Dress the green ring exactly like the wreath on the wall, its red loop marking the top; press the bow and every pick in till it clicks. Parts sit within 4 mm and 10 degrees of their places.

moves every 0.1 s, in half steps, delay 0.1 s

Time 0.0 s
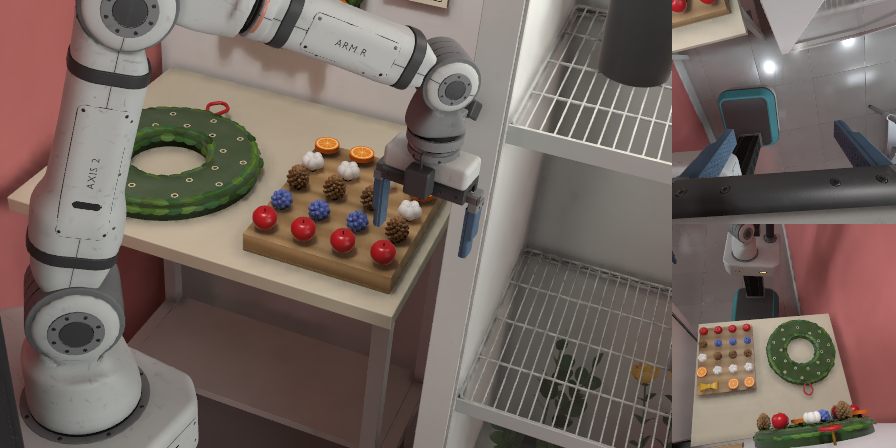C536 R537688504500600500586500450110e452600483

hold
B498500506
B492500520
B485499541
R499498499 B479499561
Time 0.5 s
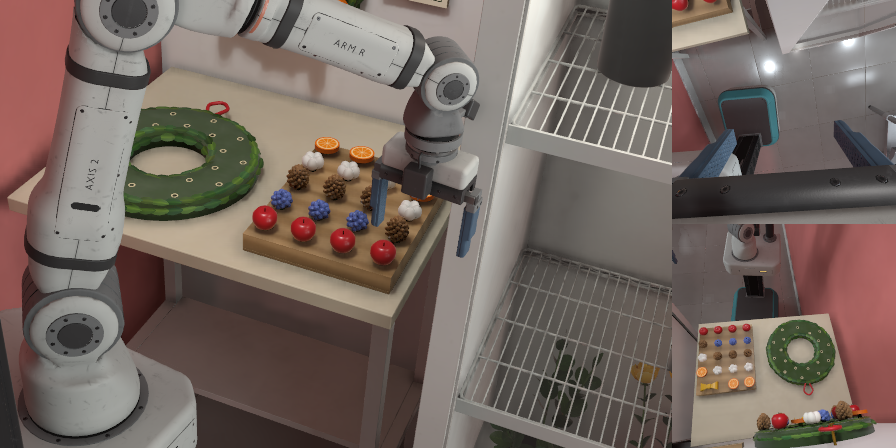C536 R536688504500600499587500451110e451600482

B475499575
R499500504 B474499582
B477500581
B484501570
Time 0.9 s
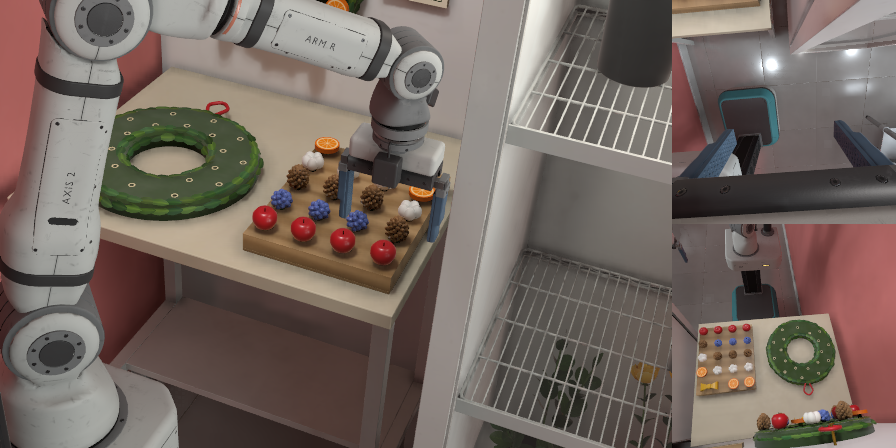C536 R525688510500600500593500464110e445600477

B492500551
B501499533
R503502497 B511499525
B521498525
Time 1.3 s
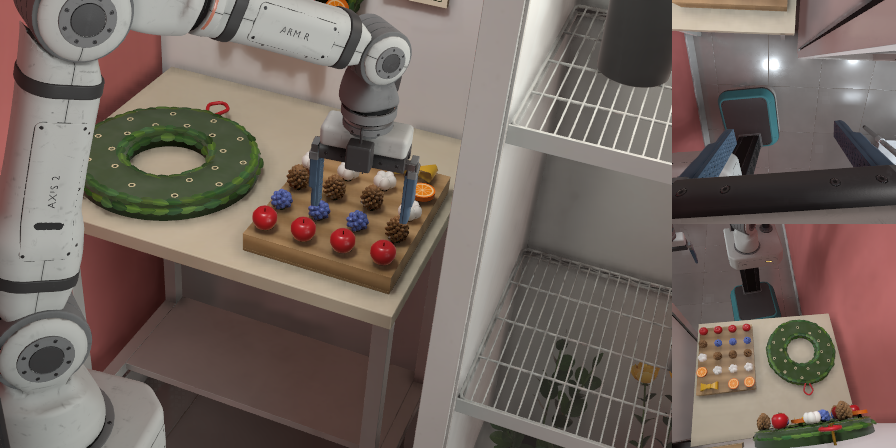C536 R518688518500600500596500473110e440600477

R501500501 B530498531
B538499540
B544500549
B549501555
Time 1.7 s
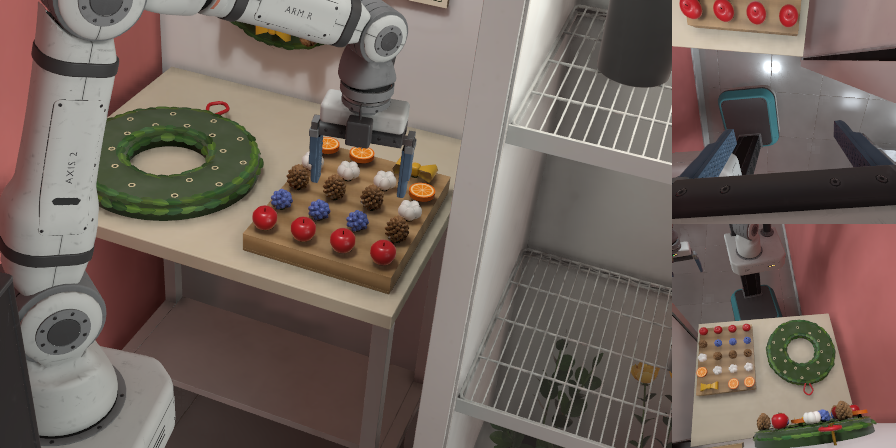C536 R517688535500600500597500477110e442600488

B552502560
R499500501 B552503562
B549503560
B544504556
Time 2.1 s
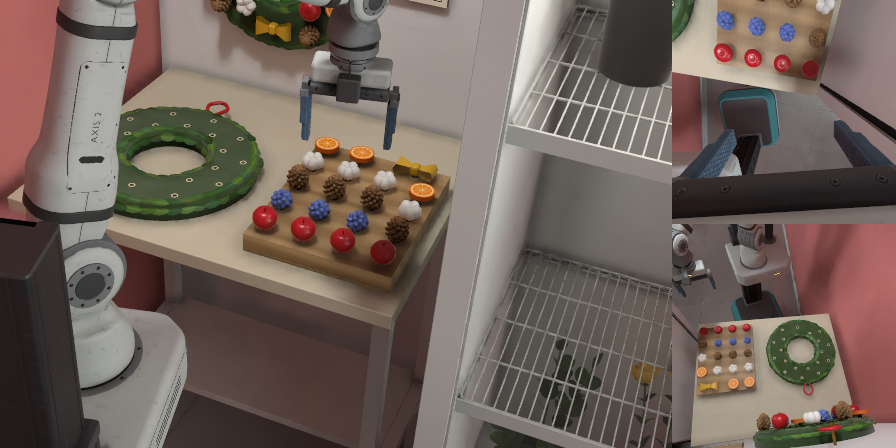C536 R513688566500600500599500487110e443600510

B538505548
B531506538
B521506525
R501500496 B510507510
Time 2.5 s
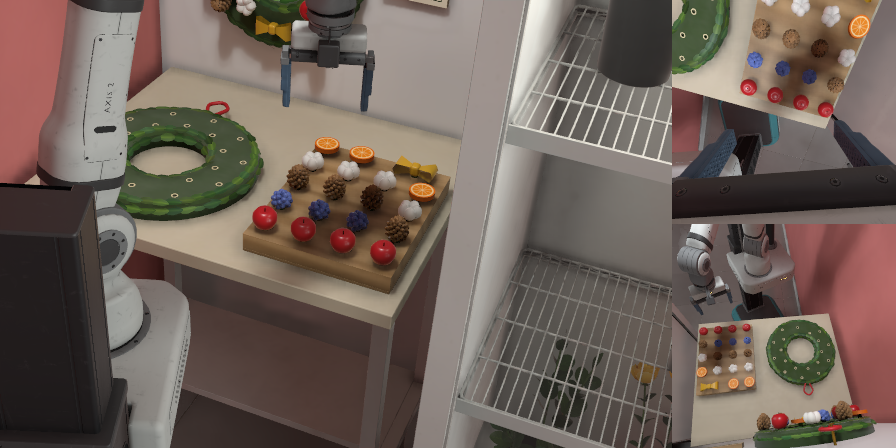C536 R506688590500600500600500498110e442600528

R503500494
hold
hold
hold
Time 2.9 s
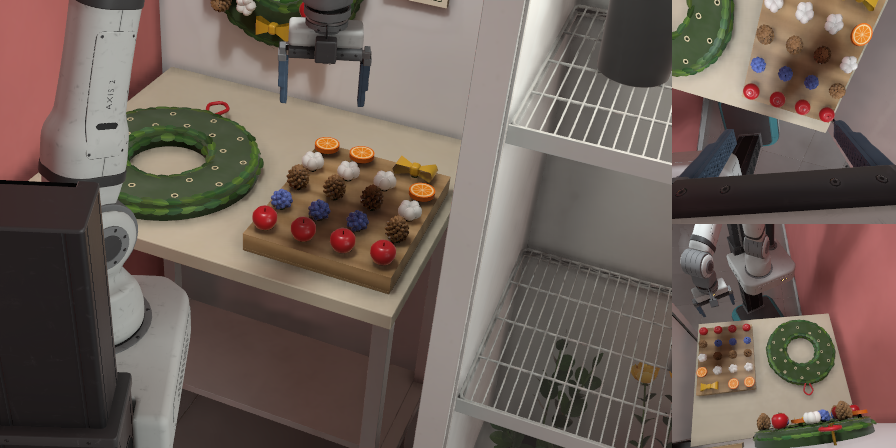C536 R506688591500600500600500499110e442600531

hold
hold
hold
hold
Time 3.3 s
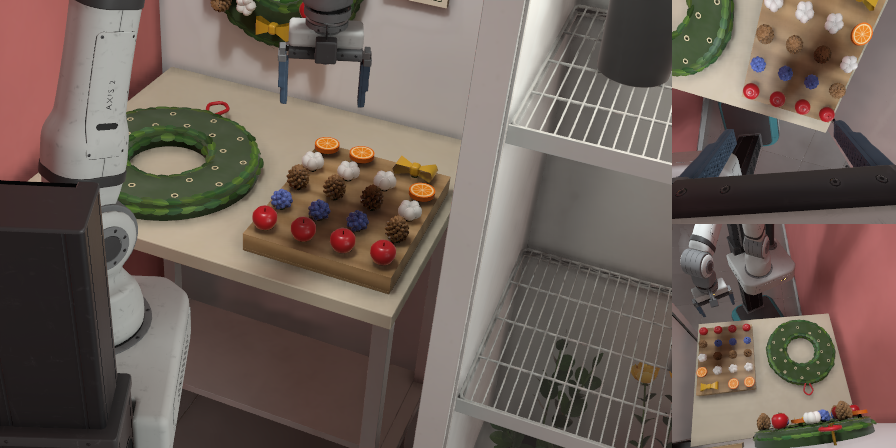C536 R506688591500600500600500499110e442600530

R518512519500486500460 B500500500
R537524540500472500460
R555536556500462500460
R562540565500462500460
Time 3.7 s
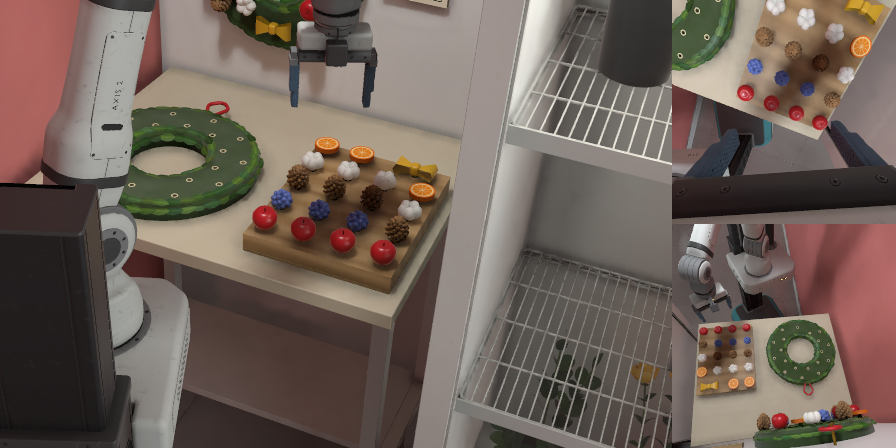C536 R510691595500600500599500512099e446601533

R564542570500462500460
R565542568501464501460
R565542568501464501462
R565542568501464499500
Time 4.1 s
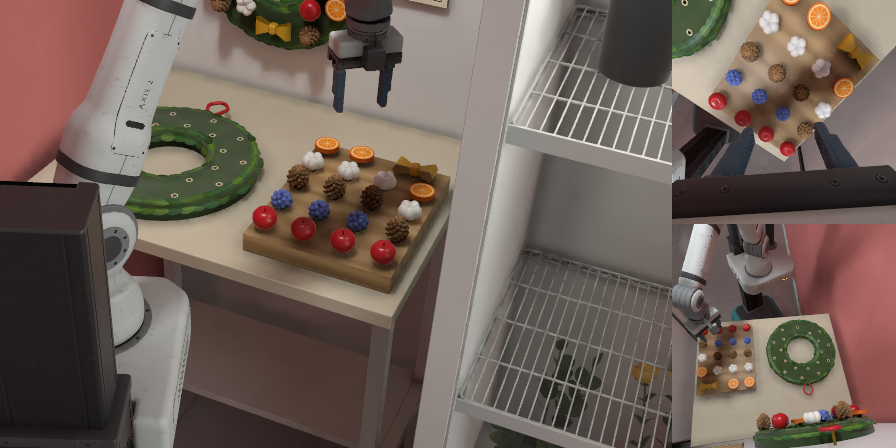C536 R523699609499600500593501537063e459609547

R565542568501462499500
R565542568501462499500
R565544568501464499500
R564548567501464499500
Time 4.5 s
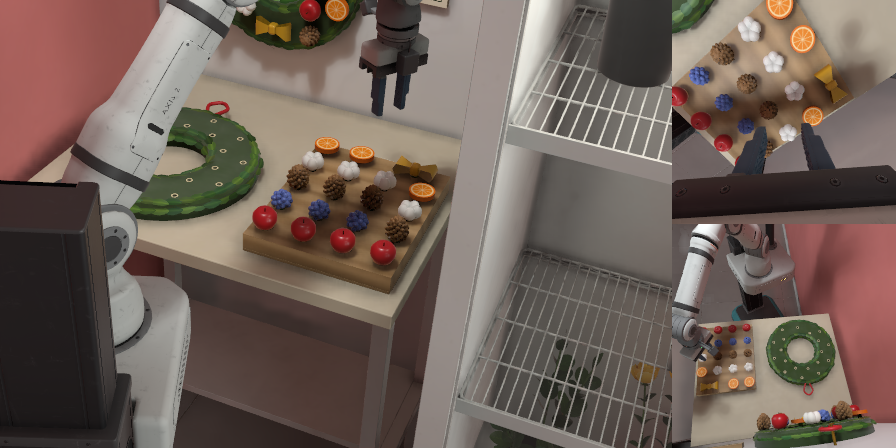C536 R537708623500600500580501560038e472621560

R559556560501464499500
R555564556501462499500
R544576546501462499500
R534586537501464499500
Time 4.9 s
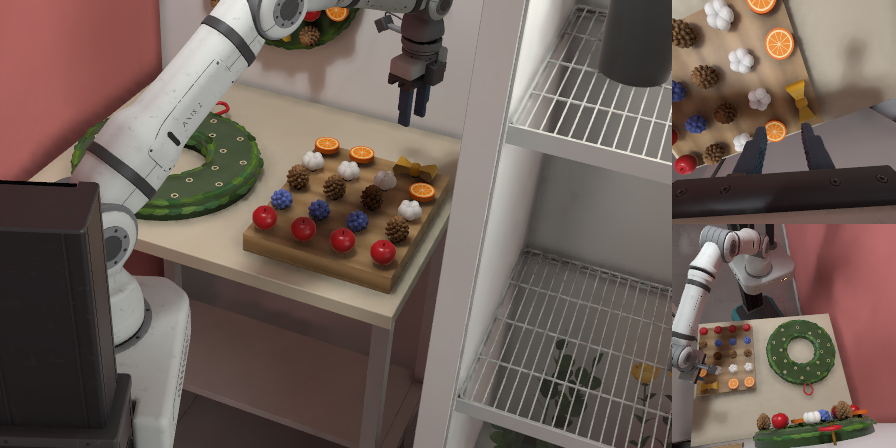C536 R549719635500600500562500579038e483637571

R522590523501464499500
R512588514500466500500
R506582505500478500500
R501578501
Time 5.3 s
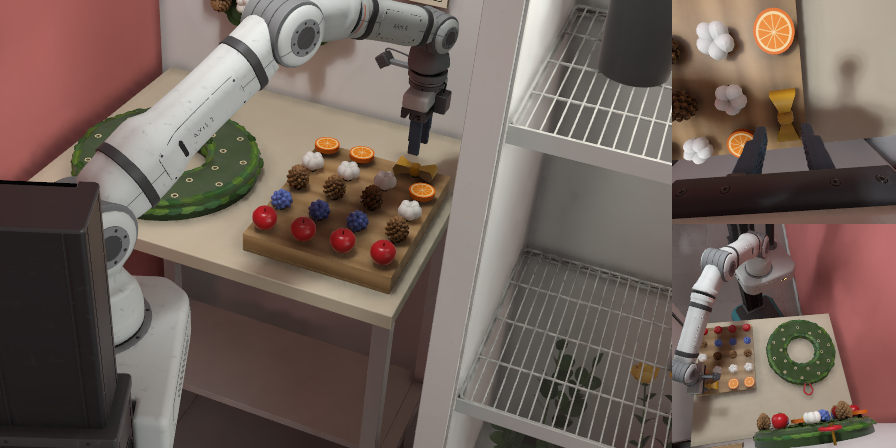C536 R553737639500600499541501591038e489650577

R499566499
R499550499501500499500
R500526500
R500510500
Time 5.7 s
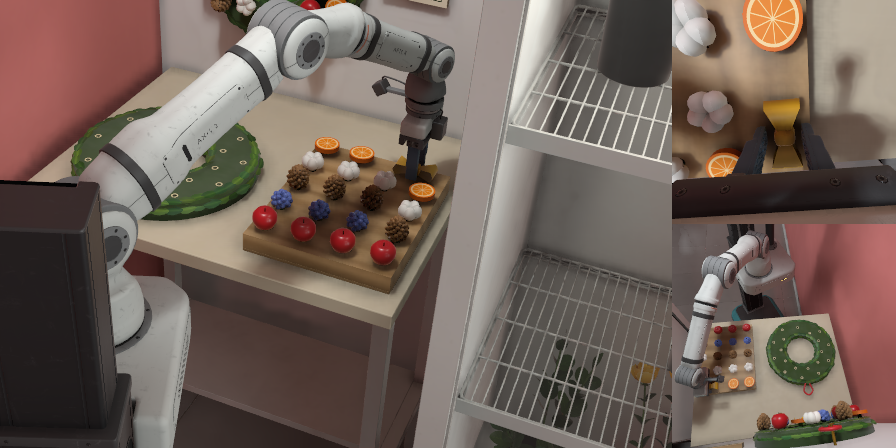C536 R553750639500600500539500592038e491656579

hold
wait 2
R499500499500500500492
hold
hold
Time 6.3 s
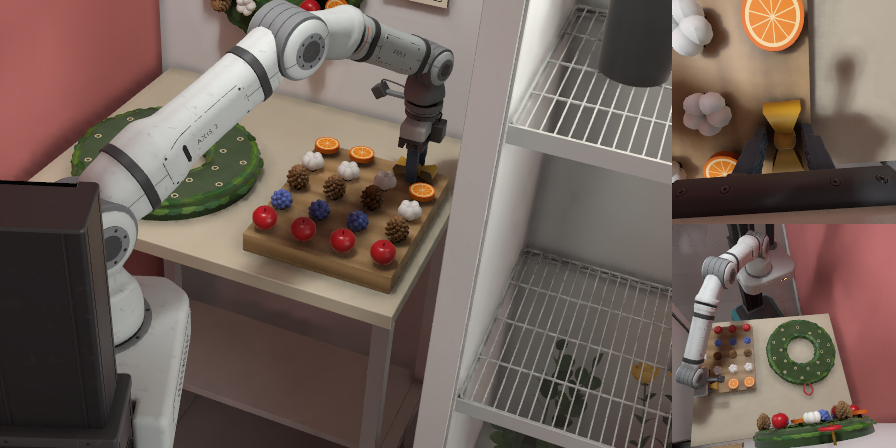C536 R553750639500600500539500592038e492657579

hold
R501498499500500500492
hold
R500498500500500500492
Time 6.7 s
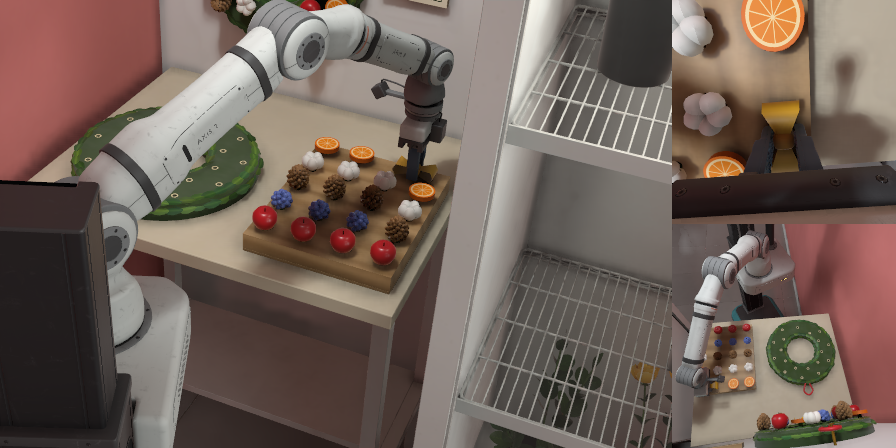C536 R553750639500600500539500592022e491656579

R500500500
hold
R500500500500500500493
hold
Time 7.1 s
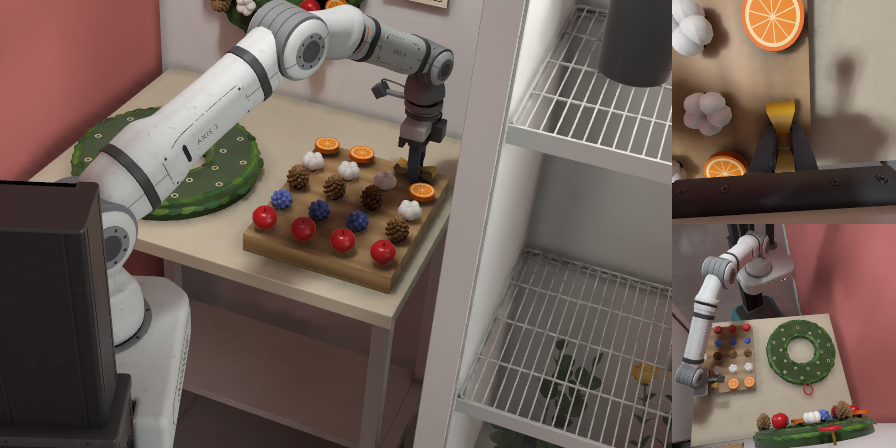C536 R553750639500600500539500592016e492657579

R500500500500500500494
hold
hold
R500490500500500500496
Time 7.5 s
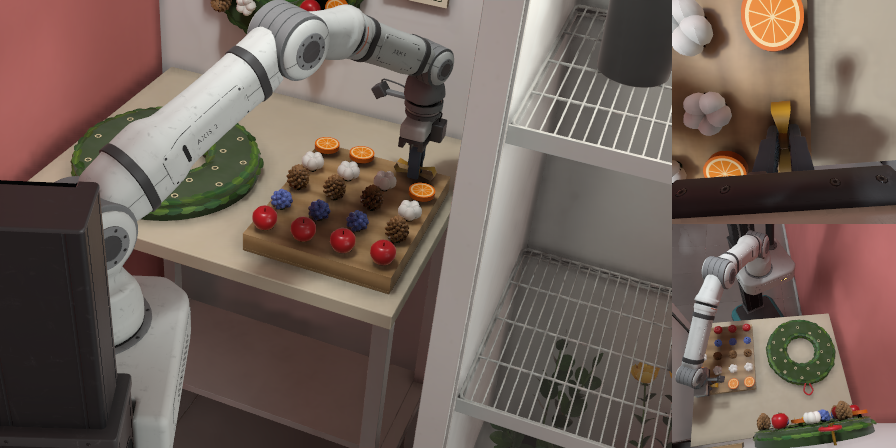C536 R553750639500600500539500592011e492657579

R500474500500500500496
R500452500
R499434499500500500497
R487420496500500500497
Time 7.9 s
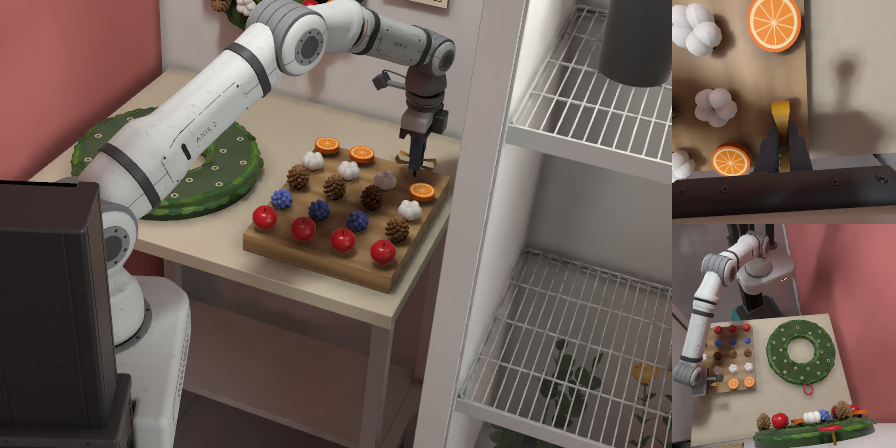C536 R553744639500600500539500592010e491655579

R464414494499500501497
R435424491500500500497
R408450488500500500497
R390478483500500500497
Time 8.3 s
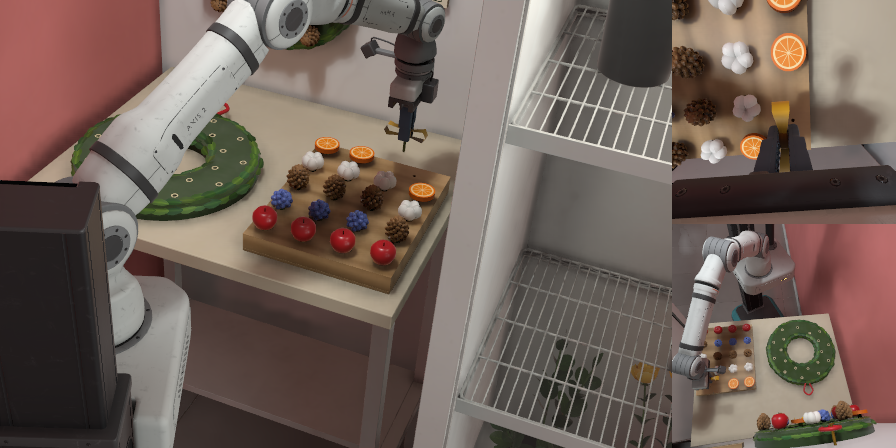C536 R544729638501600500539500592009e485643575

R385492484499500501497
R385498484499500501497
R386498482499500501497
R386500482500500500497
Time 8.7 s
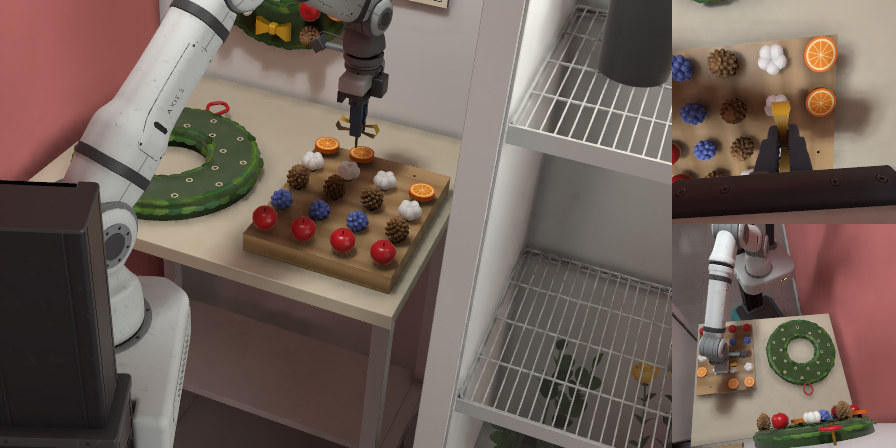C536 R521727635500600500539500592009e471628571

R385500484501500501497
R385500484501500501497
R385498484499500501497
R385498484499500501497
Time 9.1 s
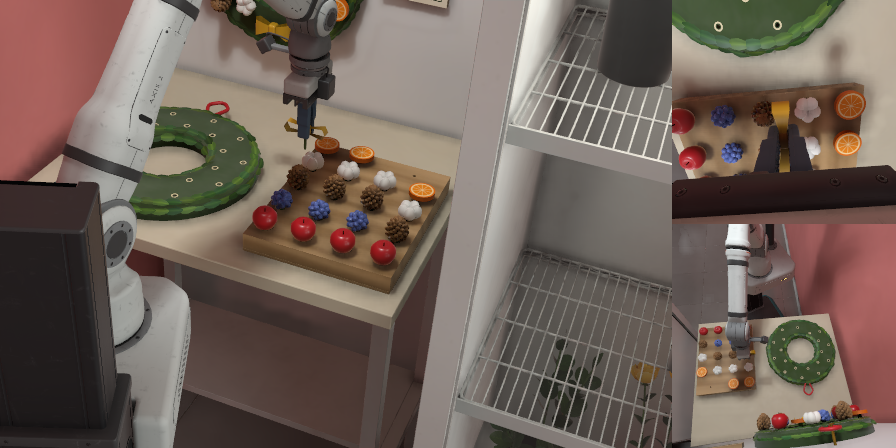C536 R498727632500600501539499592009e459618566

R385498484499500501497
R385498484500500500497
R385498484500500500497
R385500484499500501497
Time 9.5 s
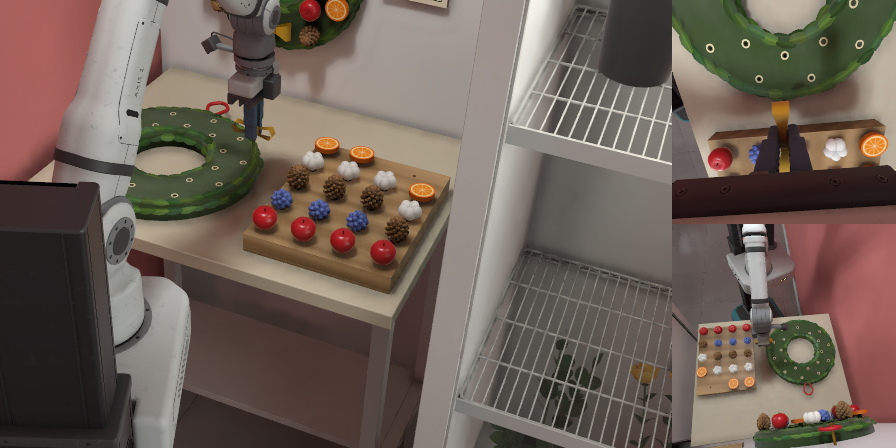C536 R474727629501600500539500592009e447612562

R388500483500500503497
R388500483500500503497
R385498484500500500497
R385500484500500500497
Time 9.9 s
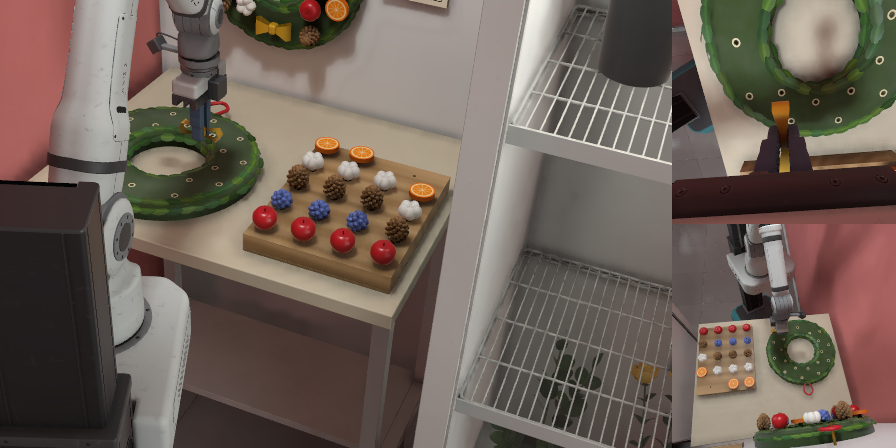C536 R451727626500600500540500592009e437608558

R385502484499500501497
R395508485499500501497
R409518487499500501497
R435520491501500501497
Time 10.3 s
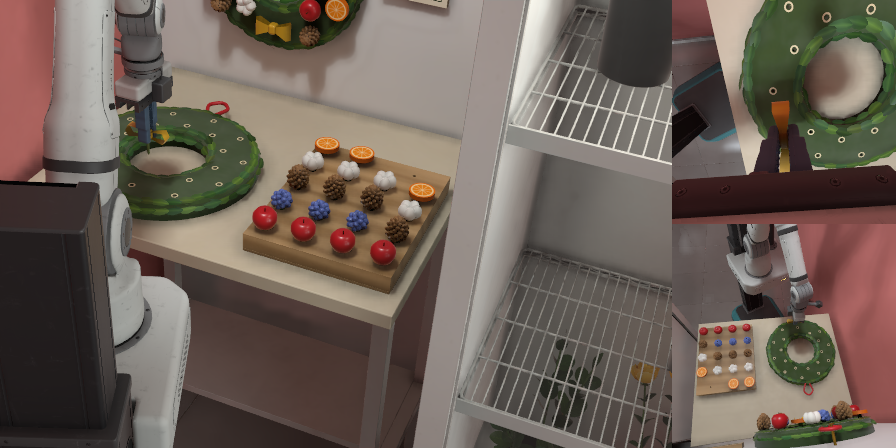C536 R429728623501600500540500592009e428606556

R467512494501500501497
R493502499501500501497
R503498500499500501497
R501500501499500501497
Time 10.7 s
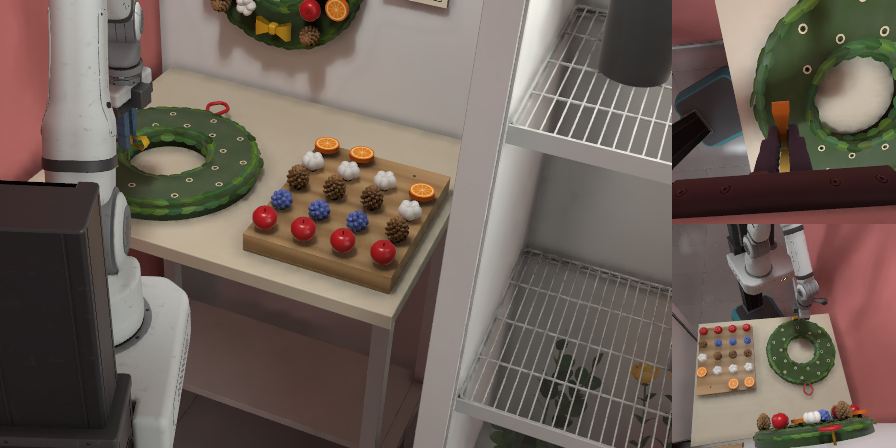C536 R423730622500600500539499592009e425606556

R500500500500500500497
R500500500500500500497
R500506500500500500497
R500540503500500500497
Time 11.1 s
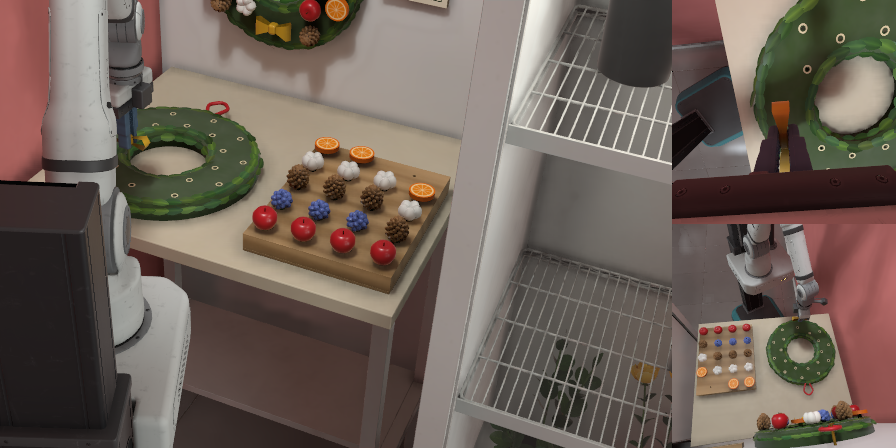C536 R423730622500600500539500592009e425607556

R500572503500500500497
R500576503500500500497
R500560500
R500546497
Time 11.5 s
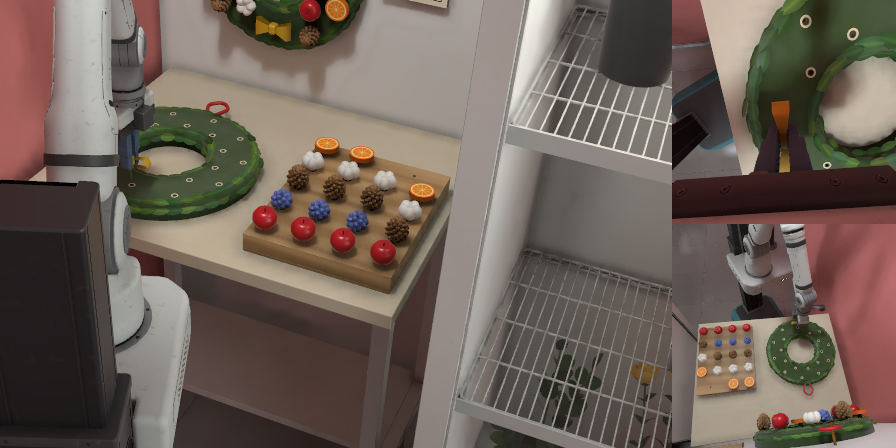C536 R423743623500600500539500592009e425611565

R500542497500500500497
R499542501
R499532501
R499518499
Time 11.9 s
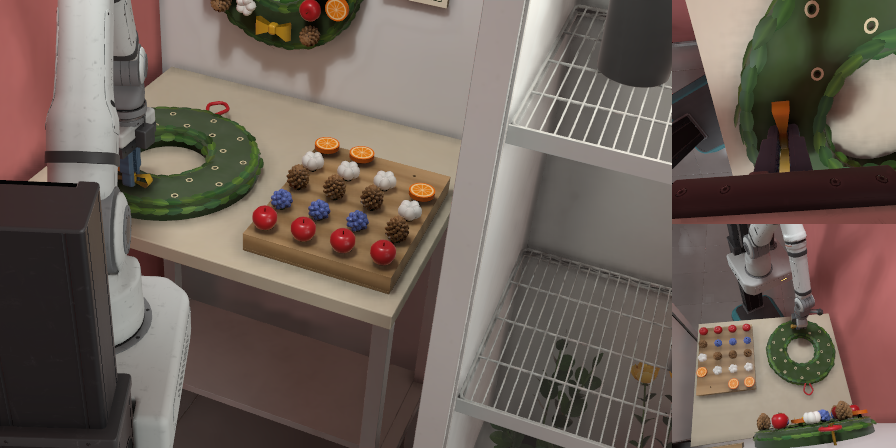C536 R423751623500600500539500592010e424615571

hold
hold
R497506497
R497496497
hold
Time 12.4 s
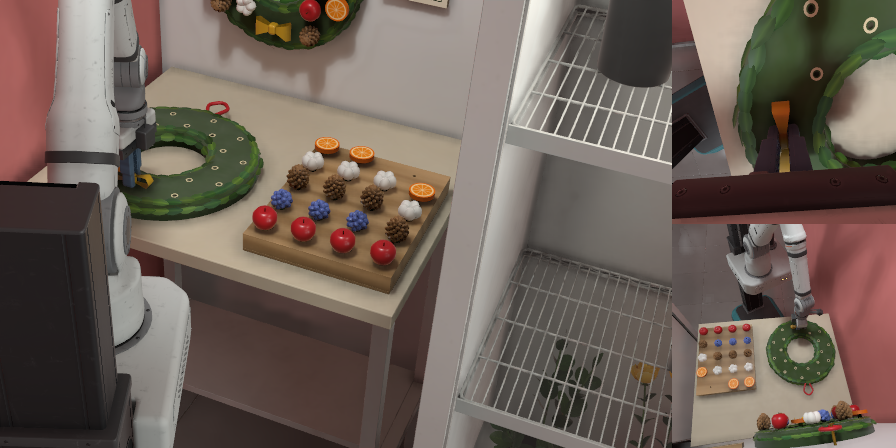C536 R423751623500600500539500592009e424615572

R497494497
hold
hold
R497494497500500500540
R499494499500500500540
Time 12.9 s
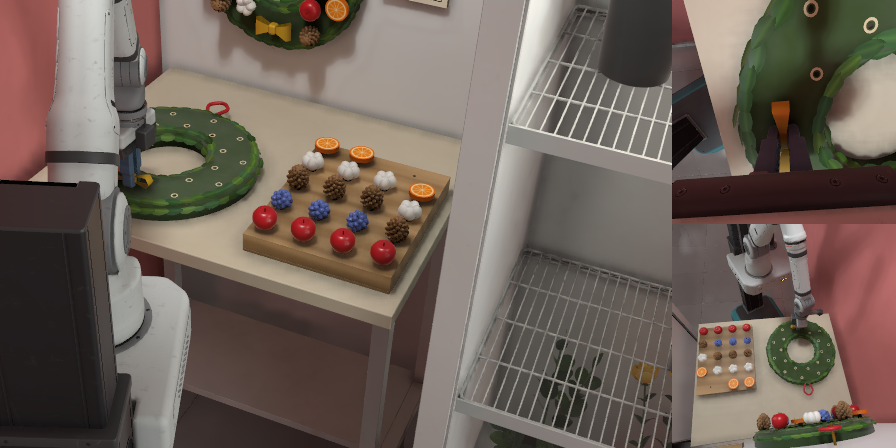C536 R423751623500600500540500592009e424615571

R499494499500500500540
R500496500500500500540
R500500500
hold
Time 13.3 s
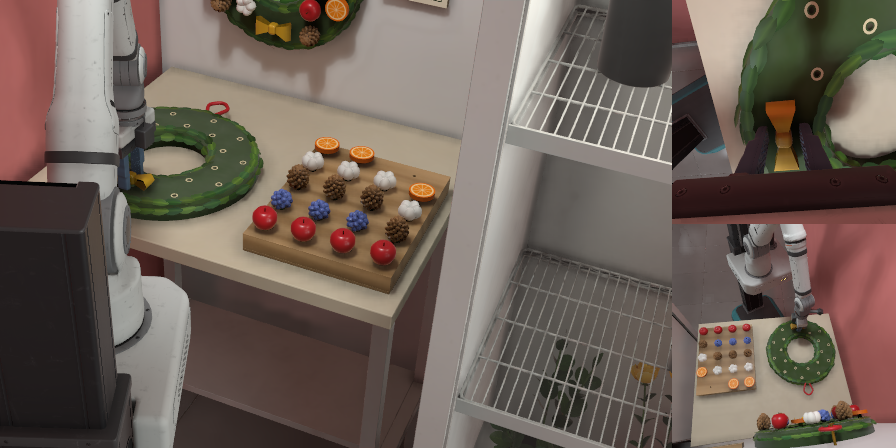C536 R423750623500600500540500592039e424615571

hold
hold
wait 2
R500488500
R500470500
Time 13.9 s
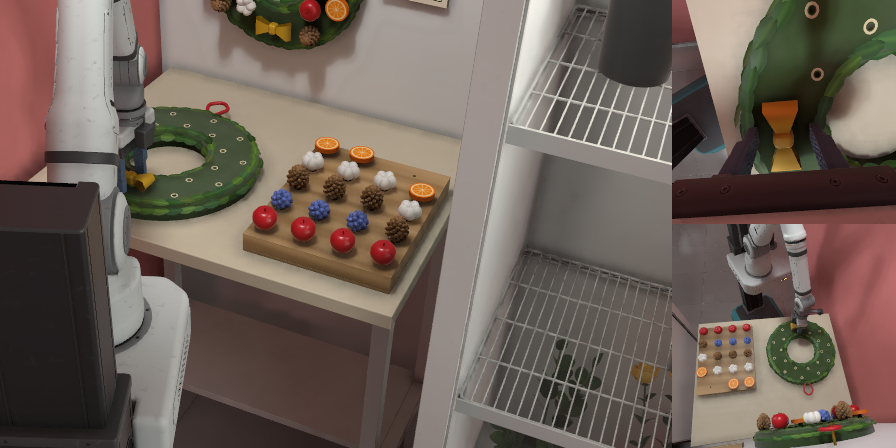C536 R423750623500600500540500592057e424615571

R500450500
R500436500
R521436501500504500500
R558448502500514500500
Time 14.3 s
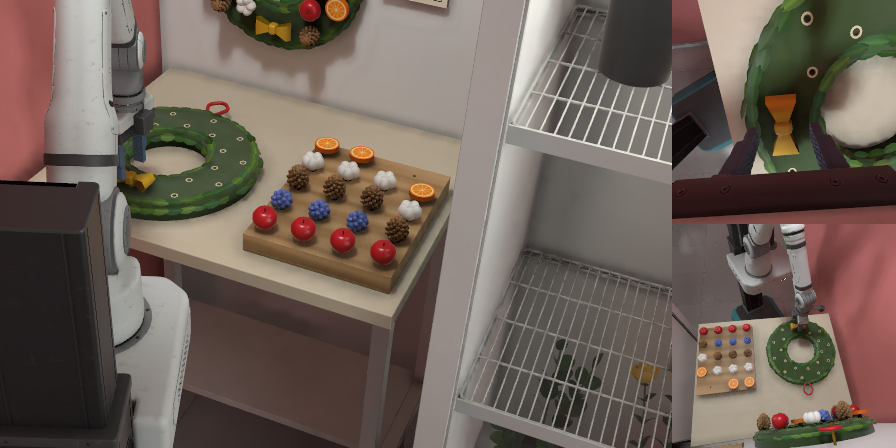C536 R423742623500600500540500592057e425611564

R592466503499522501500
R608484504499526501500
R612496505499524499500
R613500504500524497500
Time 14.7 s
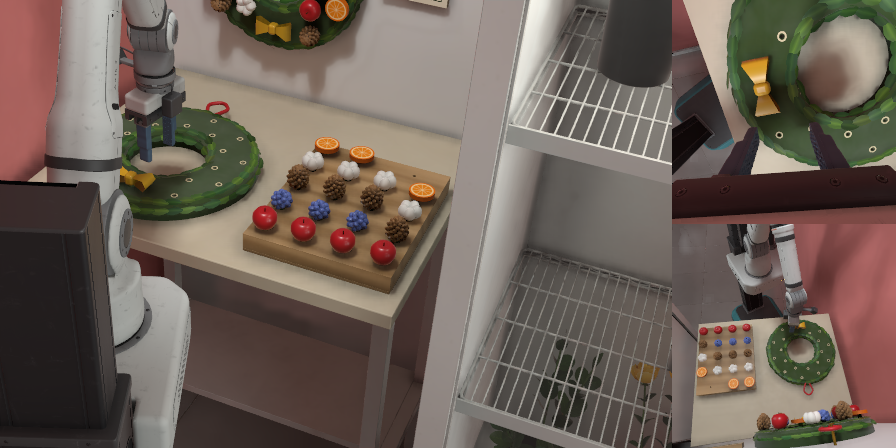C536 R438734623499600500551500586057e431608559

R613500504501524499500
R613500504500526500500
R613502504499526499500
R612502505499526499500
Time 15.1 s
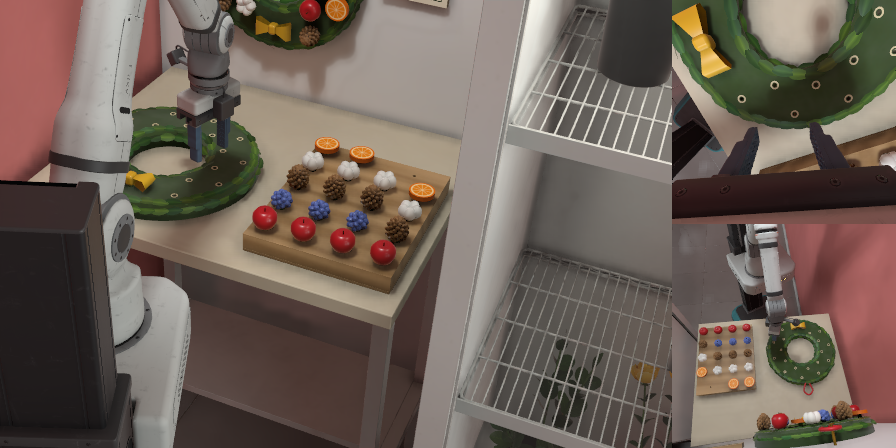C536 R461734624499600500565500576057e441610561

R612500505501524499500
R613500504501524499500
R608510504500524497500
R595524503499526499500
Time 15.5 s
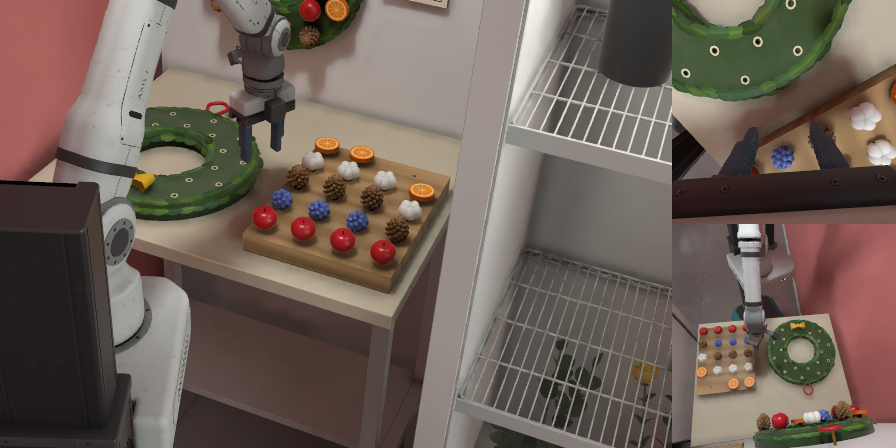C536 R484734624499600500577500563057e452614563

R568542503500520500500
R534558501
R507564501
R497556500
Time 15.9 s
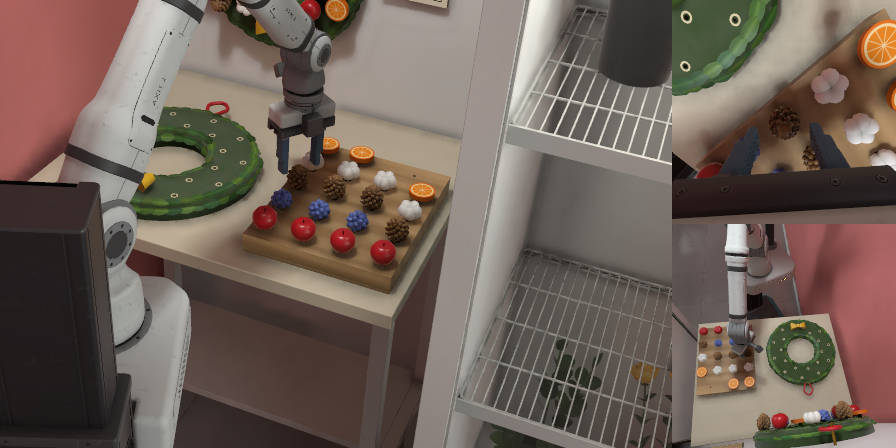C536 R498741625499600500585501552057e461620568

R500536500
R500516497
R499504499
hold
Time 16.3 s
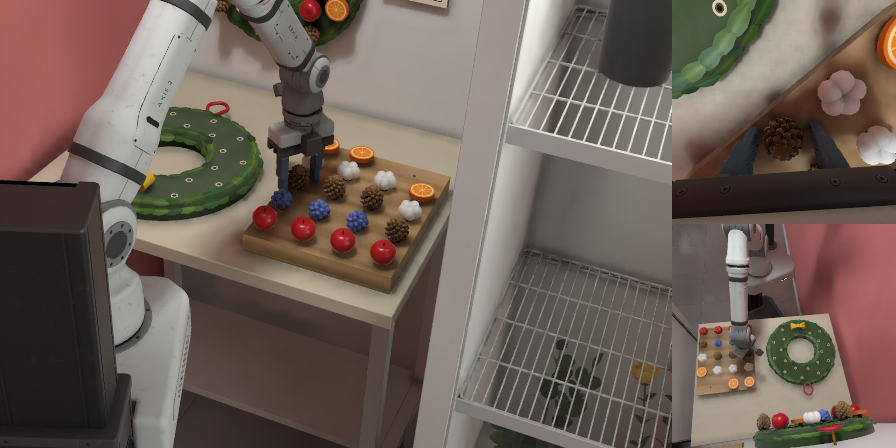C536 R498750625500600500585500553057e463624571

hold
R500500503
R497498506
hold
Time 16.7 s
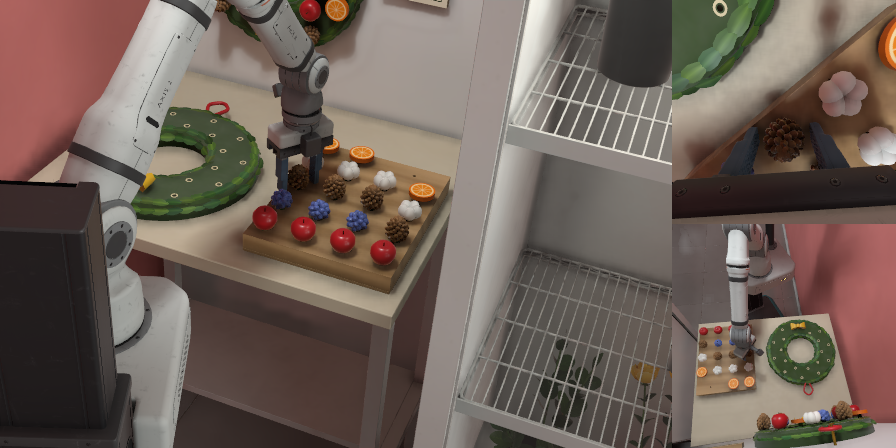C536 R498750625500600500585500553057e463624572

hold
R500500500
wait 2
R500500500500502500492
hold
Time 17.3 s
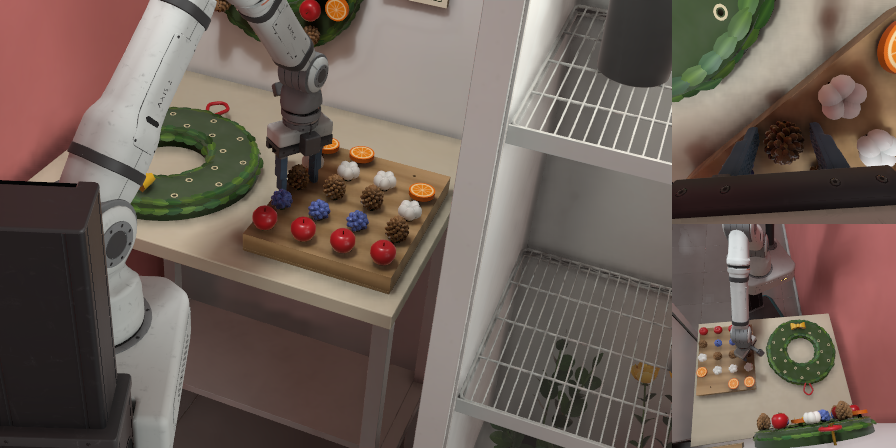C536 R498750625500600500585500553057e463624572

hold
R500500500500500500492
R500500500500500500492
R500500500500500500492
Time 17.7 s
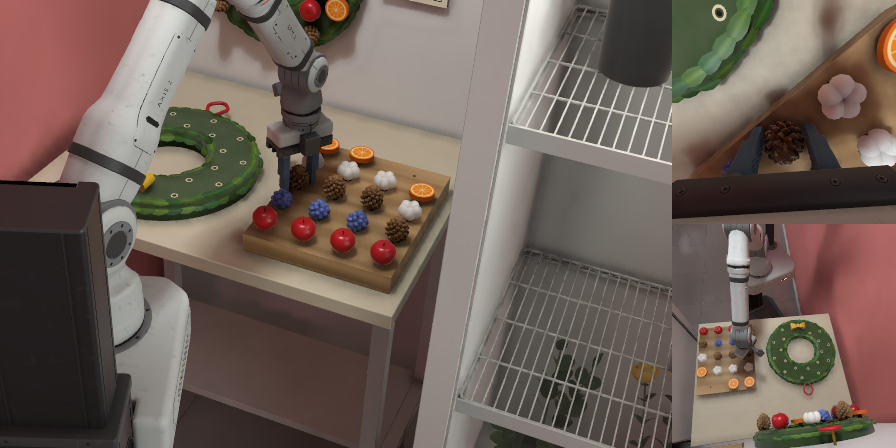C536 R498750625500600500585500552041e463624572

R500498500500500500492
hold
R500490500500500500492
R500474500
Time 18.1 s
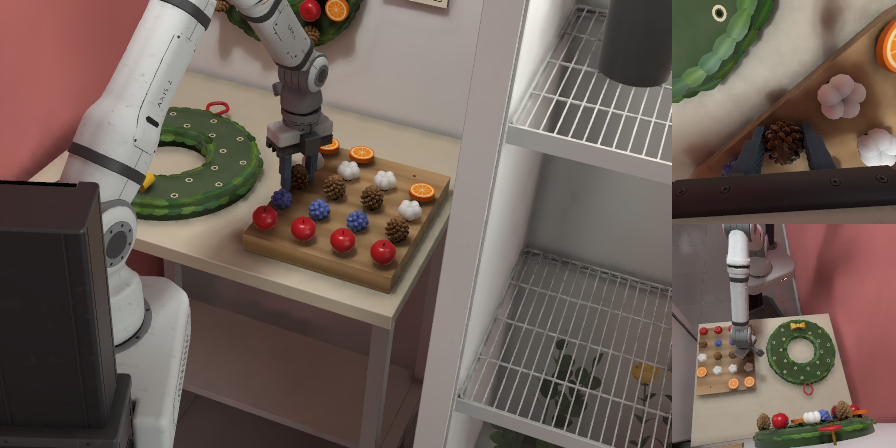C536 R498750625500600500585500552040e463624572

R500452500
R500434500
R487424496
R464422492
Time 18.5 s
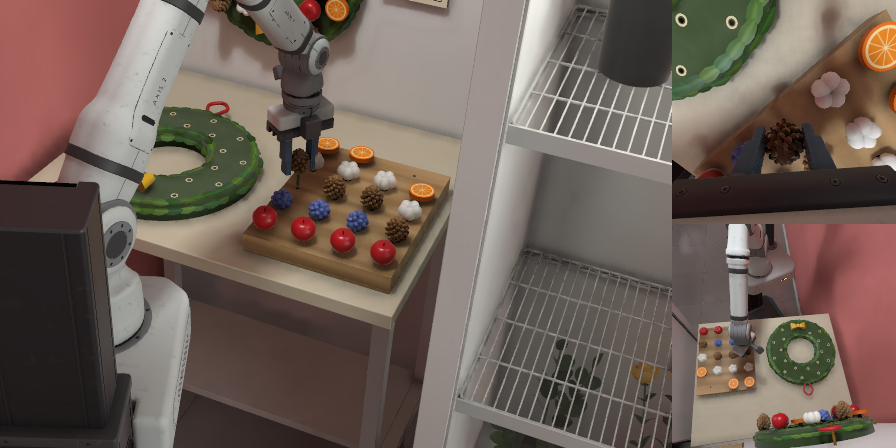C536 R498739625500600500585500552040e461620568

R436436487
R416460485
R403484481
R399494480
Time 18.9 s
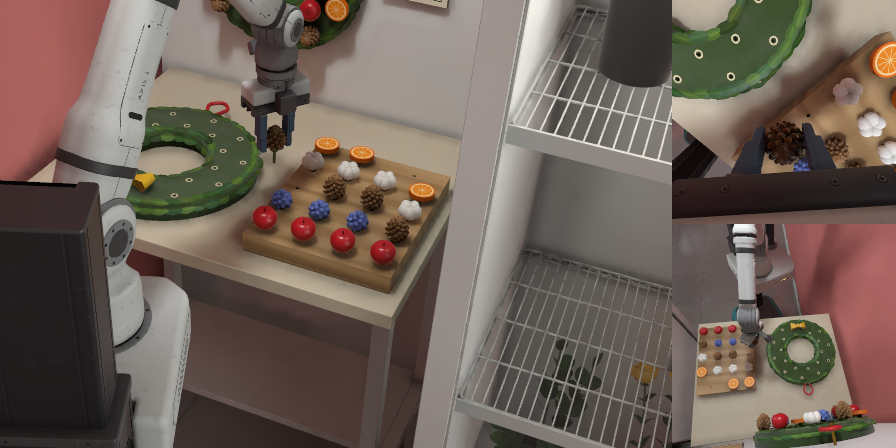C536 R484729623500600500585500552040e451612560

R399498480
R399498480
R399500480
R397500482
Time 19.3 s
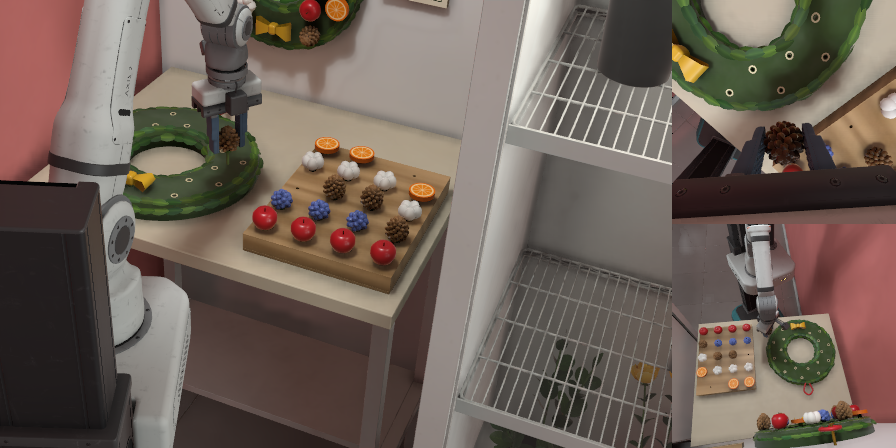C536 R464728619500600500585500552040e442607555

R403504481
R414508484
R439510487
hold
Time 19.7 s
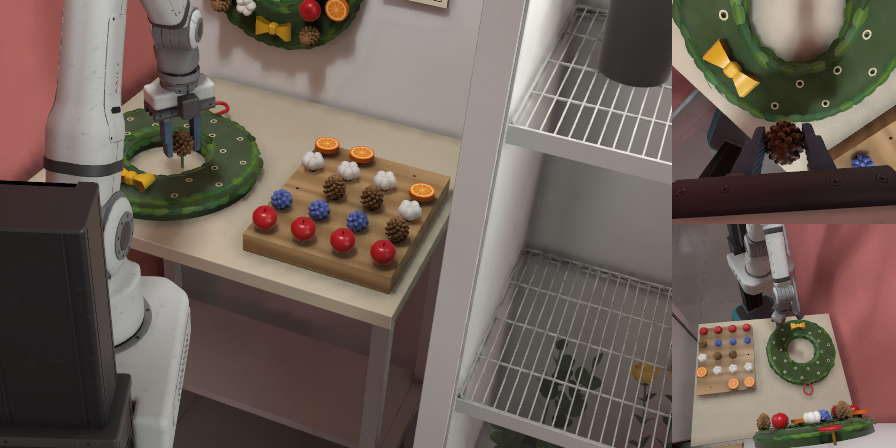C536 R445729616500600500585500552040e434605552

R493500499
hold
hold
hold
R501538499499498499500
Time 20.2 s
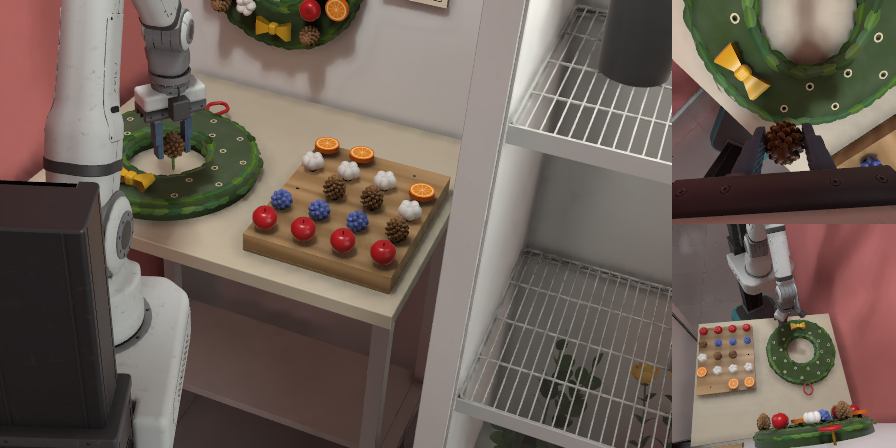C536 R443730616500600500586500552040e432605552

R501574499
R500580500
R500560500
R500546497
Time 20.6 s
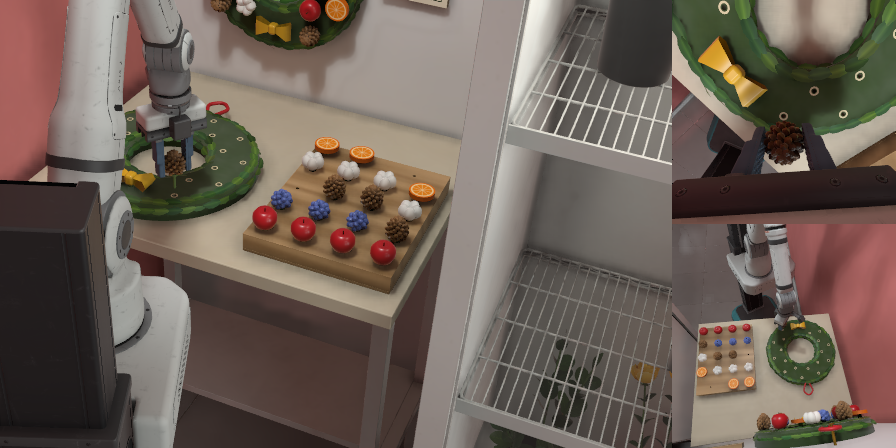C536 R443741616500600499585500553039e434609560

R501542499
R501538501
R500530500
R500518500
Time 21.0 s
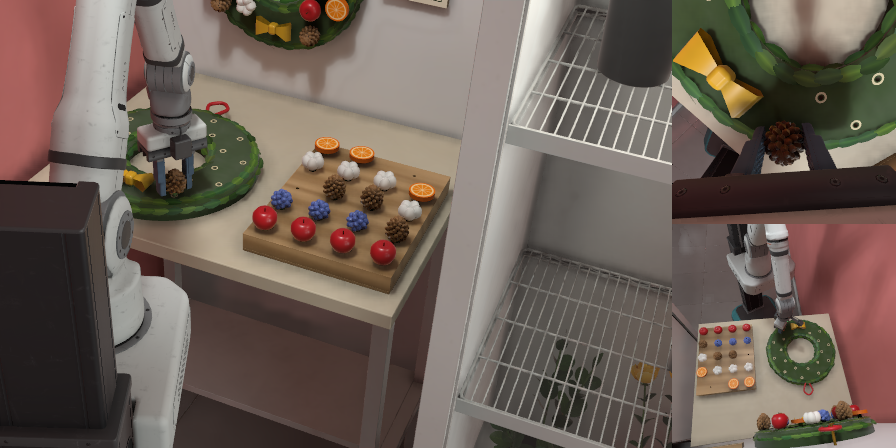C536 R443749615500600499585500553040e435612567

R501514499
hold
hold
R503504497
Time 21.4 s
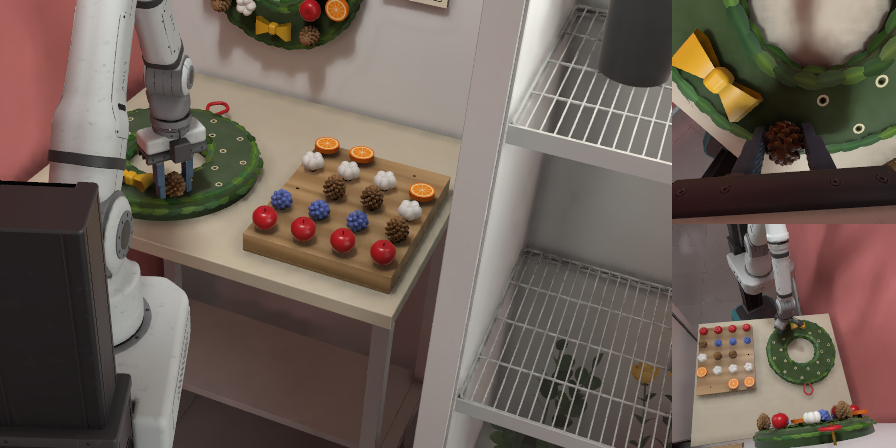C536 R443750616500600500585500553039e435613568

R503496497
hold
hold
R501494499500500500519
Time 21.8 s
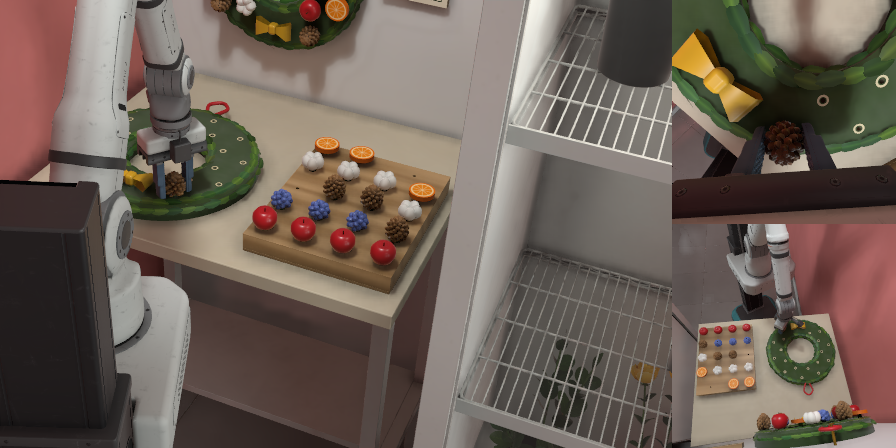C536 R443750616500600500585500553039e435613567

hold
hold
hold
hold
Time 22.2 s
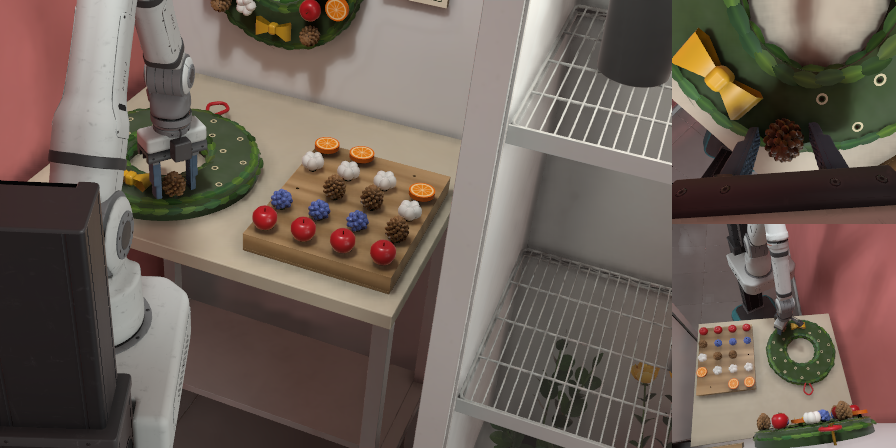C536 R443750615500600500585500553058e435613567

hold
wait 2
R500496500
R500482500
R500464500
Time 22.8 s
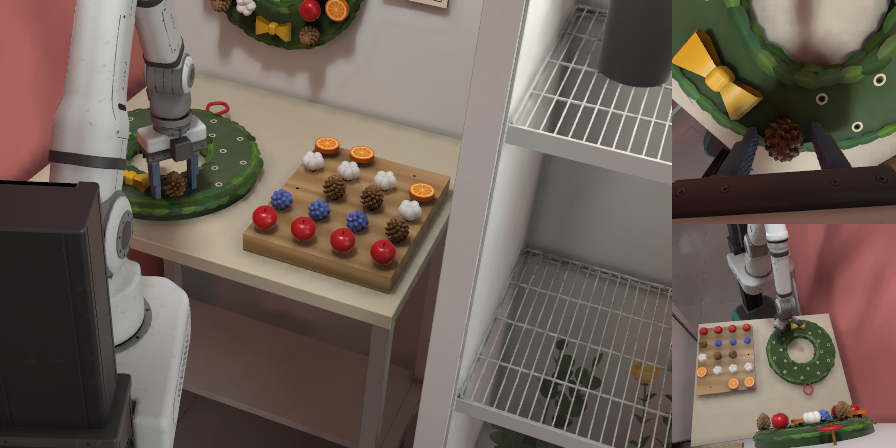C536 R443749615500600500585500553058e435612567

R500444500
R506436497500502500500
R531442485500508500500
R560458468500516500500
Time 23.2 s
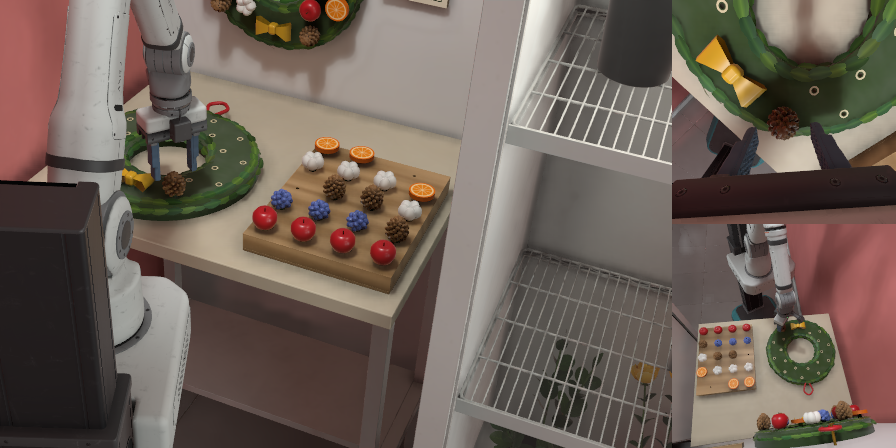C536 R444738615500600500586500552058e434608559

R580476457500520500500
R587488453500520500500
R590498452500520500500
R590500452499520499500
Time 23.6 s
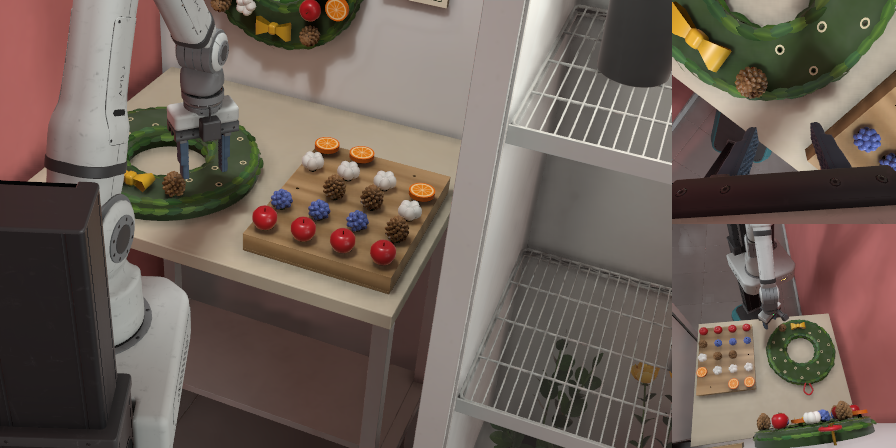C536 R459734606500600500592500540058e438605550

R590502452499520499500
R587506453499520499500
R580518457500520500500
R568530465499518499500
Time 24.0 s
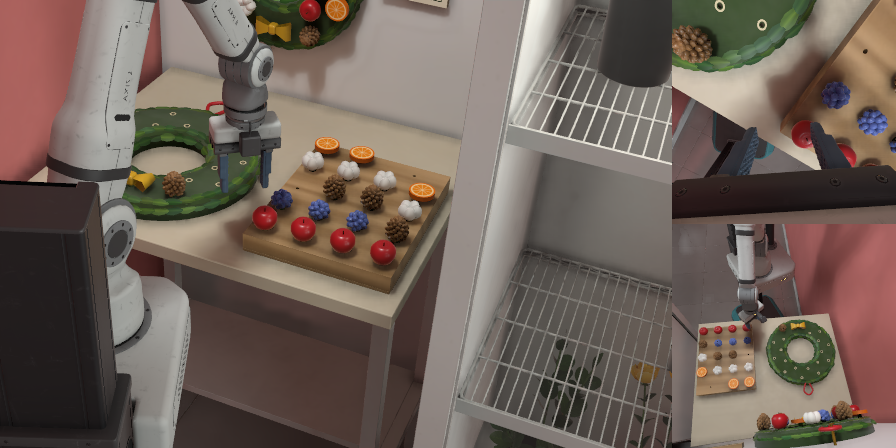C536 R477734597500600500596500527058e445605547

R539550479499512499500
R515564492
R501562499
R500548500
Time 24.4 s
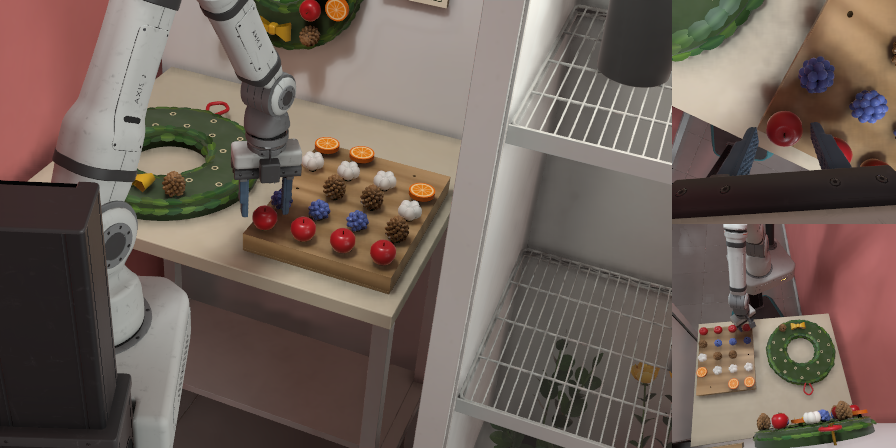C536 R484745593500600499598500520058e453608551

R499526499
hold
hold
R500500500
hold
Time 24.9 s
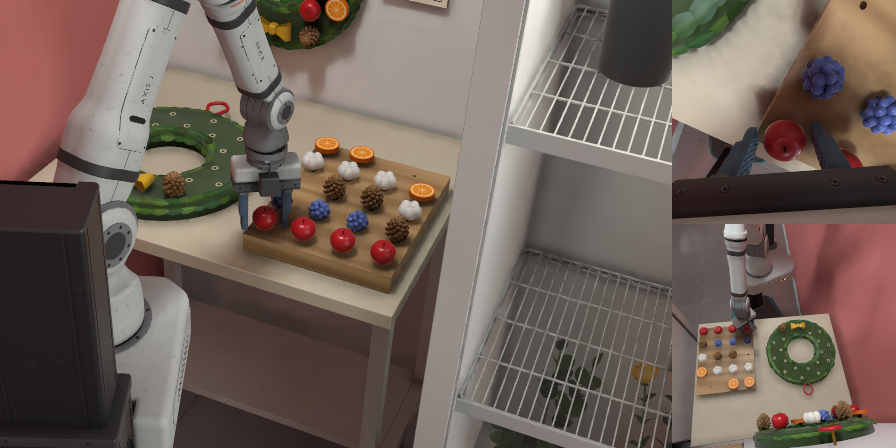C536 R484750593500600499598500520058e456611555

R500500500500500500492
hold
hold
R500500500500500500492
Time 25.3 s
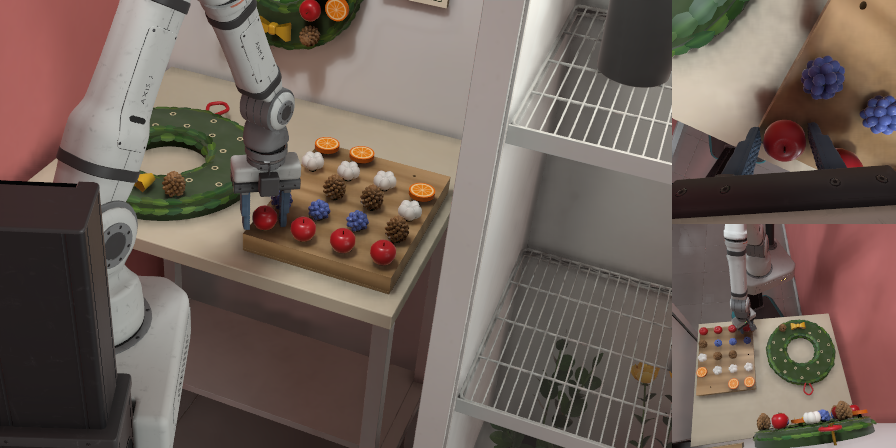C536 R484750593500600499598500520050e456611555

hold
R500500500500500500492
hold
hold
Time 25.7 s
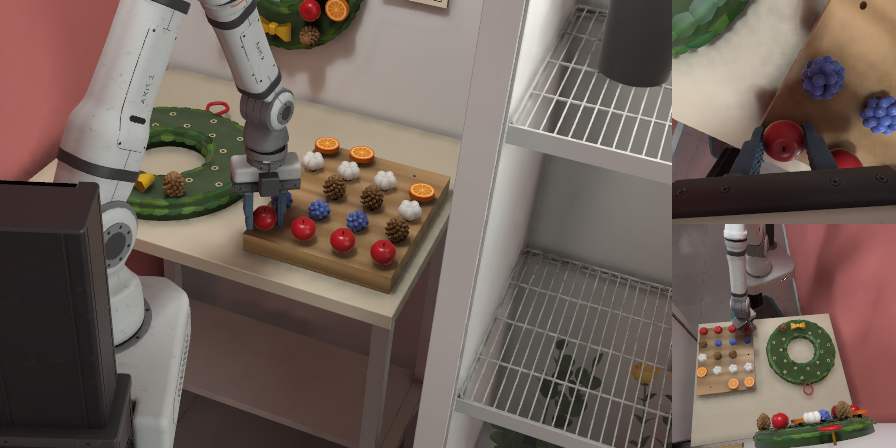C536 R484750593500600499598500520042e456611556

R500490500
R500474500500500500492
R500452500
R500434500
R489424512
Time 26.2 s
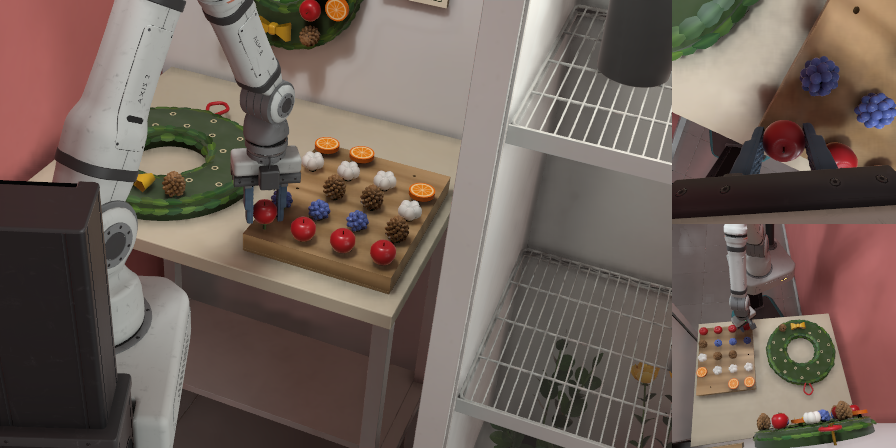C536 R484745593500600499598500520041e454609552

R469422531
R447436552
R429460568
R420484575
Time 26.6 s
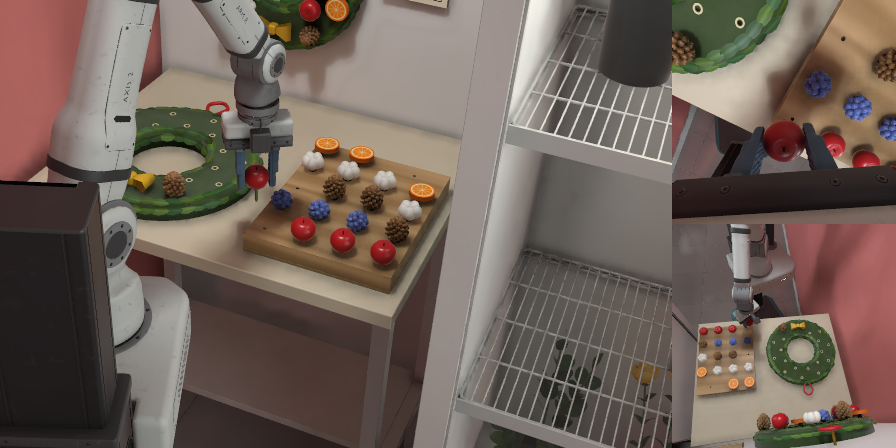C536 R479730598501600500598500520041e445604545

R418496580
R417502578
R416502580
R420506575
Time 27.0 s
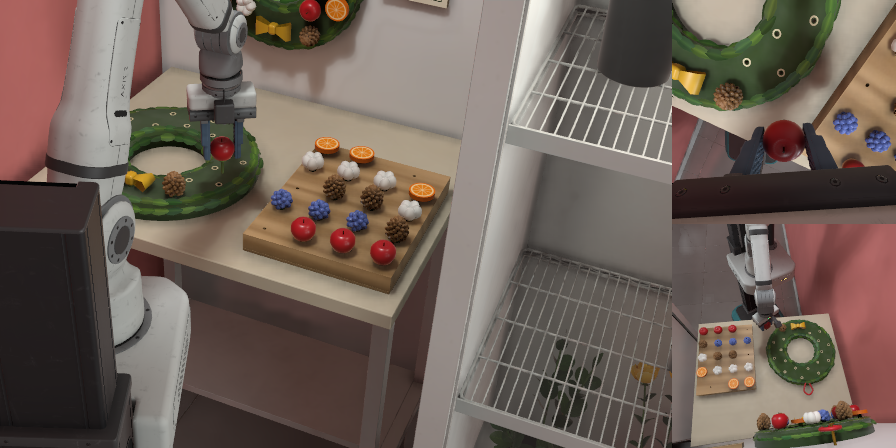C536 R463728614501600499598500520041e439605551

R429508568
R450510549
R475504524
hold
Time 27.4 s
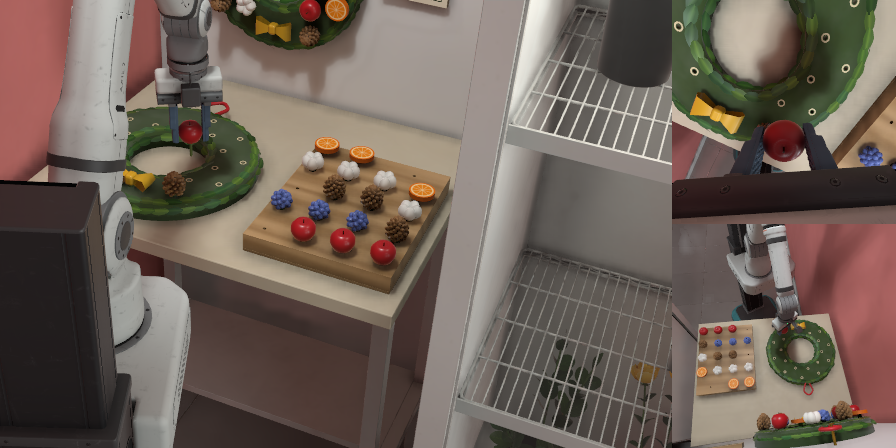C536 R449729628501600499598500520041e435609560

R501500499
hold
hold
hold
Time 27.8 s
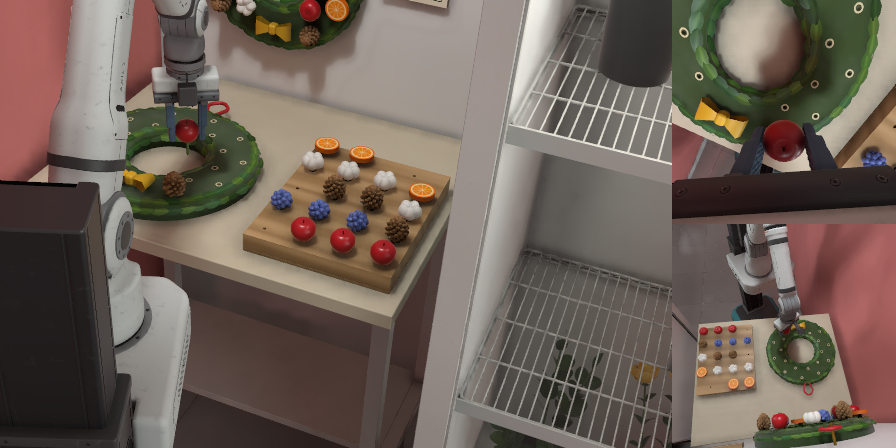C536 R448730628500600500598500520041e435609561

R500538500
R501576501
R501584501
R501560501
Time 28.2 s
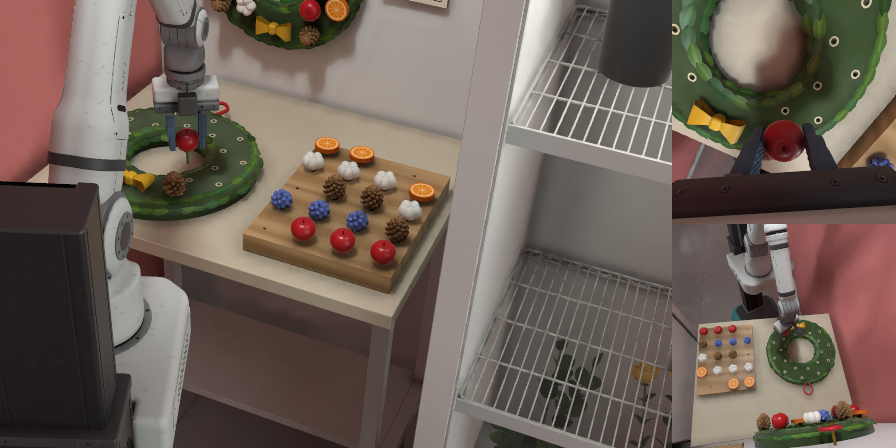C536 R448737628500600499598500520041e436612566

R500544497
R500542497
R500540500
R500532500
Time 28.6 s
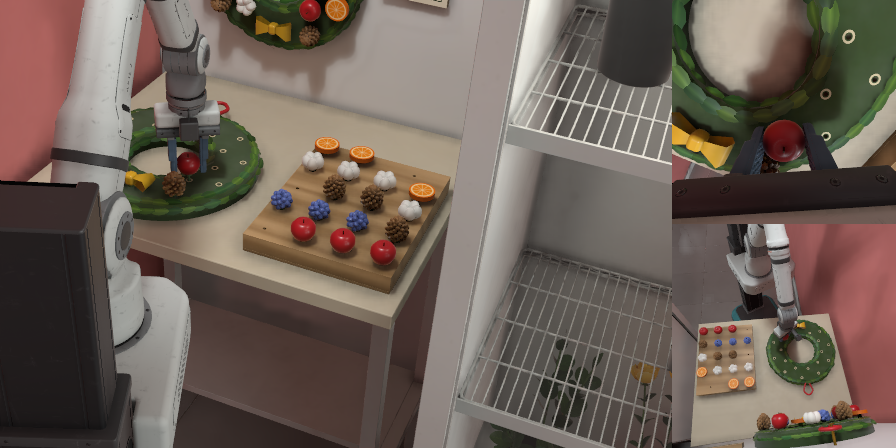C536 R448748628500600499598500520041e437616572

R499518499
hold
hold
R499506499
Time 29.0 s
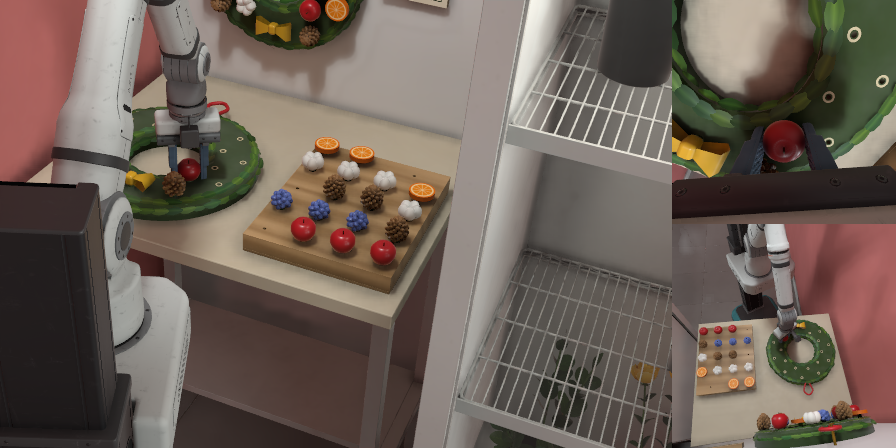C536 R448750628500600500598500520041e438618574

R499498499
R499496499
hold
hold
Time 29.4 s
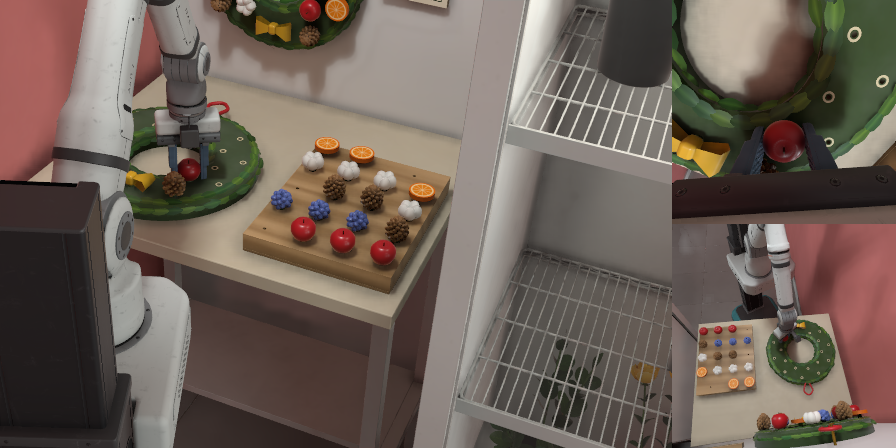C536 R448750628500600500598500520041e437617574

R500494500500500500522
hold
hold
hold
R499500501
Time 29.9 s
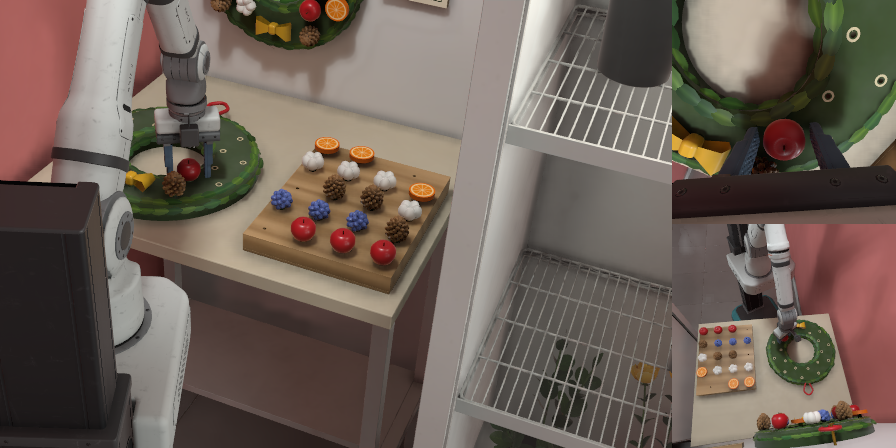C536 R448749628500600500598500520061e437617573

hold
hold
hold
R500490500
R500472500
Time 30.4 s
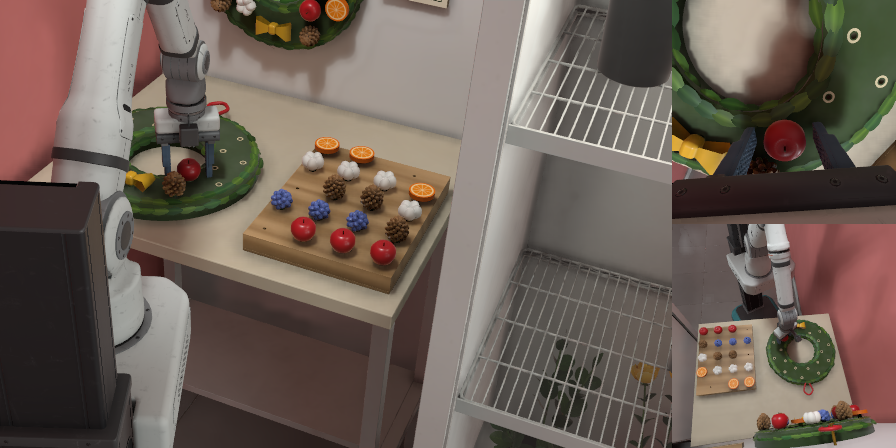C536 R448750629500600500598500520063e437617574

R500452500
R501438499
R514440505500508500500
R536452517500522500500
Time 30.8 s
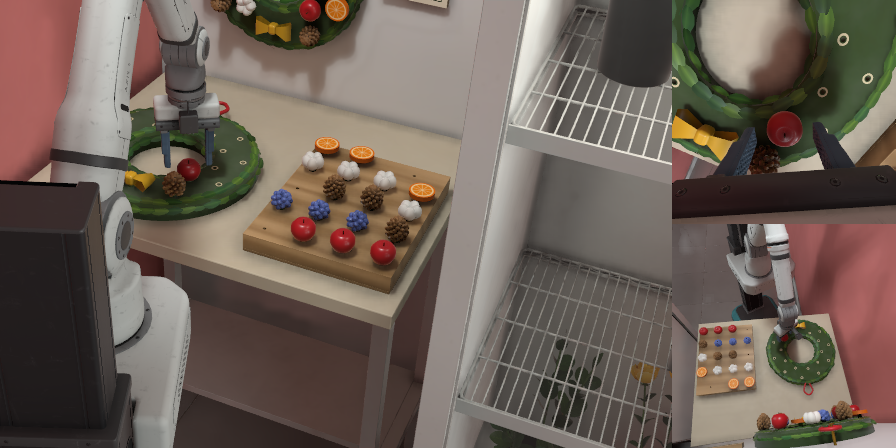C536 R448741629500600500598500520063e436613568

R556470527500534500500
R568484533500538500500
R572494534500538500500
R575498534500538500500
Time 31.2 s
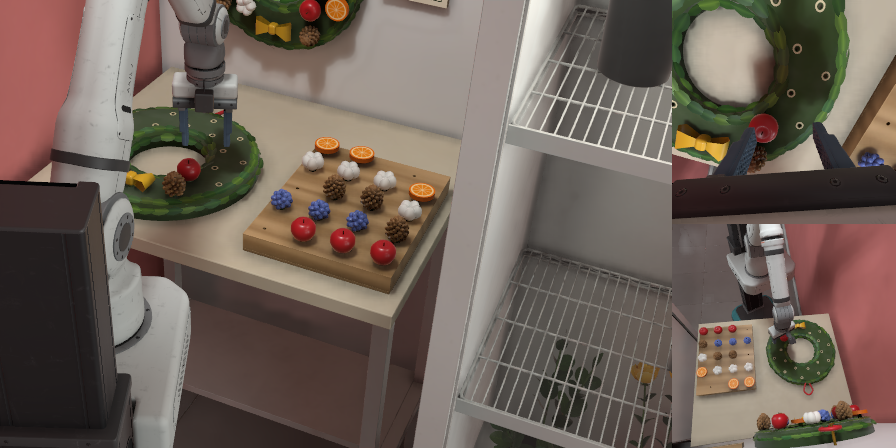C536 R458734633500600500600500500063e440613567

R575500534500538500500
R574500535500538500500
R572500534500538500500
R574500535500540500500
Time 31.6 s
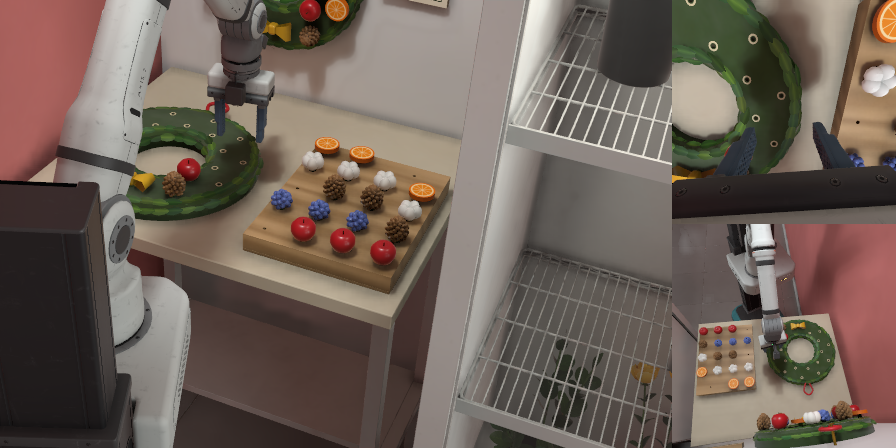C536 R473734640500600500596500474063e447618572

R575500534499540499500
R574500535500538497500
R572502534501538499500
R572500534501538499500
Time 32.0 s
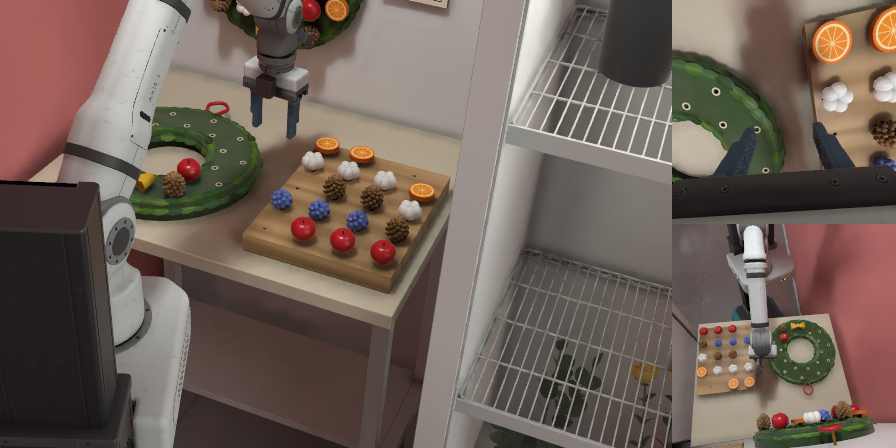C536 R488734647500600499586500448063e455624577

R574502532500538500500
R574504535500538500500
R568512533500538500500
R561522529501538499500
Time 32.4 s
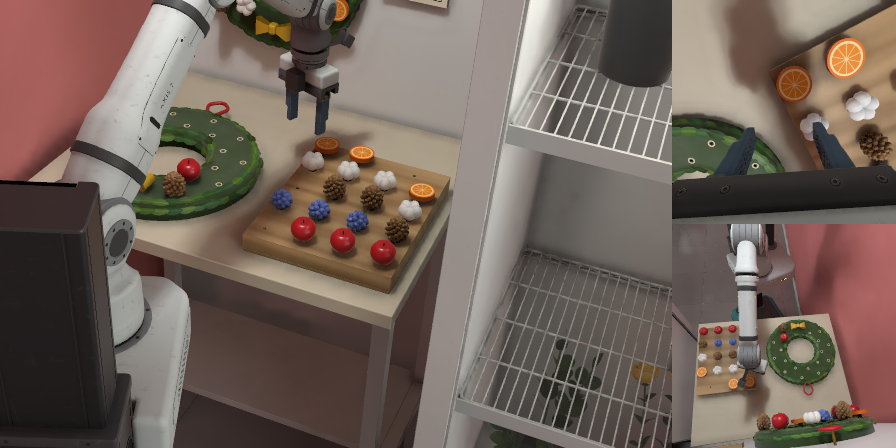C536 R503734653500600499569500427063e463633582

R542540520501530499500
R522560509
R504568501500504500500
R497560500
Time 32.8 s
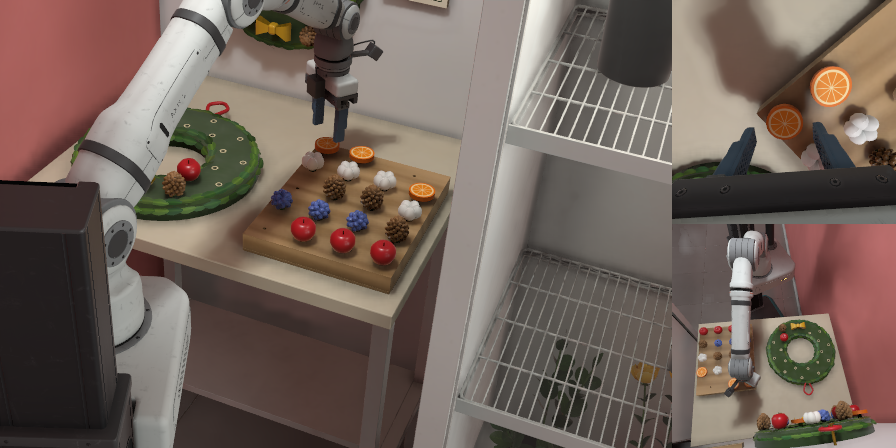C536 R512742657500600500552500415063e469642587

R497538500
R499516499
hold
R500500500
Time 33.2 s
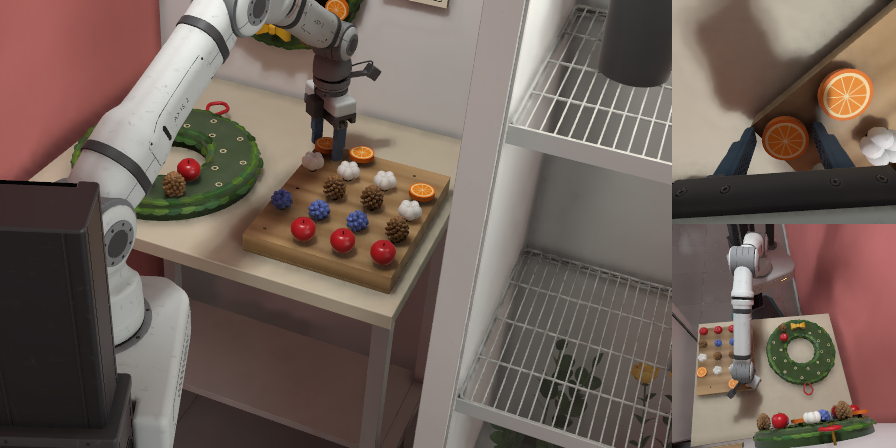C536 R512750657500600500552500415063e470646589

hold
R500500500500500500492
hold
hold
R500500500500500500492
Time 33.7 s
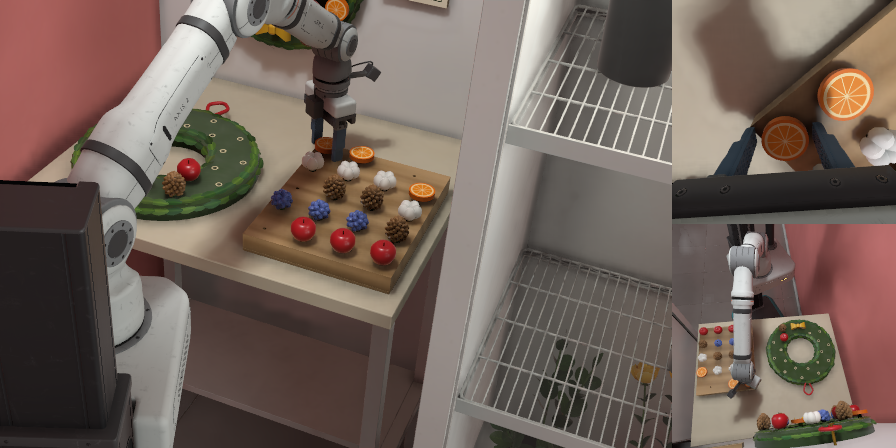C536 R512751657500600500552500415058e470646589

hold
R500500500500500500492
hold
hold
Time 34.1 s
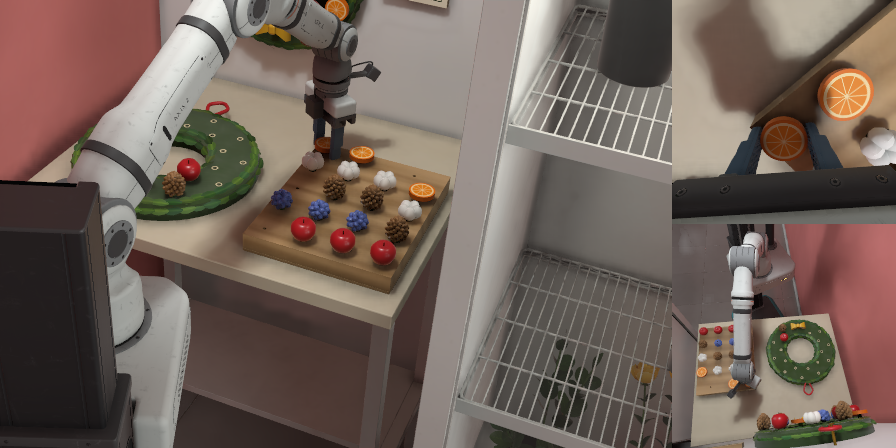C536 R512751657500600500552500415047e470646589

R500496500
R500482500500500500492
R500462500
R500440500
R497426497
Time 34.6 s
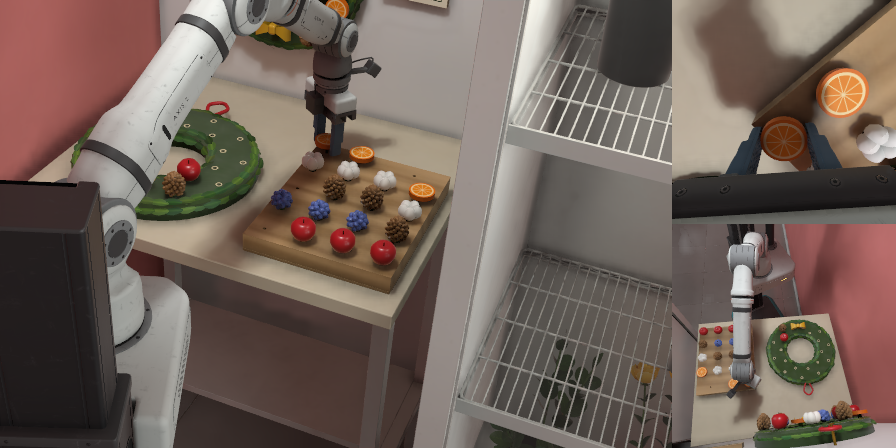C536 R512747657500600500552500415047e470644588

R478422485
R454426471
R430448455
R417472445
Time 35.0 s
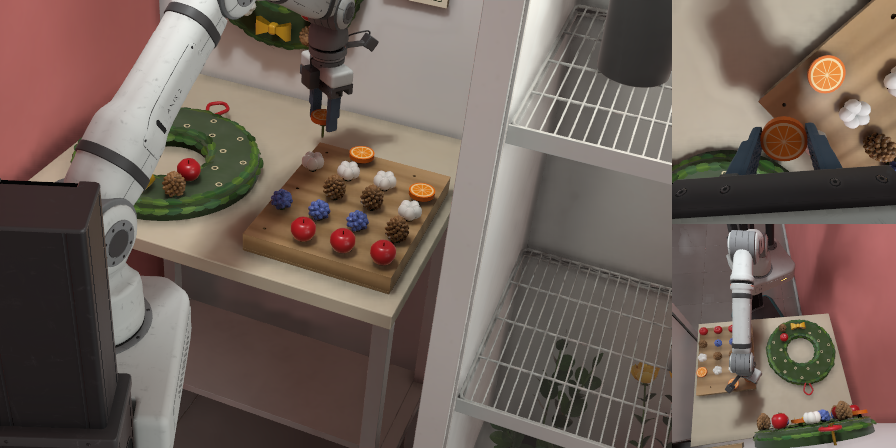C536 R507733655500600500552500415047e465634582

R410490441
R406496440
R407498439
R407500439
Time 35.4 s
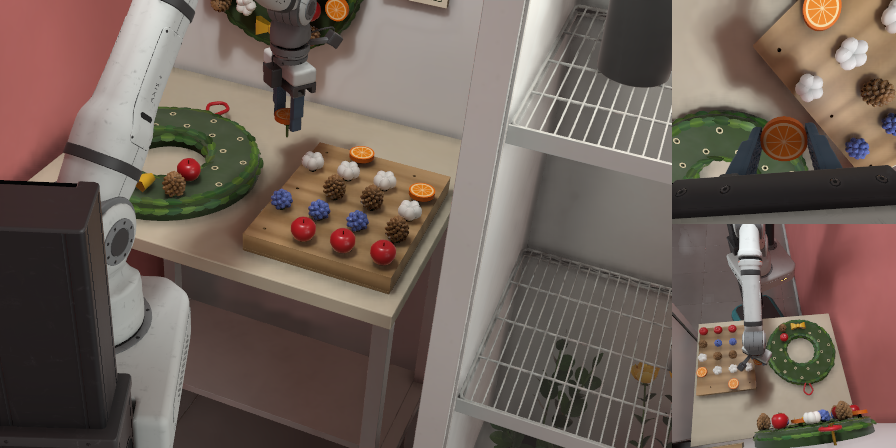C536 R490729644500600500552500415047e455621573

R408500440
R410500441
R419504447
R430508455
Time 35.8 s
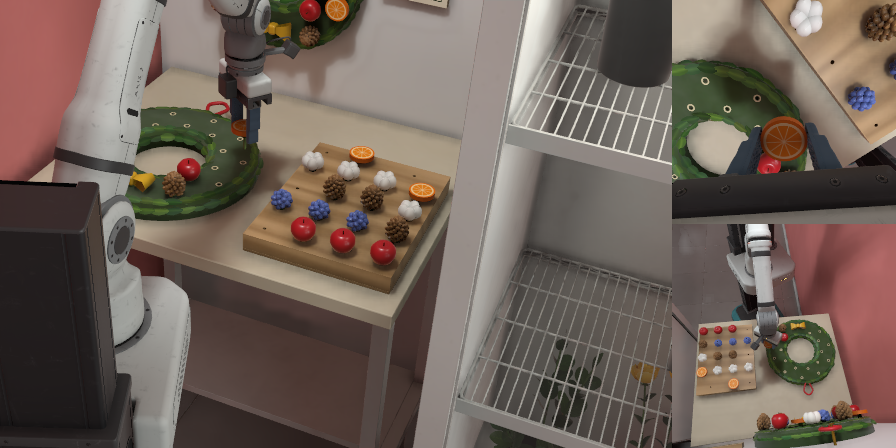C536 R471729632500600500553500415047e445613564

R458506472
hold
R500500500
hold
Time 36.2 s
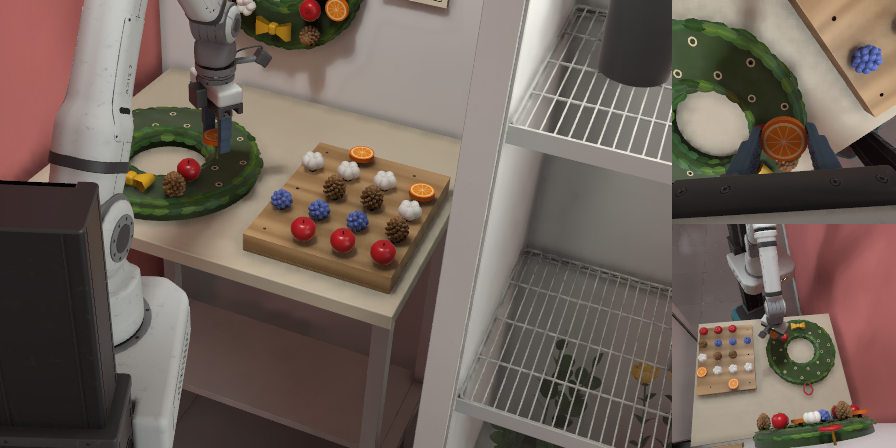C536 R461730626500600500553500415047e440610560

hold
R501538499
R503574500
R503582500
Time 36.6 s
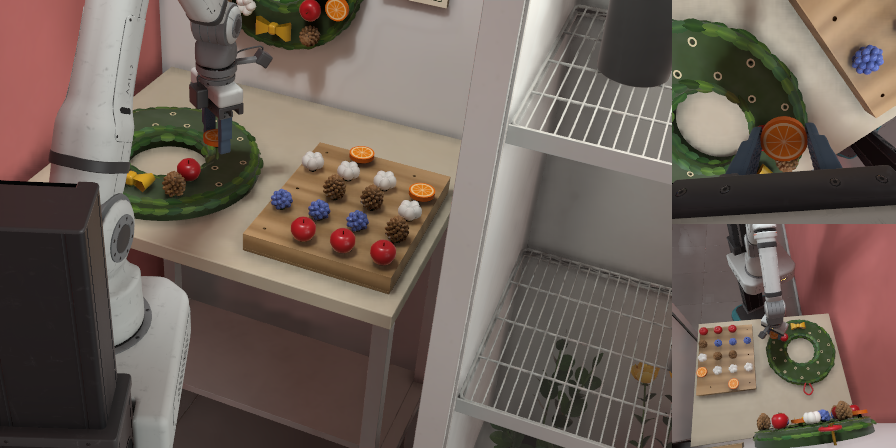C536 R461732626500600500552500415047e441610562

R501560501
R499544499
R500542500
R500540500
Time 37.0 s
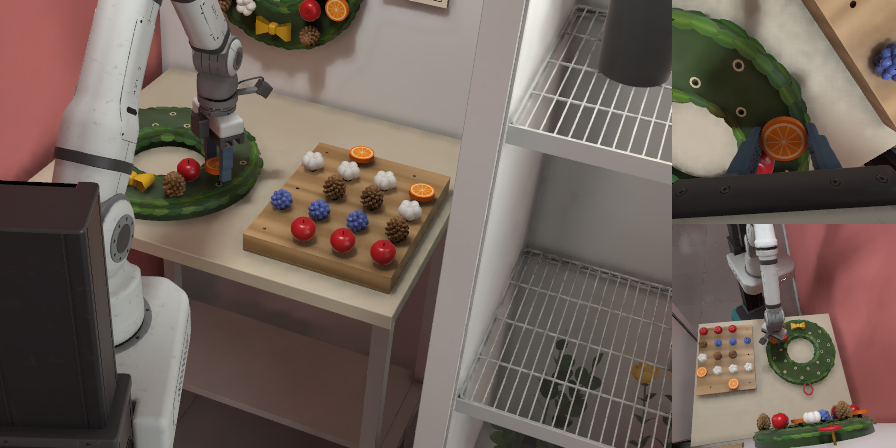C536 R462746626500600500552500415047e444616570

R501532499
R499518499
R499512499
hold
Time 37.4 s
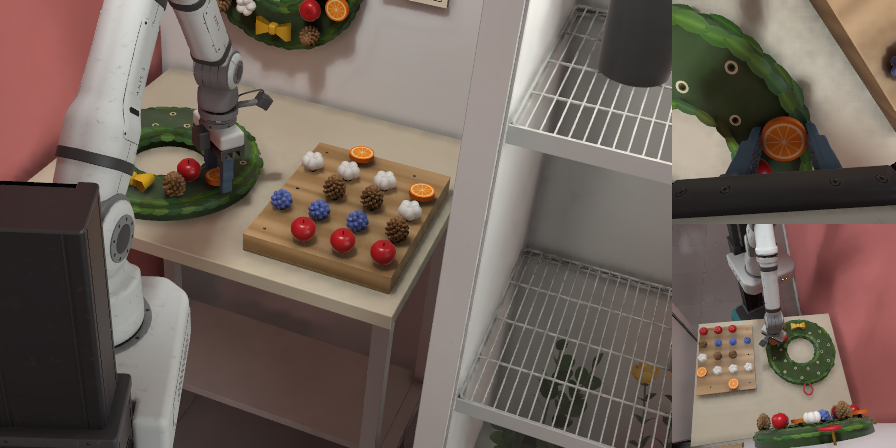C536 R462751626500600500552501415047e445618573

hold
R499504499
R499496499
hold
hold
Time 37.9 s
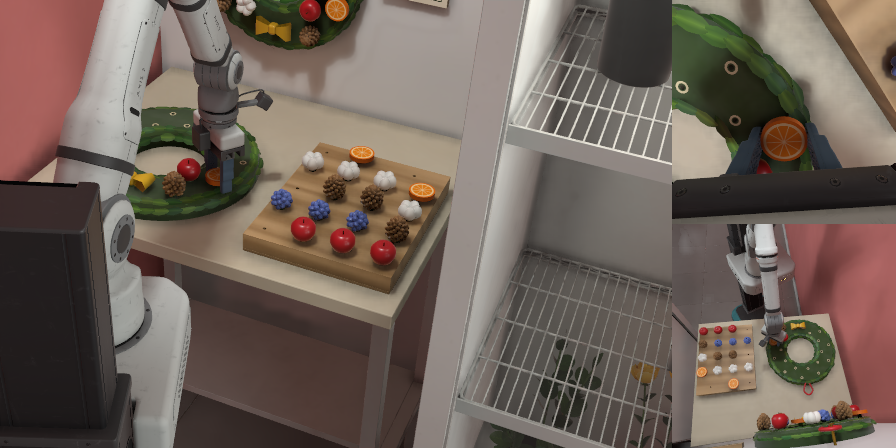C536 R462751626500600500552500415047e445618573

R499494499499500499512
hold
hold
hold
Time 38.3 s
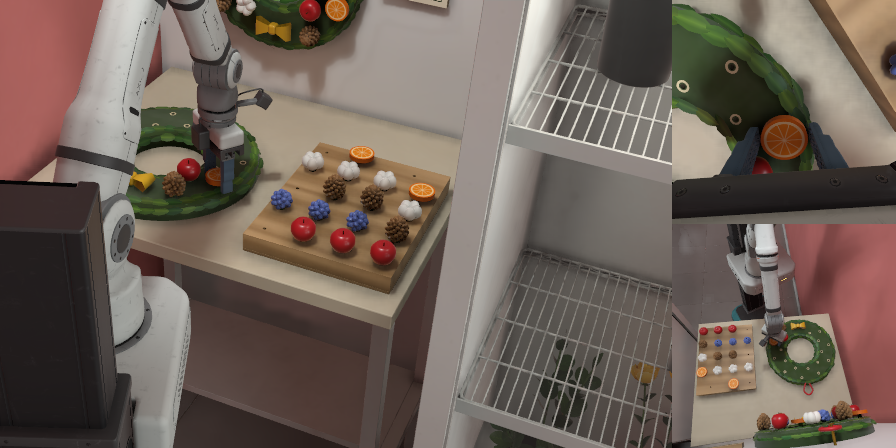C536 R462751626500600500552500415058e445618573

hold
hold
R500496500
R500480500
R500460500
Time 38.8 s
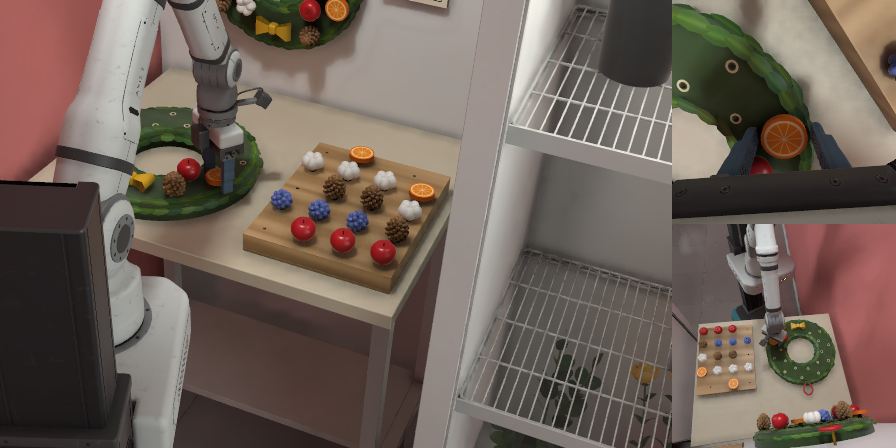C536 R462750626500600500552500415059e445618573

R500440500
R504432501500498500500
R532440513500486500500
R562456524500474500500
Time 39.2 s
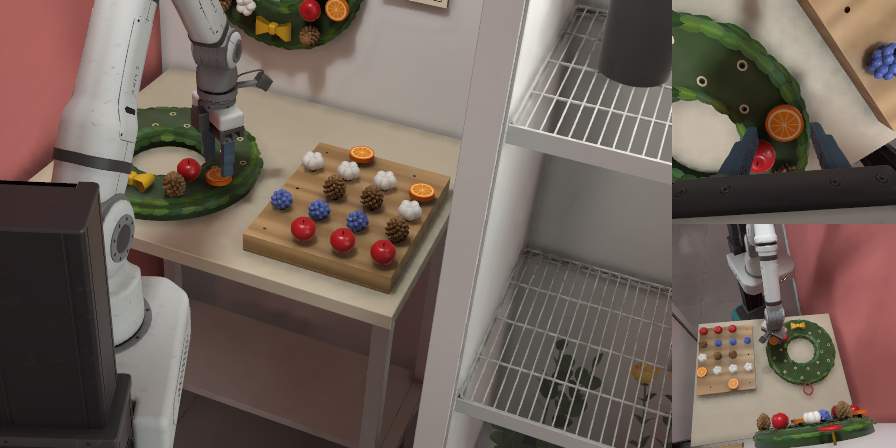C536 R462740626500600500553500415059e443613566

R585478532500468500500
R592492533500466500500
R593498534500464500500
R593500534500464500500
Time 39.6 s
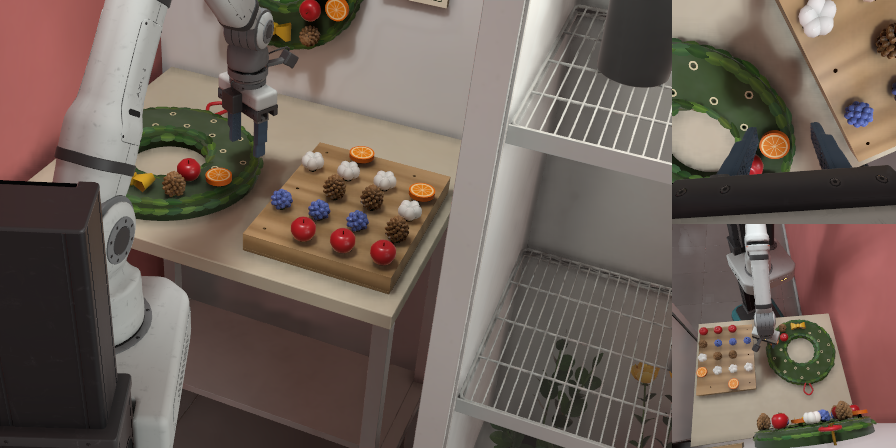C536 R477734631500600500569500427059e449615567

R593502534500466500500
R591506534500466500500
R583516531501466499500
R569530525501468499500
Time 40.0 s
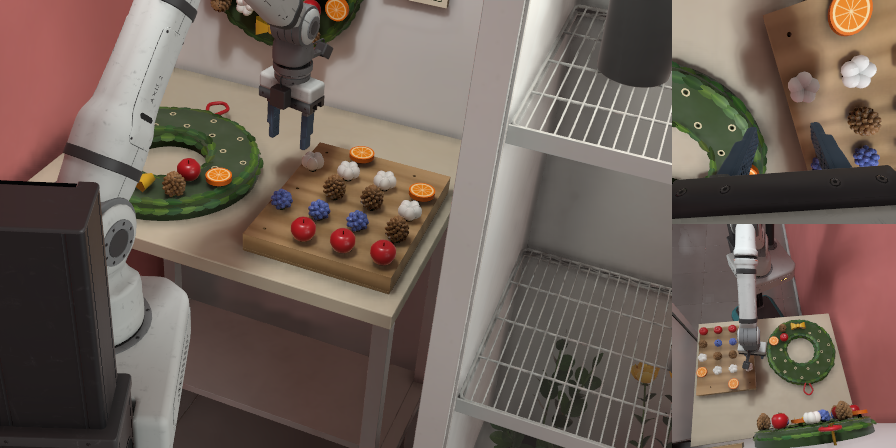C536 R496734638499600500584500446059e459622572

R542550514501478499500
R514566505
R500564500
R499548499
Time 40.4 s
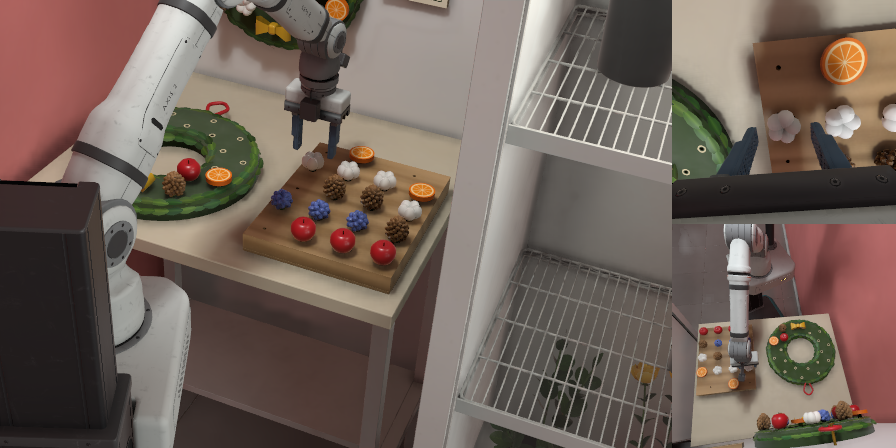C536 R505743641500600500592500461059e465630578

R499526499
hold
hold
hold
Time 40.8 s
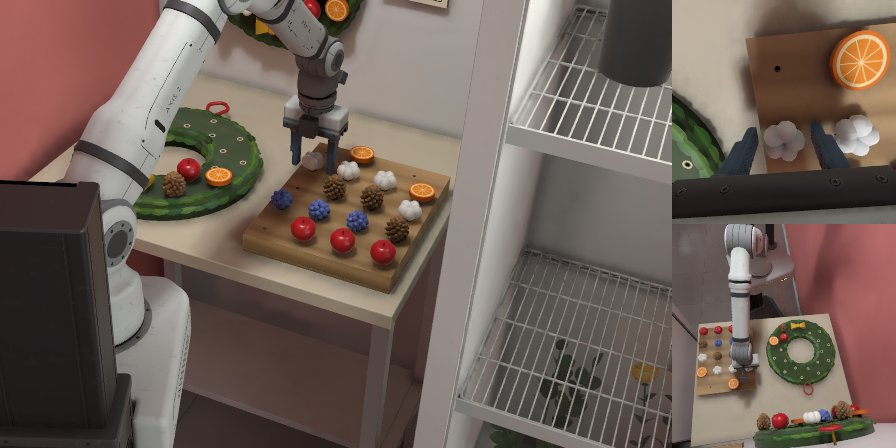C536 R505750641500600500592500460059e467633580

hold
R500500500500500500492
hold
R500500500500500500492
R500500500500500500492
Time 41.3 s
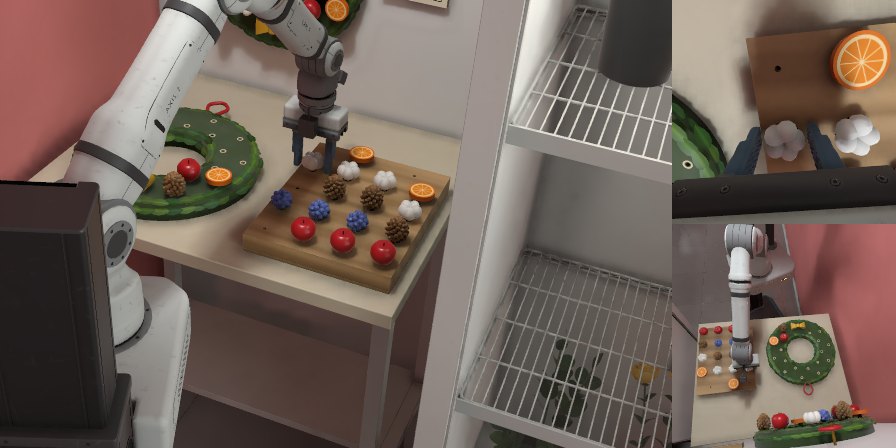C536 R505750641500600500592500460047e467633580

R500500500500500500492
R500500500500500500492
hold
R500500500500500500492
R500490500
R500474500
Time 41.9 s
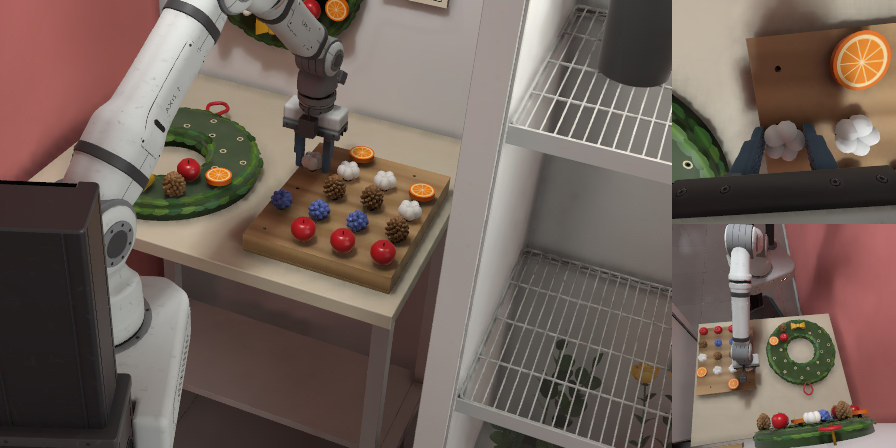C536 R505750641500600500592500460042e467633580

R500452500
R500434500
R487422499
R465422497
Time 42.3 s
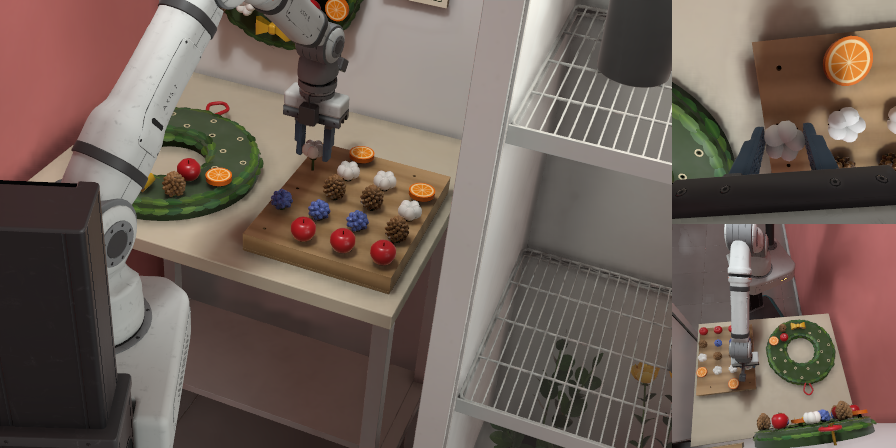C536 R505742641500600500592500460042e465629577

R436436496499500501500
R412460495
R399482494
R394496494
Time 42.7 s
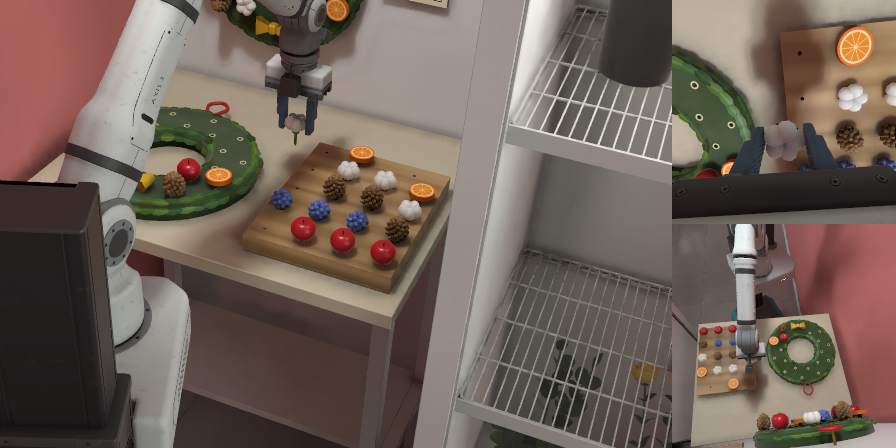C536 R494729641500600500592500460042e457621572

R395500496
R396500494
R402502494
R411506494
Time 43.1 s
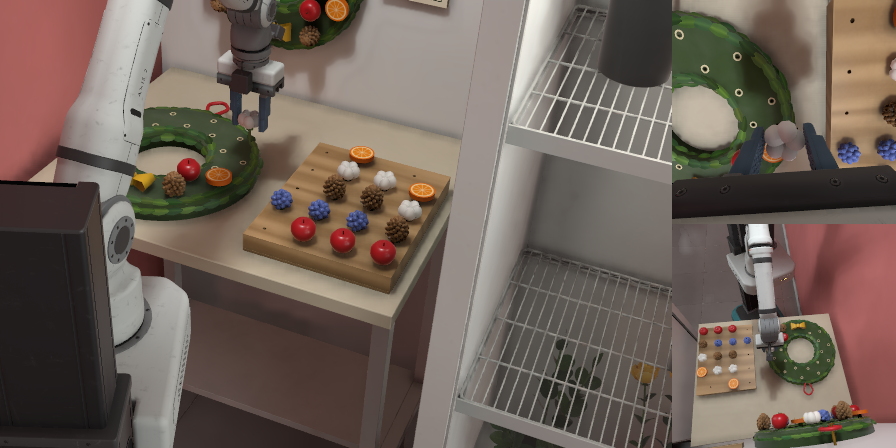C536 R473729640500600500592500460042e446616570

R436508496
R469504498
hold
hold
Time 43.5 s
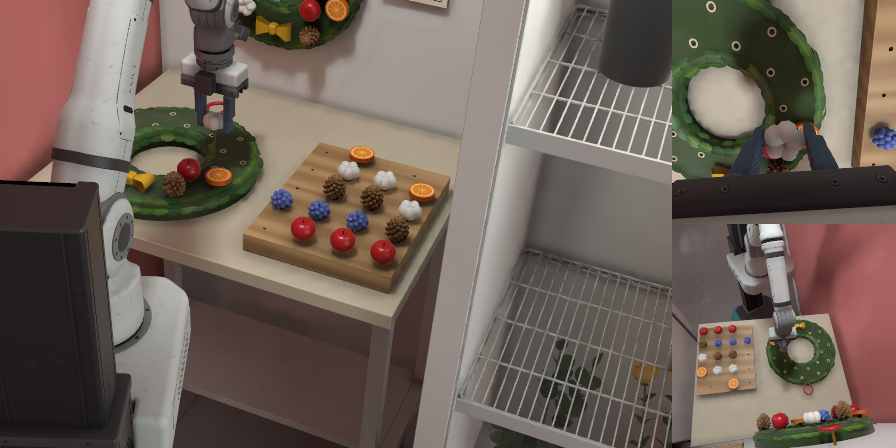C536 R459730639500600500592500460042e440614569

R500538500
R499574499
R499582499
R500560500
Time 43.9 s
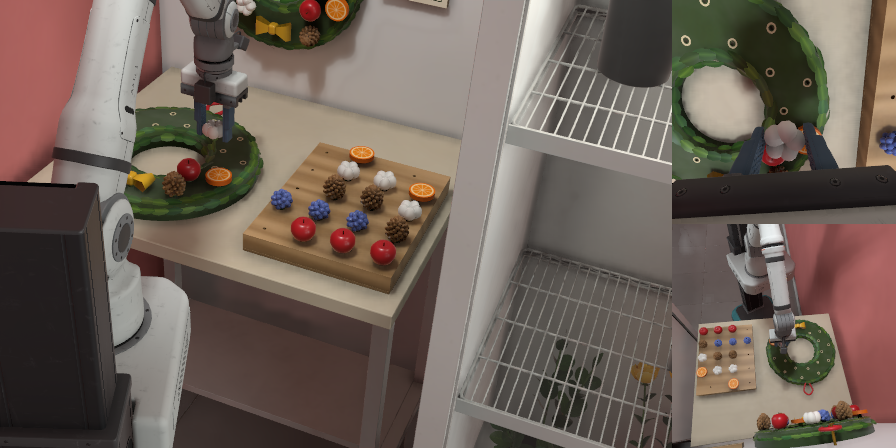C536 R459737639500600500592500460042e441617572

R499546499
R500542500
R500540500
R500532500
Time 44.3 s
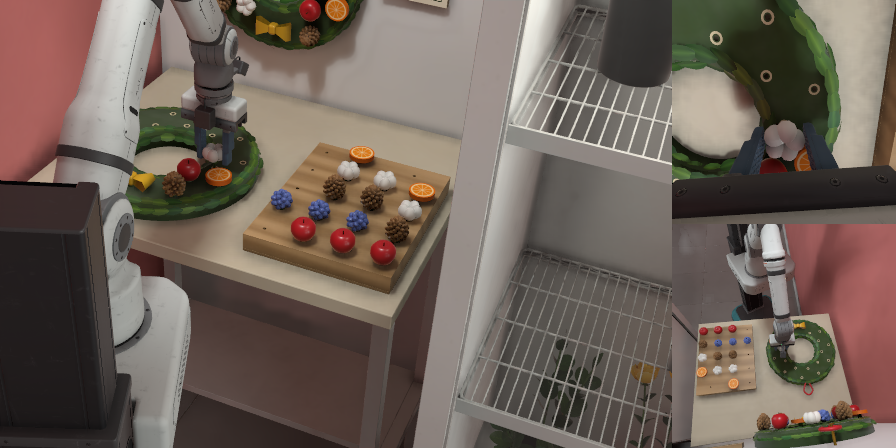C536 R459748639500600500592500460042e443622578

R500520500
hold
hold
R498506496
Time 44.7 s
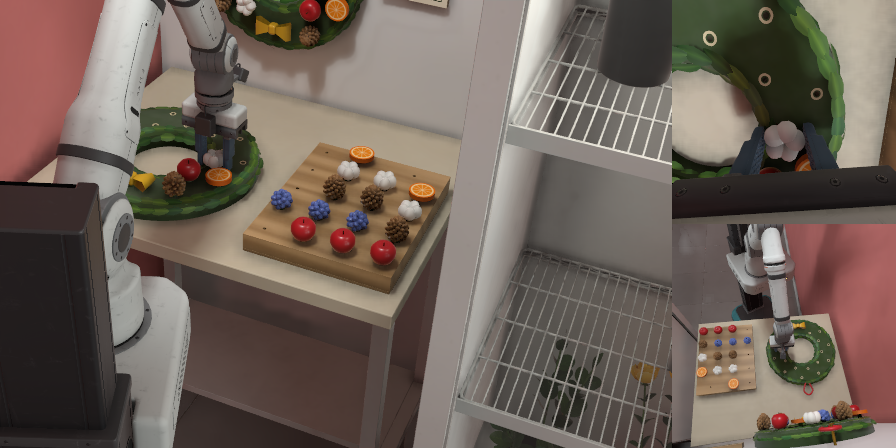C536 R459751640500600500592500460042e443623580

R498498496
R498496496
hold
hold
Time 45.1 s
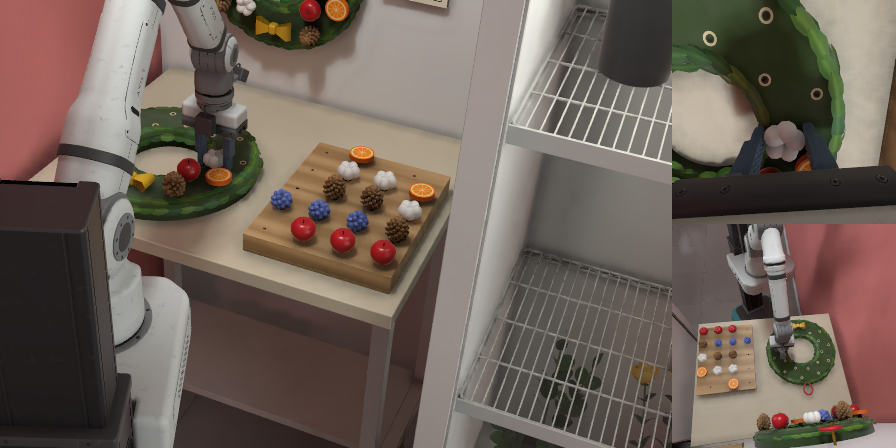C536 R459751640500600500592500460042e443623580

R498496496500500500514
hold
hold
R500498500
hold
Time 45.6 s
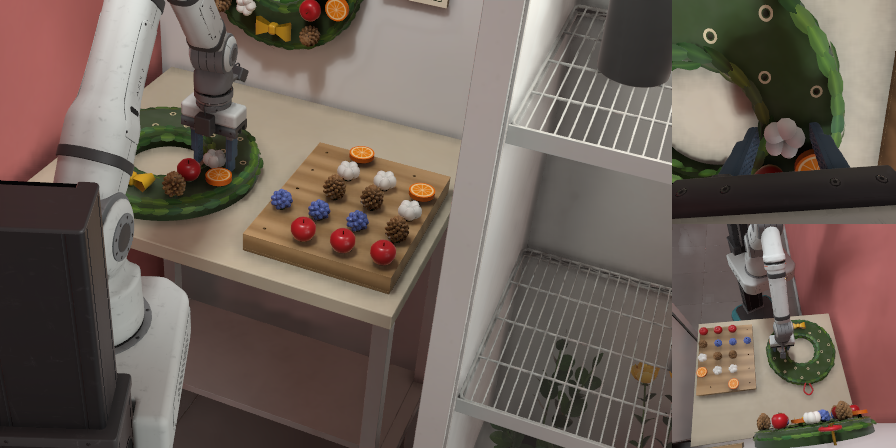C536 R459750639500600500592500460056e443623579

hold
R500488500
R500472500
R500452500
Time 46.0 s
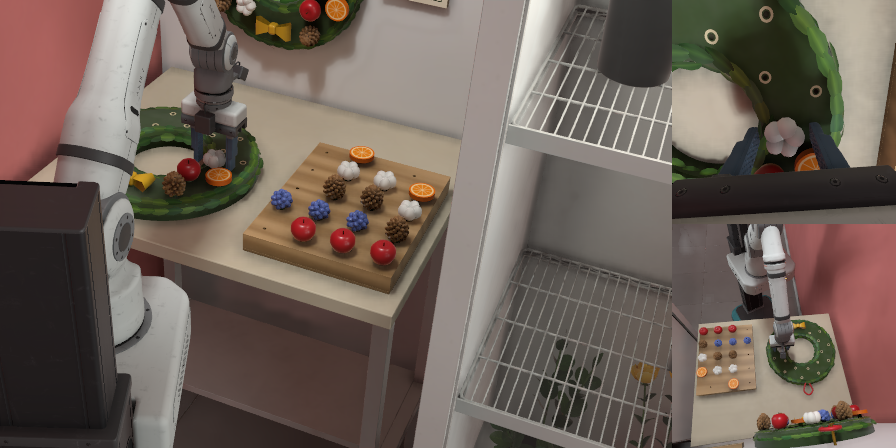C536 R459749639500600500592500460056e443622579

R500438500
R518436495500506500500
R550448481500514500500
R581466471500522500500
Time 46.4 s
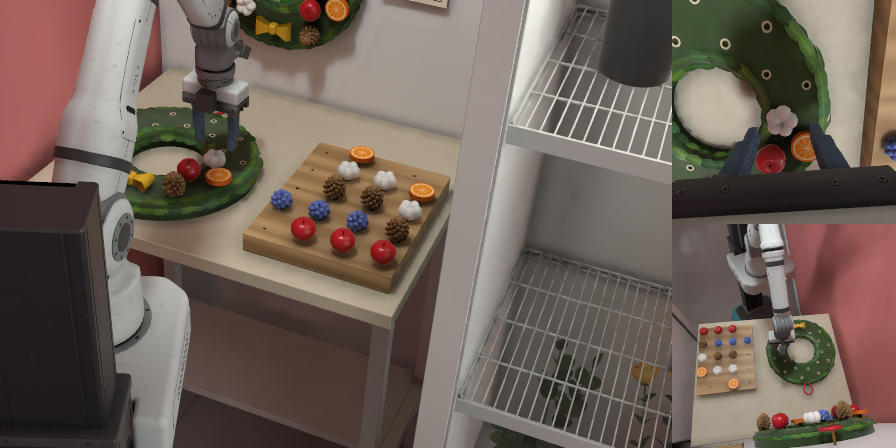C536 R461737639500600500591500458056e442617573

R595484465500526500500
R599494463499526499500
R599498463499524499500
R599500463500524500500
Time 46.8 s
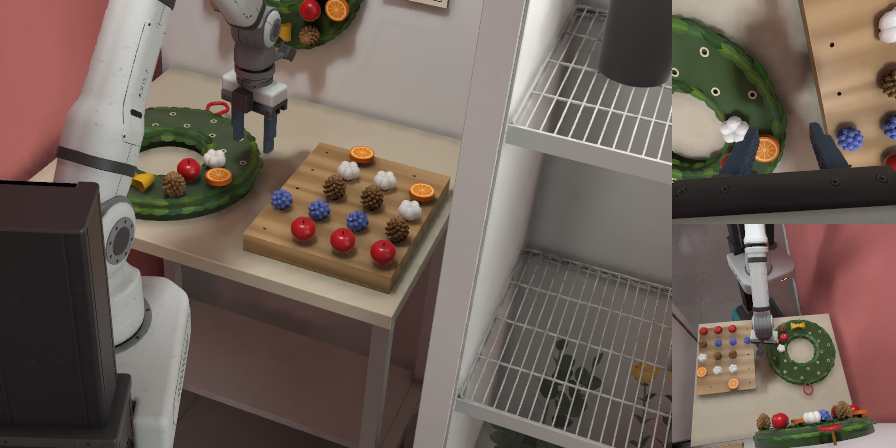C536 R480734631500600500582500443056e449615567

R599502463500524500500
R598502462500524500500
R599502463499526499500
R592510465499526499500
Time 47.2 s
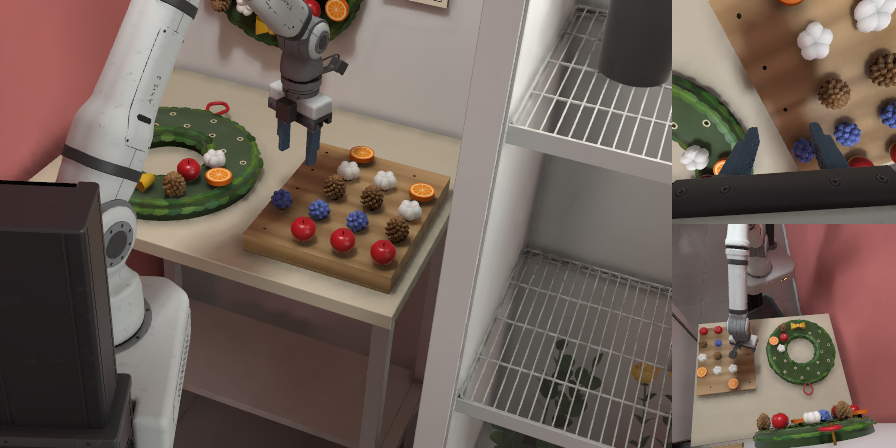C536 R500734624499600500571501430056e458617564

R584522468499524499500
R559542478500518500500
R529558489501510499500
R506564497
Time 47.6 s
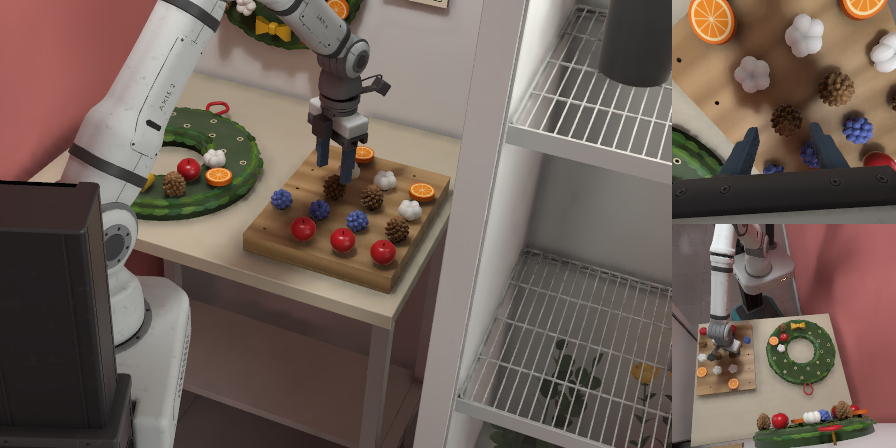C536 R514740618499600500560500420056e468621564

R500556500
R500536500500500500500
R500518500
hold
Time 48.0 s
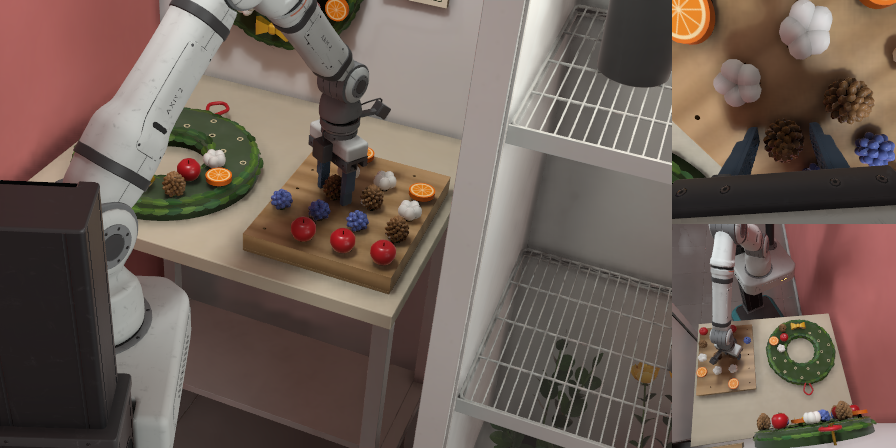C536 R515750618500600500559500420056e472626568

hold
hold
R500498500500500500492
hold
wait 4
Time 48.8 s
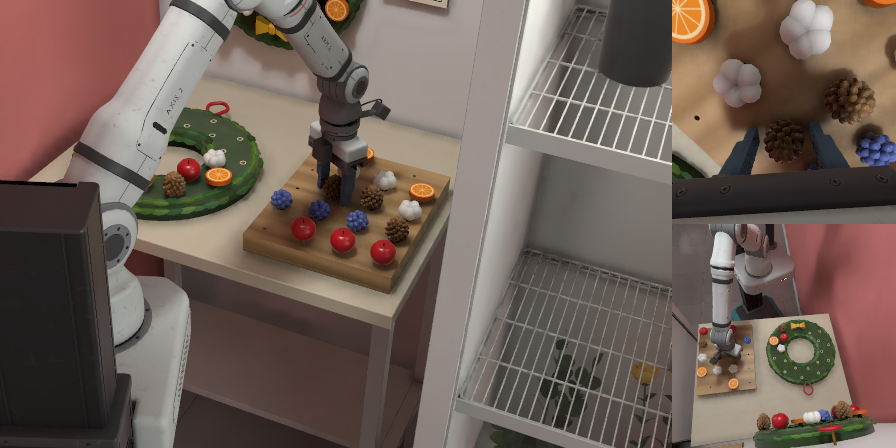C536 R515750618500600500559500420056e472626568

R499500499500500500492
R500500500500500500492
R500500500500500500492
R500500500500500500492
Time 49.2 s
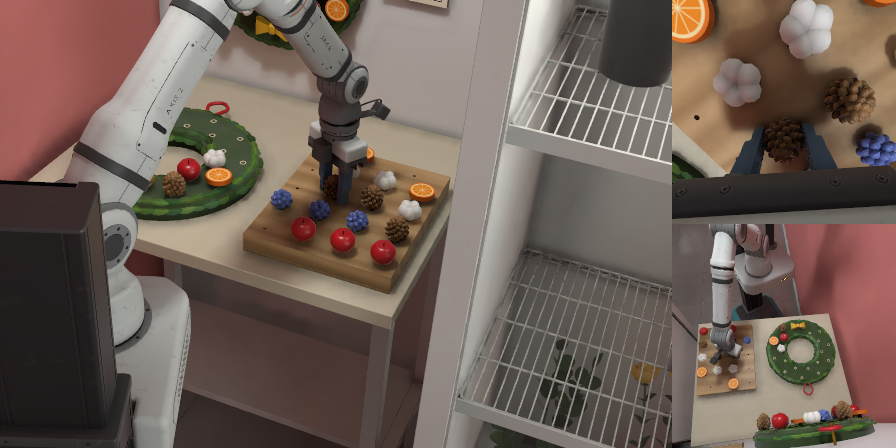C536 R514750618500600500559500420040e472626568

hold
R500500500500500500492
R500490500
R500474500
R500452500
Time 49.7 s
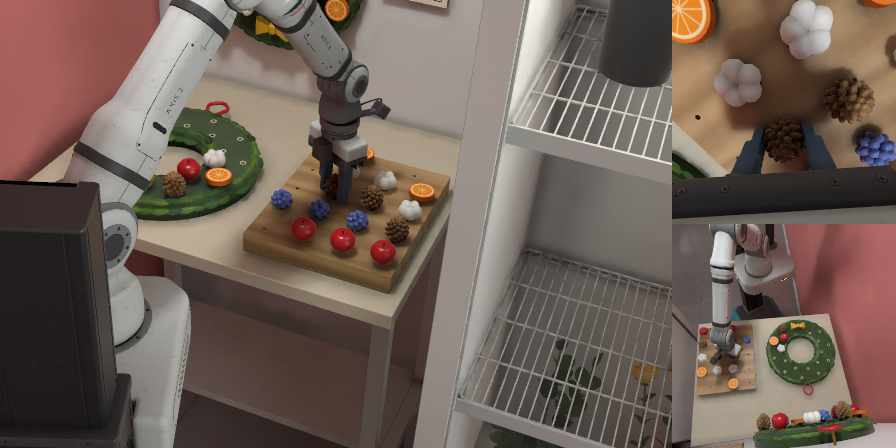C536 R514749618500600500559500420040e472626568

R500434500
R488424508
R464420521
R437434539
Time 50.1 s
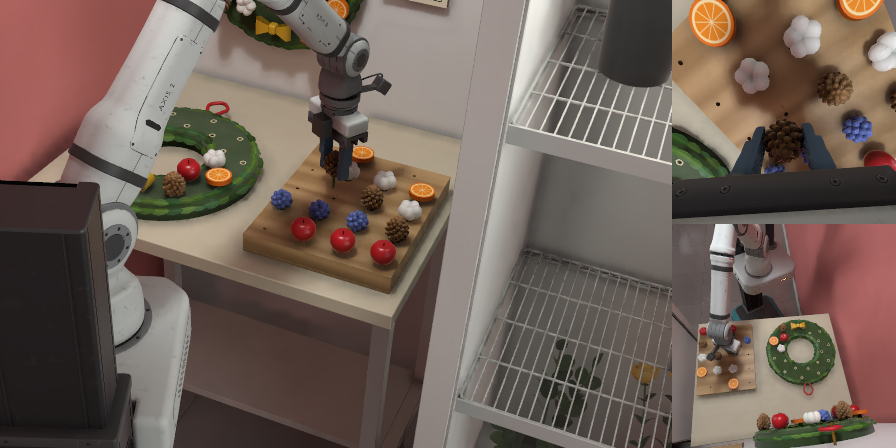C536 R513736619500600500559500420040e467620564

R416460550
R406486558
R402498559
R401500561
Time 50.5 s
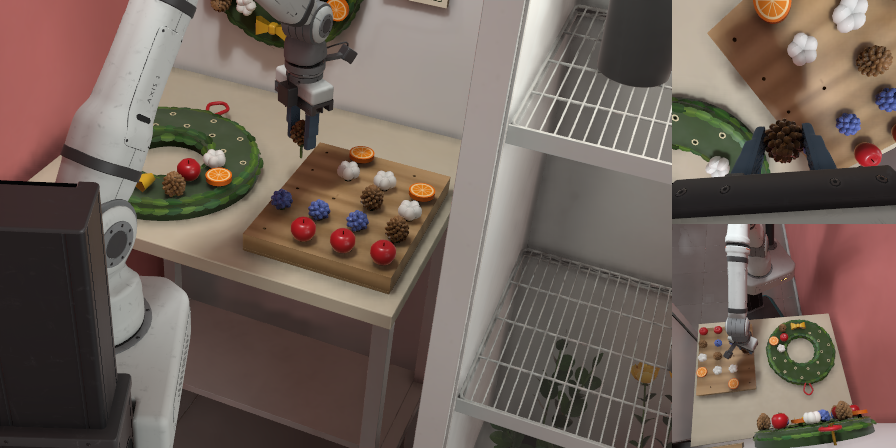C536 R496728629500600500559500420040e458616564

R401500561
R407502556
R417506552
R439506536
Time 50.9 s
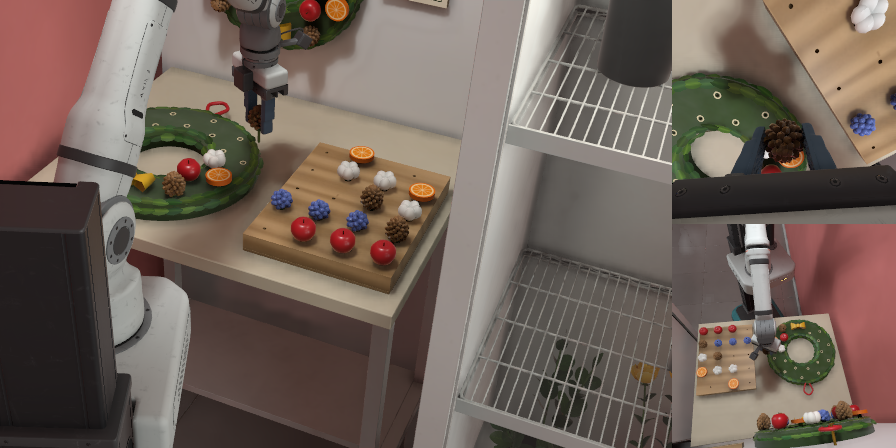C536 R477729641500600500559500420040e449617570

R470504518
hold
hold
hold
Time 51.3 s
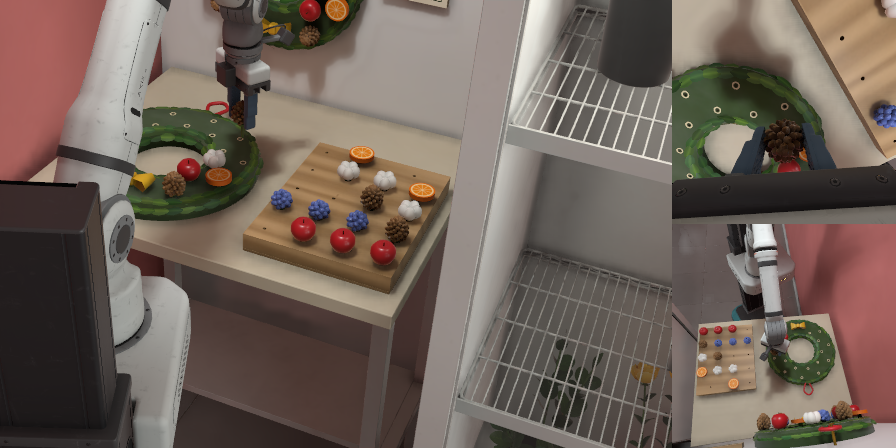C536 R471729645500600500559500420040e446618573

hold
R503540500
R503576500
R501584499
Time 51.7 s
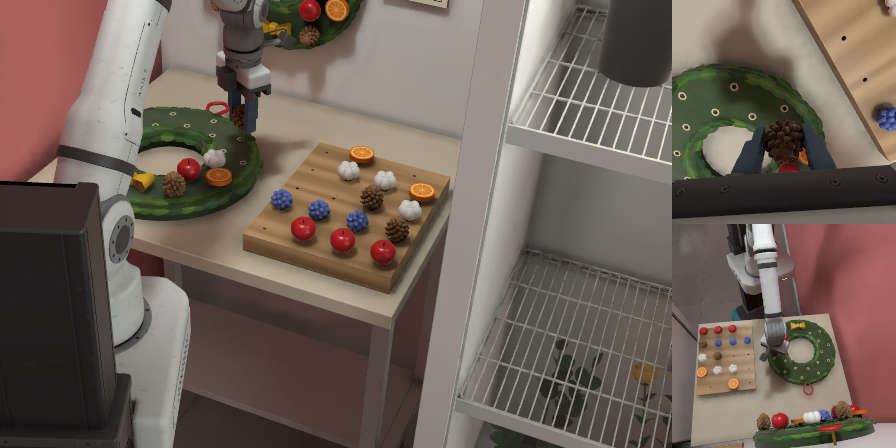C536 R472734645500600500559500420040e447619574

R501560499
R500544497
R500542500
R500542500
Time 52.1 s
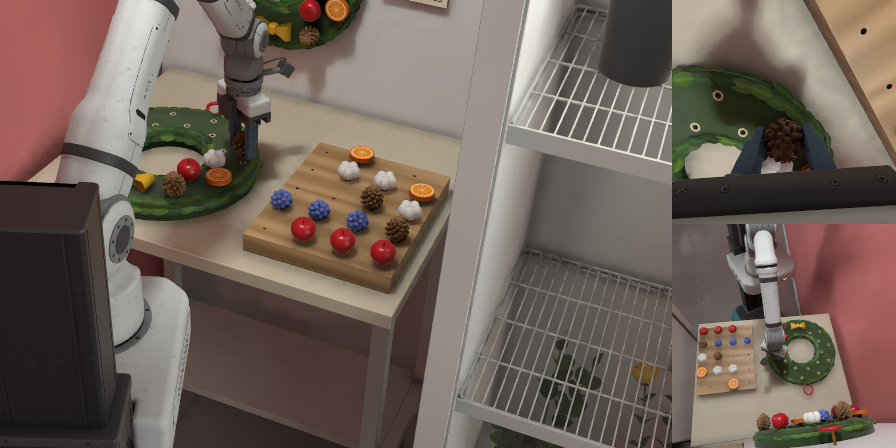C536 R472746645500600500559500420040e449625580

R500534500
R501520499
hold
hold
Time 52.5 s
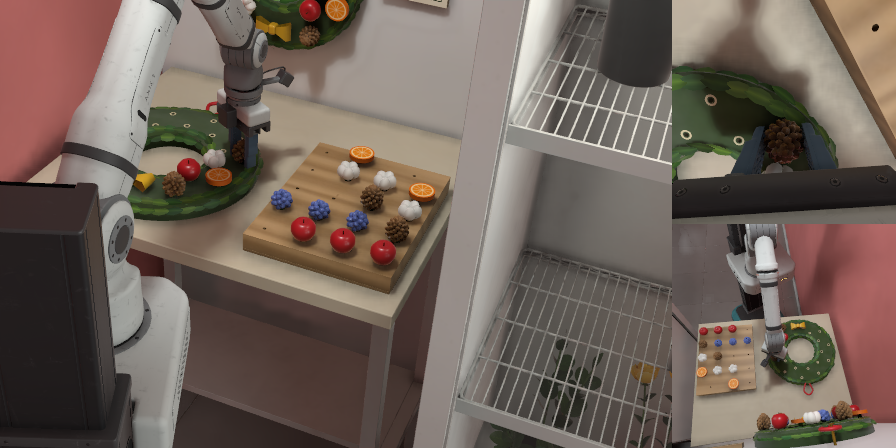C536 R472750645500600501559500420040e450627583

R501506499
R501498499
R501496499
hold
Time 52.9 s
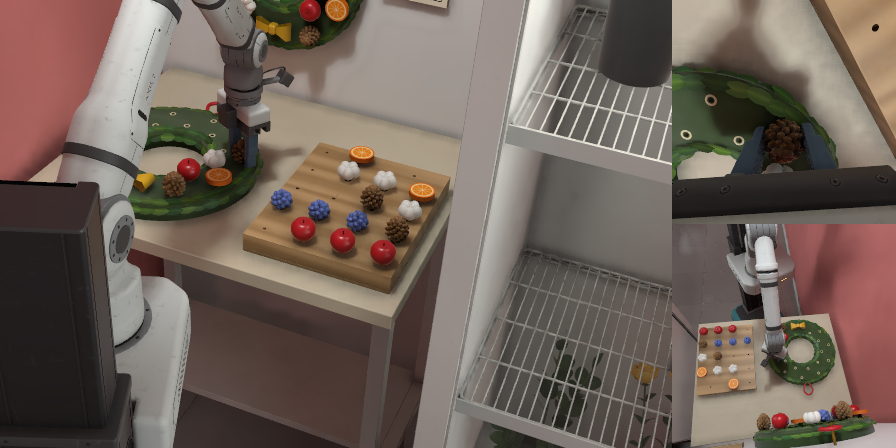C536 R472750645500600500559500420040e450627582

hold
R501496499499500499515
hold
hold
hold
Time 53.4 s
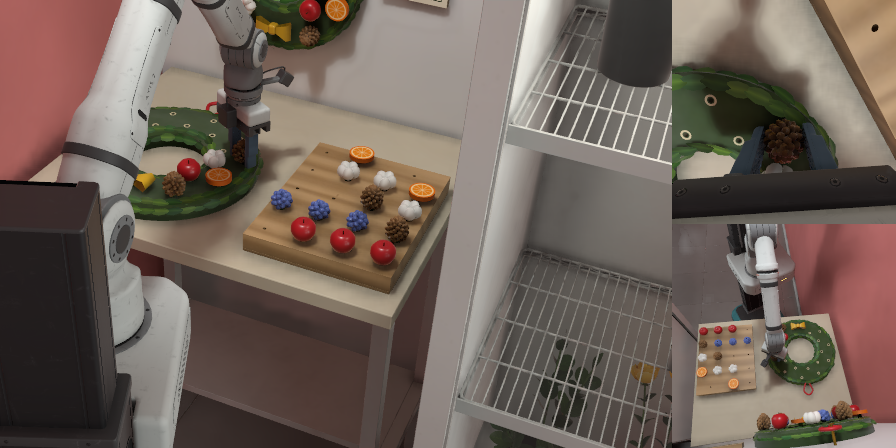C536 R472750645500600500559500420046e450627582

hold
hold
R500498500
hold
R500488500
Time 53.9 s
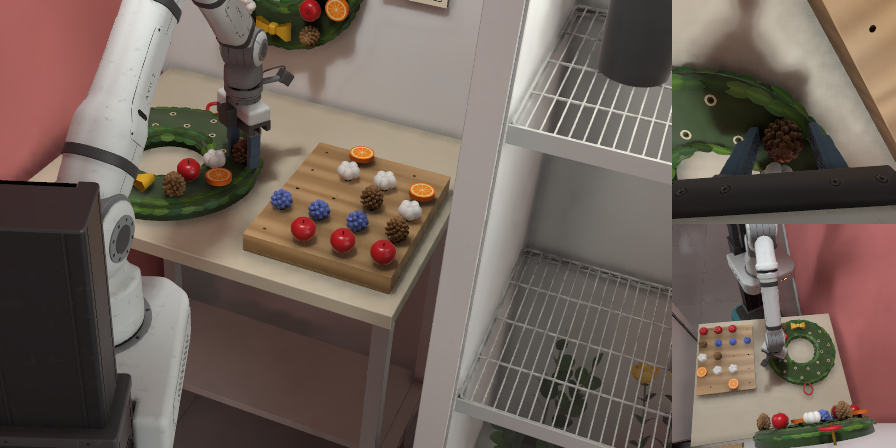C536 R472750645501600500559499420055e450627582

R500472500
R500454500
R499440499
R504440493500492500500
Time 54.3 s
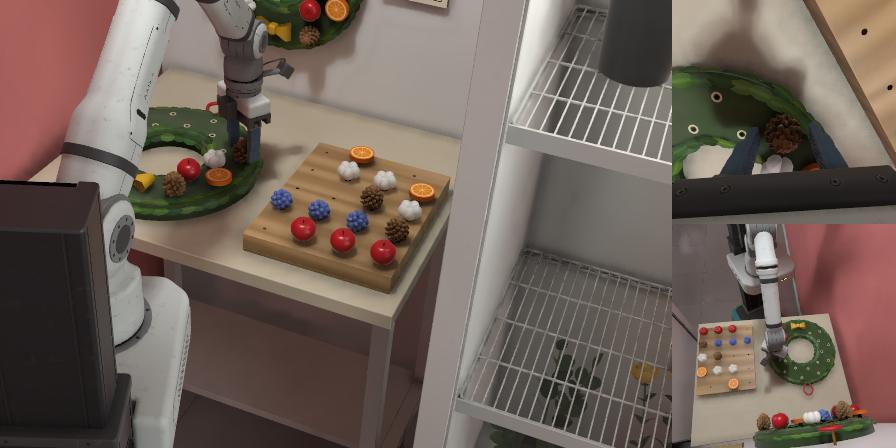C536 R472745645501600500559499420055e449625580

R512452478500478500500
R520472464499468501500
R524484457499464501500
R525492452500462500500
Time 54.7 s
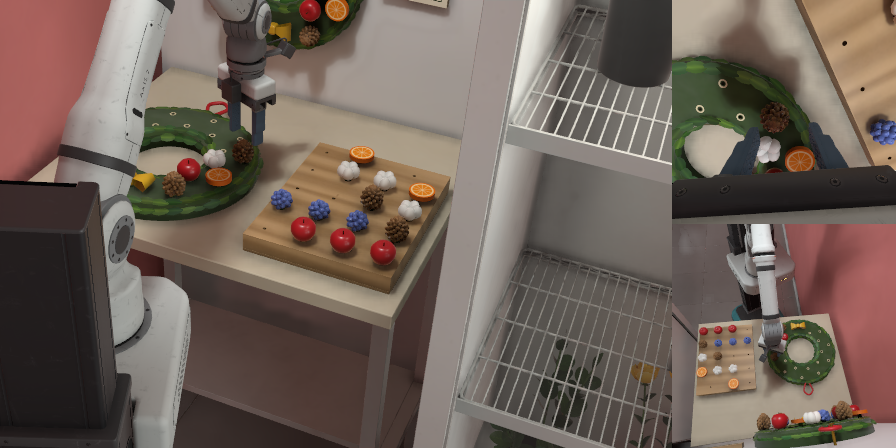C536 R474735641500600500569500428055e448619573

R528494452500462500500
R526496451500462500500
R526498454500464500500
R525500452500464500500
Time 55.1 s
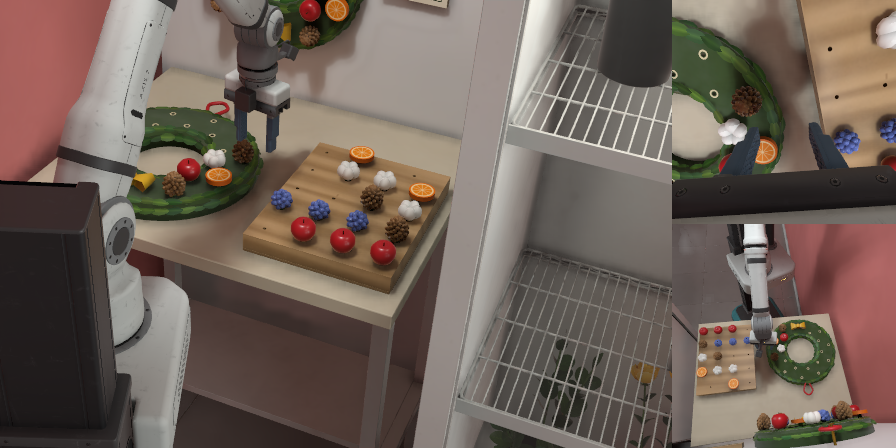C536 R479734632500600500586500448055e450615567

R526500451500464500500
R526500451500462500500
R528500452500462500500
R528504452500462500500
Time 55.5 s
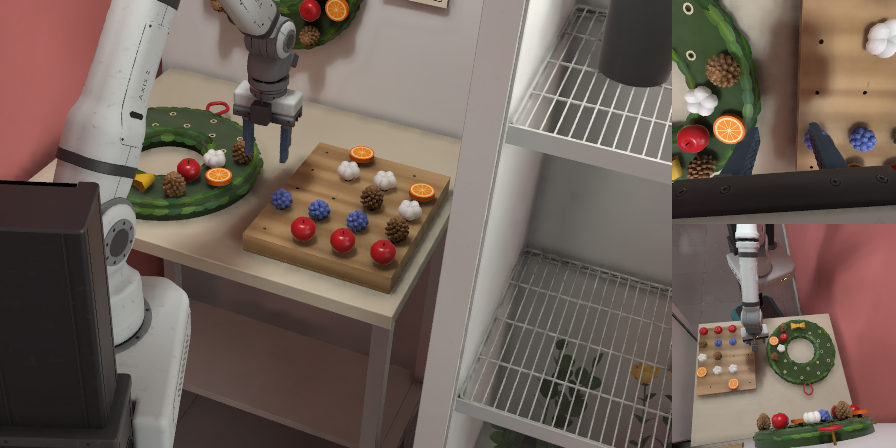C536 R484734622500600500596500472055e451613562

R526508454499464499500
R524512457499464499500
R520518464500464500500
R513536474500470500500
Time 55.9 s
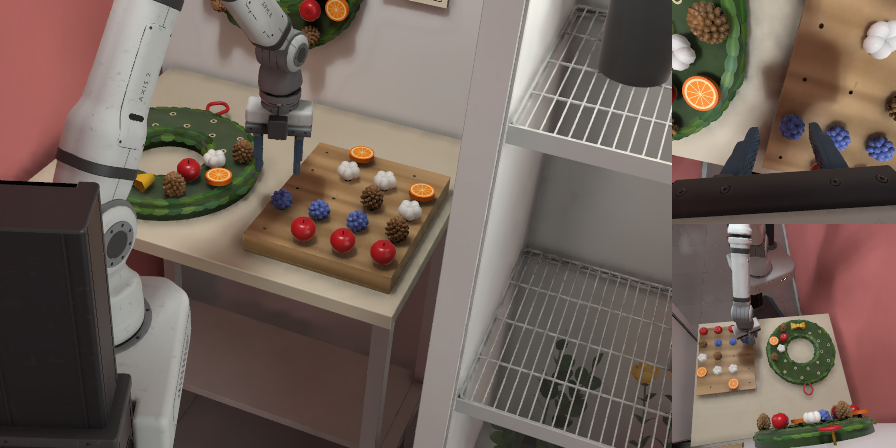C536 R489735612500600500600500498055e454611557

R507558487
R501566496
R500556500
R500536500
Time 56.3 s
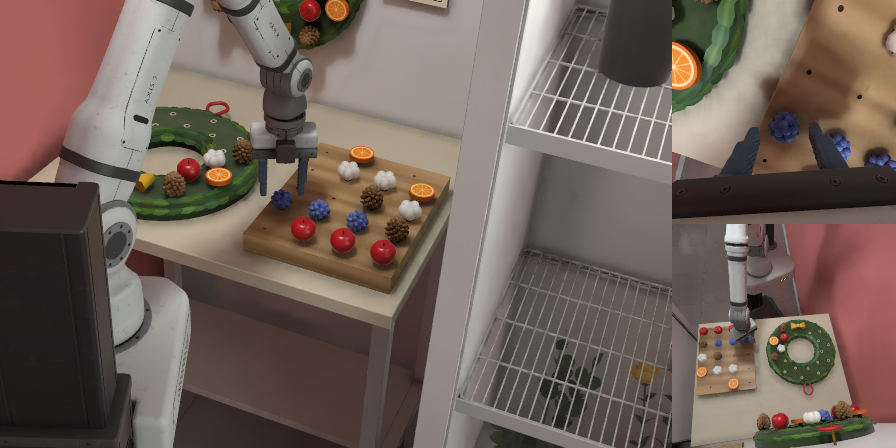C536 R491745609500600500599500511055e458615561

R500516500
hold
hold
hold
R500500500500500500492
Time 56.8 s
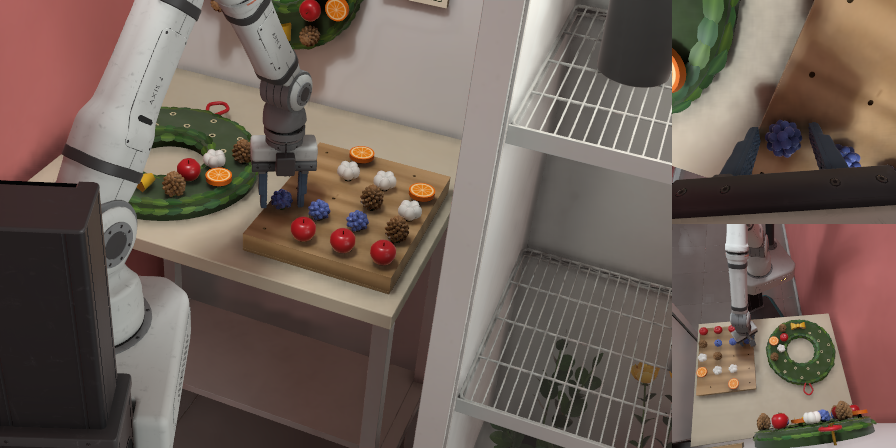C536 R491750609500600500599500511055e460617564

hold
hold
R499500499500500500492
hold
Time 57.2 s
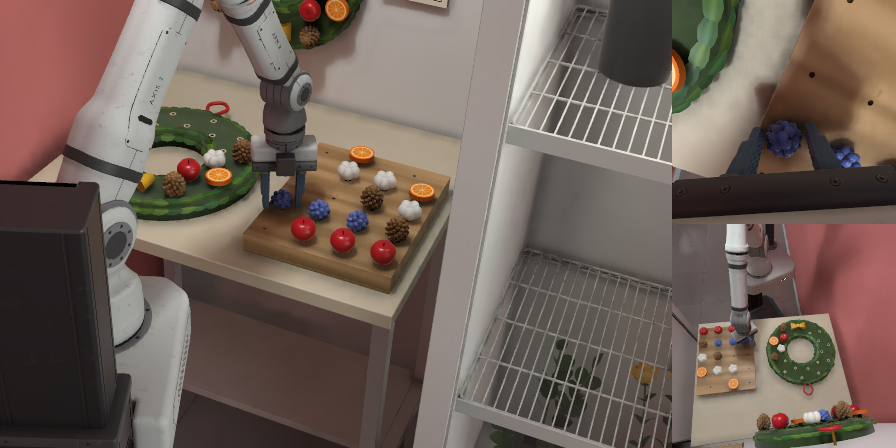C536 R491750609500600500599500511042e460617564

R500500500500500500492
hold
R500500500500500500492
R500490500
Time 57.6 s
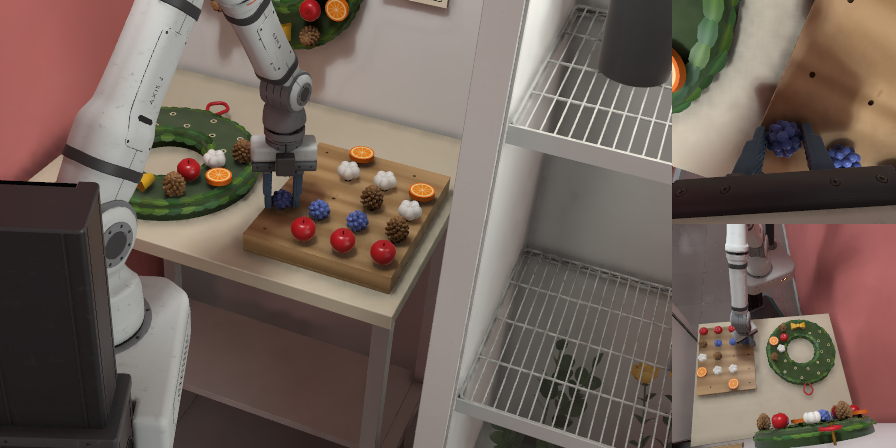C536 R491750609500600500599500511038e460617564

R500472500
R500452500
R500434500
R495422509
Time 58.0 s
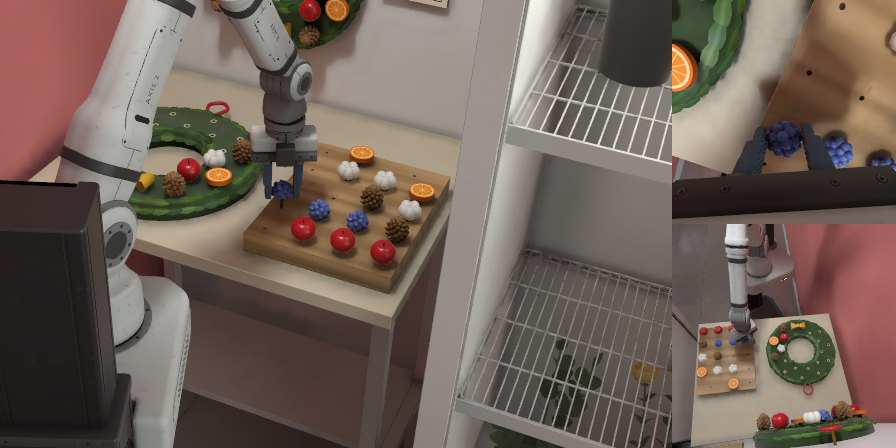C536 R491744609500600500599500511038e458615561

R484418526
R469430548
R456454568
R447476581
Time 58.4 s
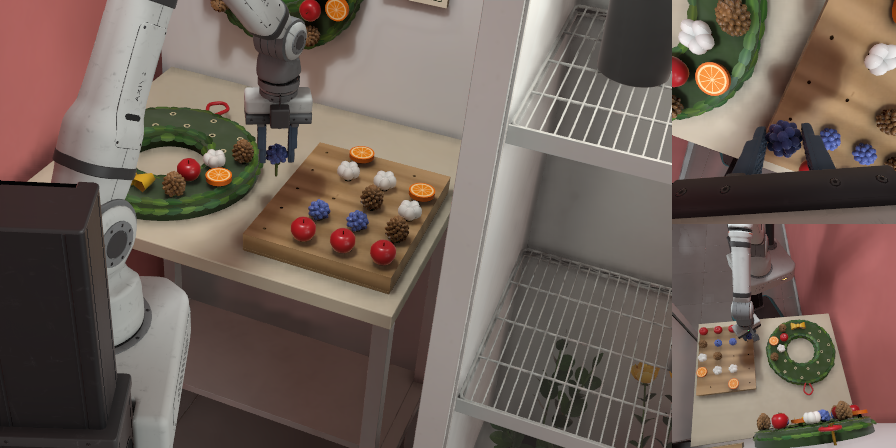C536 R487728615501600500599499511038e451610555

R443492586
R441498587
R441502587501498501500
R443502589
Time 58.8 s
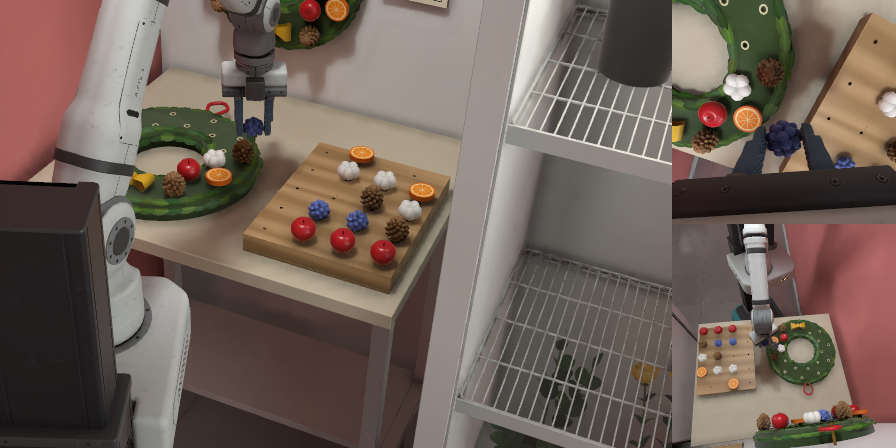C536 R476727633501600500599499511038e447612563

R444502587
R447508581
R453516568
R467518548
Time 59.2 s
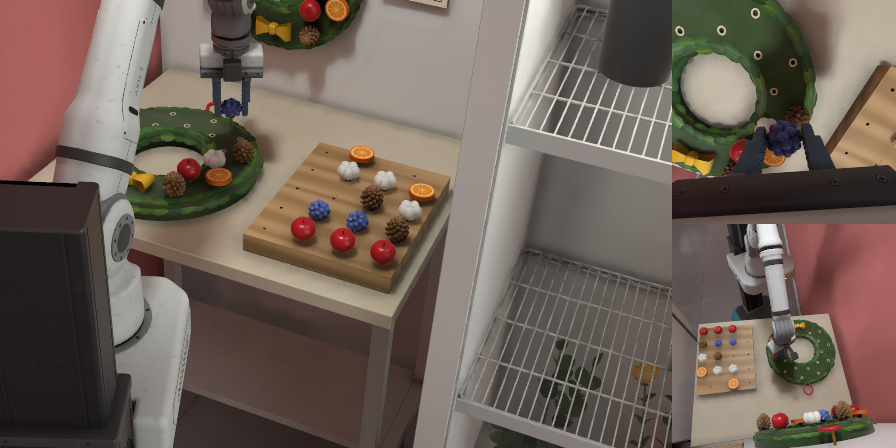C536 R465728650500600500599500512038e444619574

R484508523
hold
R501498499
hold
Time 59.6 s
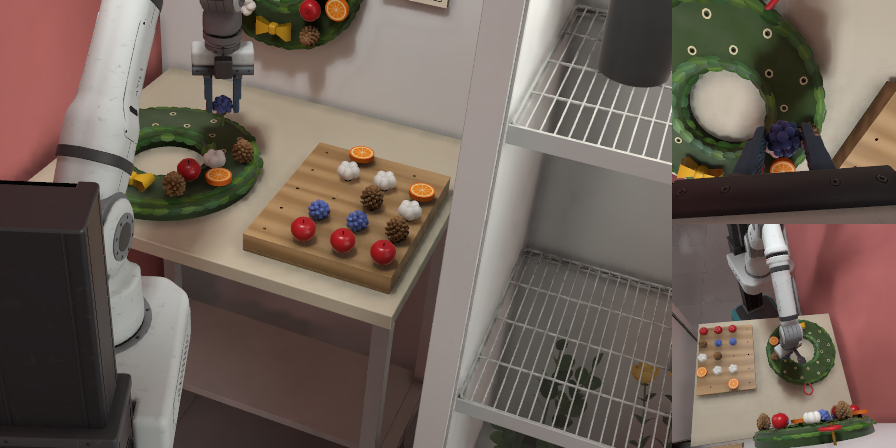C536 R462729655500600500599500512038e442622579

R501508499
R501540499
R501572499
R500578500
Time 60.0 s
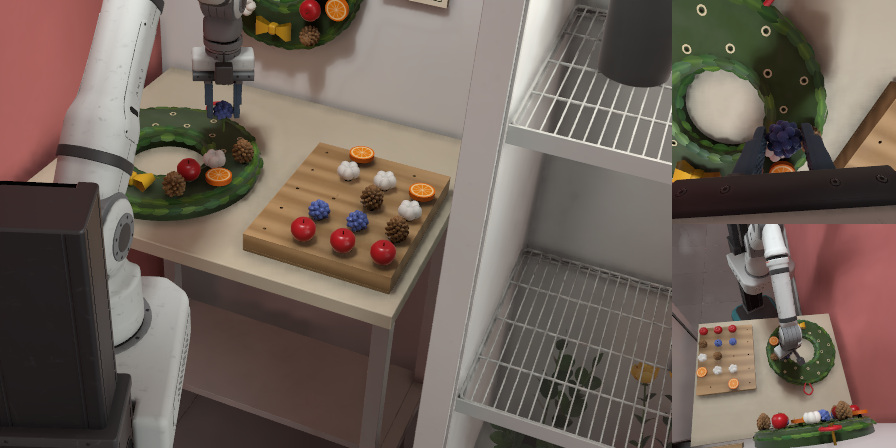C536 R462734655500600500599500512038e443623580

R499560499
R499546499
R500542500
R500540500
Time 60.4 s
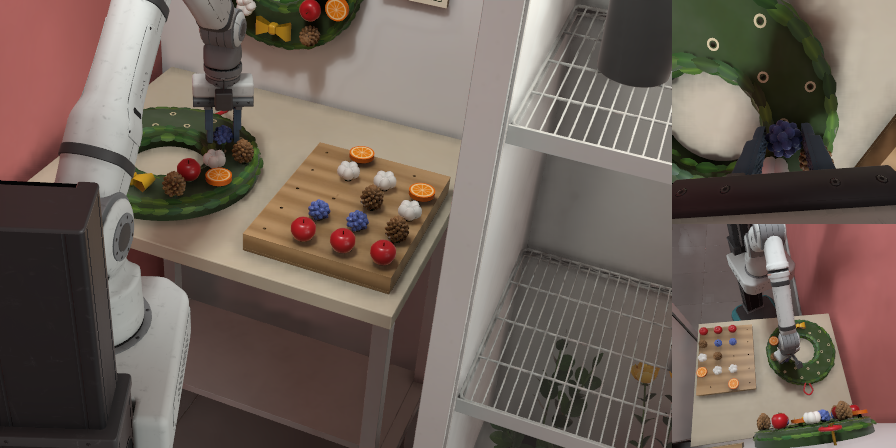C536 R462747655500600500599500512038e444628585

R500534500
R501520499
hold
hold
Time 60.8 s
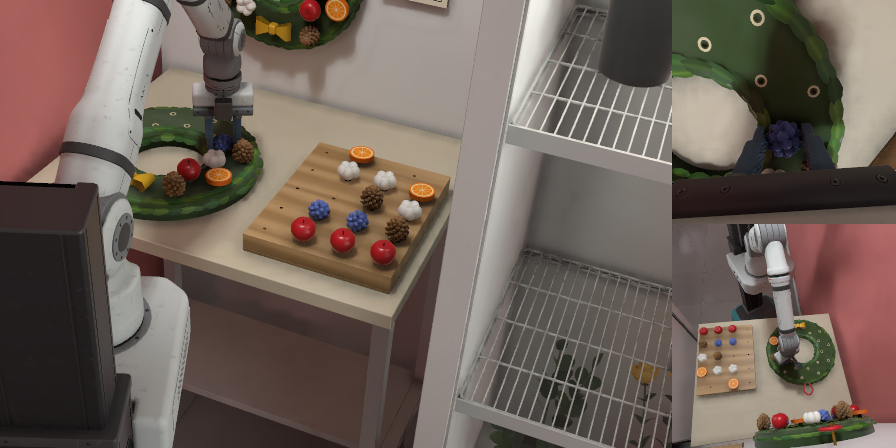C536 R462750655500600501599500512038e445631587

R501506496
R501498496
R501496496
hold
hold
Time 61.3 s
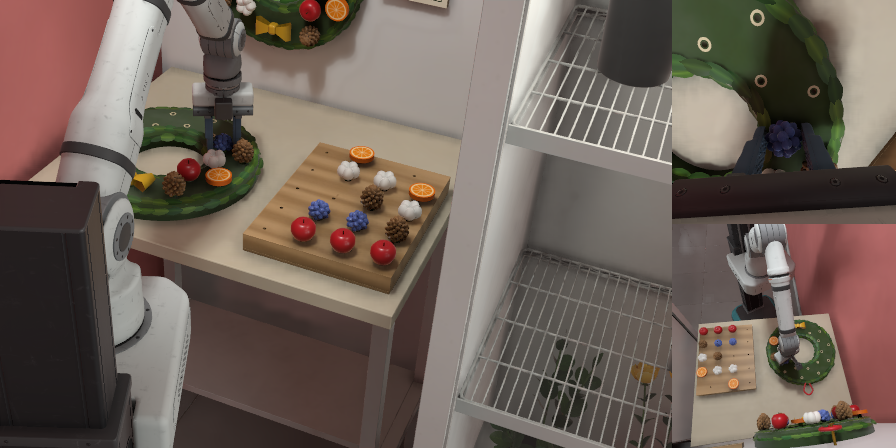C536 R462750655500600501599500512038e444630587

R501496496497500500520
hold
hold
hold
hold
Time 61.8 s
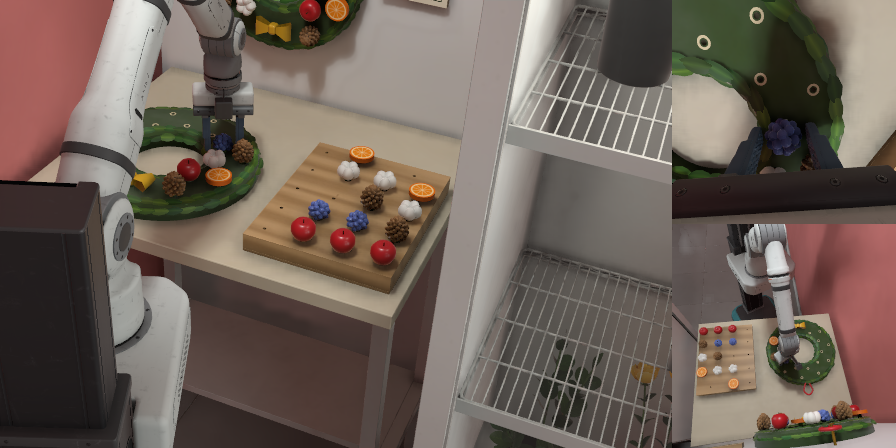C536 R462750655500600500599500512053e444630587

hold
R500498500
hold
R500488500
R500472500
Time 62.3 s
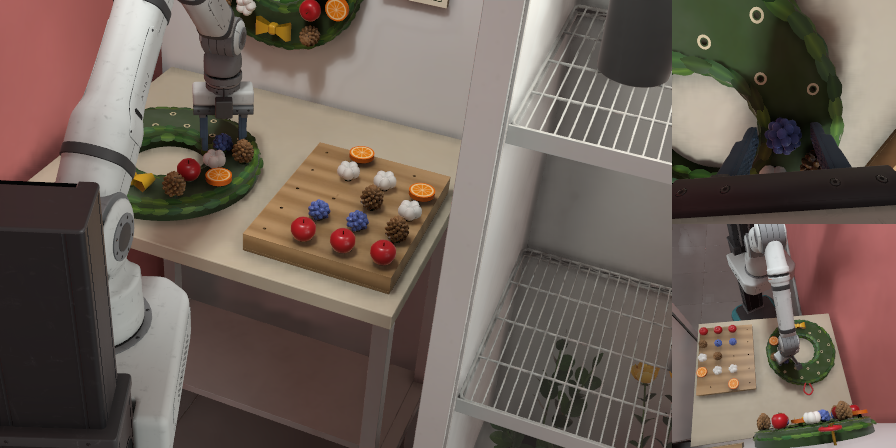C536 R462750655500600500599500512058e444630587

R500452500
R500438500
R512438481
R532448448500498500500
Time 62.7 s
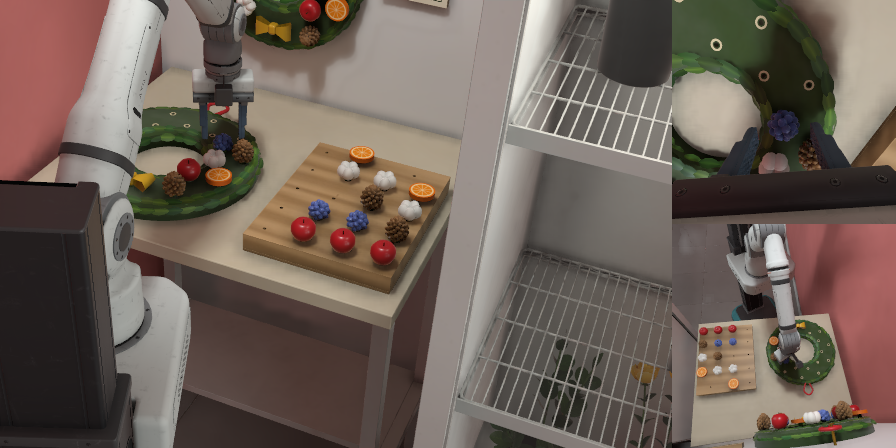C536 R462741655500600500599500512058e444627584

R550466416
R557482400500498500500
R558494399500496500500
R558500399
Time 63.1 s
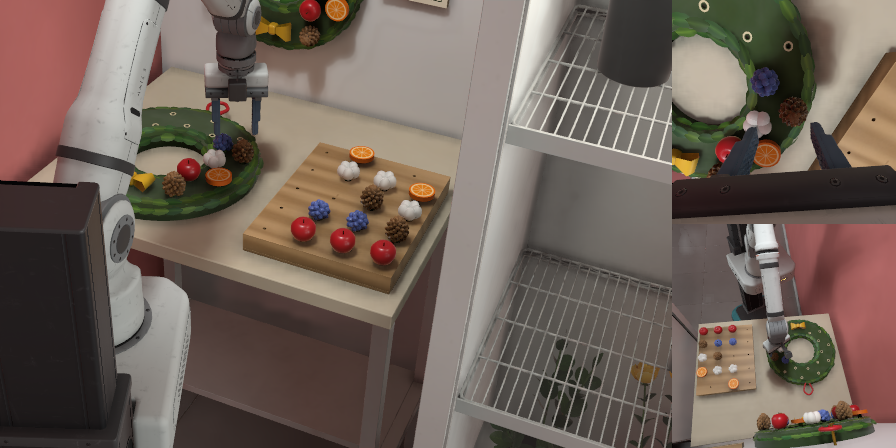C536 R470734640500600500599500513058e446618572

R559500397500496500500
R559500397
R561498398499496499500
R559500397499496499500
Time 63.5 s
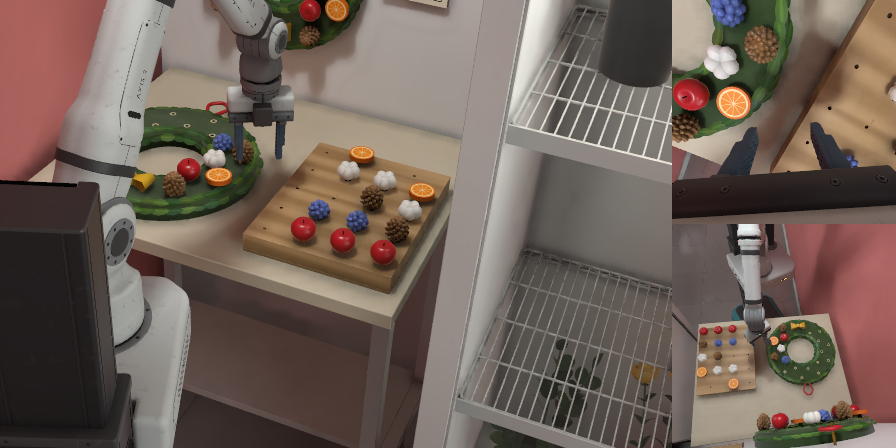C536 R482734620500600501599500516058e450611560

R559500397499496499500
R559502397
R558508404500496500500
R552522414
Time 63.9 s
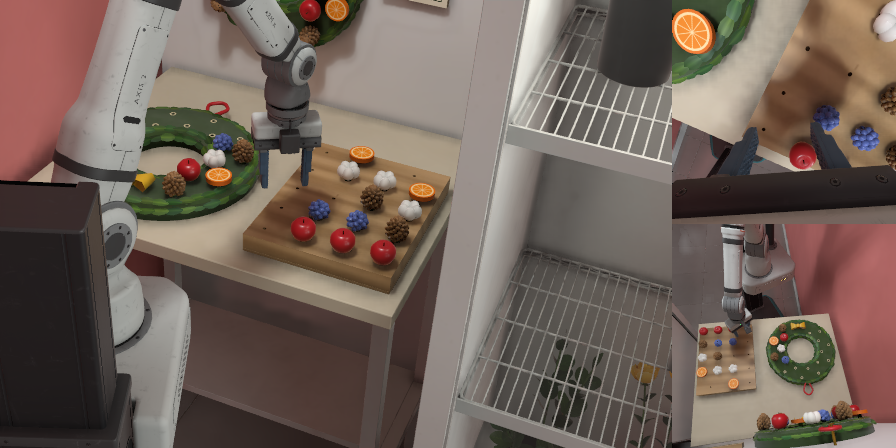C536 R493734599500600500598500518058e454608549

R537540439499498499500
R517560470
R504566493
R500558500
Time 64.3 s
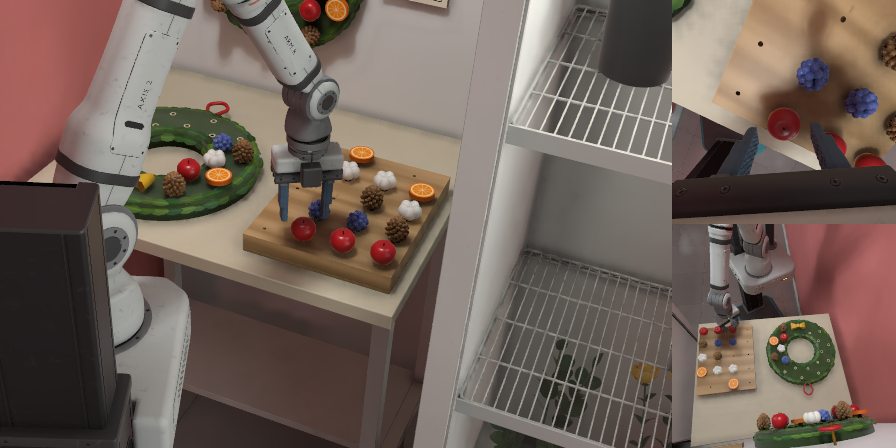C536 R501741586500600500598500520058e460609547

R500536500
R500516500
hold
hold
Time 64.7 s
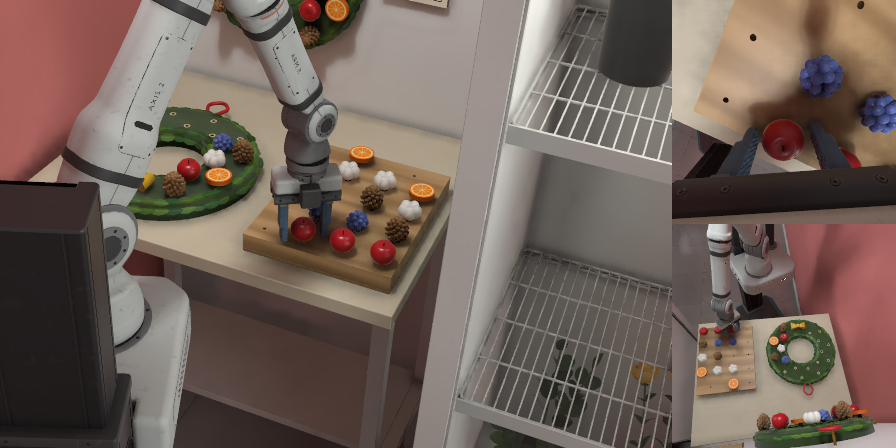C536 R501750586500600500598500520058e465613552

hold
R500498500500500500492
hold
hold
R500500500500500500492
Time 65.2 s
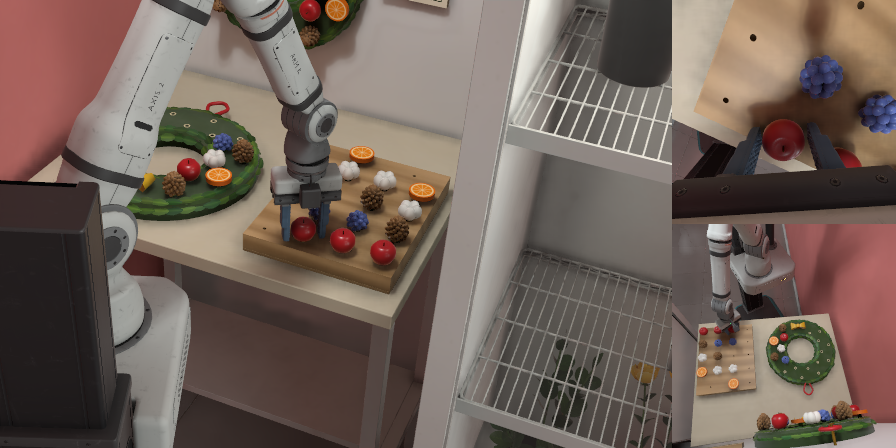C536 R501750586500600500598500520050e465613552

hold
R500500500500500500492
hold
hold
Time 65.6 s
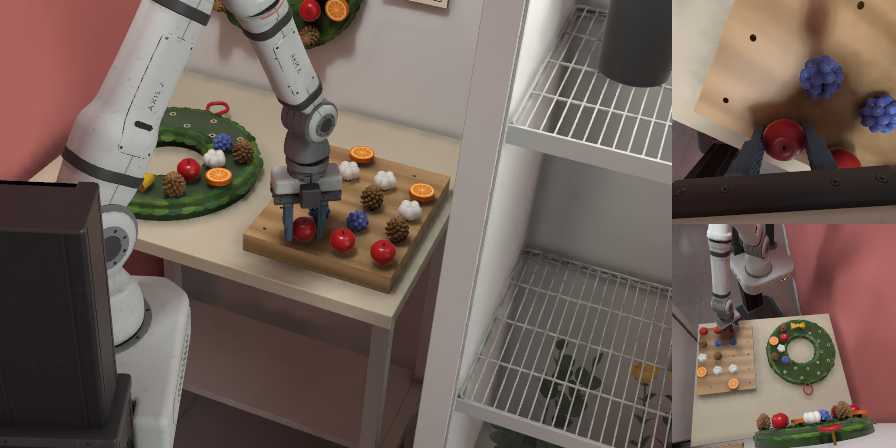C536 R501750586500600500598500520041e465613552

R500492500
R500474500500498500492
R500452500
R500434500
R493422513
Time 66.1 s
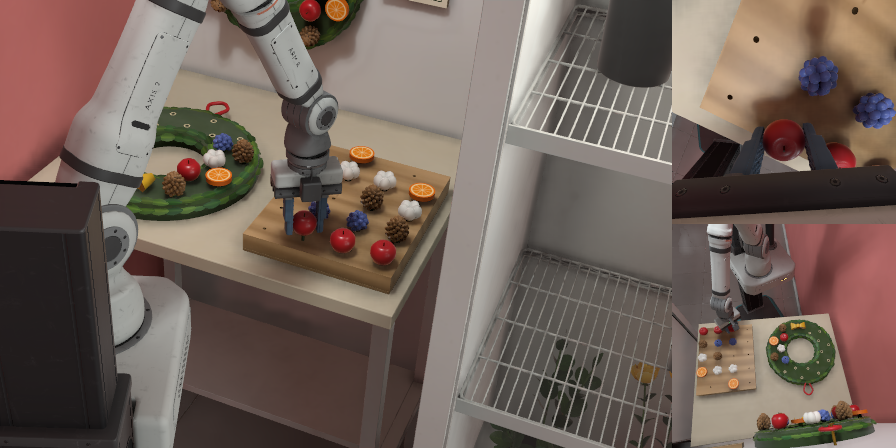C536 R501745586500600500598500521041e462611549

R484414535
R473426565
R464454589
R458482605
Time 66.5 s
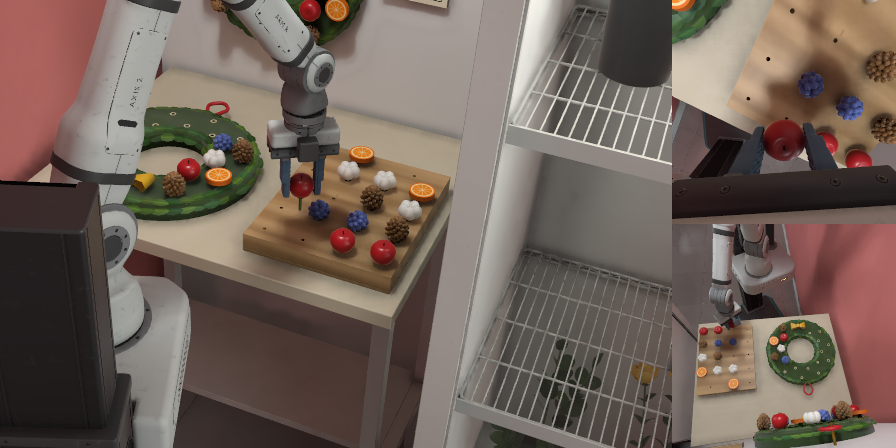C536 R498729592501600500598499520041e453606544

R456496609
R455498611501500501500
R455500611
R455502611
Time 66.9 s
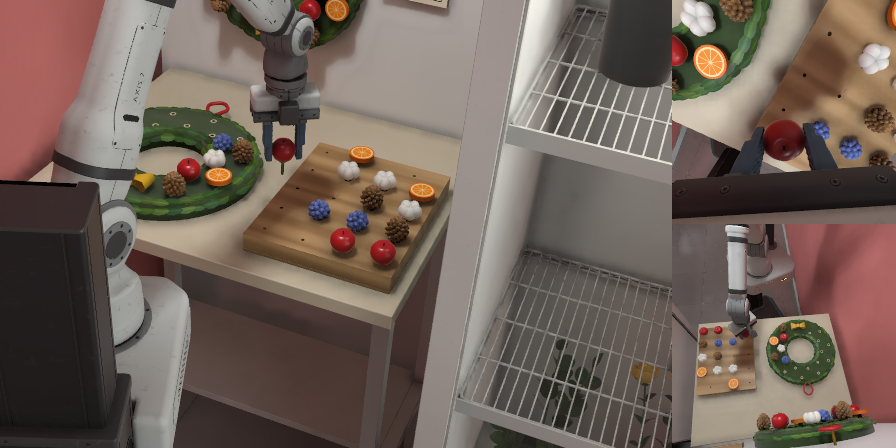C536 R490726614501600499598500520041e451609554

R455502611
R456500609
R456500609
R456502609
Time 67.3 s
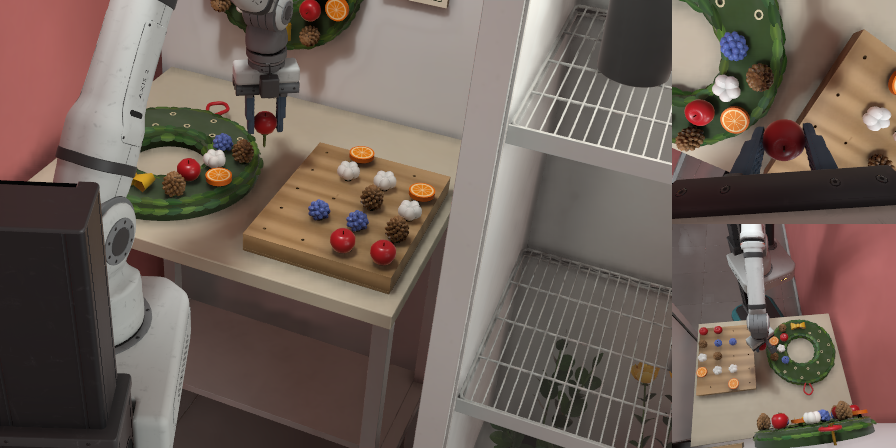C536 R481726636500600500598500520041e449615567

R454502609
R457506602
R464514589
R476518562
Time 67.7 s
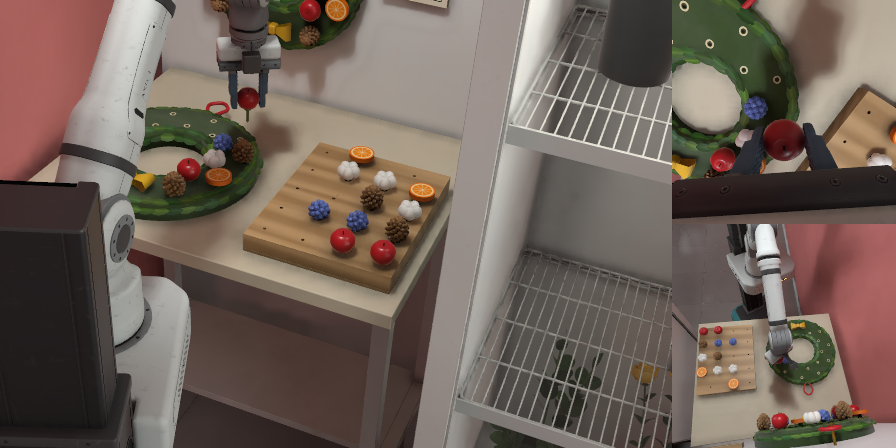C536 R472727658500600500598500520041e447625581

R489510530
hold
hold
hold
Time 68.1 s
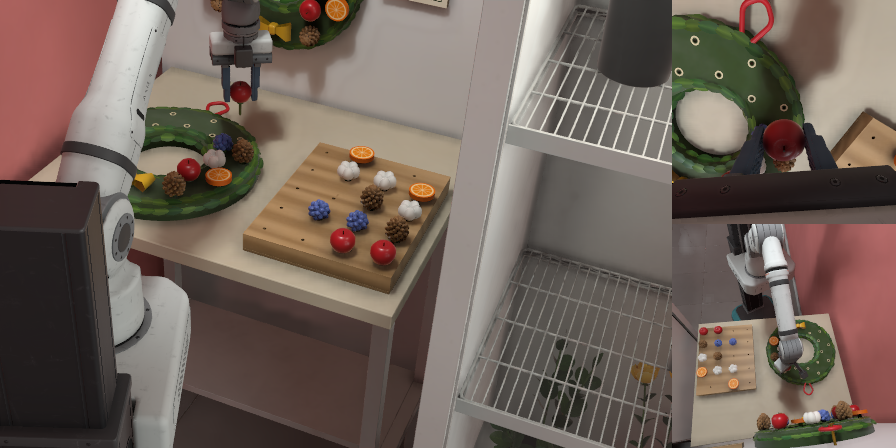C536 R469729666500600500598500520041e446630586

R500540500
R501576499
R500584497
R500560500
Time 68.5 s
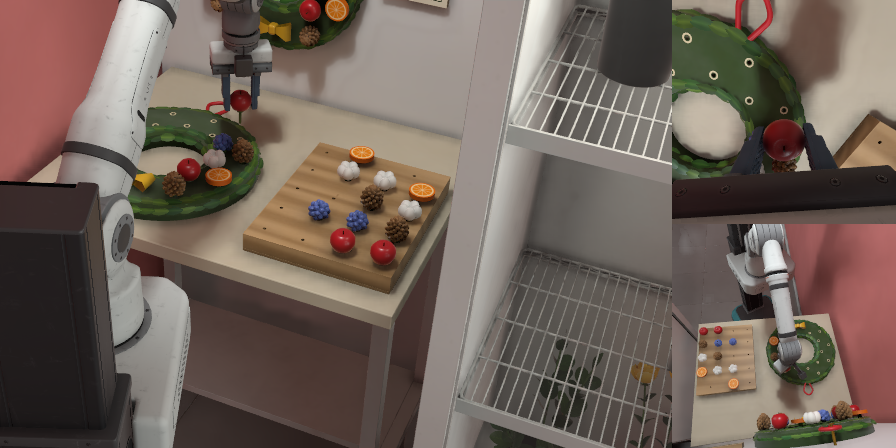C536 R469736666500600500598500520041e447633589

R499544499
R500544500
R500542500
R501534499
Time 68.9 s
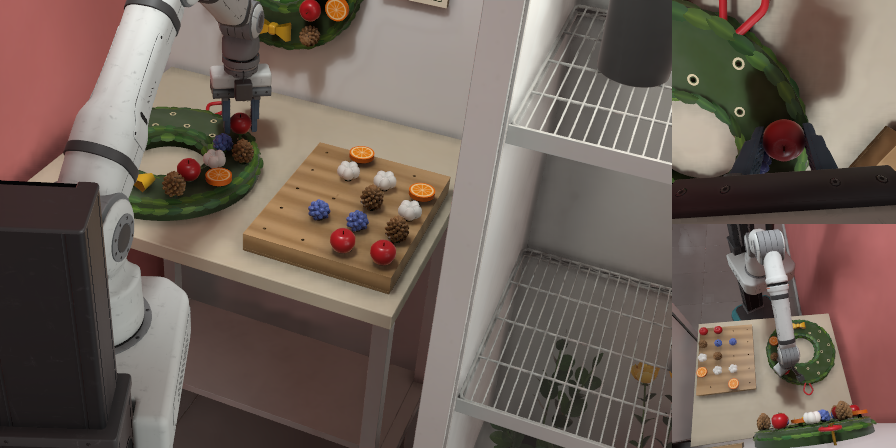C536 R469748666500600500598500520041e448637592

R500520497
R500520497499500501500
hold
hold
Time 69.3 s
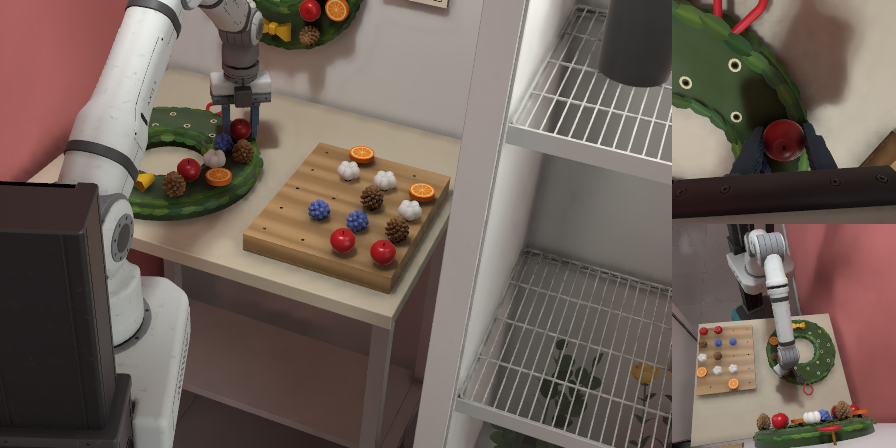C536 R469750667500600501598500520041e448639593

R501508496
R501498496
R501496496
hold
hold
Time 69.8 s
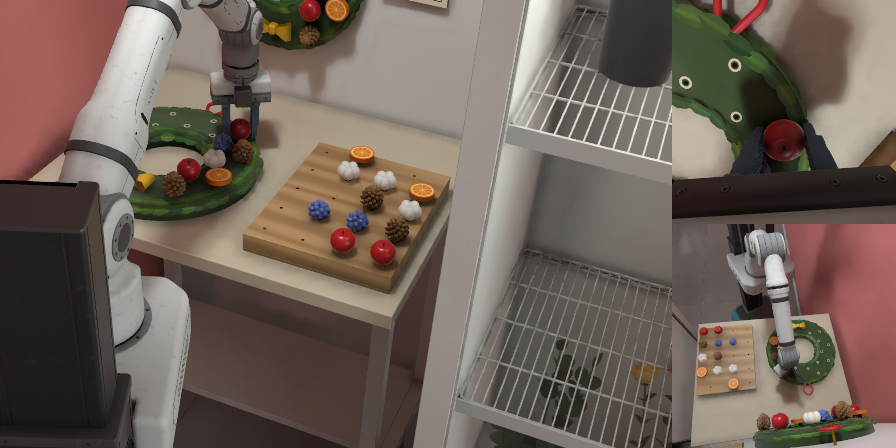C536 R469750667500600501598499520041e448638593

R500494497499500501522
hold
hold
R501496499
hold
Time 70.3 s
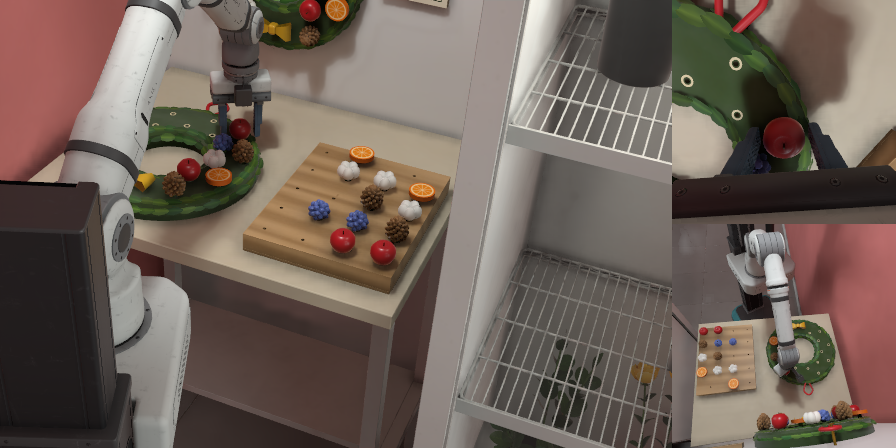C536 R469749666500600500598500520058e448638593

hold
hold
hold
R500490500
R500472500
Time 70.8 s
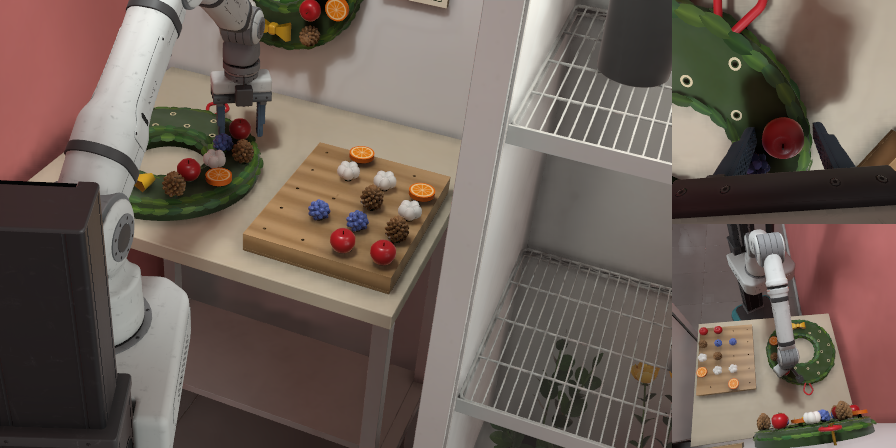C536 R469749666500600500598500520063e448638593

R500454500
R500440500
R520440494500496500500
R555450485500488500500
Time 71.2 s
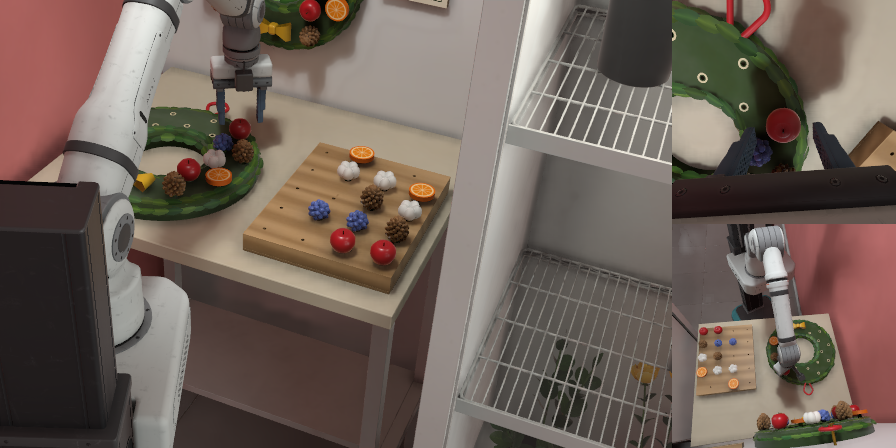C536 R470740666500600500598500521063e448635590

R587468477500482500500
R599484475500480500500
R604494473500480500500
R604498473500480500500
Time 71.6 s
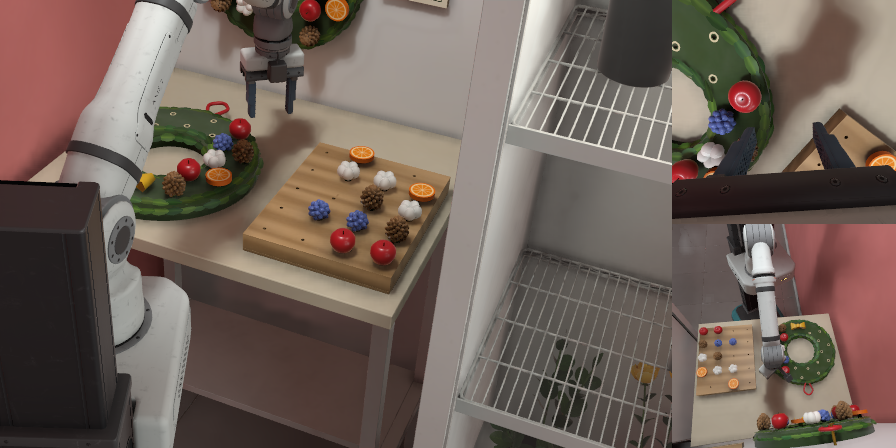C536 R486734662500600500595500532063e454632586

R606502473500480500500
R606500473499478499500
R605500472499478499500
R605502472501480499500
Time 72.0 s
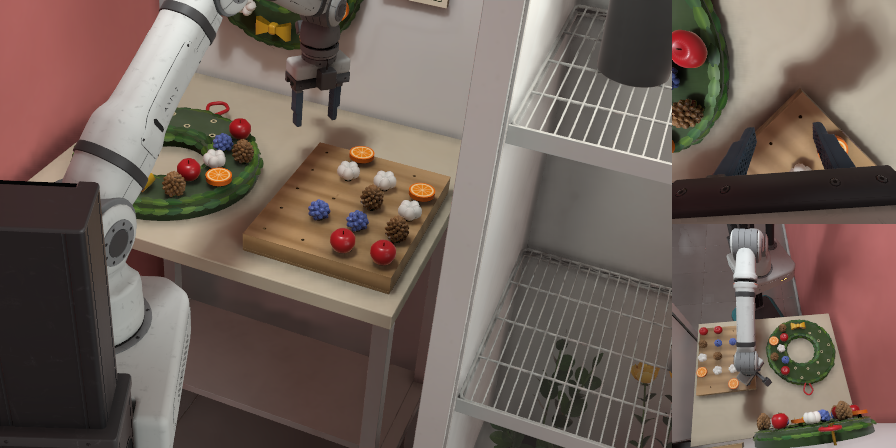C536 R508734656500600500589501546063e464635584

R599512475501480499500
R588522478500480500500
R562542483500484500500
R529562492
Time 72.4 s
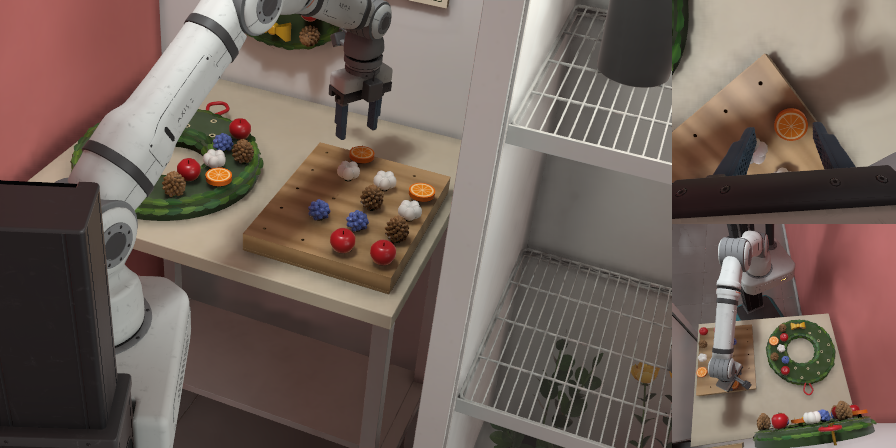C536 R527737651499600500581501558063e475641582

R507568498
R500560500
R500540500
hold
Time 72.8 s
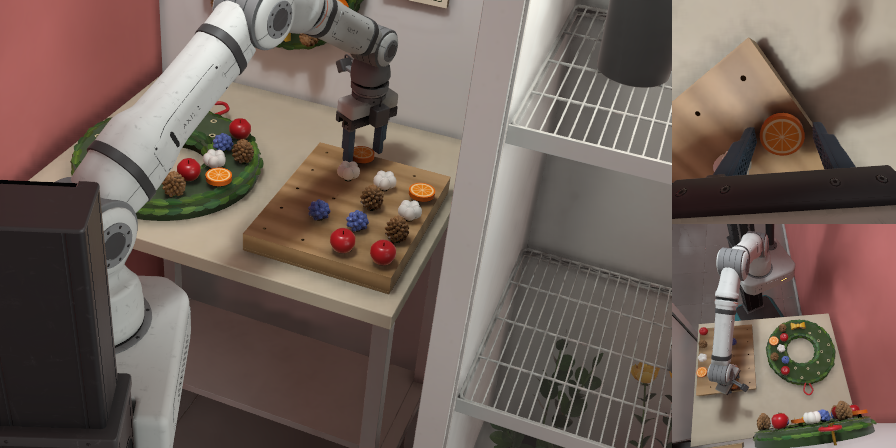C536 R529749650500600500580500560063e479648584

hold
R500500500
hold
hold
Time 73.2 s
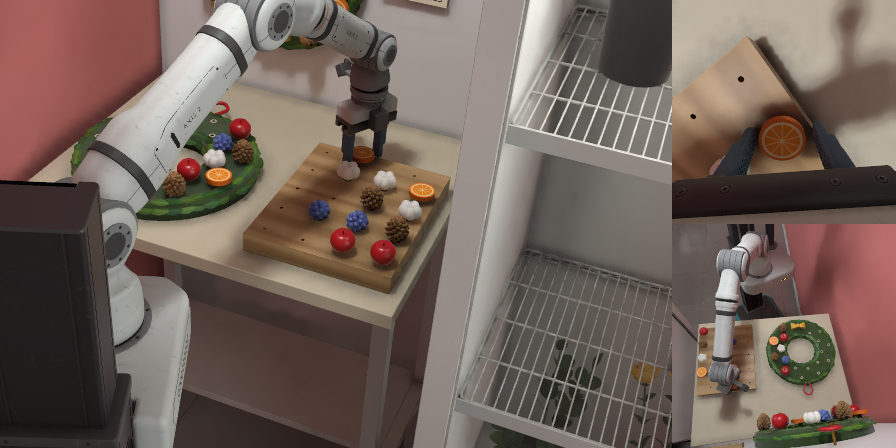C536 R529751650500600500580500560063e479649585

R497498500
R493498502
hold
hold
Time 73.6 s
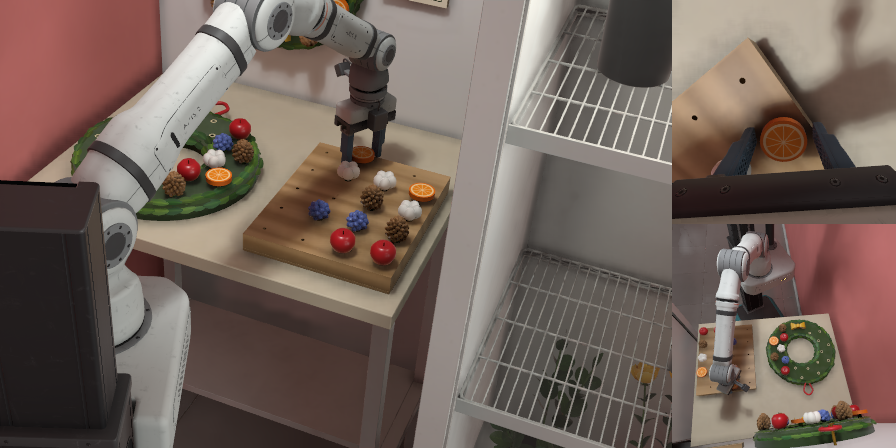C536 R528751651500600500580500559063e479649585

hold
R500500500500500500492
hold
hold
R500500500500500500492
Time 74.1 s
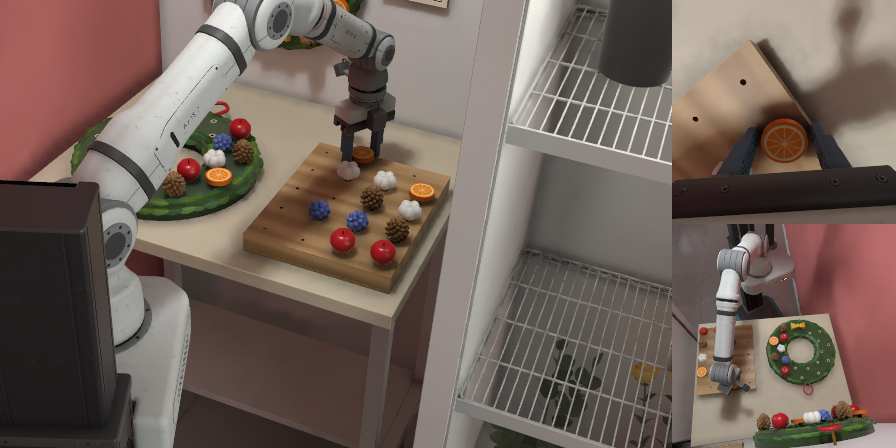C536 R528751651500600500580500559055e479649585

R500500500500500500492
R500500500500500500492
hold
R500500500500500500492
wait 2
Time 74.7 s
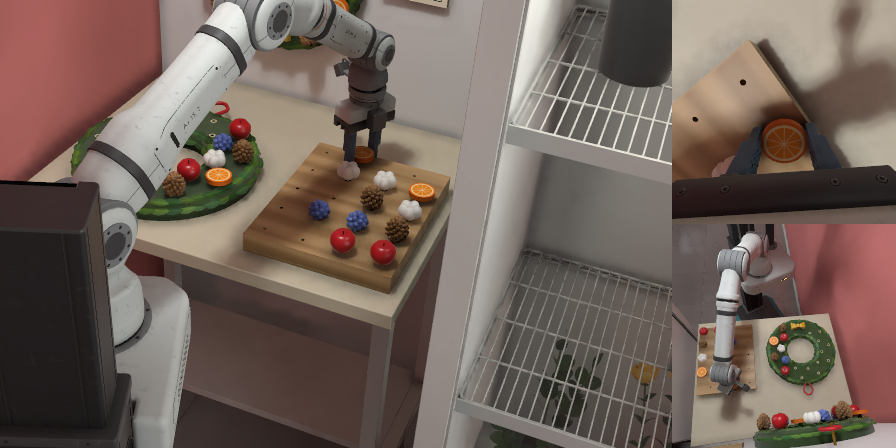C536 R528751651500600500580500559047e479649585

R501496499
R501482499
R500462500
R500442500
R494428500
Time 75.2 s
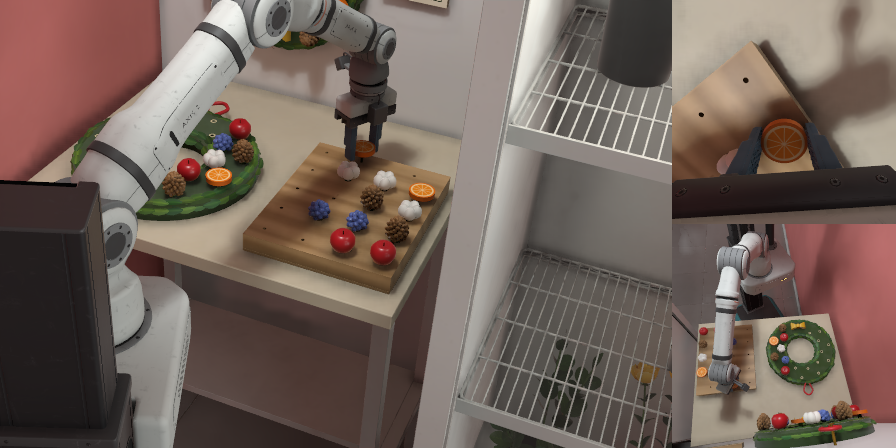C536 R528746651500600500580500559047e478647584

R473418505
R445420512
R416444520
R398470525
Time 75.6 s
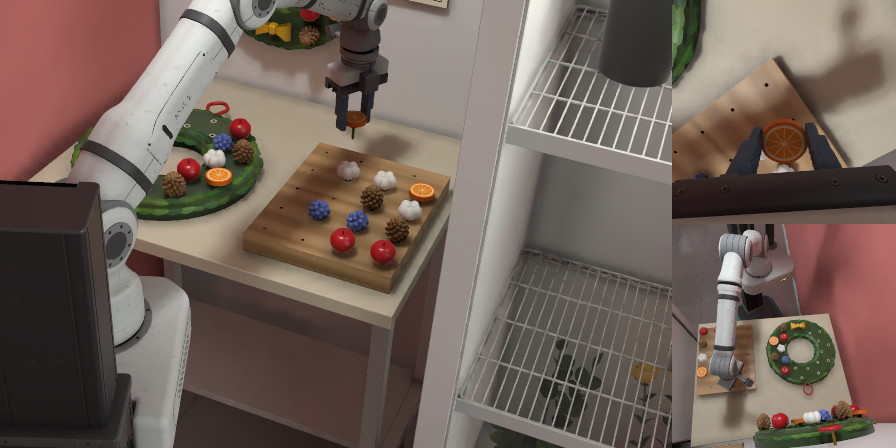C536 R521730652500600500580500559047e473639582

R388490527
R385496527
R384500526
R385500527
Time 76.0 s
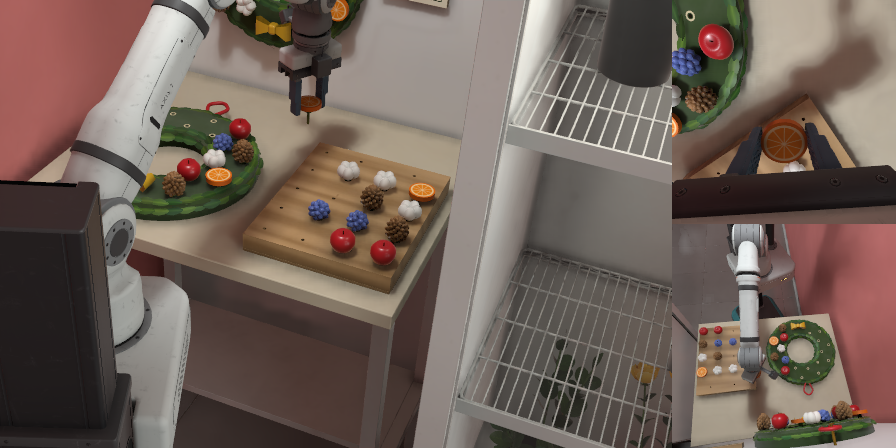C536 R498728658500600500580500559047e462632582

R385500527
R386500526
R386500526
R388500527
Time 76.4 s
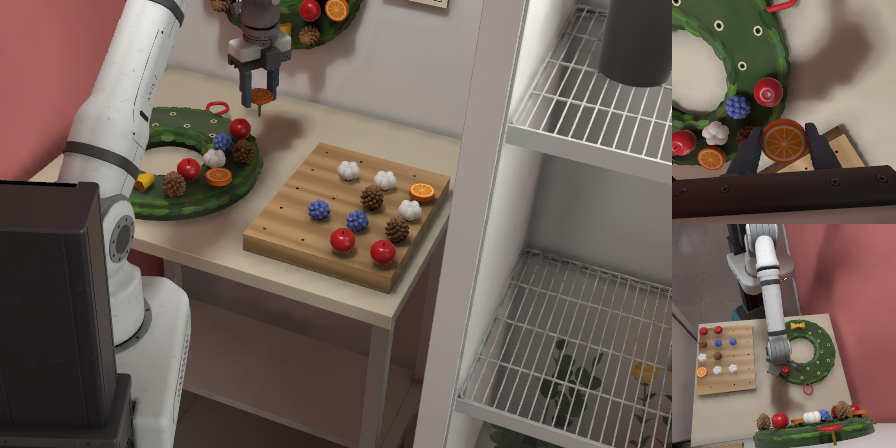C536 R475728664500600500580500559047e450629584

R399506524
R416510520
R449508511
hold
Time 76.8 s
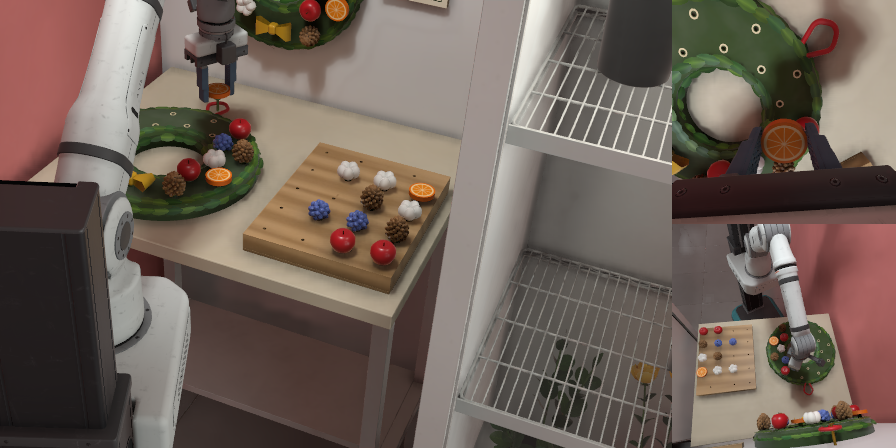C536 R456730669500600500580500559047e441630587

R499500499
hold
hold
R501538501
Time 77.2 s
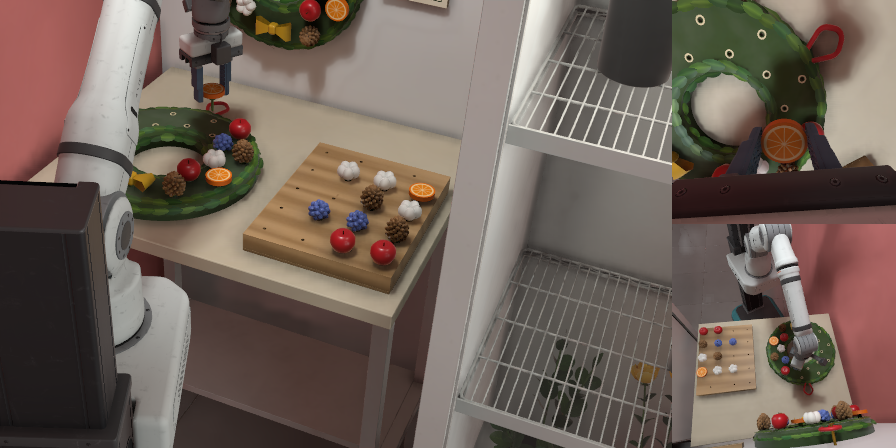C536 R455730669500600500580500559047e440630587

R503574500499500499500
R503584500
R500562500
R499544499
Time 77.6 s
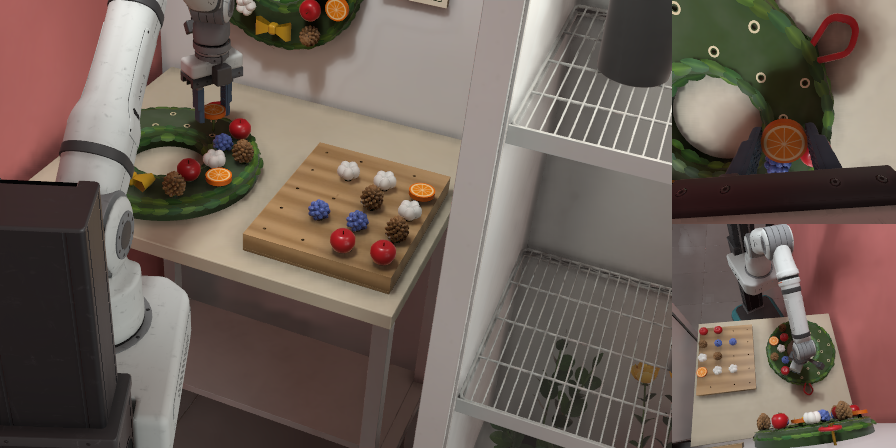C536 R456743669500600499580500559047e441634592

R499542499
R499556499
R500564497
R501554496
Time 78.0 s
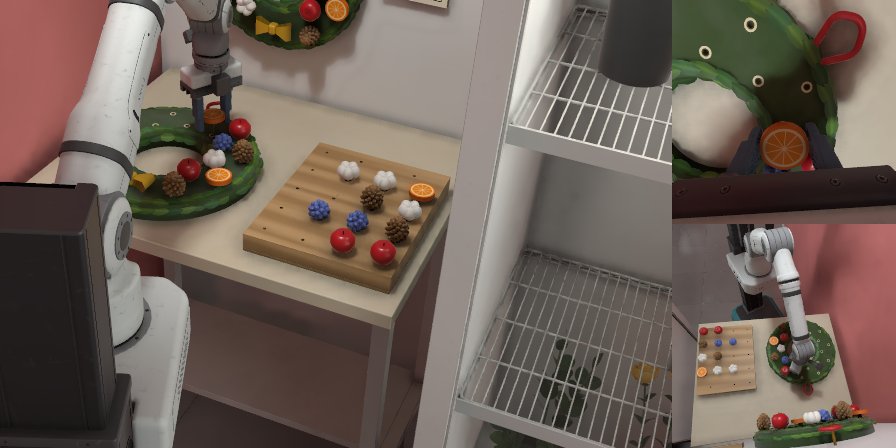C536 R455747669501600501580499560047e441637594

hold
hold
hold
hold
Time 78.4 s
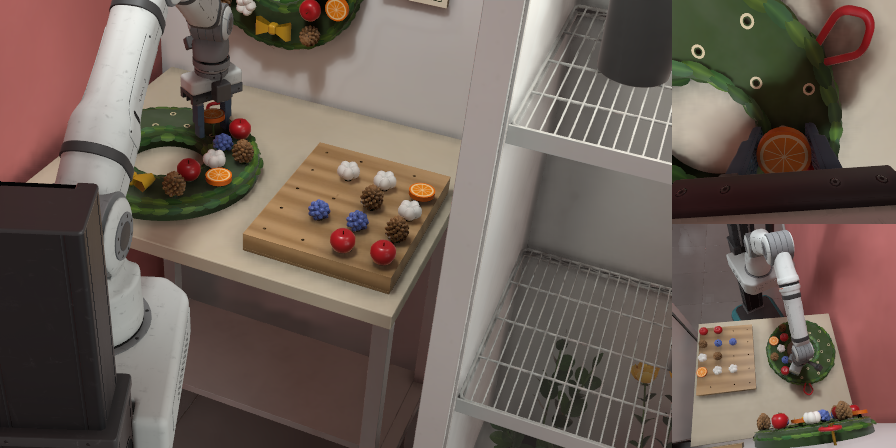C536 R455750669501600501580499559047e441639595

R501510496
R500496497499500501500
R497490500505500507500
R496486504510500509500
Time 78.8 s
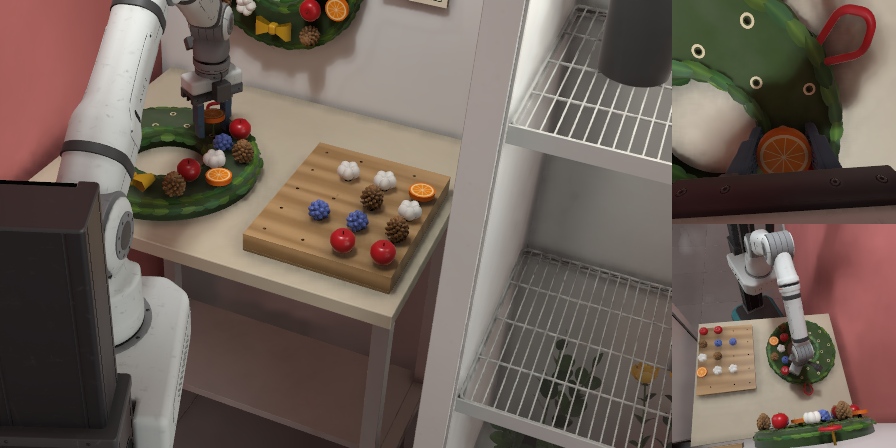C536 R455750669500600500580500560046e441638594

R496490504510500507500
hold
hold
hold
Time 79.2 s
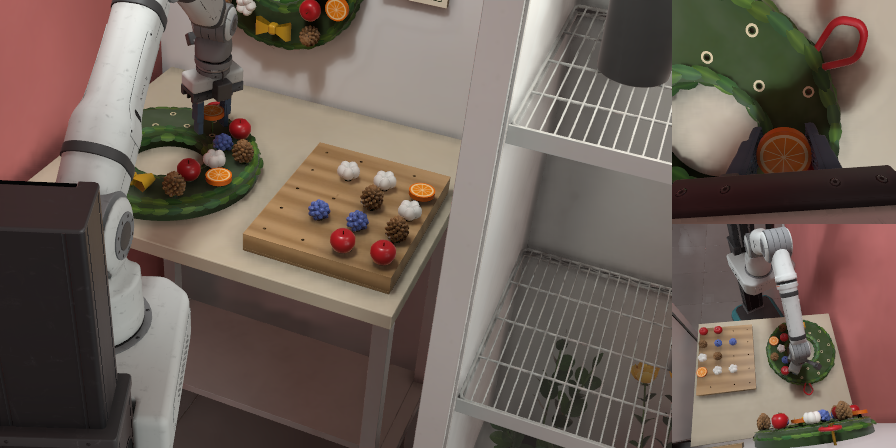C536 R455748670496600506580500559046e442636593

R501500499
hold
R500502500
R500510500
R500518500
R500516500
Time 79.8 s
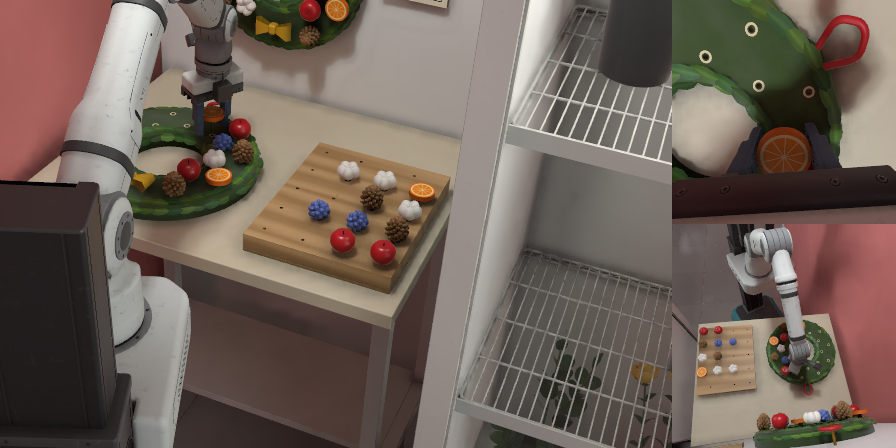C536 R455749670496600505580500559046e442636593

hold
hold
R500500500500500500510
R500500500500500500505
hold
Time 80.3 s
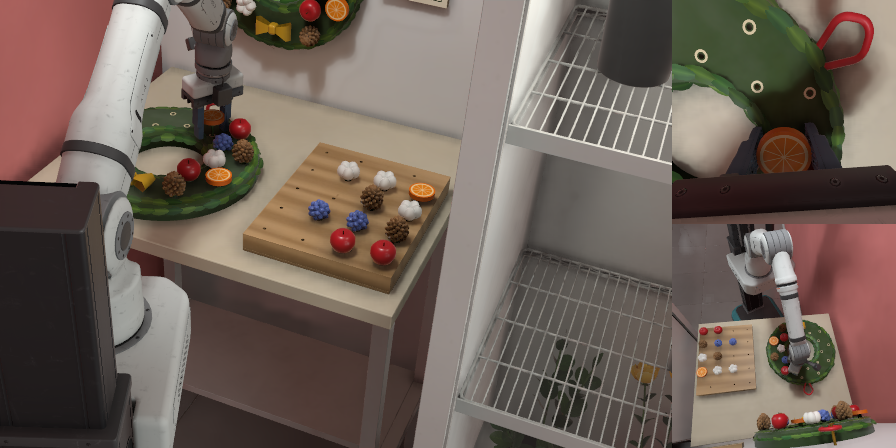C536 R455751670496600505580500559046e442637594

hold
hold
hold
R500498497499500499500
R503494494493500496500
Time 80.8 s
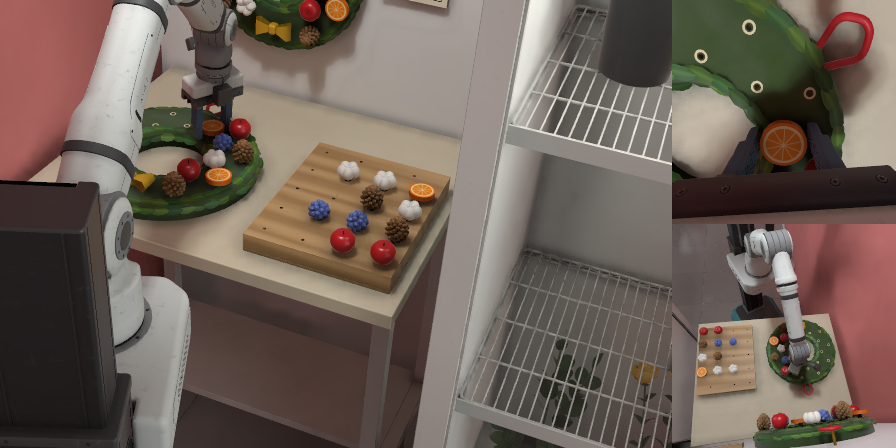C536 R455751670496600506580500559051e442637594

R504490493488500492500
hold
hold
R501500499
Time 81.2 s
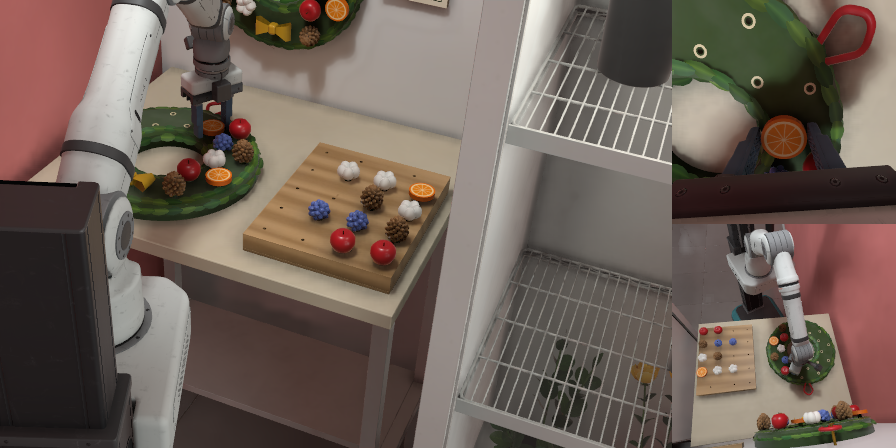C536 R455749669500600500580500559051e441638594

hold
hold
R500498500499500499492
hold
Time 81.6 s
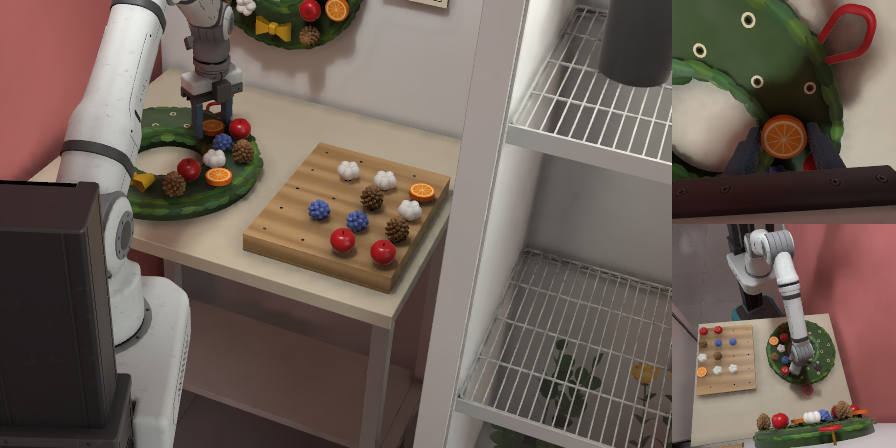C536 R455750669500600500580500559051e441638594

R500500500
R501500499500500500492
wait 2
R500508500
R500520500
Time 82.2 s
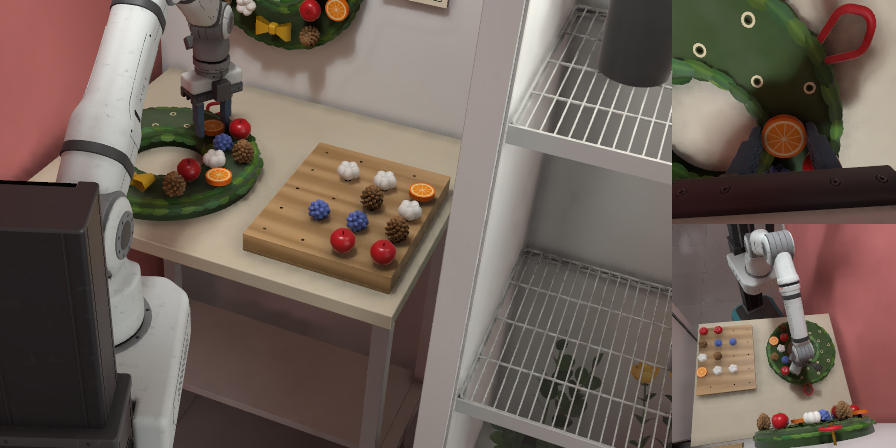C536 R455749669500600499580500559047e441638594

R500526500
R501524499
hold
R501524499
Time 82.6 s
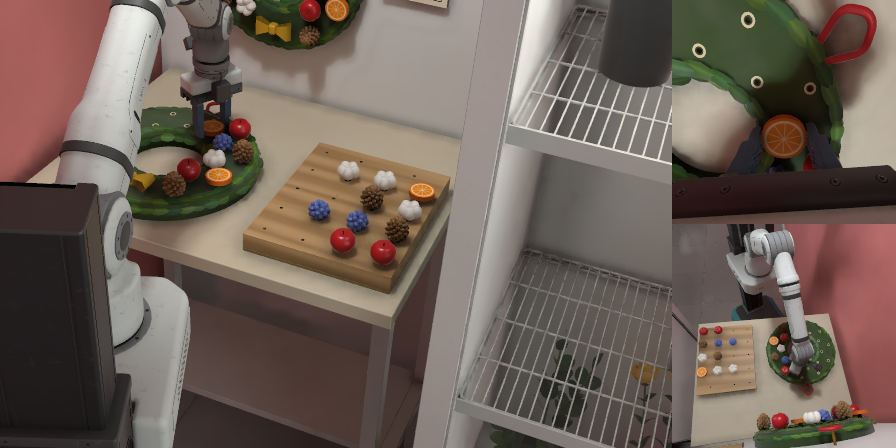C536 R455750669500600500580500559047e441639595

hold
R501522499
R501510499
R501498499
R501496499
hold
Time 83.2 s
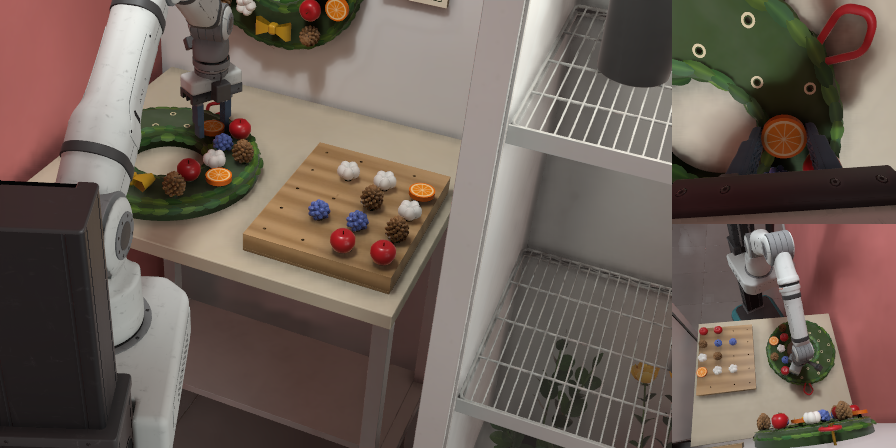C536 R455750669500600500580500559047e441638594

hold
R501496499500500500513
hold
hold
hold
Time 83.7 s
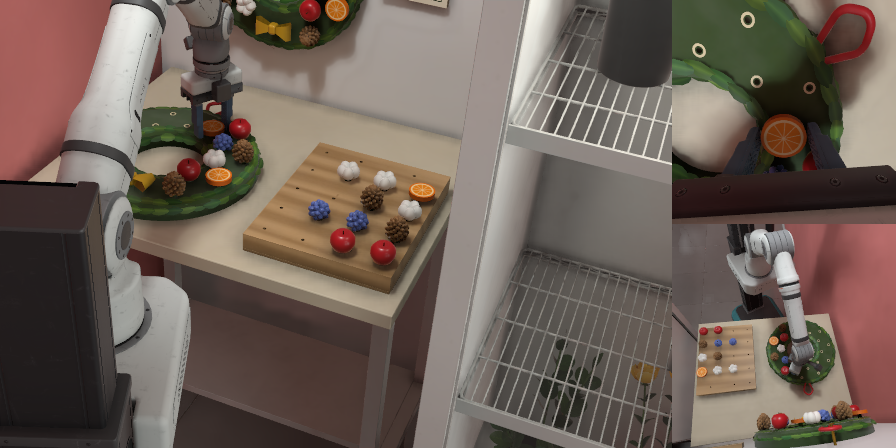C536 R456749669500600500580500559056e441638594

hold
hold
R500488500
R500470500
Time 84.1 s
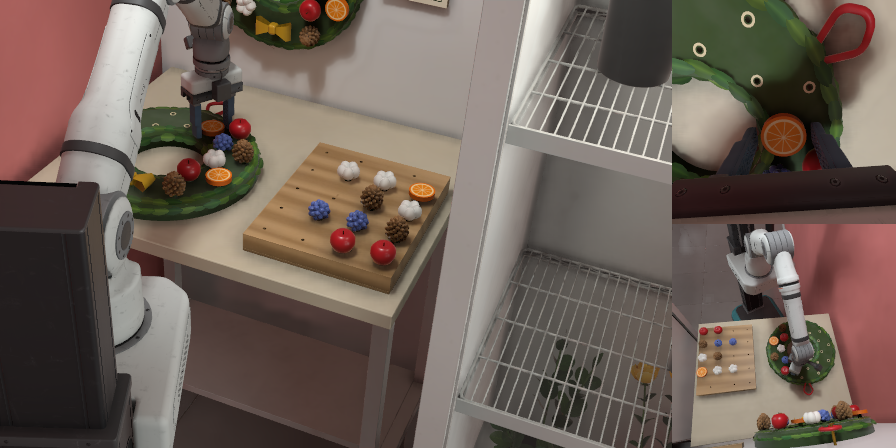C536 R455749669500600500580500559059e441638594

R500450500
R499436499
R517438491
R551448474
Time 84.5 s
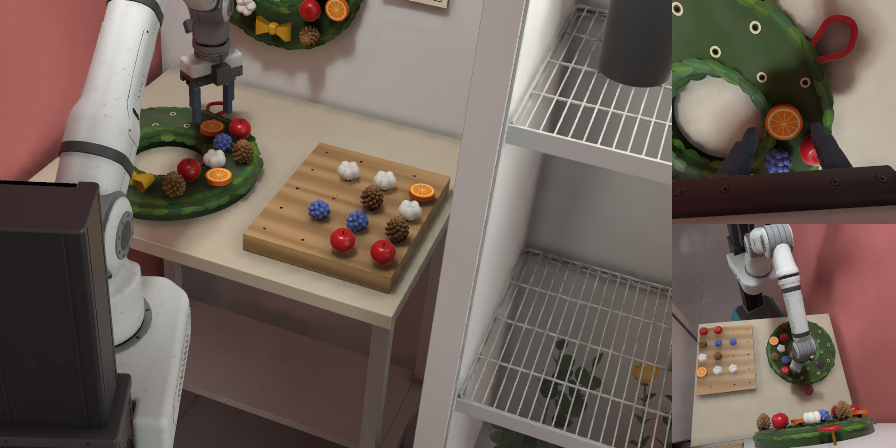C536 R455739669500600500580500559059e441634591

R583466457
R597482451
R598494449
R598500449
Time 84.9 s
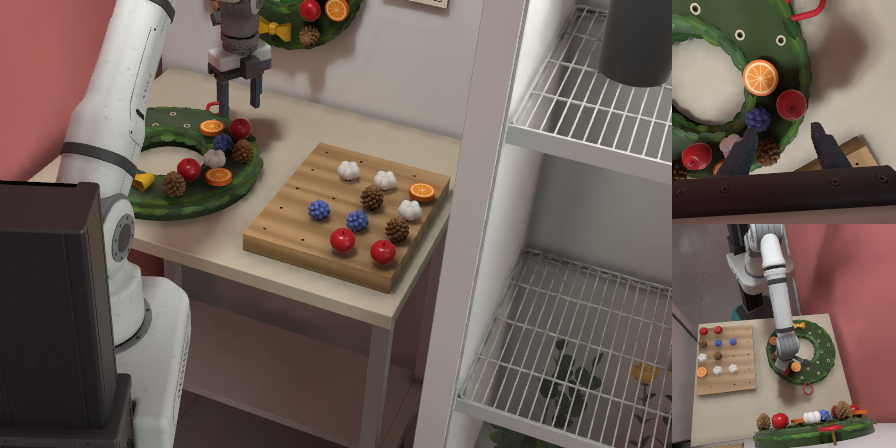C536 R472733660500600500580500559059e446628585

R600500448
R600500448
R598498449
R598500449
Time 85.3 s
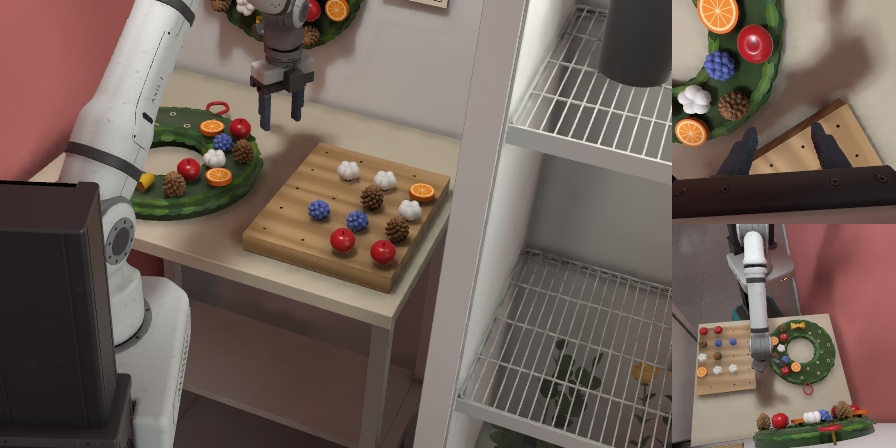C536 R491733650500600500580500559059e456626579

R600502448
R601504449
R594510454
R583520457
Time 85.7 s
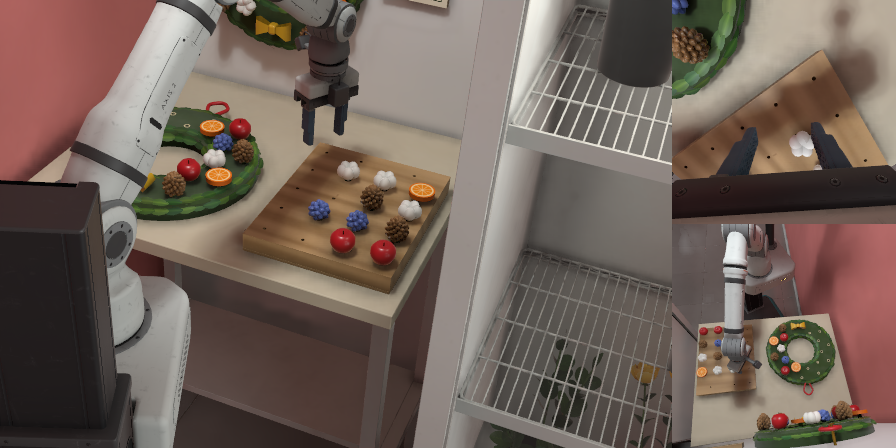C536 R511733639500600500580500559059e465627574

R560540468
R529560483
R506566497
R499558501
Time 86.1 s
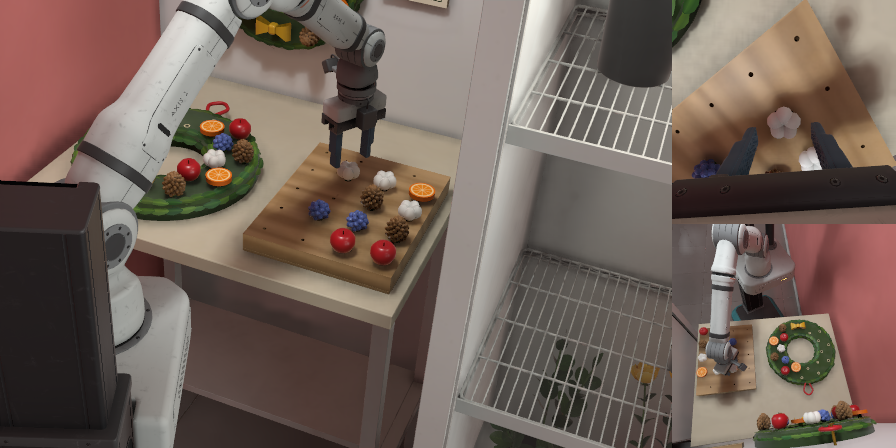C536 R522743634500600500580500559059e473631574

R500538500
R500518500
hold
hold
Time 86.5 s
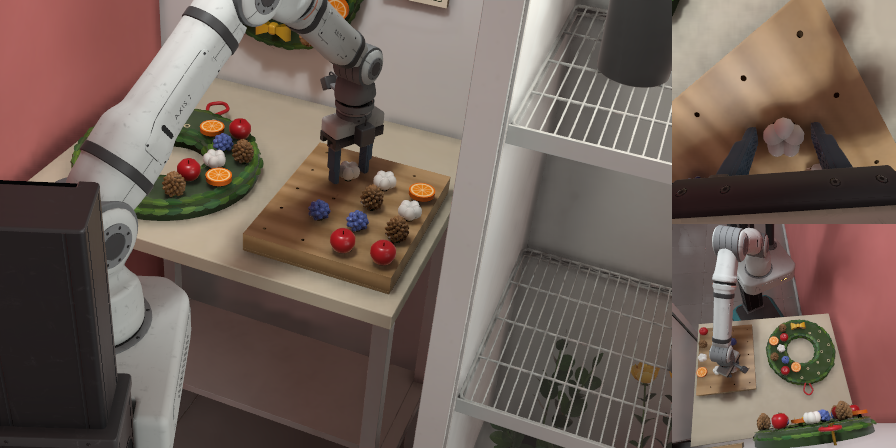C536 R521749634500600500580500559059e475635576

hold
R500500500500500500492
hold
hold
R500498500500500500492
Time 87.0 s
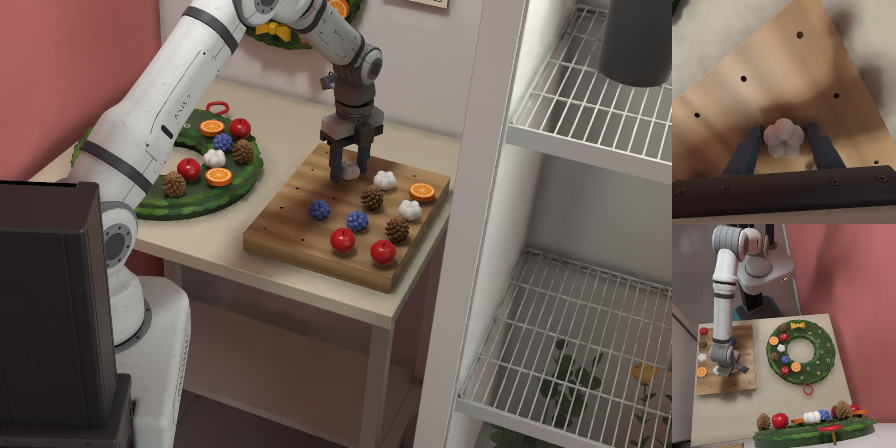C536 R521749634500600500580500559051e475635576

hold
R500498500500500500492
hold
hold
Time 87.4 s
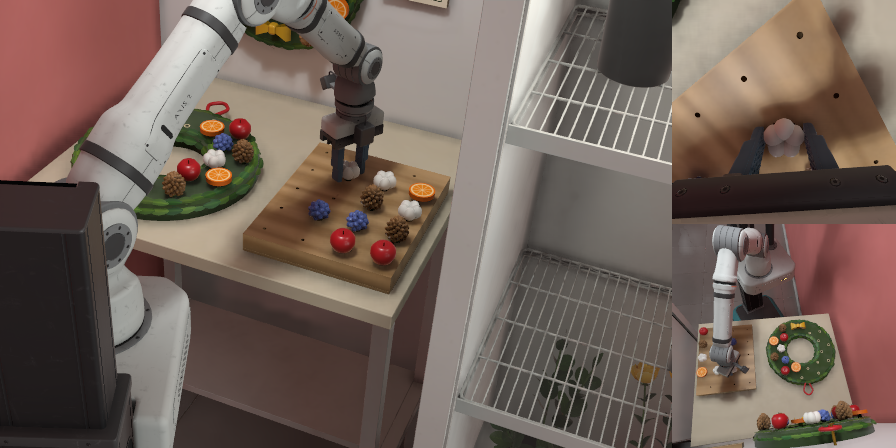C536 R521749634500600500580500559042e475635576

R499498499
R499484499500500500492
R500464500
R500440500
R497426503
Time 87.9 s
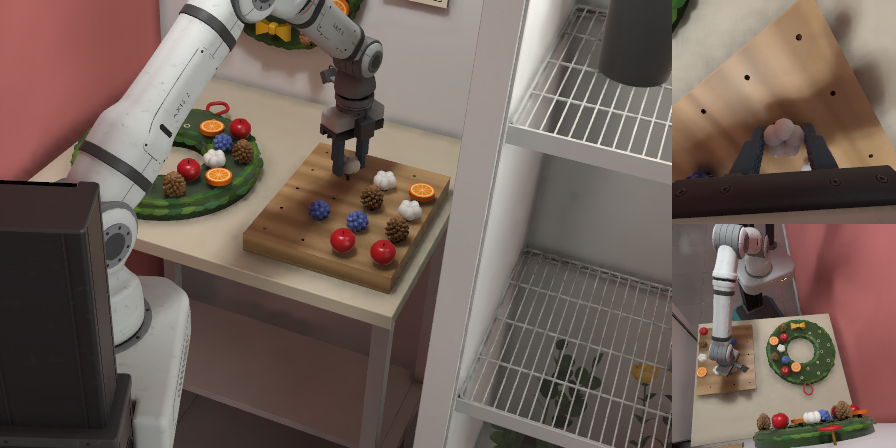C536 R521744634500600500580500559042e474633575

R479420514
R457424531
R433444549
R419470559
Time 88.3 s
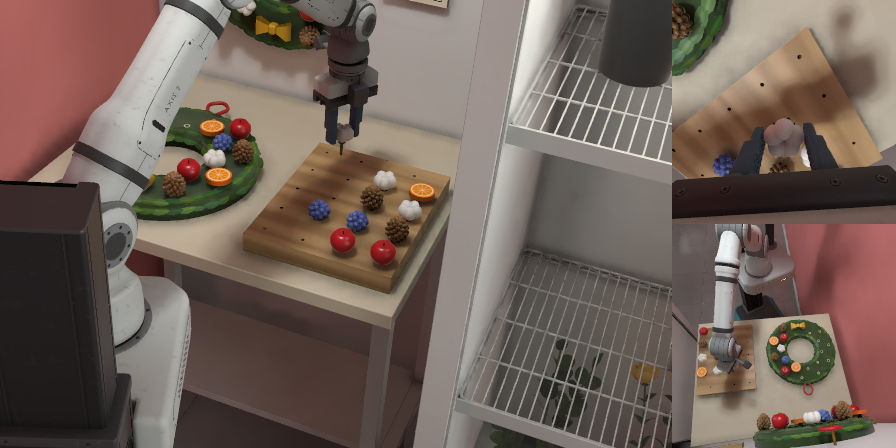C536 R516729638501600500580500559042e469627572

R411490565
R409498566
R408500565
R408500565
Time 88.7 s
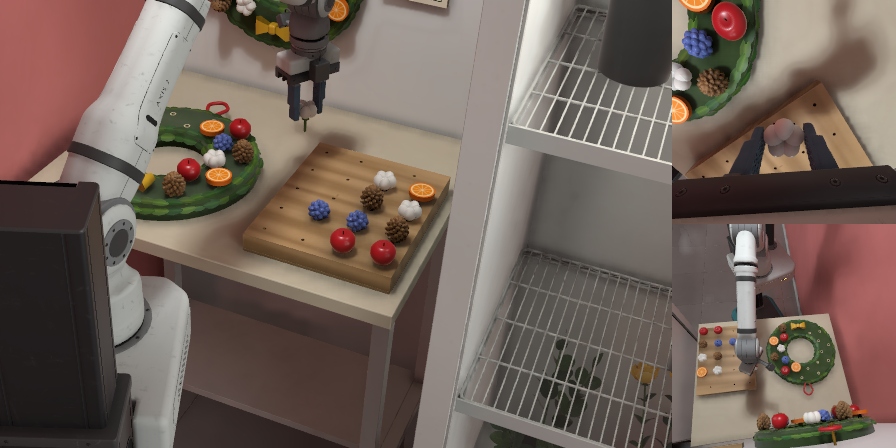C536 R498727651501600499580500559042e460627577

R409500566
R409500566
R409500566
R408500565501498501500
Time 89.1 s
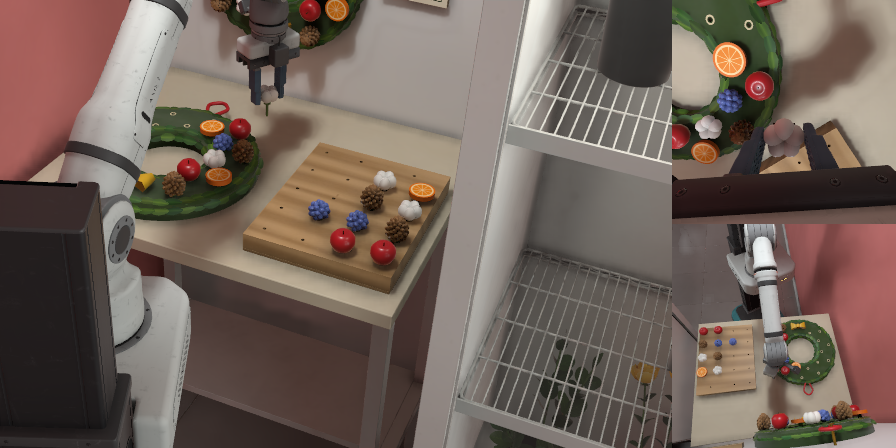C536 R480727665501600499580500559042e452630584

R408502565
R411504565
R419510559
R434516548
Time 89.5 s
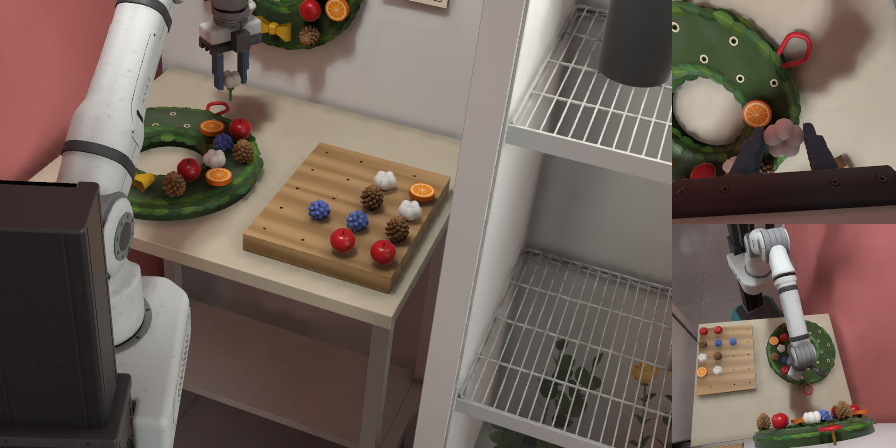C536 R462727678500600500580500560042e444636592

R461512527
hold
hold
R501500499
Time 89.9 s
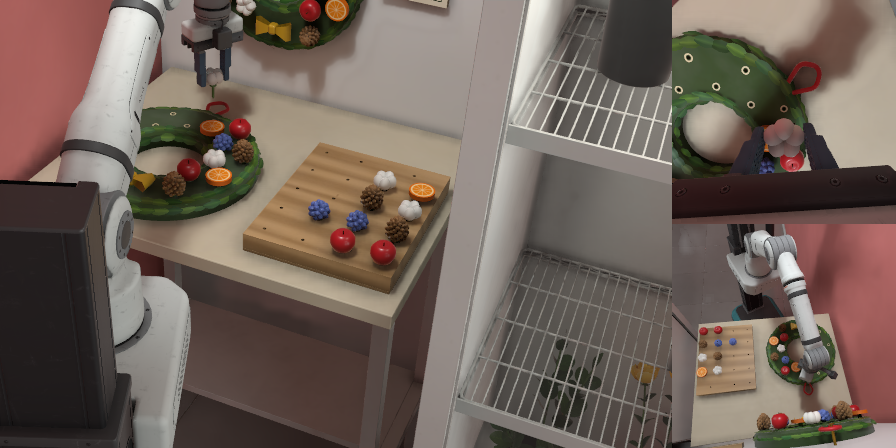C536 R455729683500600500580500560042e440641597

hold
hold
R500540500
R499576499
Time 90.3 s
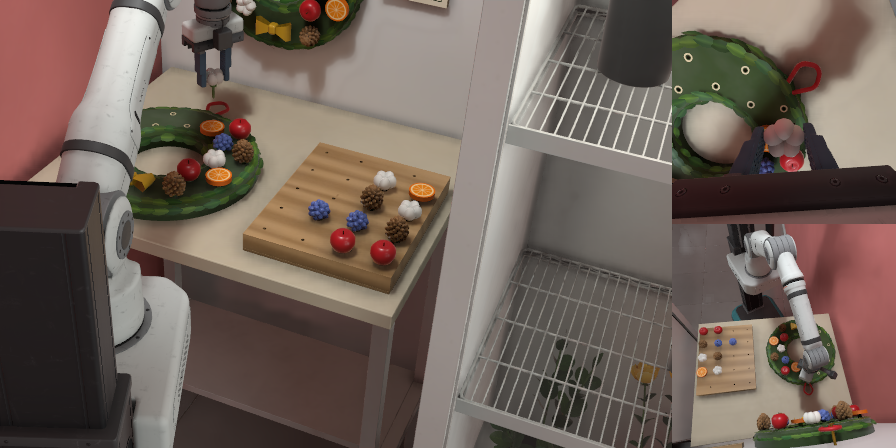C536 R455730683500600500580500560042e440641597

R499586499
R500560500
R500544497
R500542500
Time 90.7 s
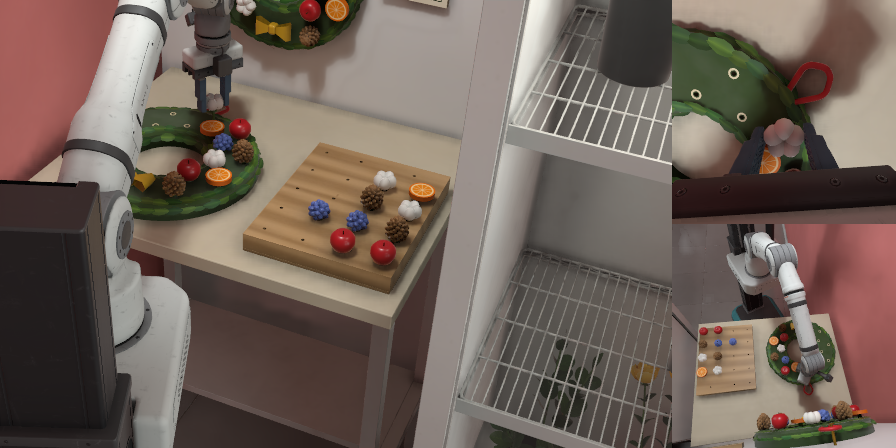C536 R455745683500600500580500560042e441646600

R500540500
R500534500
R500524500500502500500
hold
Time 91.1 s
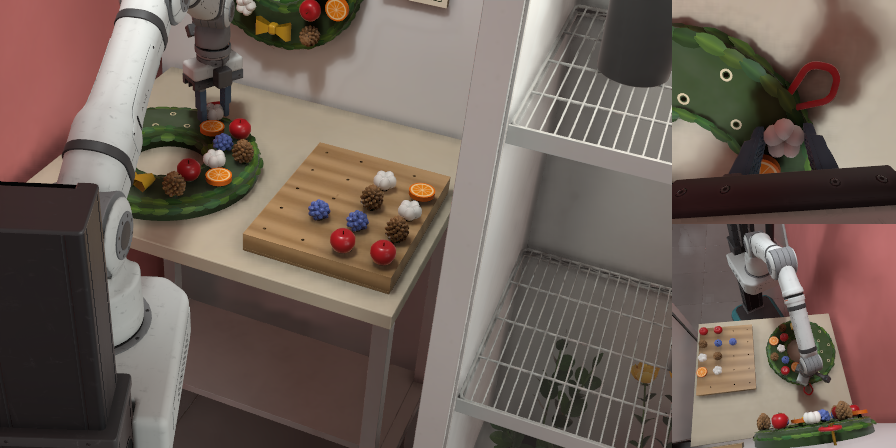C536 R455750683500600501580499560042e441649602

hold
R500510500
R500498500
R500496500
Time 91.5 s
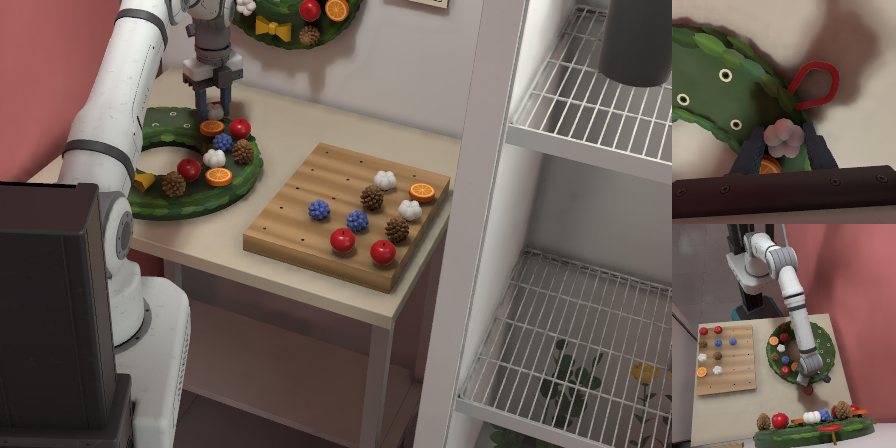C536 R455750683500600500580500559042e441649602

hold
hold
R499496501500500500513
hold
R500496500
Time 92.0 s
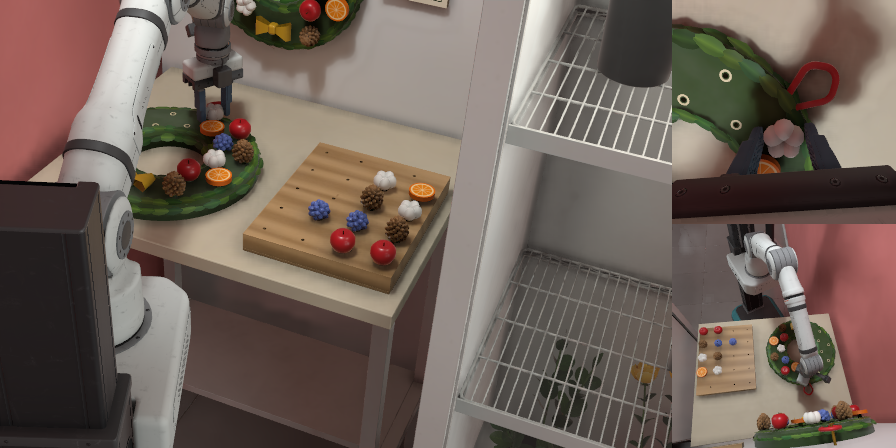C536 R455749683500600500580500559050e441649602

hold
hold
hold
R499490499
R499472499
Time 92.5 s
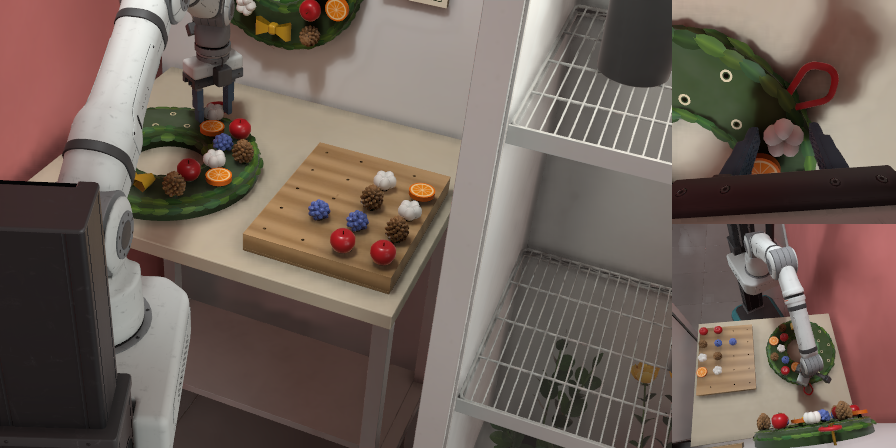C536 R455749683500600500580500559055e441649602

R500450500
R500436500
R512436484500494500500
R532450451500486500500
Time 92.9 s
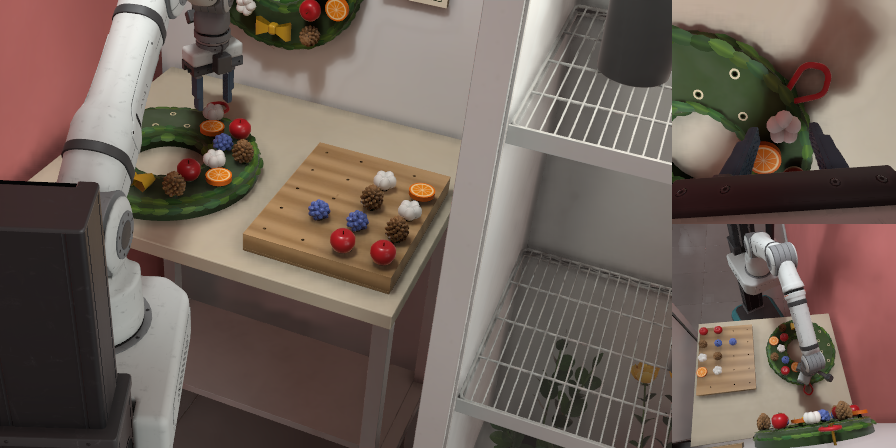C536 R455740683500600500580500559055e440645599

R552466423500480500500
R561482410500480500500
R561492407499478501500
R561498407497478500500
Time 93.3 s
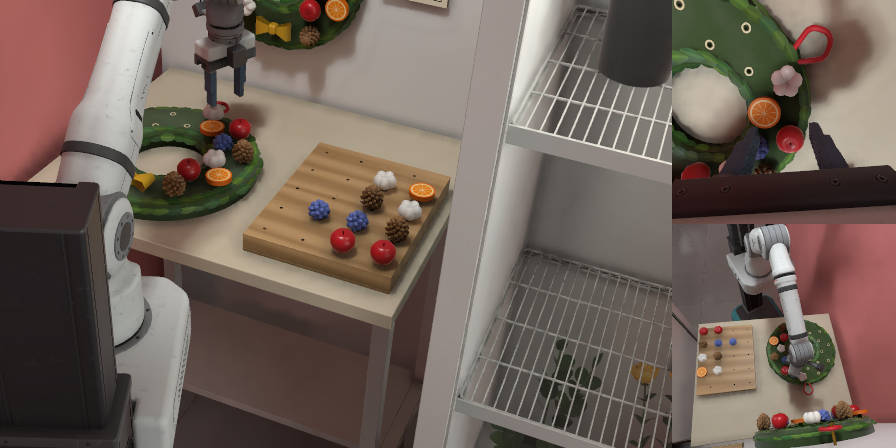C536 R463733670500600501573499568055e444633590

R563498405499478499500
R563500405500478500500
R561500407500478500500
R563500408500478500500
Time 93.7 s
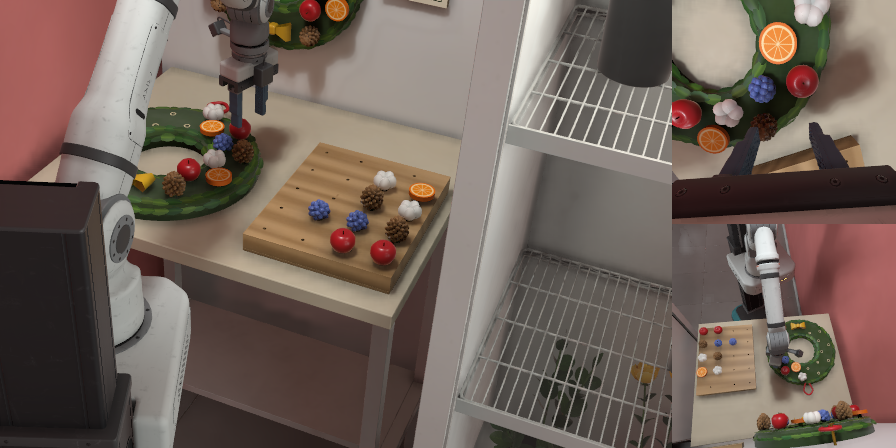C536 R475733651500600500561500579055e449623578

R563498408499478499500
R563498405499478499500
R563498405499478499500
R561500407500478500500
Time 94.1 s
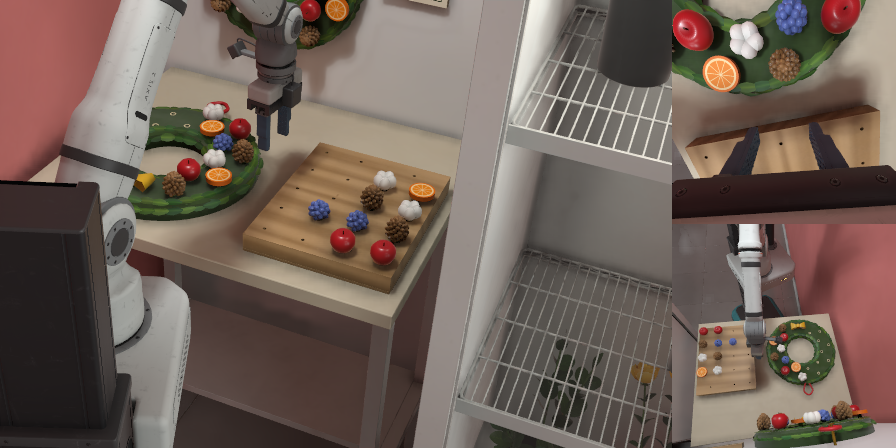C536 R488733632500600500548500588055e454617568

R561500407500478500500
R561502407500478500500
R559510413499478499500
R553522421499478499500
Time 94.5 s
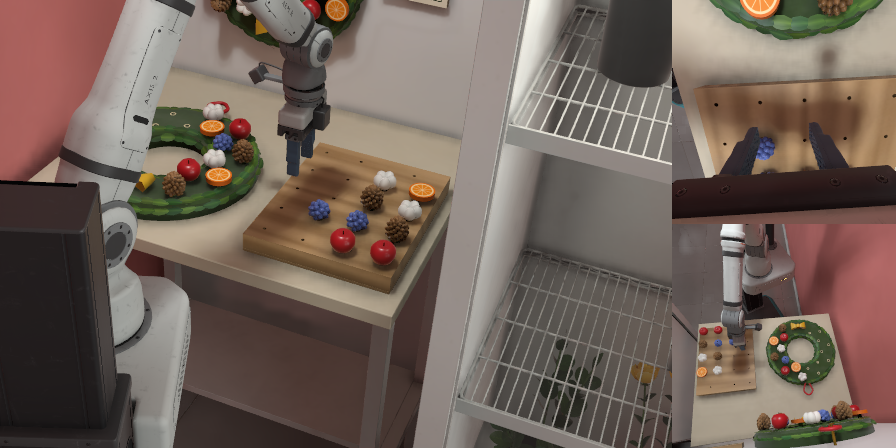C536 R500733613500600501534500594055e458613558

R539542443499484499500
R519560471
R504566493
R499558501
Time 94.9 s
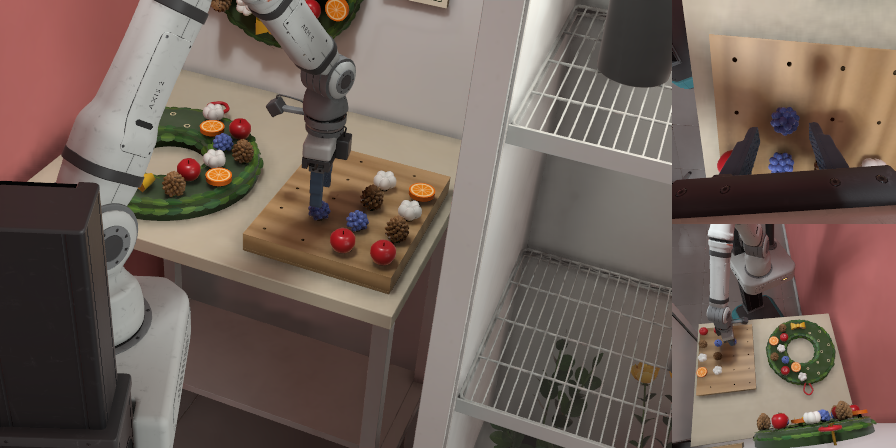C536 R508741601500600500524500597055e464614555

R499538501
hold
R500504500
hold
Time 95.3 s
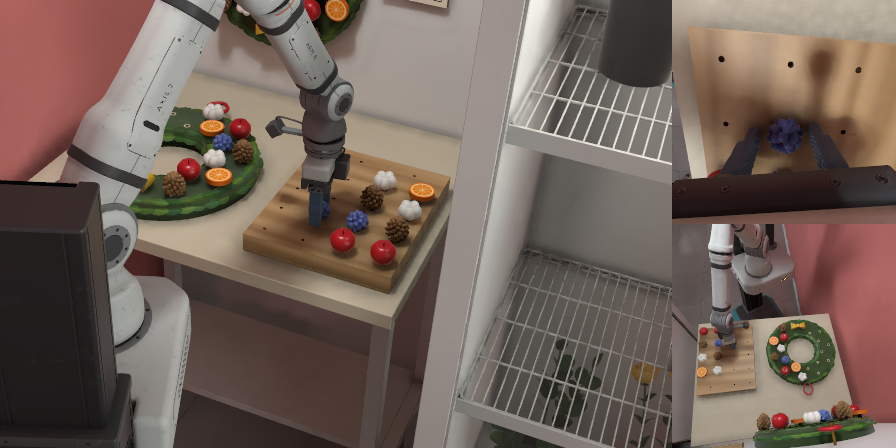C536 R508749601500600500524500597055e468618559

hold
R500498500500498500492
hold
R500498500500500500500
R500500500500500500492
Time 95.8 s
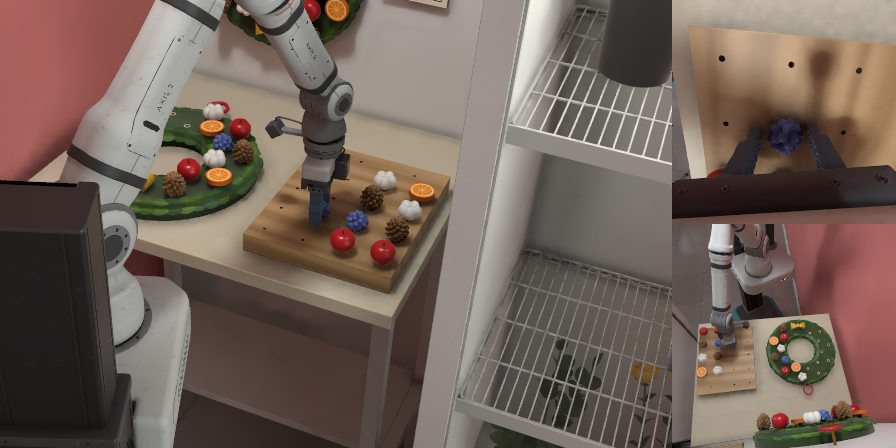C536 R508749601500600500523500597048e468618559

hold
R500500500500500500492
hold
hold
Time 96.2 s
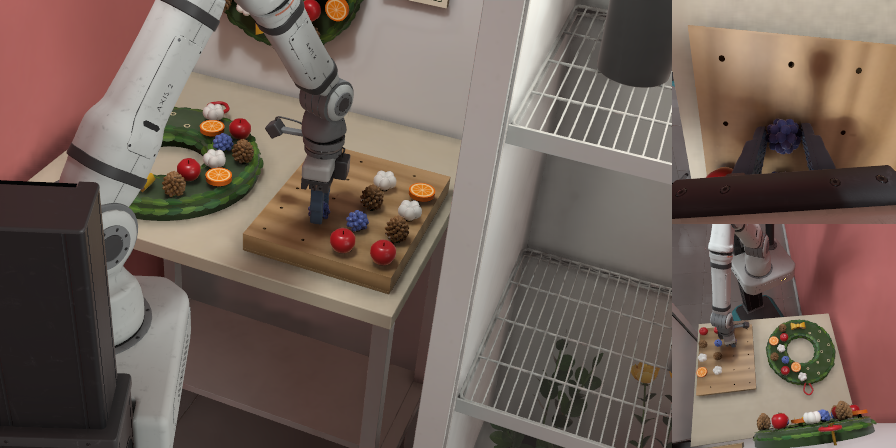C536 R508749601500600500523500597038e468618559

R500490500
R500474500500500500492
R500452500
R500434500
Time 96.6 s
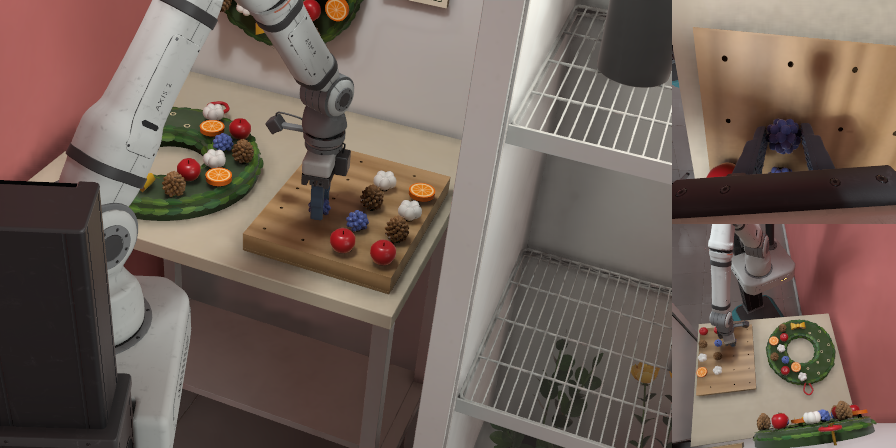C536 R508746601500600500523500597038e467617558

R492422509
R478416524
R459428547
R443452565
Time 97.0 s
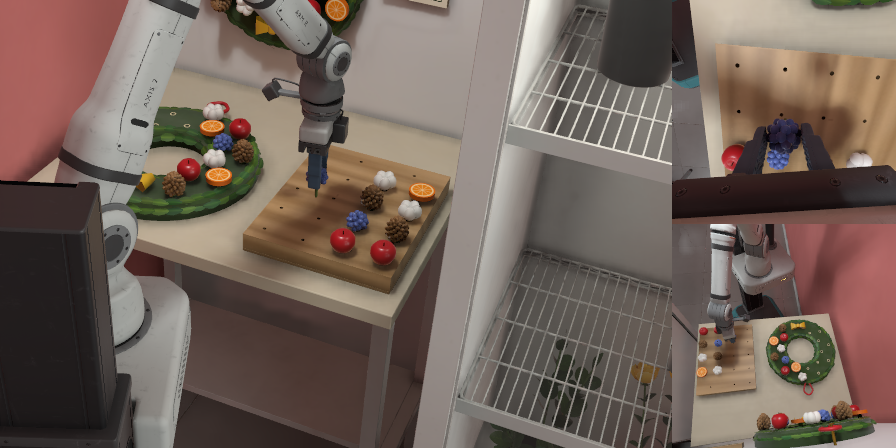C536 R505730604501600500523500597038e460611553

R432478576
R427492579
R425498581
R428502581
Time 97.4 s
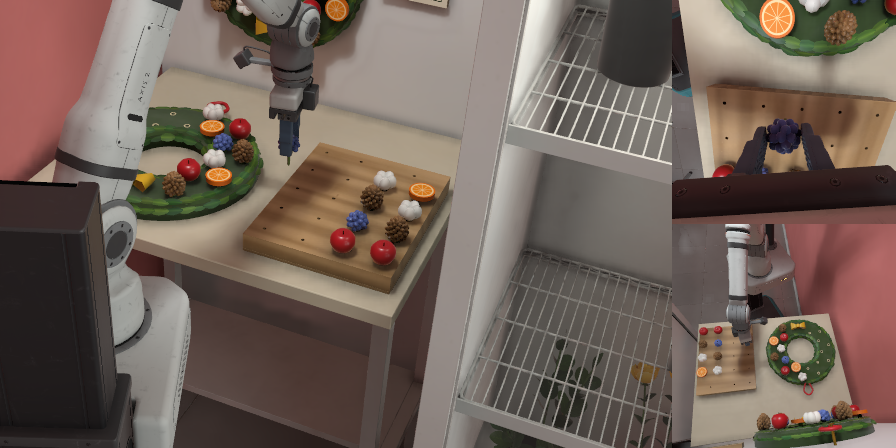C536 R492726620501600499523500597038e453611556

R428502581
R428500581501500501500
R425500581
R427500582
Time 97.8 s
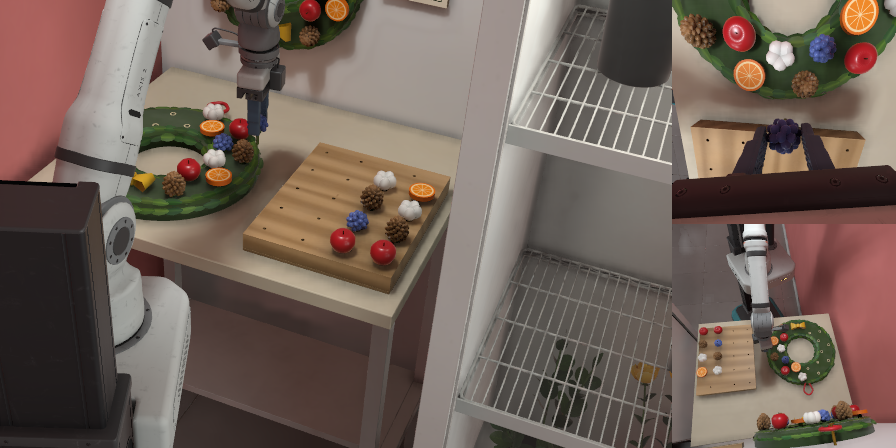C536 R477726636501600500523500597038e448614565

R428500581
R428500581
R427500579
R427500579
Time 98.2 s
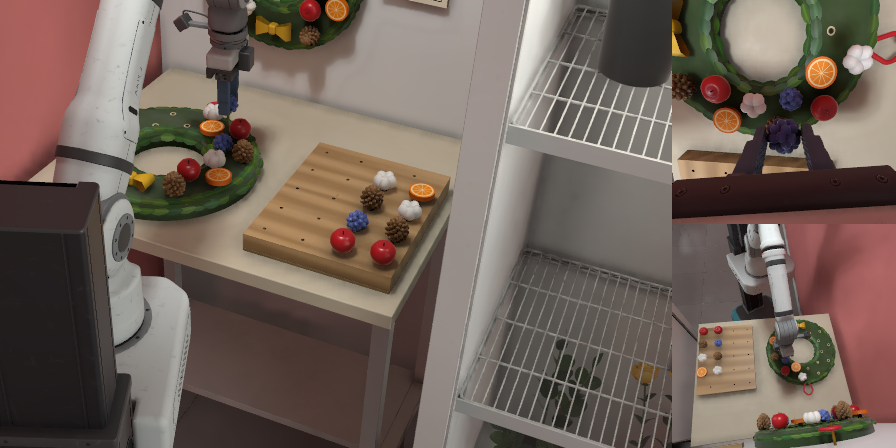C536 R463726653500600500523500597038e443619575

R428502581
R428502581
R434510575
R442520563
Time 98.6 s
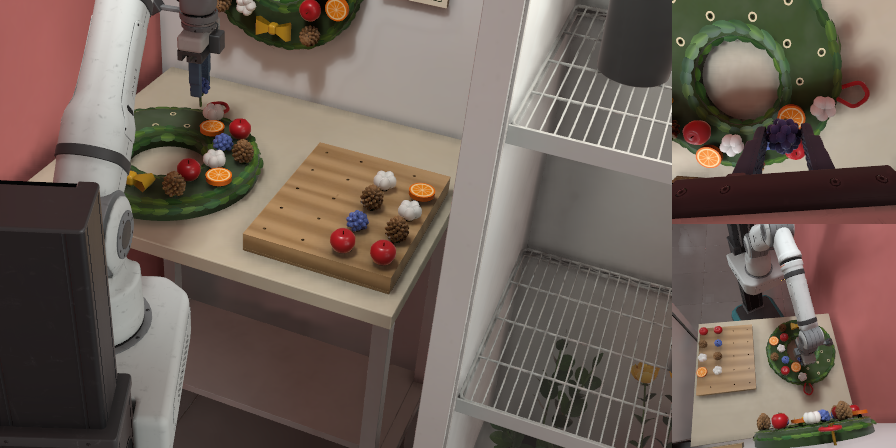C536 R448726670500600500523500597038e437627585

R461524543
R481514521
hold
hold
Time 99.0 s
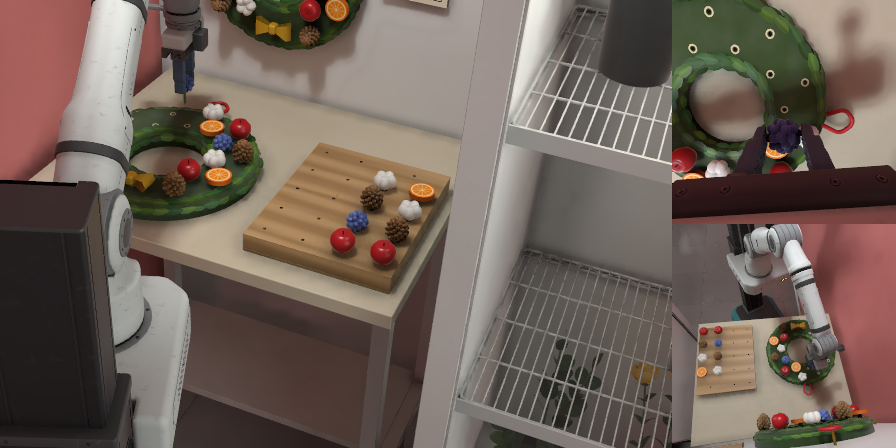C536 R441730677500600500523500597038e433634592

hold
R501538499
R503572497
R501582499
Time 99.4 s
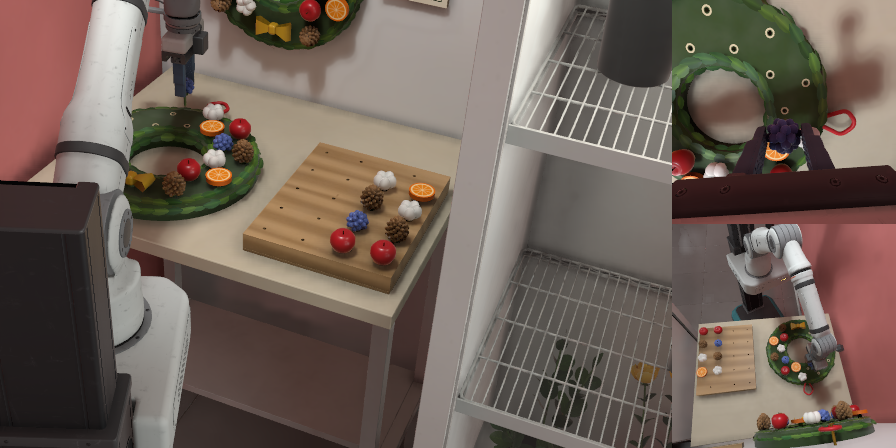C536 R442734677500600500523500597038e434635593

R500560500
R500546497
R500542497
R500540500
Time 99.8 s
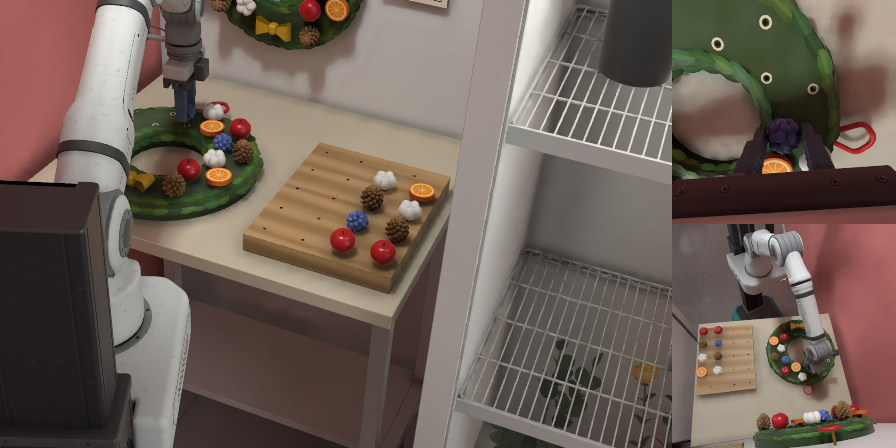C536 R442746677500600501523499597038e434640597

R499538499
R500538497
hold
hold
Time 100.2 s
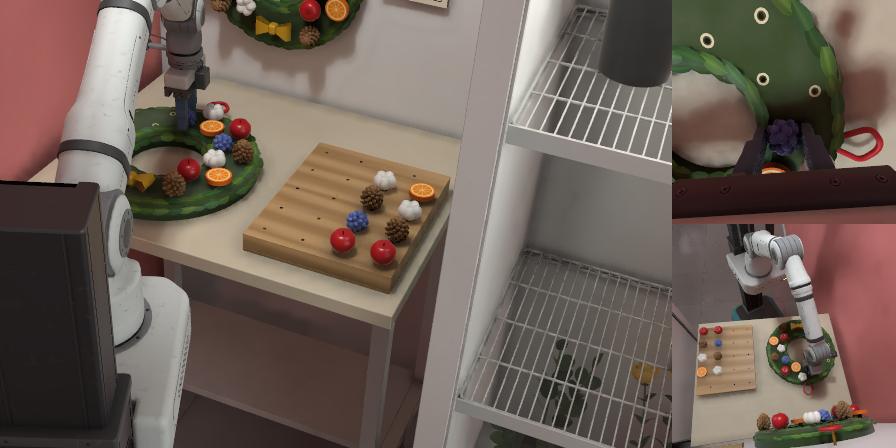C536 R442750677500600501523499597038e434642598

R496506496
R496496496
R496494496
hold
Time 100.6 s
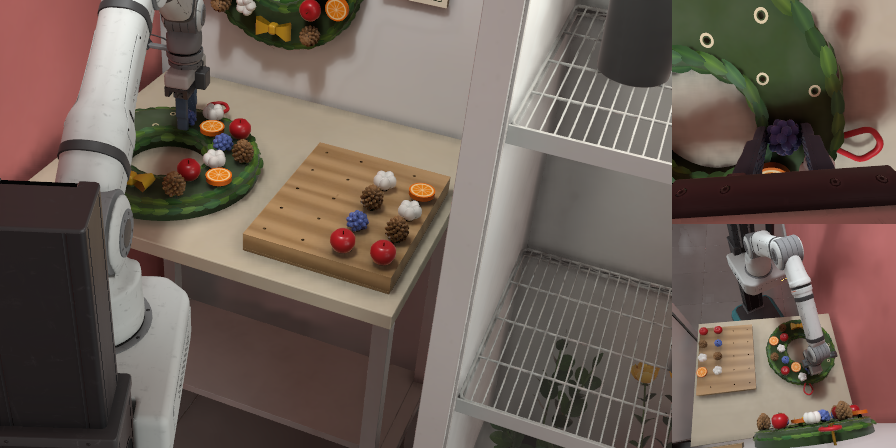C536 R442750677500600501523499597037e434642598

hold
R496494496499500501519
hold
hold
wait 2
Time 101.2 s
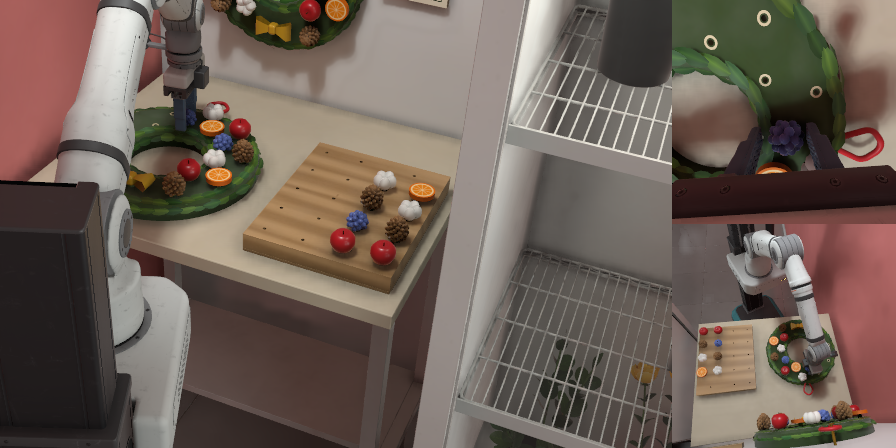C536 R442749677500600500523500597054e434642598

hold
hold
hold
R501488501
R500470500
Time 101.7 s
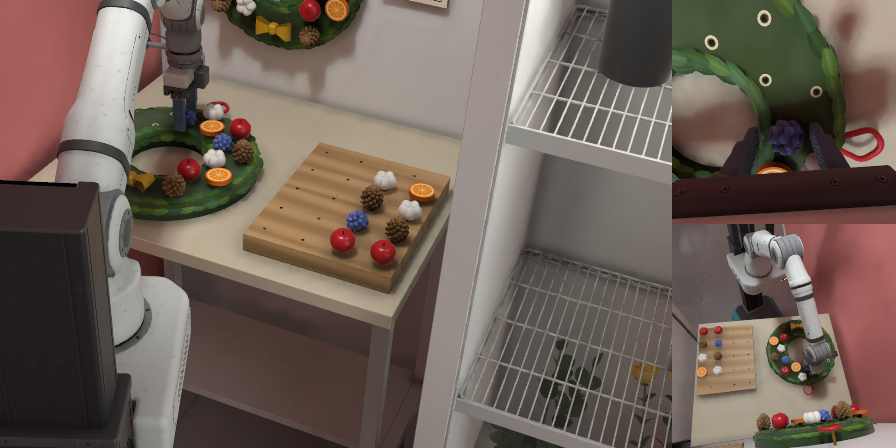C536 R442749677500600500523500597056e434642598

R500450500
R500436500
R518438487500508500500
R548448465500520500500
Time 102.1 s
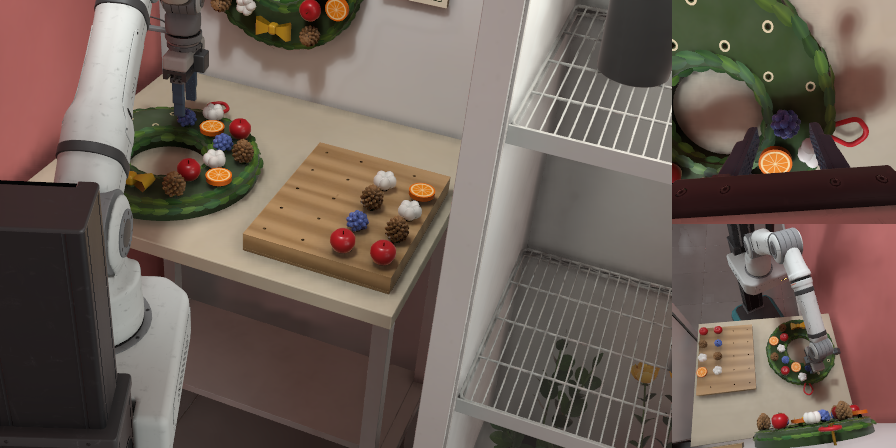C536 R442739677500600500523500597056e434638595

R576466445500530500500
R589482435500534500500
R592494433497536500500
R594498434497536500500
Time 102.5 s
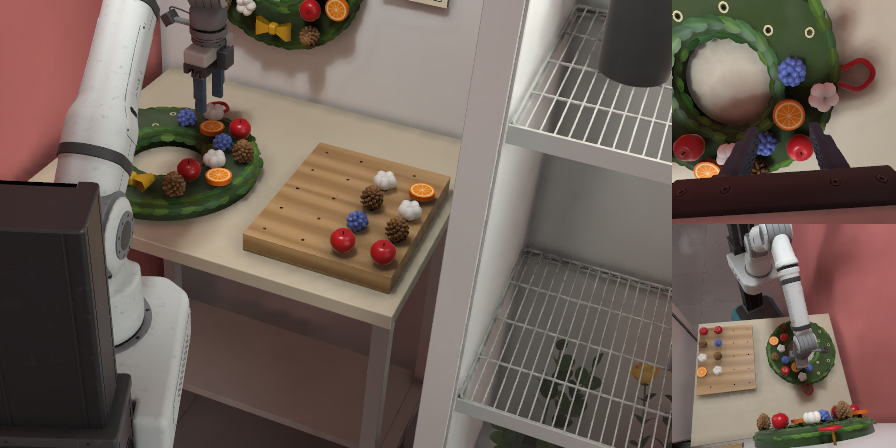C536 R457733666500600501543500590056e440629587

R594500434500534500500
R593500431500534500500
R593500431499534499500
R594498434499534499500
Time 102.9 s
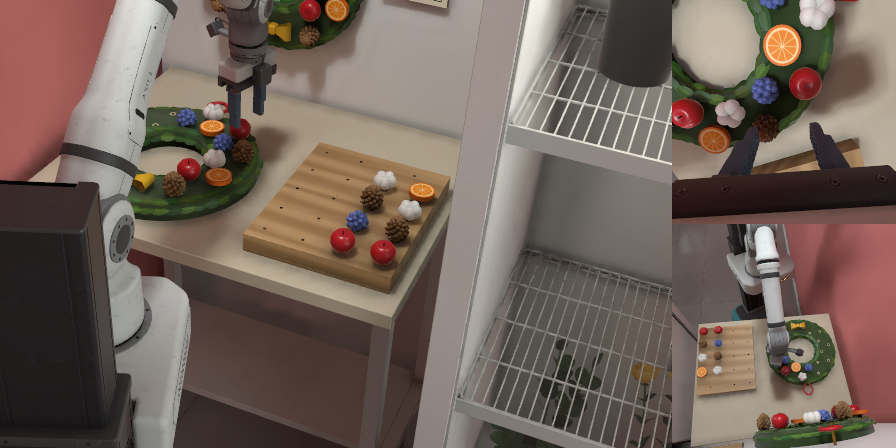C536 R475733652499600500564500577056e448624580

R594500434499534499500
R592498433500536500500
R592500433500536500500
R592500433500534500500
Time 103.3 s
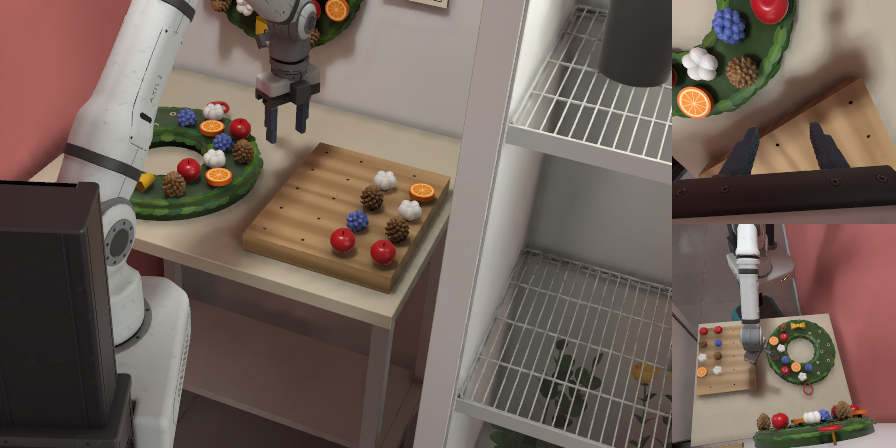C536 R494733638499600500581500559056e456621572

R594500434499534499500
R594498434499534499500
R592500433499534499500
R592502433500534500500
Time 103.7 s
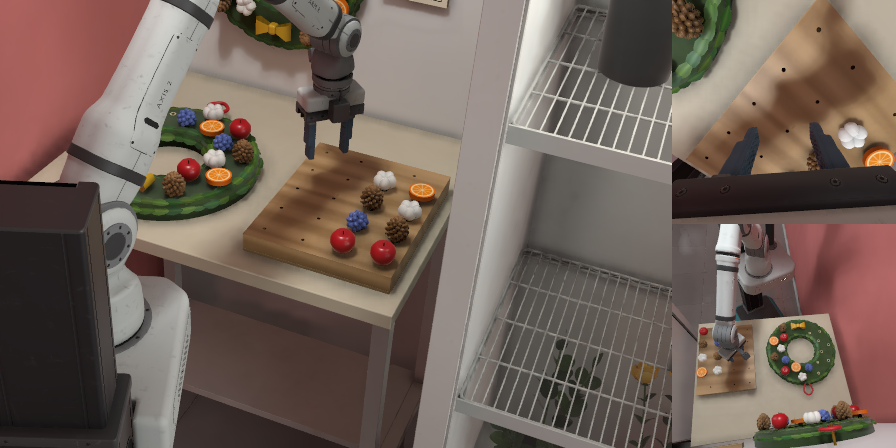C536 R513733624500600500592500538056e465621566

R588510437500534500500
R578522444499536499500
R556542459499528499500
R527560479
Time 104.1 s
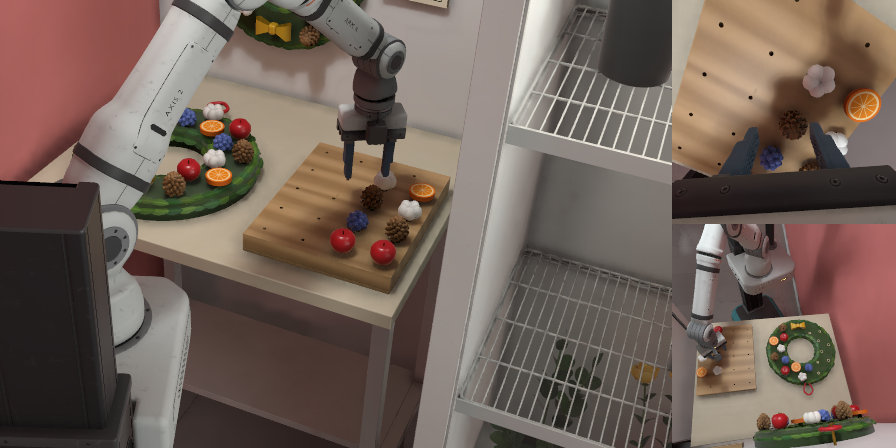C536 R529736612500600500599500515056e474622561

R507564495
R499556501
R499538501
hold
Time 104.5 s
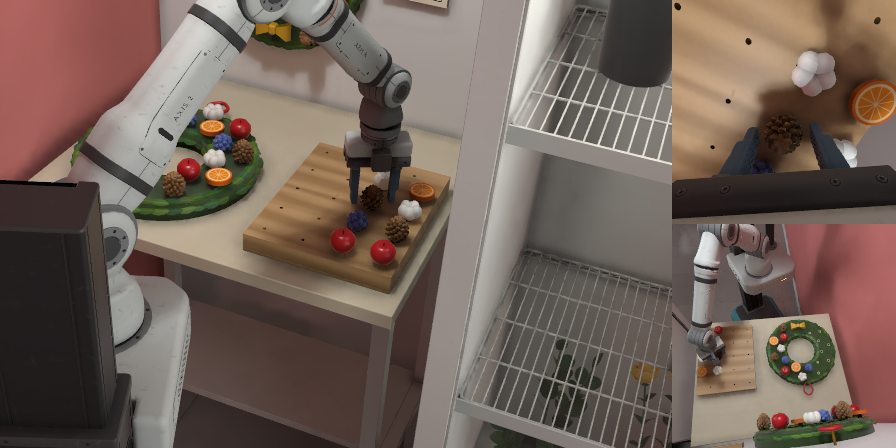C536 R531748611500600500599500512056e479628563

hold
hold
hold
R500500500500500500492
hold
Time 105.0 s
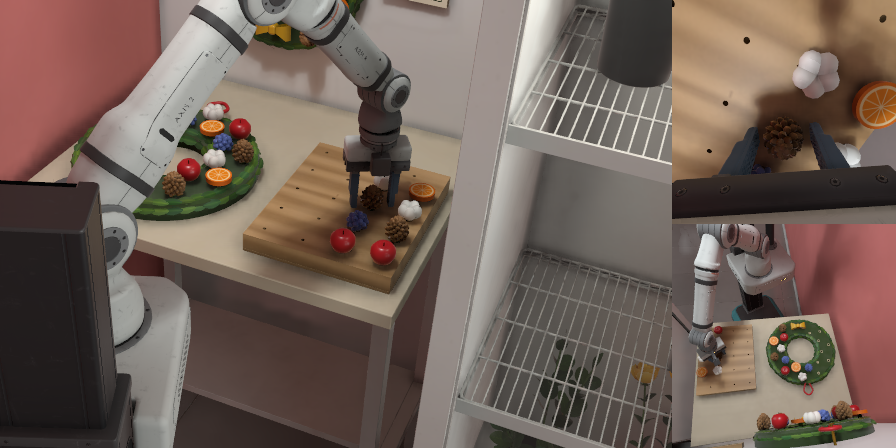C536 R531749611500600500599500512056e480629564

hold
R500500500500500500492
hold
R500500500500500500492
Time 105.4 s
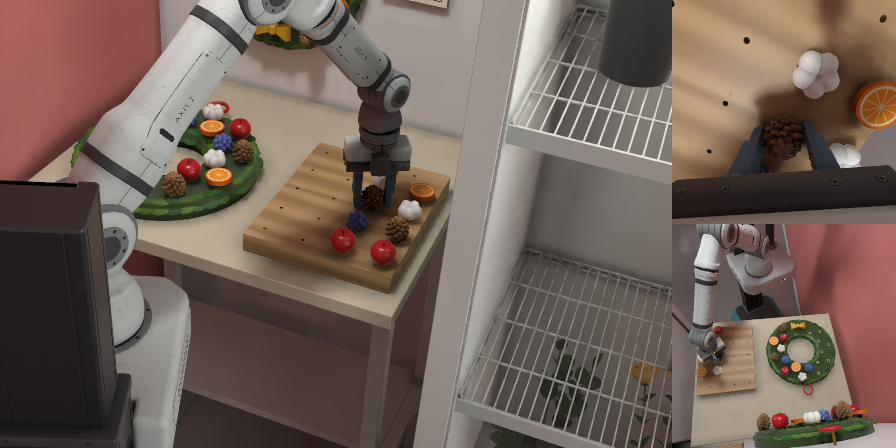C536 R531749611500600500599500512041e480629564

hold
hold
R499496499
R500482500500502500492
R500464500
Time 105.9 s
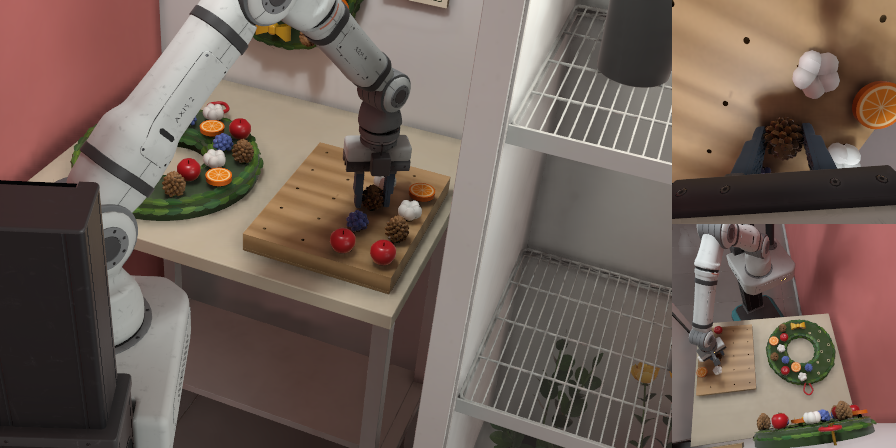C536 R531749611500600500599500512040e480629564

R500442500
R497426503
R479416516
R457416531
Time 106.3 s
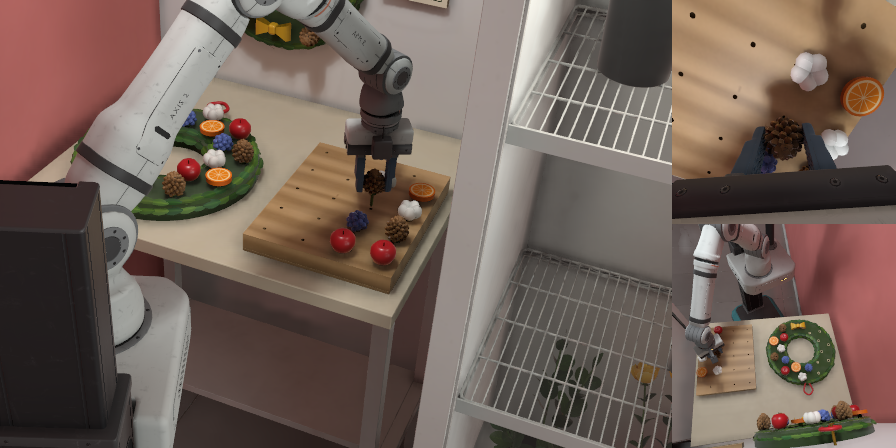C536 R531738611500600500599500511040e476624561

R433438552
R415466566
R405490573
R404498575
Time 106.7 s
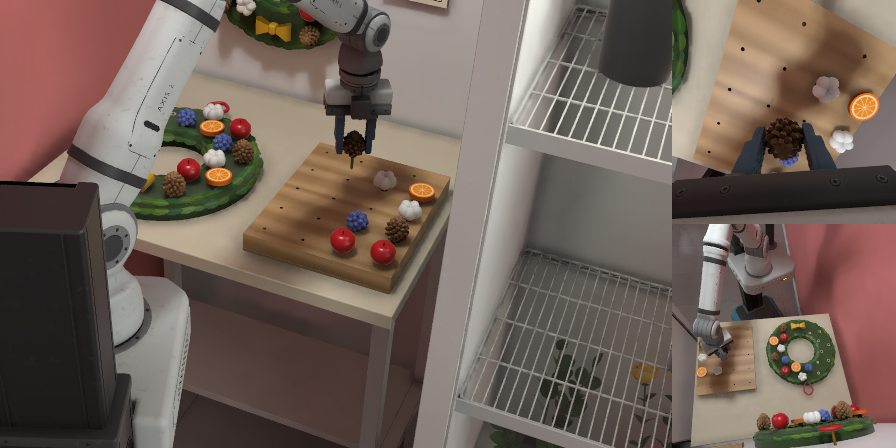C536 R519726620500600500599500511040e467619561

R405500573
R405500573
R404500575
R404500575
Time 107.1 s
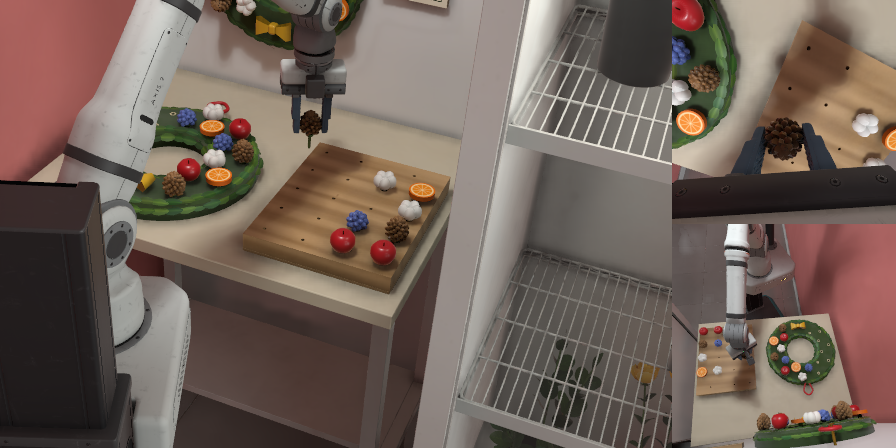C536 R500726635500600499599500511040e458619568

R405500573
R405500573
R405500573
R403500573
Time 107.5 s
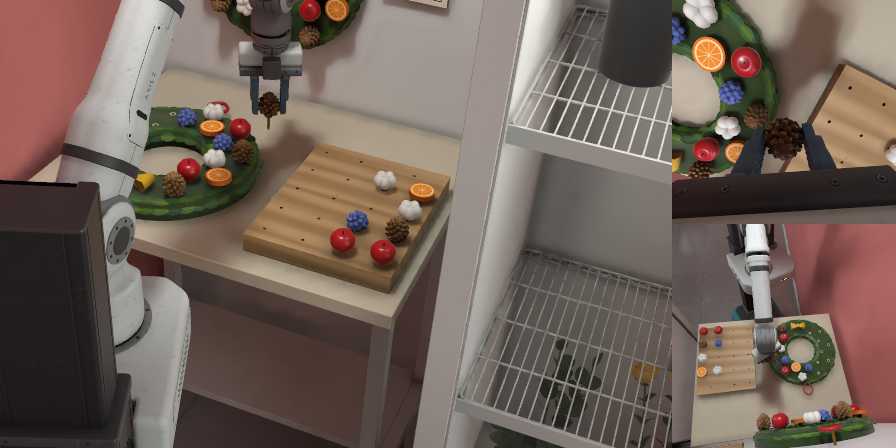C536 R481725651500600500599500511040e451622576

R404500575
R405500573
R405500573
R405500573
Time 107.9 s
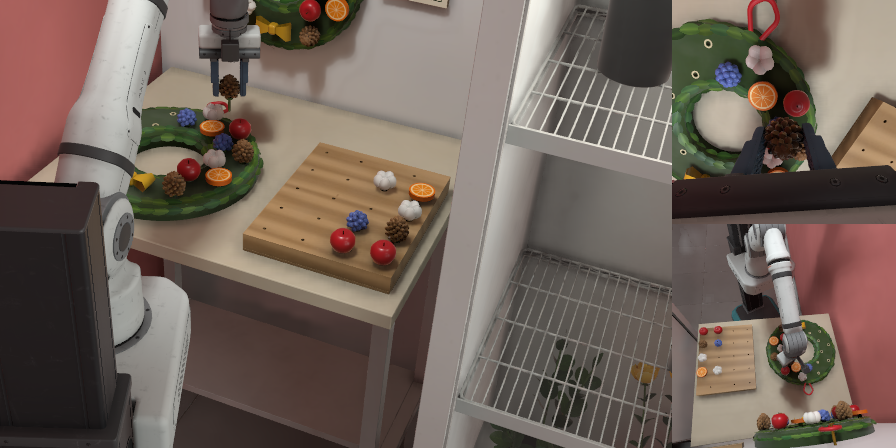C536 R462726666500600500599500511040e442627585

R405502573
R407506572
R418514563
R434522551
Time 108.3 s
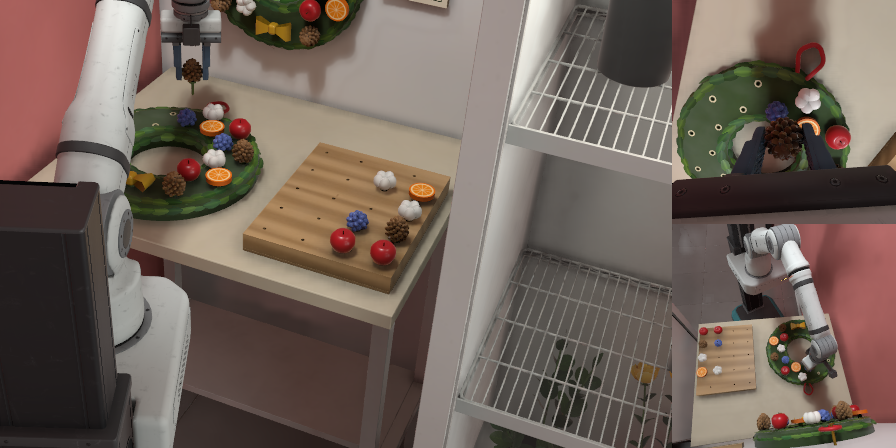C536 R443726681500600500599500511040e434637594

R462518530
hold
hold
hold
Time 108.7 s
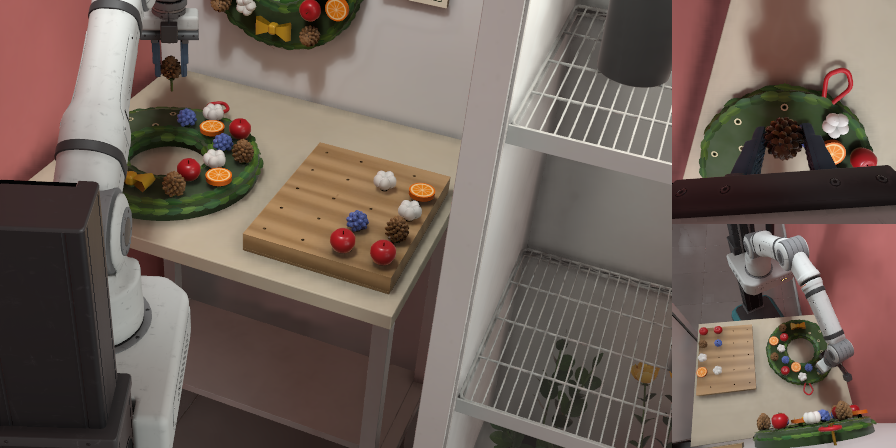C536 R434729688500600500599500511040e430644600

hold
R501540501
R503574500500498500500
R503584500
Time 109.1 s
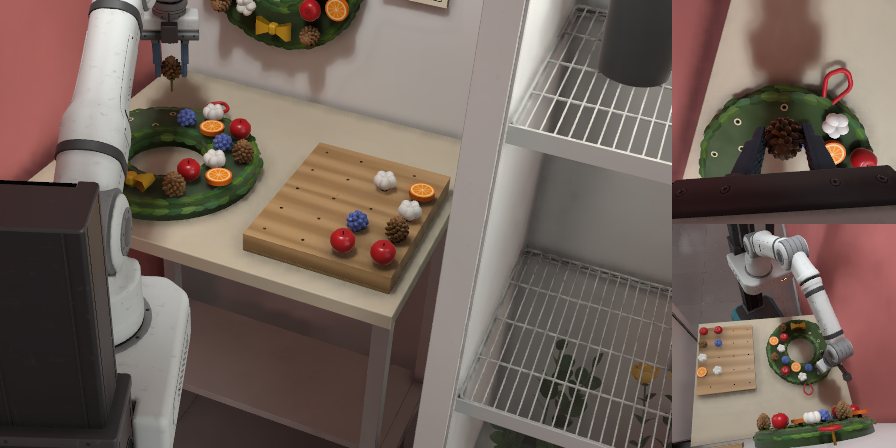C536 R434731688500600500599500511040e430644600

R500558500
R500544497
R500544497
R501542501
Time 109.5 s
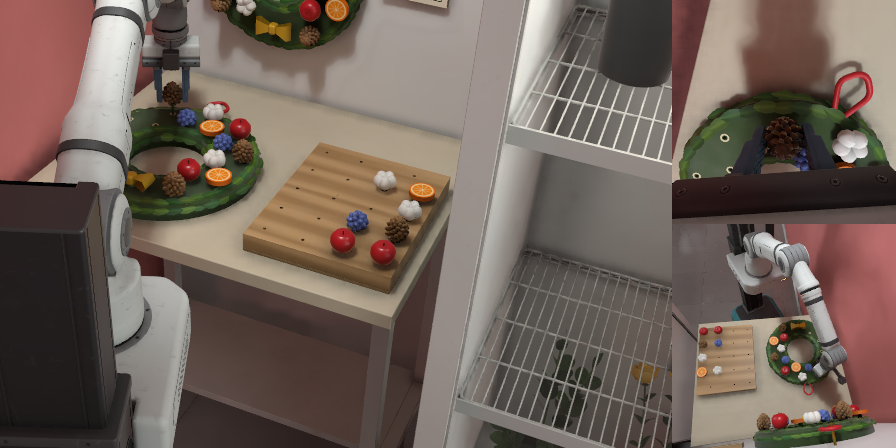C536 R434745688500600500599500512040e430650603

R501534501
R501522499
R503522500
hold
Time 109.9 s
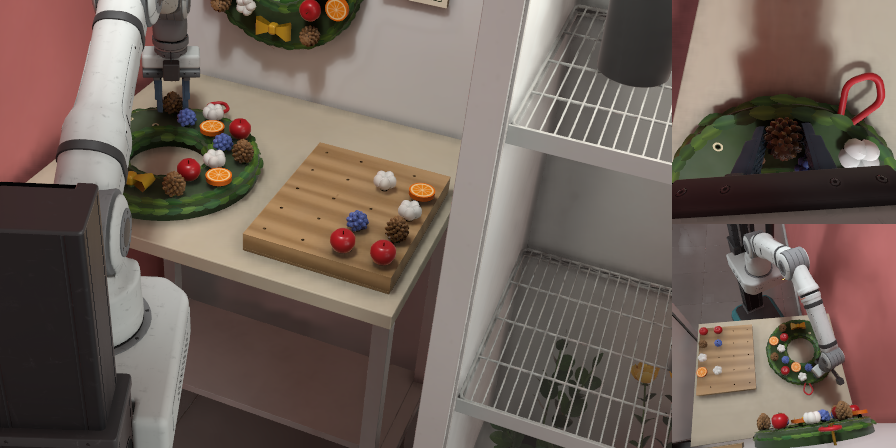C536 R434749688500600501599500512040e430652604

hold
R503508500
R503498500
R503496500
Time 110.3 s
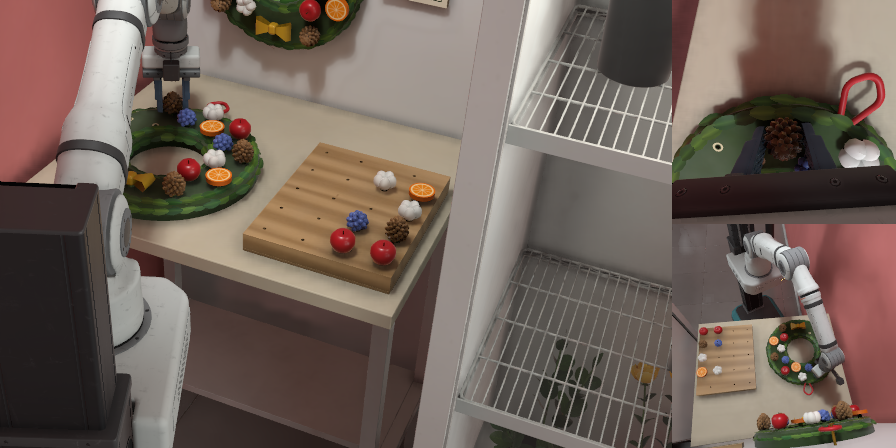C536 R434749688500600501599500512040e430652604

hold
hold
R503494500500500500518
hold
hold
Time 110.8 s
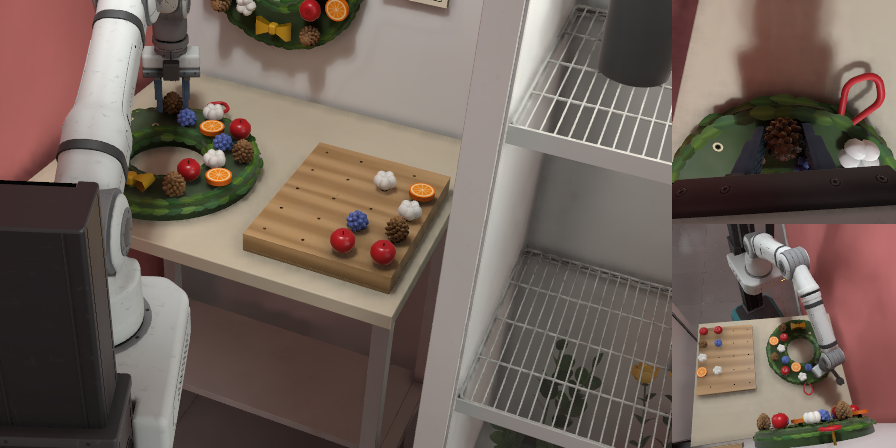C536 R434749688500600500599500512042e430651604

hold
hold
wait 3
R499490499
R499474499
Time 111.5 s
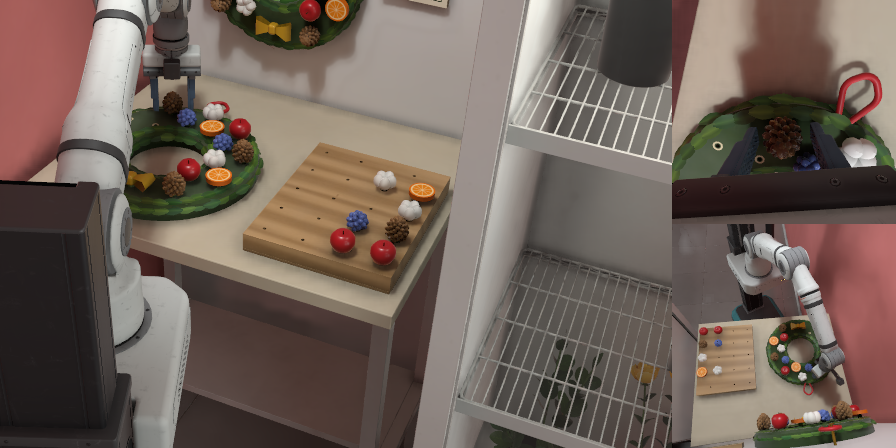C536 R434748688500600500599500512058e430651604

R500454500
R500438500
R513438482500506500500
R538448450500516500500
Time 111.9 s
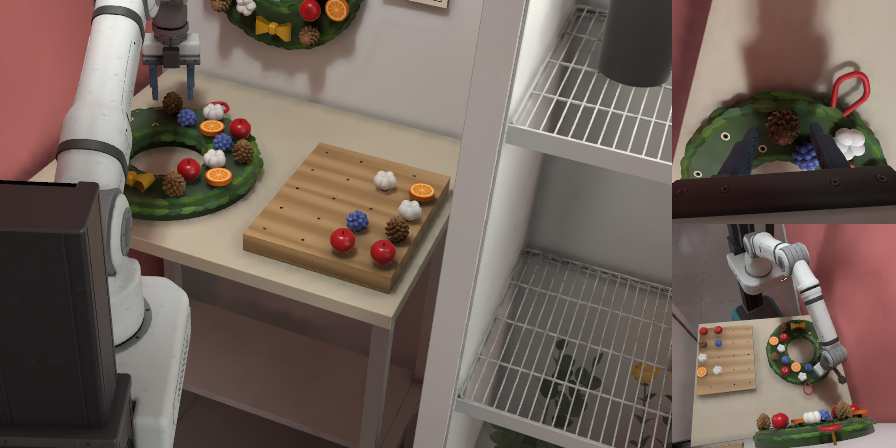C536 R434740688500600500599500512058e430648602

R561466422500522500500
R571480411500524500500
R571494408499524499500
R571498408497526500500
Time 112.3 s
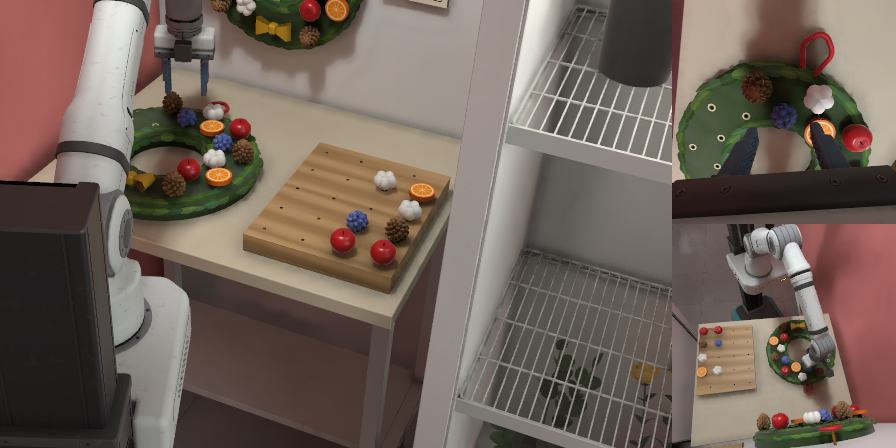C536 R444733675500600501600500499058e435634592

R571500408499526501500
R574498408500526500500
R573500406499524499500
R573498406499524499500
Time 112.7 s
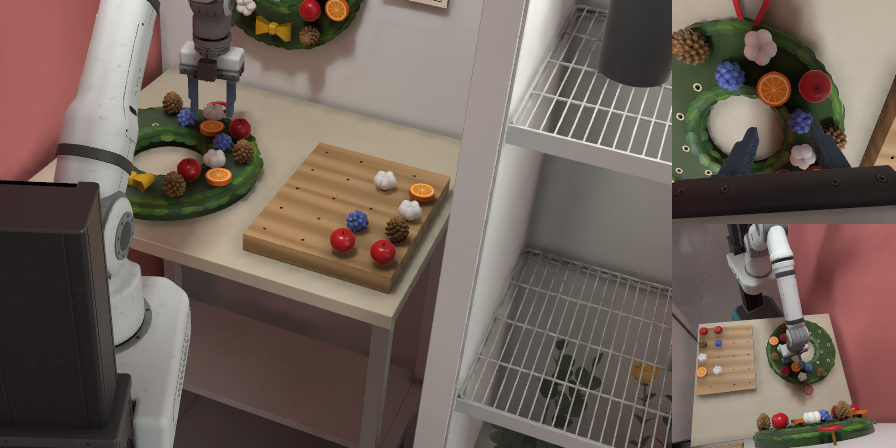C536 R458733656500600500598501481058e441623581

R571500408500524500500
R571498408500524500500
R573500406499524499500
R574498408499524499500
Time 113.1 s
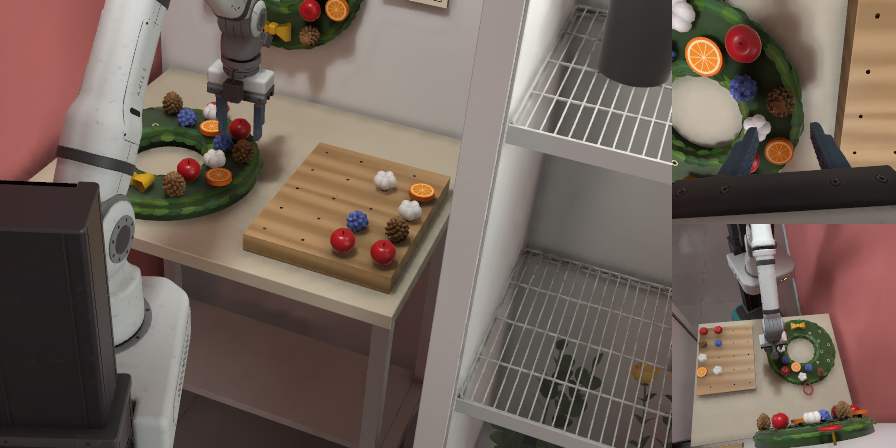C536 R472733637500600501594501465058e447616570

R571500408499526499500
R571500408500526500500
R571500408500524500500
R574498408500524500500
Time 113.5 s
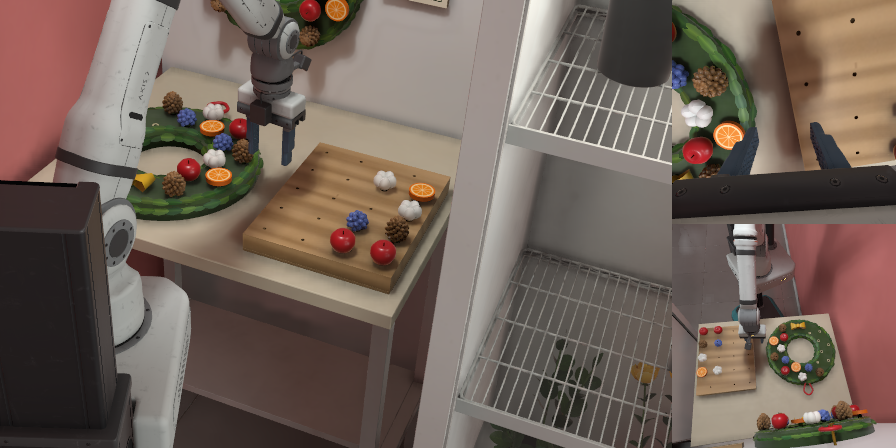C536 R487733619500600501586500449058e452612559

R573498406499524499500
R571500408499524499500
R571500408497524500500
R574502408497526500500
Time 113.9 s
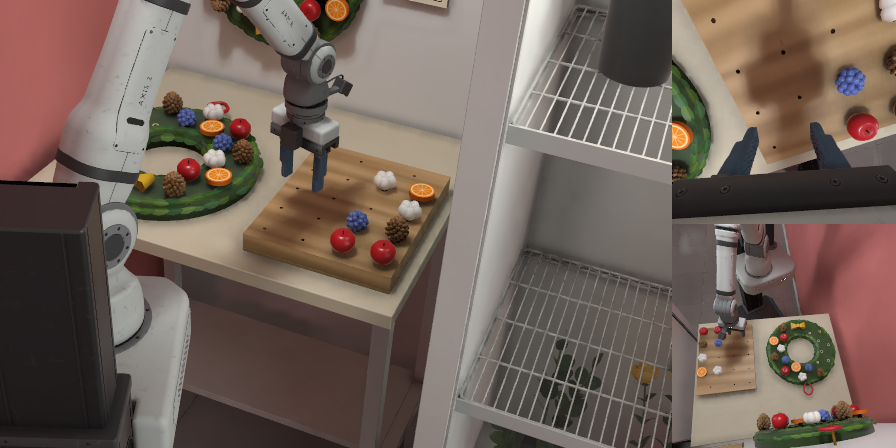C536 R501733600500600501576501435058e457609550

R570510412499526499500
R559522421499524499500
R542540443500518500500
R522560474500510500500
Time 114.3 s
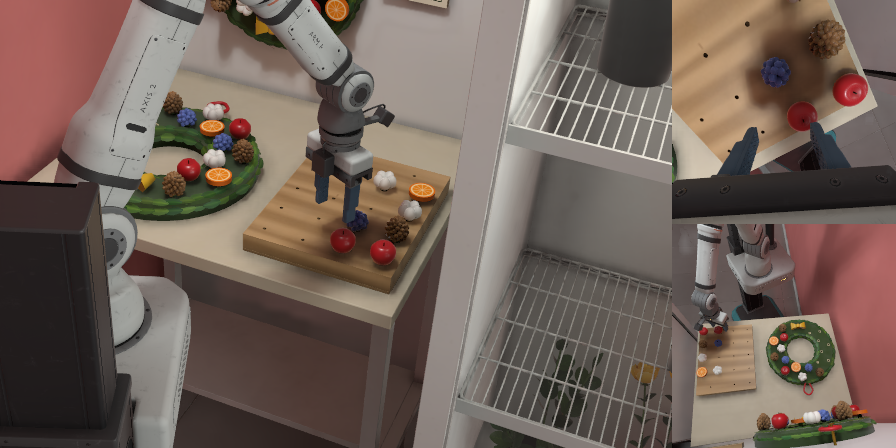C536 R515735582500600500563500423058e464609543

R507566493
R500556500
R500536500
R500516500
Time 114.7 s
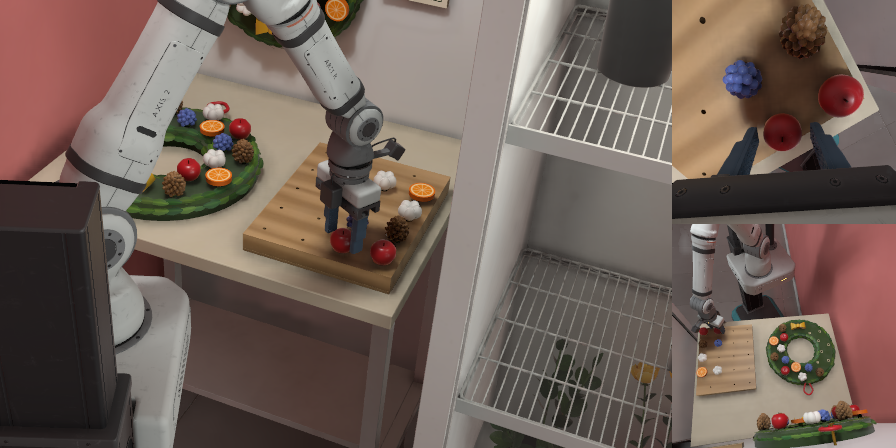C536 R517747578500600500560501420058e472614546

R499504501
hold
hold
R497500500
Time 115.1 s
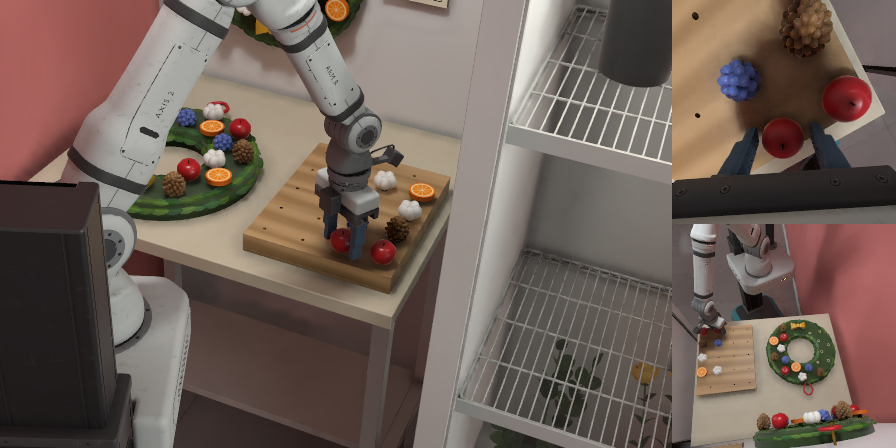C536 R517749578500600500560500420058e473615547

hold
R497500500
hold
hold
R499498501499500499492
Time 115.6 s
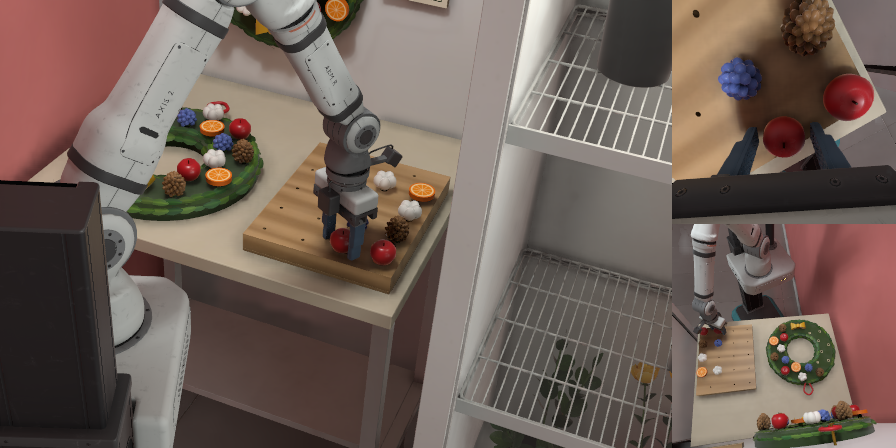C536 R517749578500600500560500420058e473615547

hold
R500500500
R500500500501500501492
hold
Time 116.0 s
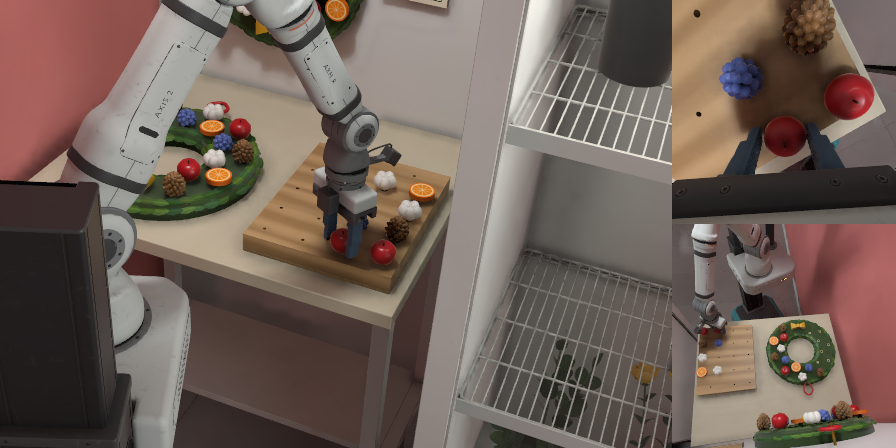C536 R517749578500600500560500420045e472615548

R500500500500500500492
hold
hold
R500490500
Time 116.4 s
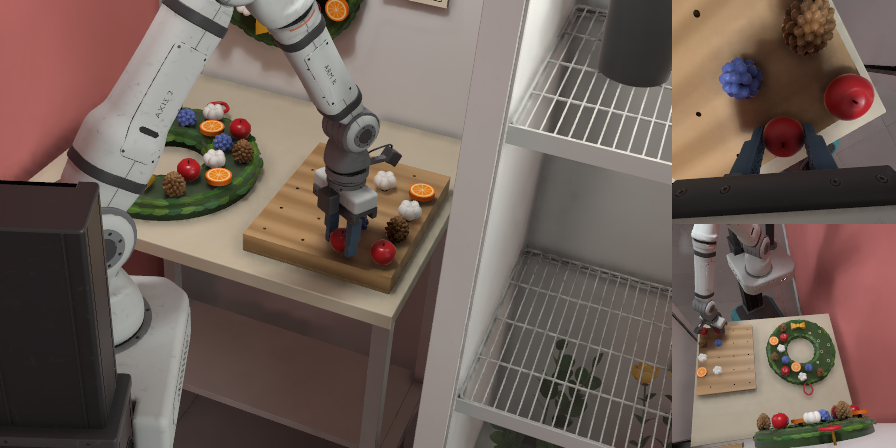C536 R517749578500600500560500420042e472615548

R500474500500502500492
R500452500
R500434500500500500500
R489424512
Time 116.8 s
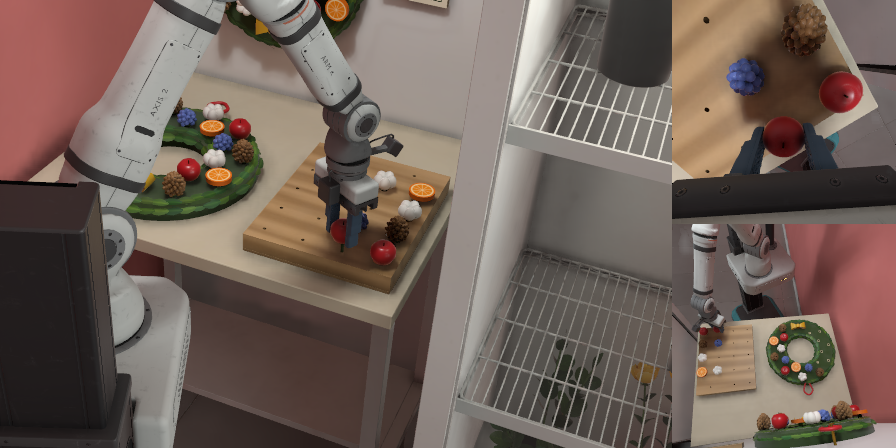C536 R517742578500600500559500419041e469613546

R472422531
R450436554
R434460572
R423484581
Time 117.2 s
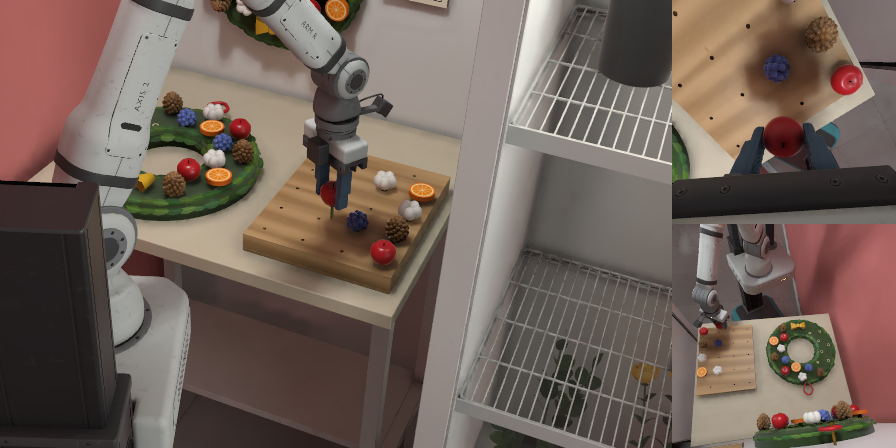C536 R510728586501600500559499420041e459607542

R420496584
R420500584
R420502584
R420502584
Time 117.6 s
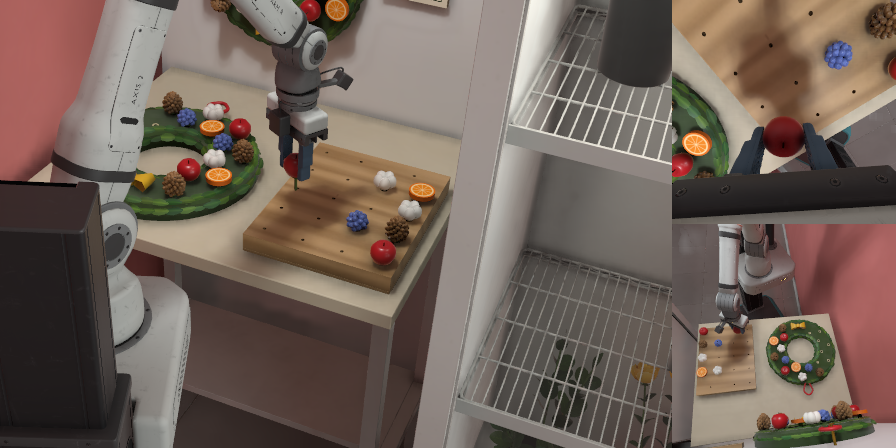C536 R494727603501600499559499420041e452607548

R420500587
R421500585
R421500585
R420500584
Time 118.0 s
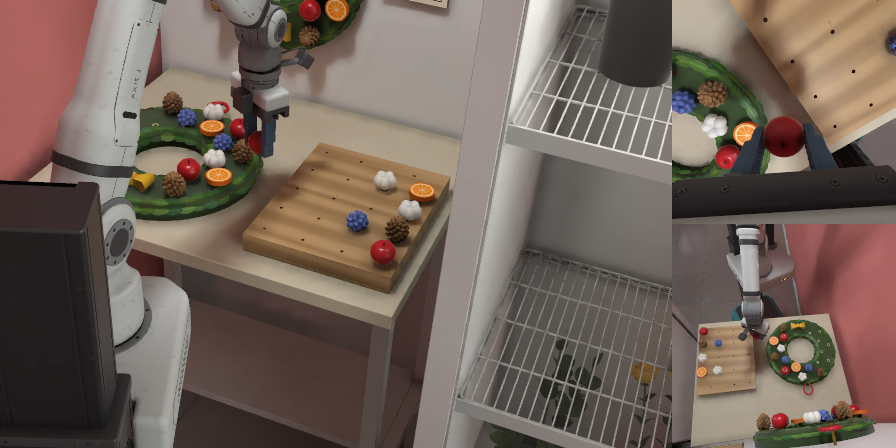C536 R478727620501600499559499420041e447609556

R420500584
R420500584
R420502584
R420500584
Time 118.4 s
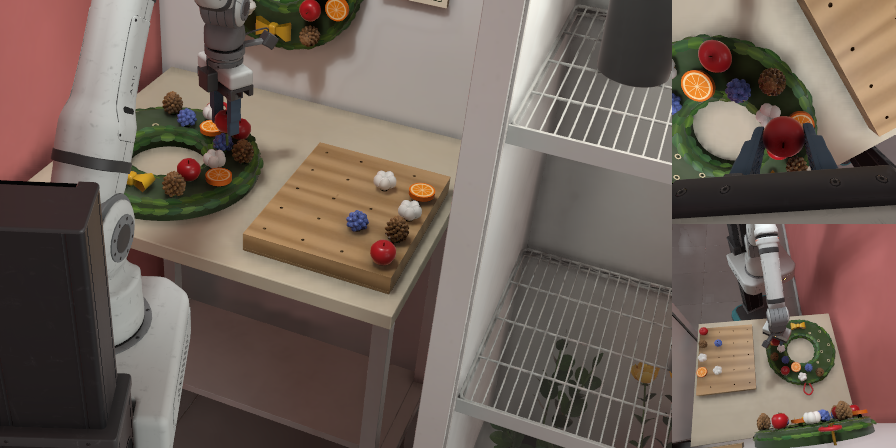C536 R462727638501600500559499420041e442613565

R421500585
R423500584
R421502582
R420500584
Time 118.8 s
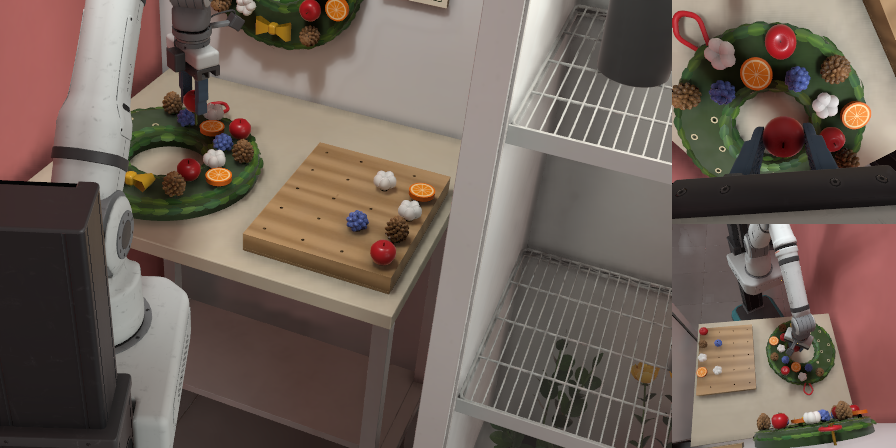C536 R447727655501600500559499420041e436619576

R420500584
R424504580
R433510569
R452510549
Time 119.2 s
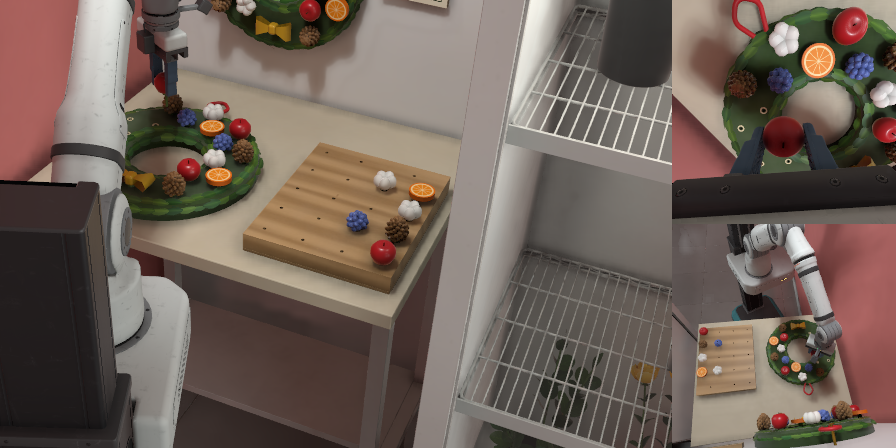C536 R431728672501600500559499420041e429628587

R478506524
R495500506
hold
hold
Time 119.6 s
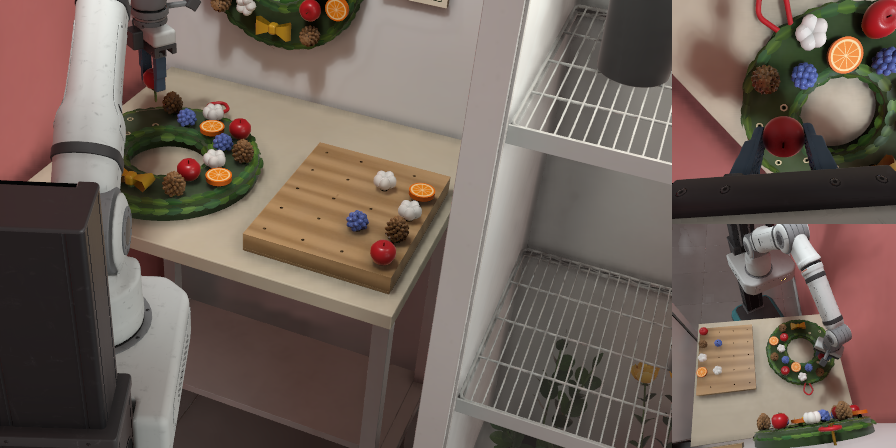C536 R427729676500600500559500420041e426633592

R501540499
R501576499
R501584499
R500560500
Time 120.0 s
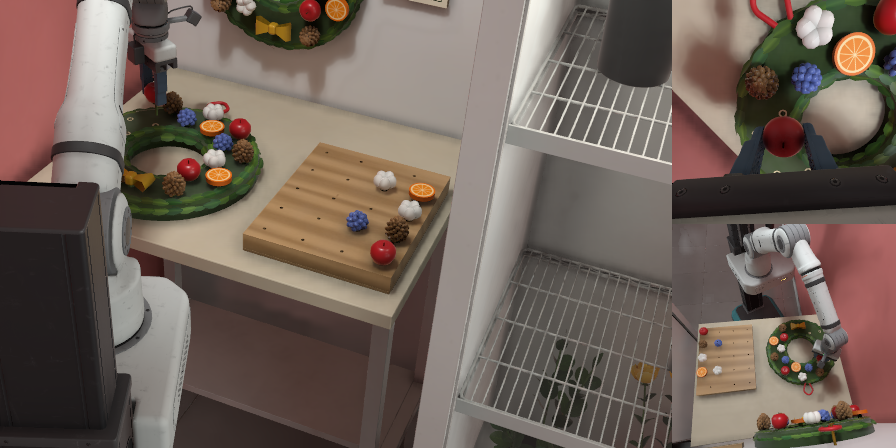C536 R427739676500600500559500420041e426636594

R501546499
R500550497
R500564500
R499566499
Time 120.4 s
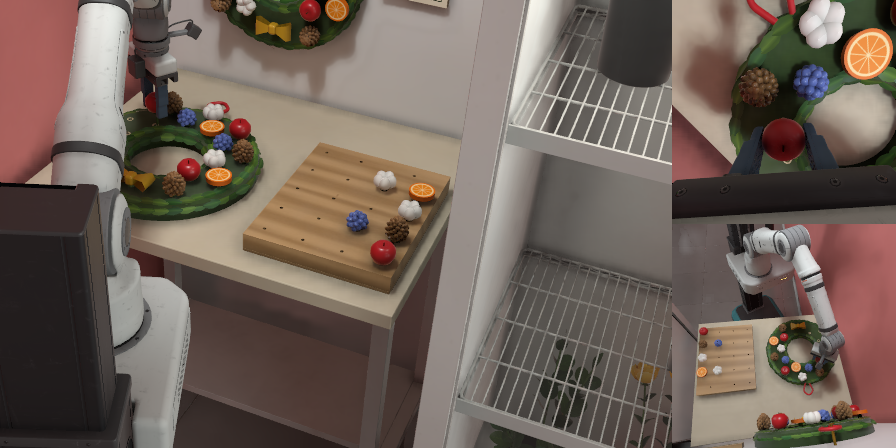C536 R427744677500600502559501420043e426639596

R501552496
hold
hold
hold
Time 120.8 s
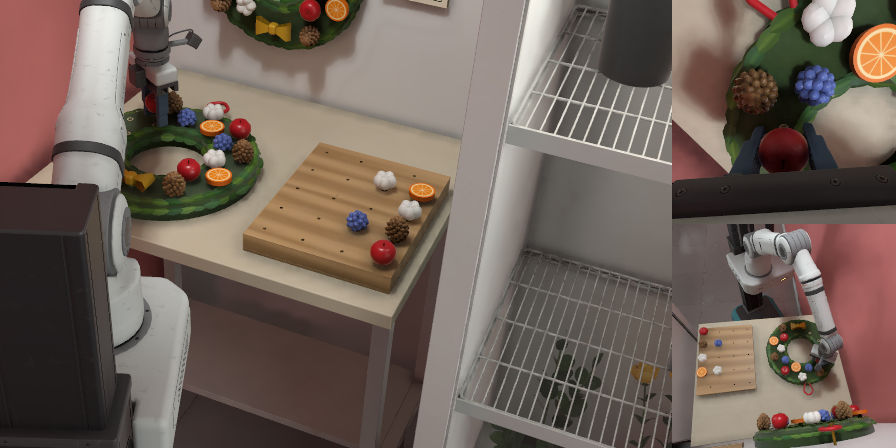C536 R427748677500600501559501420042e426641598

hold
R499510499
R499496499
R496492499
R494488500
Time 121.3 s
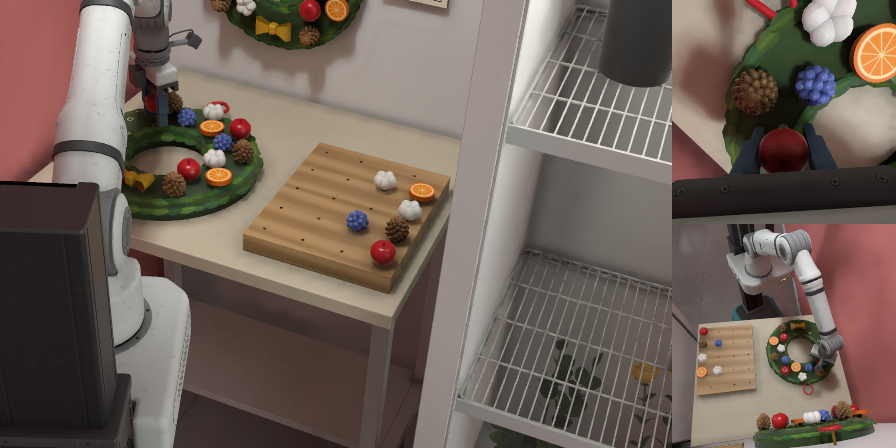C536 R427749677500600500559500420041e426641598

hold
hold
hold
hold
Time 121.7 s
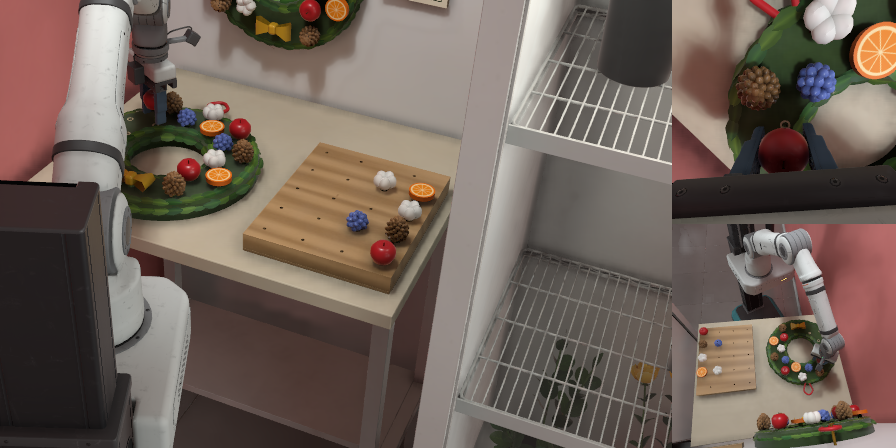C536 R426747677500600500559500420041e426640597

R500512497
R500524497
R499522499
hold
hold
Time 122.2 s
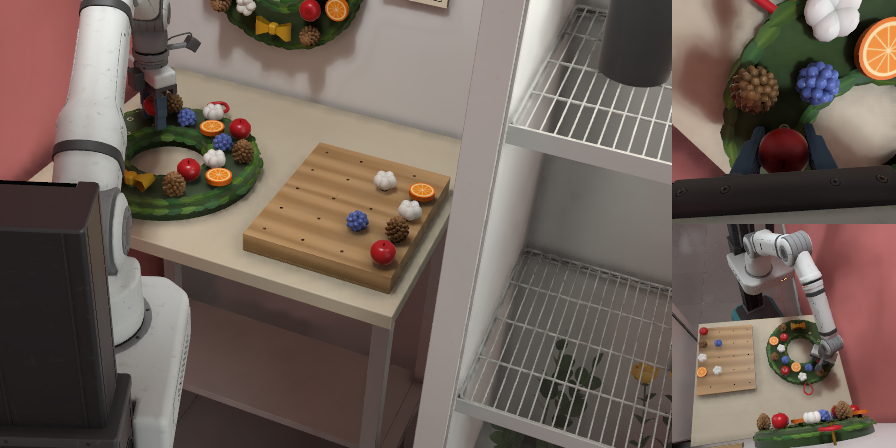C536 R426751676500600500559500420041e426642598

hold
hold
R501500499500500500510
R501500499500500500506
hold
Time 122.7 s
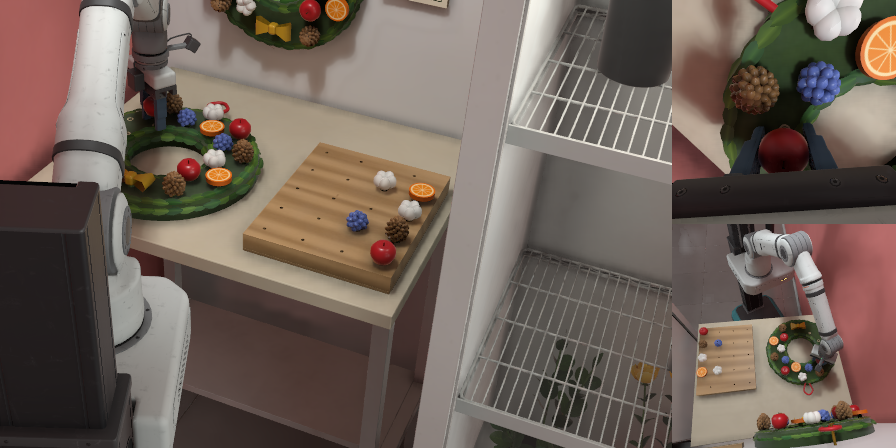C536 R426751676500600500559500420041e426642598

hold
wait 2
R500496500
R501490501
R501488501
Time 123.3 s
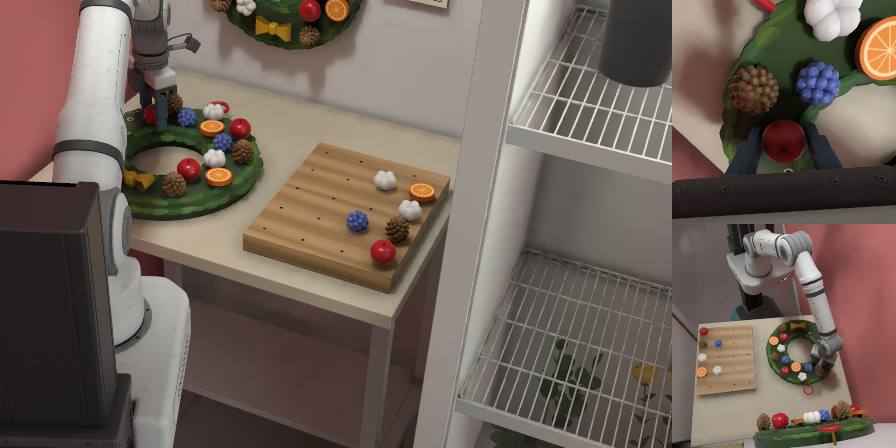C536 R426750676500600500559500420047e426642598

R501492501
hold
hold
hold
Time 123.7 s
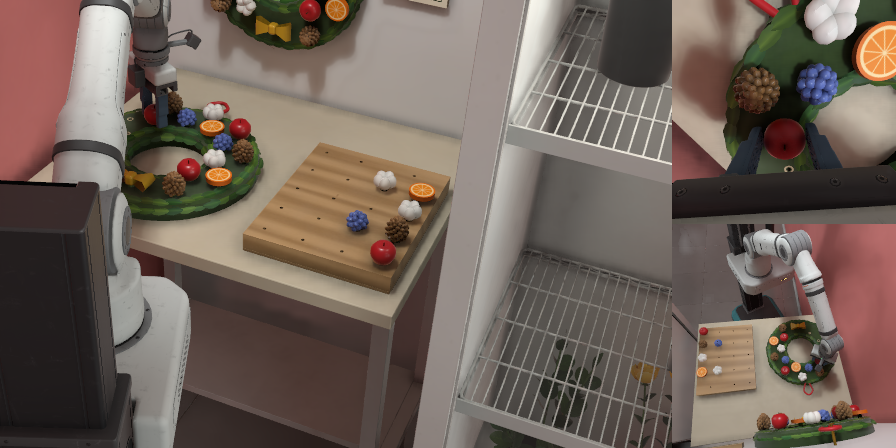C536 R426749677500600500559500420047e426641598

R501500499500500500492
hold
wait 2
R499498499500500500492
hold
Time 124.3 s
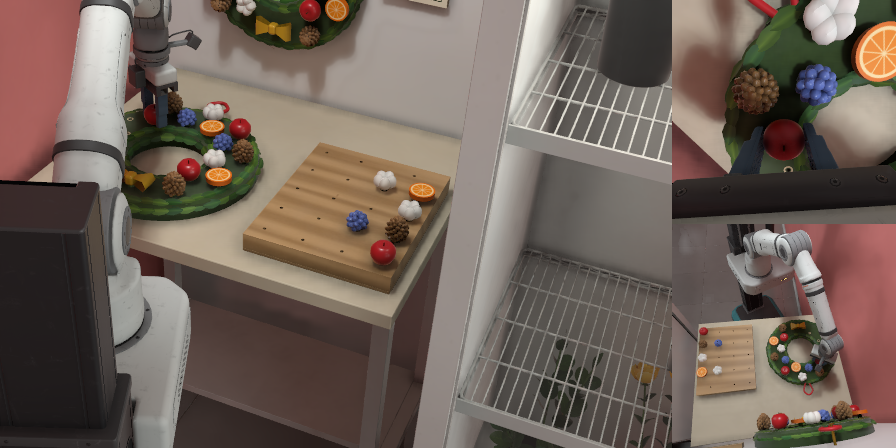C536 R427749677500600500559500420042e426641598

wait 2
R500506500
R500516500
R500520500
hold
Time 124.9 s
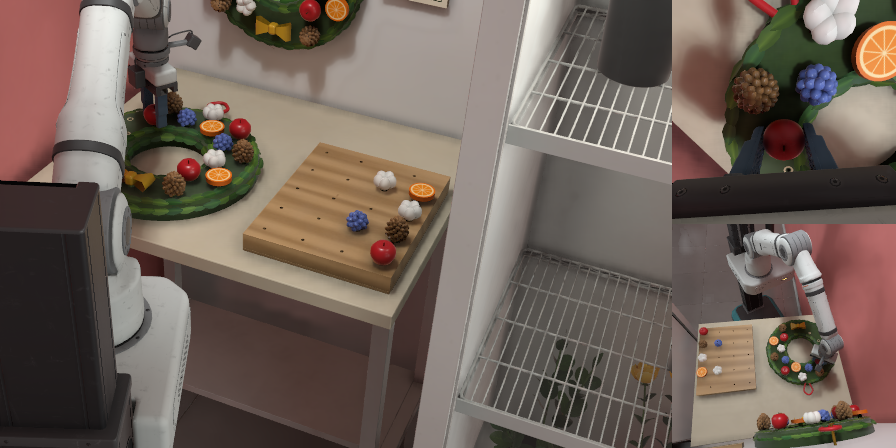C536 R427749677500600500559500420041e426641598

R499520499
hold
hold
R499508499
R499498499
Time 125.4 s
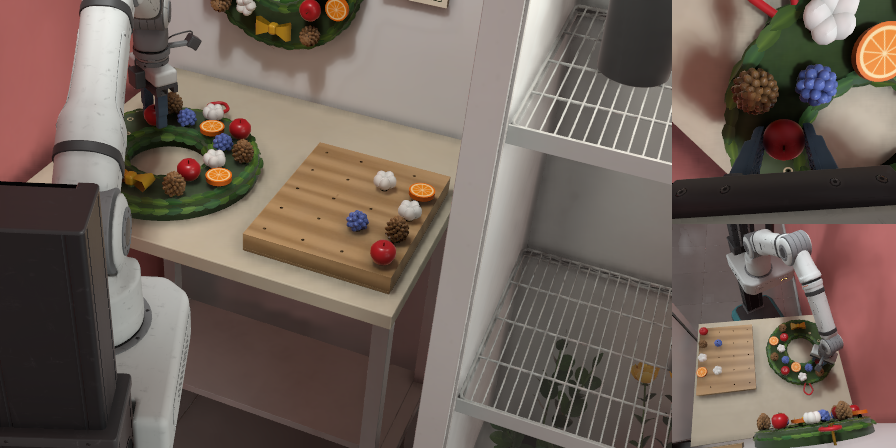C536 R427749677500600501559500420041e426642598

R499496499
hold
hold
R499494499499500501522
hold
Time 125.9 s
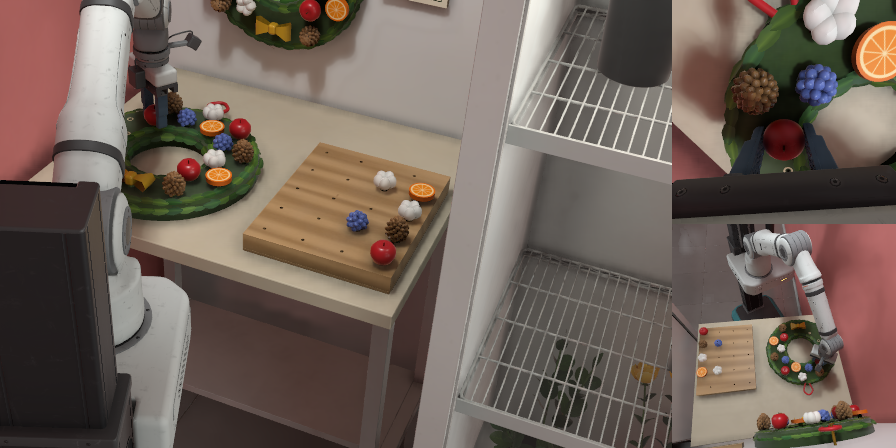C536 R427749677500600500559500420041e426641598

hold
R500498500
hold
hold
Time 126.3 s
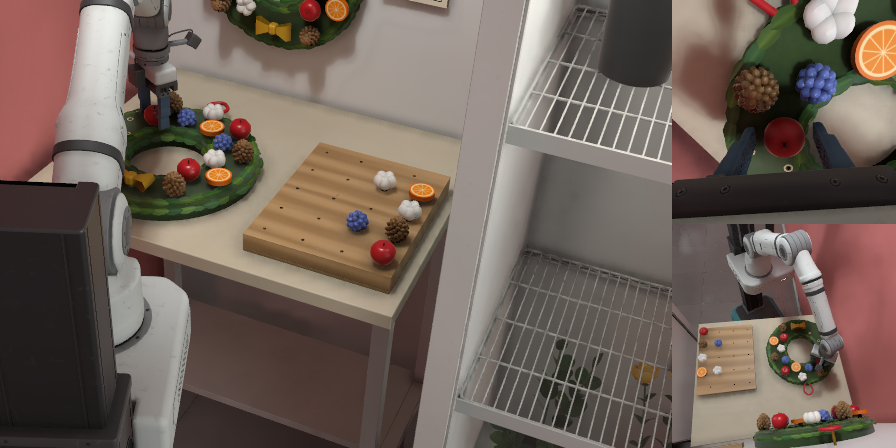C536 R426749677500600500559500420063e426641598

hold
hold
R500490500
R500472500
R500452500
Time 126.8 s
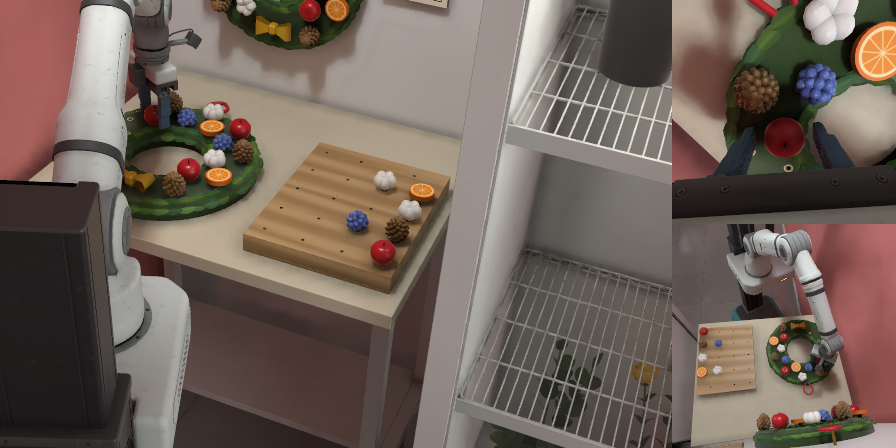C536 R426748677500600500559500420063e426641598

R499438499
R519438491500492500500
R557448476500478500500
R592466462500468500500
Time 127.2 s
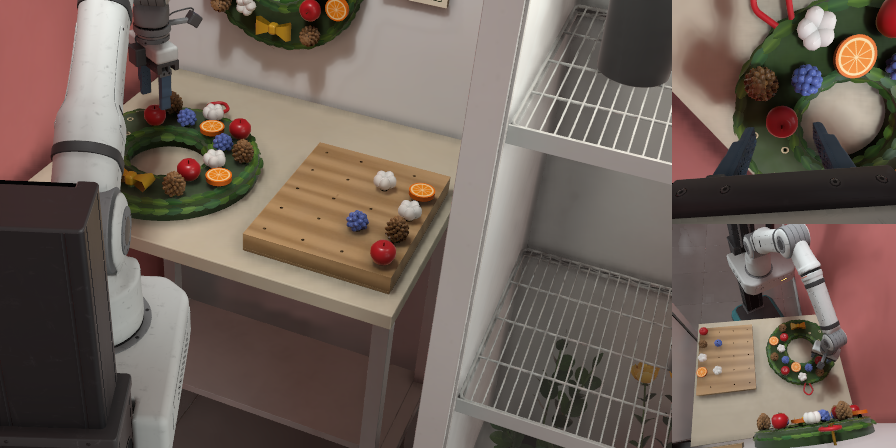C536 R429736676500600500562500422063e427636594

R607482455500464500500
R608494453500462500500
R610498452500462500500
R611500453500462500500
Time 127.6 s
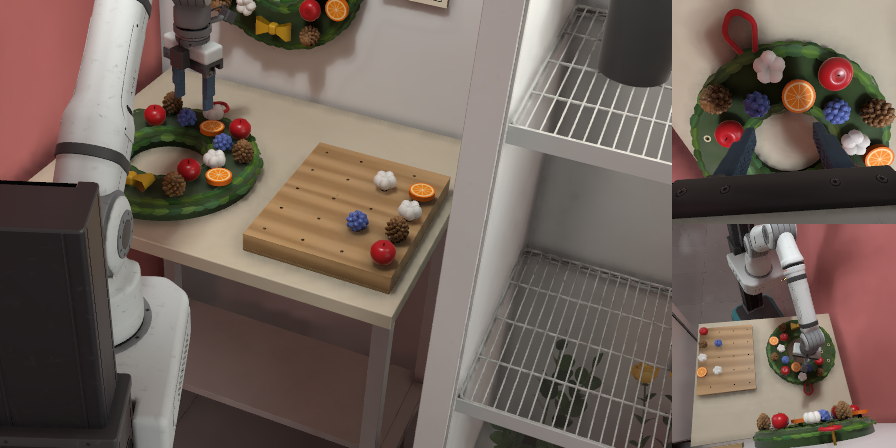C536 R450733666499600500580500440063e436629587

R610500452500462497500
R608500453500462497500
R608498453500464500500
R610500452500464500500
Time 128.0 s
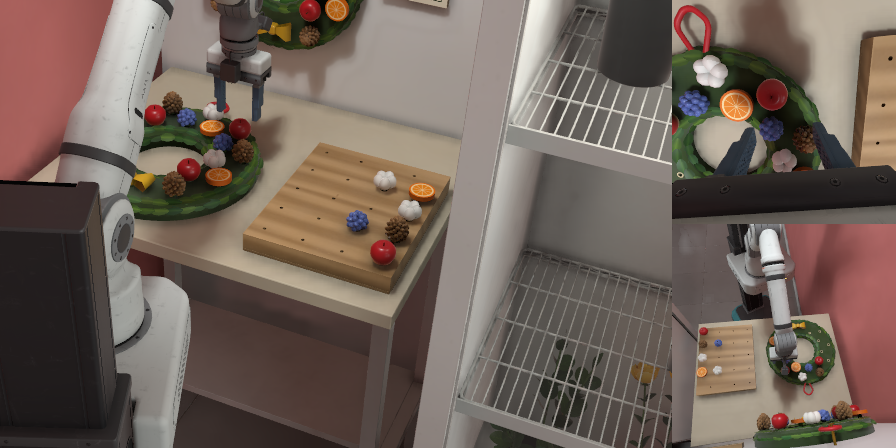C536 R472733656500600500593500463063e446626582

R611500453500462500500
R608500453499462499500
R608500453499464499500
R610500454501464499500
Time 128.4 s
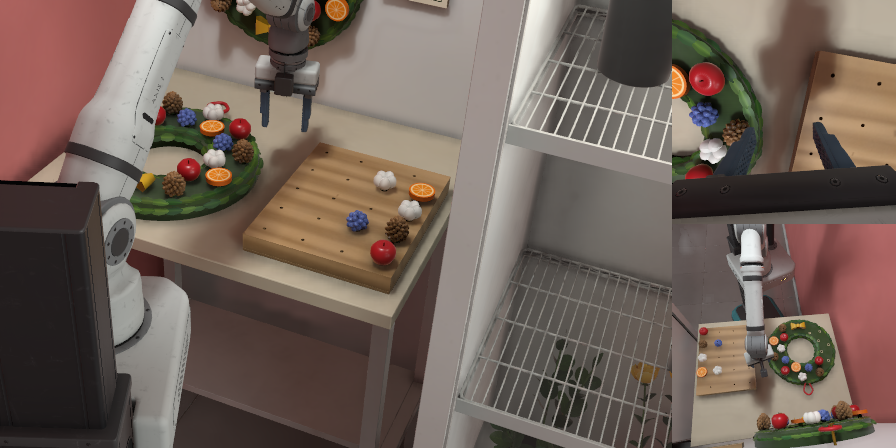C536 R494733647500600500599500488063e457625577

R610498454501462499500
R611500453500462500500
R608500453499462499500
R608500453500462500500
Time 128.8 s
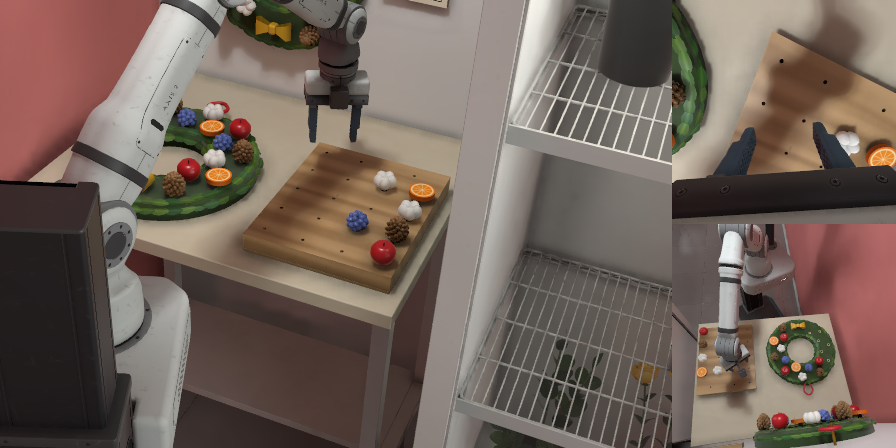C536 R516733637499600500599501514063e467627573

R608500453501462499500
R610502452501464499500
R608502453500464497500
R603510456499464499500
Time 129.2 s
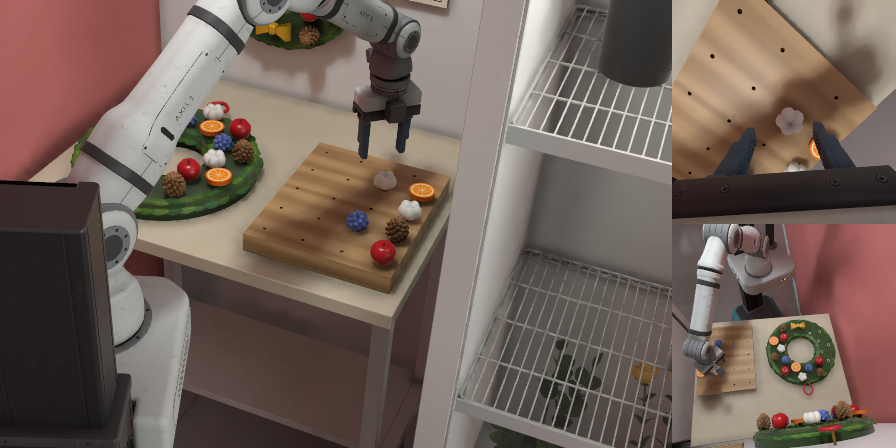C536 R538733627500600500592500539063e478631569

R593522461500462500500
R567542472500470500500
R532562486
R506568497
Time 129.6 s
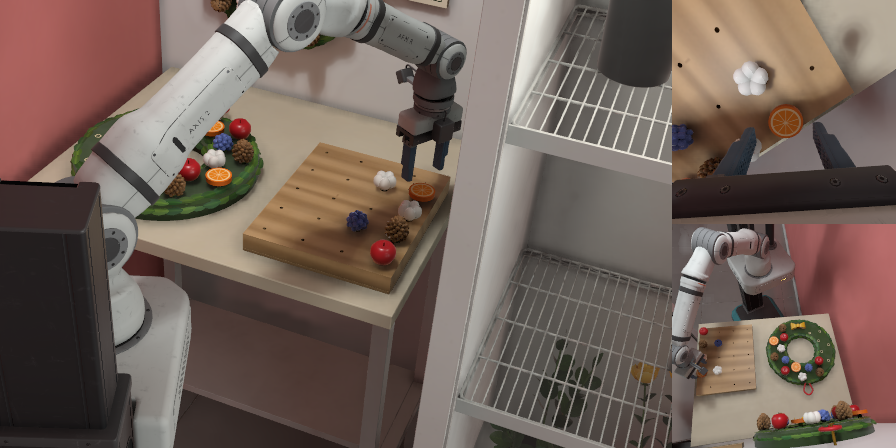C536 R554739620499600500581500559063e489639567

R499560501
R500538500
R499518499
hold
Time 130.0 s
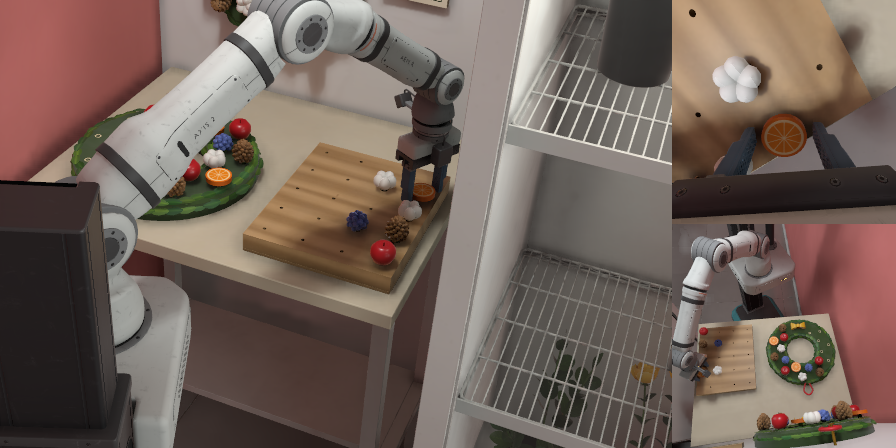C536 R555749620500600500581500559063e492645569

hold
hold
R500500500500498500492
hold
hold
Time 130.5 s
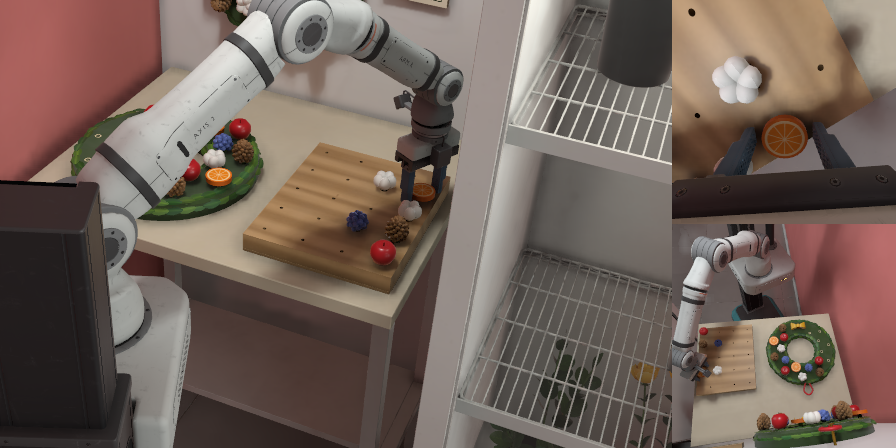C536 R554750620500600500580500560063e492645569

R500498500500500500492
R500498500500500500492
R500500500500500500492
R500500500500500500492
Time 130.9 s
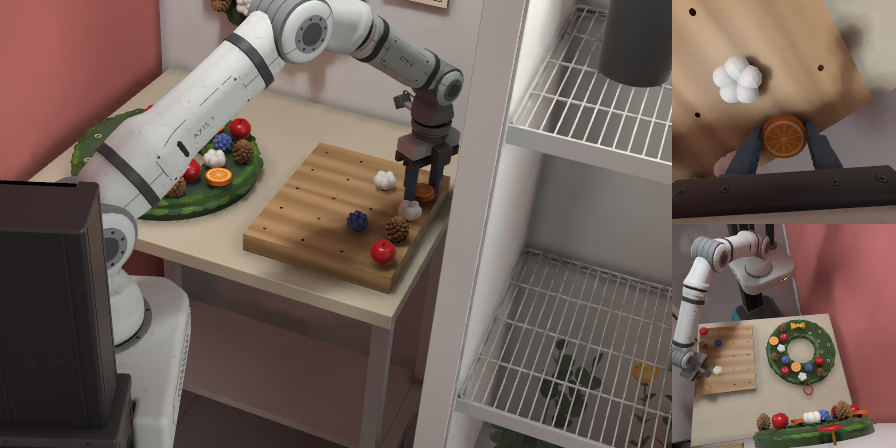C536 R554749620500600500580500560047e492645569

hold
R500496500500500500492
R500482500
R500464500
R500442500
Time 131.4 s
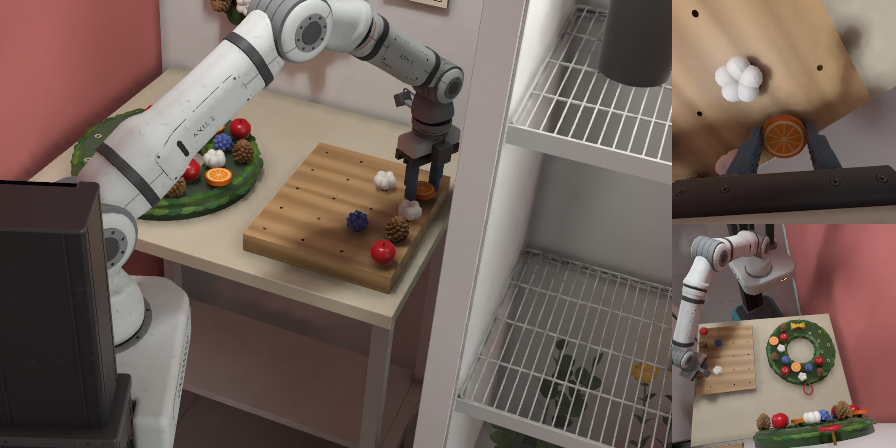C536 R554747620500600500580500560047e492644569

R496428502
R479416511
R454418520
R425438531
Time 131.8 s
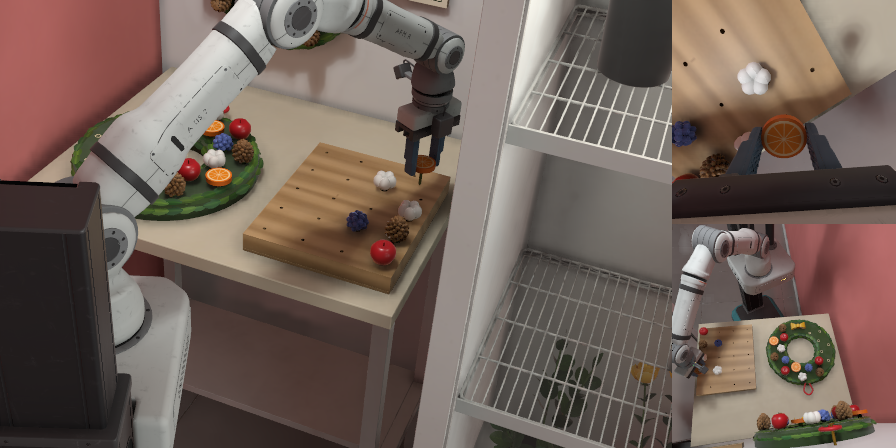C536 R552733621500600500580500560047e488638567

R405466538
R396488543
R394496544
R393498545
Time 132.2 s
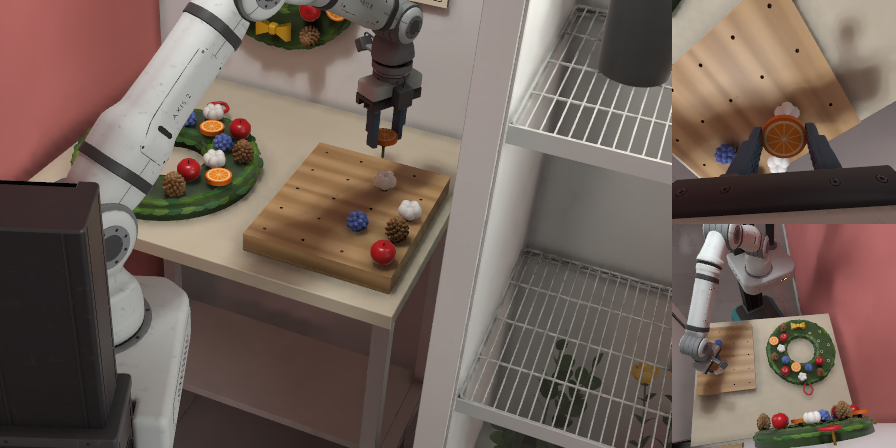C536 R533726629500600500580500560047e477629568

R393500545
R393500545
R394500544
R394498544
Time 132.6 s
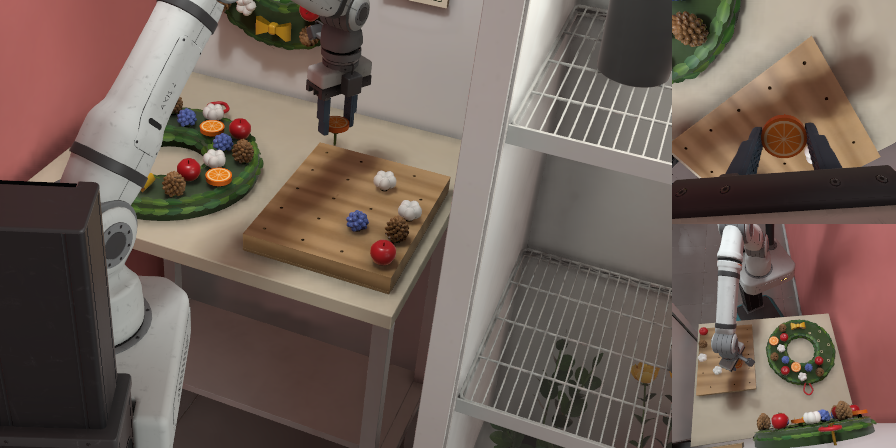C536 R512726639500600500580500560047e466625571

R394500544
R394500544
R394500544
R393498545
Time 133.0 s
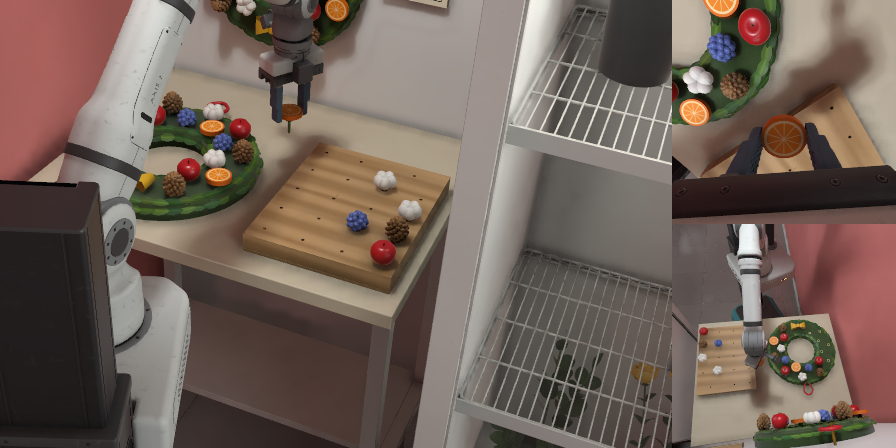C536 R490726648500600500580500560047e456623575

R393498545
R393500545
R394500544
R394500544
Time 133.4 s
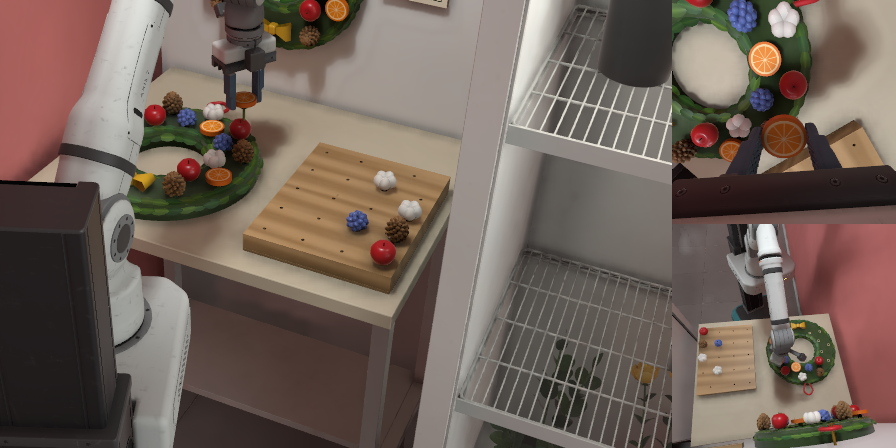C536 R469726657500600500580500560047e446623579

R394500544
R394500544
R394500544
R394500544
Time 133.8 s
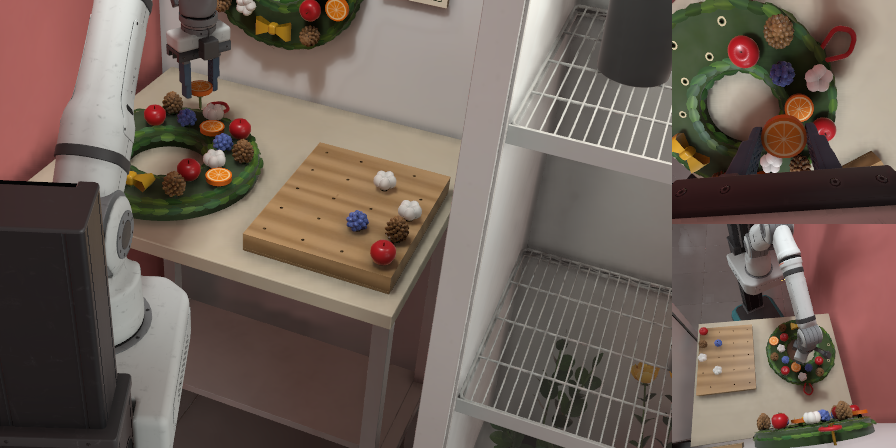C536 R447726667500600500580500560047e437626584

R393500545
R393502545
R396506543
R408514538
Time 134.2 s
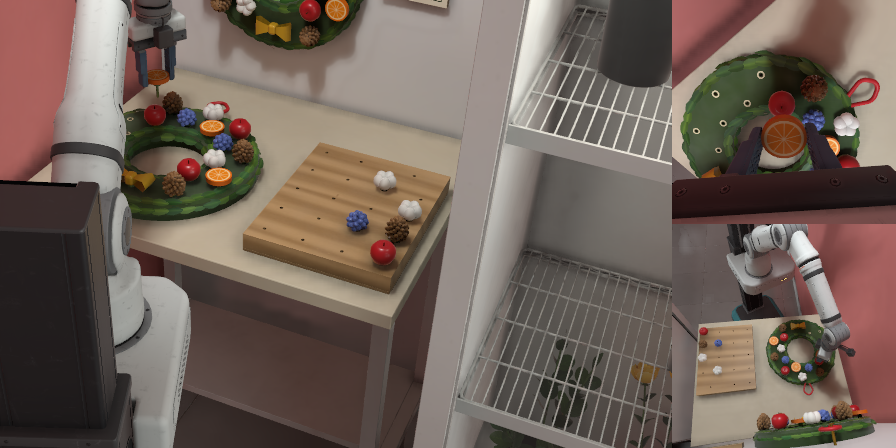C536 R426727676500600500580500560047e427631590

R428522531
R458518519
hold
R499498499
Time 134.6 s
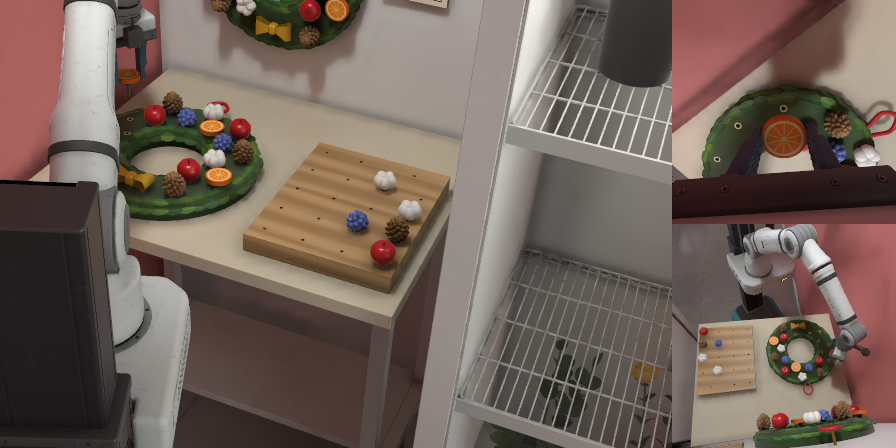C536 R413730682500600500580500560047e420638595

hold
hold
R501540499
R501576499
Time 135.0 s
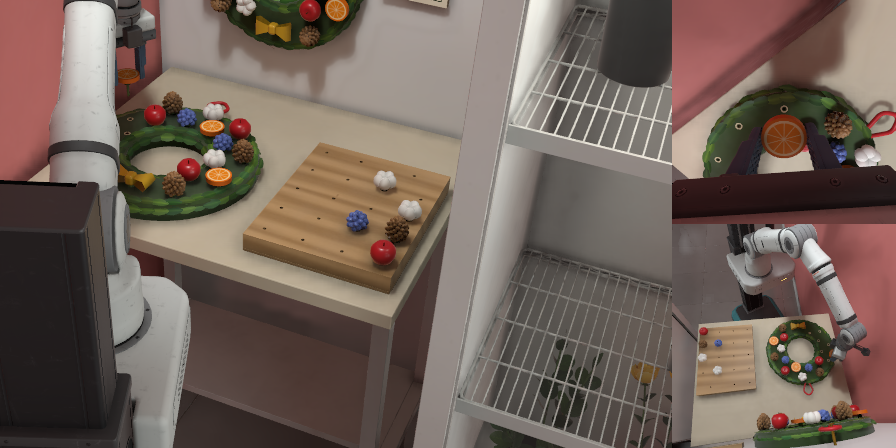C536 R413730681500600500580500560047e420638595

R500584500
R500560503500502500500
R501544499
R501542499
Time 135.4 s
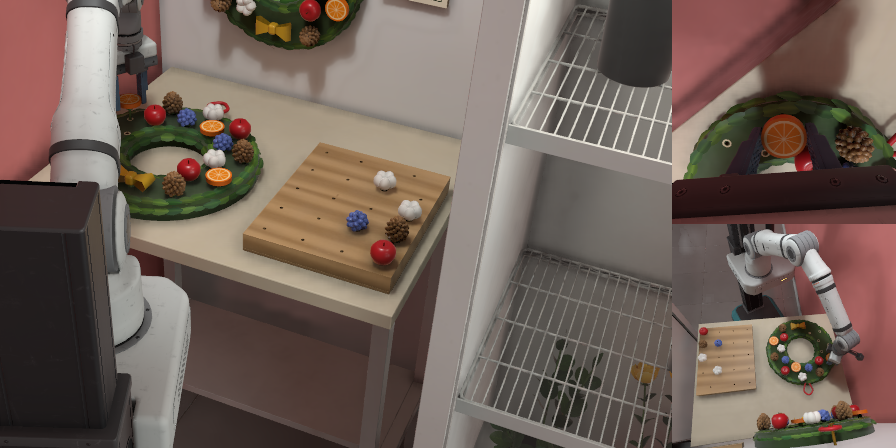C536 R413745681500600500581500559047e420643599

R500540500
R500532500
R500524500
hold
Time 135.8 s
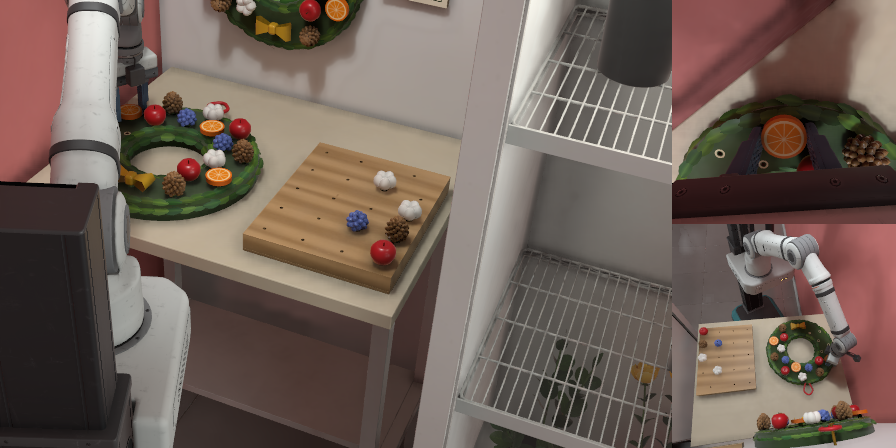C536 R413750681500600501581500559047e420646601

hold
R500510500
R500498500
R500496500
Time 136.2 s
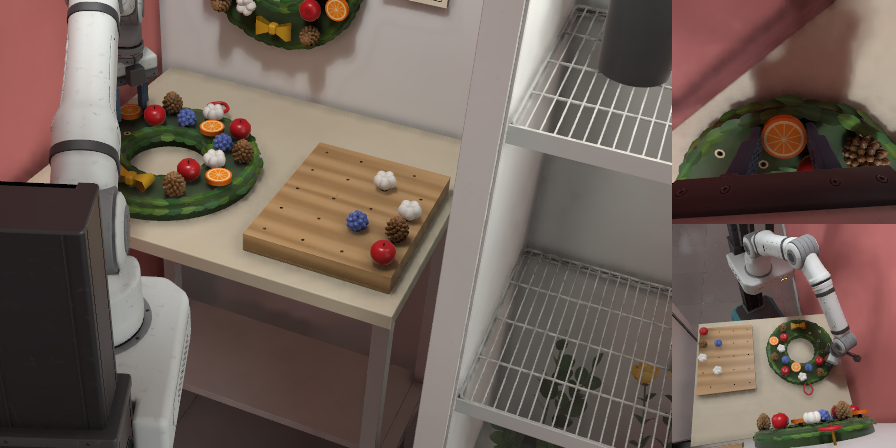C536 R413750681500600500581500559047e420646601

hold
hold
R500494500500500500513
hold
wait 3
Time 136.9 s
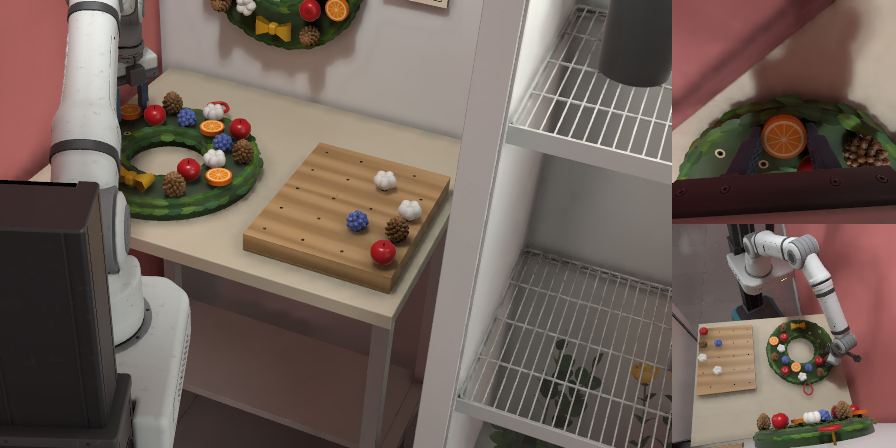C536 R413750681500600500581500559047e420646601

hold
hold
hold
hold
hold
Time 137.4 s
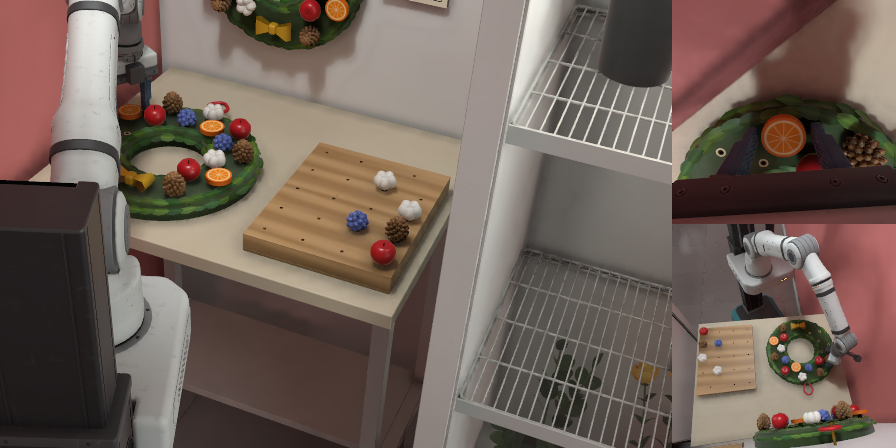C536 R413749681500600500581500559060e420645601

R501490499
R500472500
R500450500
R500436500
R519436491500504500500
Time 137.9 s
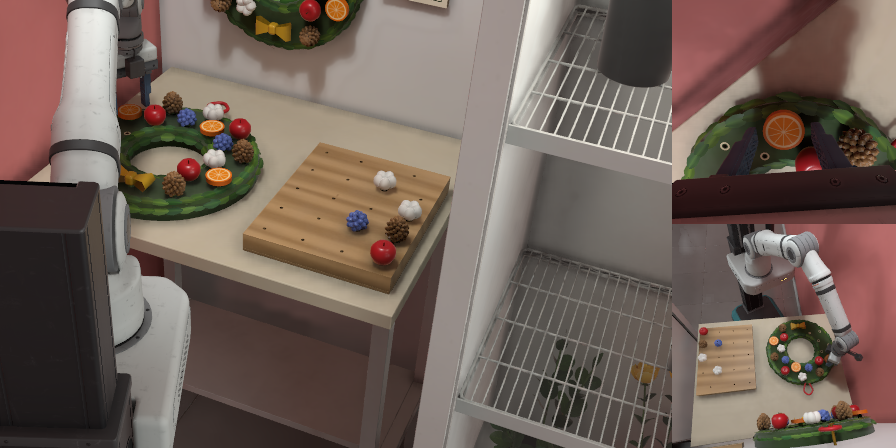C536 R413744681500600500581500559060e420643599

R556446478500510500500
R589464462500516500500
R603482456500518500500
R604494455499518499500
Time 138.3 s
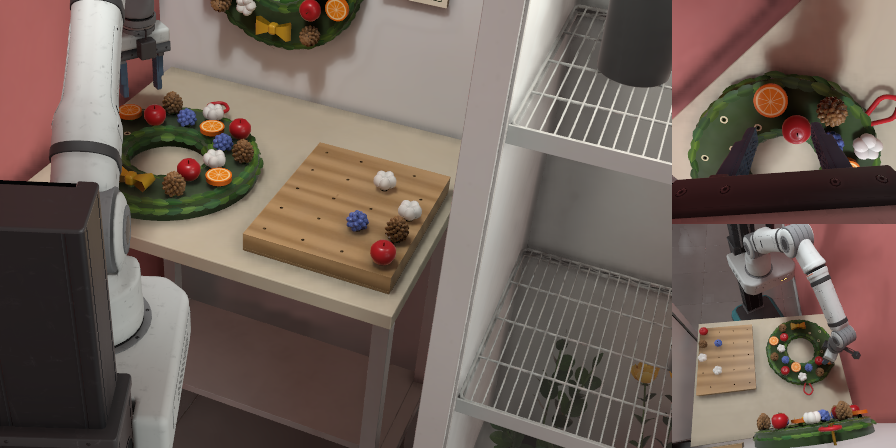C536 R423733677500600500584500554060e425635593

R606500456499518499500
R609500456500518500500
R608500453500520500500
R607498455500520500500
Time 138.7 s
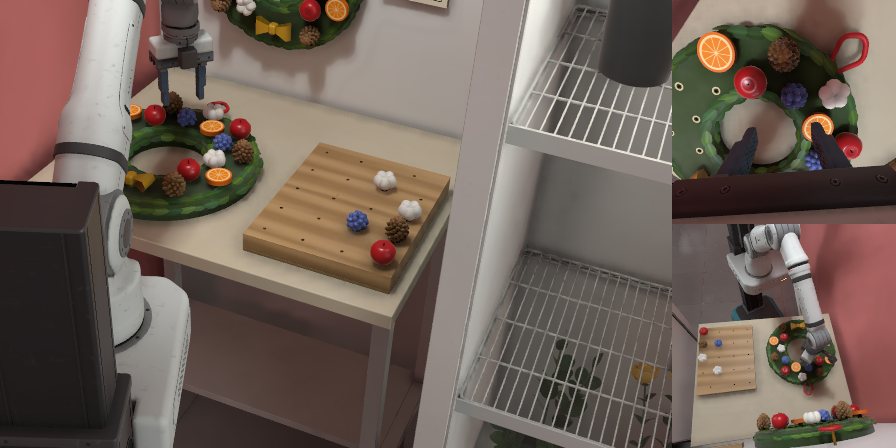C536 R444733668500600500590500543060e435629588

R606500456499518499500
R606500456499518499500
R607500455500518500500
R606500453500518500500
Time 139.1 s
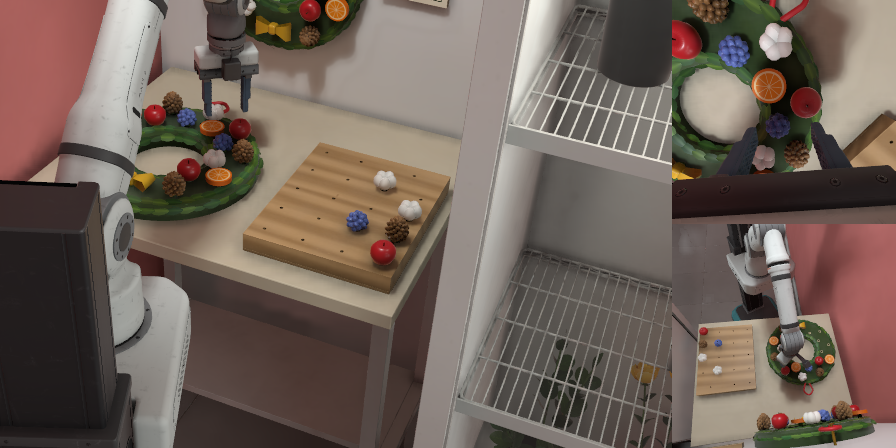C536 R466733659500600500595500531060e445626583

R607498455501518499500
R607498455499520499500
R607498455499520499500
R607500455499518499500
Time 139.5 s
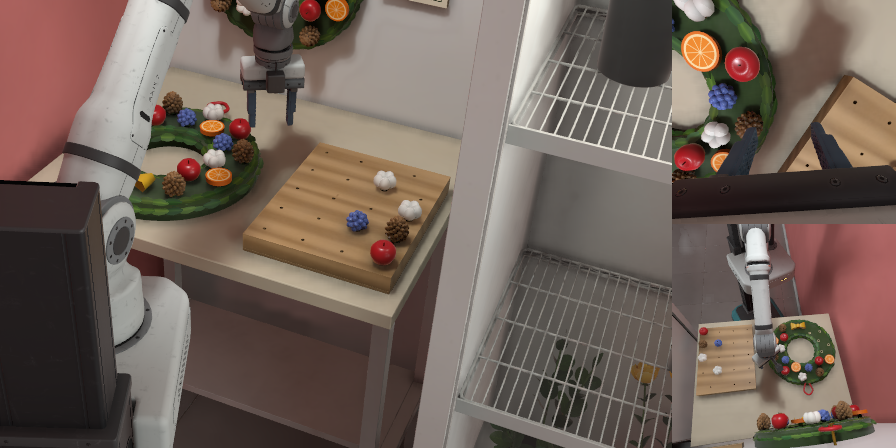C536 R487733649500600500598500518060e455625578

R606500456500518500500
R606500456500518500500
R607500455501518499500
R607502455500518497500
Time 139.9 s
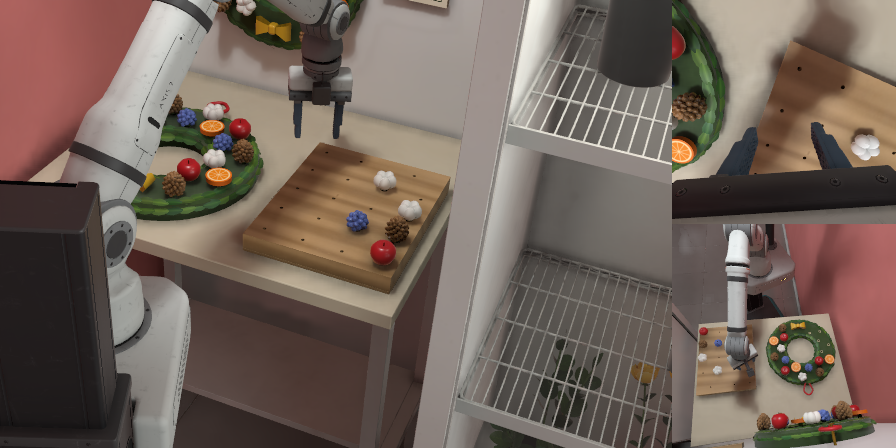C536 R509733640499600500600501505060e465626574

R607500455499518499500
R599510458500518500500
R589524462500518500500
R564542472500516500500
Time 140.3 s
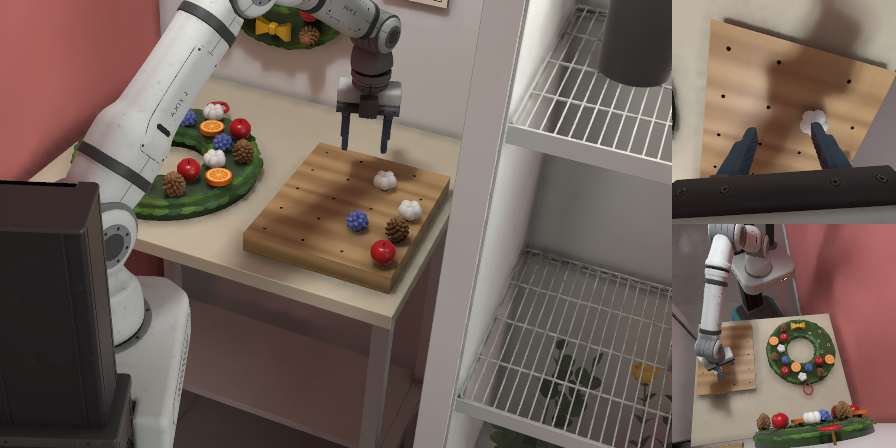C536 R530733631500600500600500492060e476630570

R532560486
R508566497
R499556501
R500538500
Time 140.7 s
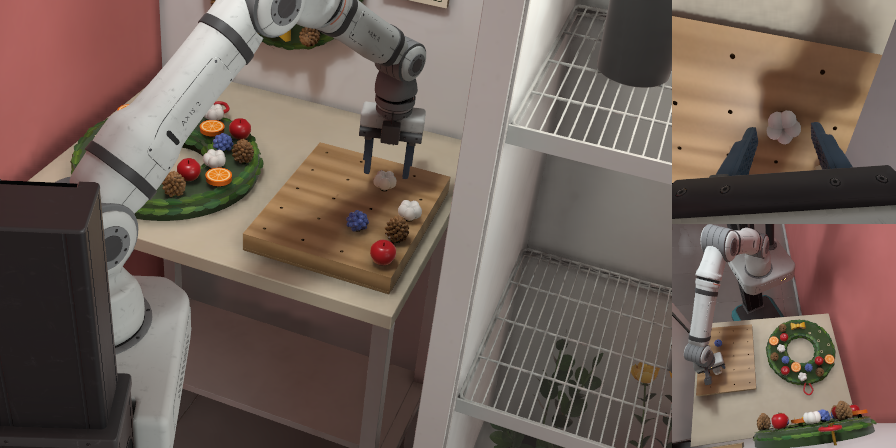C536 R538744627499600500599501485060e483637571

R499518499
hold
hold
hold
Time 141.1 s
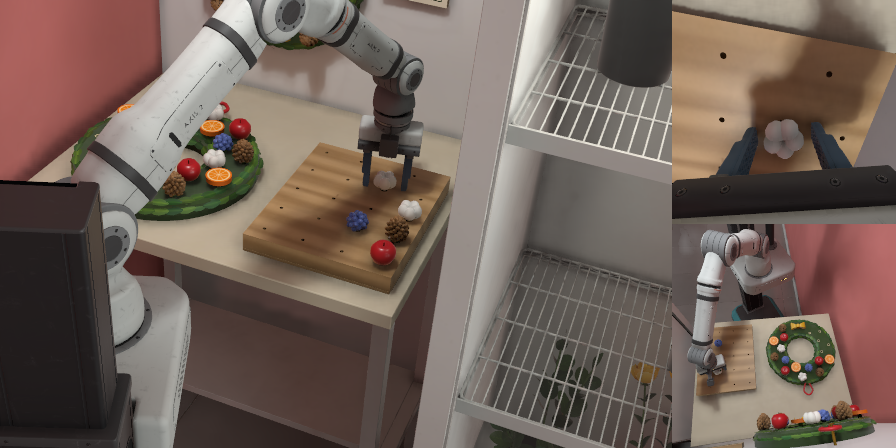C536 R538749627500600500599500485060e484639573

R500500500500500500492
hold
hold
R500498500500500500492
R500498500500500500492
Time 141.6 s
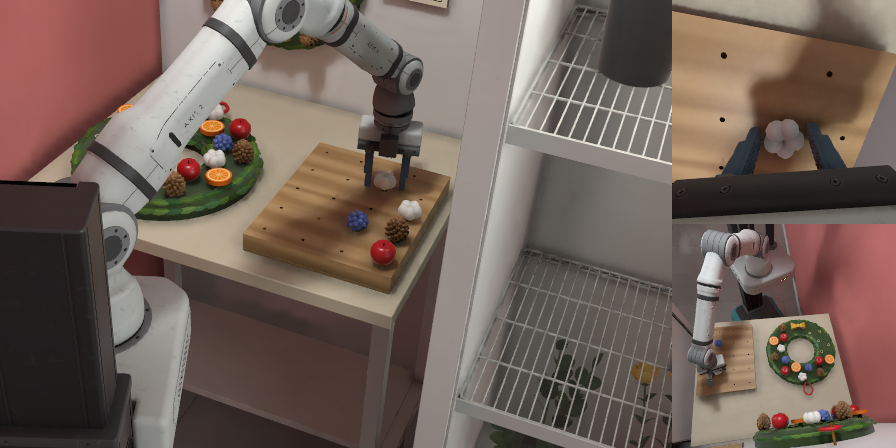C536 R538749627500600500599500485052e484639573

R500498500500500500492
R500500500500500500492
hold
R500498500
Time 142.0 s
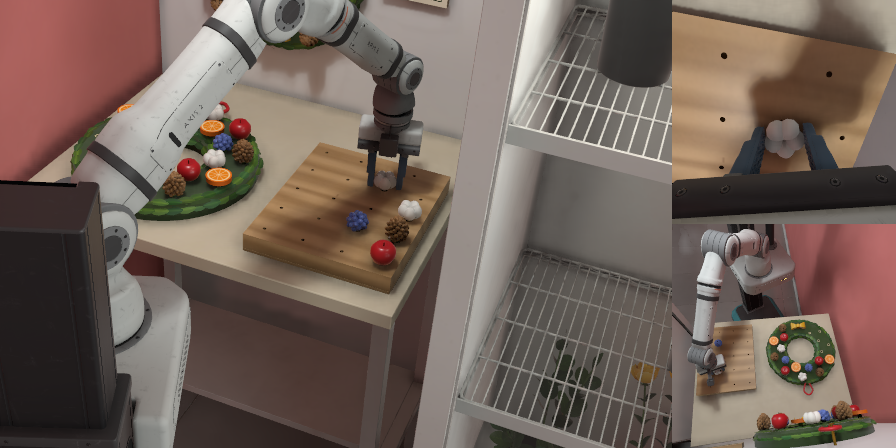C536 R538749627500600500599500485041e484639573

R500482500500500500492
R500464500
R500442500
R496428502
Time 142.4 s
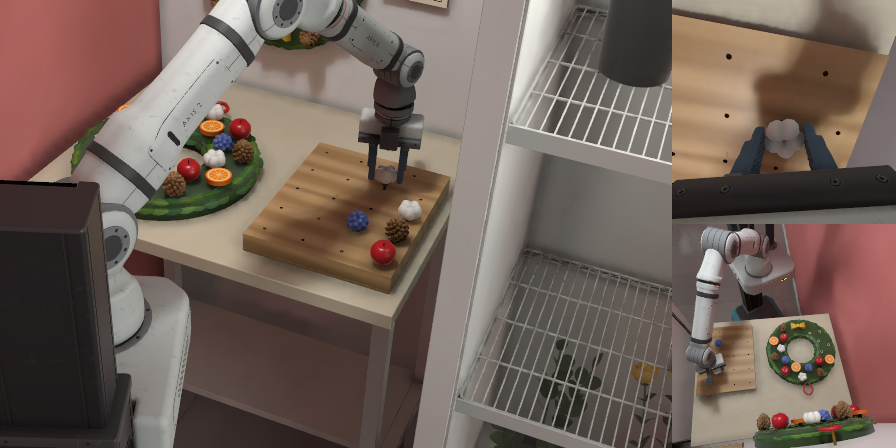C536 R538744627500600500599500485041e483637572

R478416507
R452416513
R423438524
R402466532
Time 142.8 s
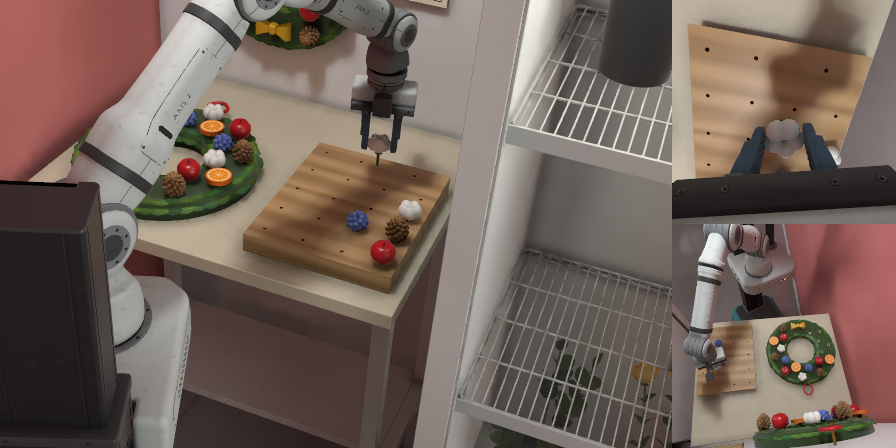C536 R532728629500600500599500485041e477630568

R392490534
R390496534
R390498534500500500500
R390500534
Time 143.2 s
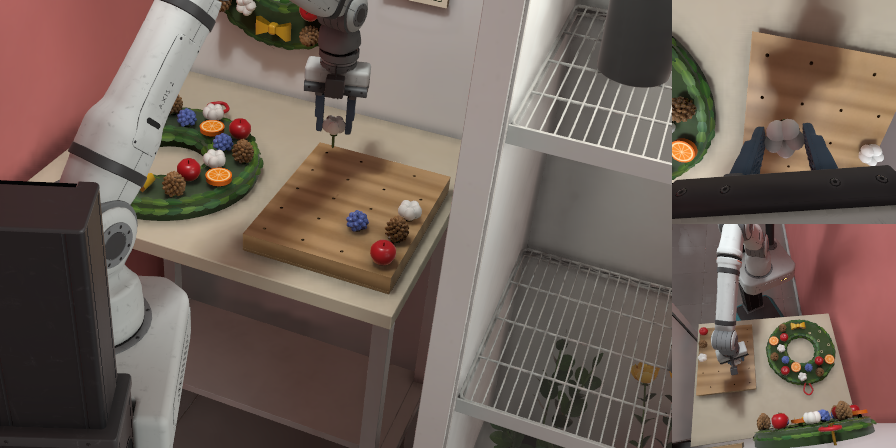C536 R510726636500600500599500485041e465623569

R390500534
R391500533
R391498533
R390500534
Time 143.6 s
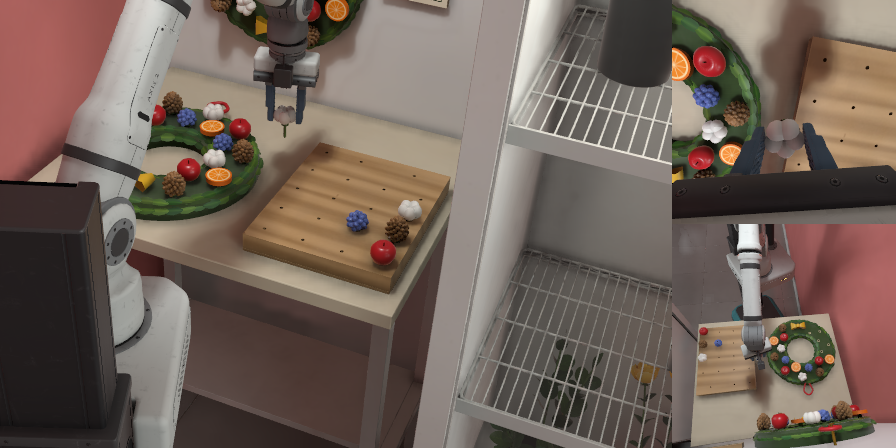C536 R488726643501600500599499485041e455620571

R390500534
R390500534
R390498534
R390500534
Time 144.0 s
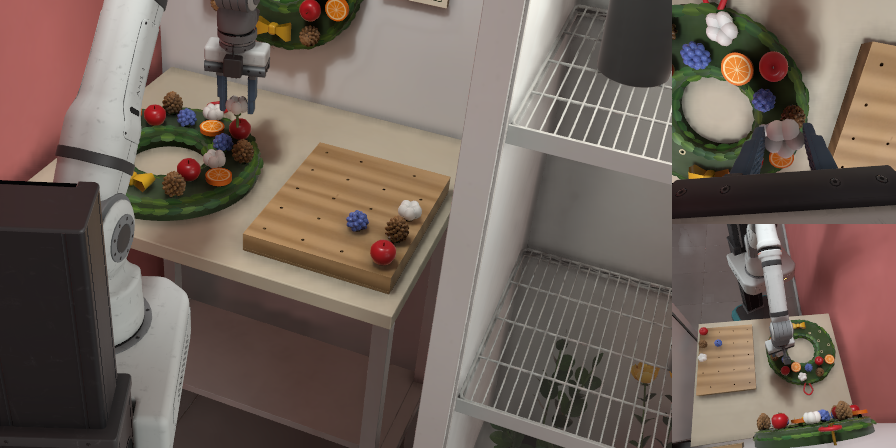C536 R466726650501600500599499485041e445619574

R391500536
R390500534
R390500534
R391500533
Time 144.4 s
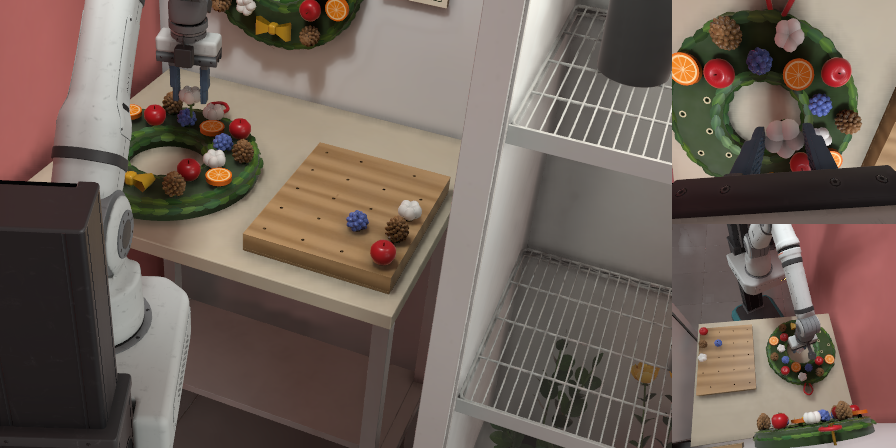C536 R444726658501600500599499485041e435620578

R391500533
R394504533
R405514529
R423522524
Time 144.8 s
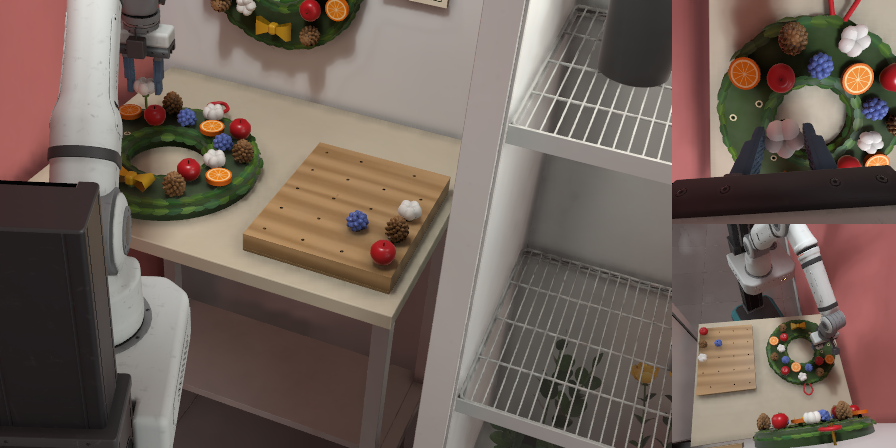C536 R422726665501600500599499485041e425624583

R455518513
hold
hold
hold
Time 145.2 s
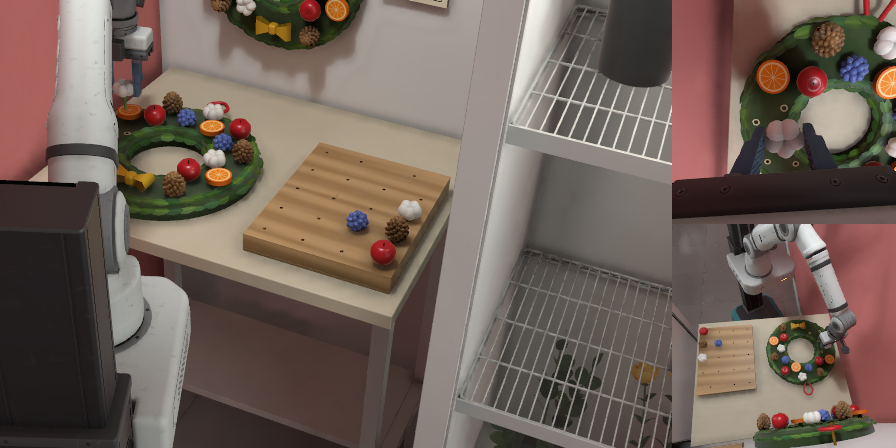C536 R414729667500600500599500485041e420627586

R500500500
R500522500
R500560500
R500580500
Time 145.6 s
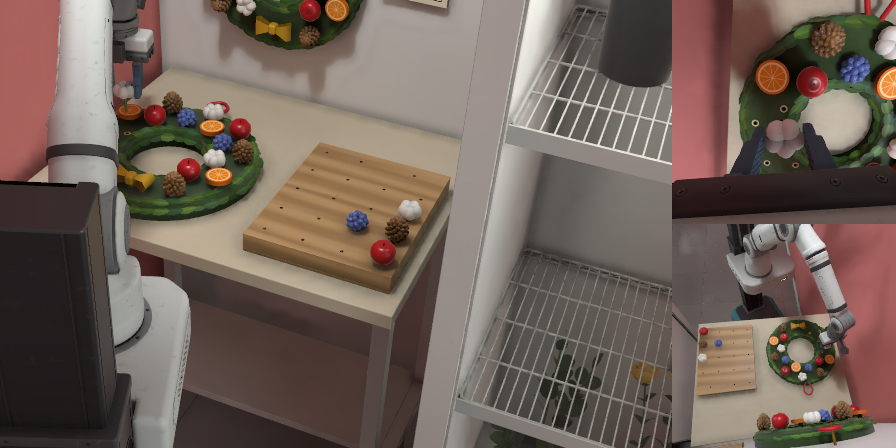C536 R414732667500600500599500485041e421627586

R501570501
R500550500
R501544499
R501544499
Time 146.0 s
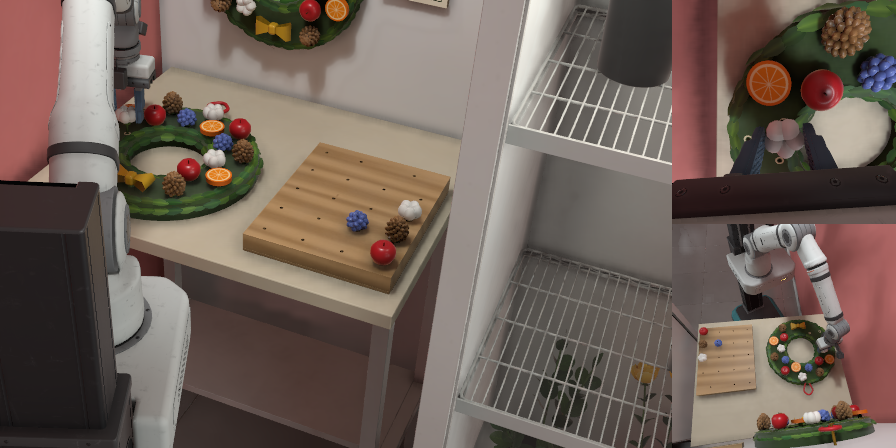C536 R414745667500600500599500485041e420633591

R501538499
R501524499
R501522499
hold
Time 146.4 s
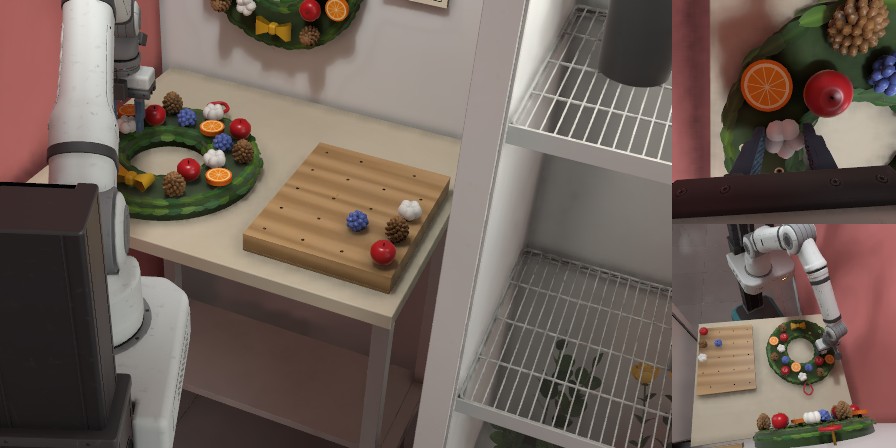C536 R414749667500600501599500485041e420635594

hold
R503508500
R503498500
R503496500
hold
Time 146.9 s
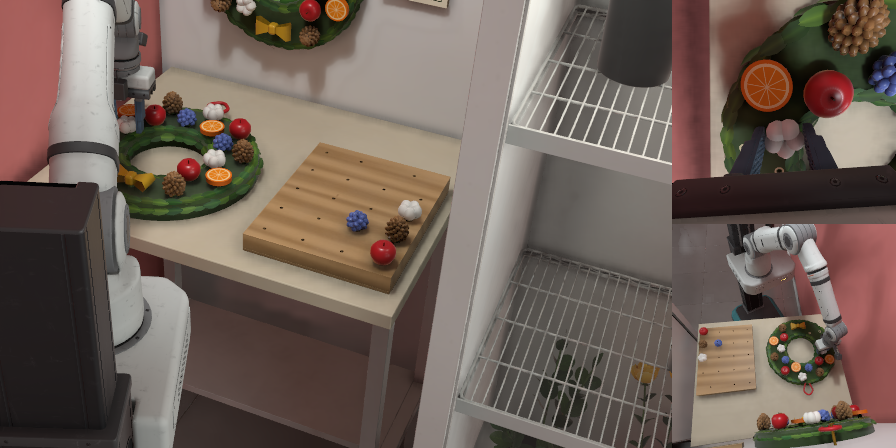C536 R414749667500600500599500485041e420635593

hold
R503496500499500499517
hold
hold
R500496500
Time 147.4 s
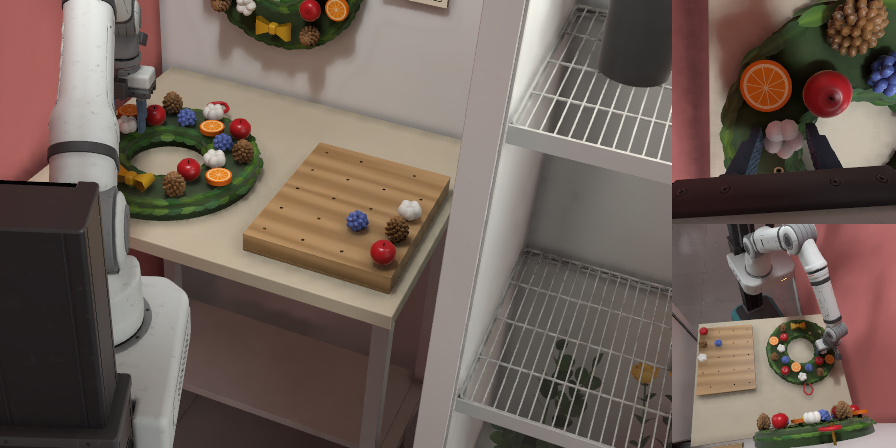C536 R414749667500600500599500485052e420635593

hold
hold
hold
hold
R500490500
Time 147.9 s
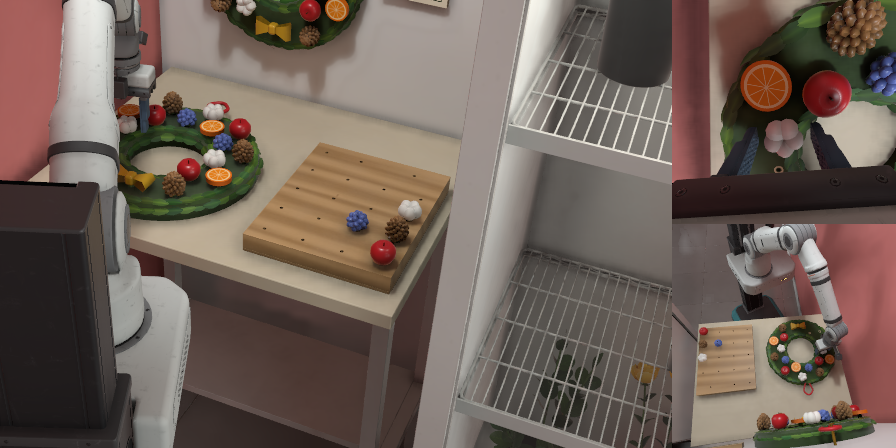C536 R414749667501600500599499485058e420635593

R500474500
R500454500
R500440500
R518440487500494500500
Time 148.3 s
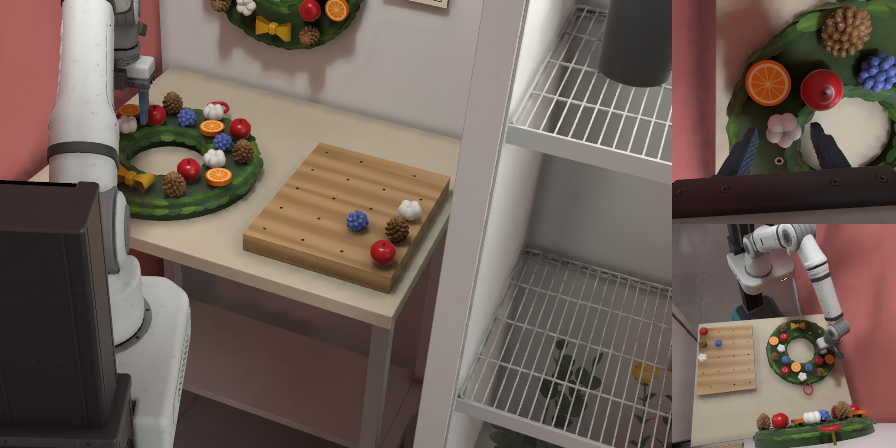C536 R414743668501600500599499485058e420633592

R549448461500484500500
R578466439500476500500
R590482428500472500500
R595494427500470500500
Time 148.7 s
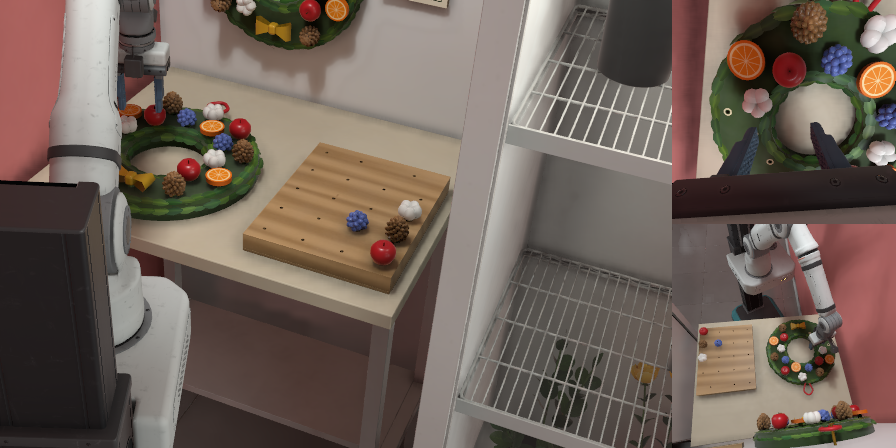C536 R425734659501600500600499497058e424624583

R595498427500470500500
R596498425500472500500
R593500425499472499500
R593500425499472499500
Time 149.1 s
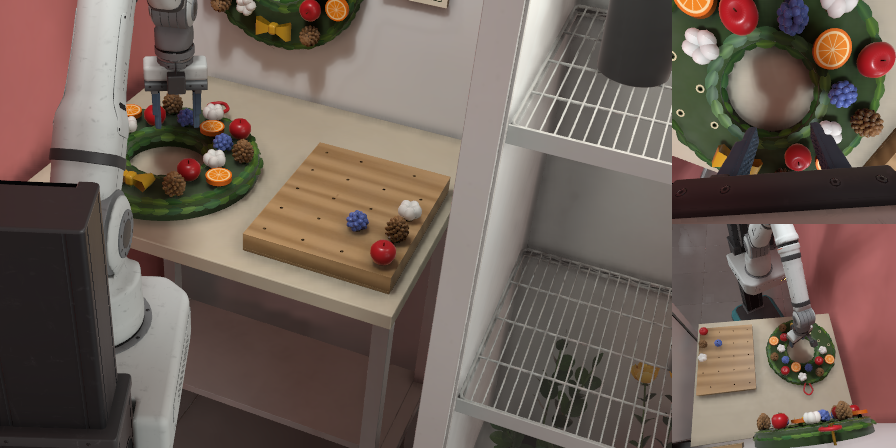C536 R444733644500600501598500517058e433617574

R593500425499472499500
R595498427500472500500
R595498427500472500500
R595500427500472500500
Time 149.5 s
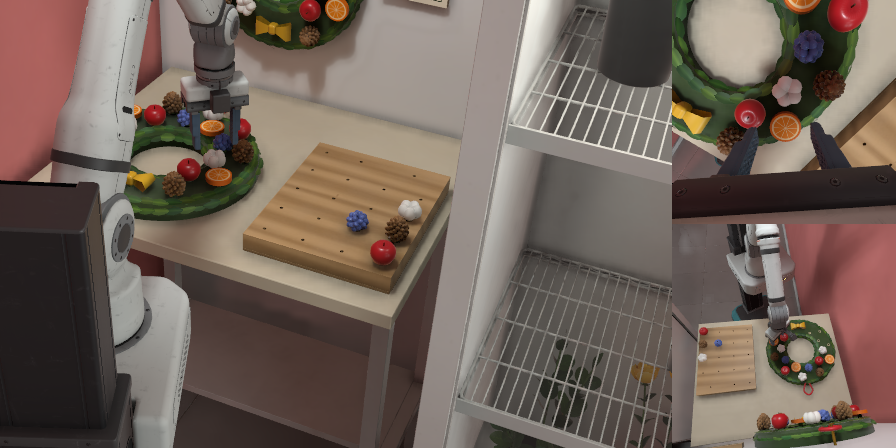C536 R463733629500600501593500537058e441612565

R593500425499470499500
R593500425499470499500
R595500427499472499500
R595500427499472499500
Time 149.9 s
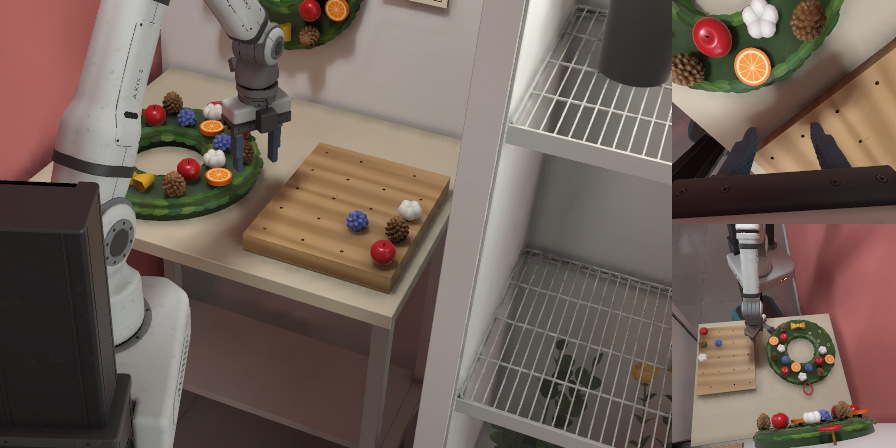C536 R481733613500600500584500555058e448610557

R595500427499472499500
R595500427501470499500
R595500427501470499500
R595498427499472499500
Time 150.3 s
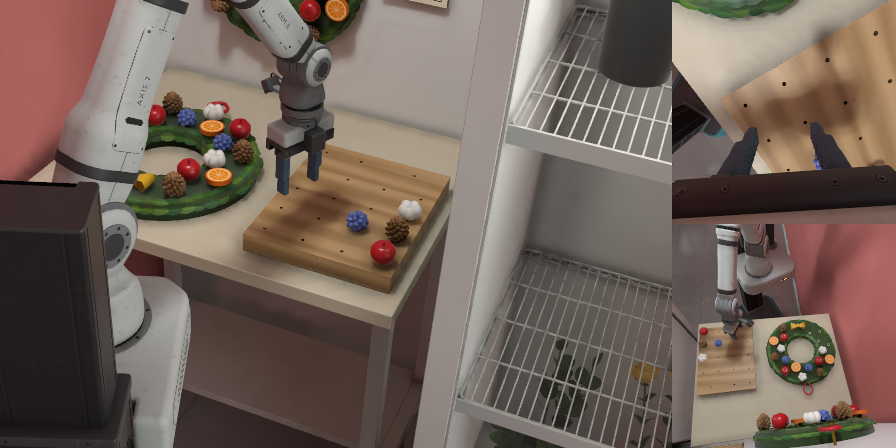C536 R500734598500600501571500570058e456609550

R595498427499472499500
R595500427499472499500
R595502427500470500500
R589510430499470499500
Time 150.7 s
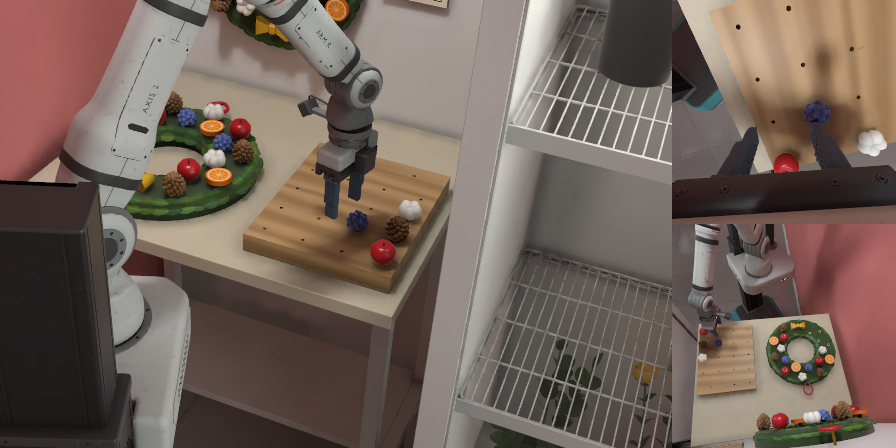C536 R519733583500600500556500583058e464610544

R580524437500472497500
R558542455499478499500
R529560478500488500500
R507564495
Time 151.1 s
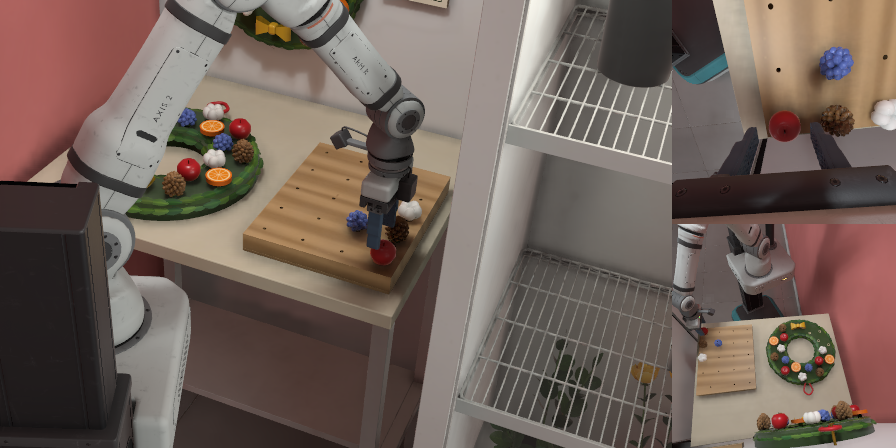C536 R533739572500600500540500591058e474614541

R499556501
R499536501
R500518500
hold
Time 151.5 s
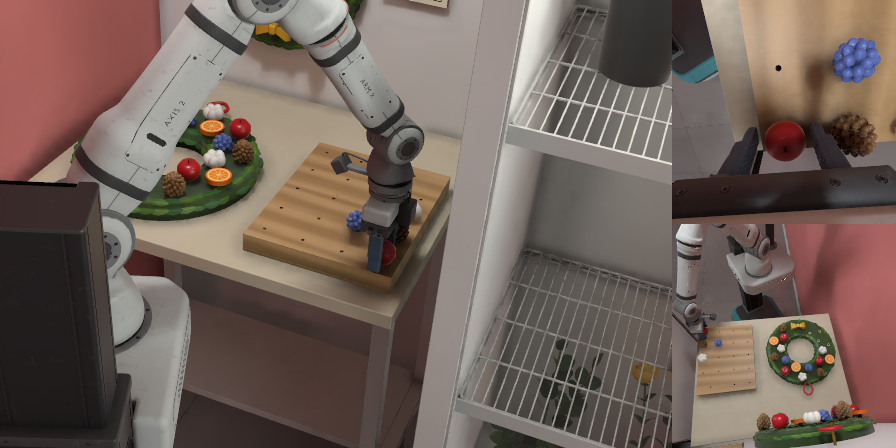C536 R533749572500600500540500592058e481619544

hold
R499500499500500500492
hold
hold
R500498500500500500492
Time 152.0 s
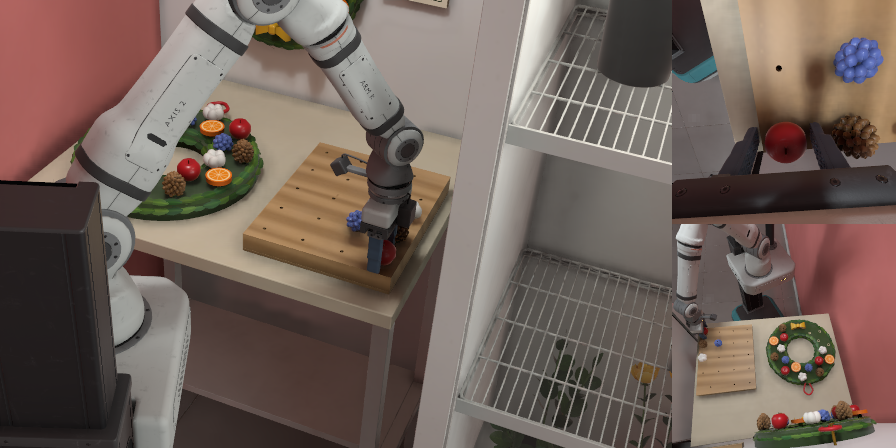C536 R533750571500600500540500592052e481619544

hold
R500498500500500500492
R500500500
hold
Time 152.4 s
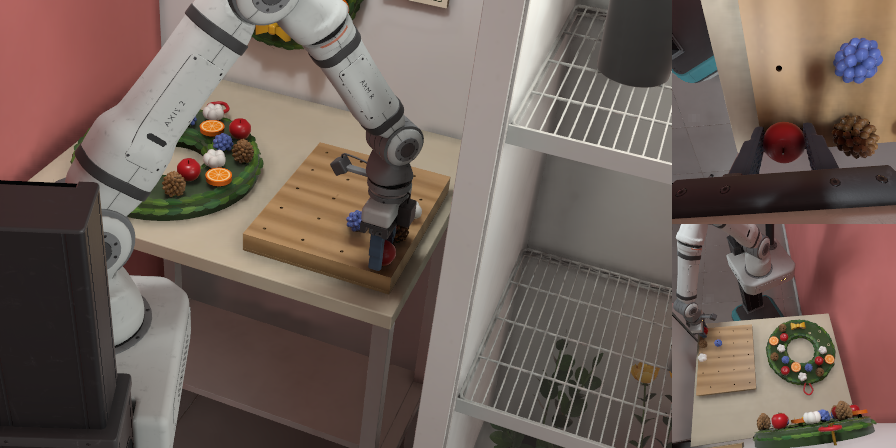C536 R533749571500600500540500592042e481619544

R500498500
R500482500500500500492
R500464500
R500442500
R496428504
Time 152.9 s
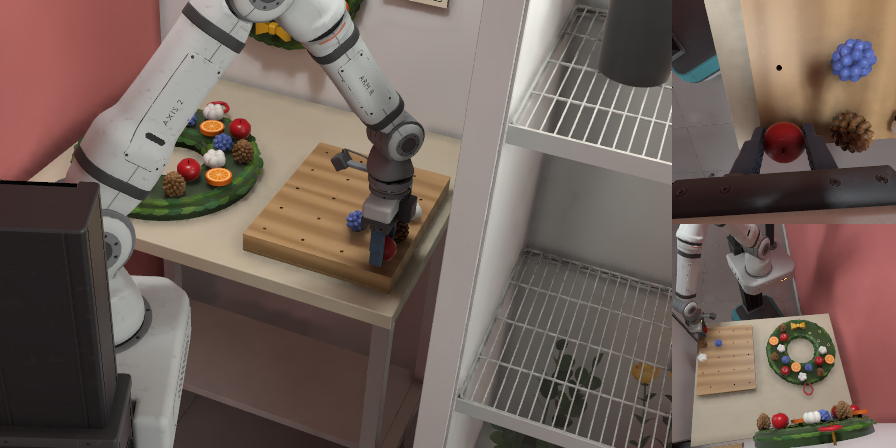C536 R533746571500600500540500592041e479618543

R478418518
R453420533
R426444551
R409472560500500500500
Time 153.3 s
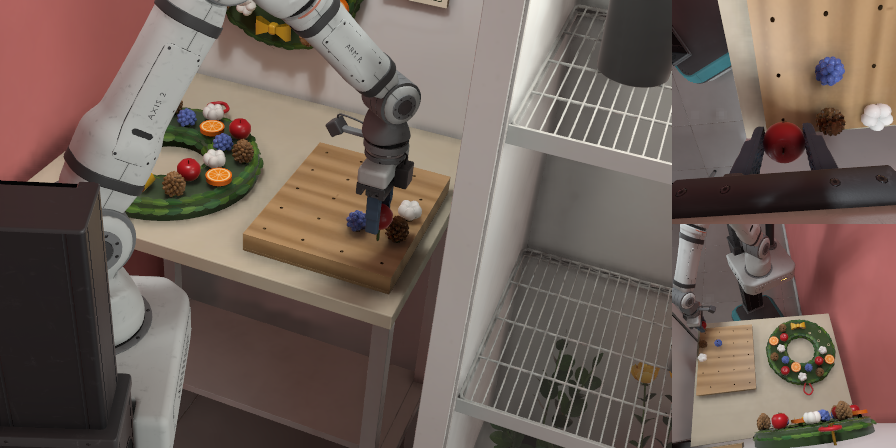C536 R529731575500600500540500592041e469611540

R401492566
R399496568
R399500568
R399500568
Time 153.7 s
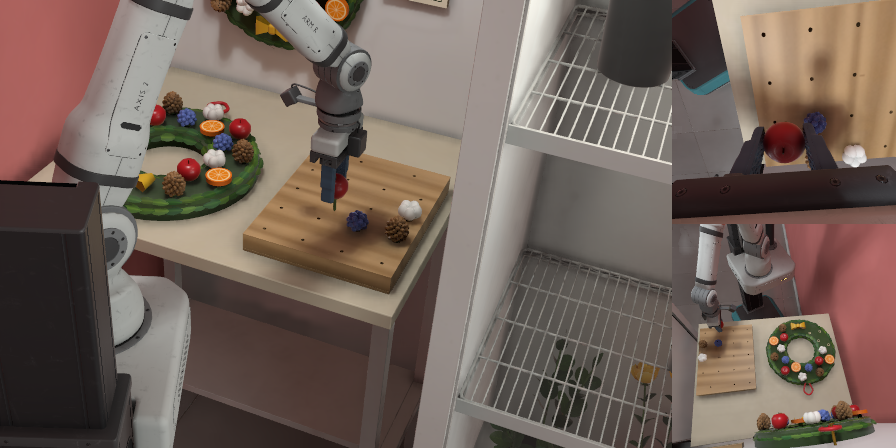C536 R510727588501600500540500592041e457607542

R399502568
R399500568
R399500568
R401500569
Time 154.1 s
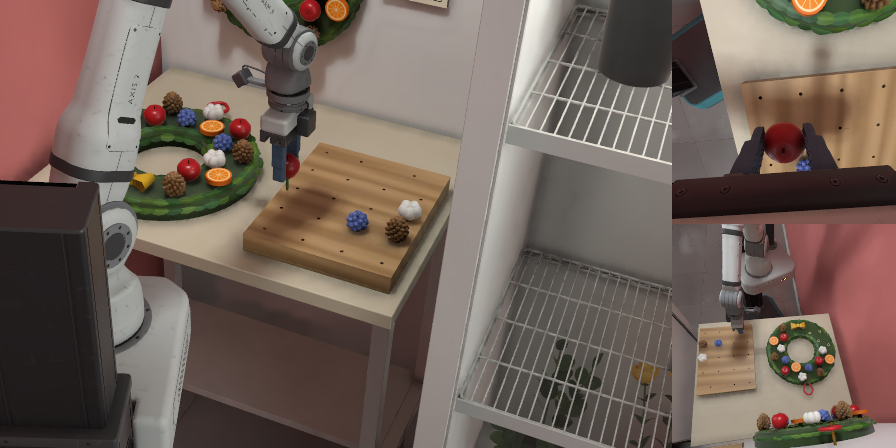C536 R490727602501600500540500592041e449606547

R401500569
R399500568
R399500568
R398500569
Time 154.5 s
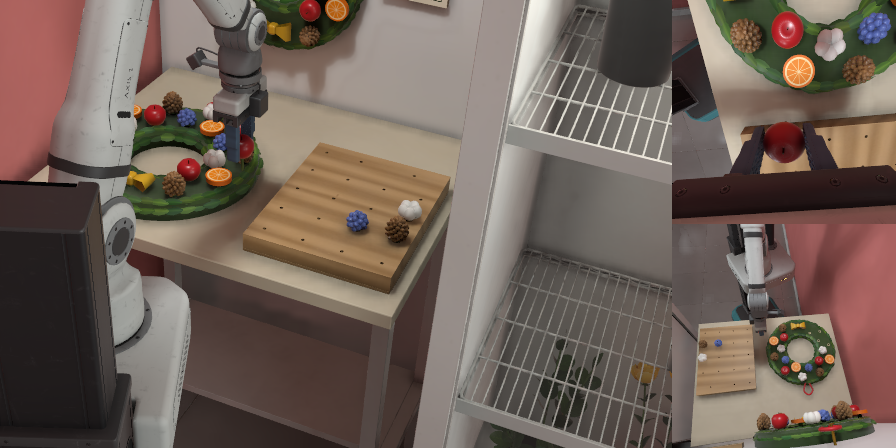C536 R470727615501600500540500592041e442606552

R400502571
R401502569
R401500569
R399500568
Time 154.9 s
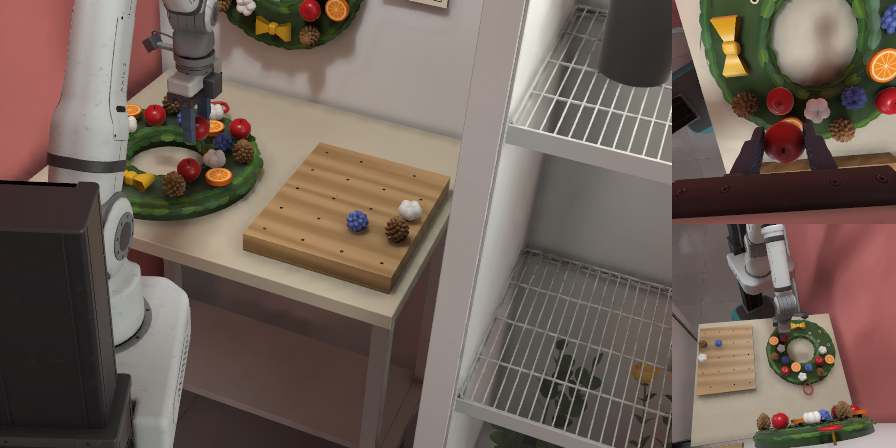C536 R450727629501600500540500592041e435609560

R399500568
R399500568
R401500569
R399502568
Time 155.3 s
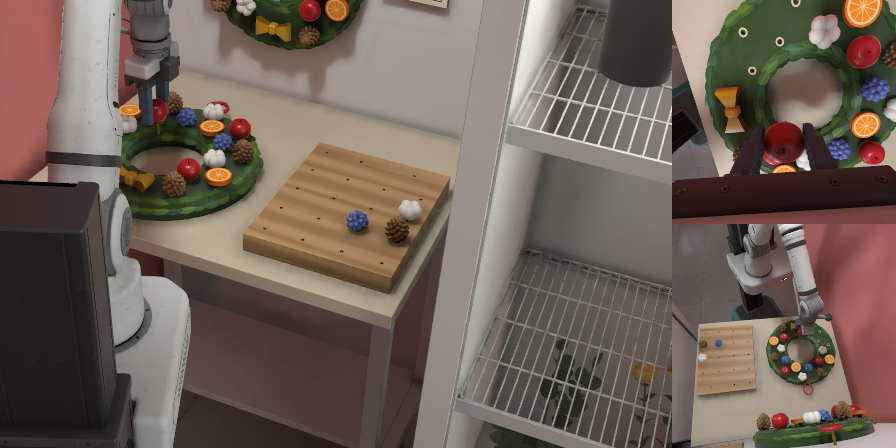C536 R430727643501600500540500592041e427613569

R401502566
R402502565
R412508560
R427514550
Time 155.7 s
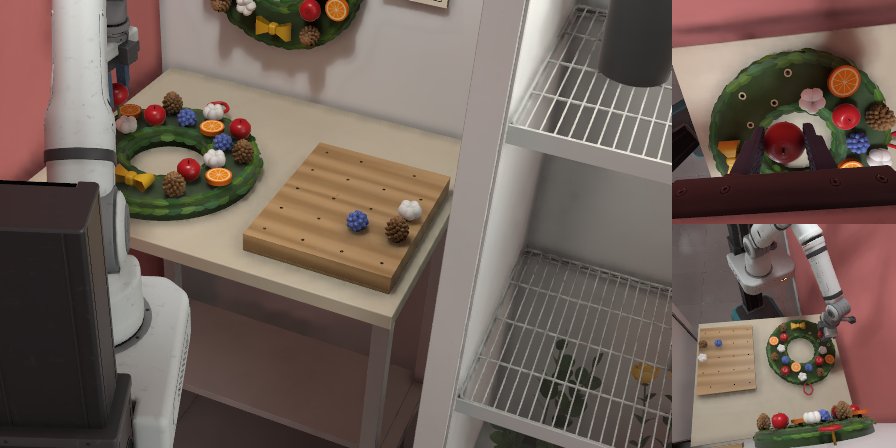C536 R410727657501600500540500592041e419620578

R457510529
R485502511
R500498500
hold
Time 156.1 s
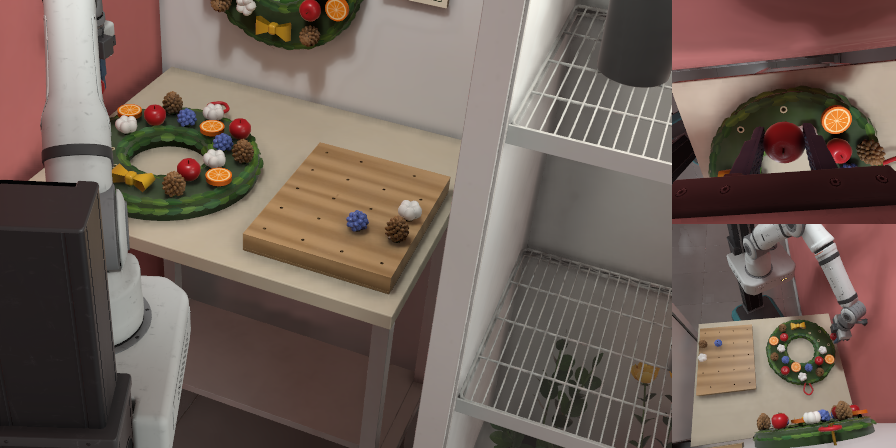C536 R400729664500600500540499592041e414626584

hold
R500540497
R500576494
R498586496497500500500
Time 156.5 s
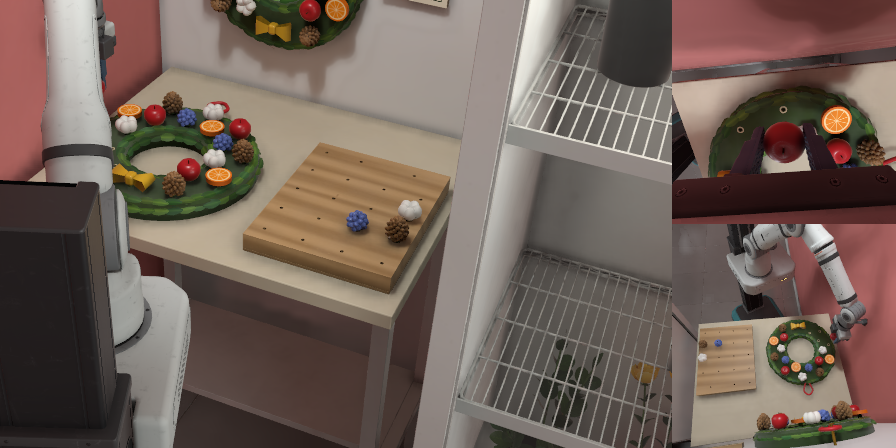C536 R400731664500600501540499592041e414627585

R500560500
R501544499
R501542499
R500540500
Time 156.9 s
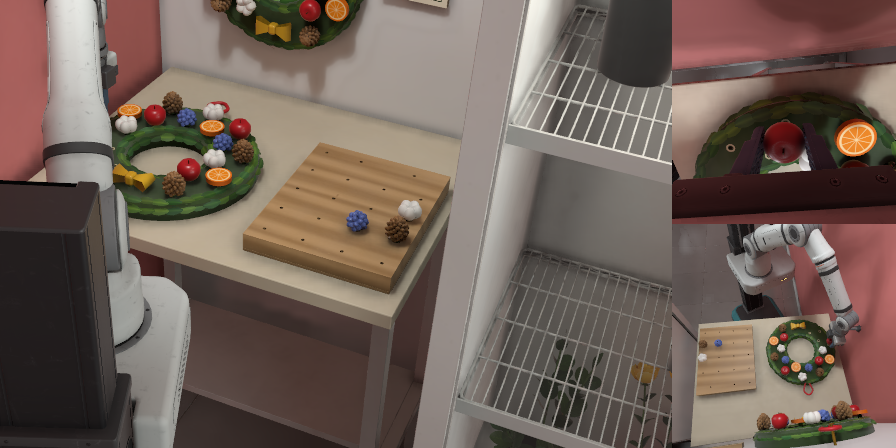C536 R400745664500600499540500592041e413632590

R500532500
R499518499
R500518497
hold
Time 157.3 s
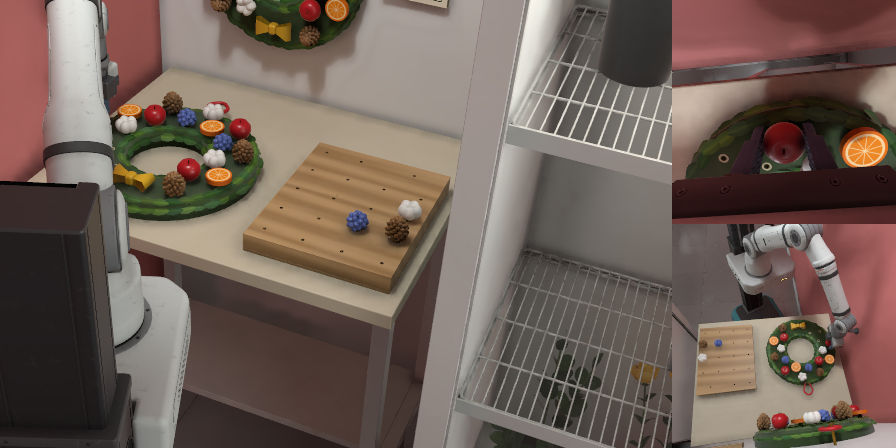C536 R400750664500600500540500592041e413635592

hold
R500506497
R500498497
R500496497500500500500
hold
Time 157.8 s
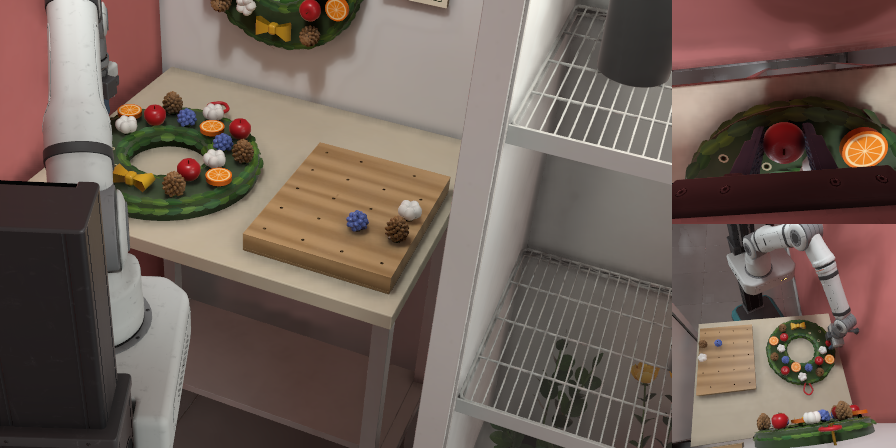C536 R400750664500600499540500592041e413635592

hold
R500496497501500499514
hold
R500494497
hold
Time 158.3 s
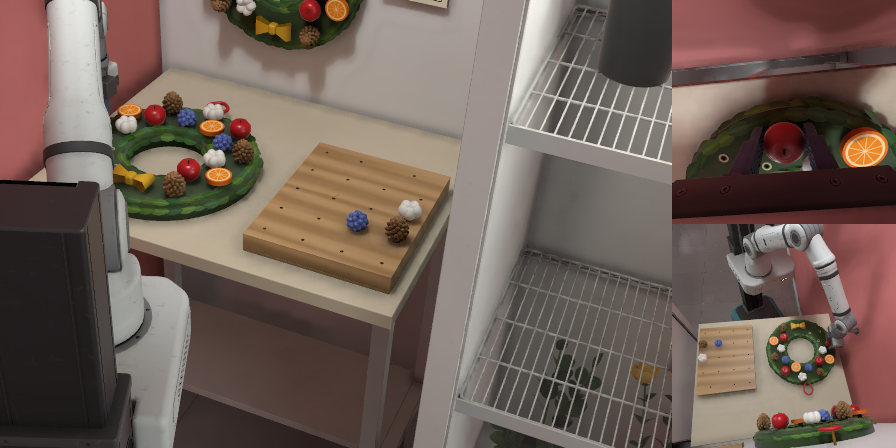C536 R400750664500600499540500592048e413635592

hold
R500500500
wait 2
R500496500
R500482500
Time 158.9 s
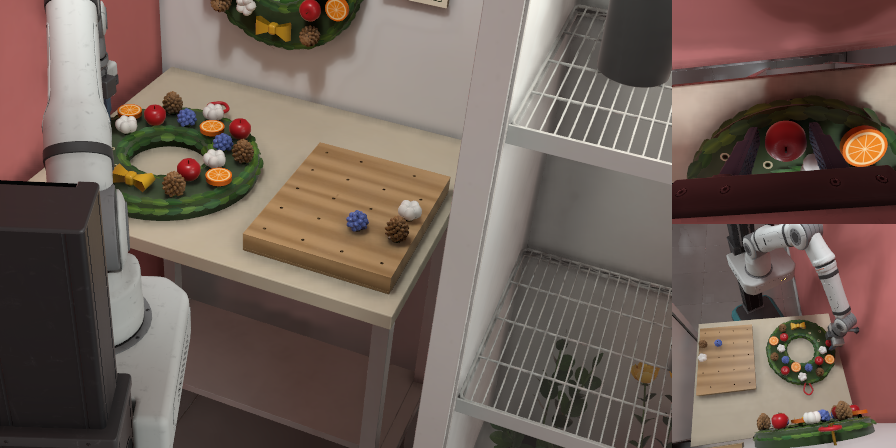C536 R400749664501600500540500592055e412634591

R500462500
R500444500
R507436495
R537442480499510501500
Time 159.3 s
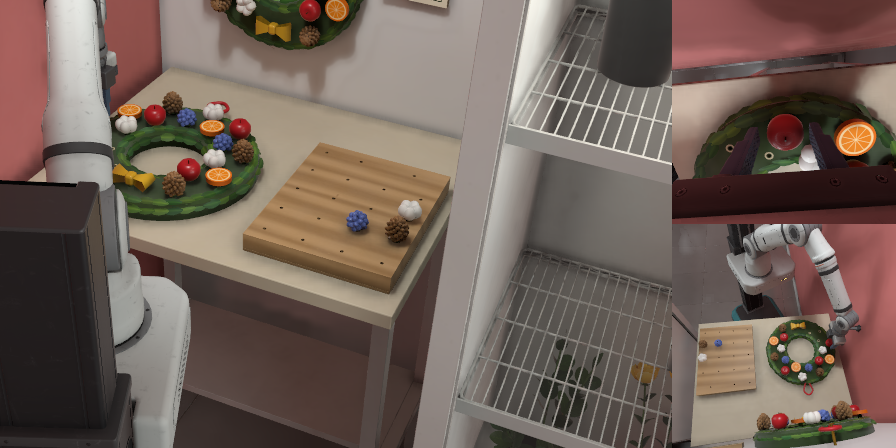C536 R400743664501600500540500592055e413631589

R572456460499520501500
R597476448500524500500
R605490445500524500500
R607498443500524500500
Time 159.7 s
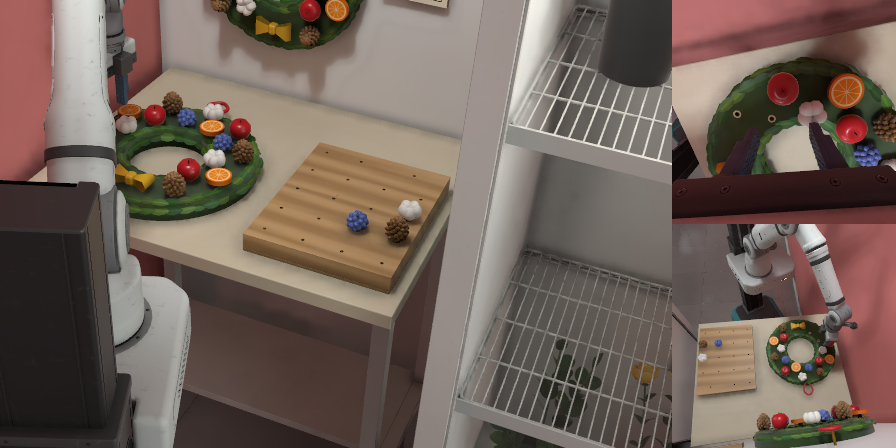C536 R412733657500600500549500587055e419623581

R608498442500526500500
R607498440499526499500
R605500442499524499500
R607500443499524499500
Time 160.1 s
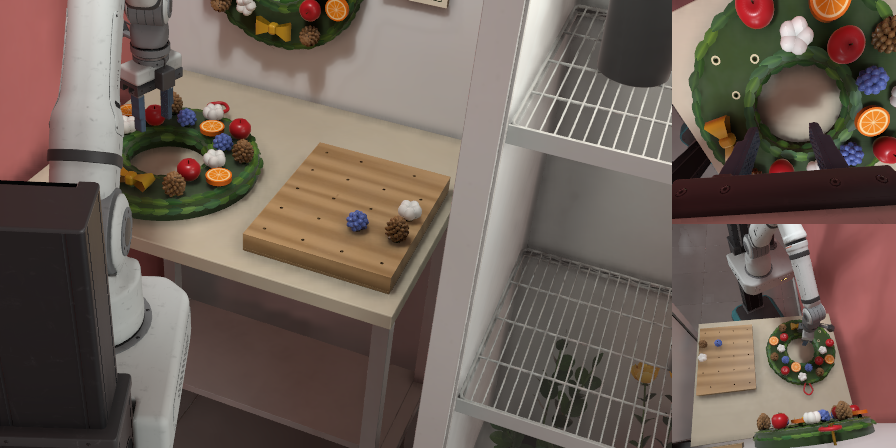C536 R433733645500600500564500577055e429616573

R608500442499524499500
R608498442500524500500
R607500443500524500500
R607500443499526499500
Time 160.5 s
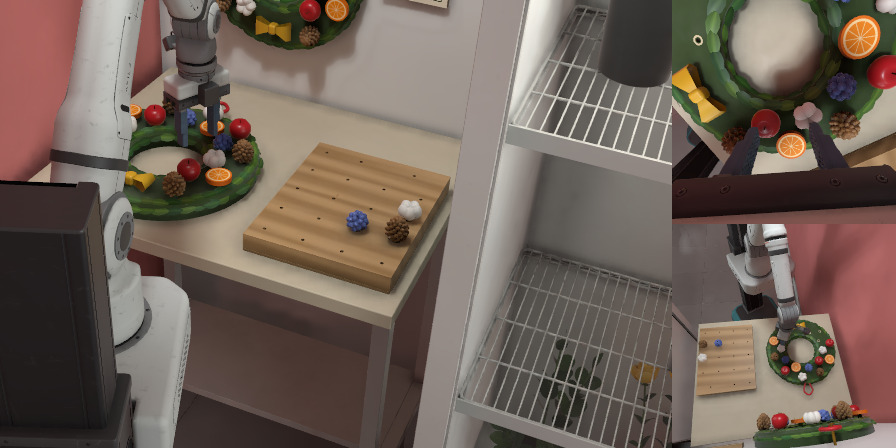C536 R455733633499600500576501565055e439613566

R607500443500526497500
R605498442500524497500
R605498442499524499500
R607500443499524499500
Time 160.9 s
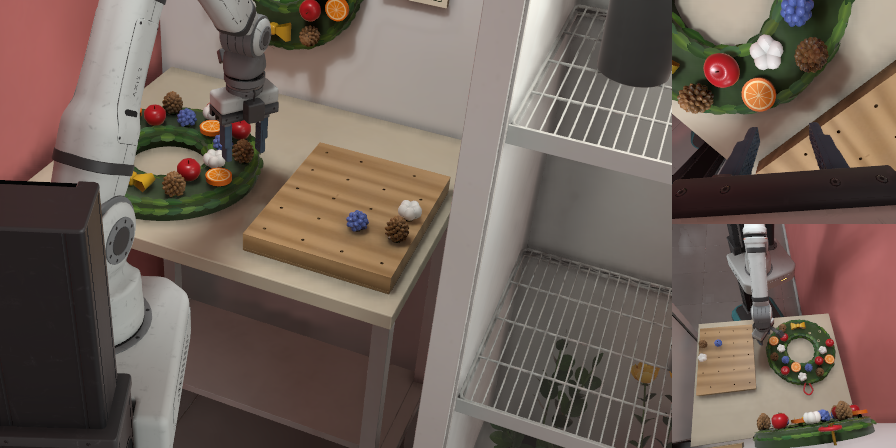C536 R476733621500600500586500550055e447611560

R607502443500526500500
R607500443500524500500
R607500443500524500500
R607500443499524499500
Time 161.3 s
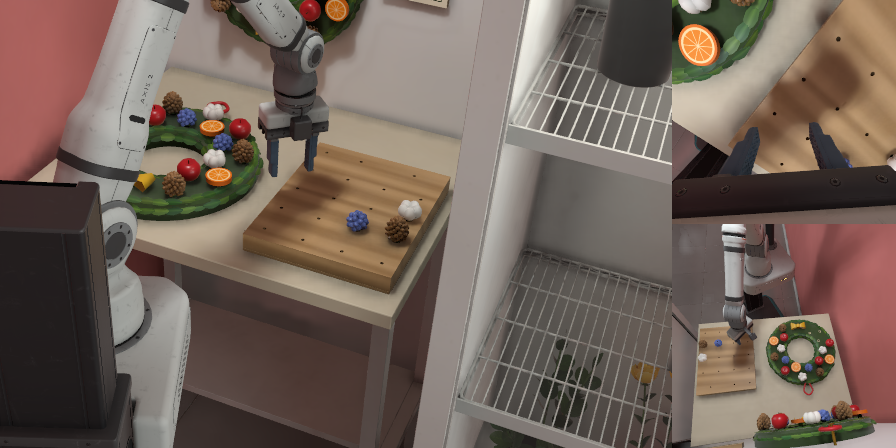C536 R497733609499600500594501535055e457611555

R604504443499526499500
R596516449499526499500
R580532457499524499500
R548552474
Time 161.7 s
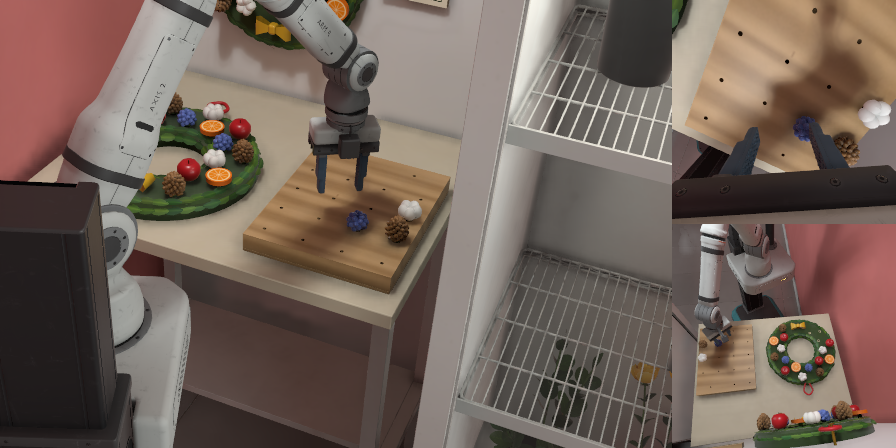C536 R518734598499600500598501518055e467614552

R519564491
R500564500
R499550501
R500526500501502499500
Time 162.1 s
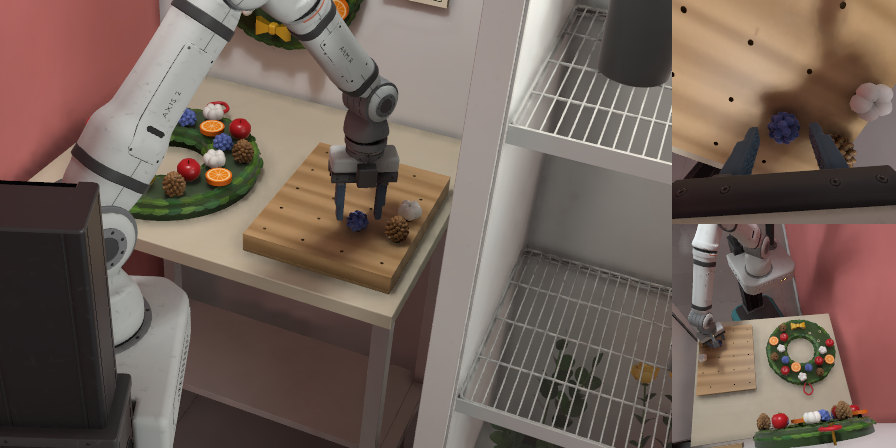C536 R524746595500600499599501512055e475620555

R500508500
hold
hold
hold
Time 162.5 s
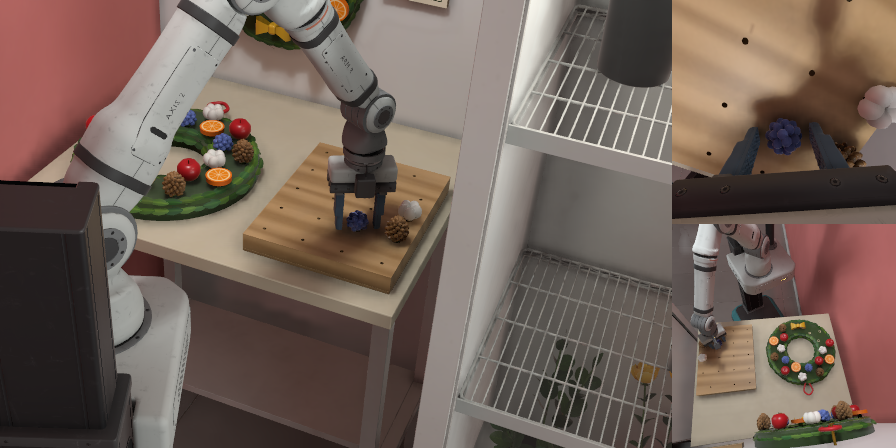C536 R524750595500600500599500511055e477621556

R500500500500498500492
hold
hold
R499500499500502500492
R499500499500502500492
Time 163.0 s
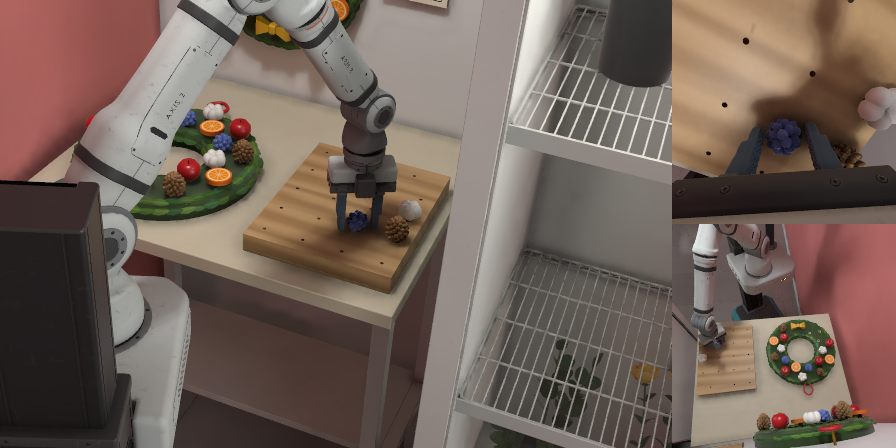C536 R524750595500600500599500512047e477621556

R500498500500500500492
hold
R500500500500500500492
hold
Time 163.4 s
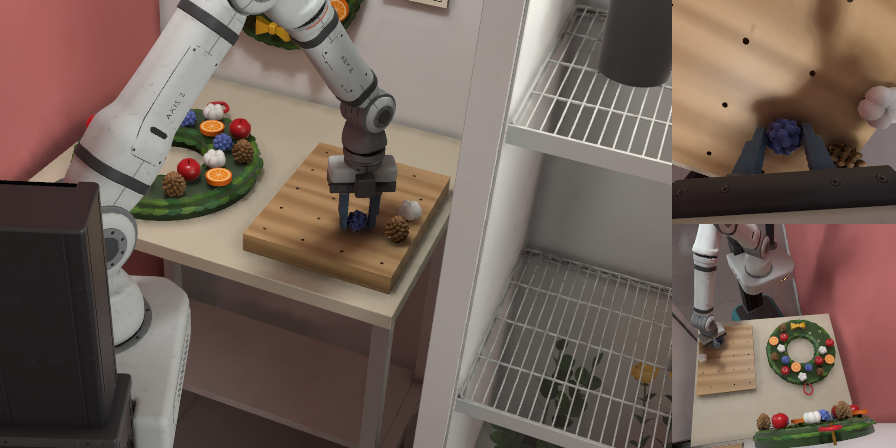C536 R524750595500600500599500511038e476621556

hold
R500490500
R500472500
R500452500
R500434500
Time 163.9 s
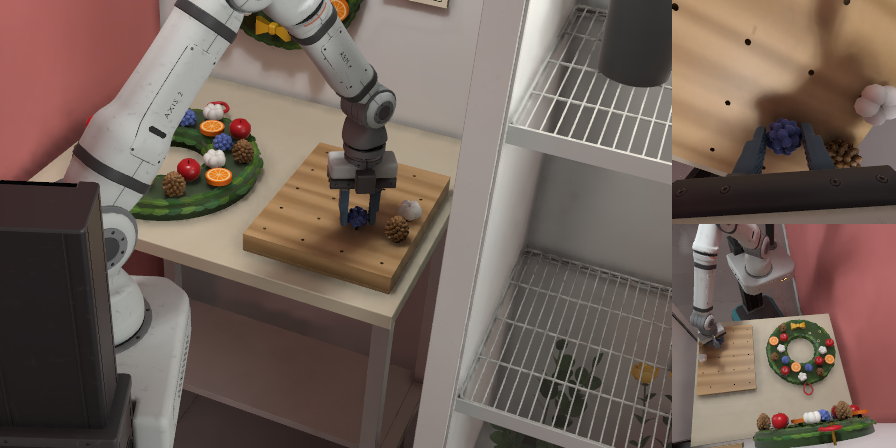C536 R524746595500600500599500511038e475620555

R488424508
R467418518
R439432531
R417456540
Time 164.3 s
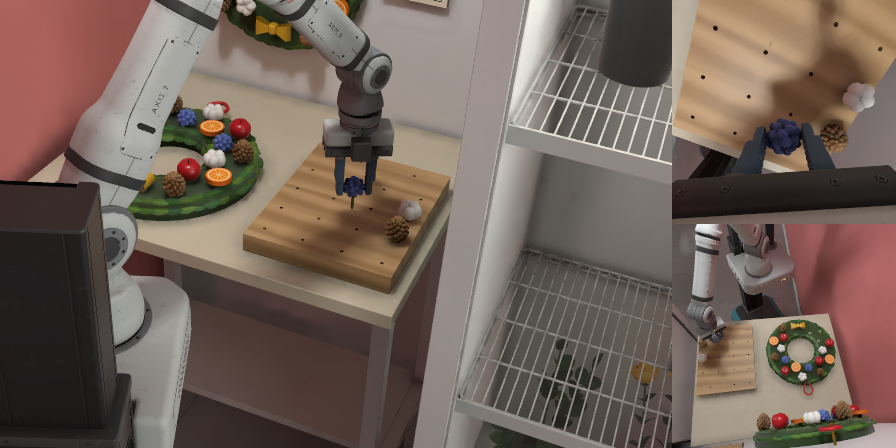C536 R520731597501600500599499511038e468614551

R403482546
R399494548
R397498550
R397500550
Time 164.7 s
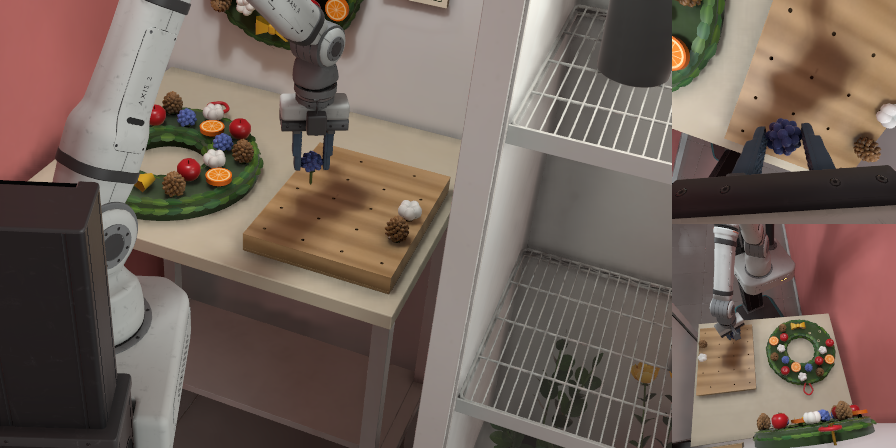C536 R501727606501600500599499511038e457609551

R397502550
R400500549
R400500549
R399500548
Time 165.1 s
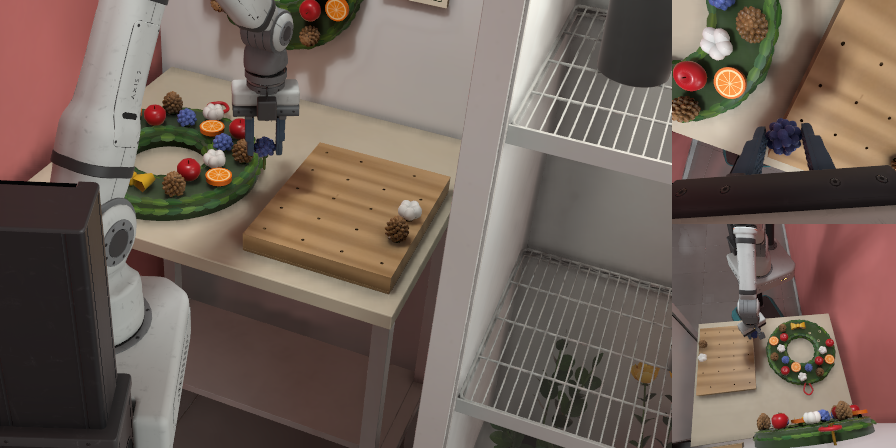C536 R480727617501600500599499511038e448608554

R397500550
R397500550
R399500551
R400500549
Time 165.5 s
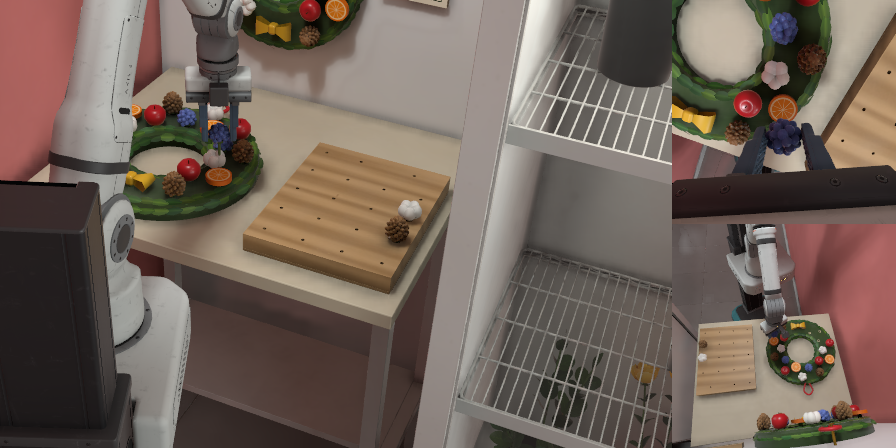C536 R460727627501600500599499511038e440609559

R400498549
R399500548
R397500550
R397500550
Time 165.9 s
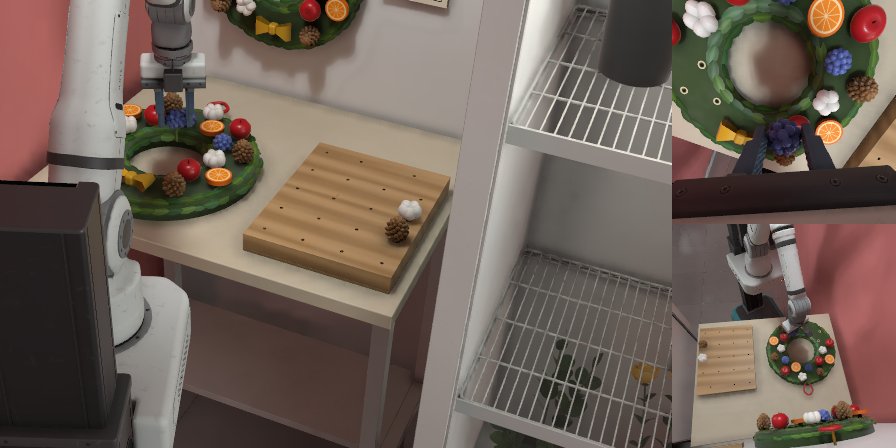C536 R439727637501600500599499511038e432611564

R397500550
R399500548
R406506546
R417512540
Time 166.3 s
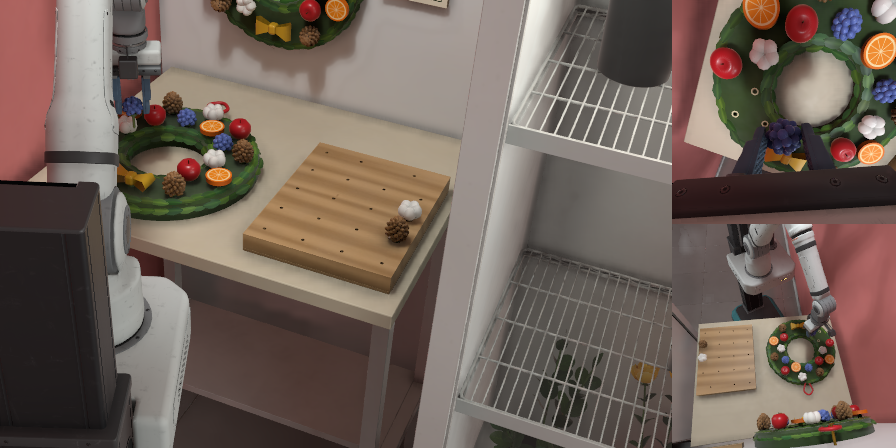C536 R419727647501600500599499511038e424615571

R440514529
R471508514
hold
hold
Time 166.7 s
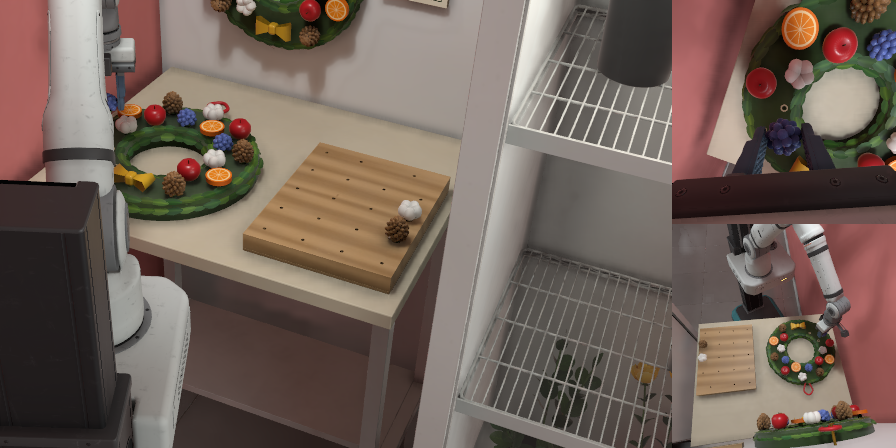C536 R409730653500600500599500511038e418619577

R501498499499500501500
hold
R501520499
R501558499
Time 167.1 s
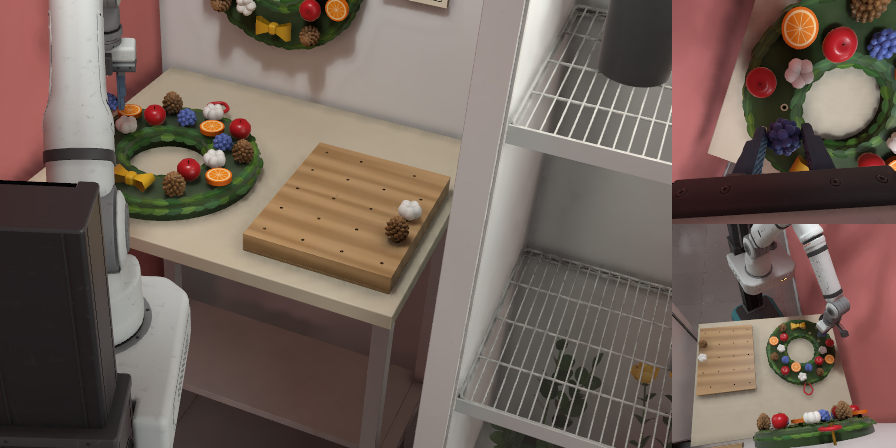C536 R409730653500600500599500511038e419619577

R500580497
R499570499
R499552499
R501544499
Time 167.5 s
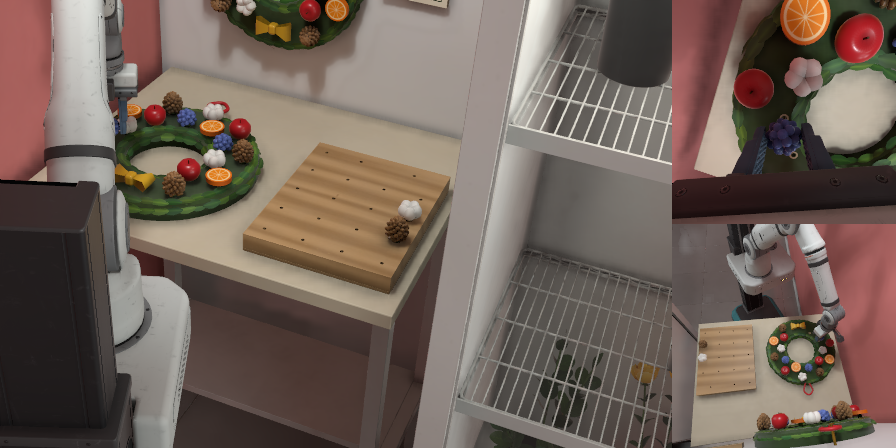C536 R409743652500600499599500511038e418624582

R500542500
R500536500
R500524500
R500516497
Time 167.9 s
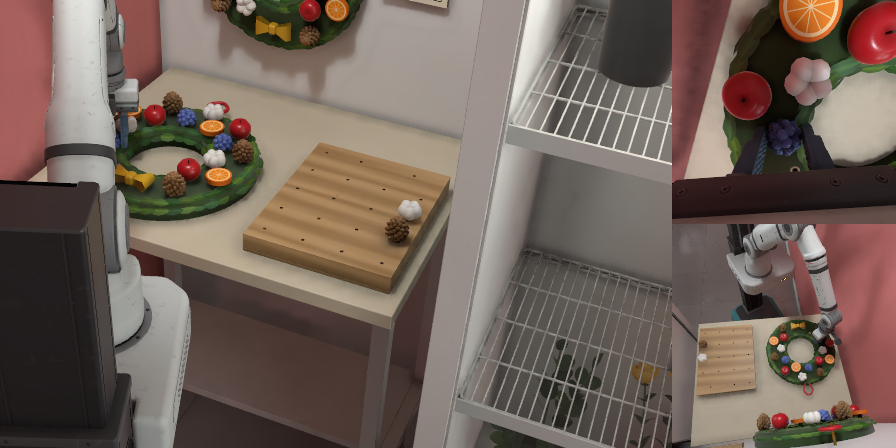C536 R409750652500600500599500511038e417627586

hold
hold
R500506497
R500498497
R500494497
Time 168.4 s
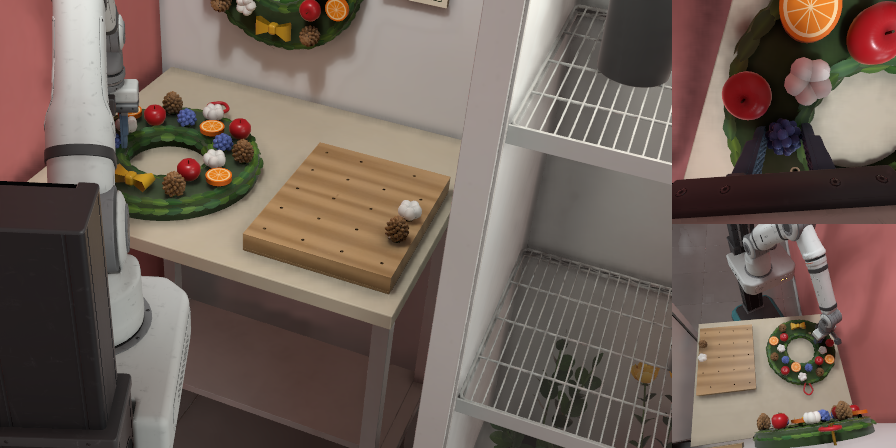C536 R409750652500600500599500511038e417627586

hold
hold
R500494497500500500518
hold
hold
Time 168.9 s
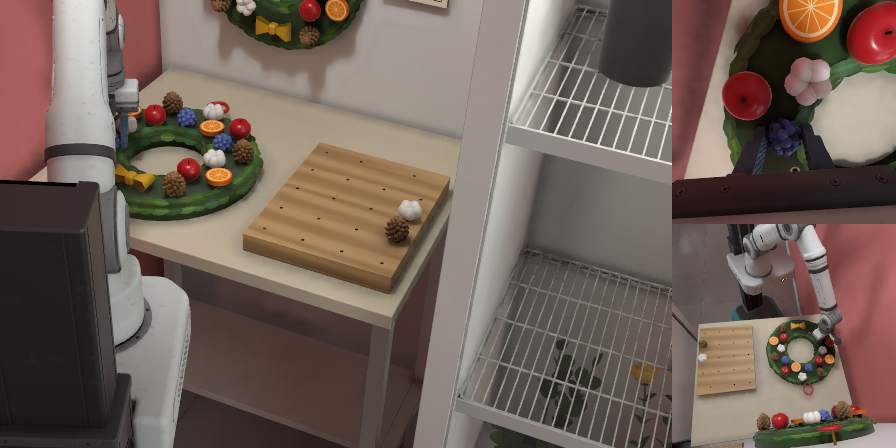C536 R409750652500600500599500511038e417627586

hold
hold
hold
hold
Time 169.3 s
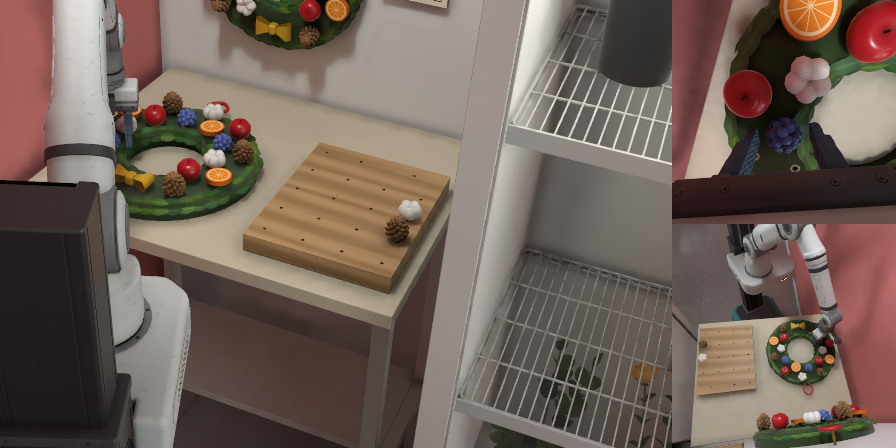C536 R409749652500600500599500511056e417627585

hold
R500490500
R500472500
R500450500
R500436500
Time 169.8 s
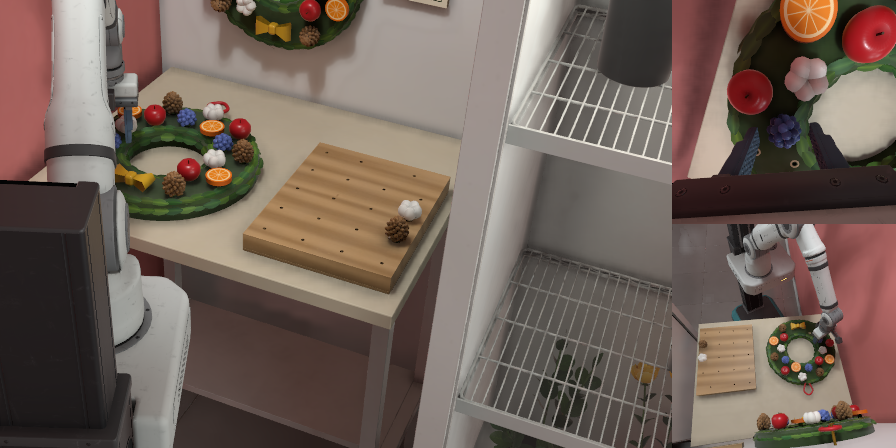C536 R409746652500600500599500511056e418626584

R519436491
R554450474
R586468460
R600482453500502500500
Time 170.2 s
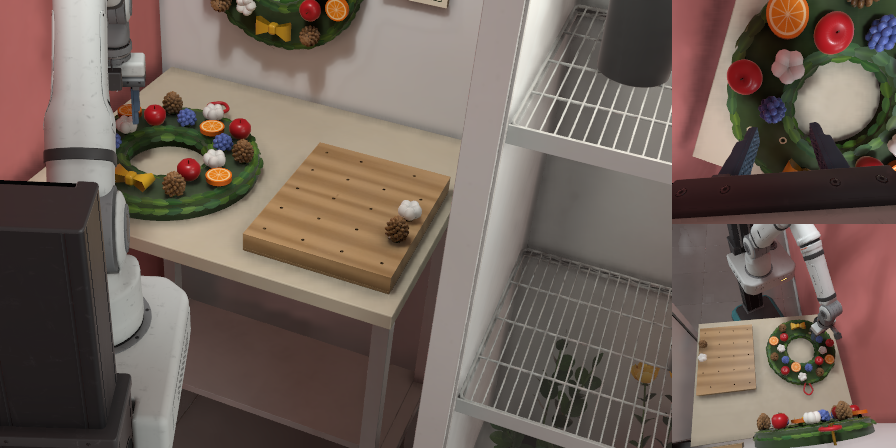C536 R416734649500600500599500511056e420619577

R604494452
R604498449499502499500
R604500449499502499500
R603500450
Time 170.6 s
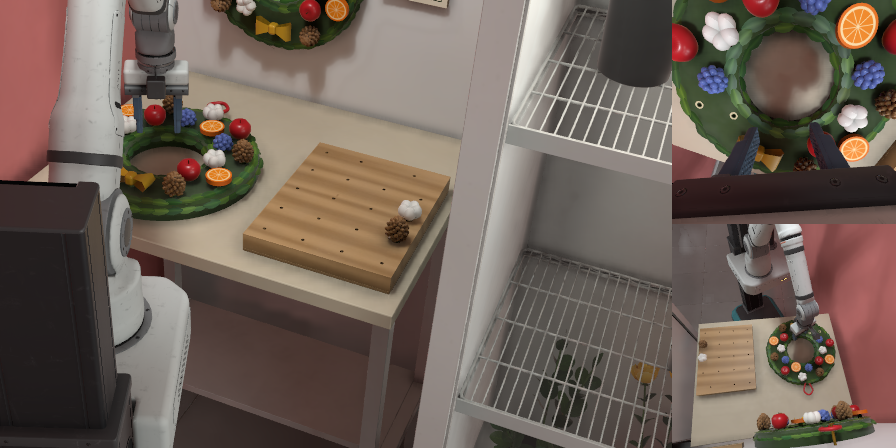C536 R436733639499600500600501510056e430614570

R604500452500502500500
R606500450
R606500450
R603500450500502497500
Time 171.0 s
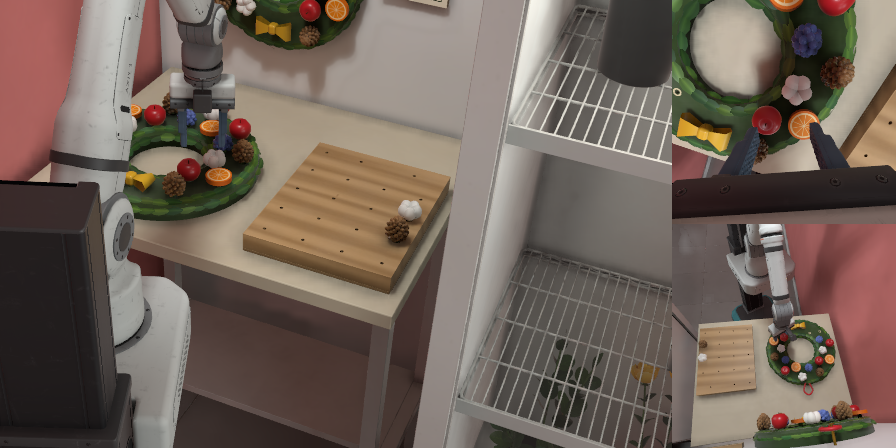C536 R457733629499600500600501509056e439611564

R603498450500504497500
R603500450
R606500450
R604500452500502500500
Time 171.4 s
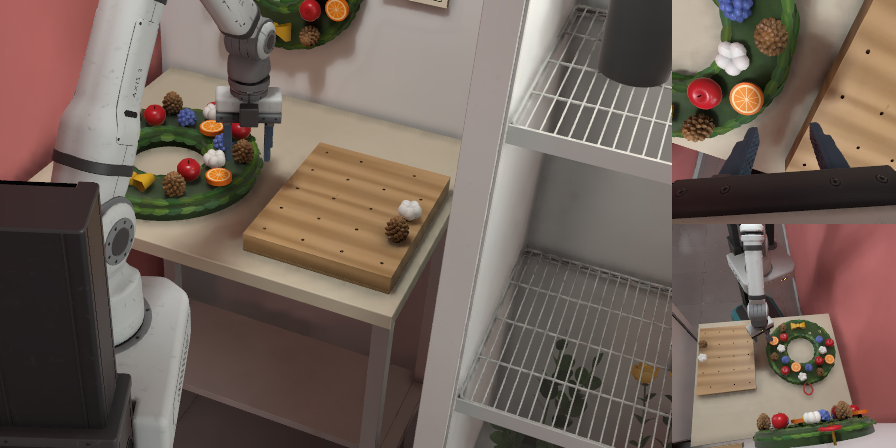C536 R478733618500600500600500507056e447610559

R604498452
R604498452499502499500
R604500449499502499500
R603502450
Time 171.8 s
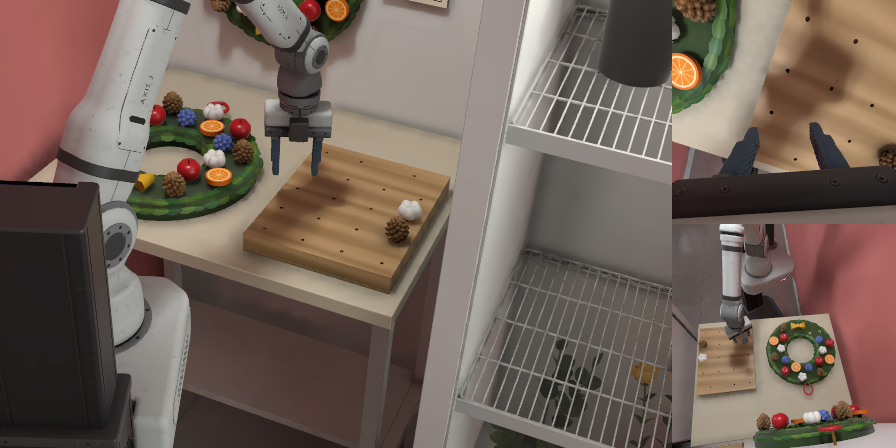C536 R499733608499600500600501506056e456611555

R603500450499502499500
R604500452
R604502452500502500500
R606502450501502499500
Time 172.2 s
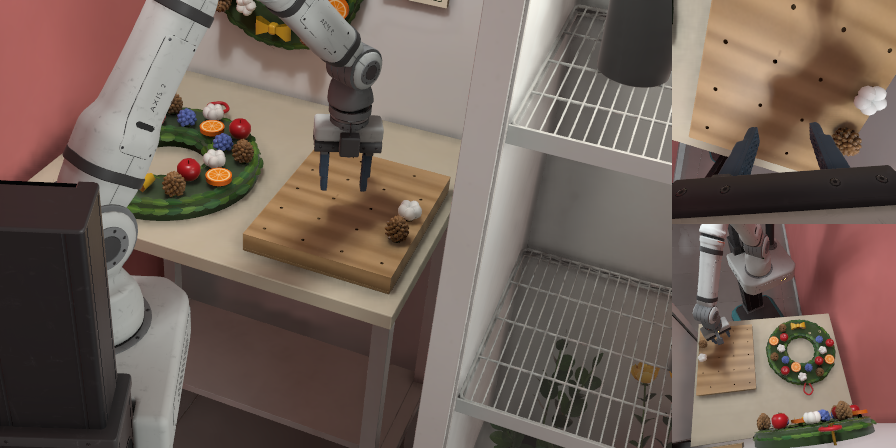C536 R520733598499600499600501505056e466614552

R599510452
R586522457499502499500
R562542471
R532560486
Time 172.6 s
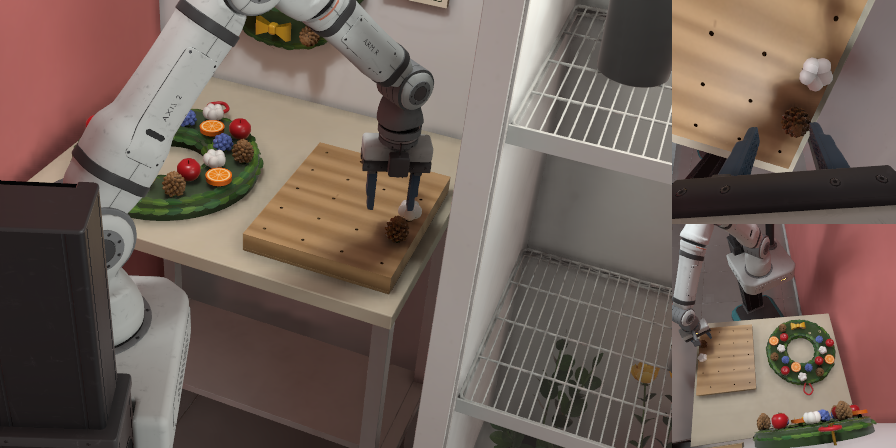C536 R538736588499600500600501503056e477619549

R508564497
R497556500
R497536500
R497516500
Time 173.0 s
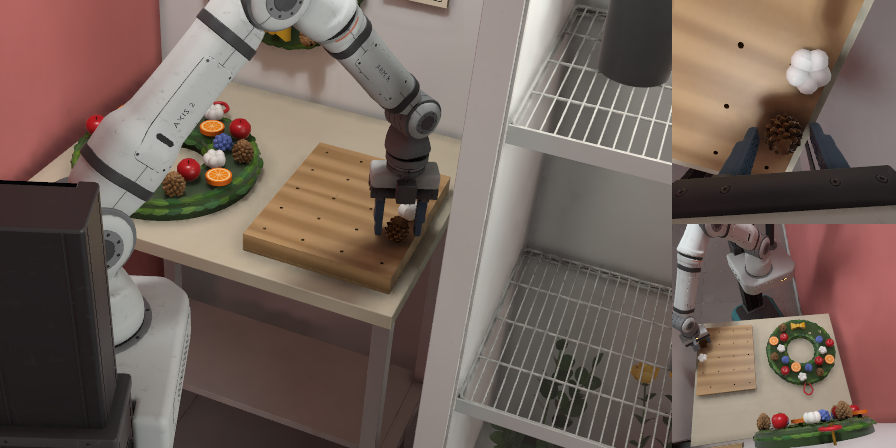C536 R541748587499600499600501503056e484625552

hold
R500500500
hold
R500500500500502500492
hold
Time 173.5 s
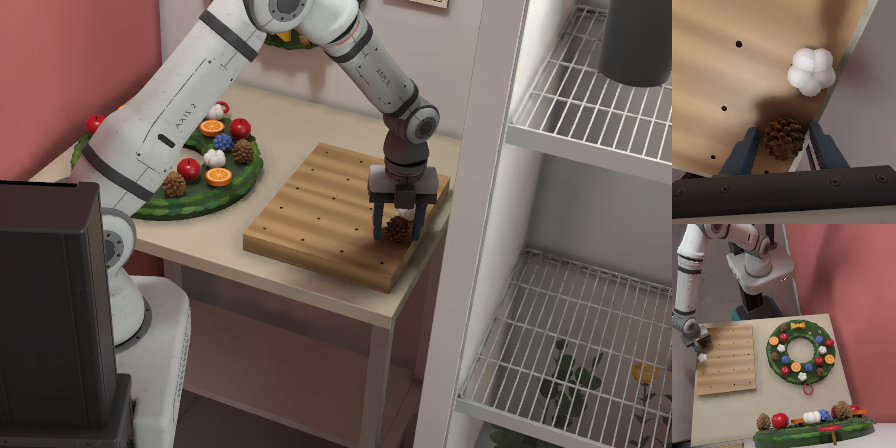C536 R541749587500600499600500503056e485626552

hold
R500500500500500500492
hold
R500500500500500500492
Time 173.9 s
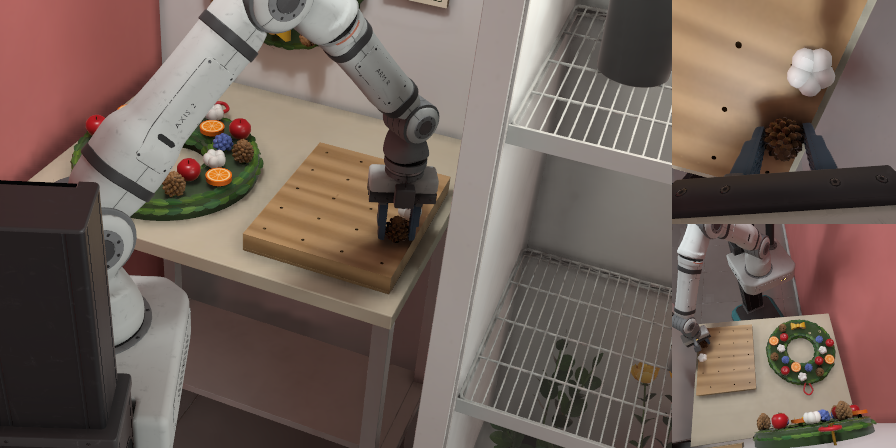C536 R541749587500600499600500502041e485626552

hold
hold
R500496500
R500482500500500500492
R501464501
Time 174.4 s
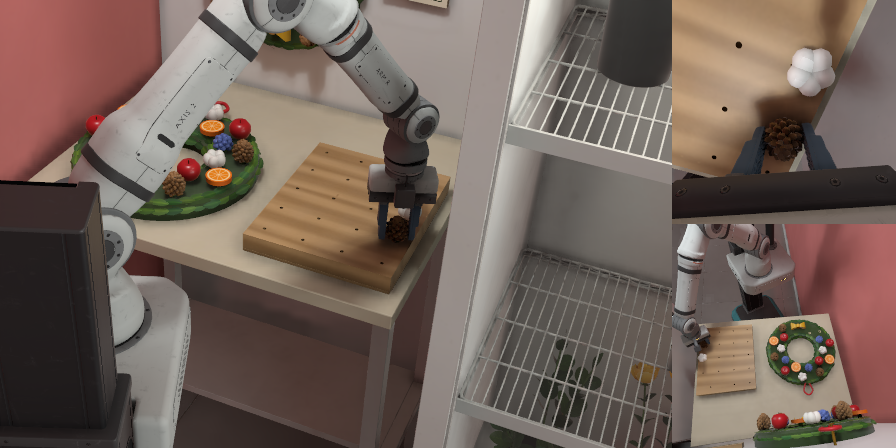C536 R541749587500600499600500502040e485626552

R501442501
R496426502
R478416507
R454418515
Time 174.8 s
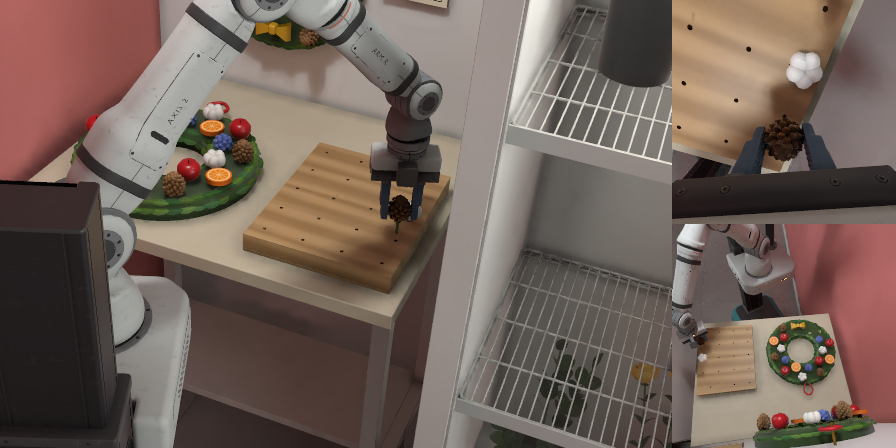C536 R540737588500600500600500502040e480621550

R426440527
R407466536
R395488540
R393496540
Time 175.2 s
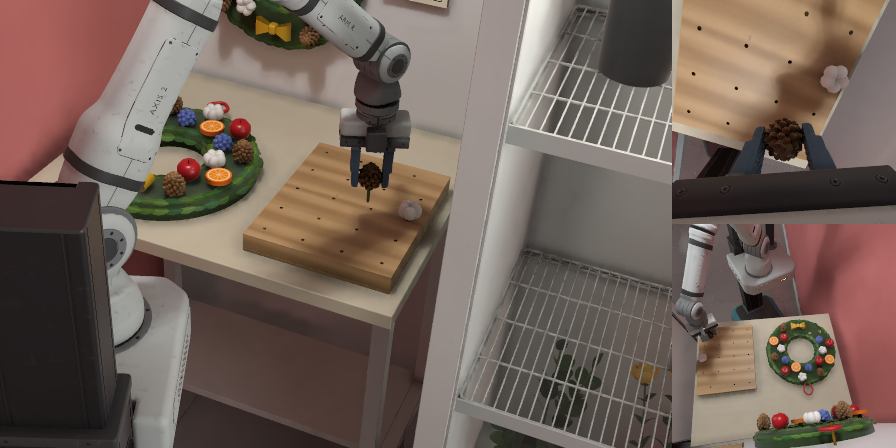C536 R525726594500600499600500502040e468613548

R394498538
R394500538
R393500540
R393500540
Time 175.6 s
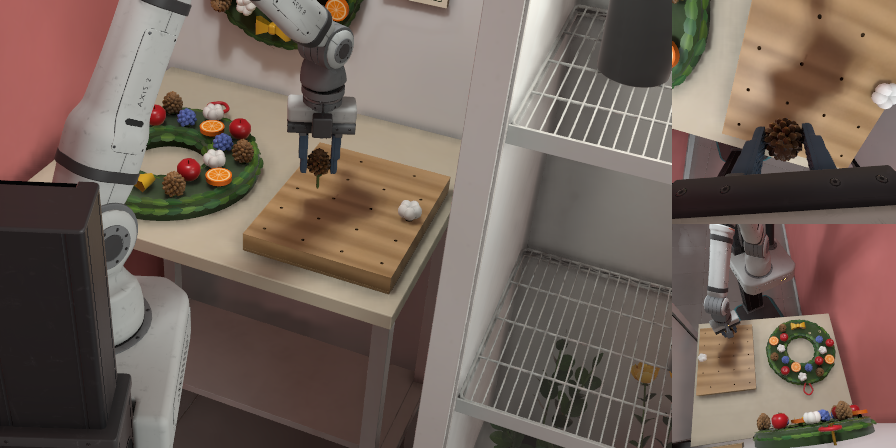C536 R503726602500600499600500502040e457609549

R394498538
R395498540
R394500541
R393500540
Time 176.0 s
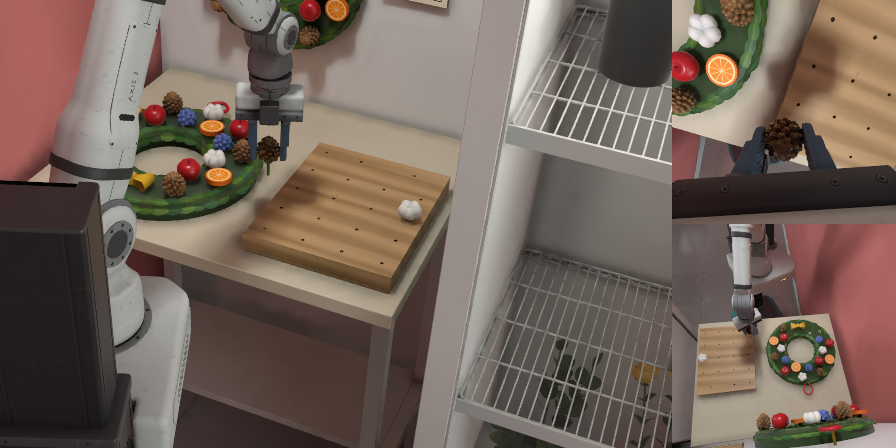C536 R482726610500600499600500502040e448606550

R394500538
R394500538
R393500540
R393500540
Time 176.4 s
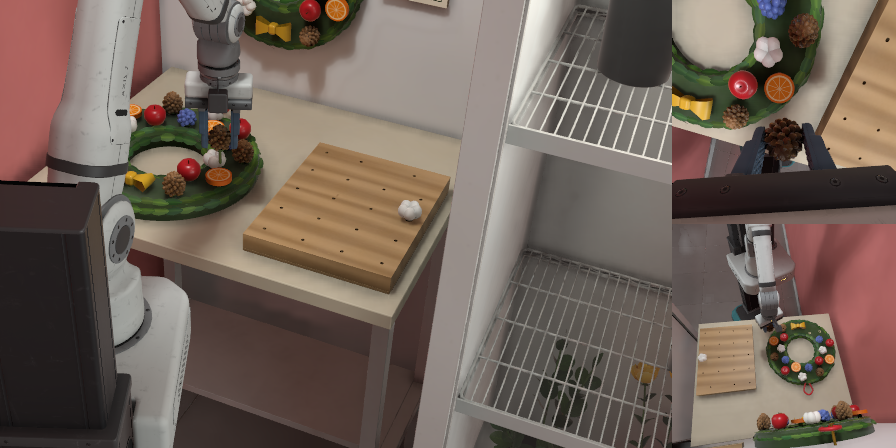C536 R461726618500600499600500502040e440606552

R394498538
R395500540
R394500541
R394500541
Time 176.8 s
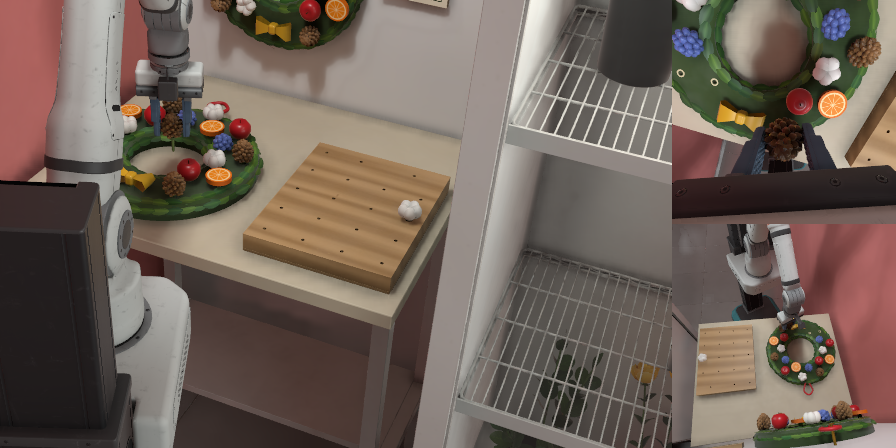C536 R439726627500600500600500502040e432607556

R393500540
R394500538
R393502540
R395504540
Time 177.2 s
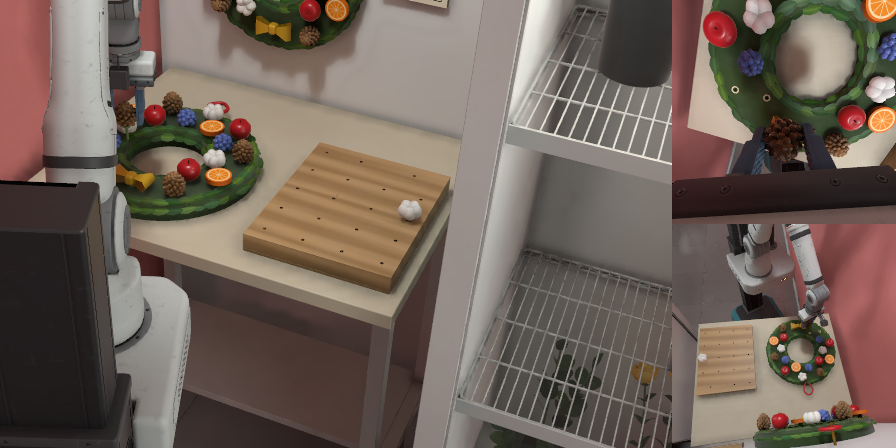C536 R418726635500600500600500502040e424609562

R408512535
R426520527
R458516516
R483508506
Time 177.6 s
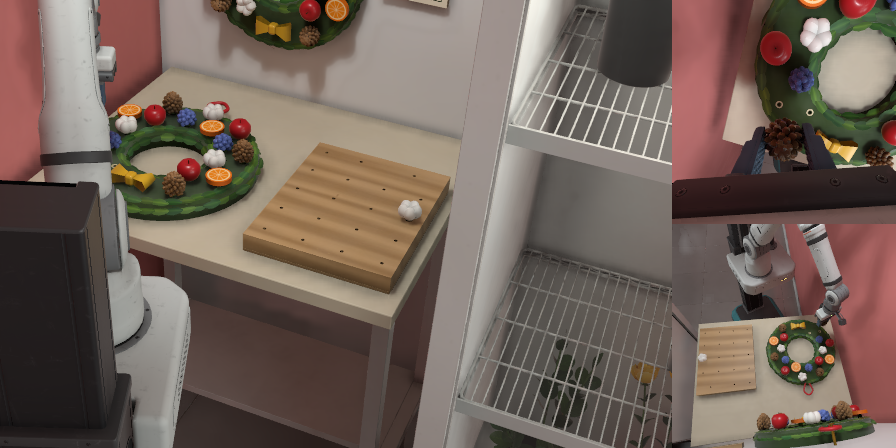C536 R400729642500600499600500502040e416614569

R500500500
hold
hold
hold
R501538499
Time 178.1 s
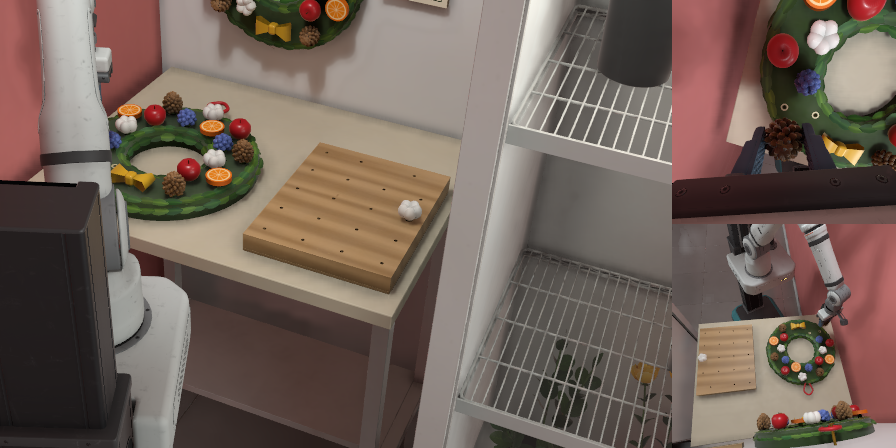C536 R400729642500600500600500502040e415615570

R500576500
R500584500
R499560501
R500544497
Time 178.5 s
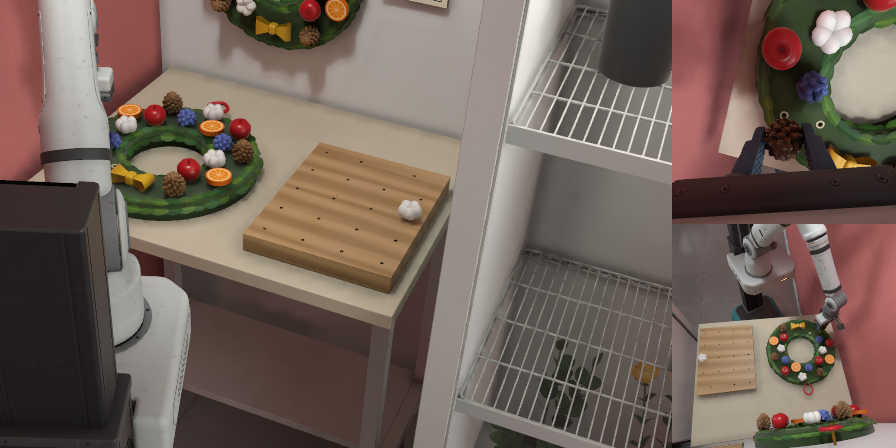C536 R400741642500600499600500502040e414619576

R501542499
R500540500
R500532500
R501518499
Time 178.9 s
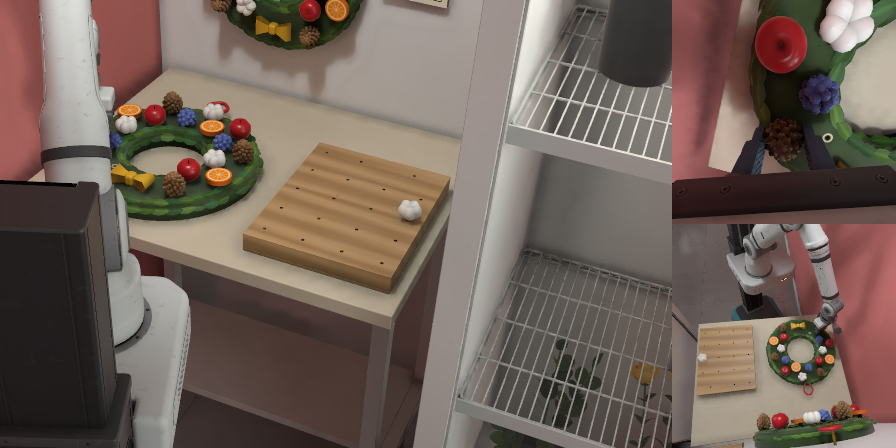C536 R400749642500600500600500502040e413623580

R500518500
hold
hold
R501506499
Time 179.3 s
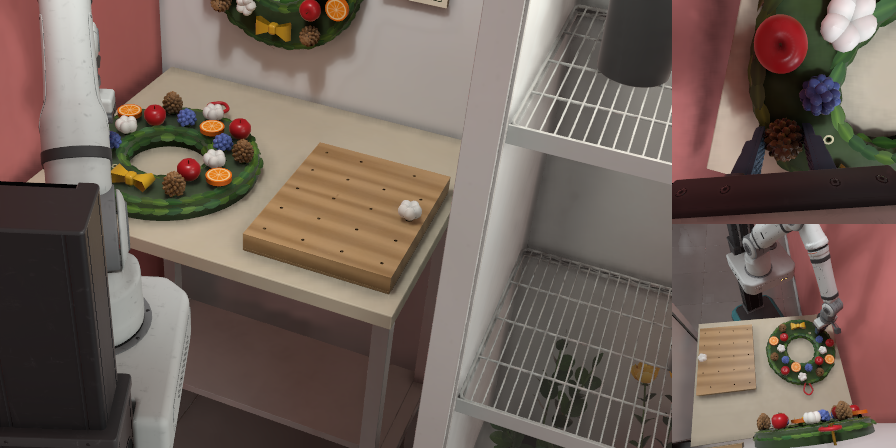C536 R400750642500600500600500502039e413623581

R501498499
R501496499
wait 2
R500494500500498500520
hold
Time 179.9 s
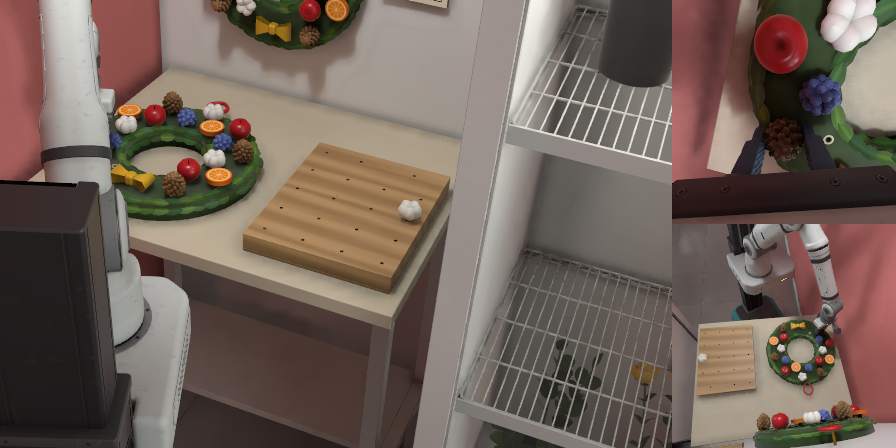C536 R400750642500600500600500502039e413623580

hold
hold
R500500500
hold
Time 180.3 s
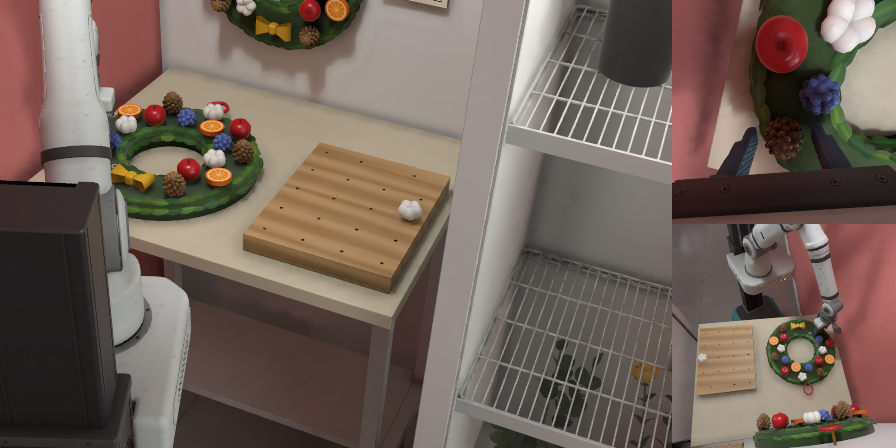C536 R400749642500600500600500503059e413623580

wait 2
R500490500
R500472500
R500452500
R501438499
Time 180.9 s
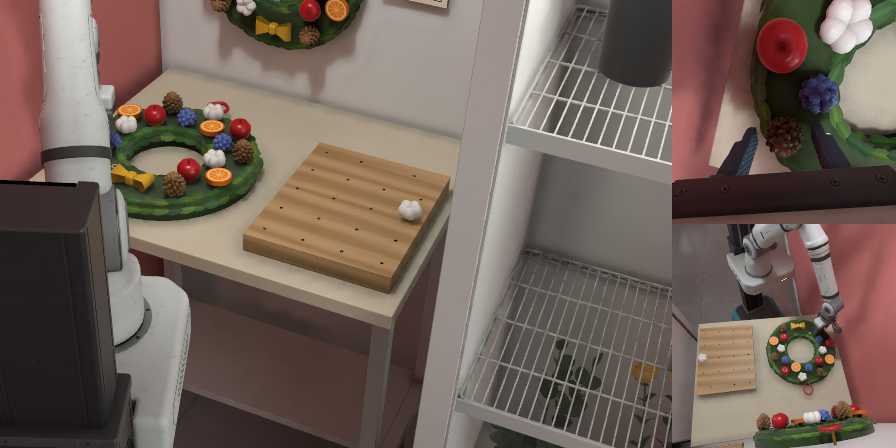C536 R400747642500600500600500503059e413621579

R522438493499498499500
R560448485499494499500
R595466476500490500500
R612482473500490500500
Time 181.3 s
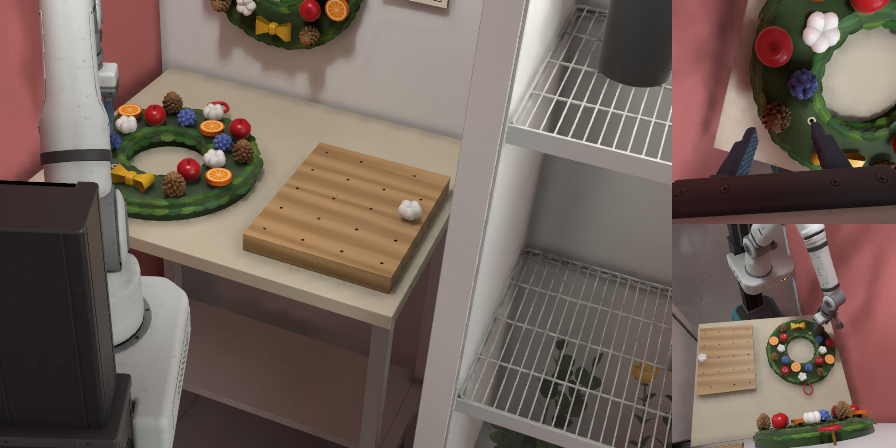C536 R405735641500600500600500505059e416616572

R616494471500488500500
R616500471500488500500
R616502471500488500500
R616500471500490497500
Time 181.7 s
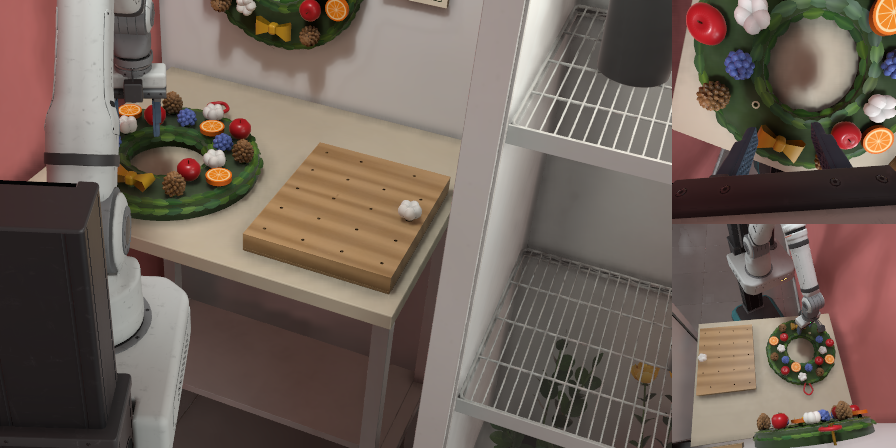C536 R427733635499600500599501513059e427612566

R616500471500490497500
R616500471500488500500
R616500471500488500500
R618500473500488497500
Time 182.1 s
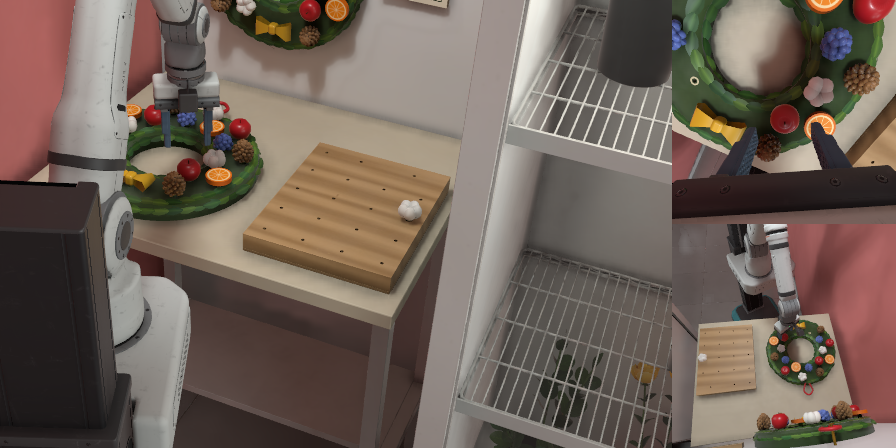C536 R451733629499600500598501521059e437610563

R616500471500488497500
R616500471500490500500
R616500471500490500500
R618500473499488499500
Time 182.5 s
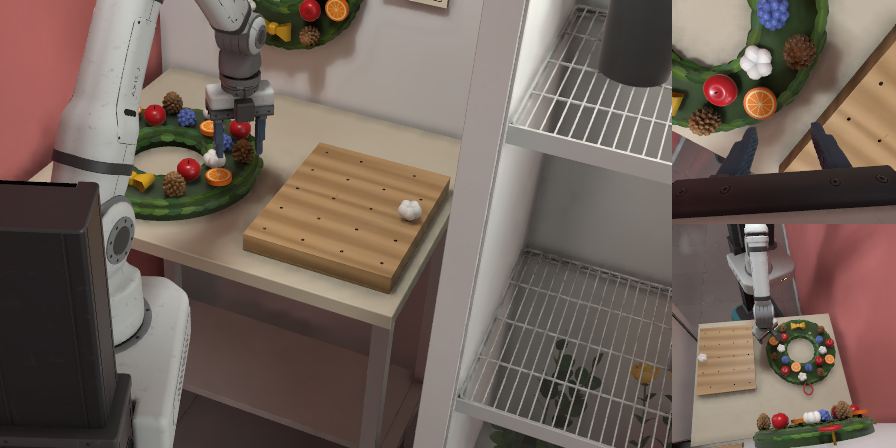C536 R474733622499600500596501529059e447611561

R615500473500488497500
R616500474501488499500
R616500471501490499500
R616500471499490499500
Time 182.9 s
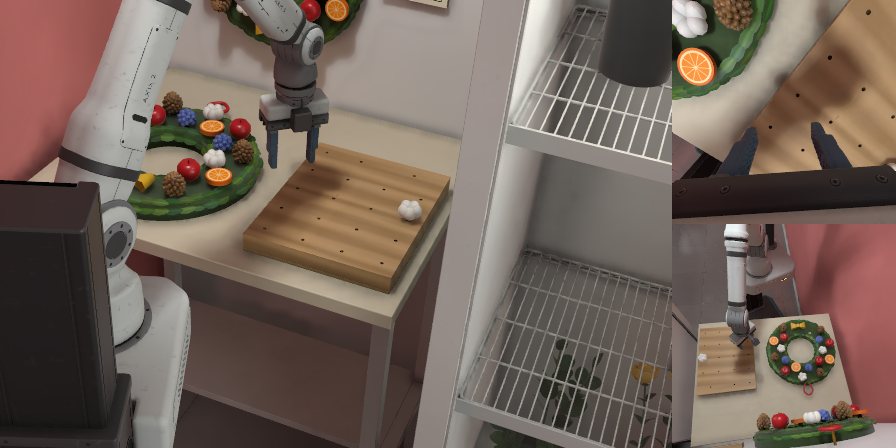C536 R498733617500600500593500536059e458614559

R616500471499488499500
R616500471499488499500
R616500471501488499500
R616502471501490499500
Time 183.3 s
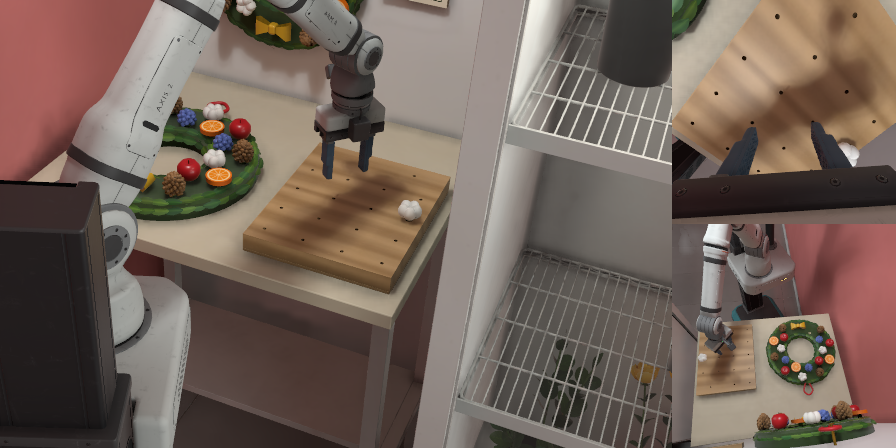C536 R521733610500600500590501544059e469618558

R609510473500490500500
R598522476499488499500
R570542483
R535560491501496499500
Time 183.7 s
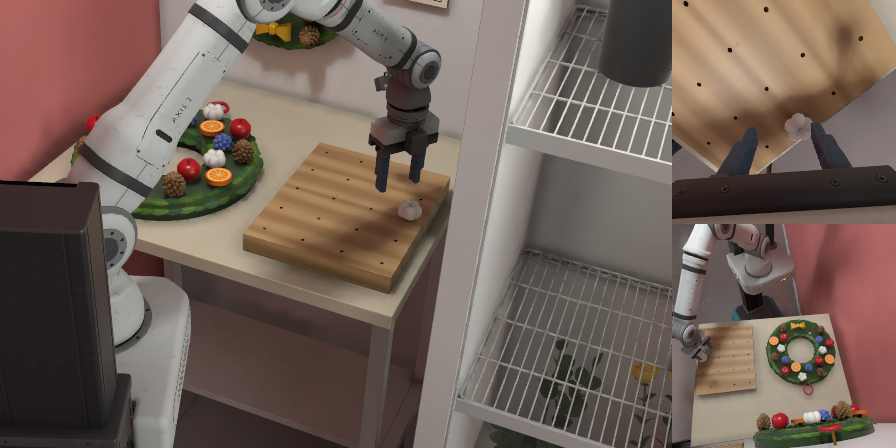C536 R543735605499600500586501551059e482626558

R507566498
R499558501
R497538500
hold
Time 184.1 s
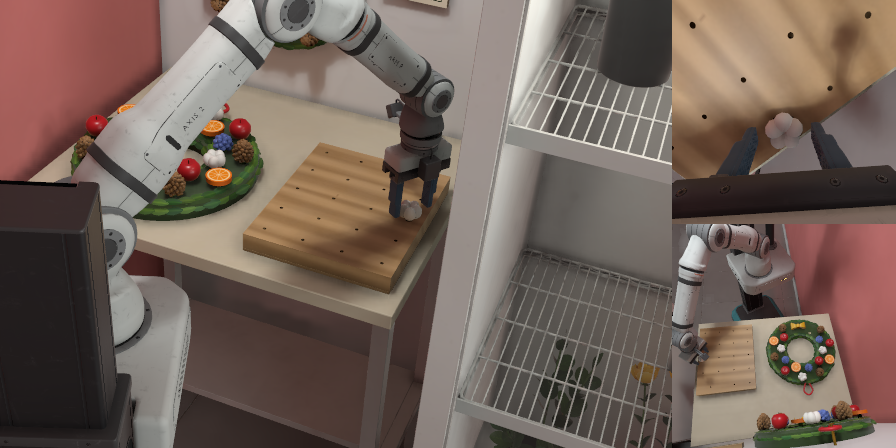C536 R548747604499600500585500552059e488633560

R500502500
hold
R500500500
R500500500500500500492
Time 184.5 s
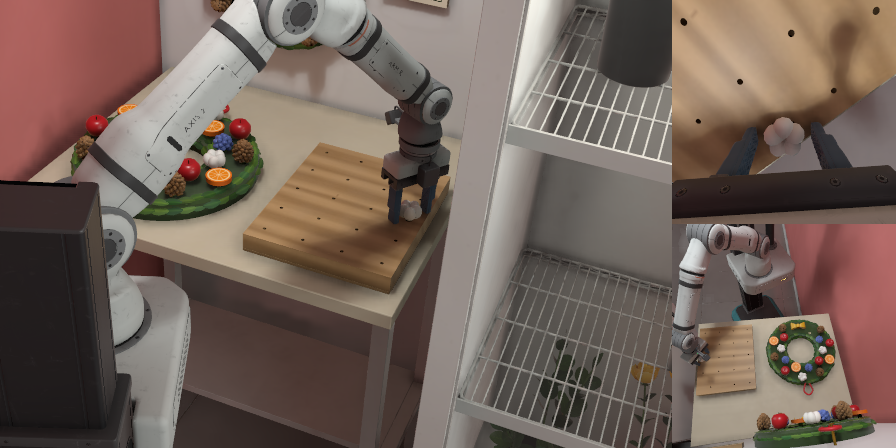C536 R548749604500600500585500552059e489634561

hold
hold
R500500500500500500492
hold
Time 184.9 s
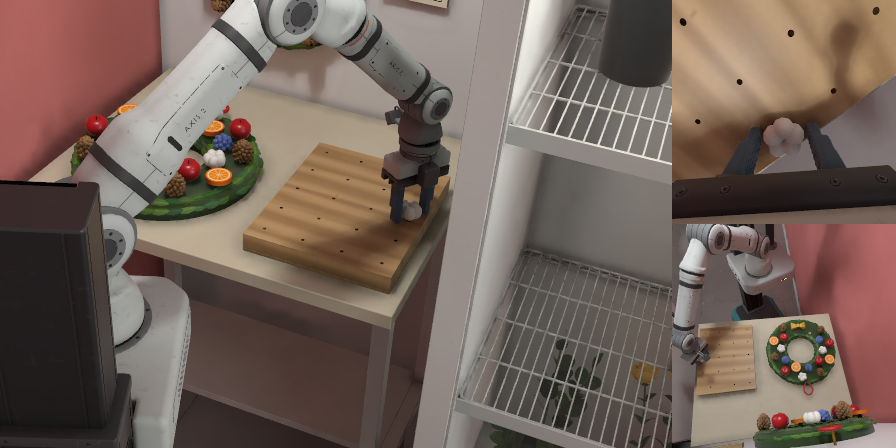C536 R548749604500600500585500552047e489634561

R499500499500500500492
hold
hold
R500496500
R500482500500500500492
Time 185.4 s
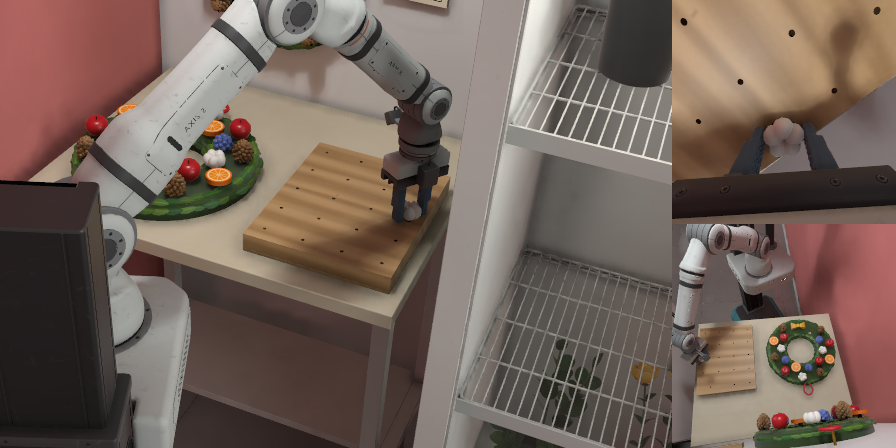C536 R548749604500600500585500552042e488634560

R500464500
R500442500
R496428502
R476418505
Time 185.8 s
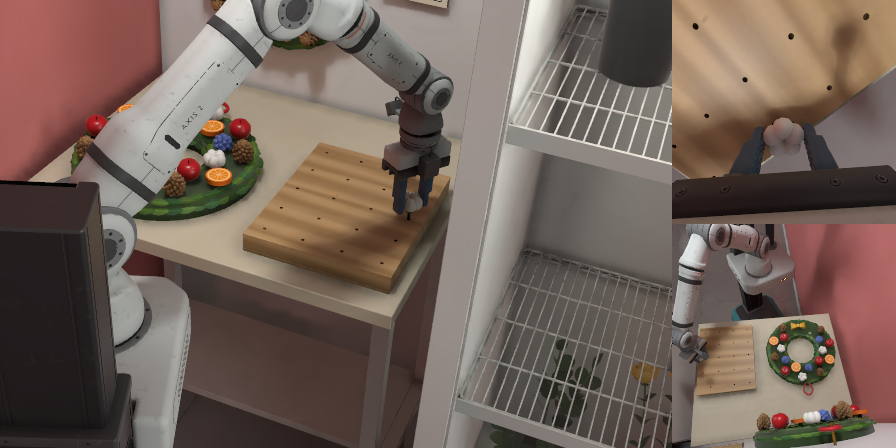C536 R548743604500600500585500552042e486631559

R451422512
R420444519
R402470524
R392490526
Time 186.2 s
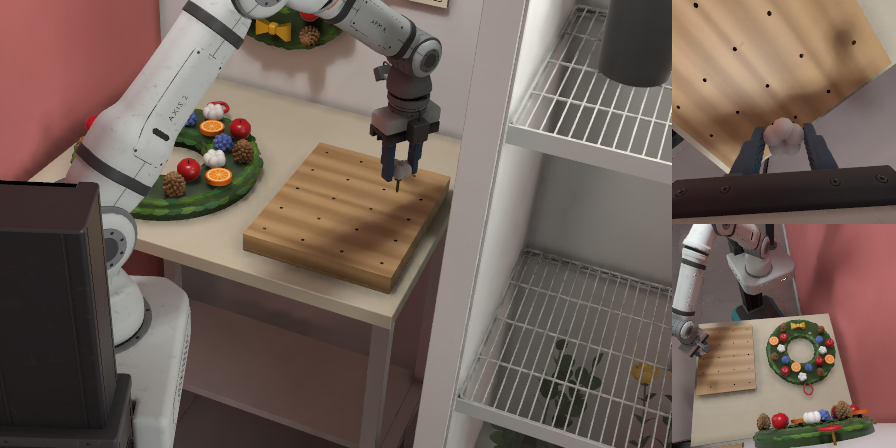C536 R539728606500600500585500552042e477622556

R391496527499500501500
R389500526
R391500524
R391500524
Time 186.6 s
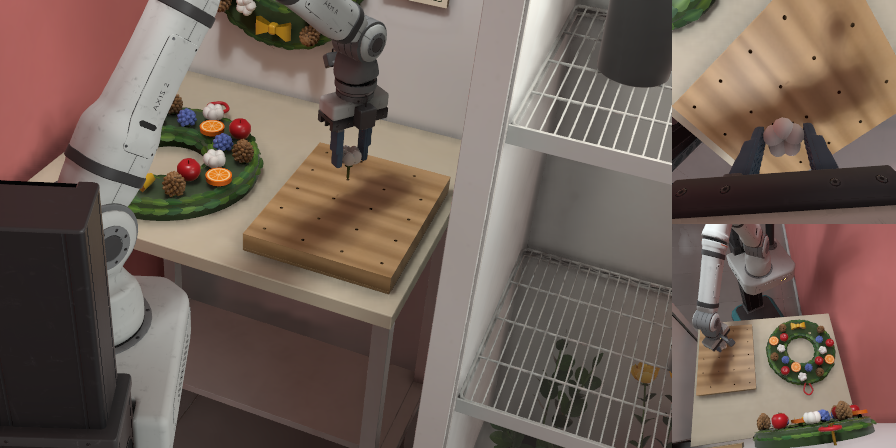C536 R517727611500600500585500552042e465615556

R392498526
R391498527
R391500527
R391500527
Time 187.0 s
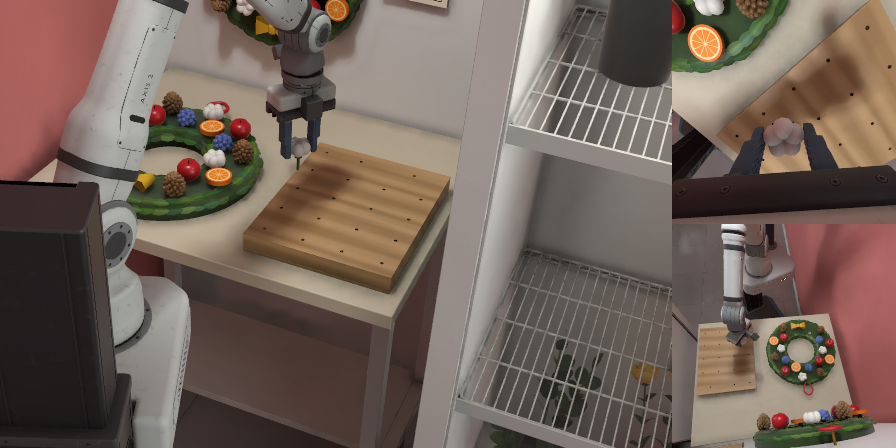C536 R495727617500600500585500552042e454611557

R392500526
R391498524
R391498524
R392500526
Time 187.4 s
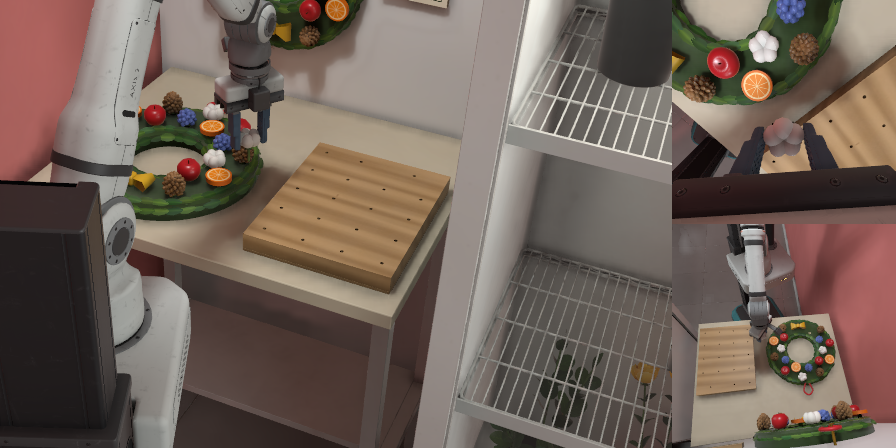C536 R473727622500600500585500552042e444609557

R391500527
R391500527
R391500524
R391500524
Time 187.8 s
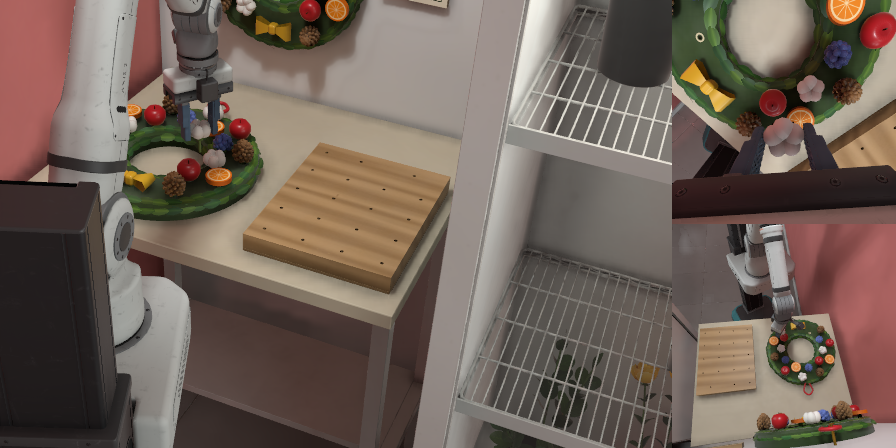C536 R451727628500600500585500552042e436608559

R392500526
R391500527
R394502527
R403510522
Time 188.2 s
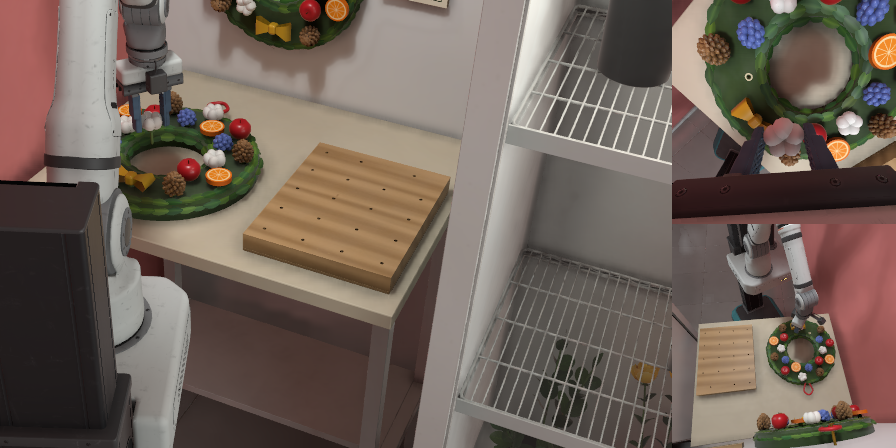C536 R429727633500600500585500552042e427609562

R421516517
R454514509
R483506504
R500500500500500500500
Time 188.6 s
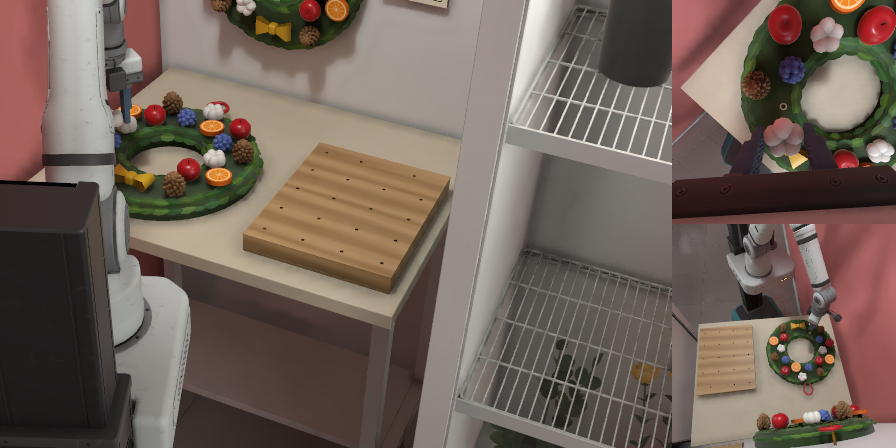C536 R413730637500600500585500552042e421612566

hold
hold
R503538500
R504574498
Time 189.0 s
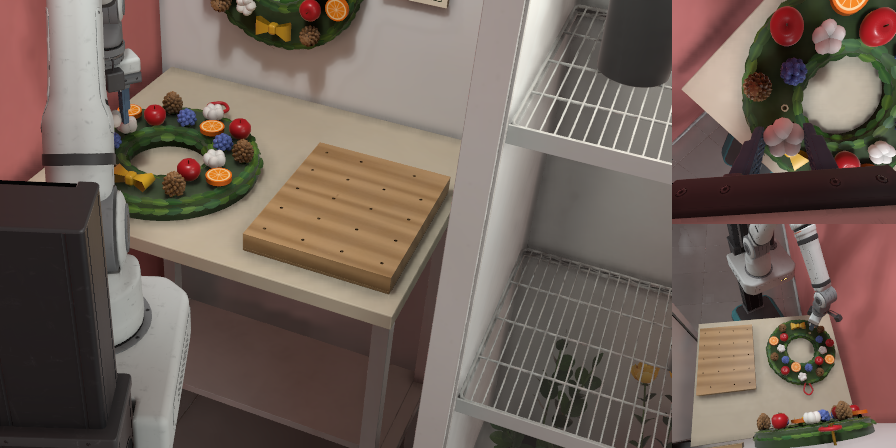C536 R413730637500600500585500552042e420612566

R503582500
R501560501
R501546499
R501542499
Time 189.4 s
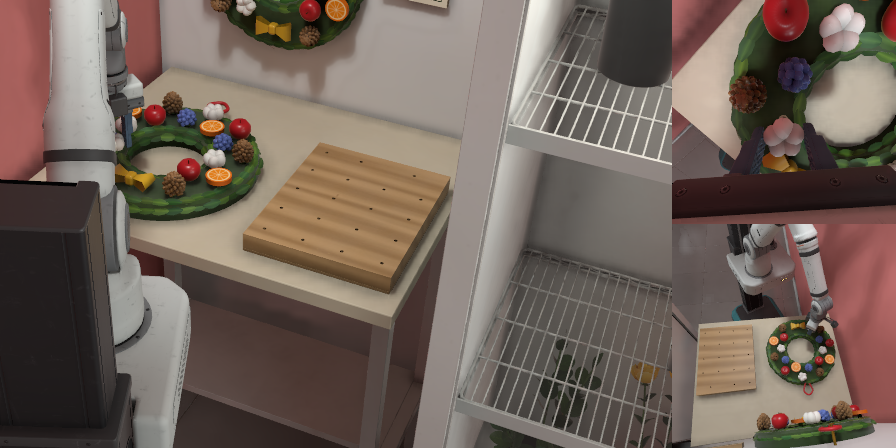C536 R413743638500600500585500552042e420617574

R500540500
R500532500
R500520500
hold
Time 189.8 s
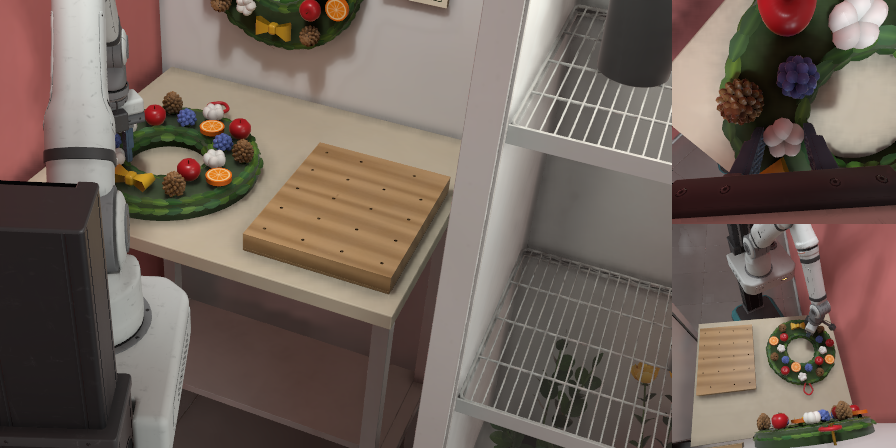C536 R413750637500600500585500552042e419620578

R501518499
hold
hold
R501506499
R501498499
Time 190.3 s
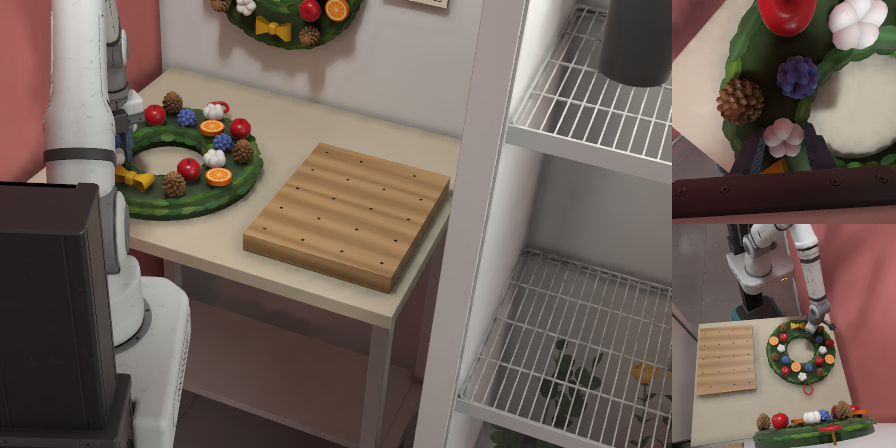C536 R413750637500600501585500552042e419620578

R501496499
hold
hold
R501494499500500500512
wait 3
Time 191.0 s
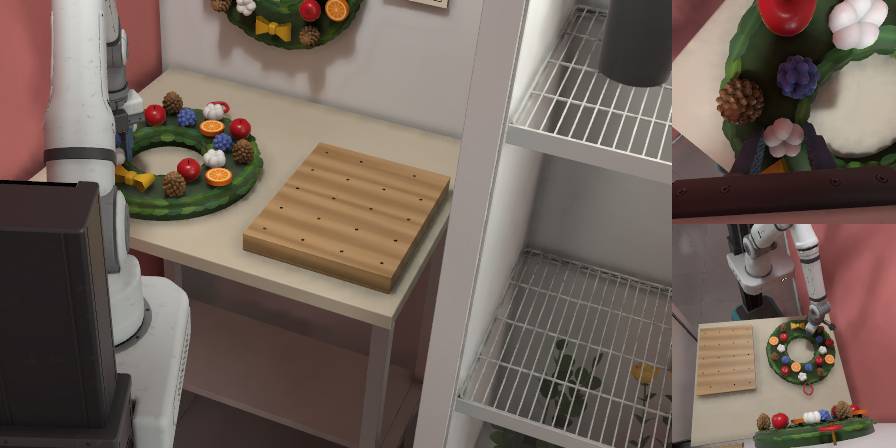C536 R413750637500600500585500552045e419620578

hold
hold
R500500500
hold
R500488500
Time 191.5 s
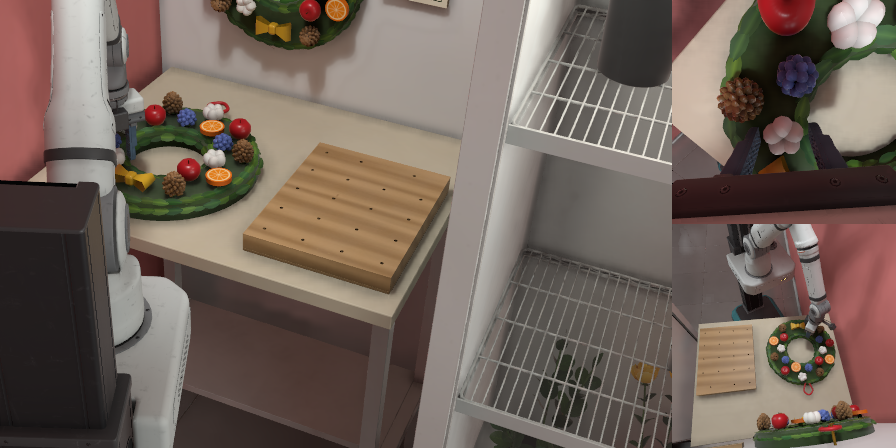C536 R413749637500600500585500552054e419620578

R500468500
R500442500
R500422500
R497408492
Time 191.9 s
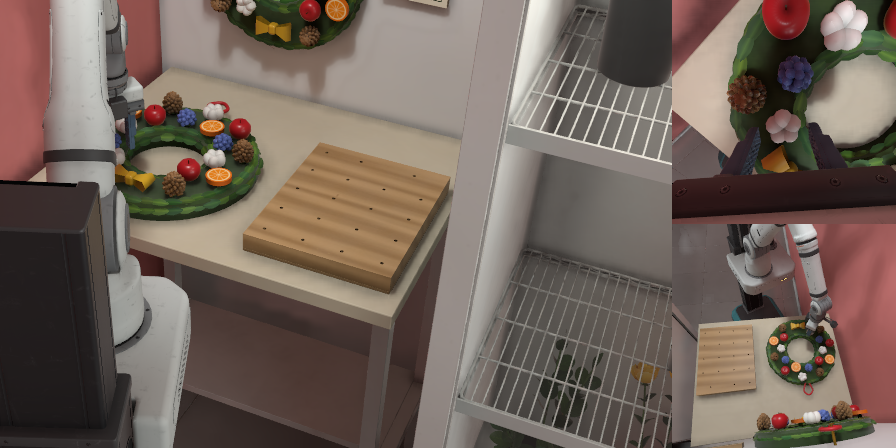C536 R413741637500600500585500552054e420617574

R489398476
R481398455
R475408439
R472428433
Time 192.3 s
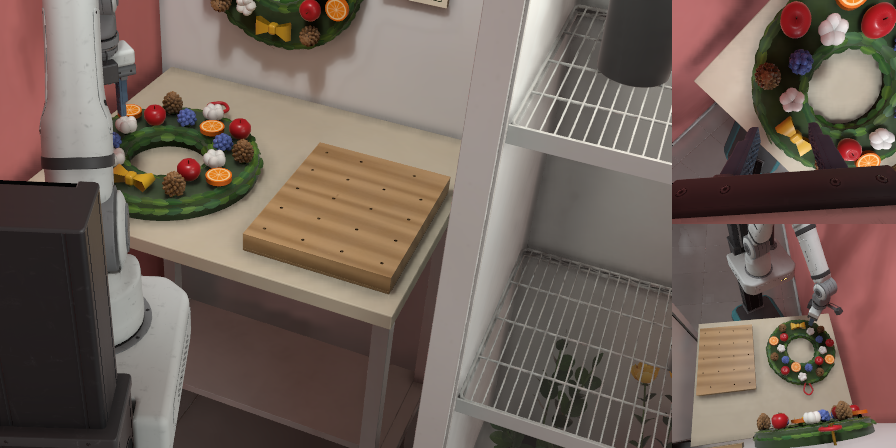C536 R411721631500600501585500552054e420608560

R473450437
R480472454
R491488478
hold
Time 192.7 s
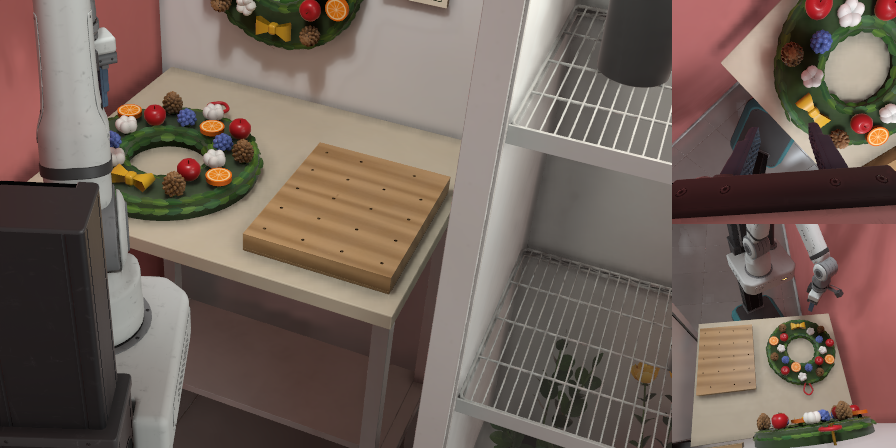C536 R406712620500600501585499552054e420602545

R500500500
hold
hold
hold
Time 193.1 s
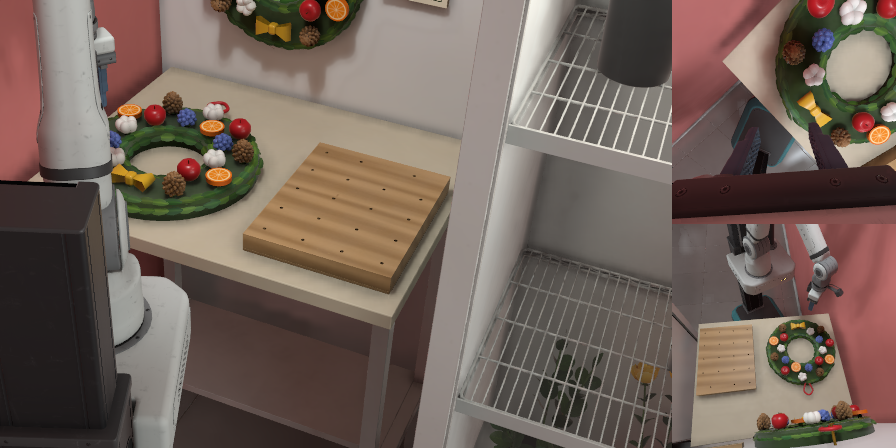C536 R406712620500600500585500552054e420602544

hold
hold
hold
hold
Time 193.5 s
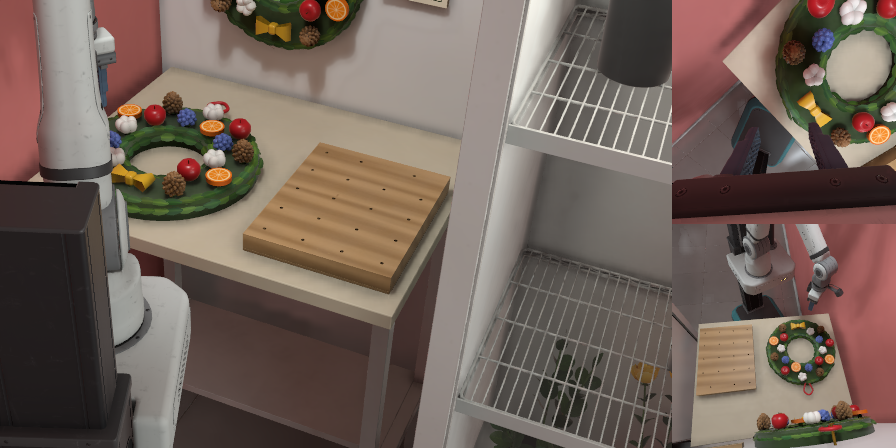C536 R406712620500600500585500552054e420602544

hold
hold
hold
hold
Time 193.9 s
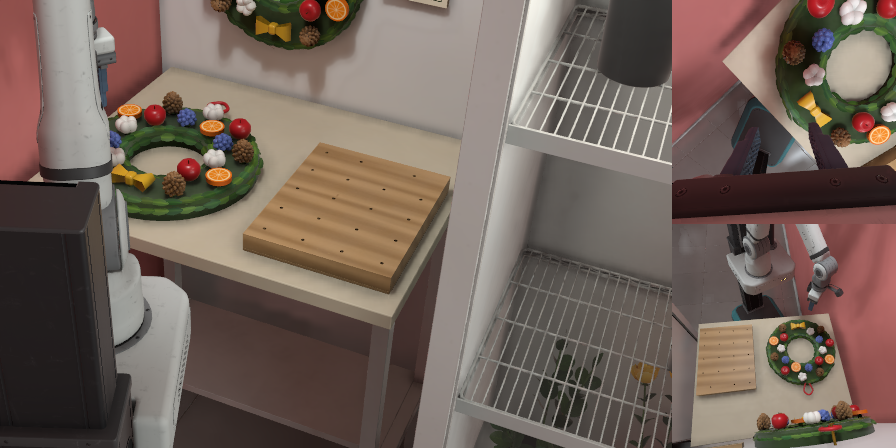C536 R406712620500600500585500552054e420602544

done
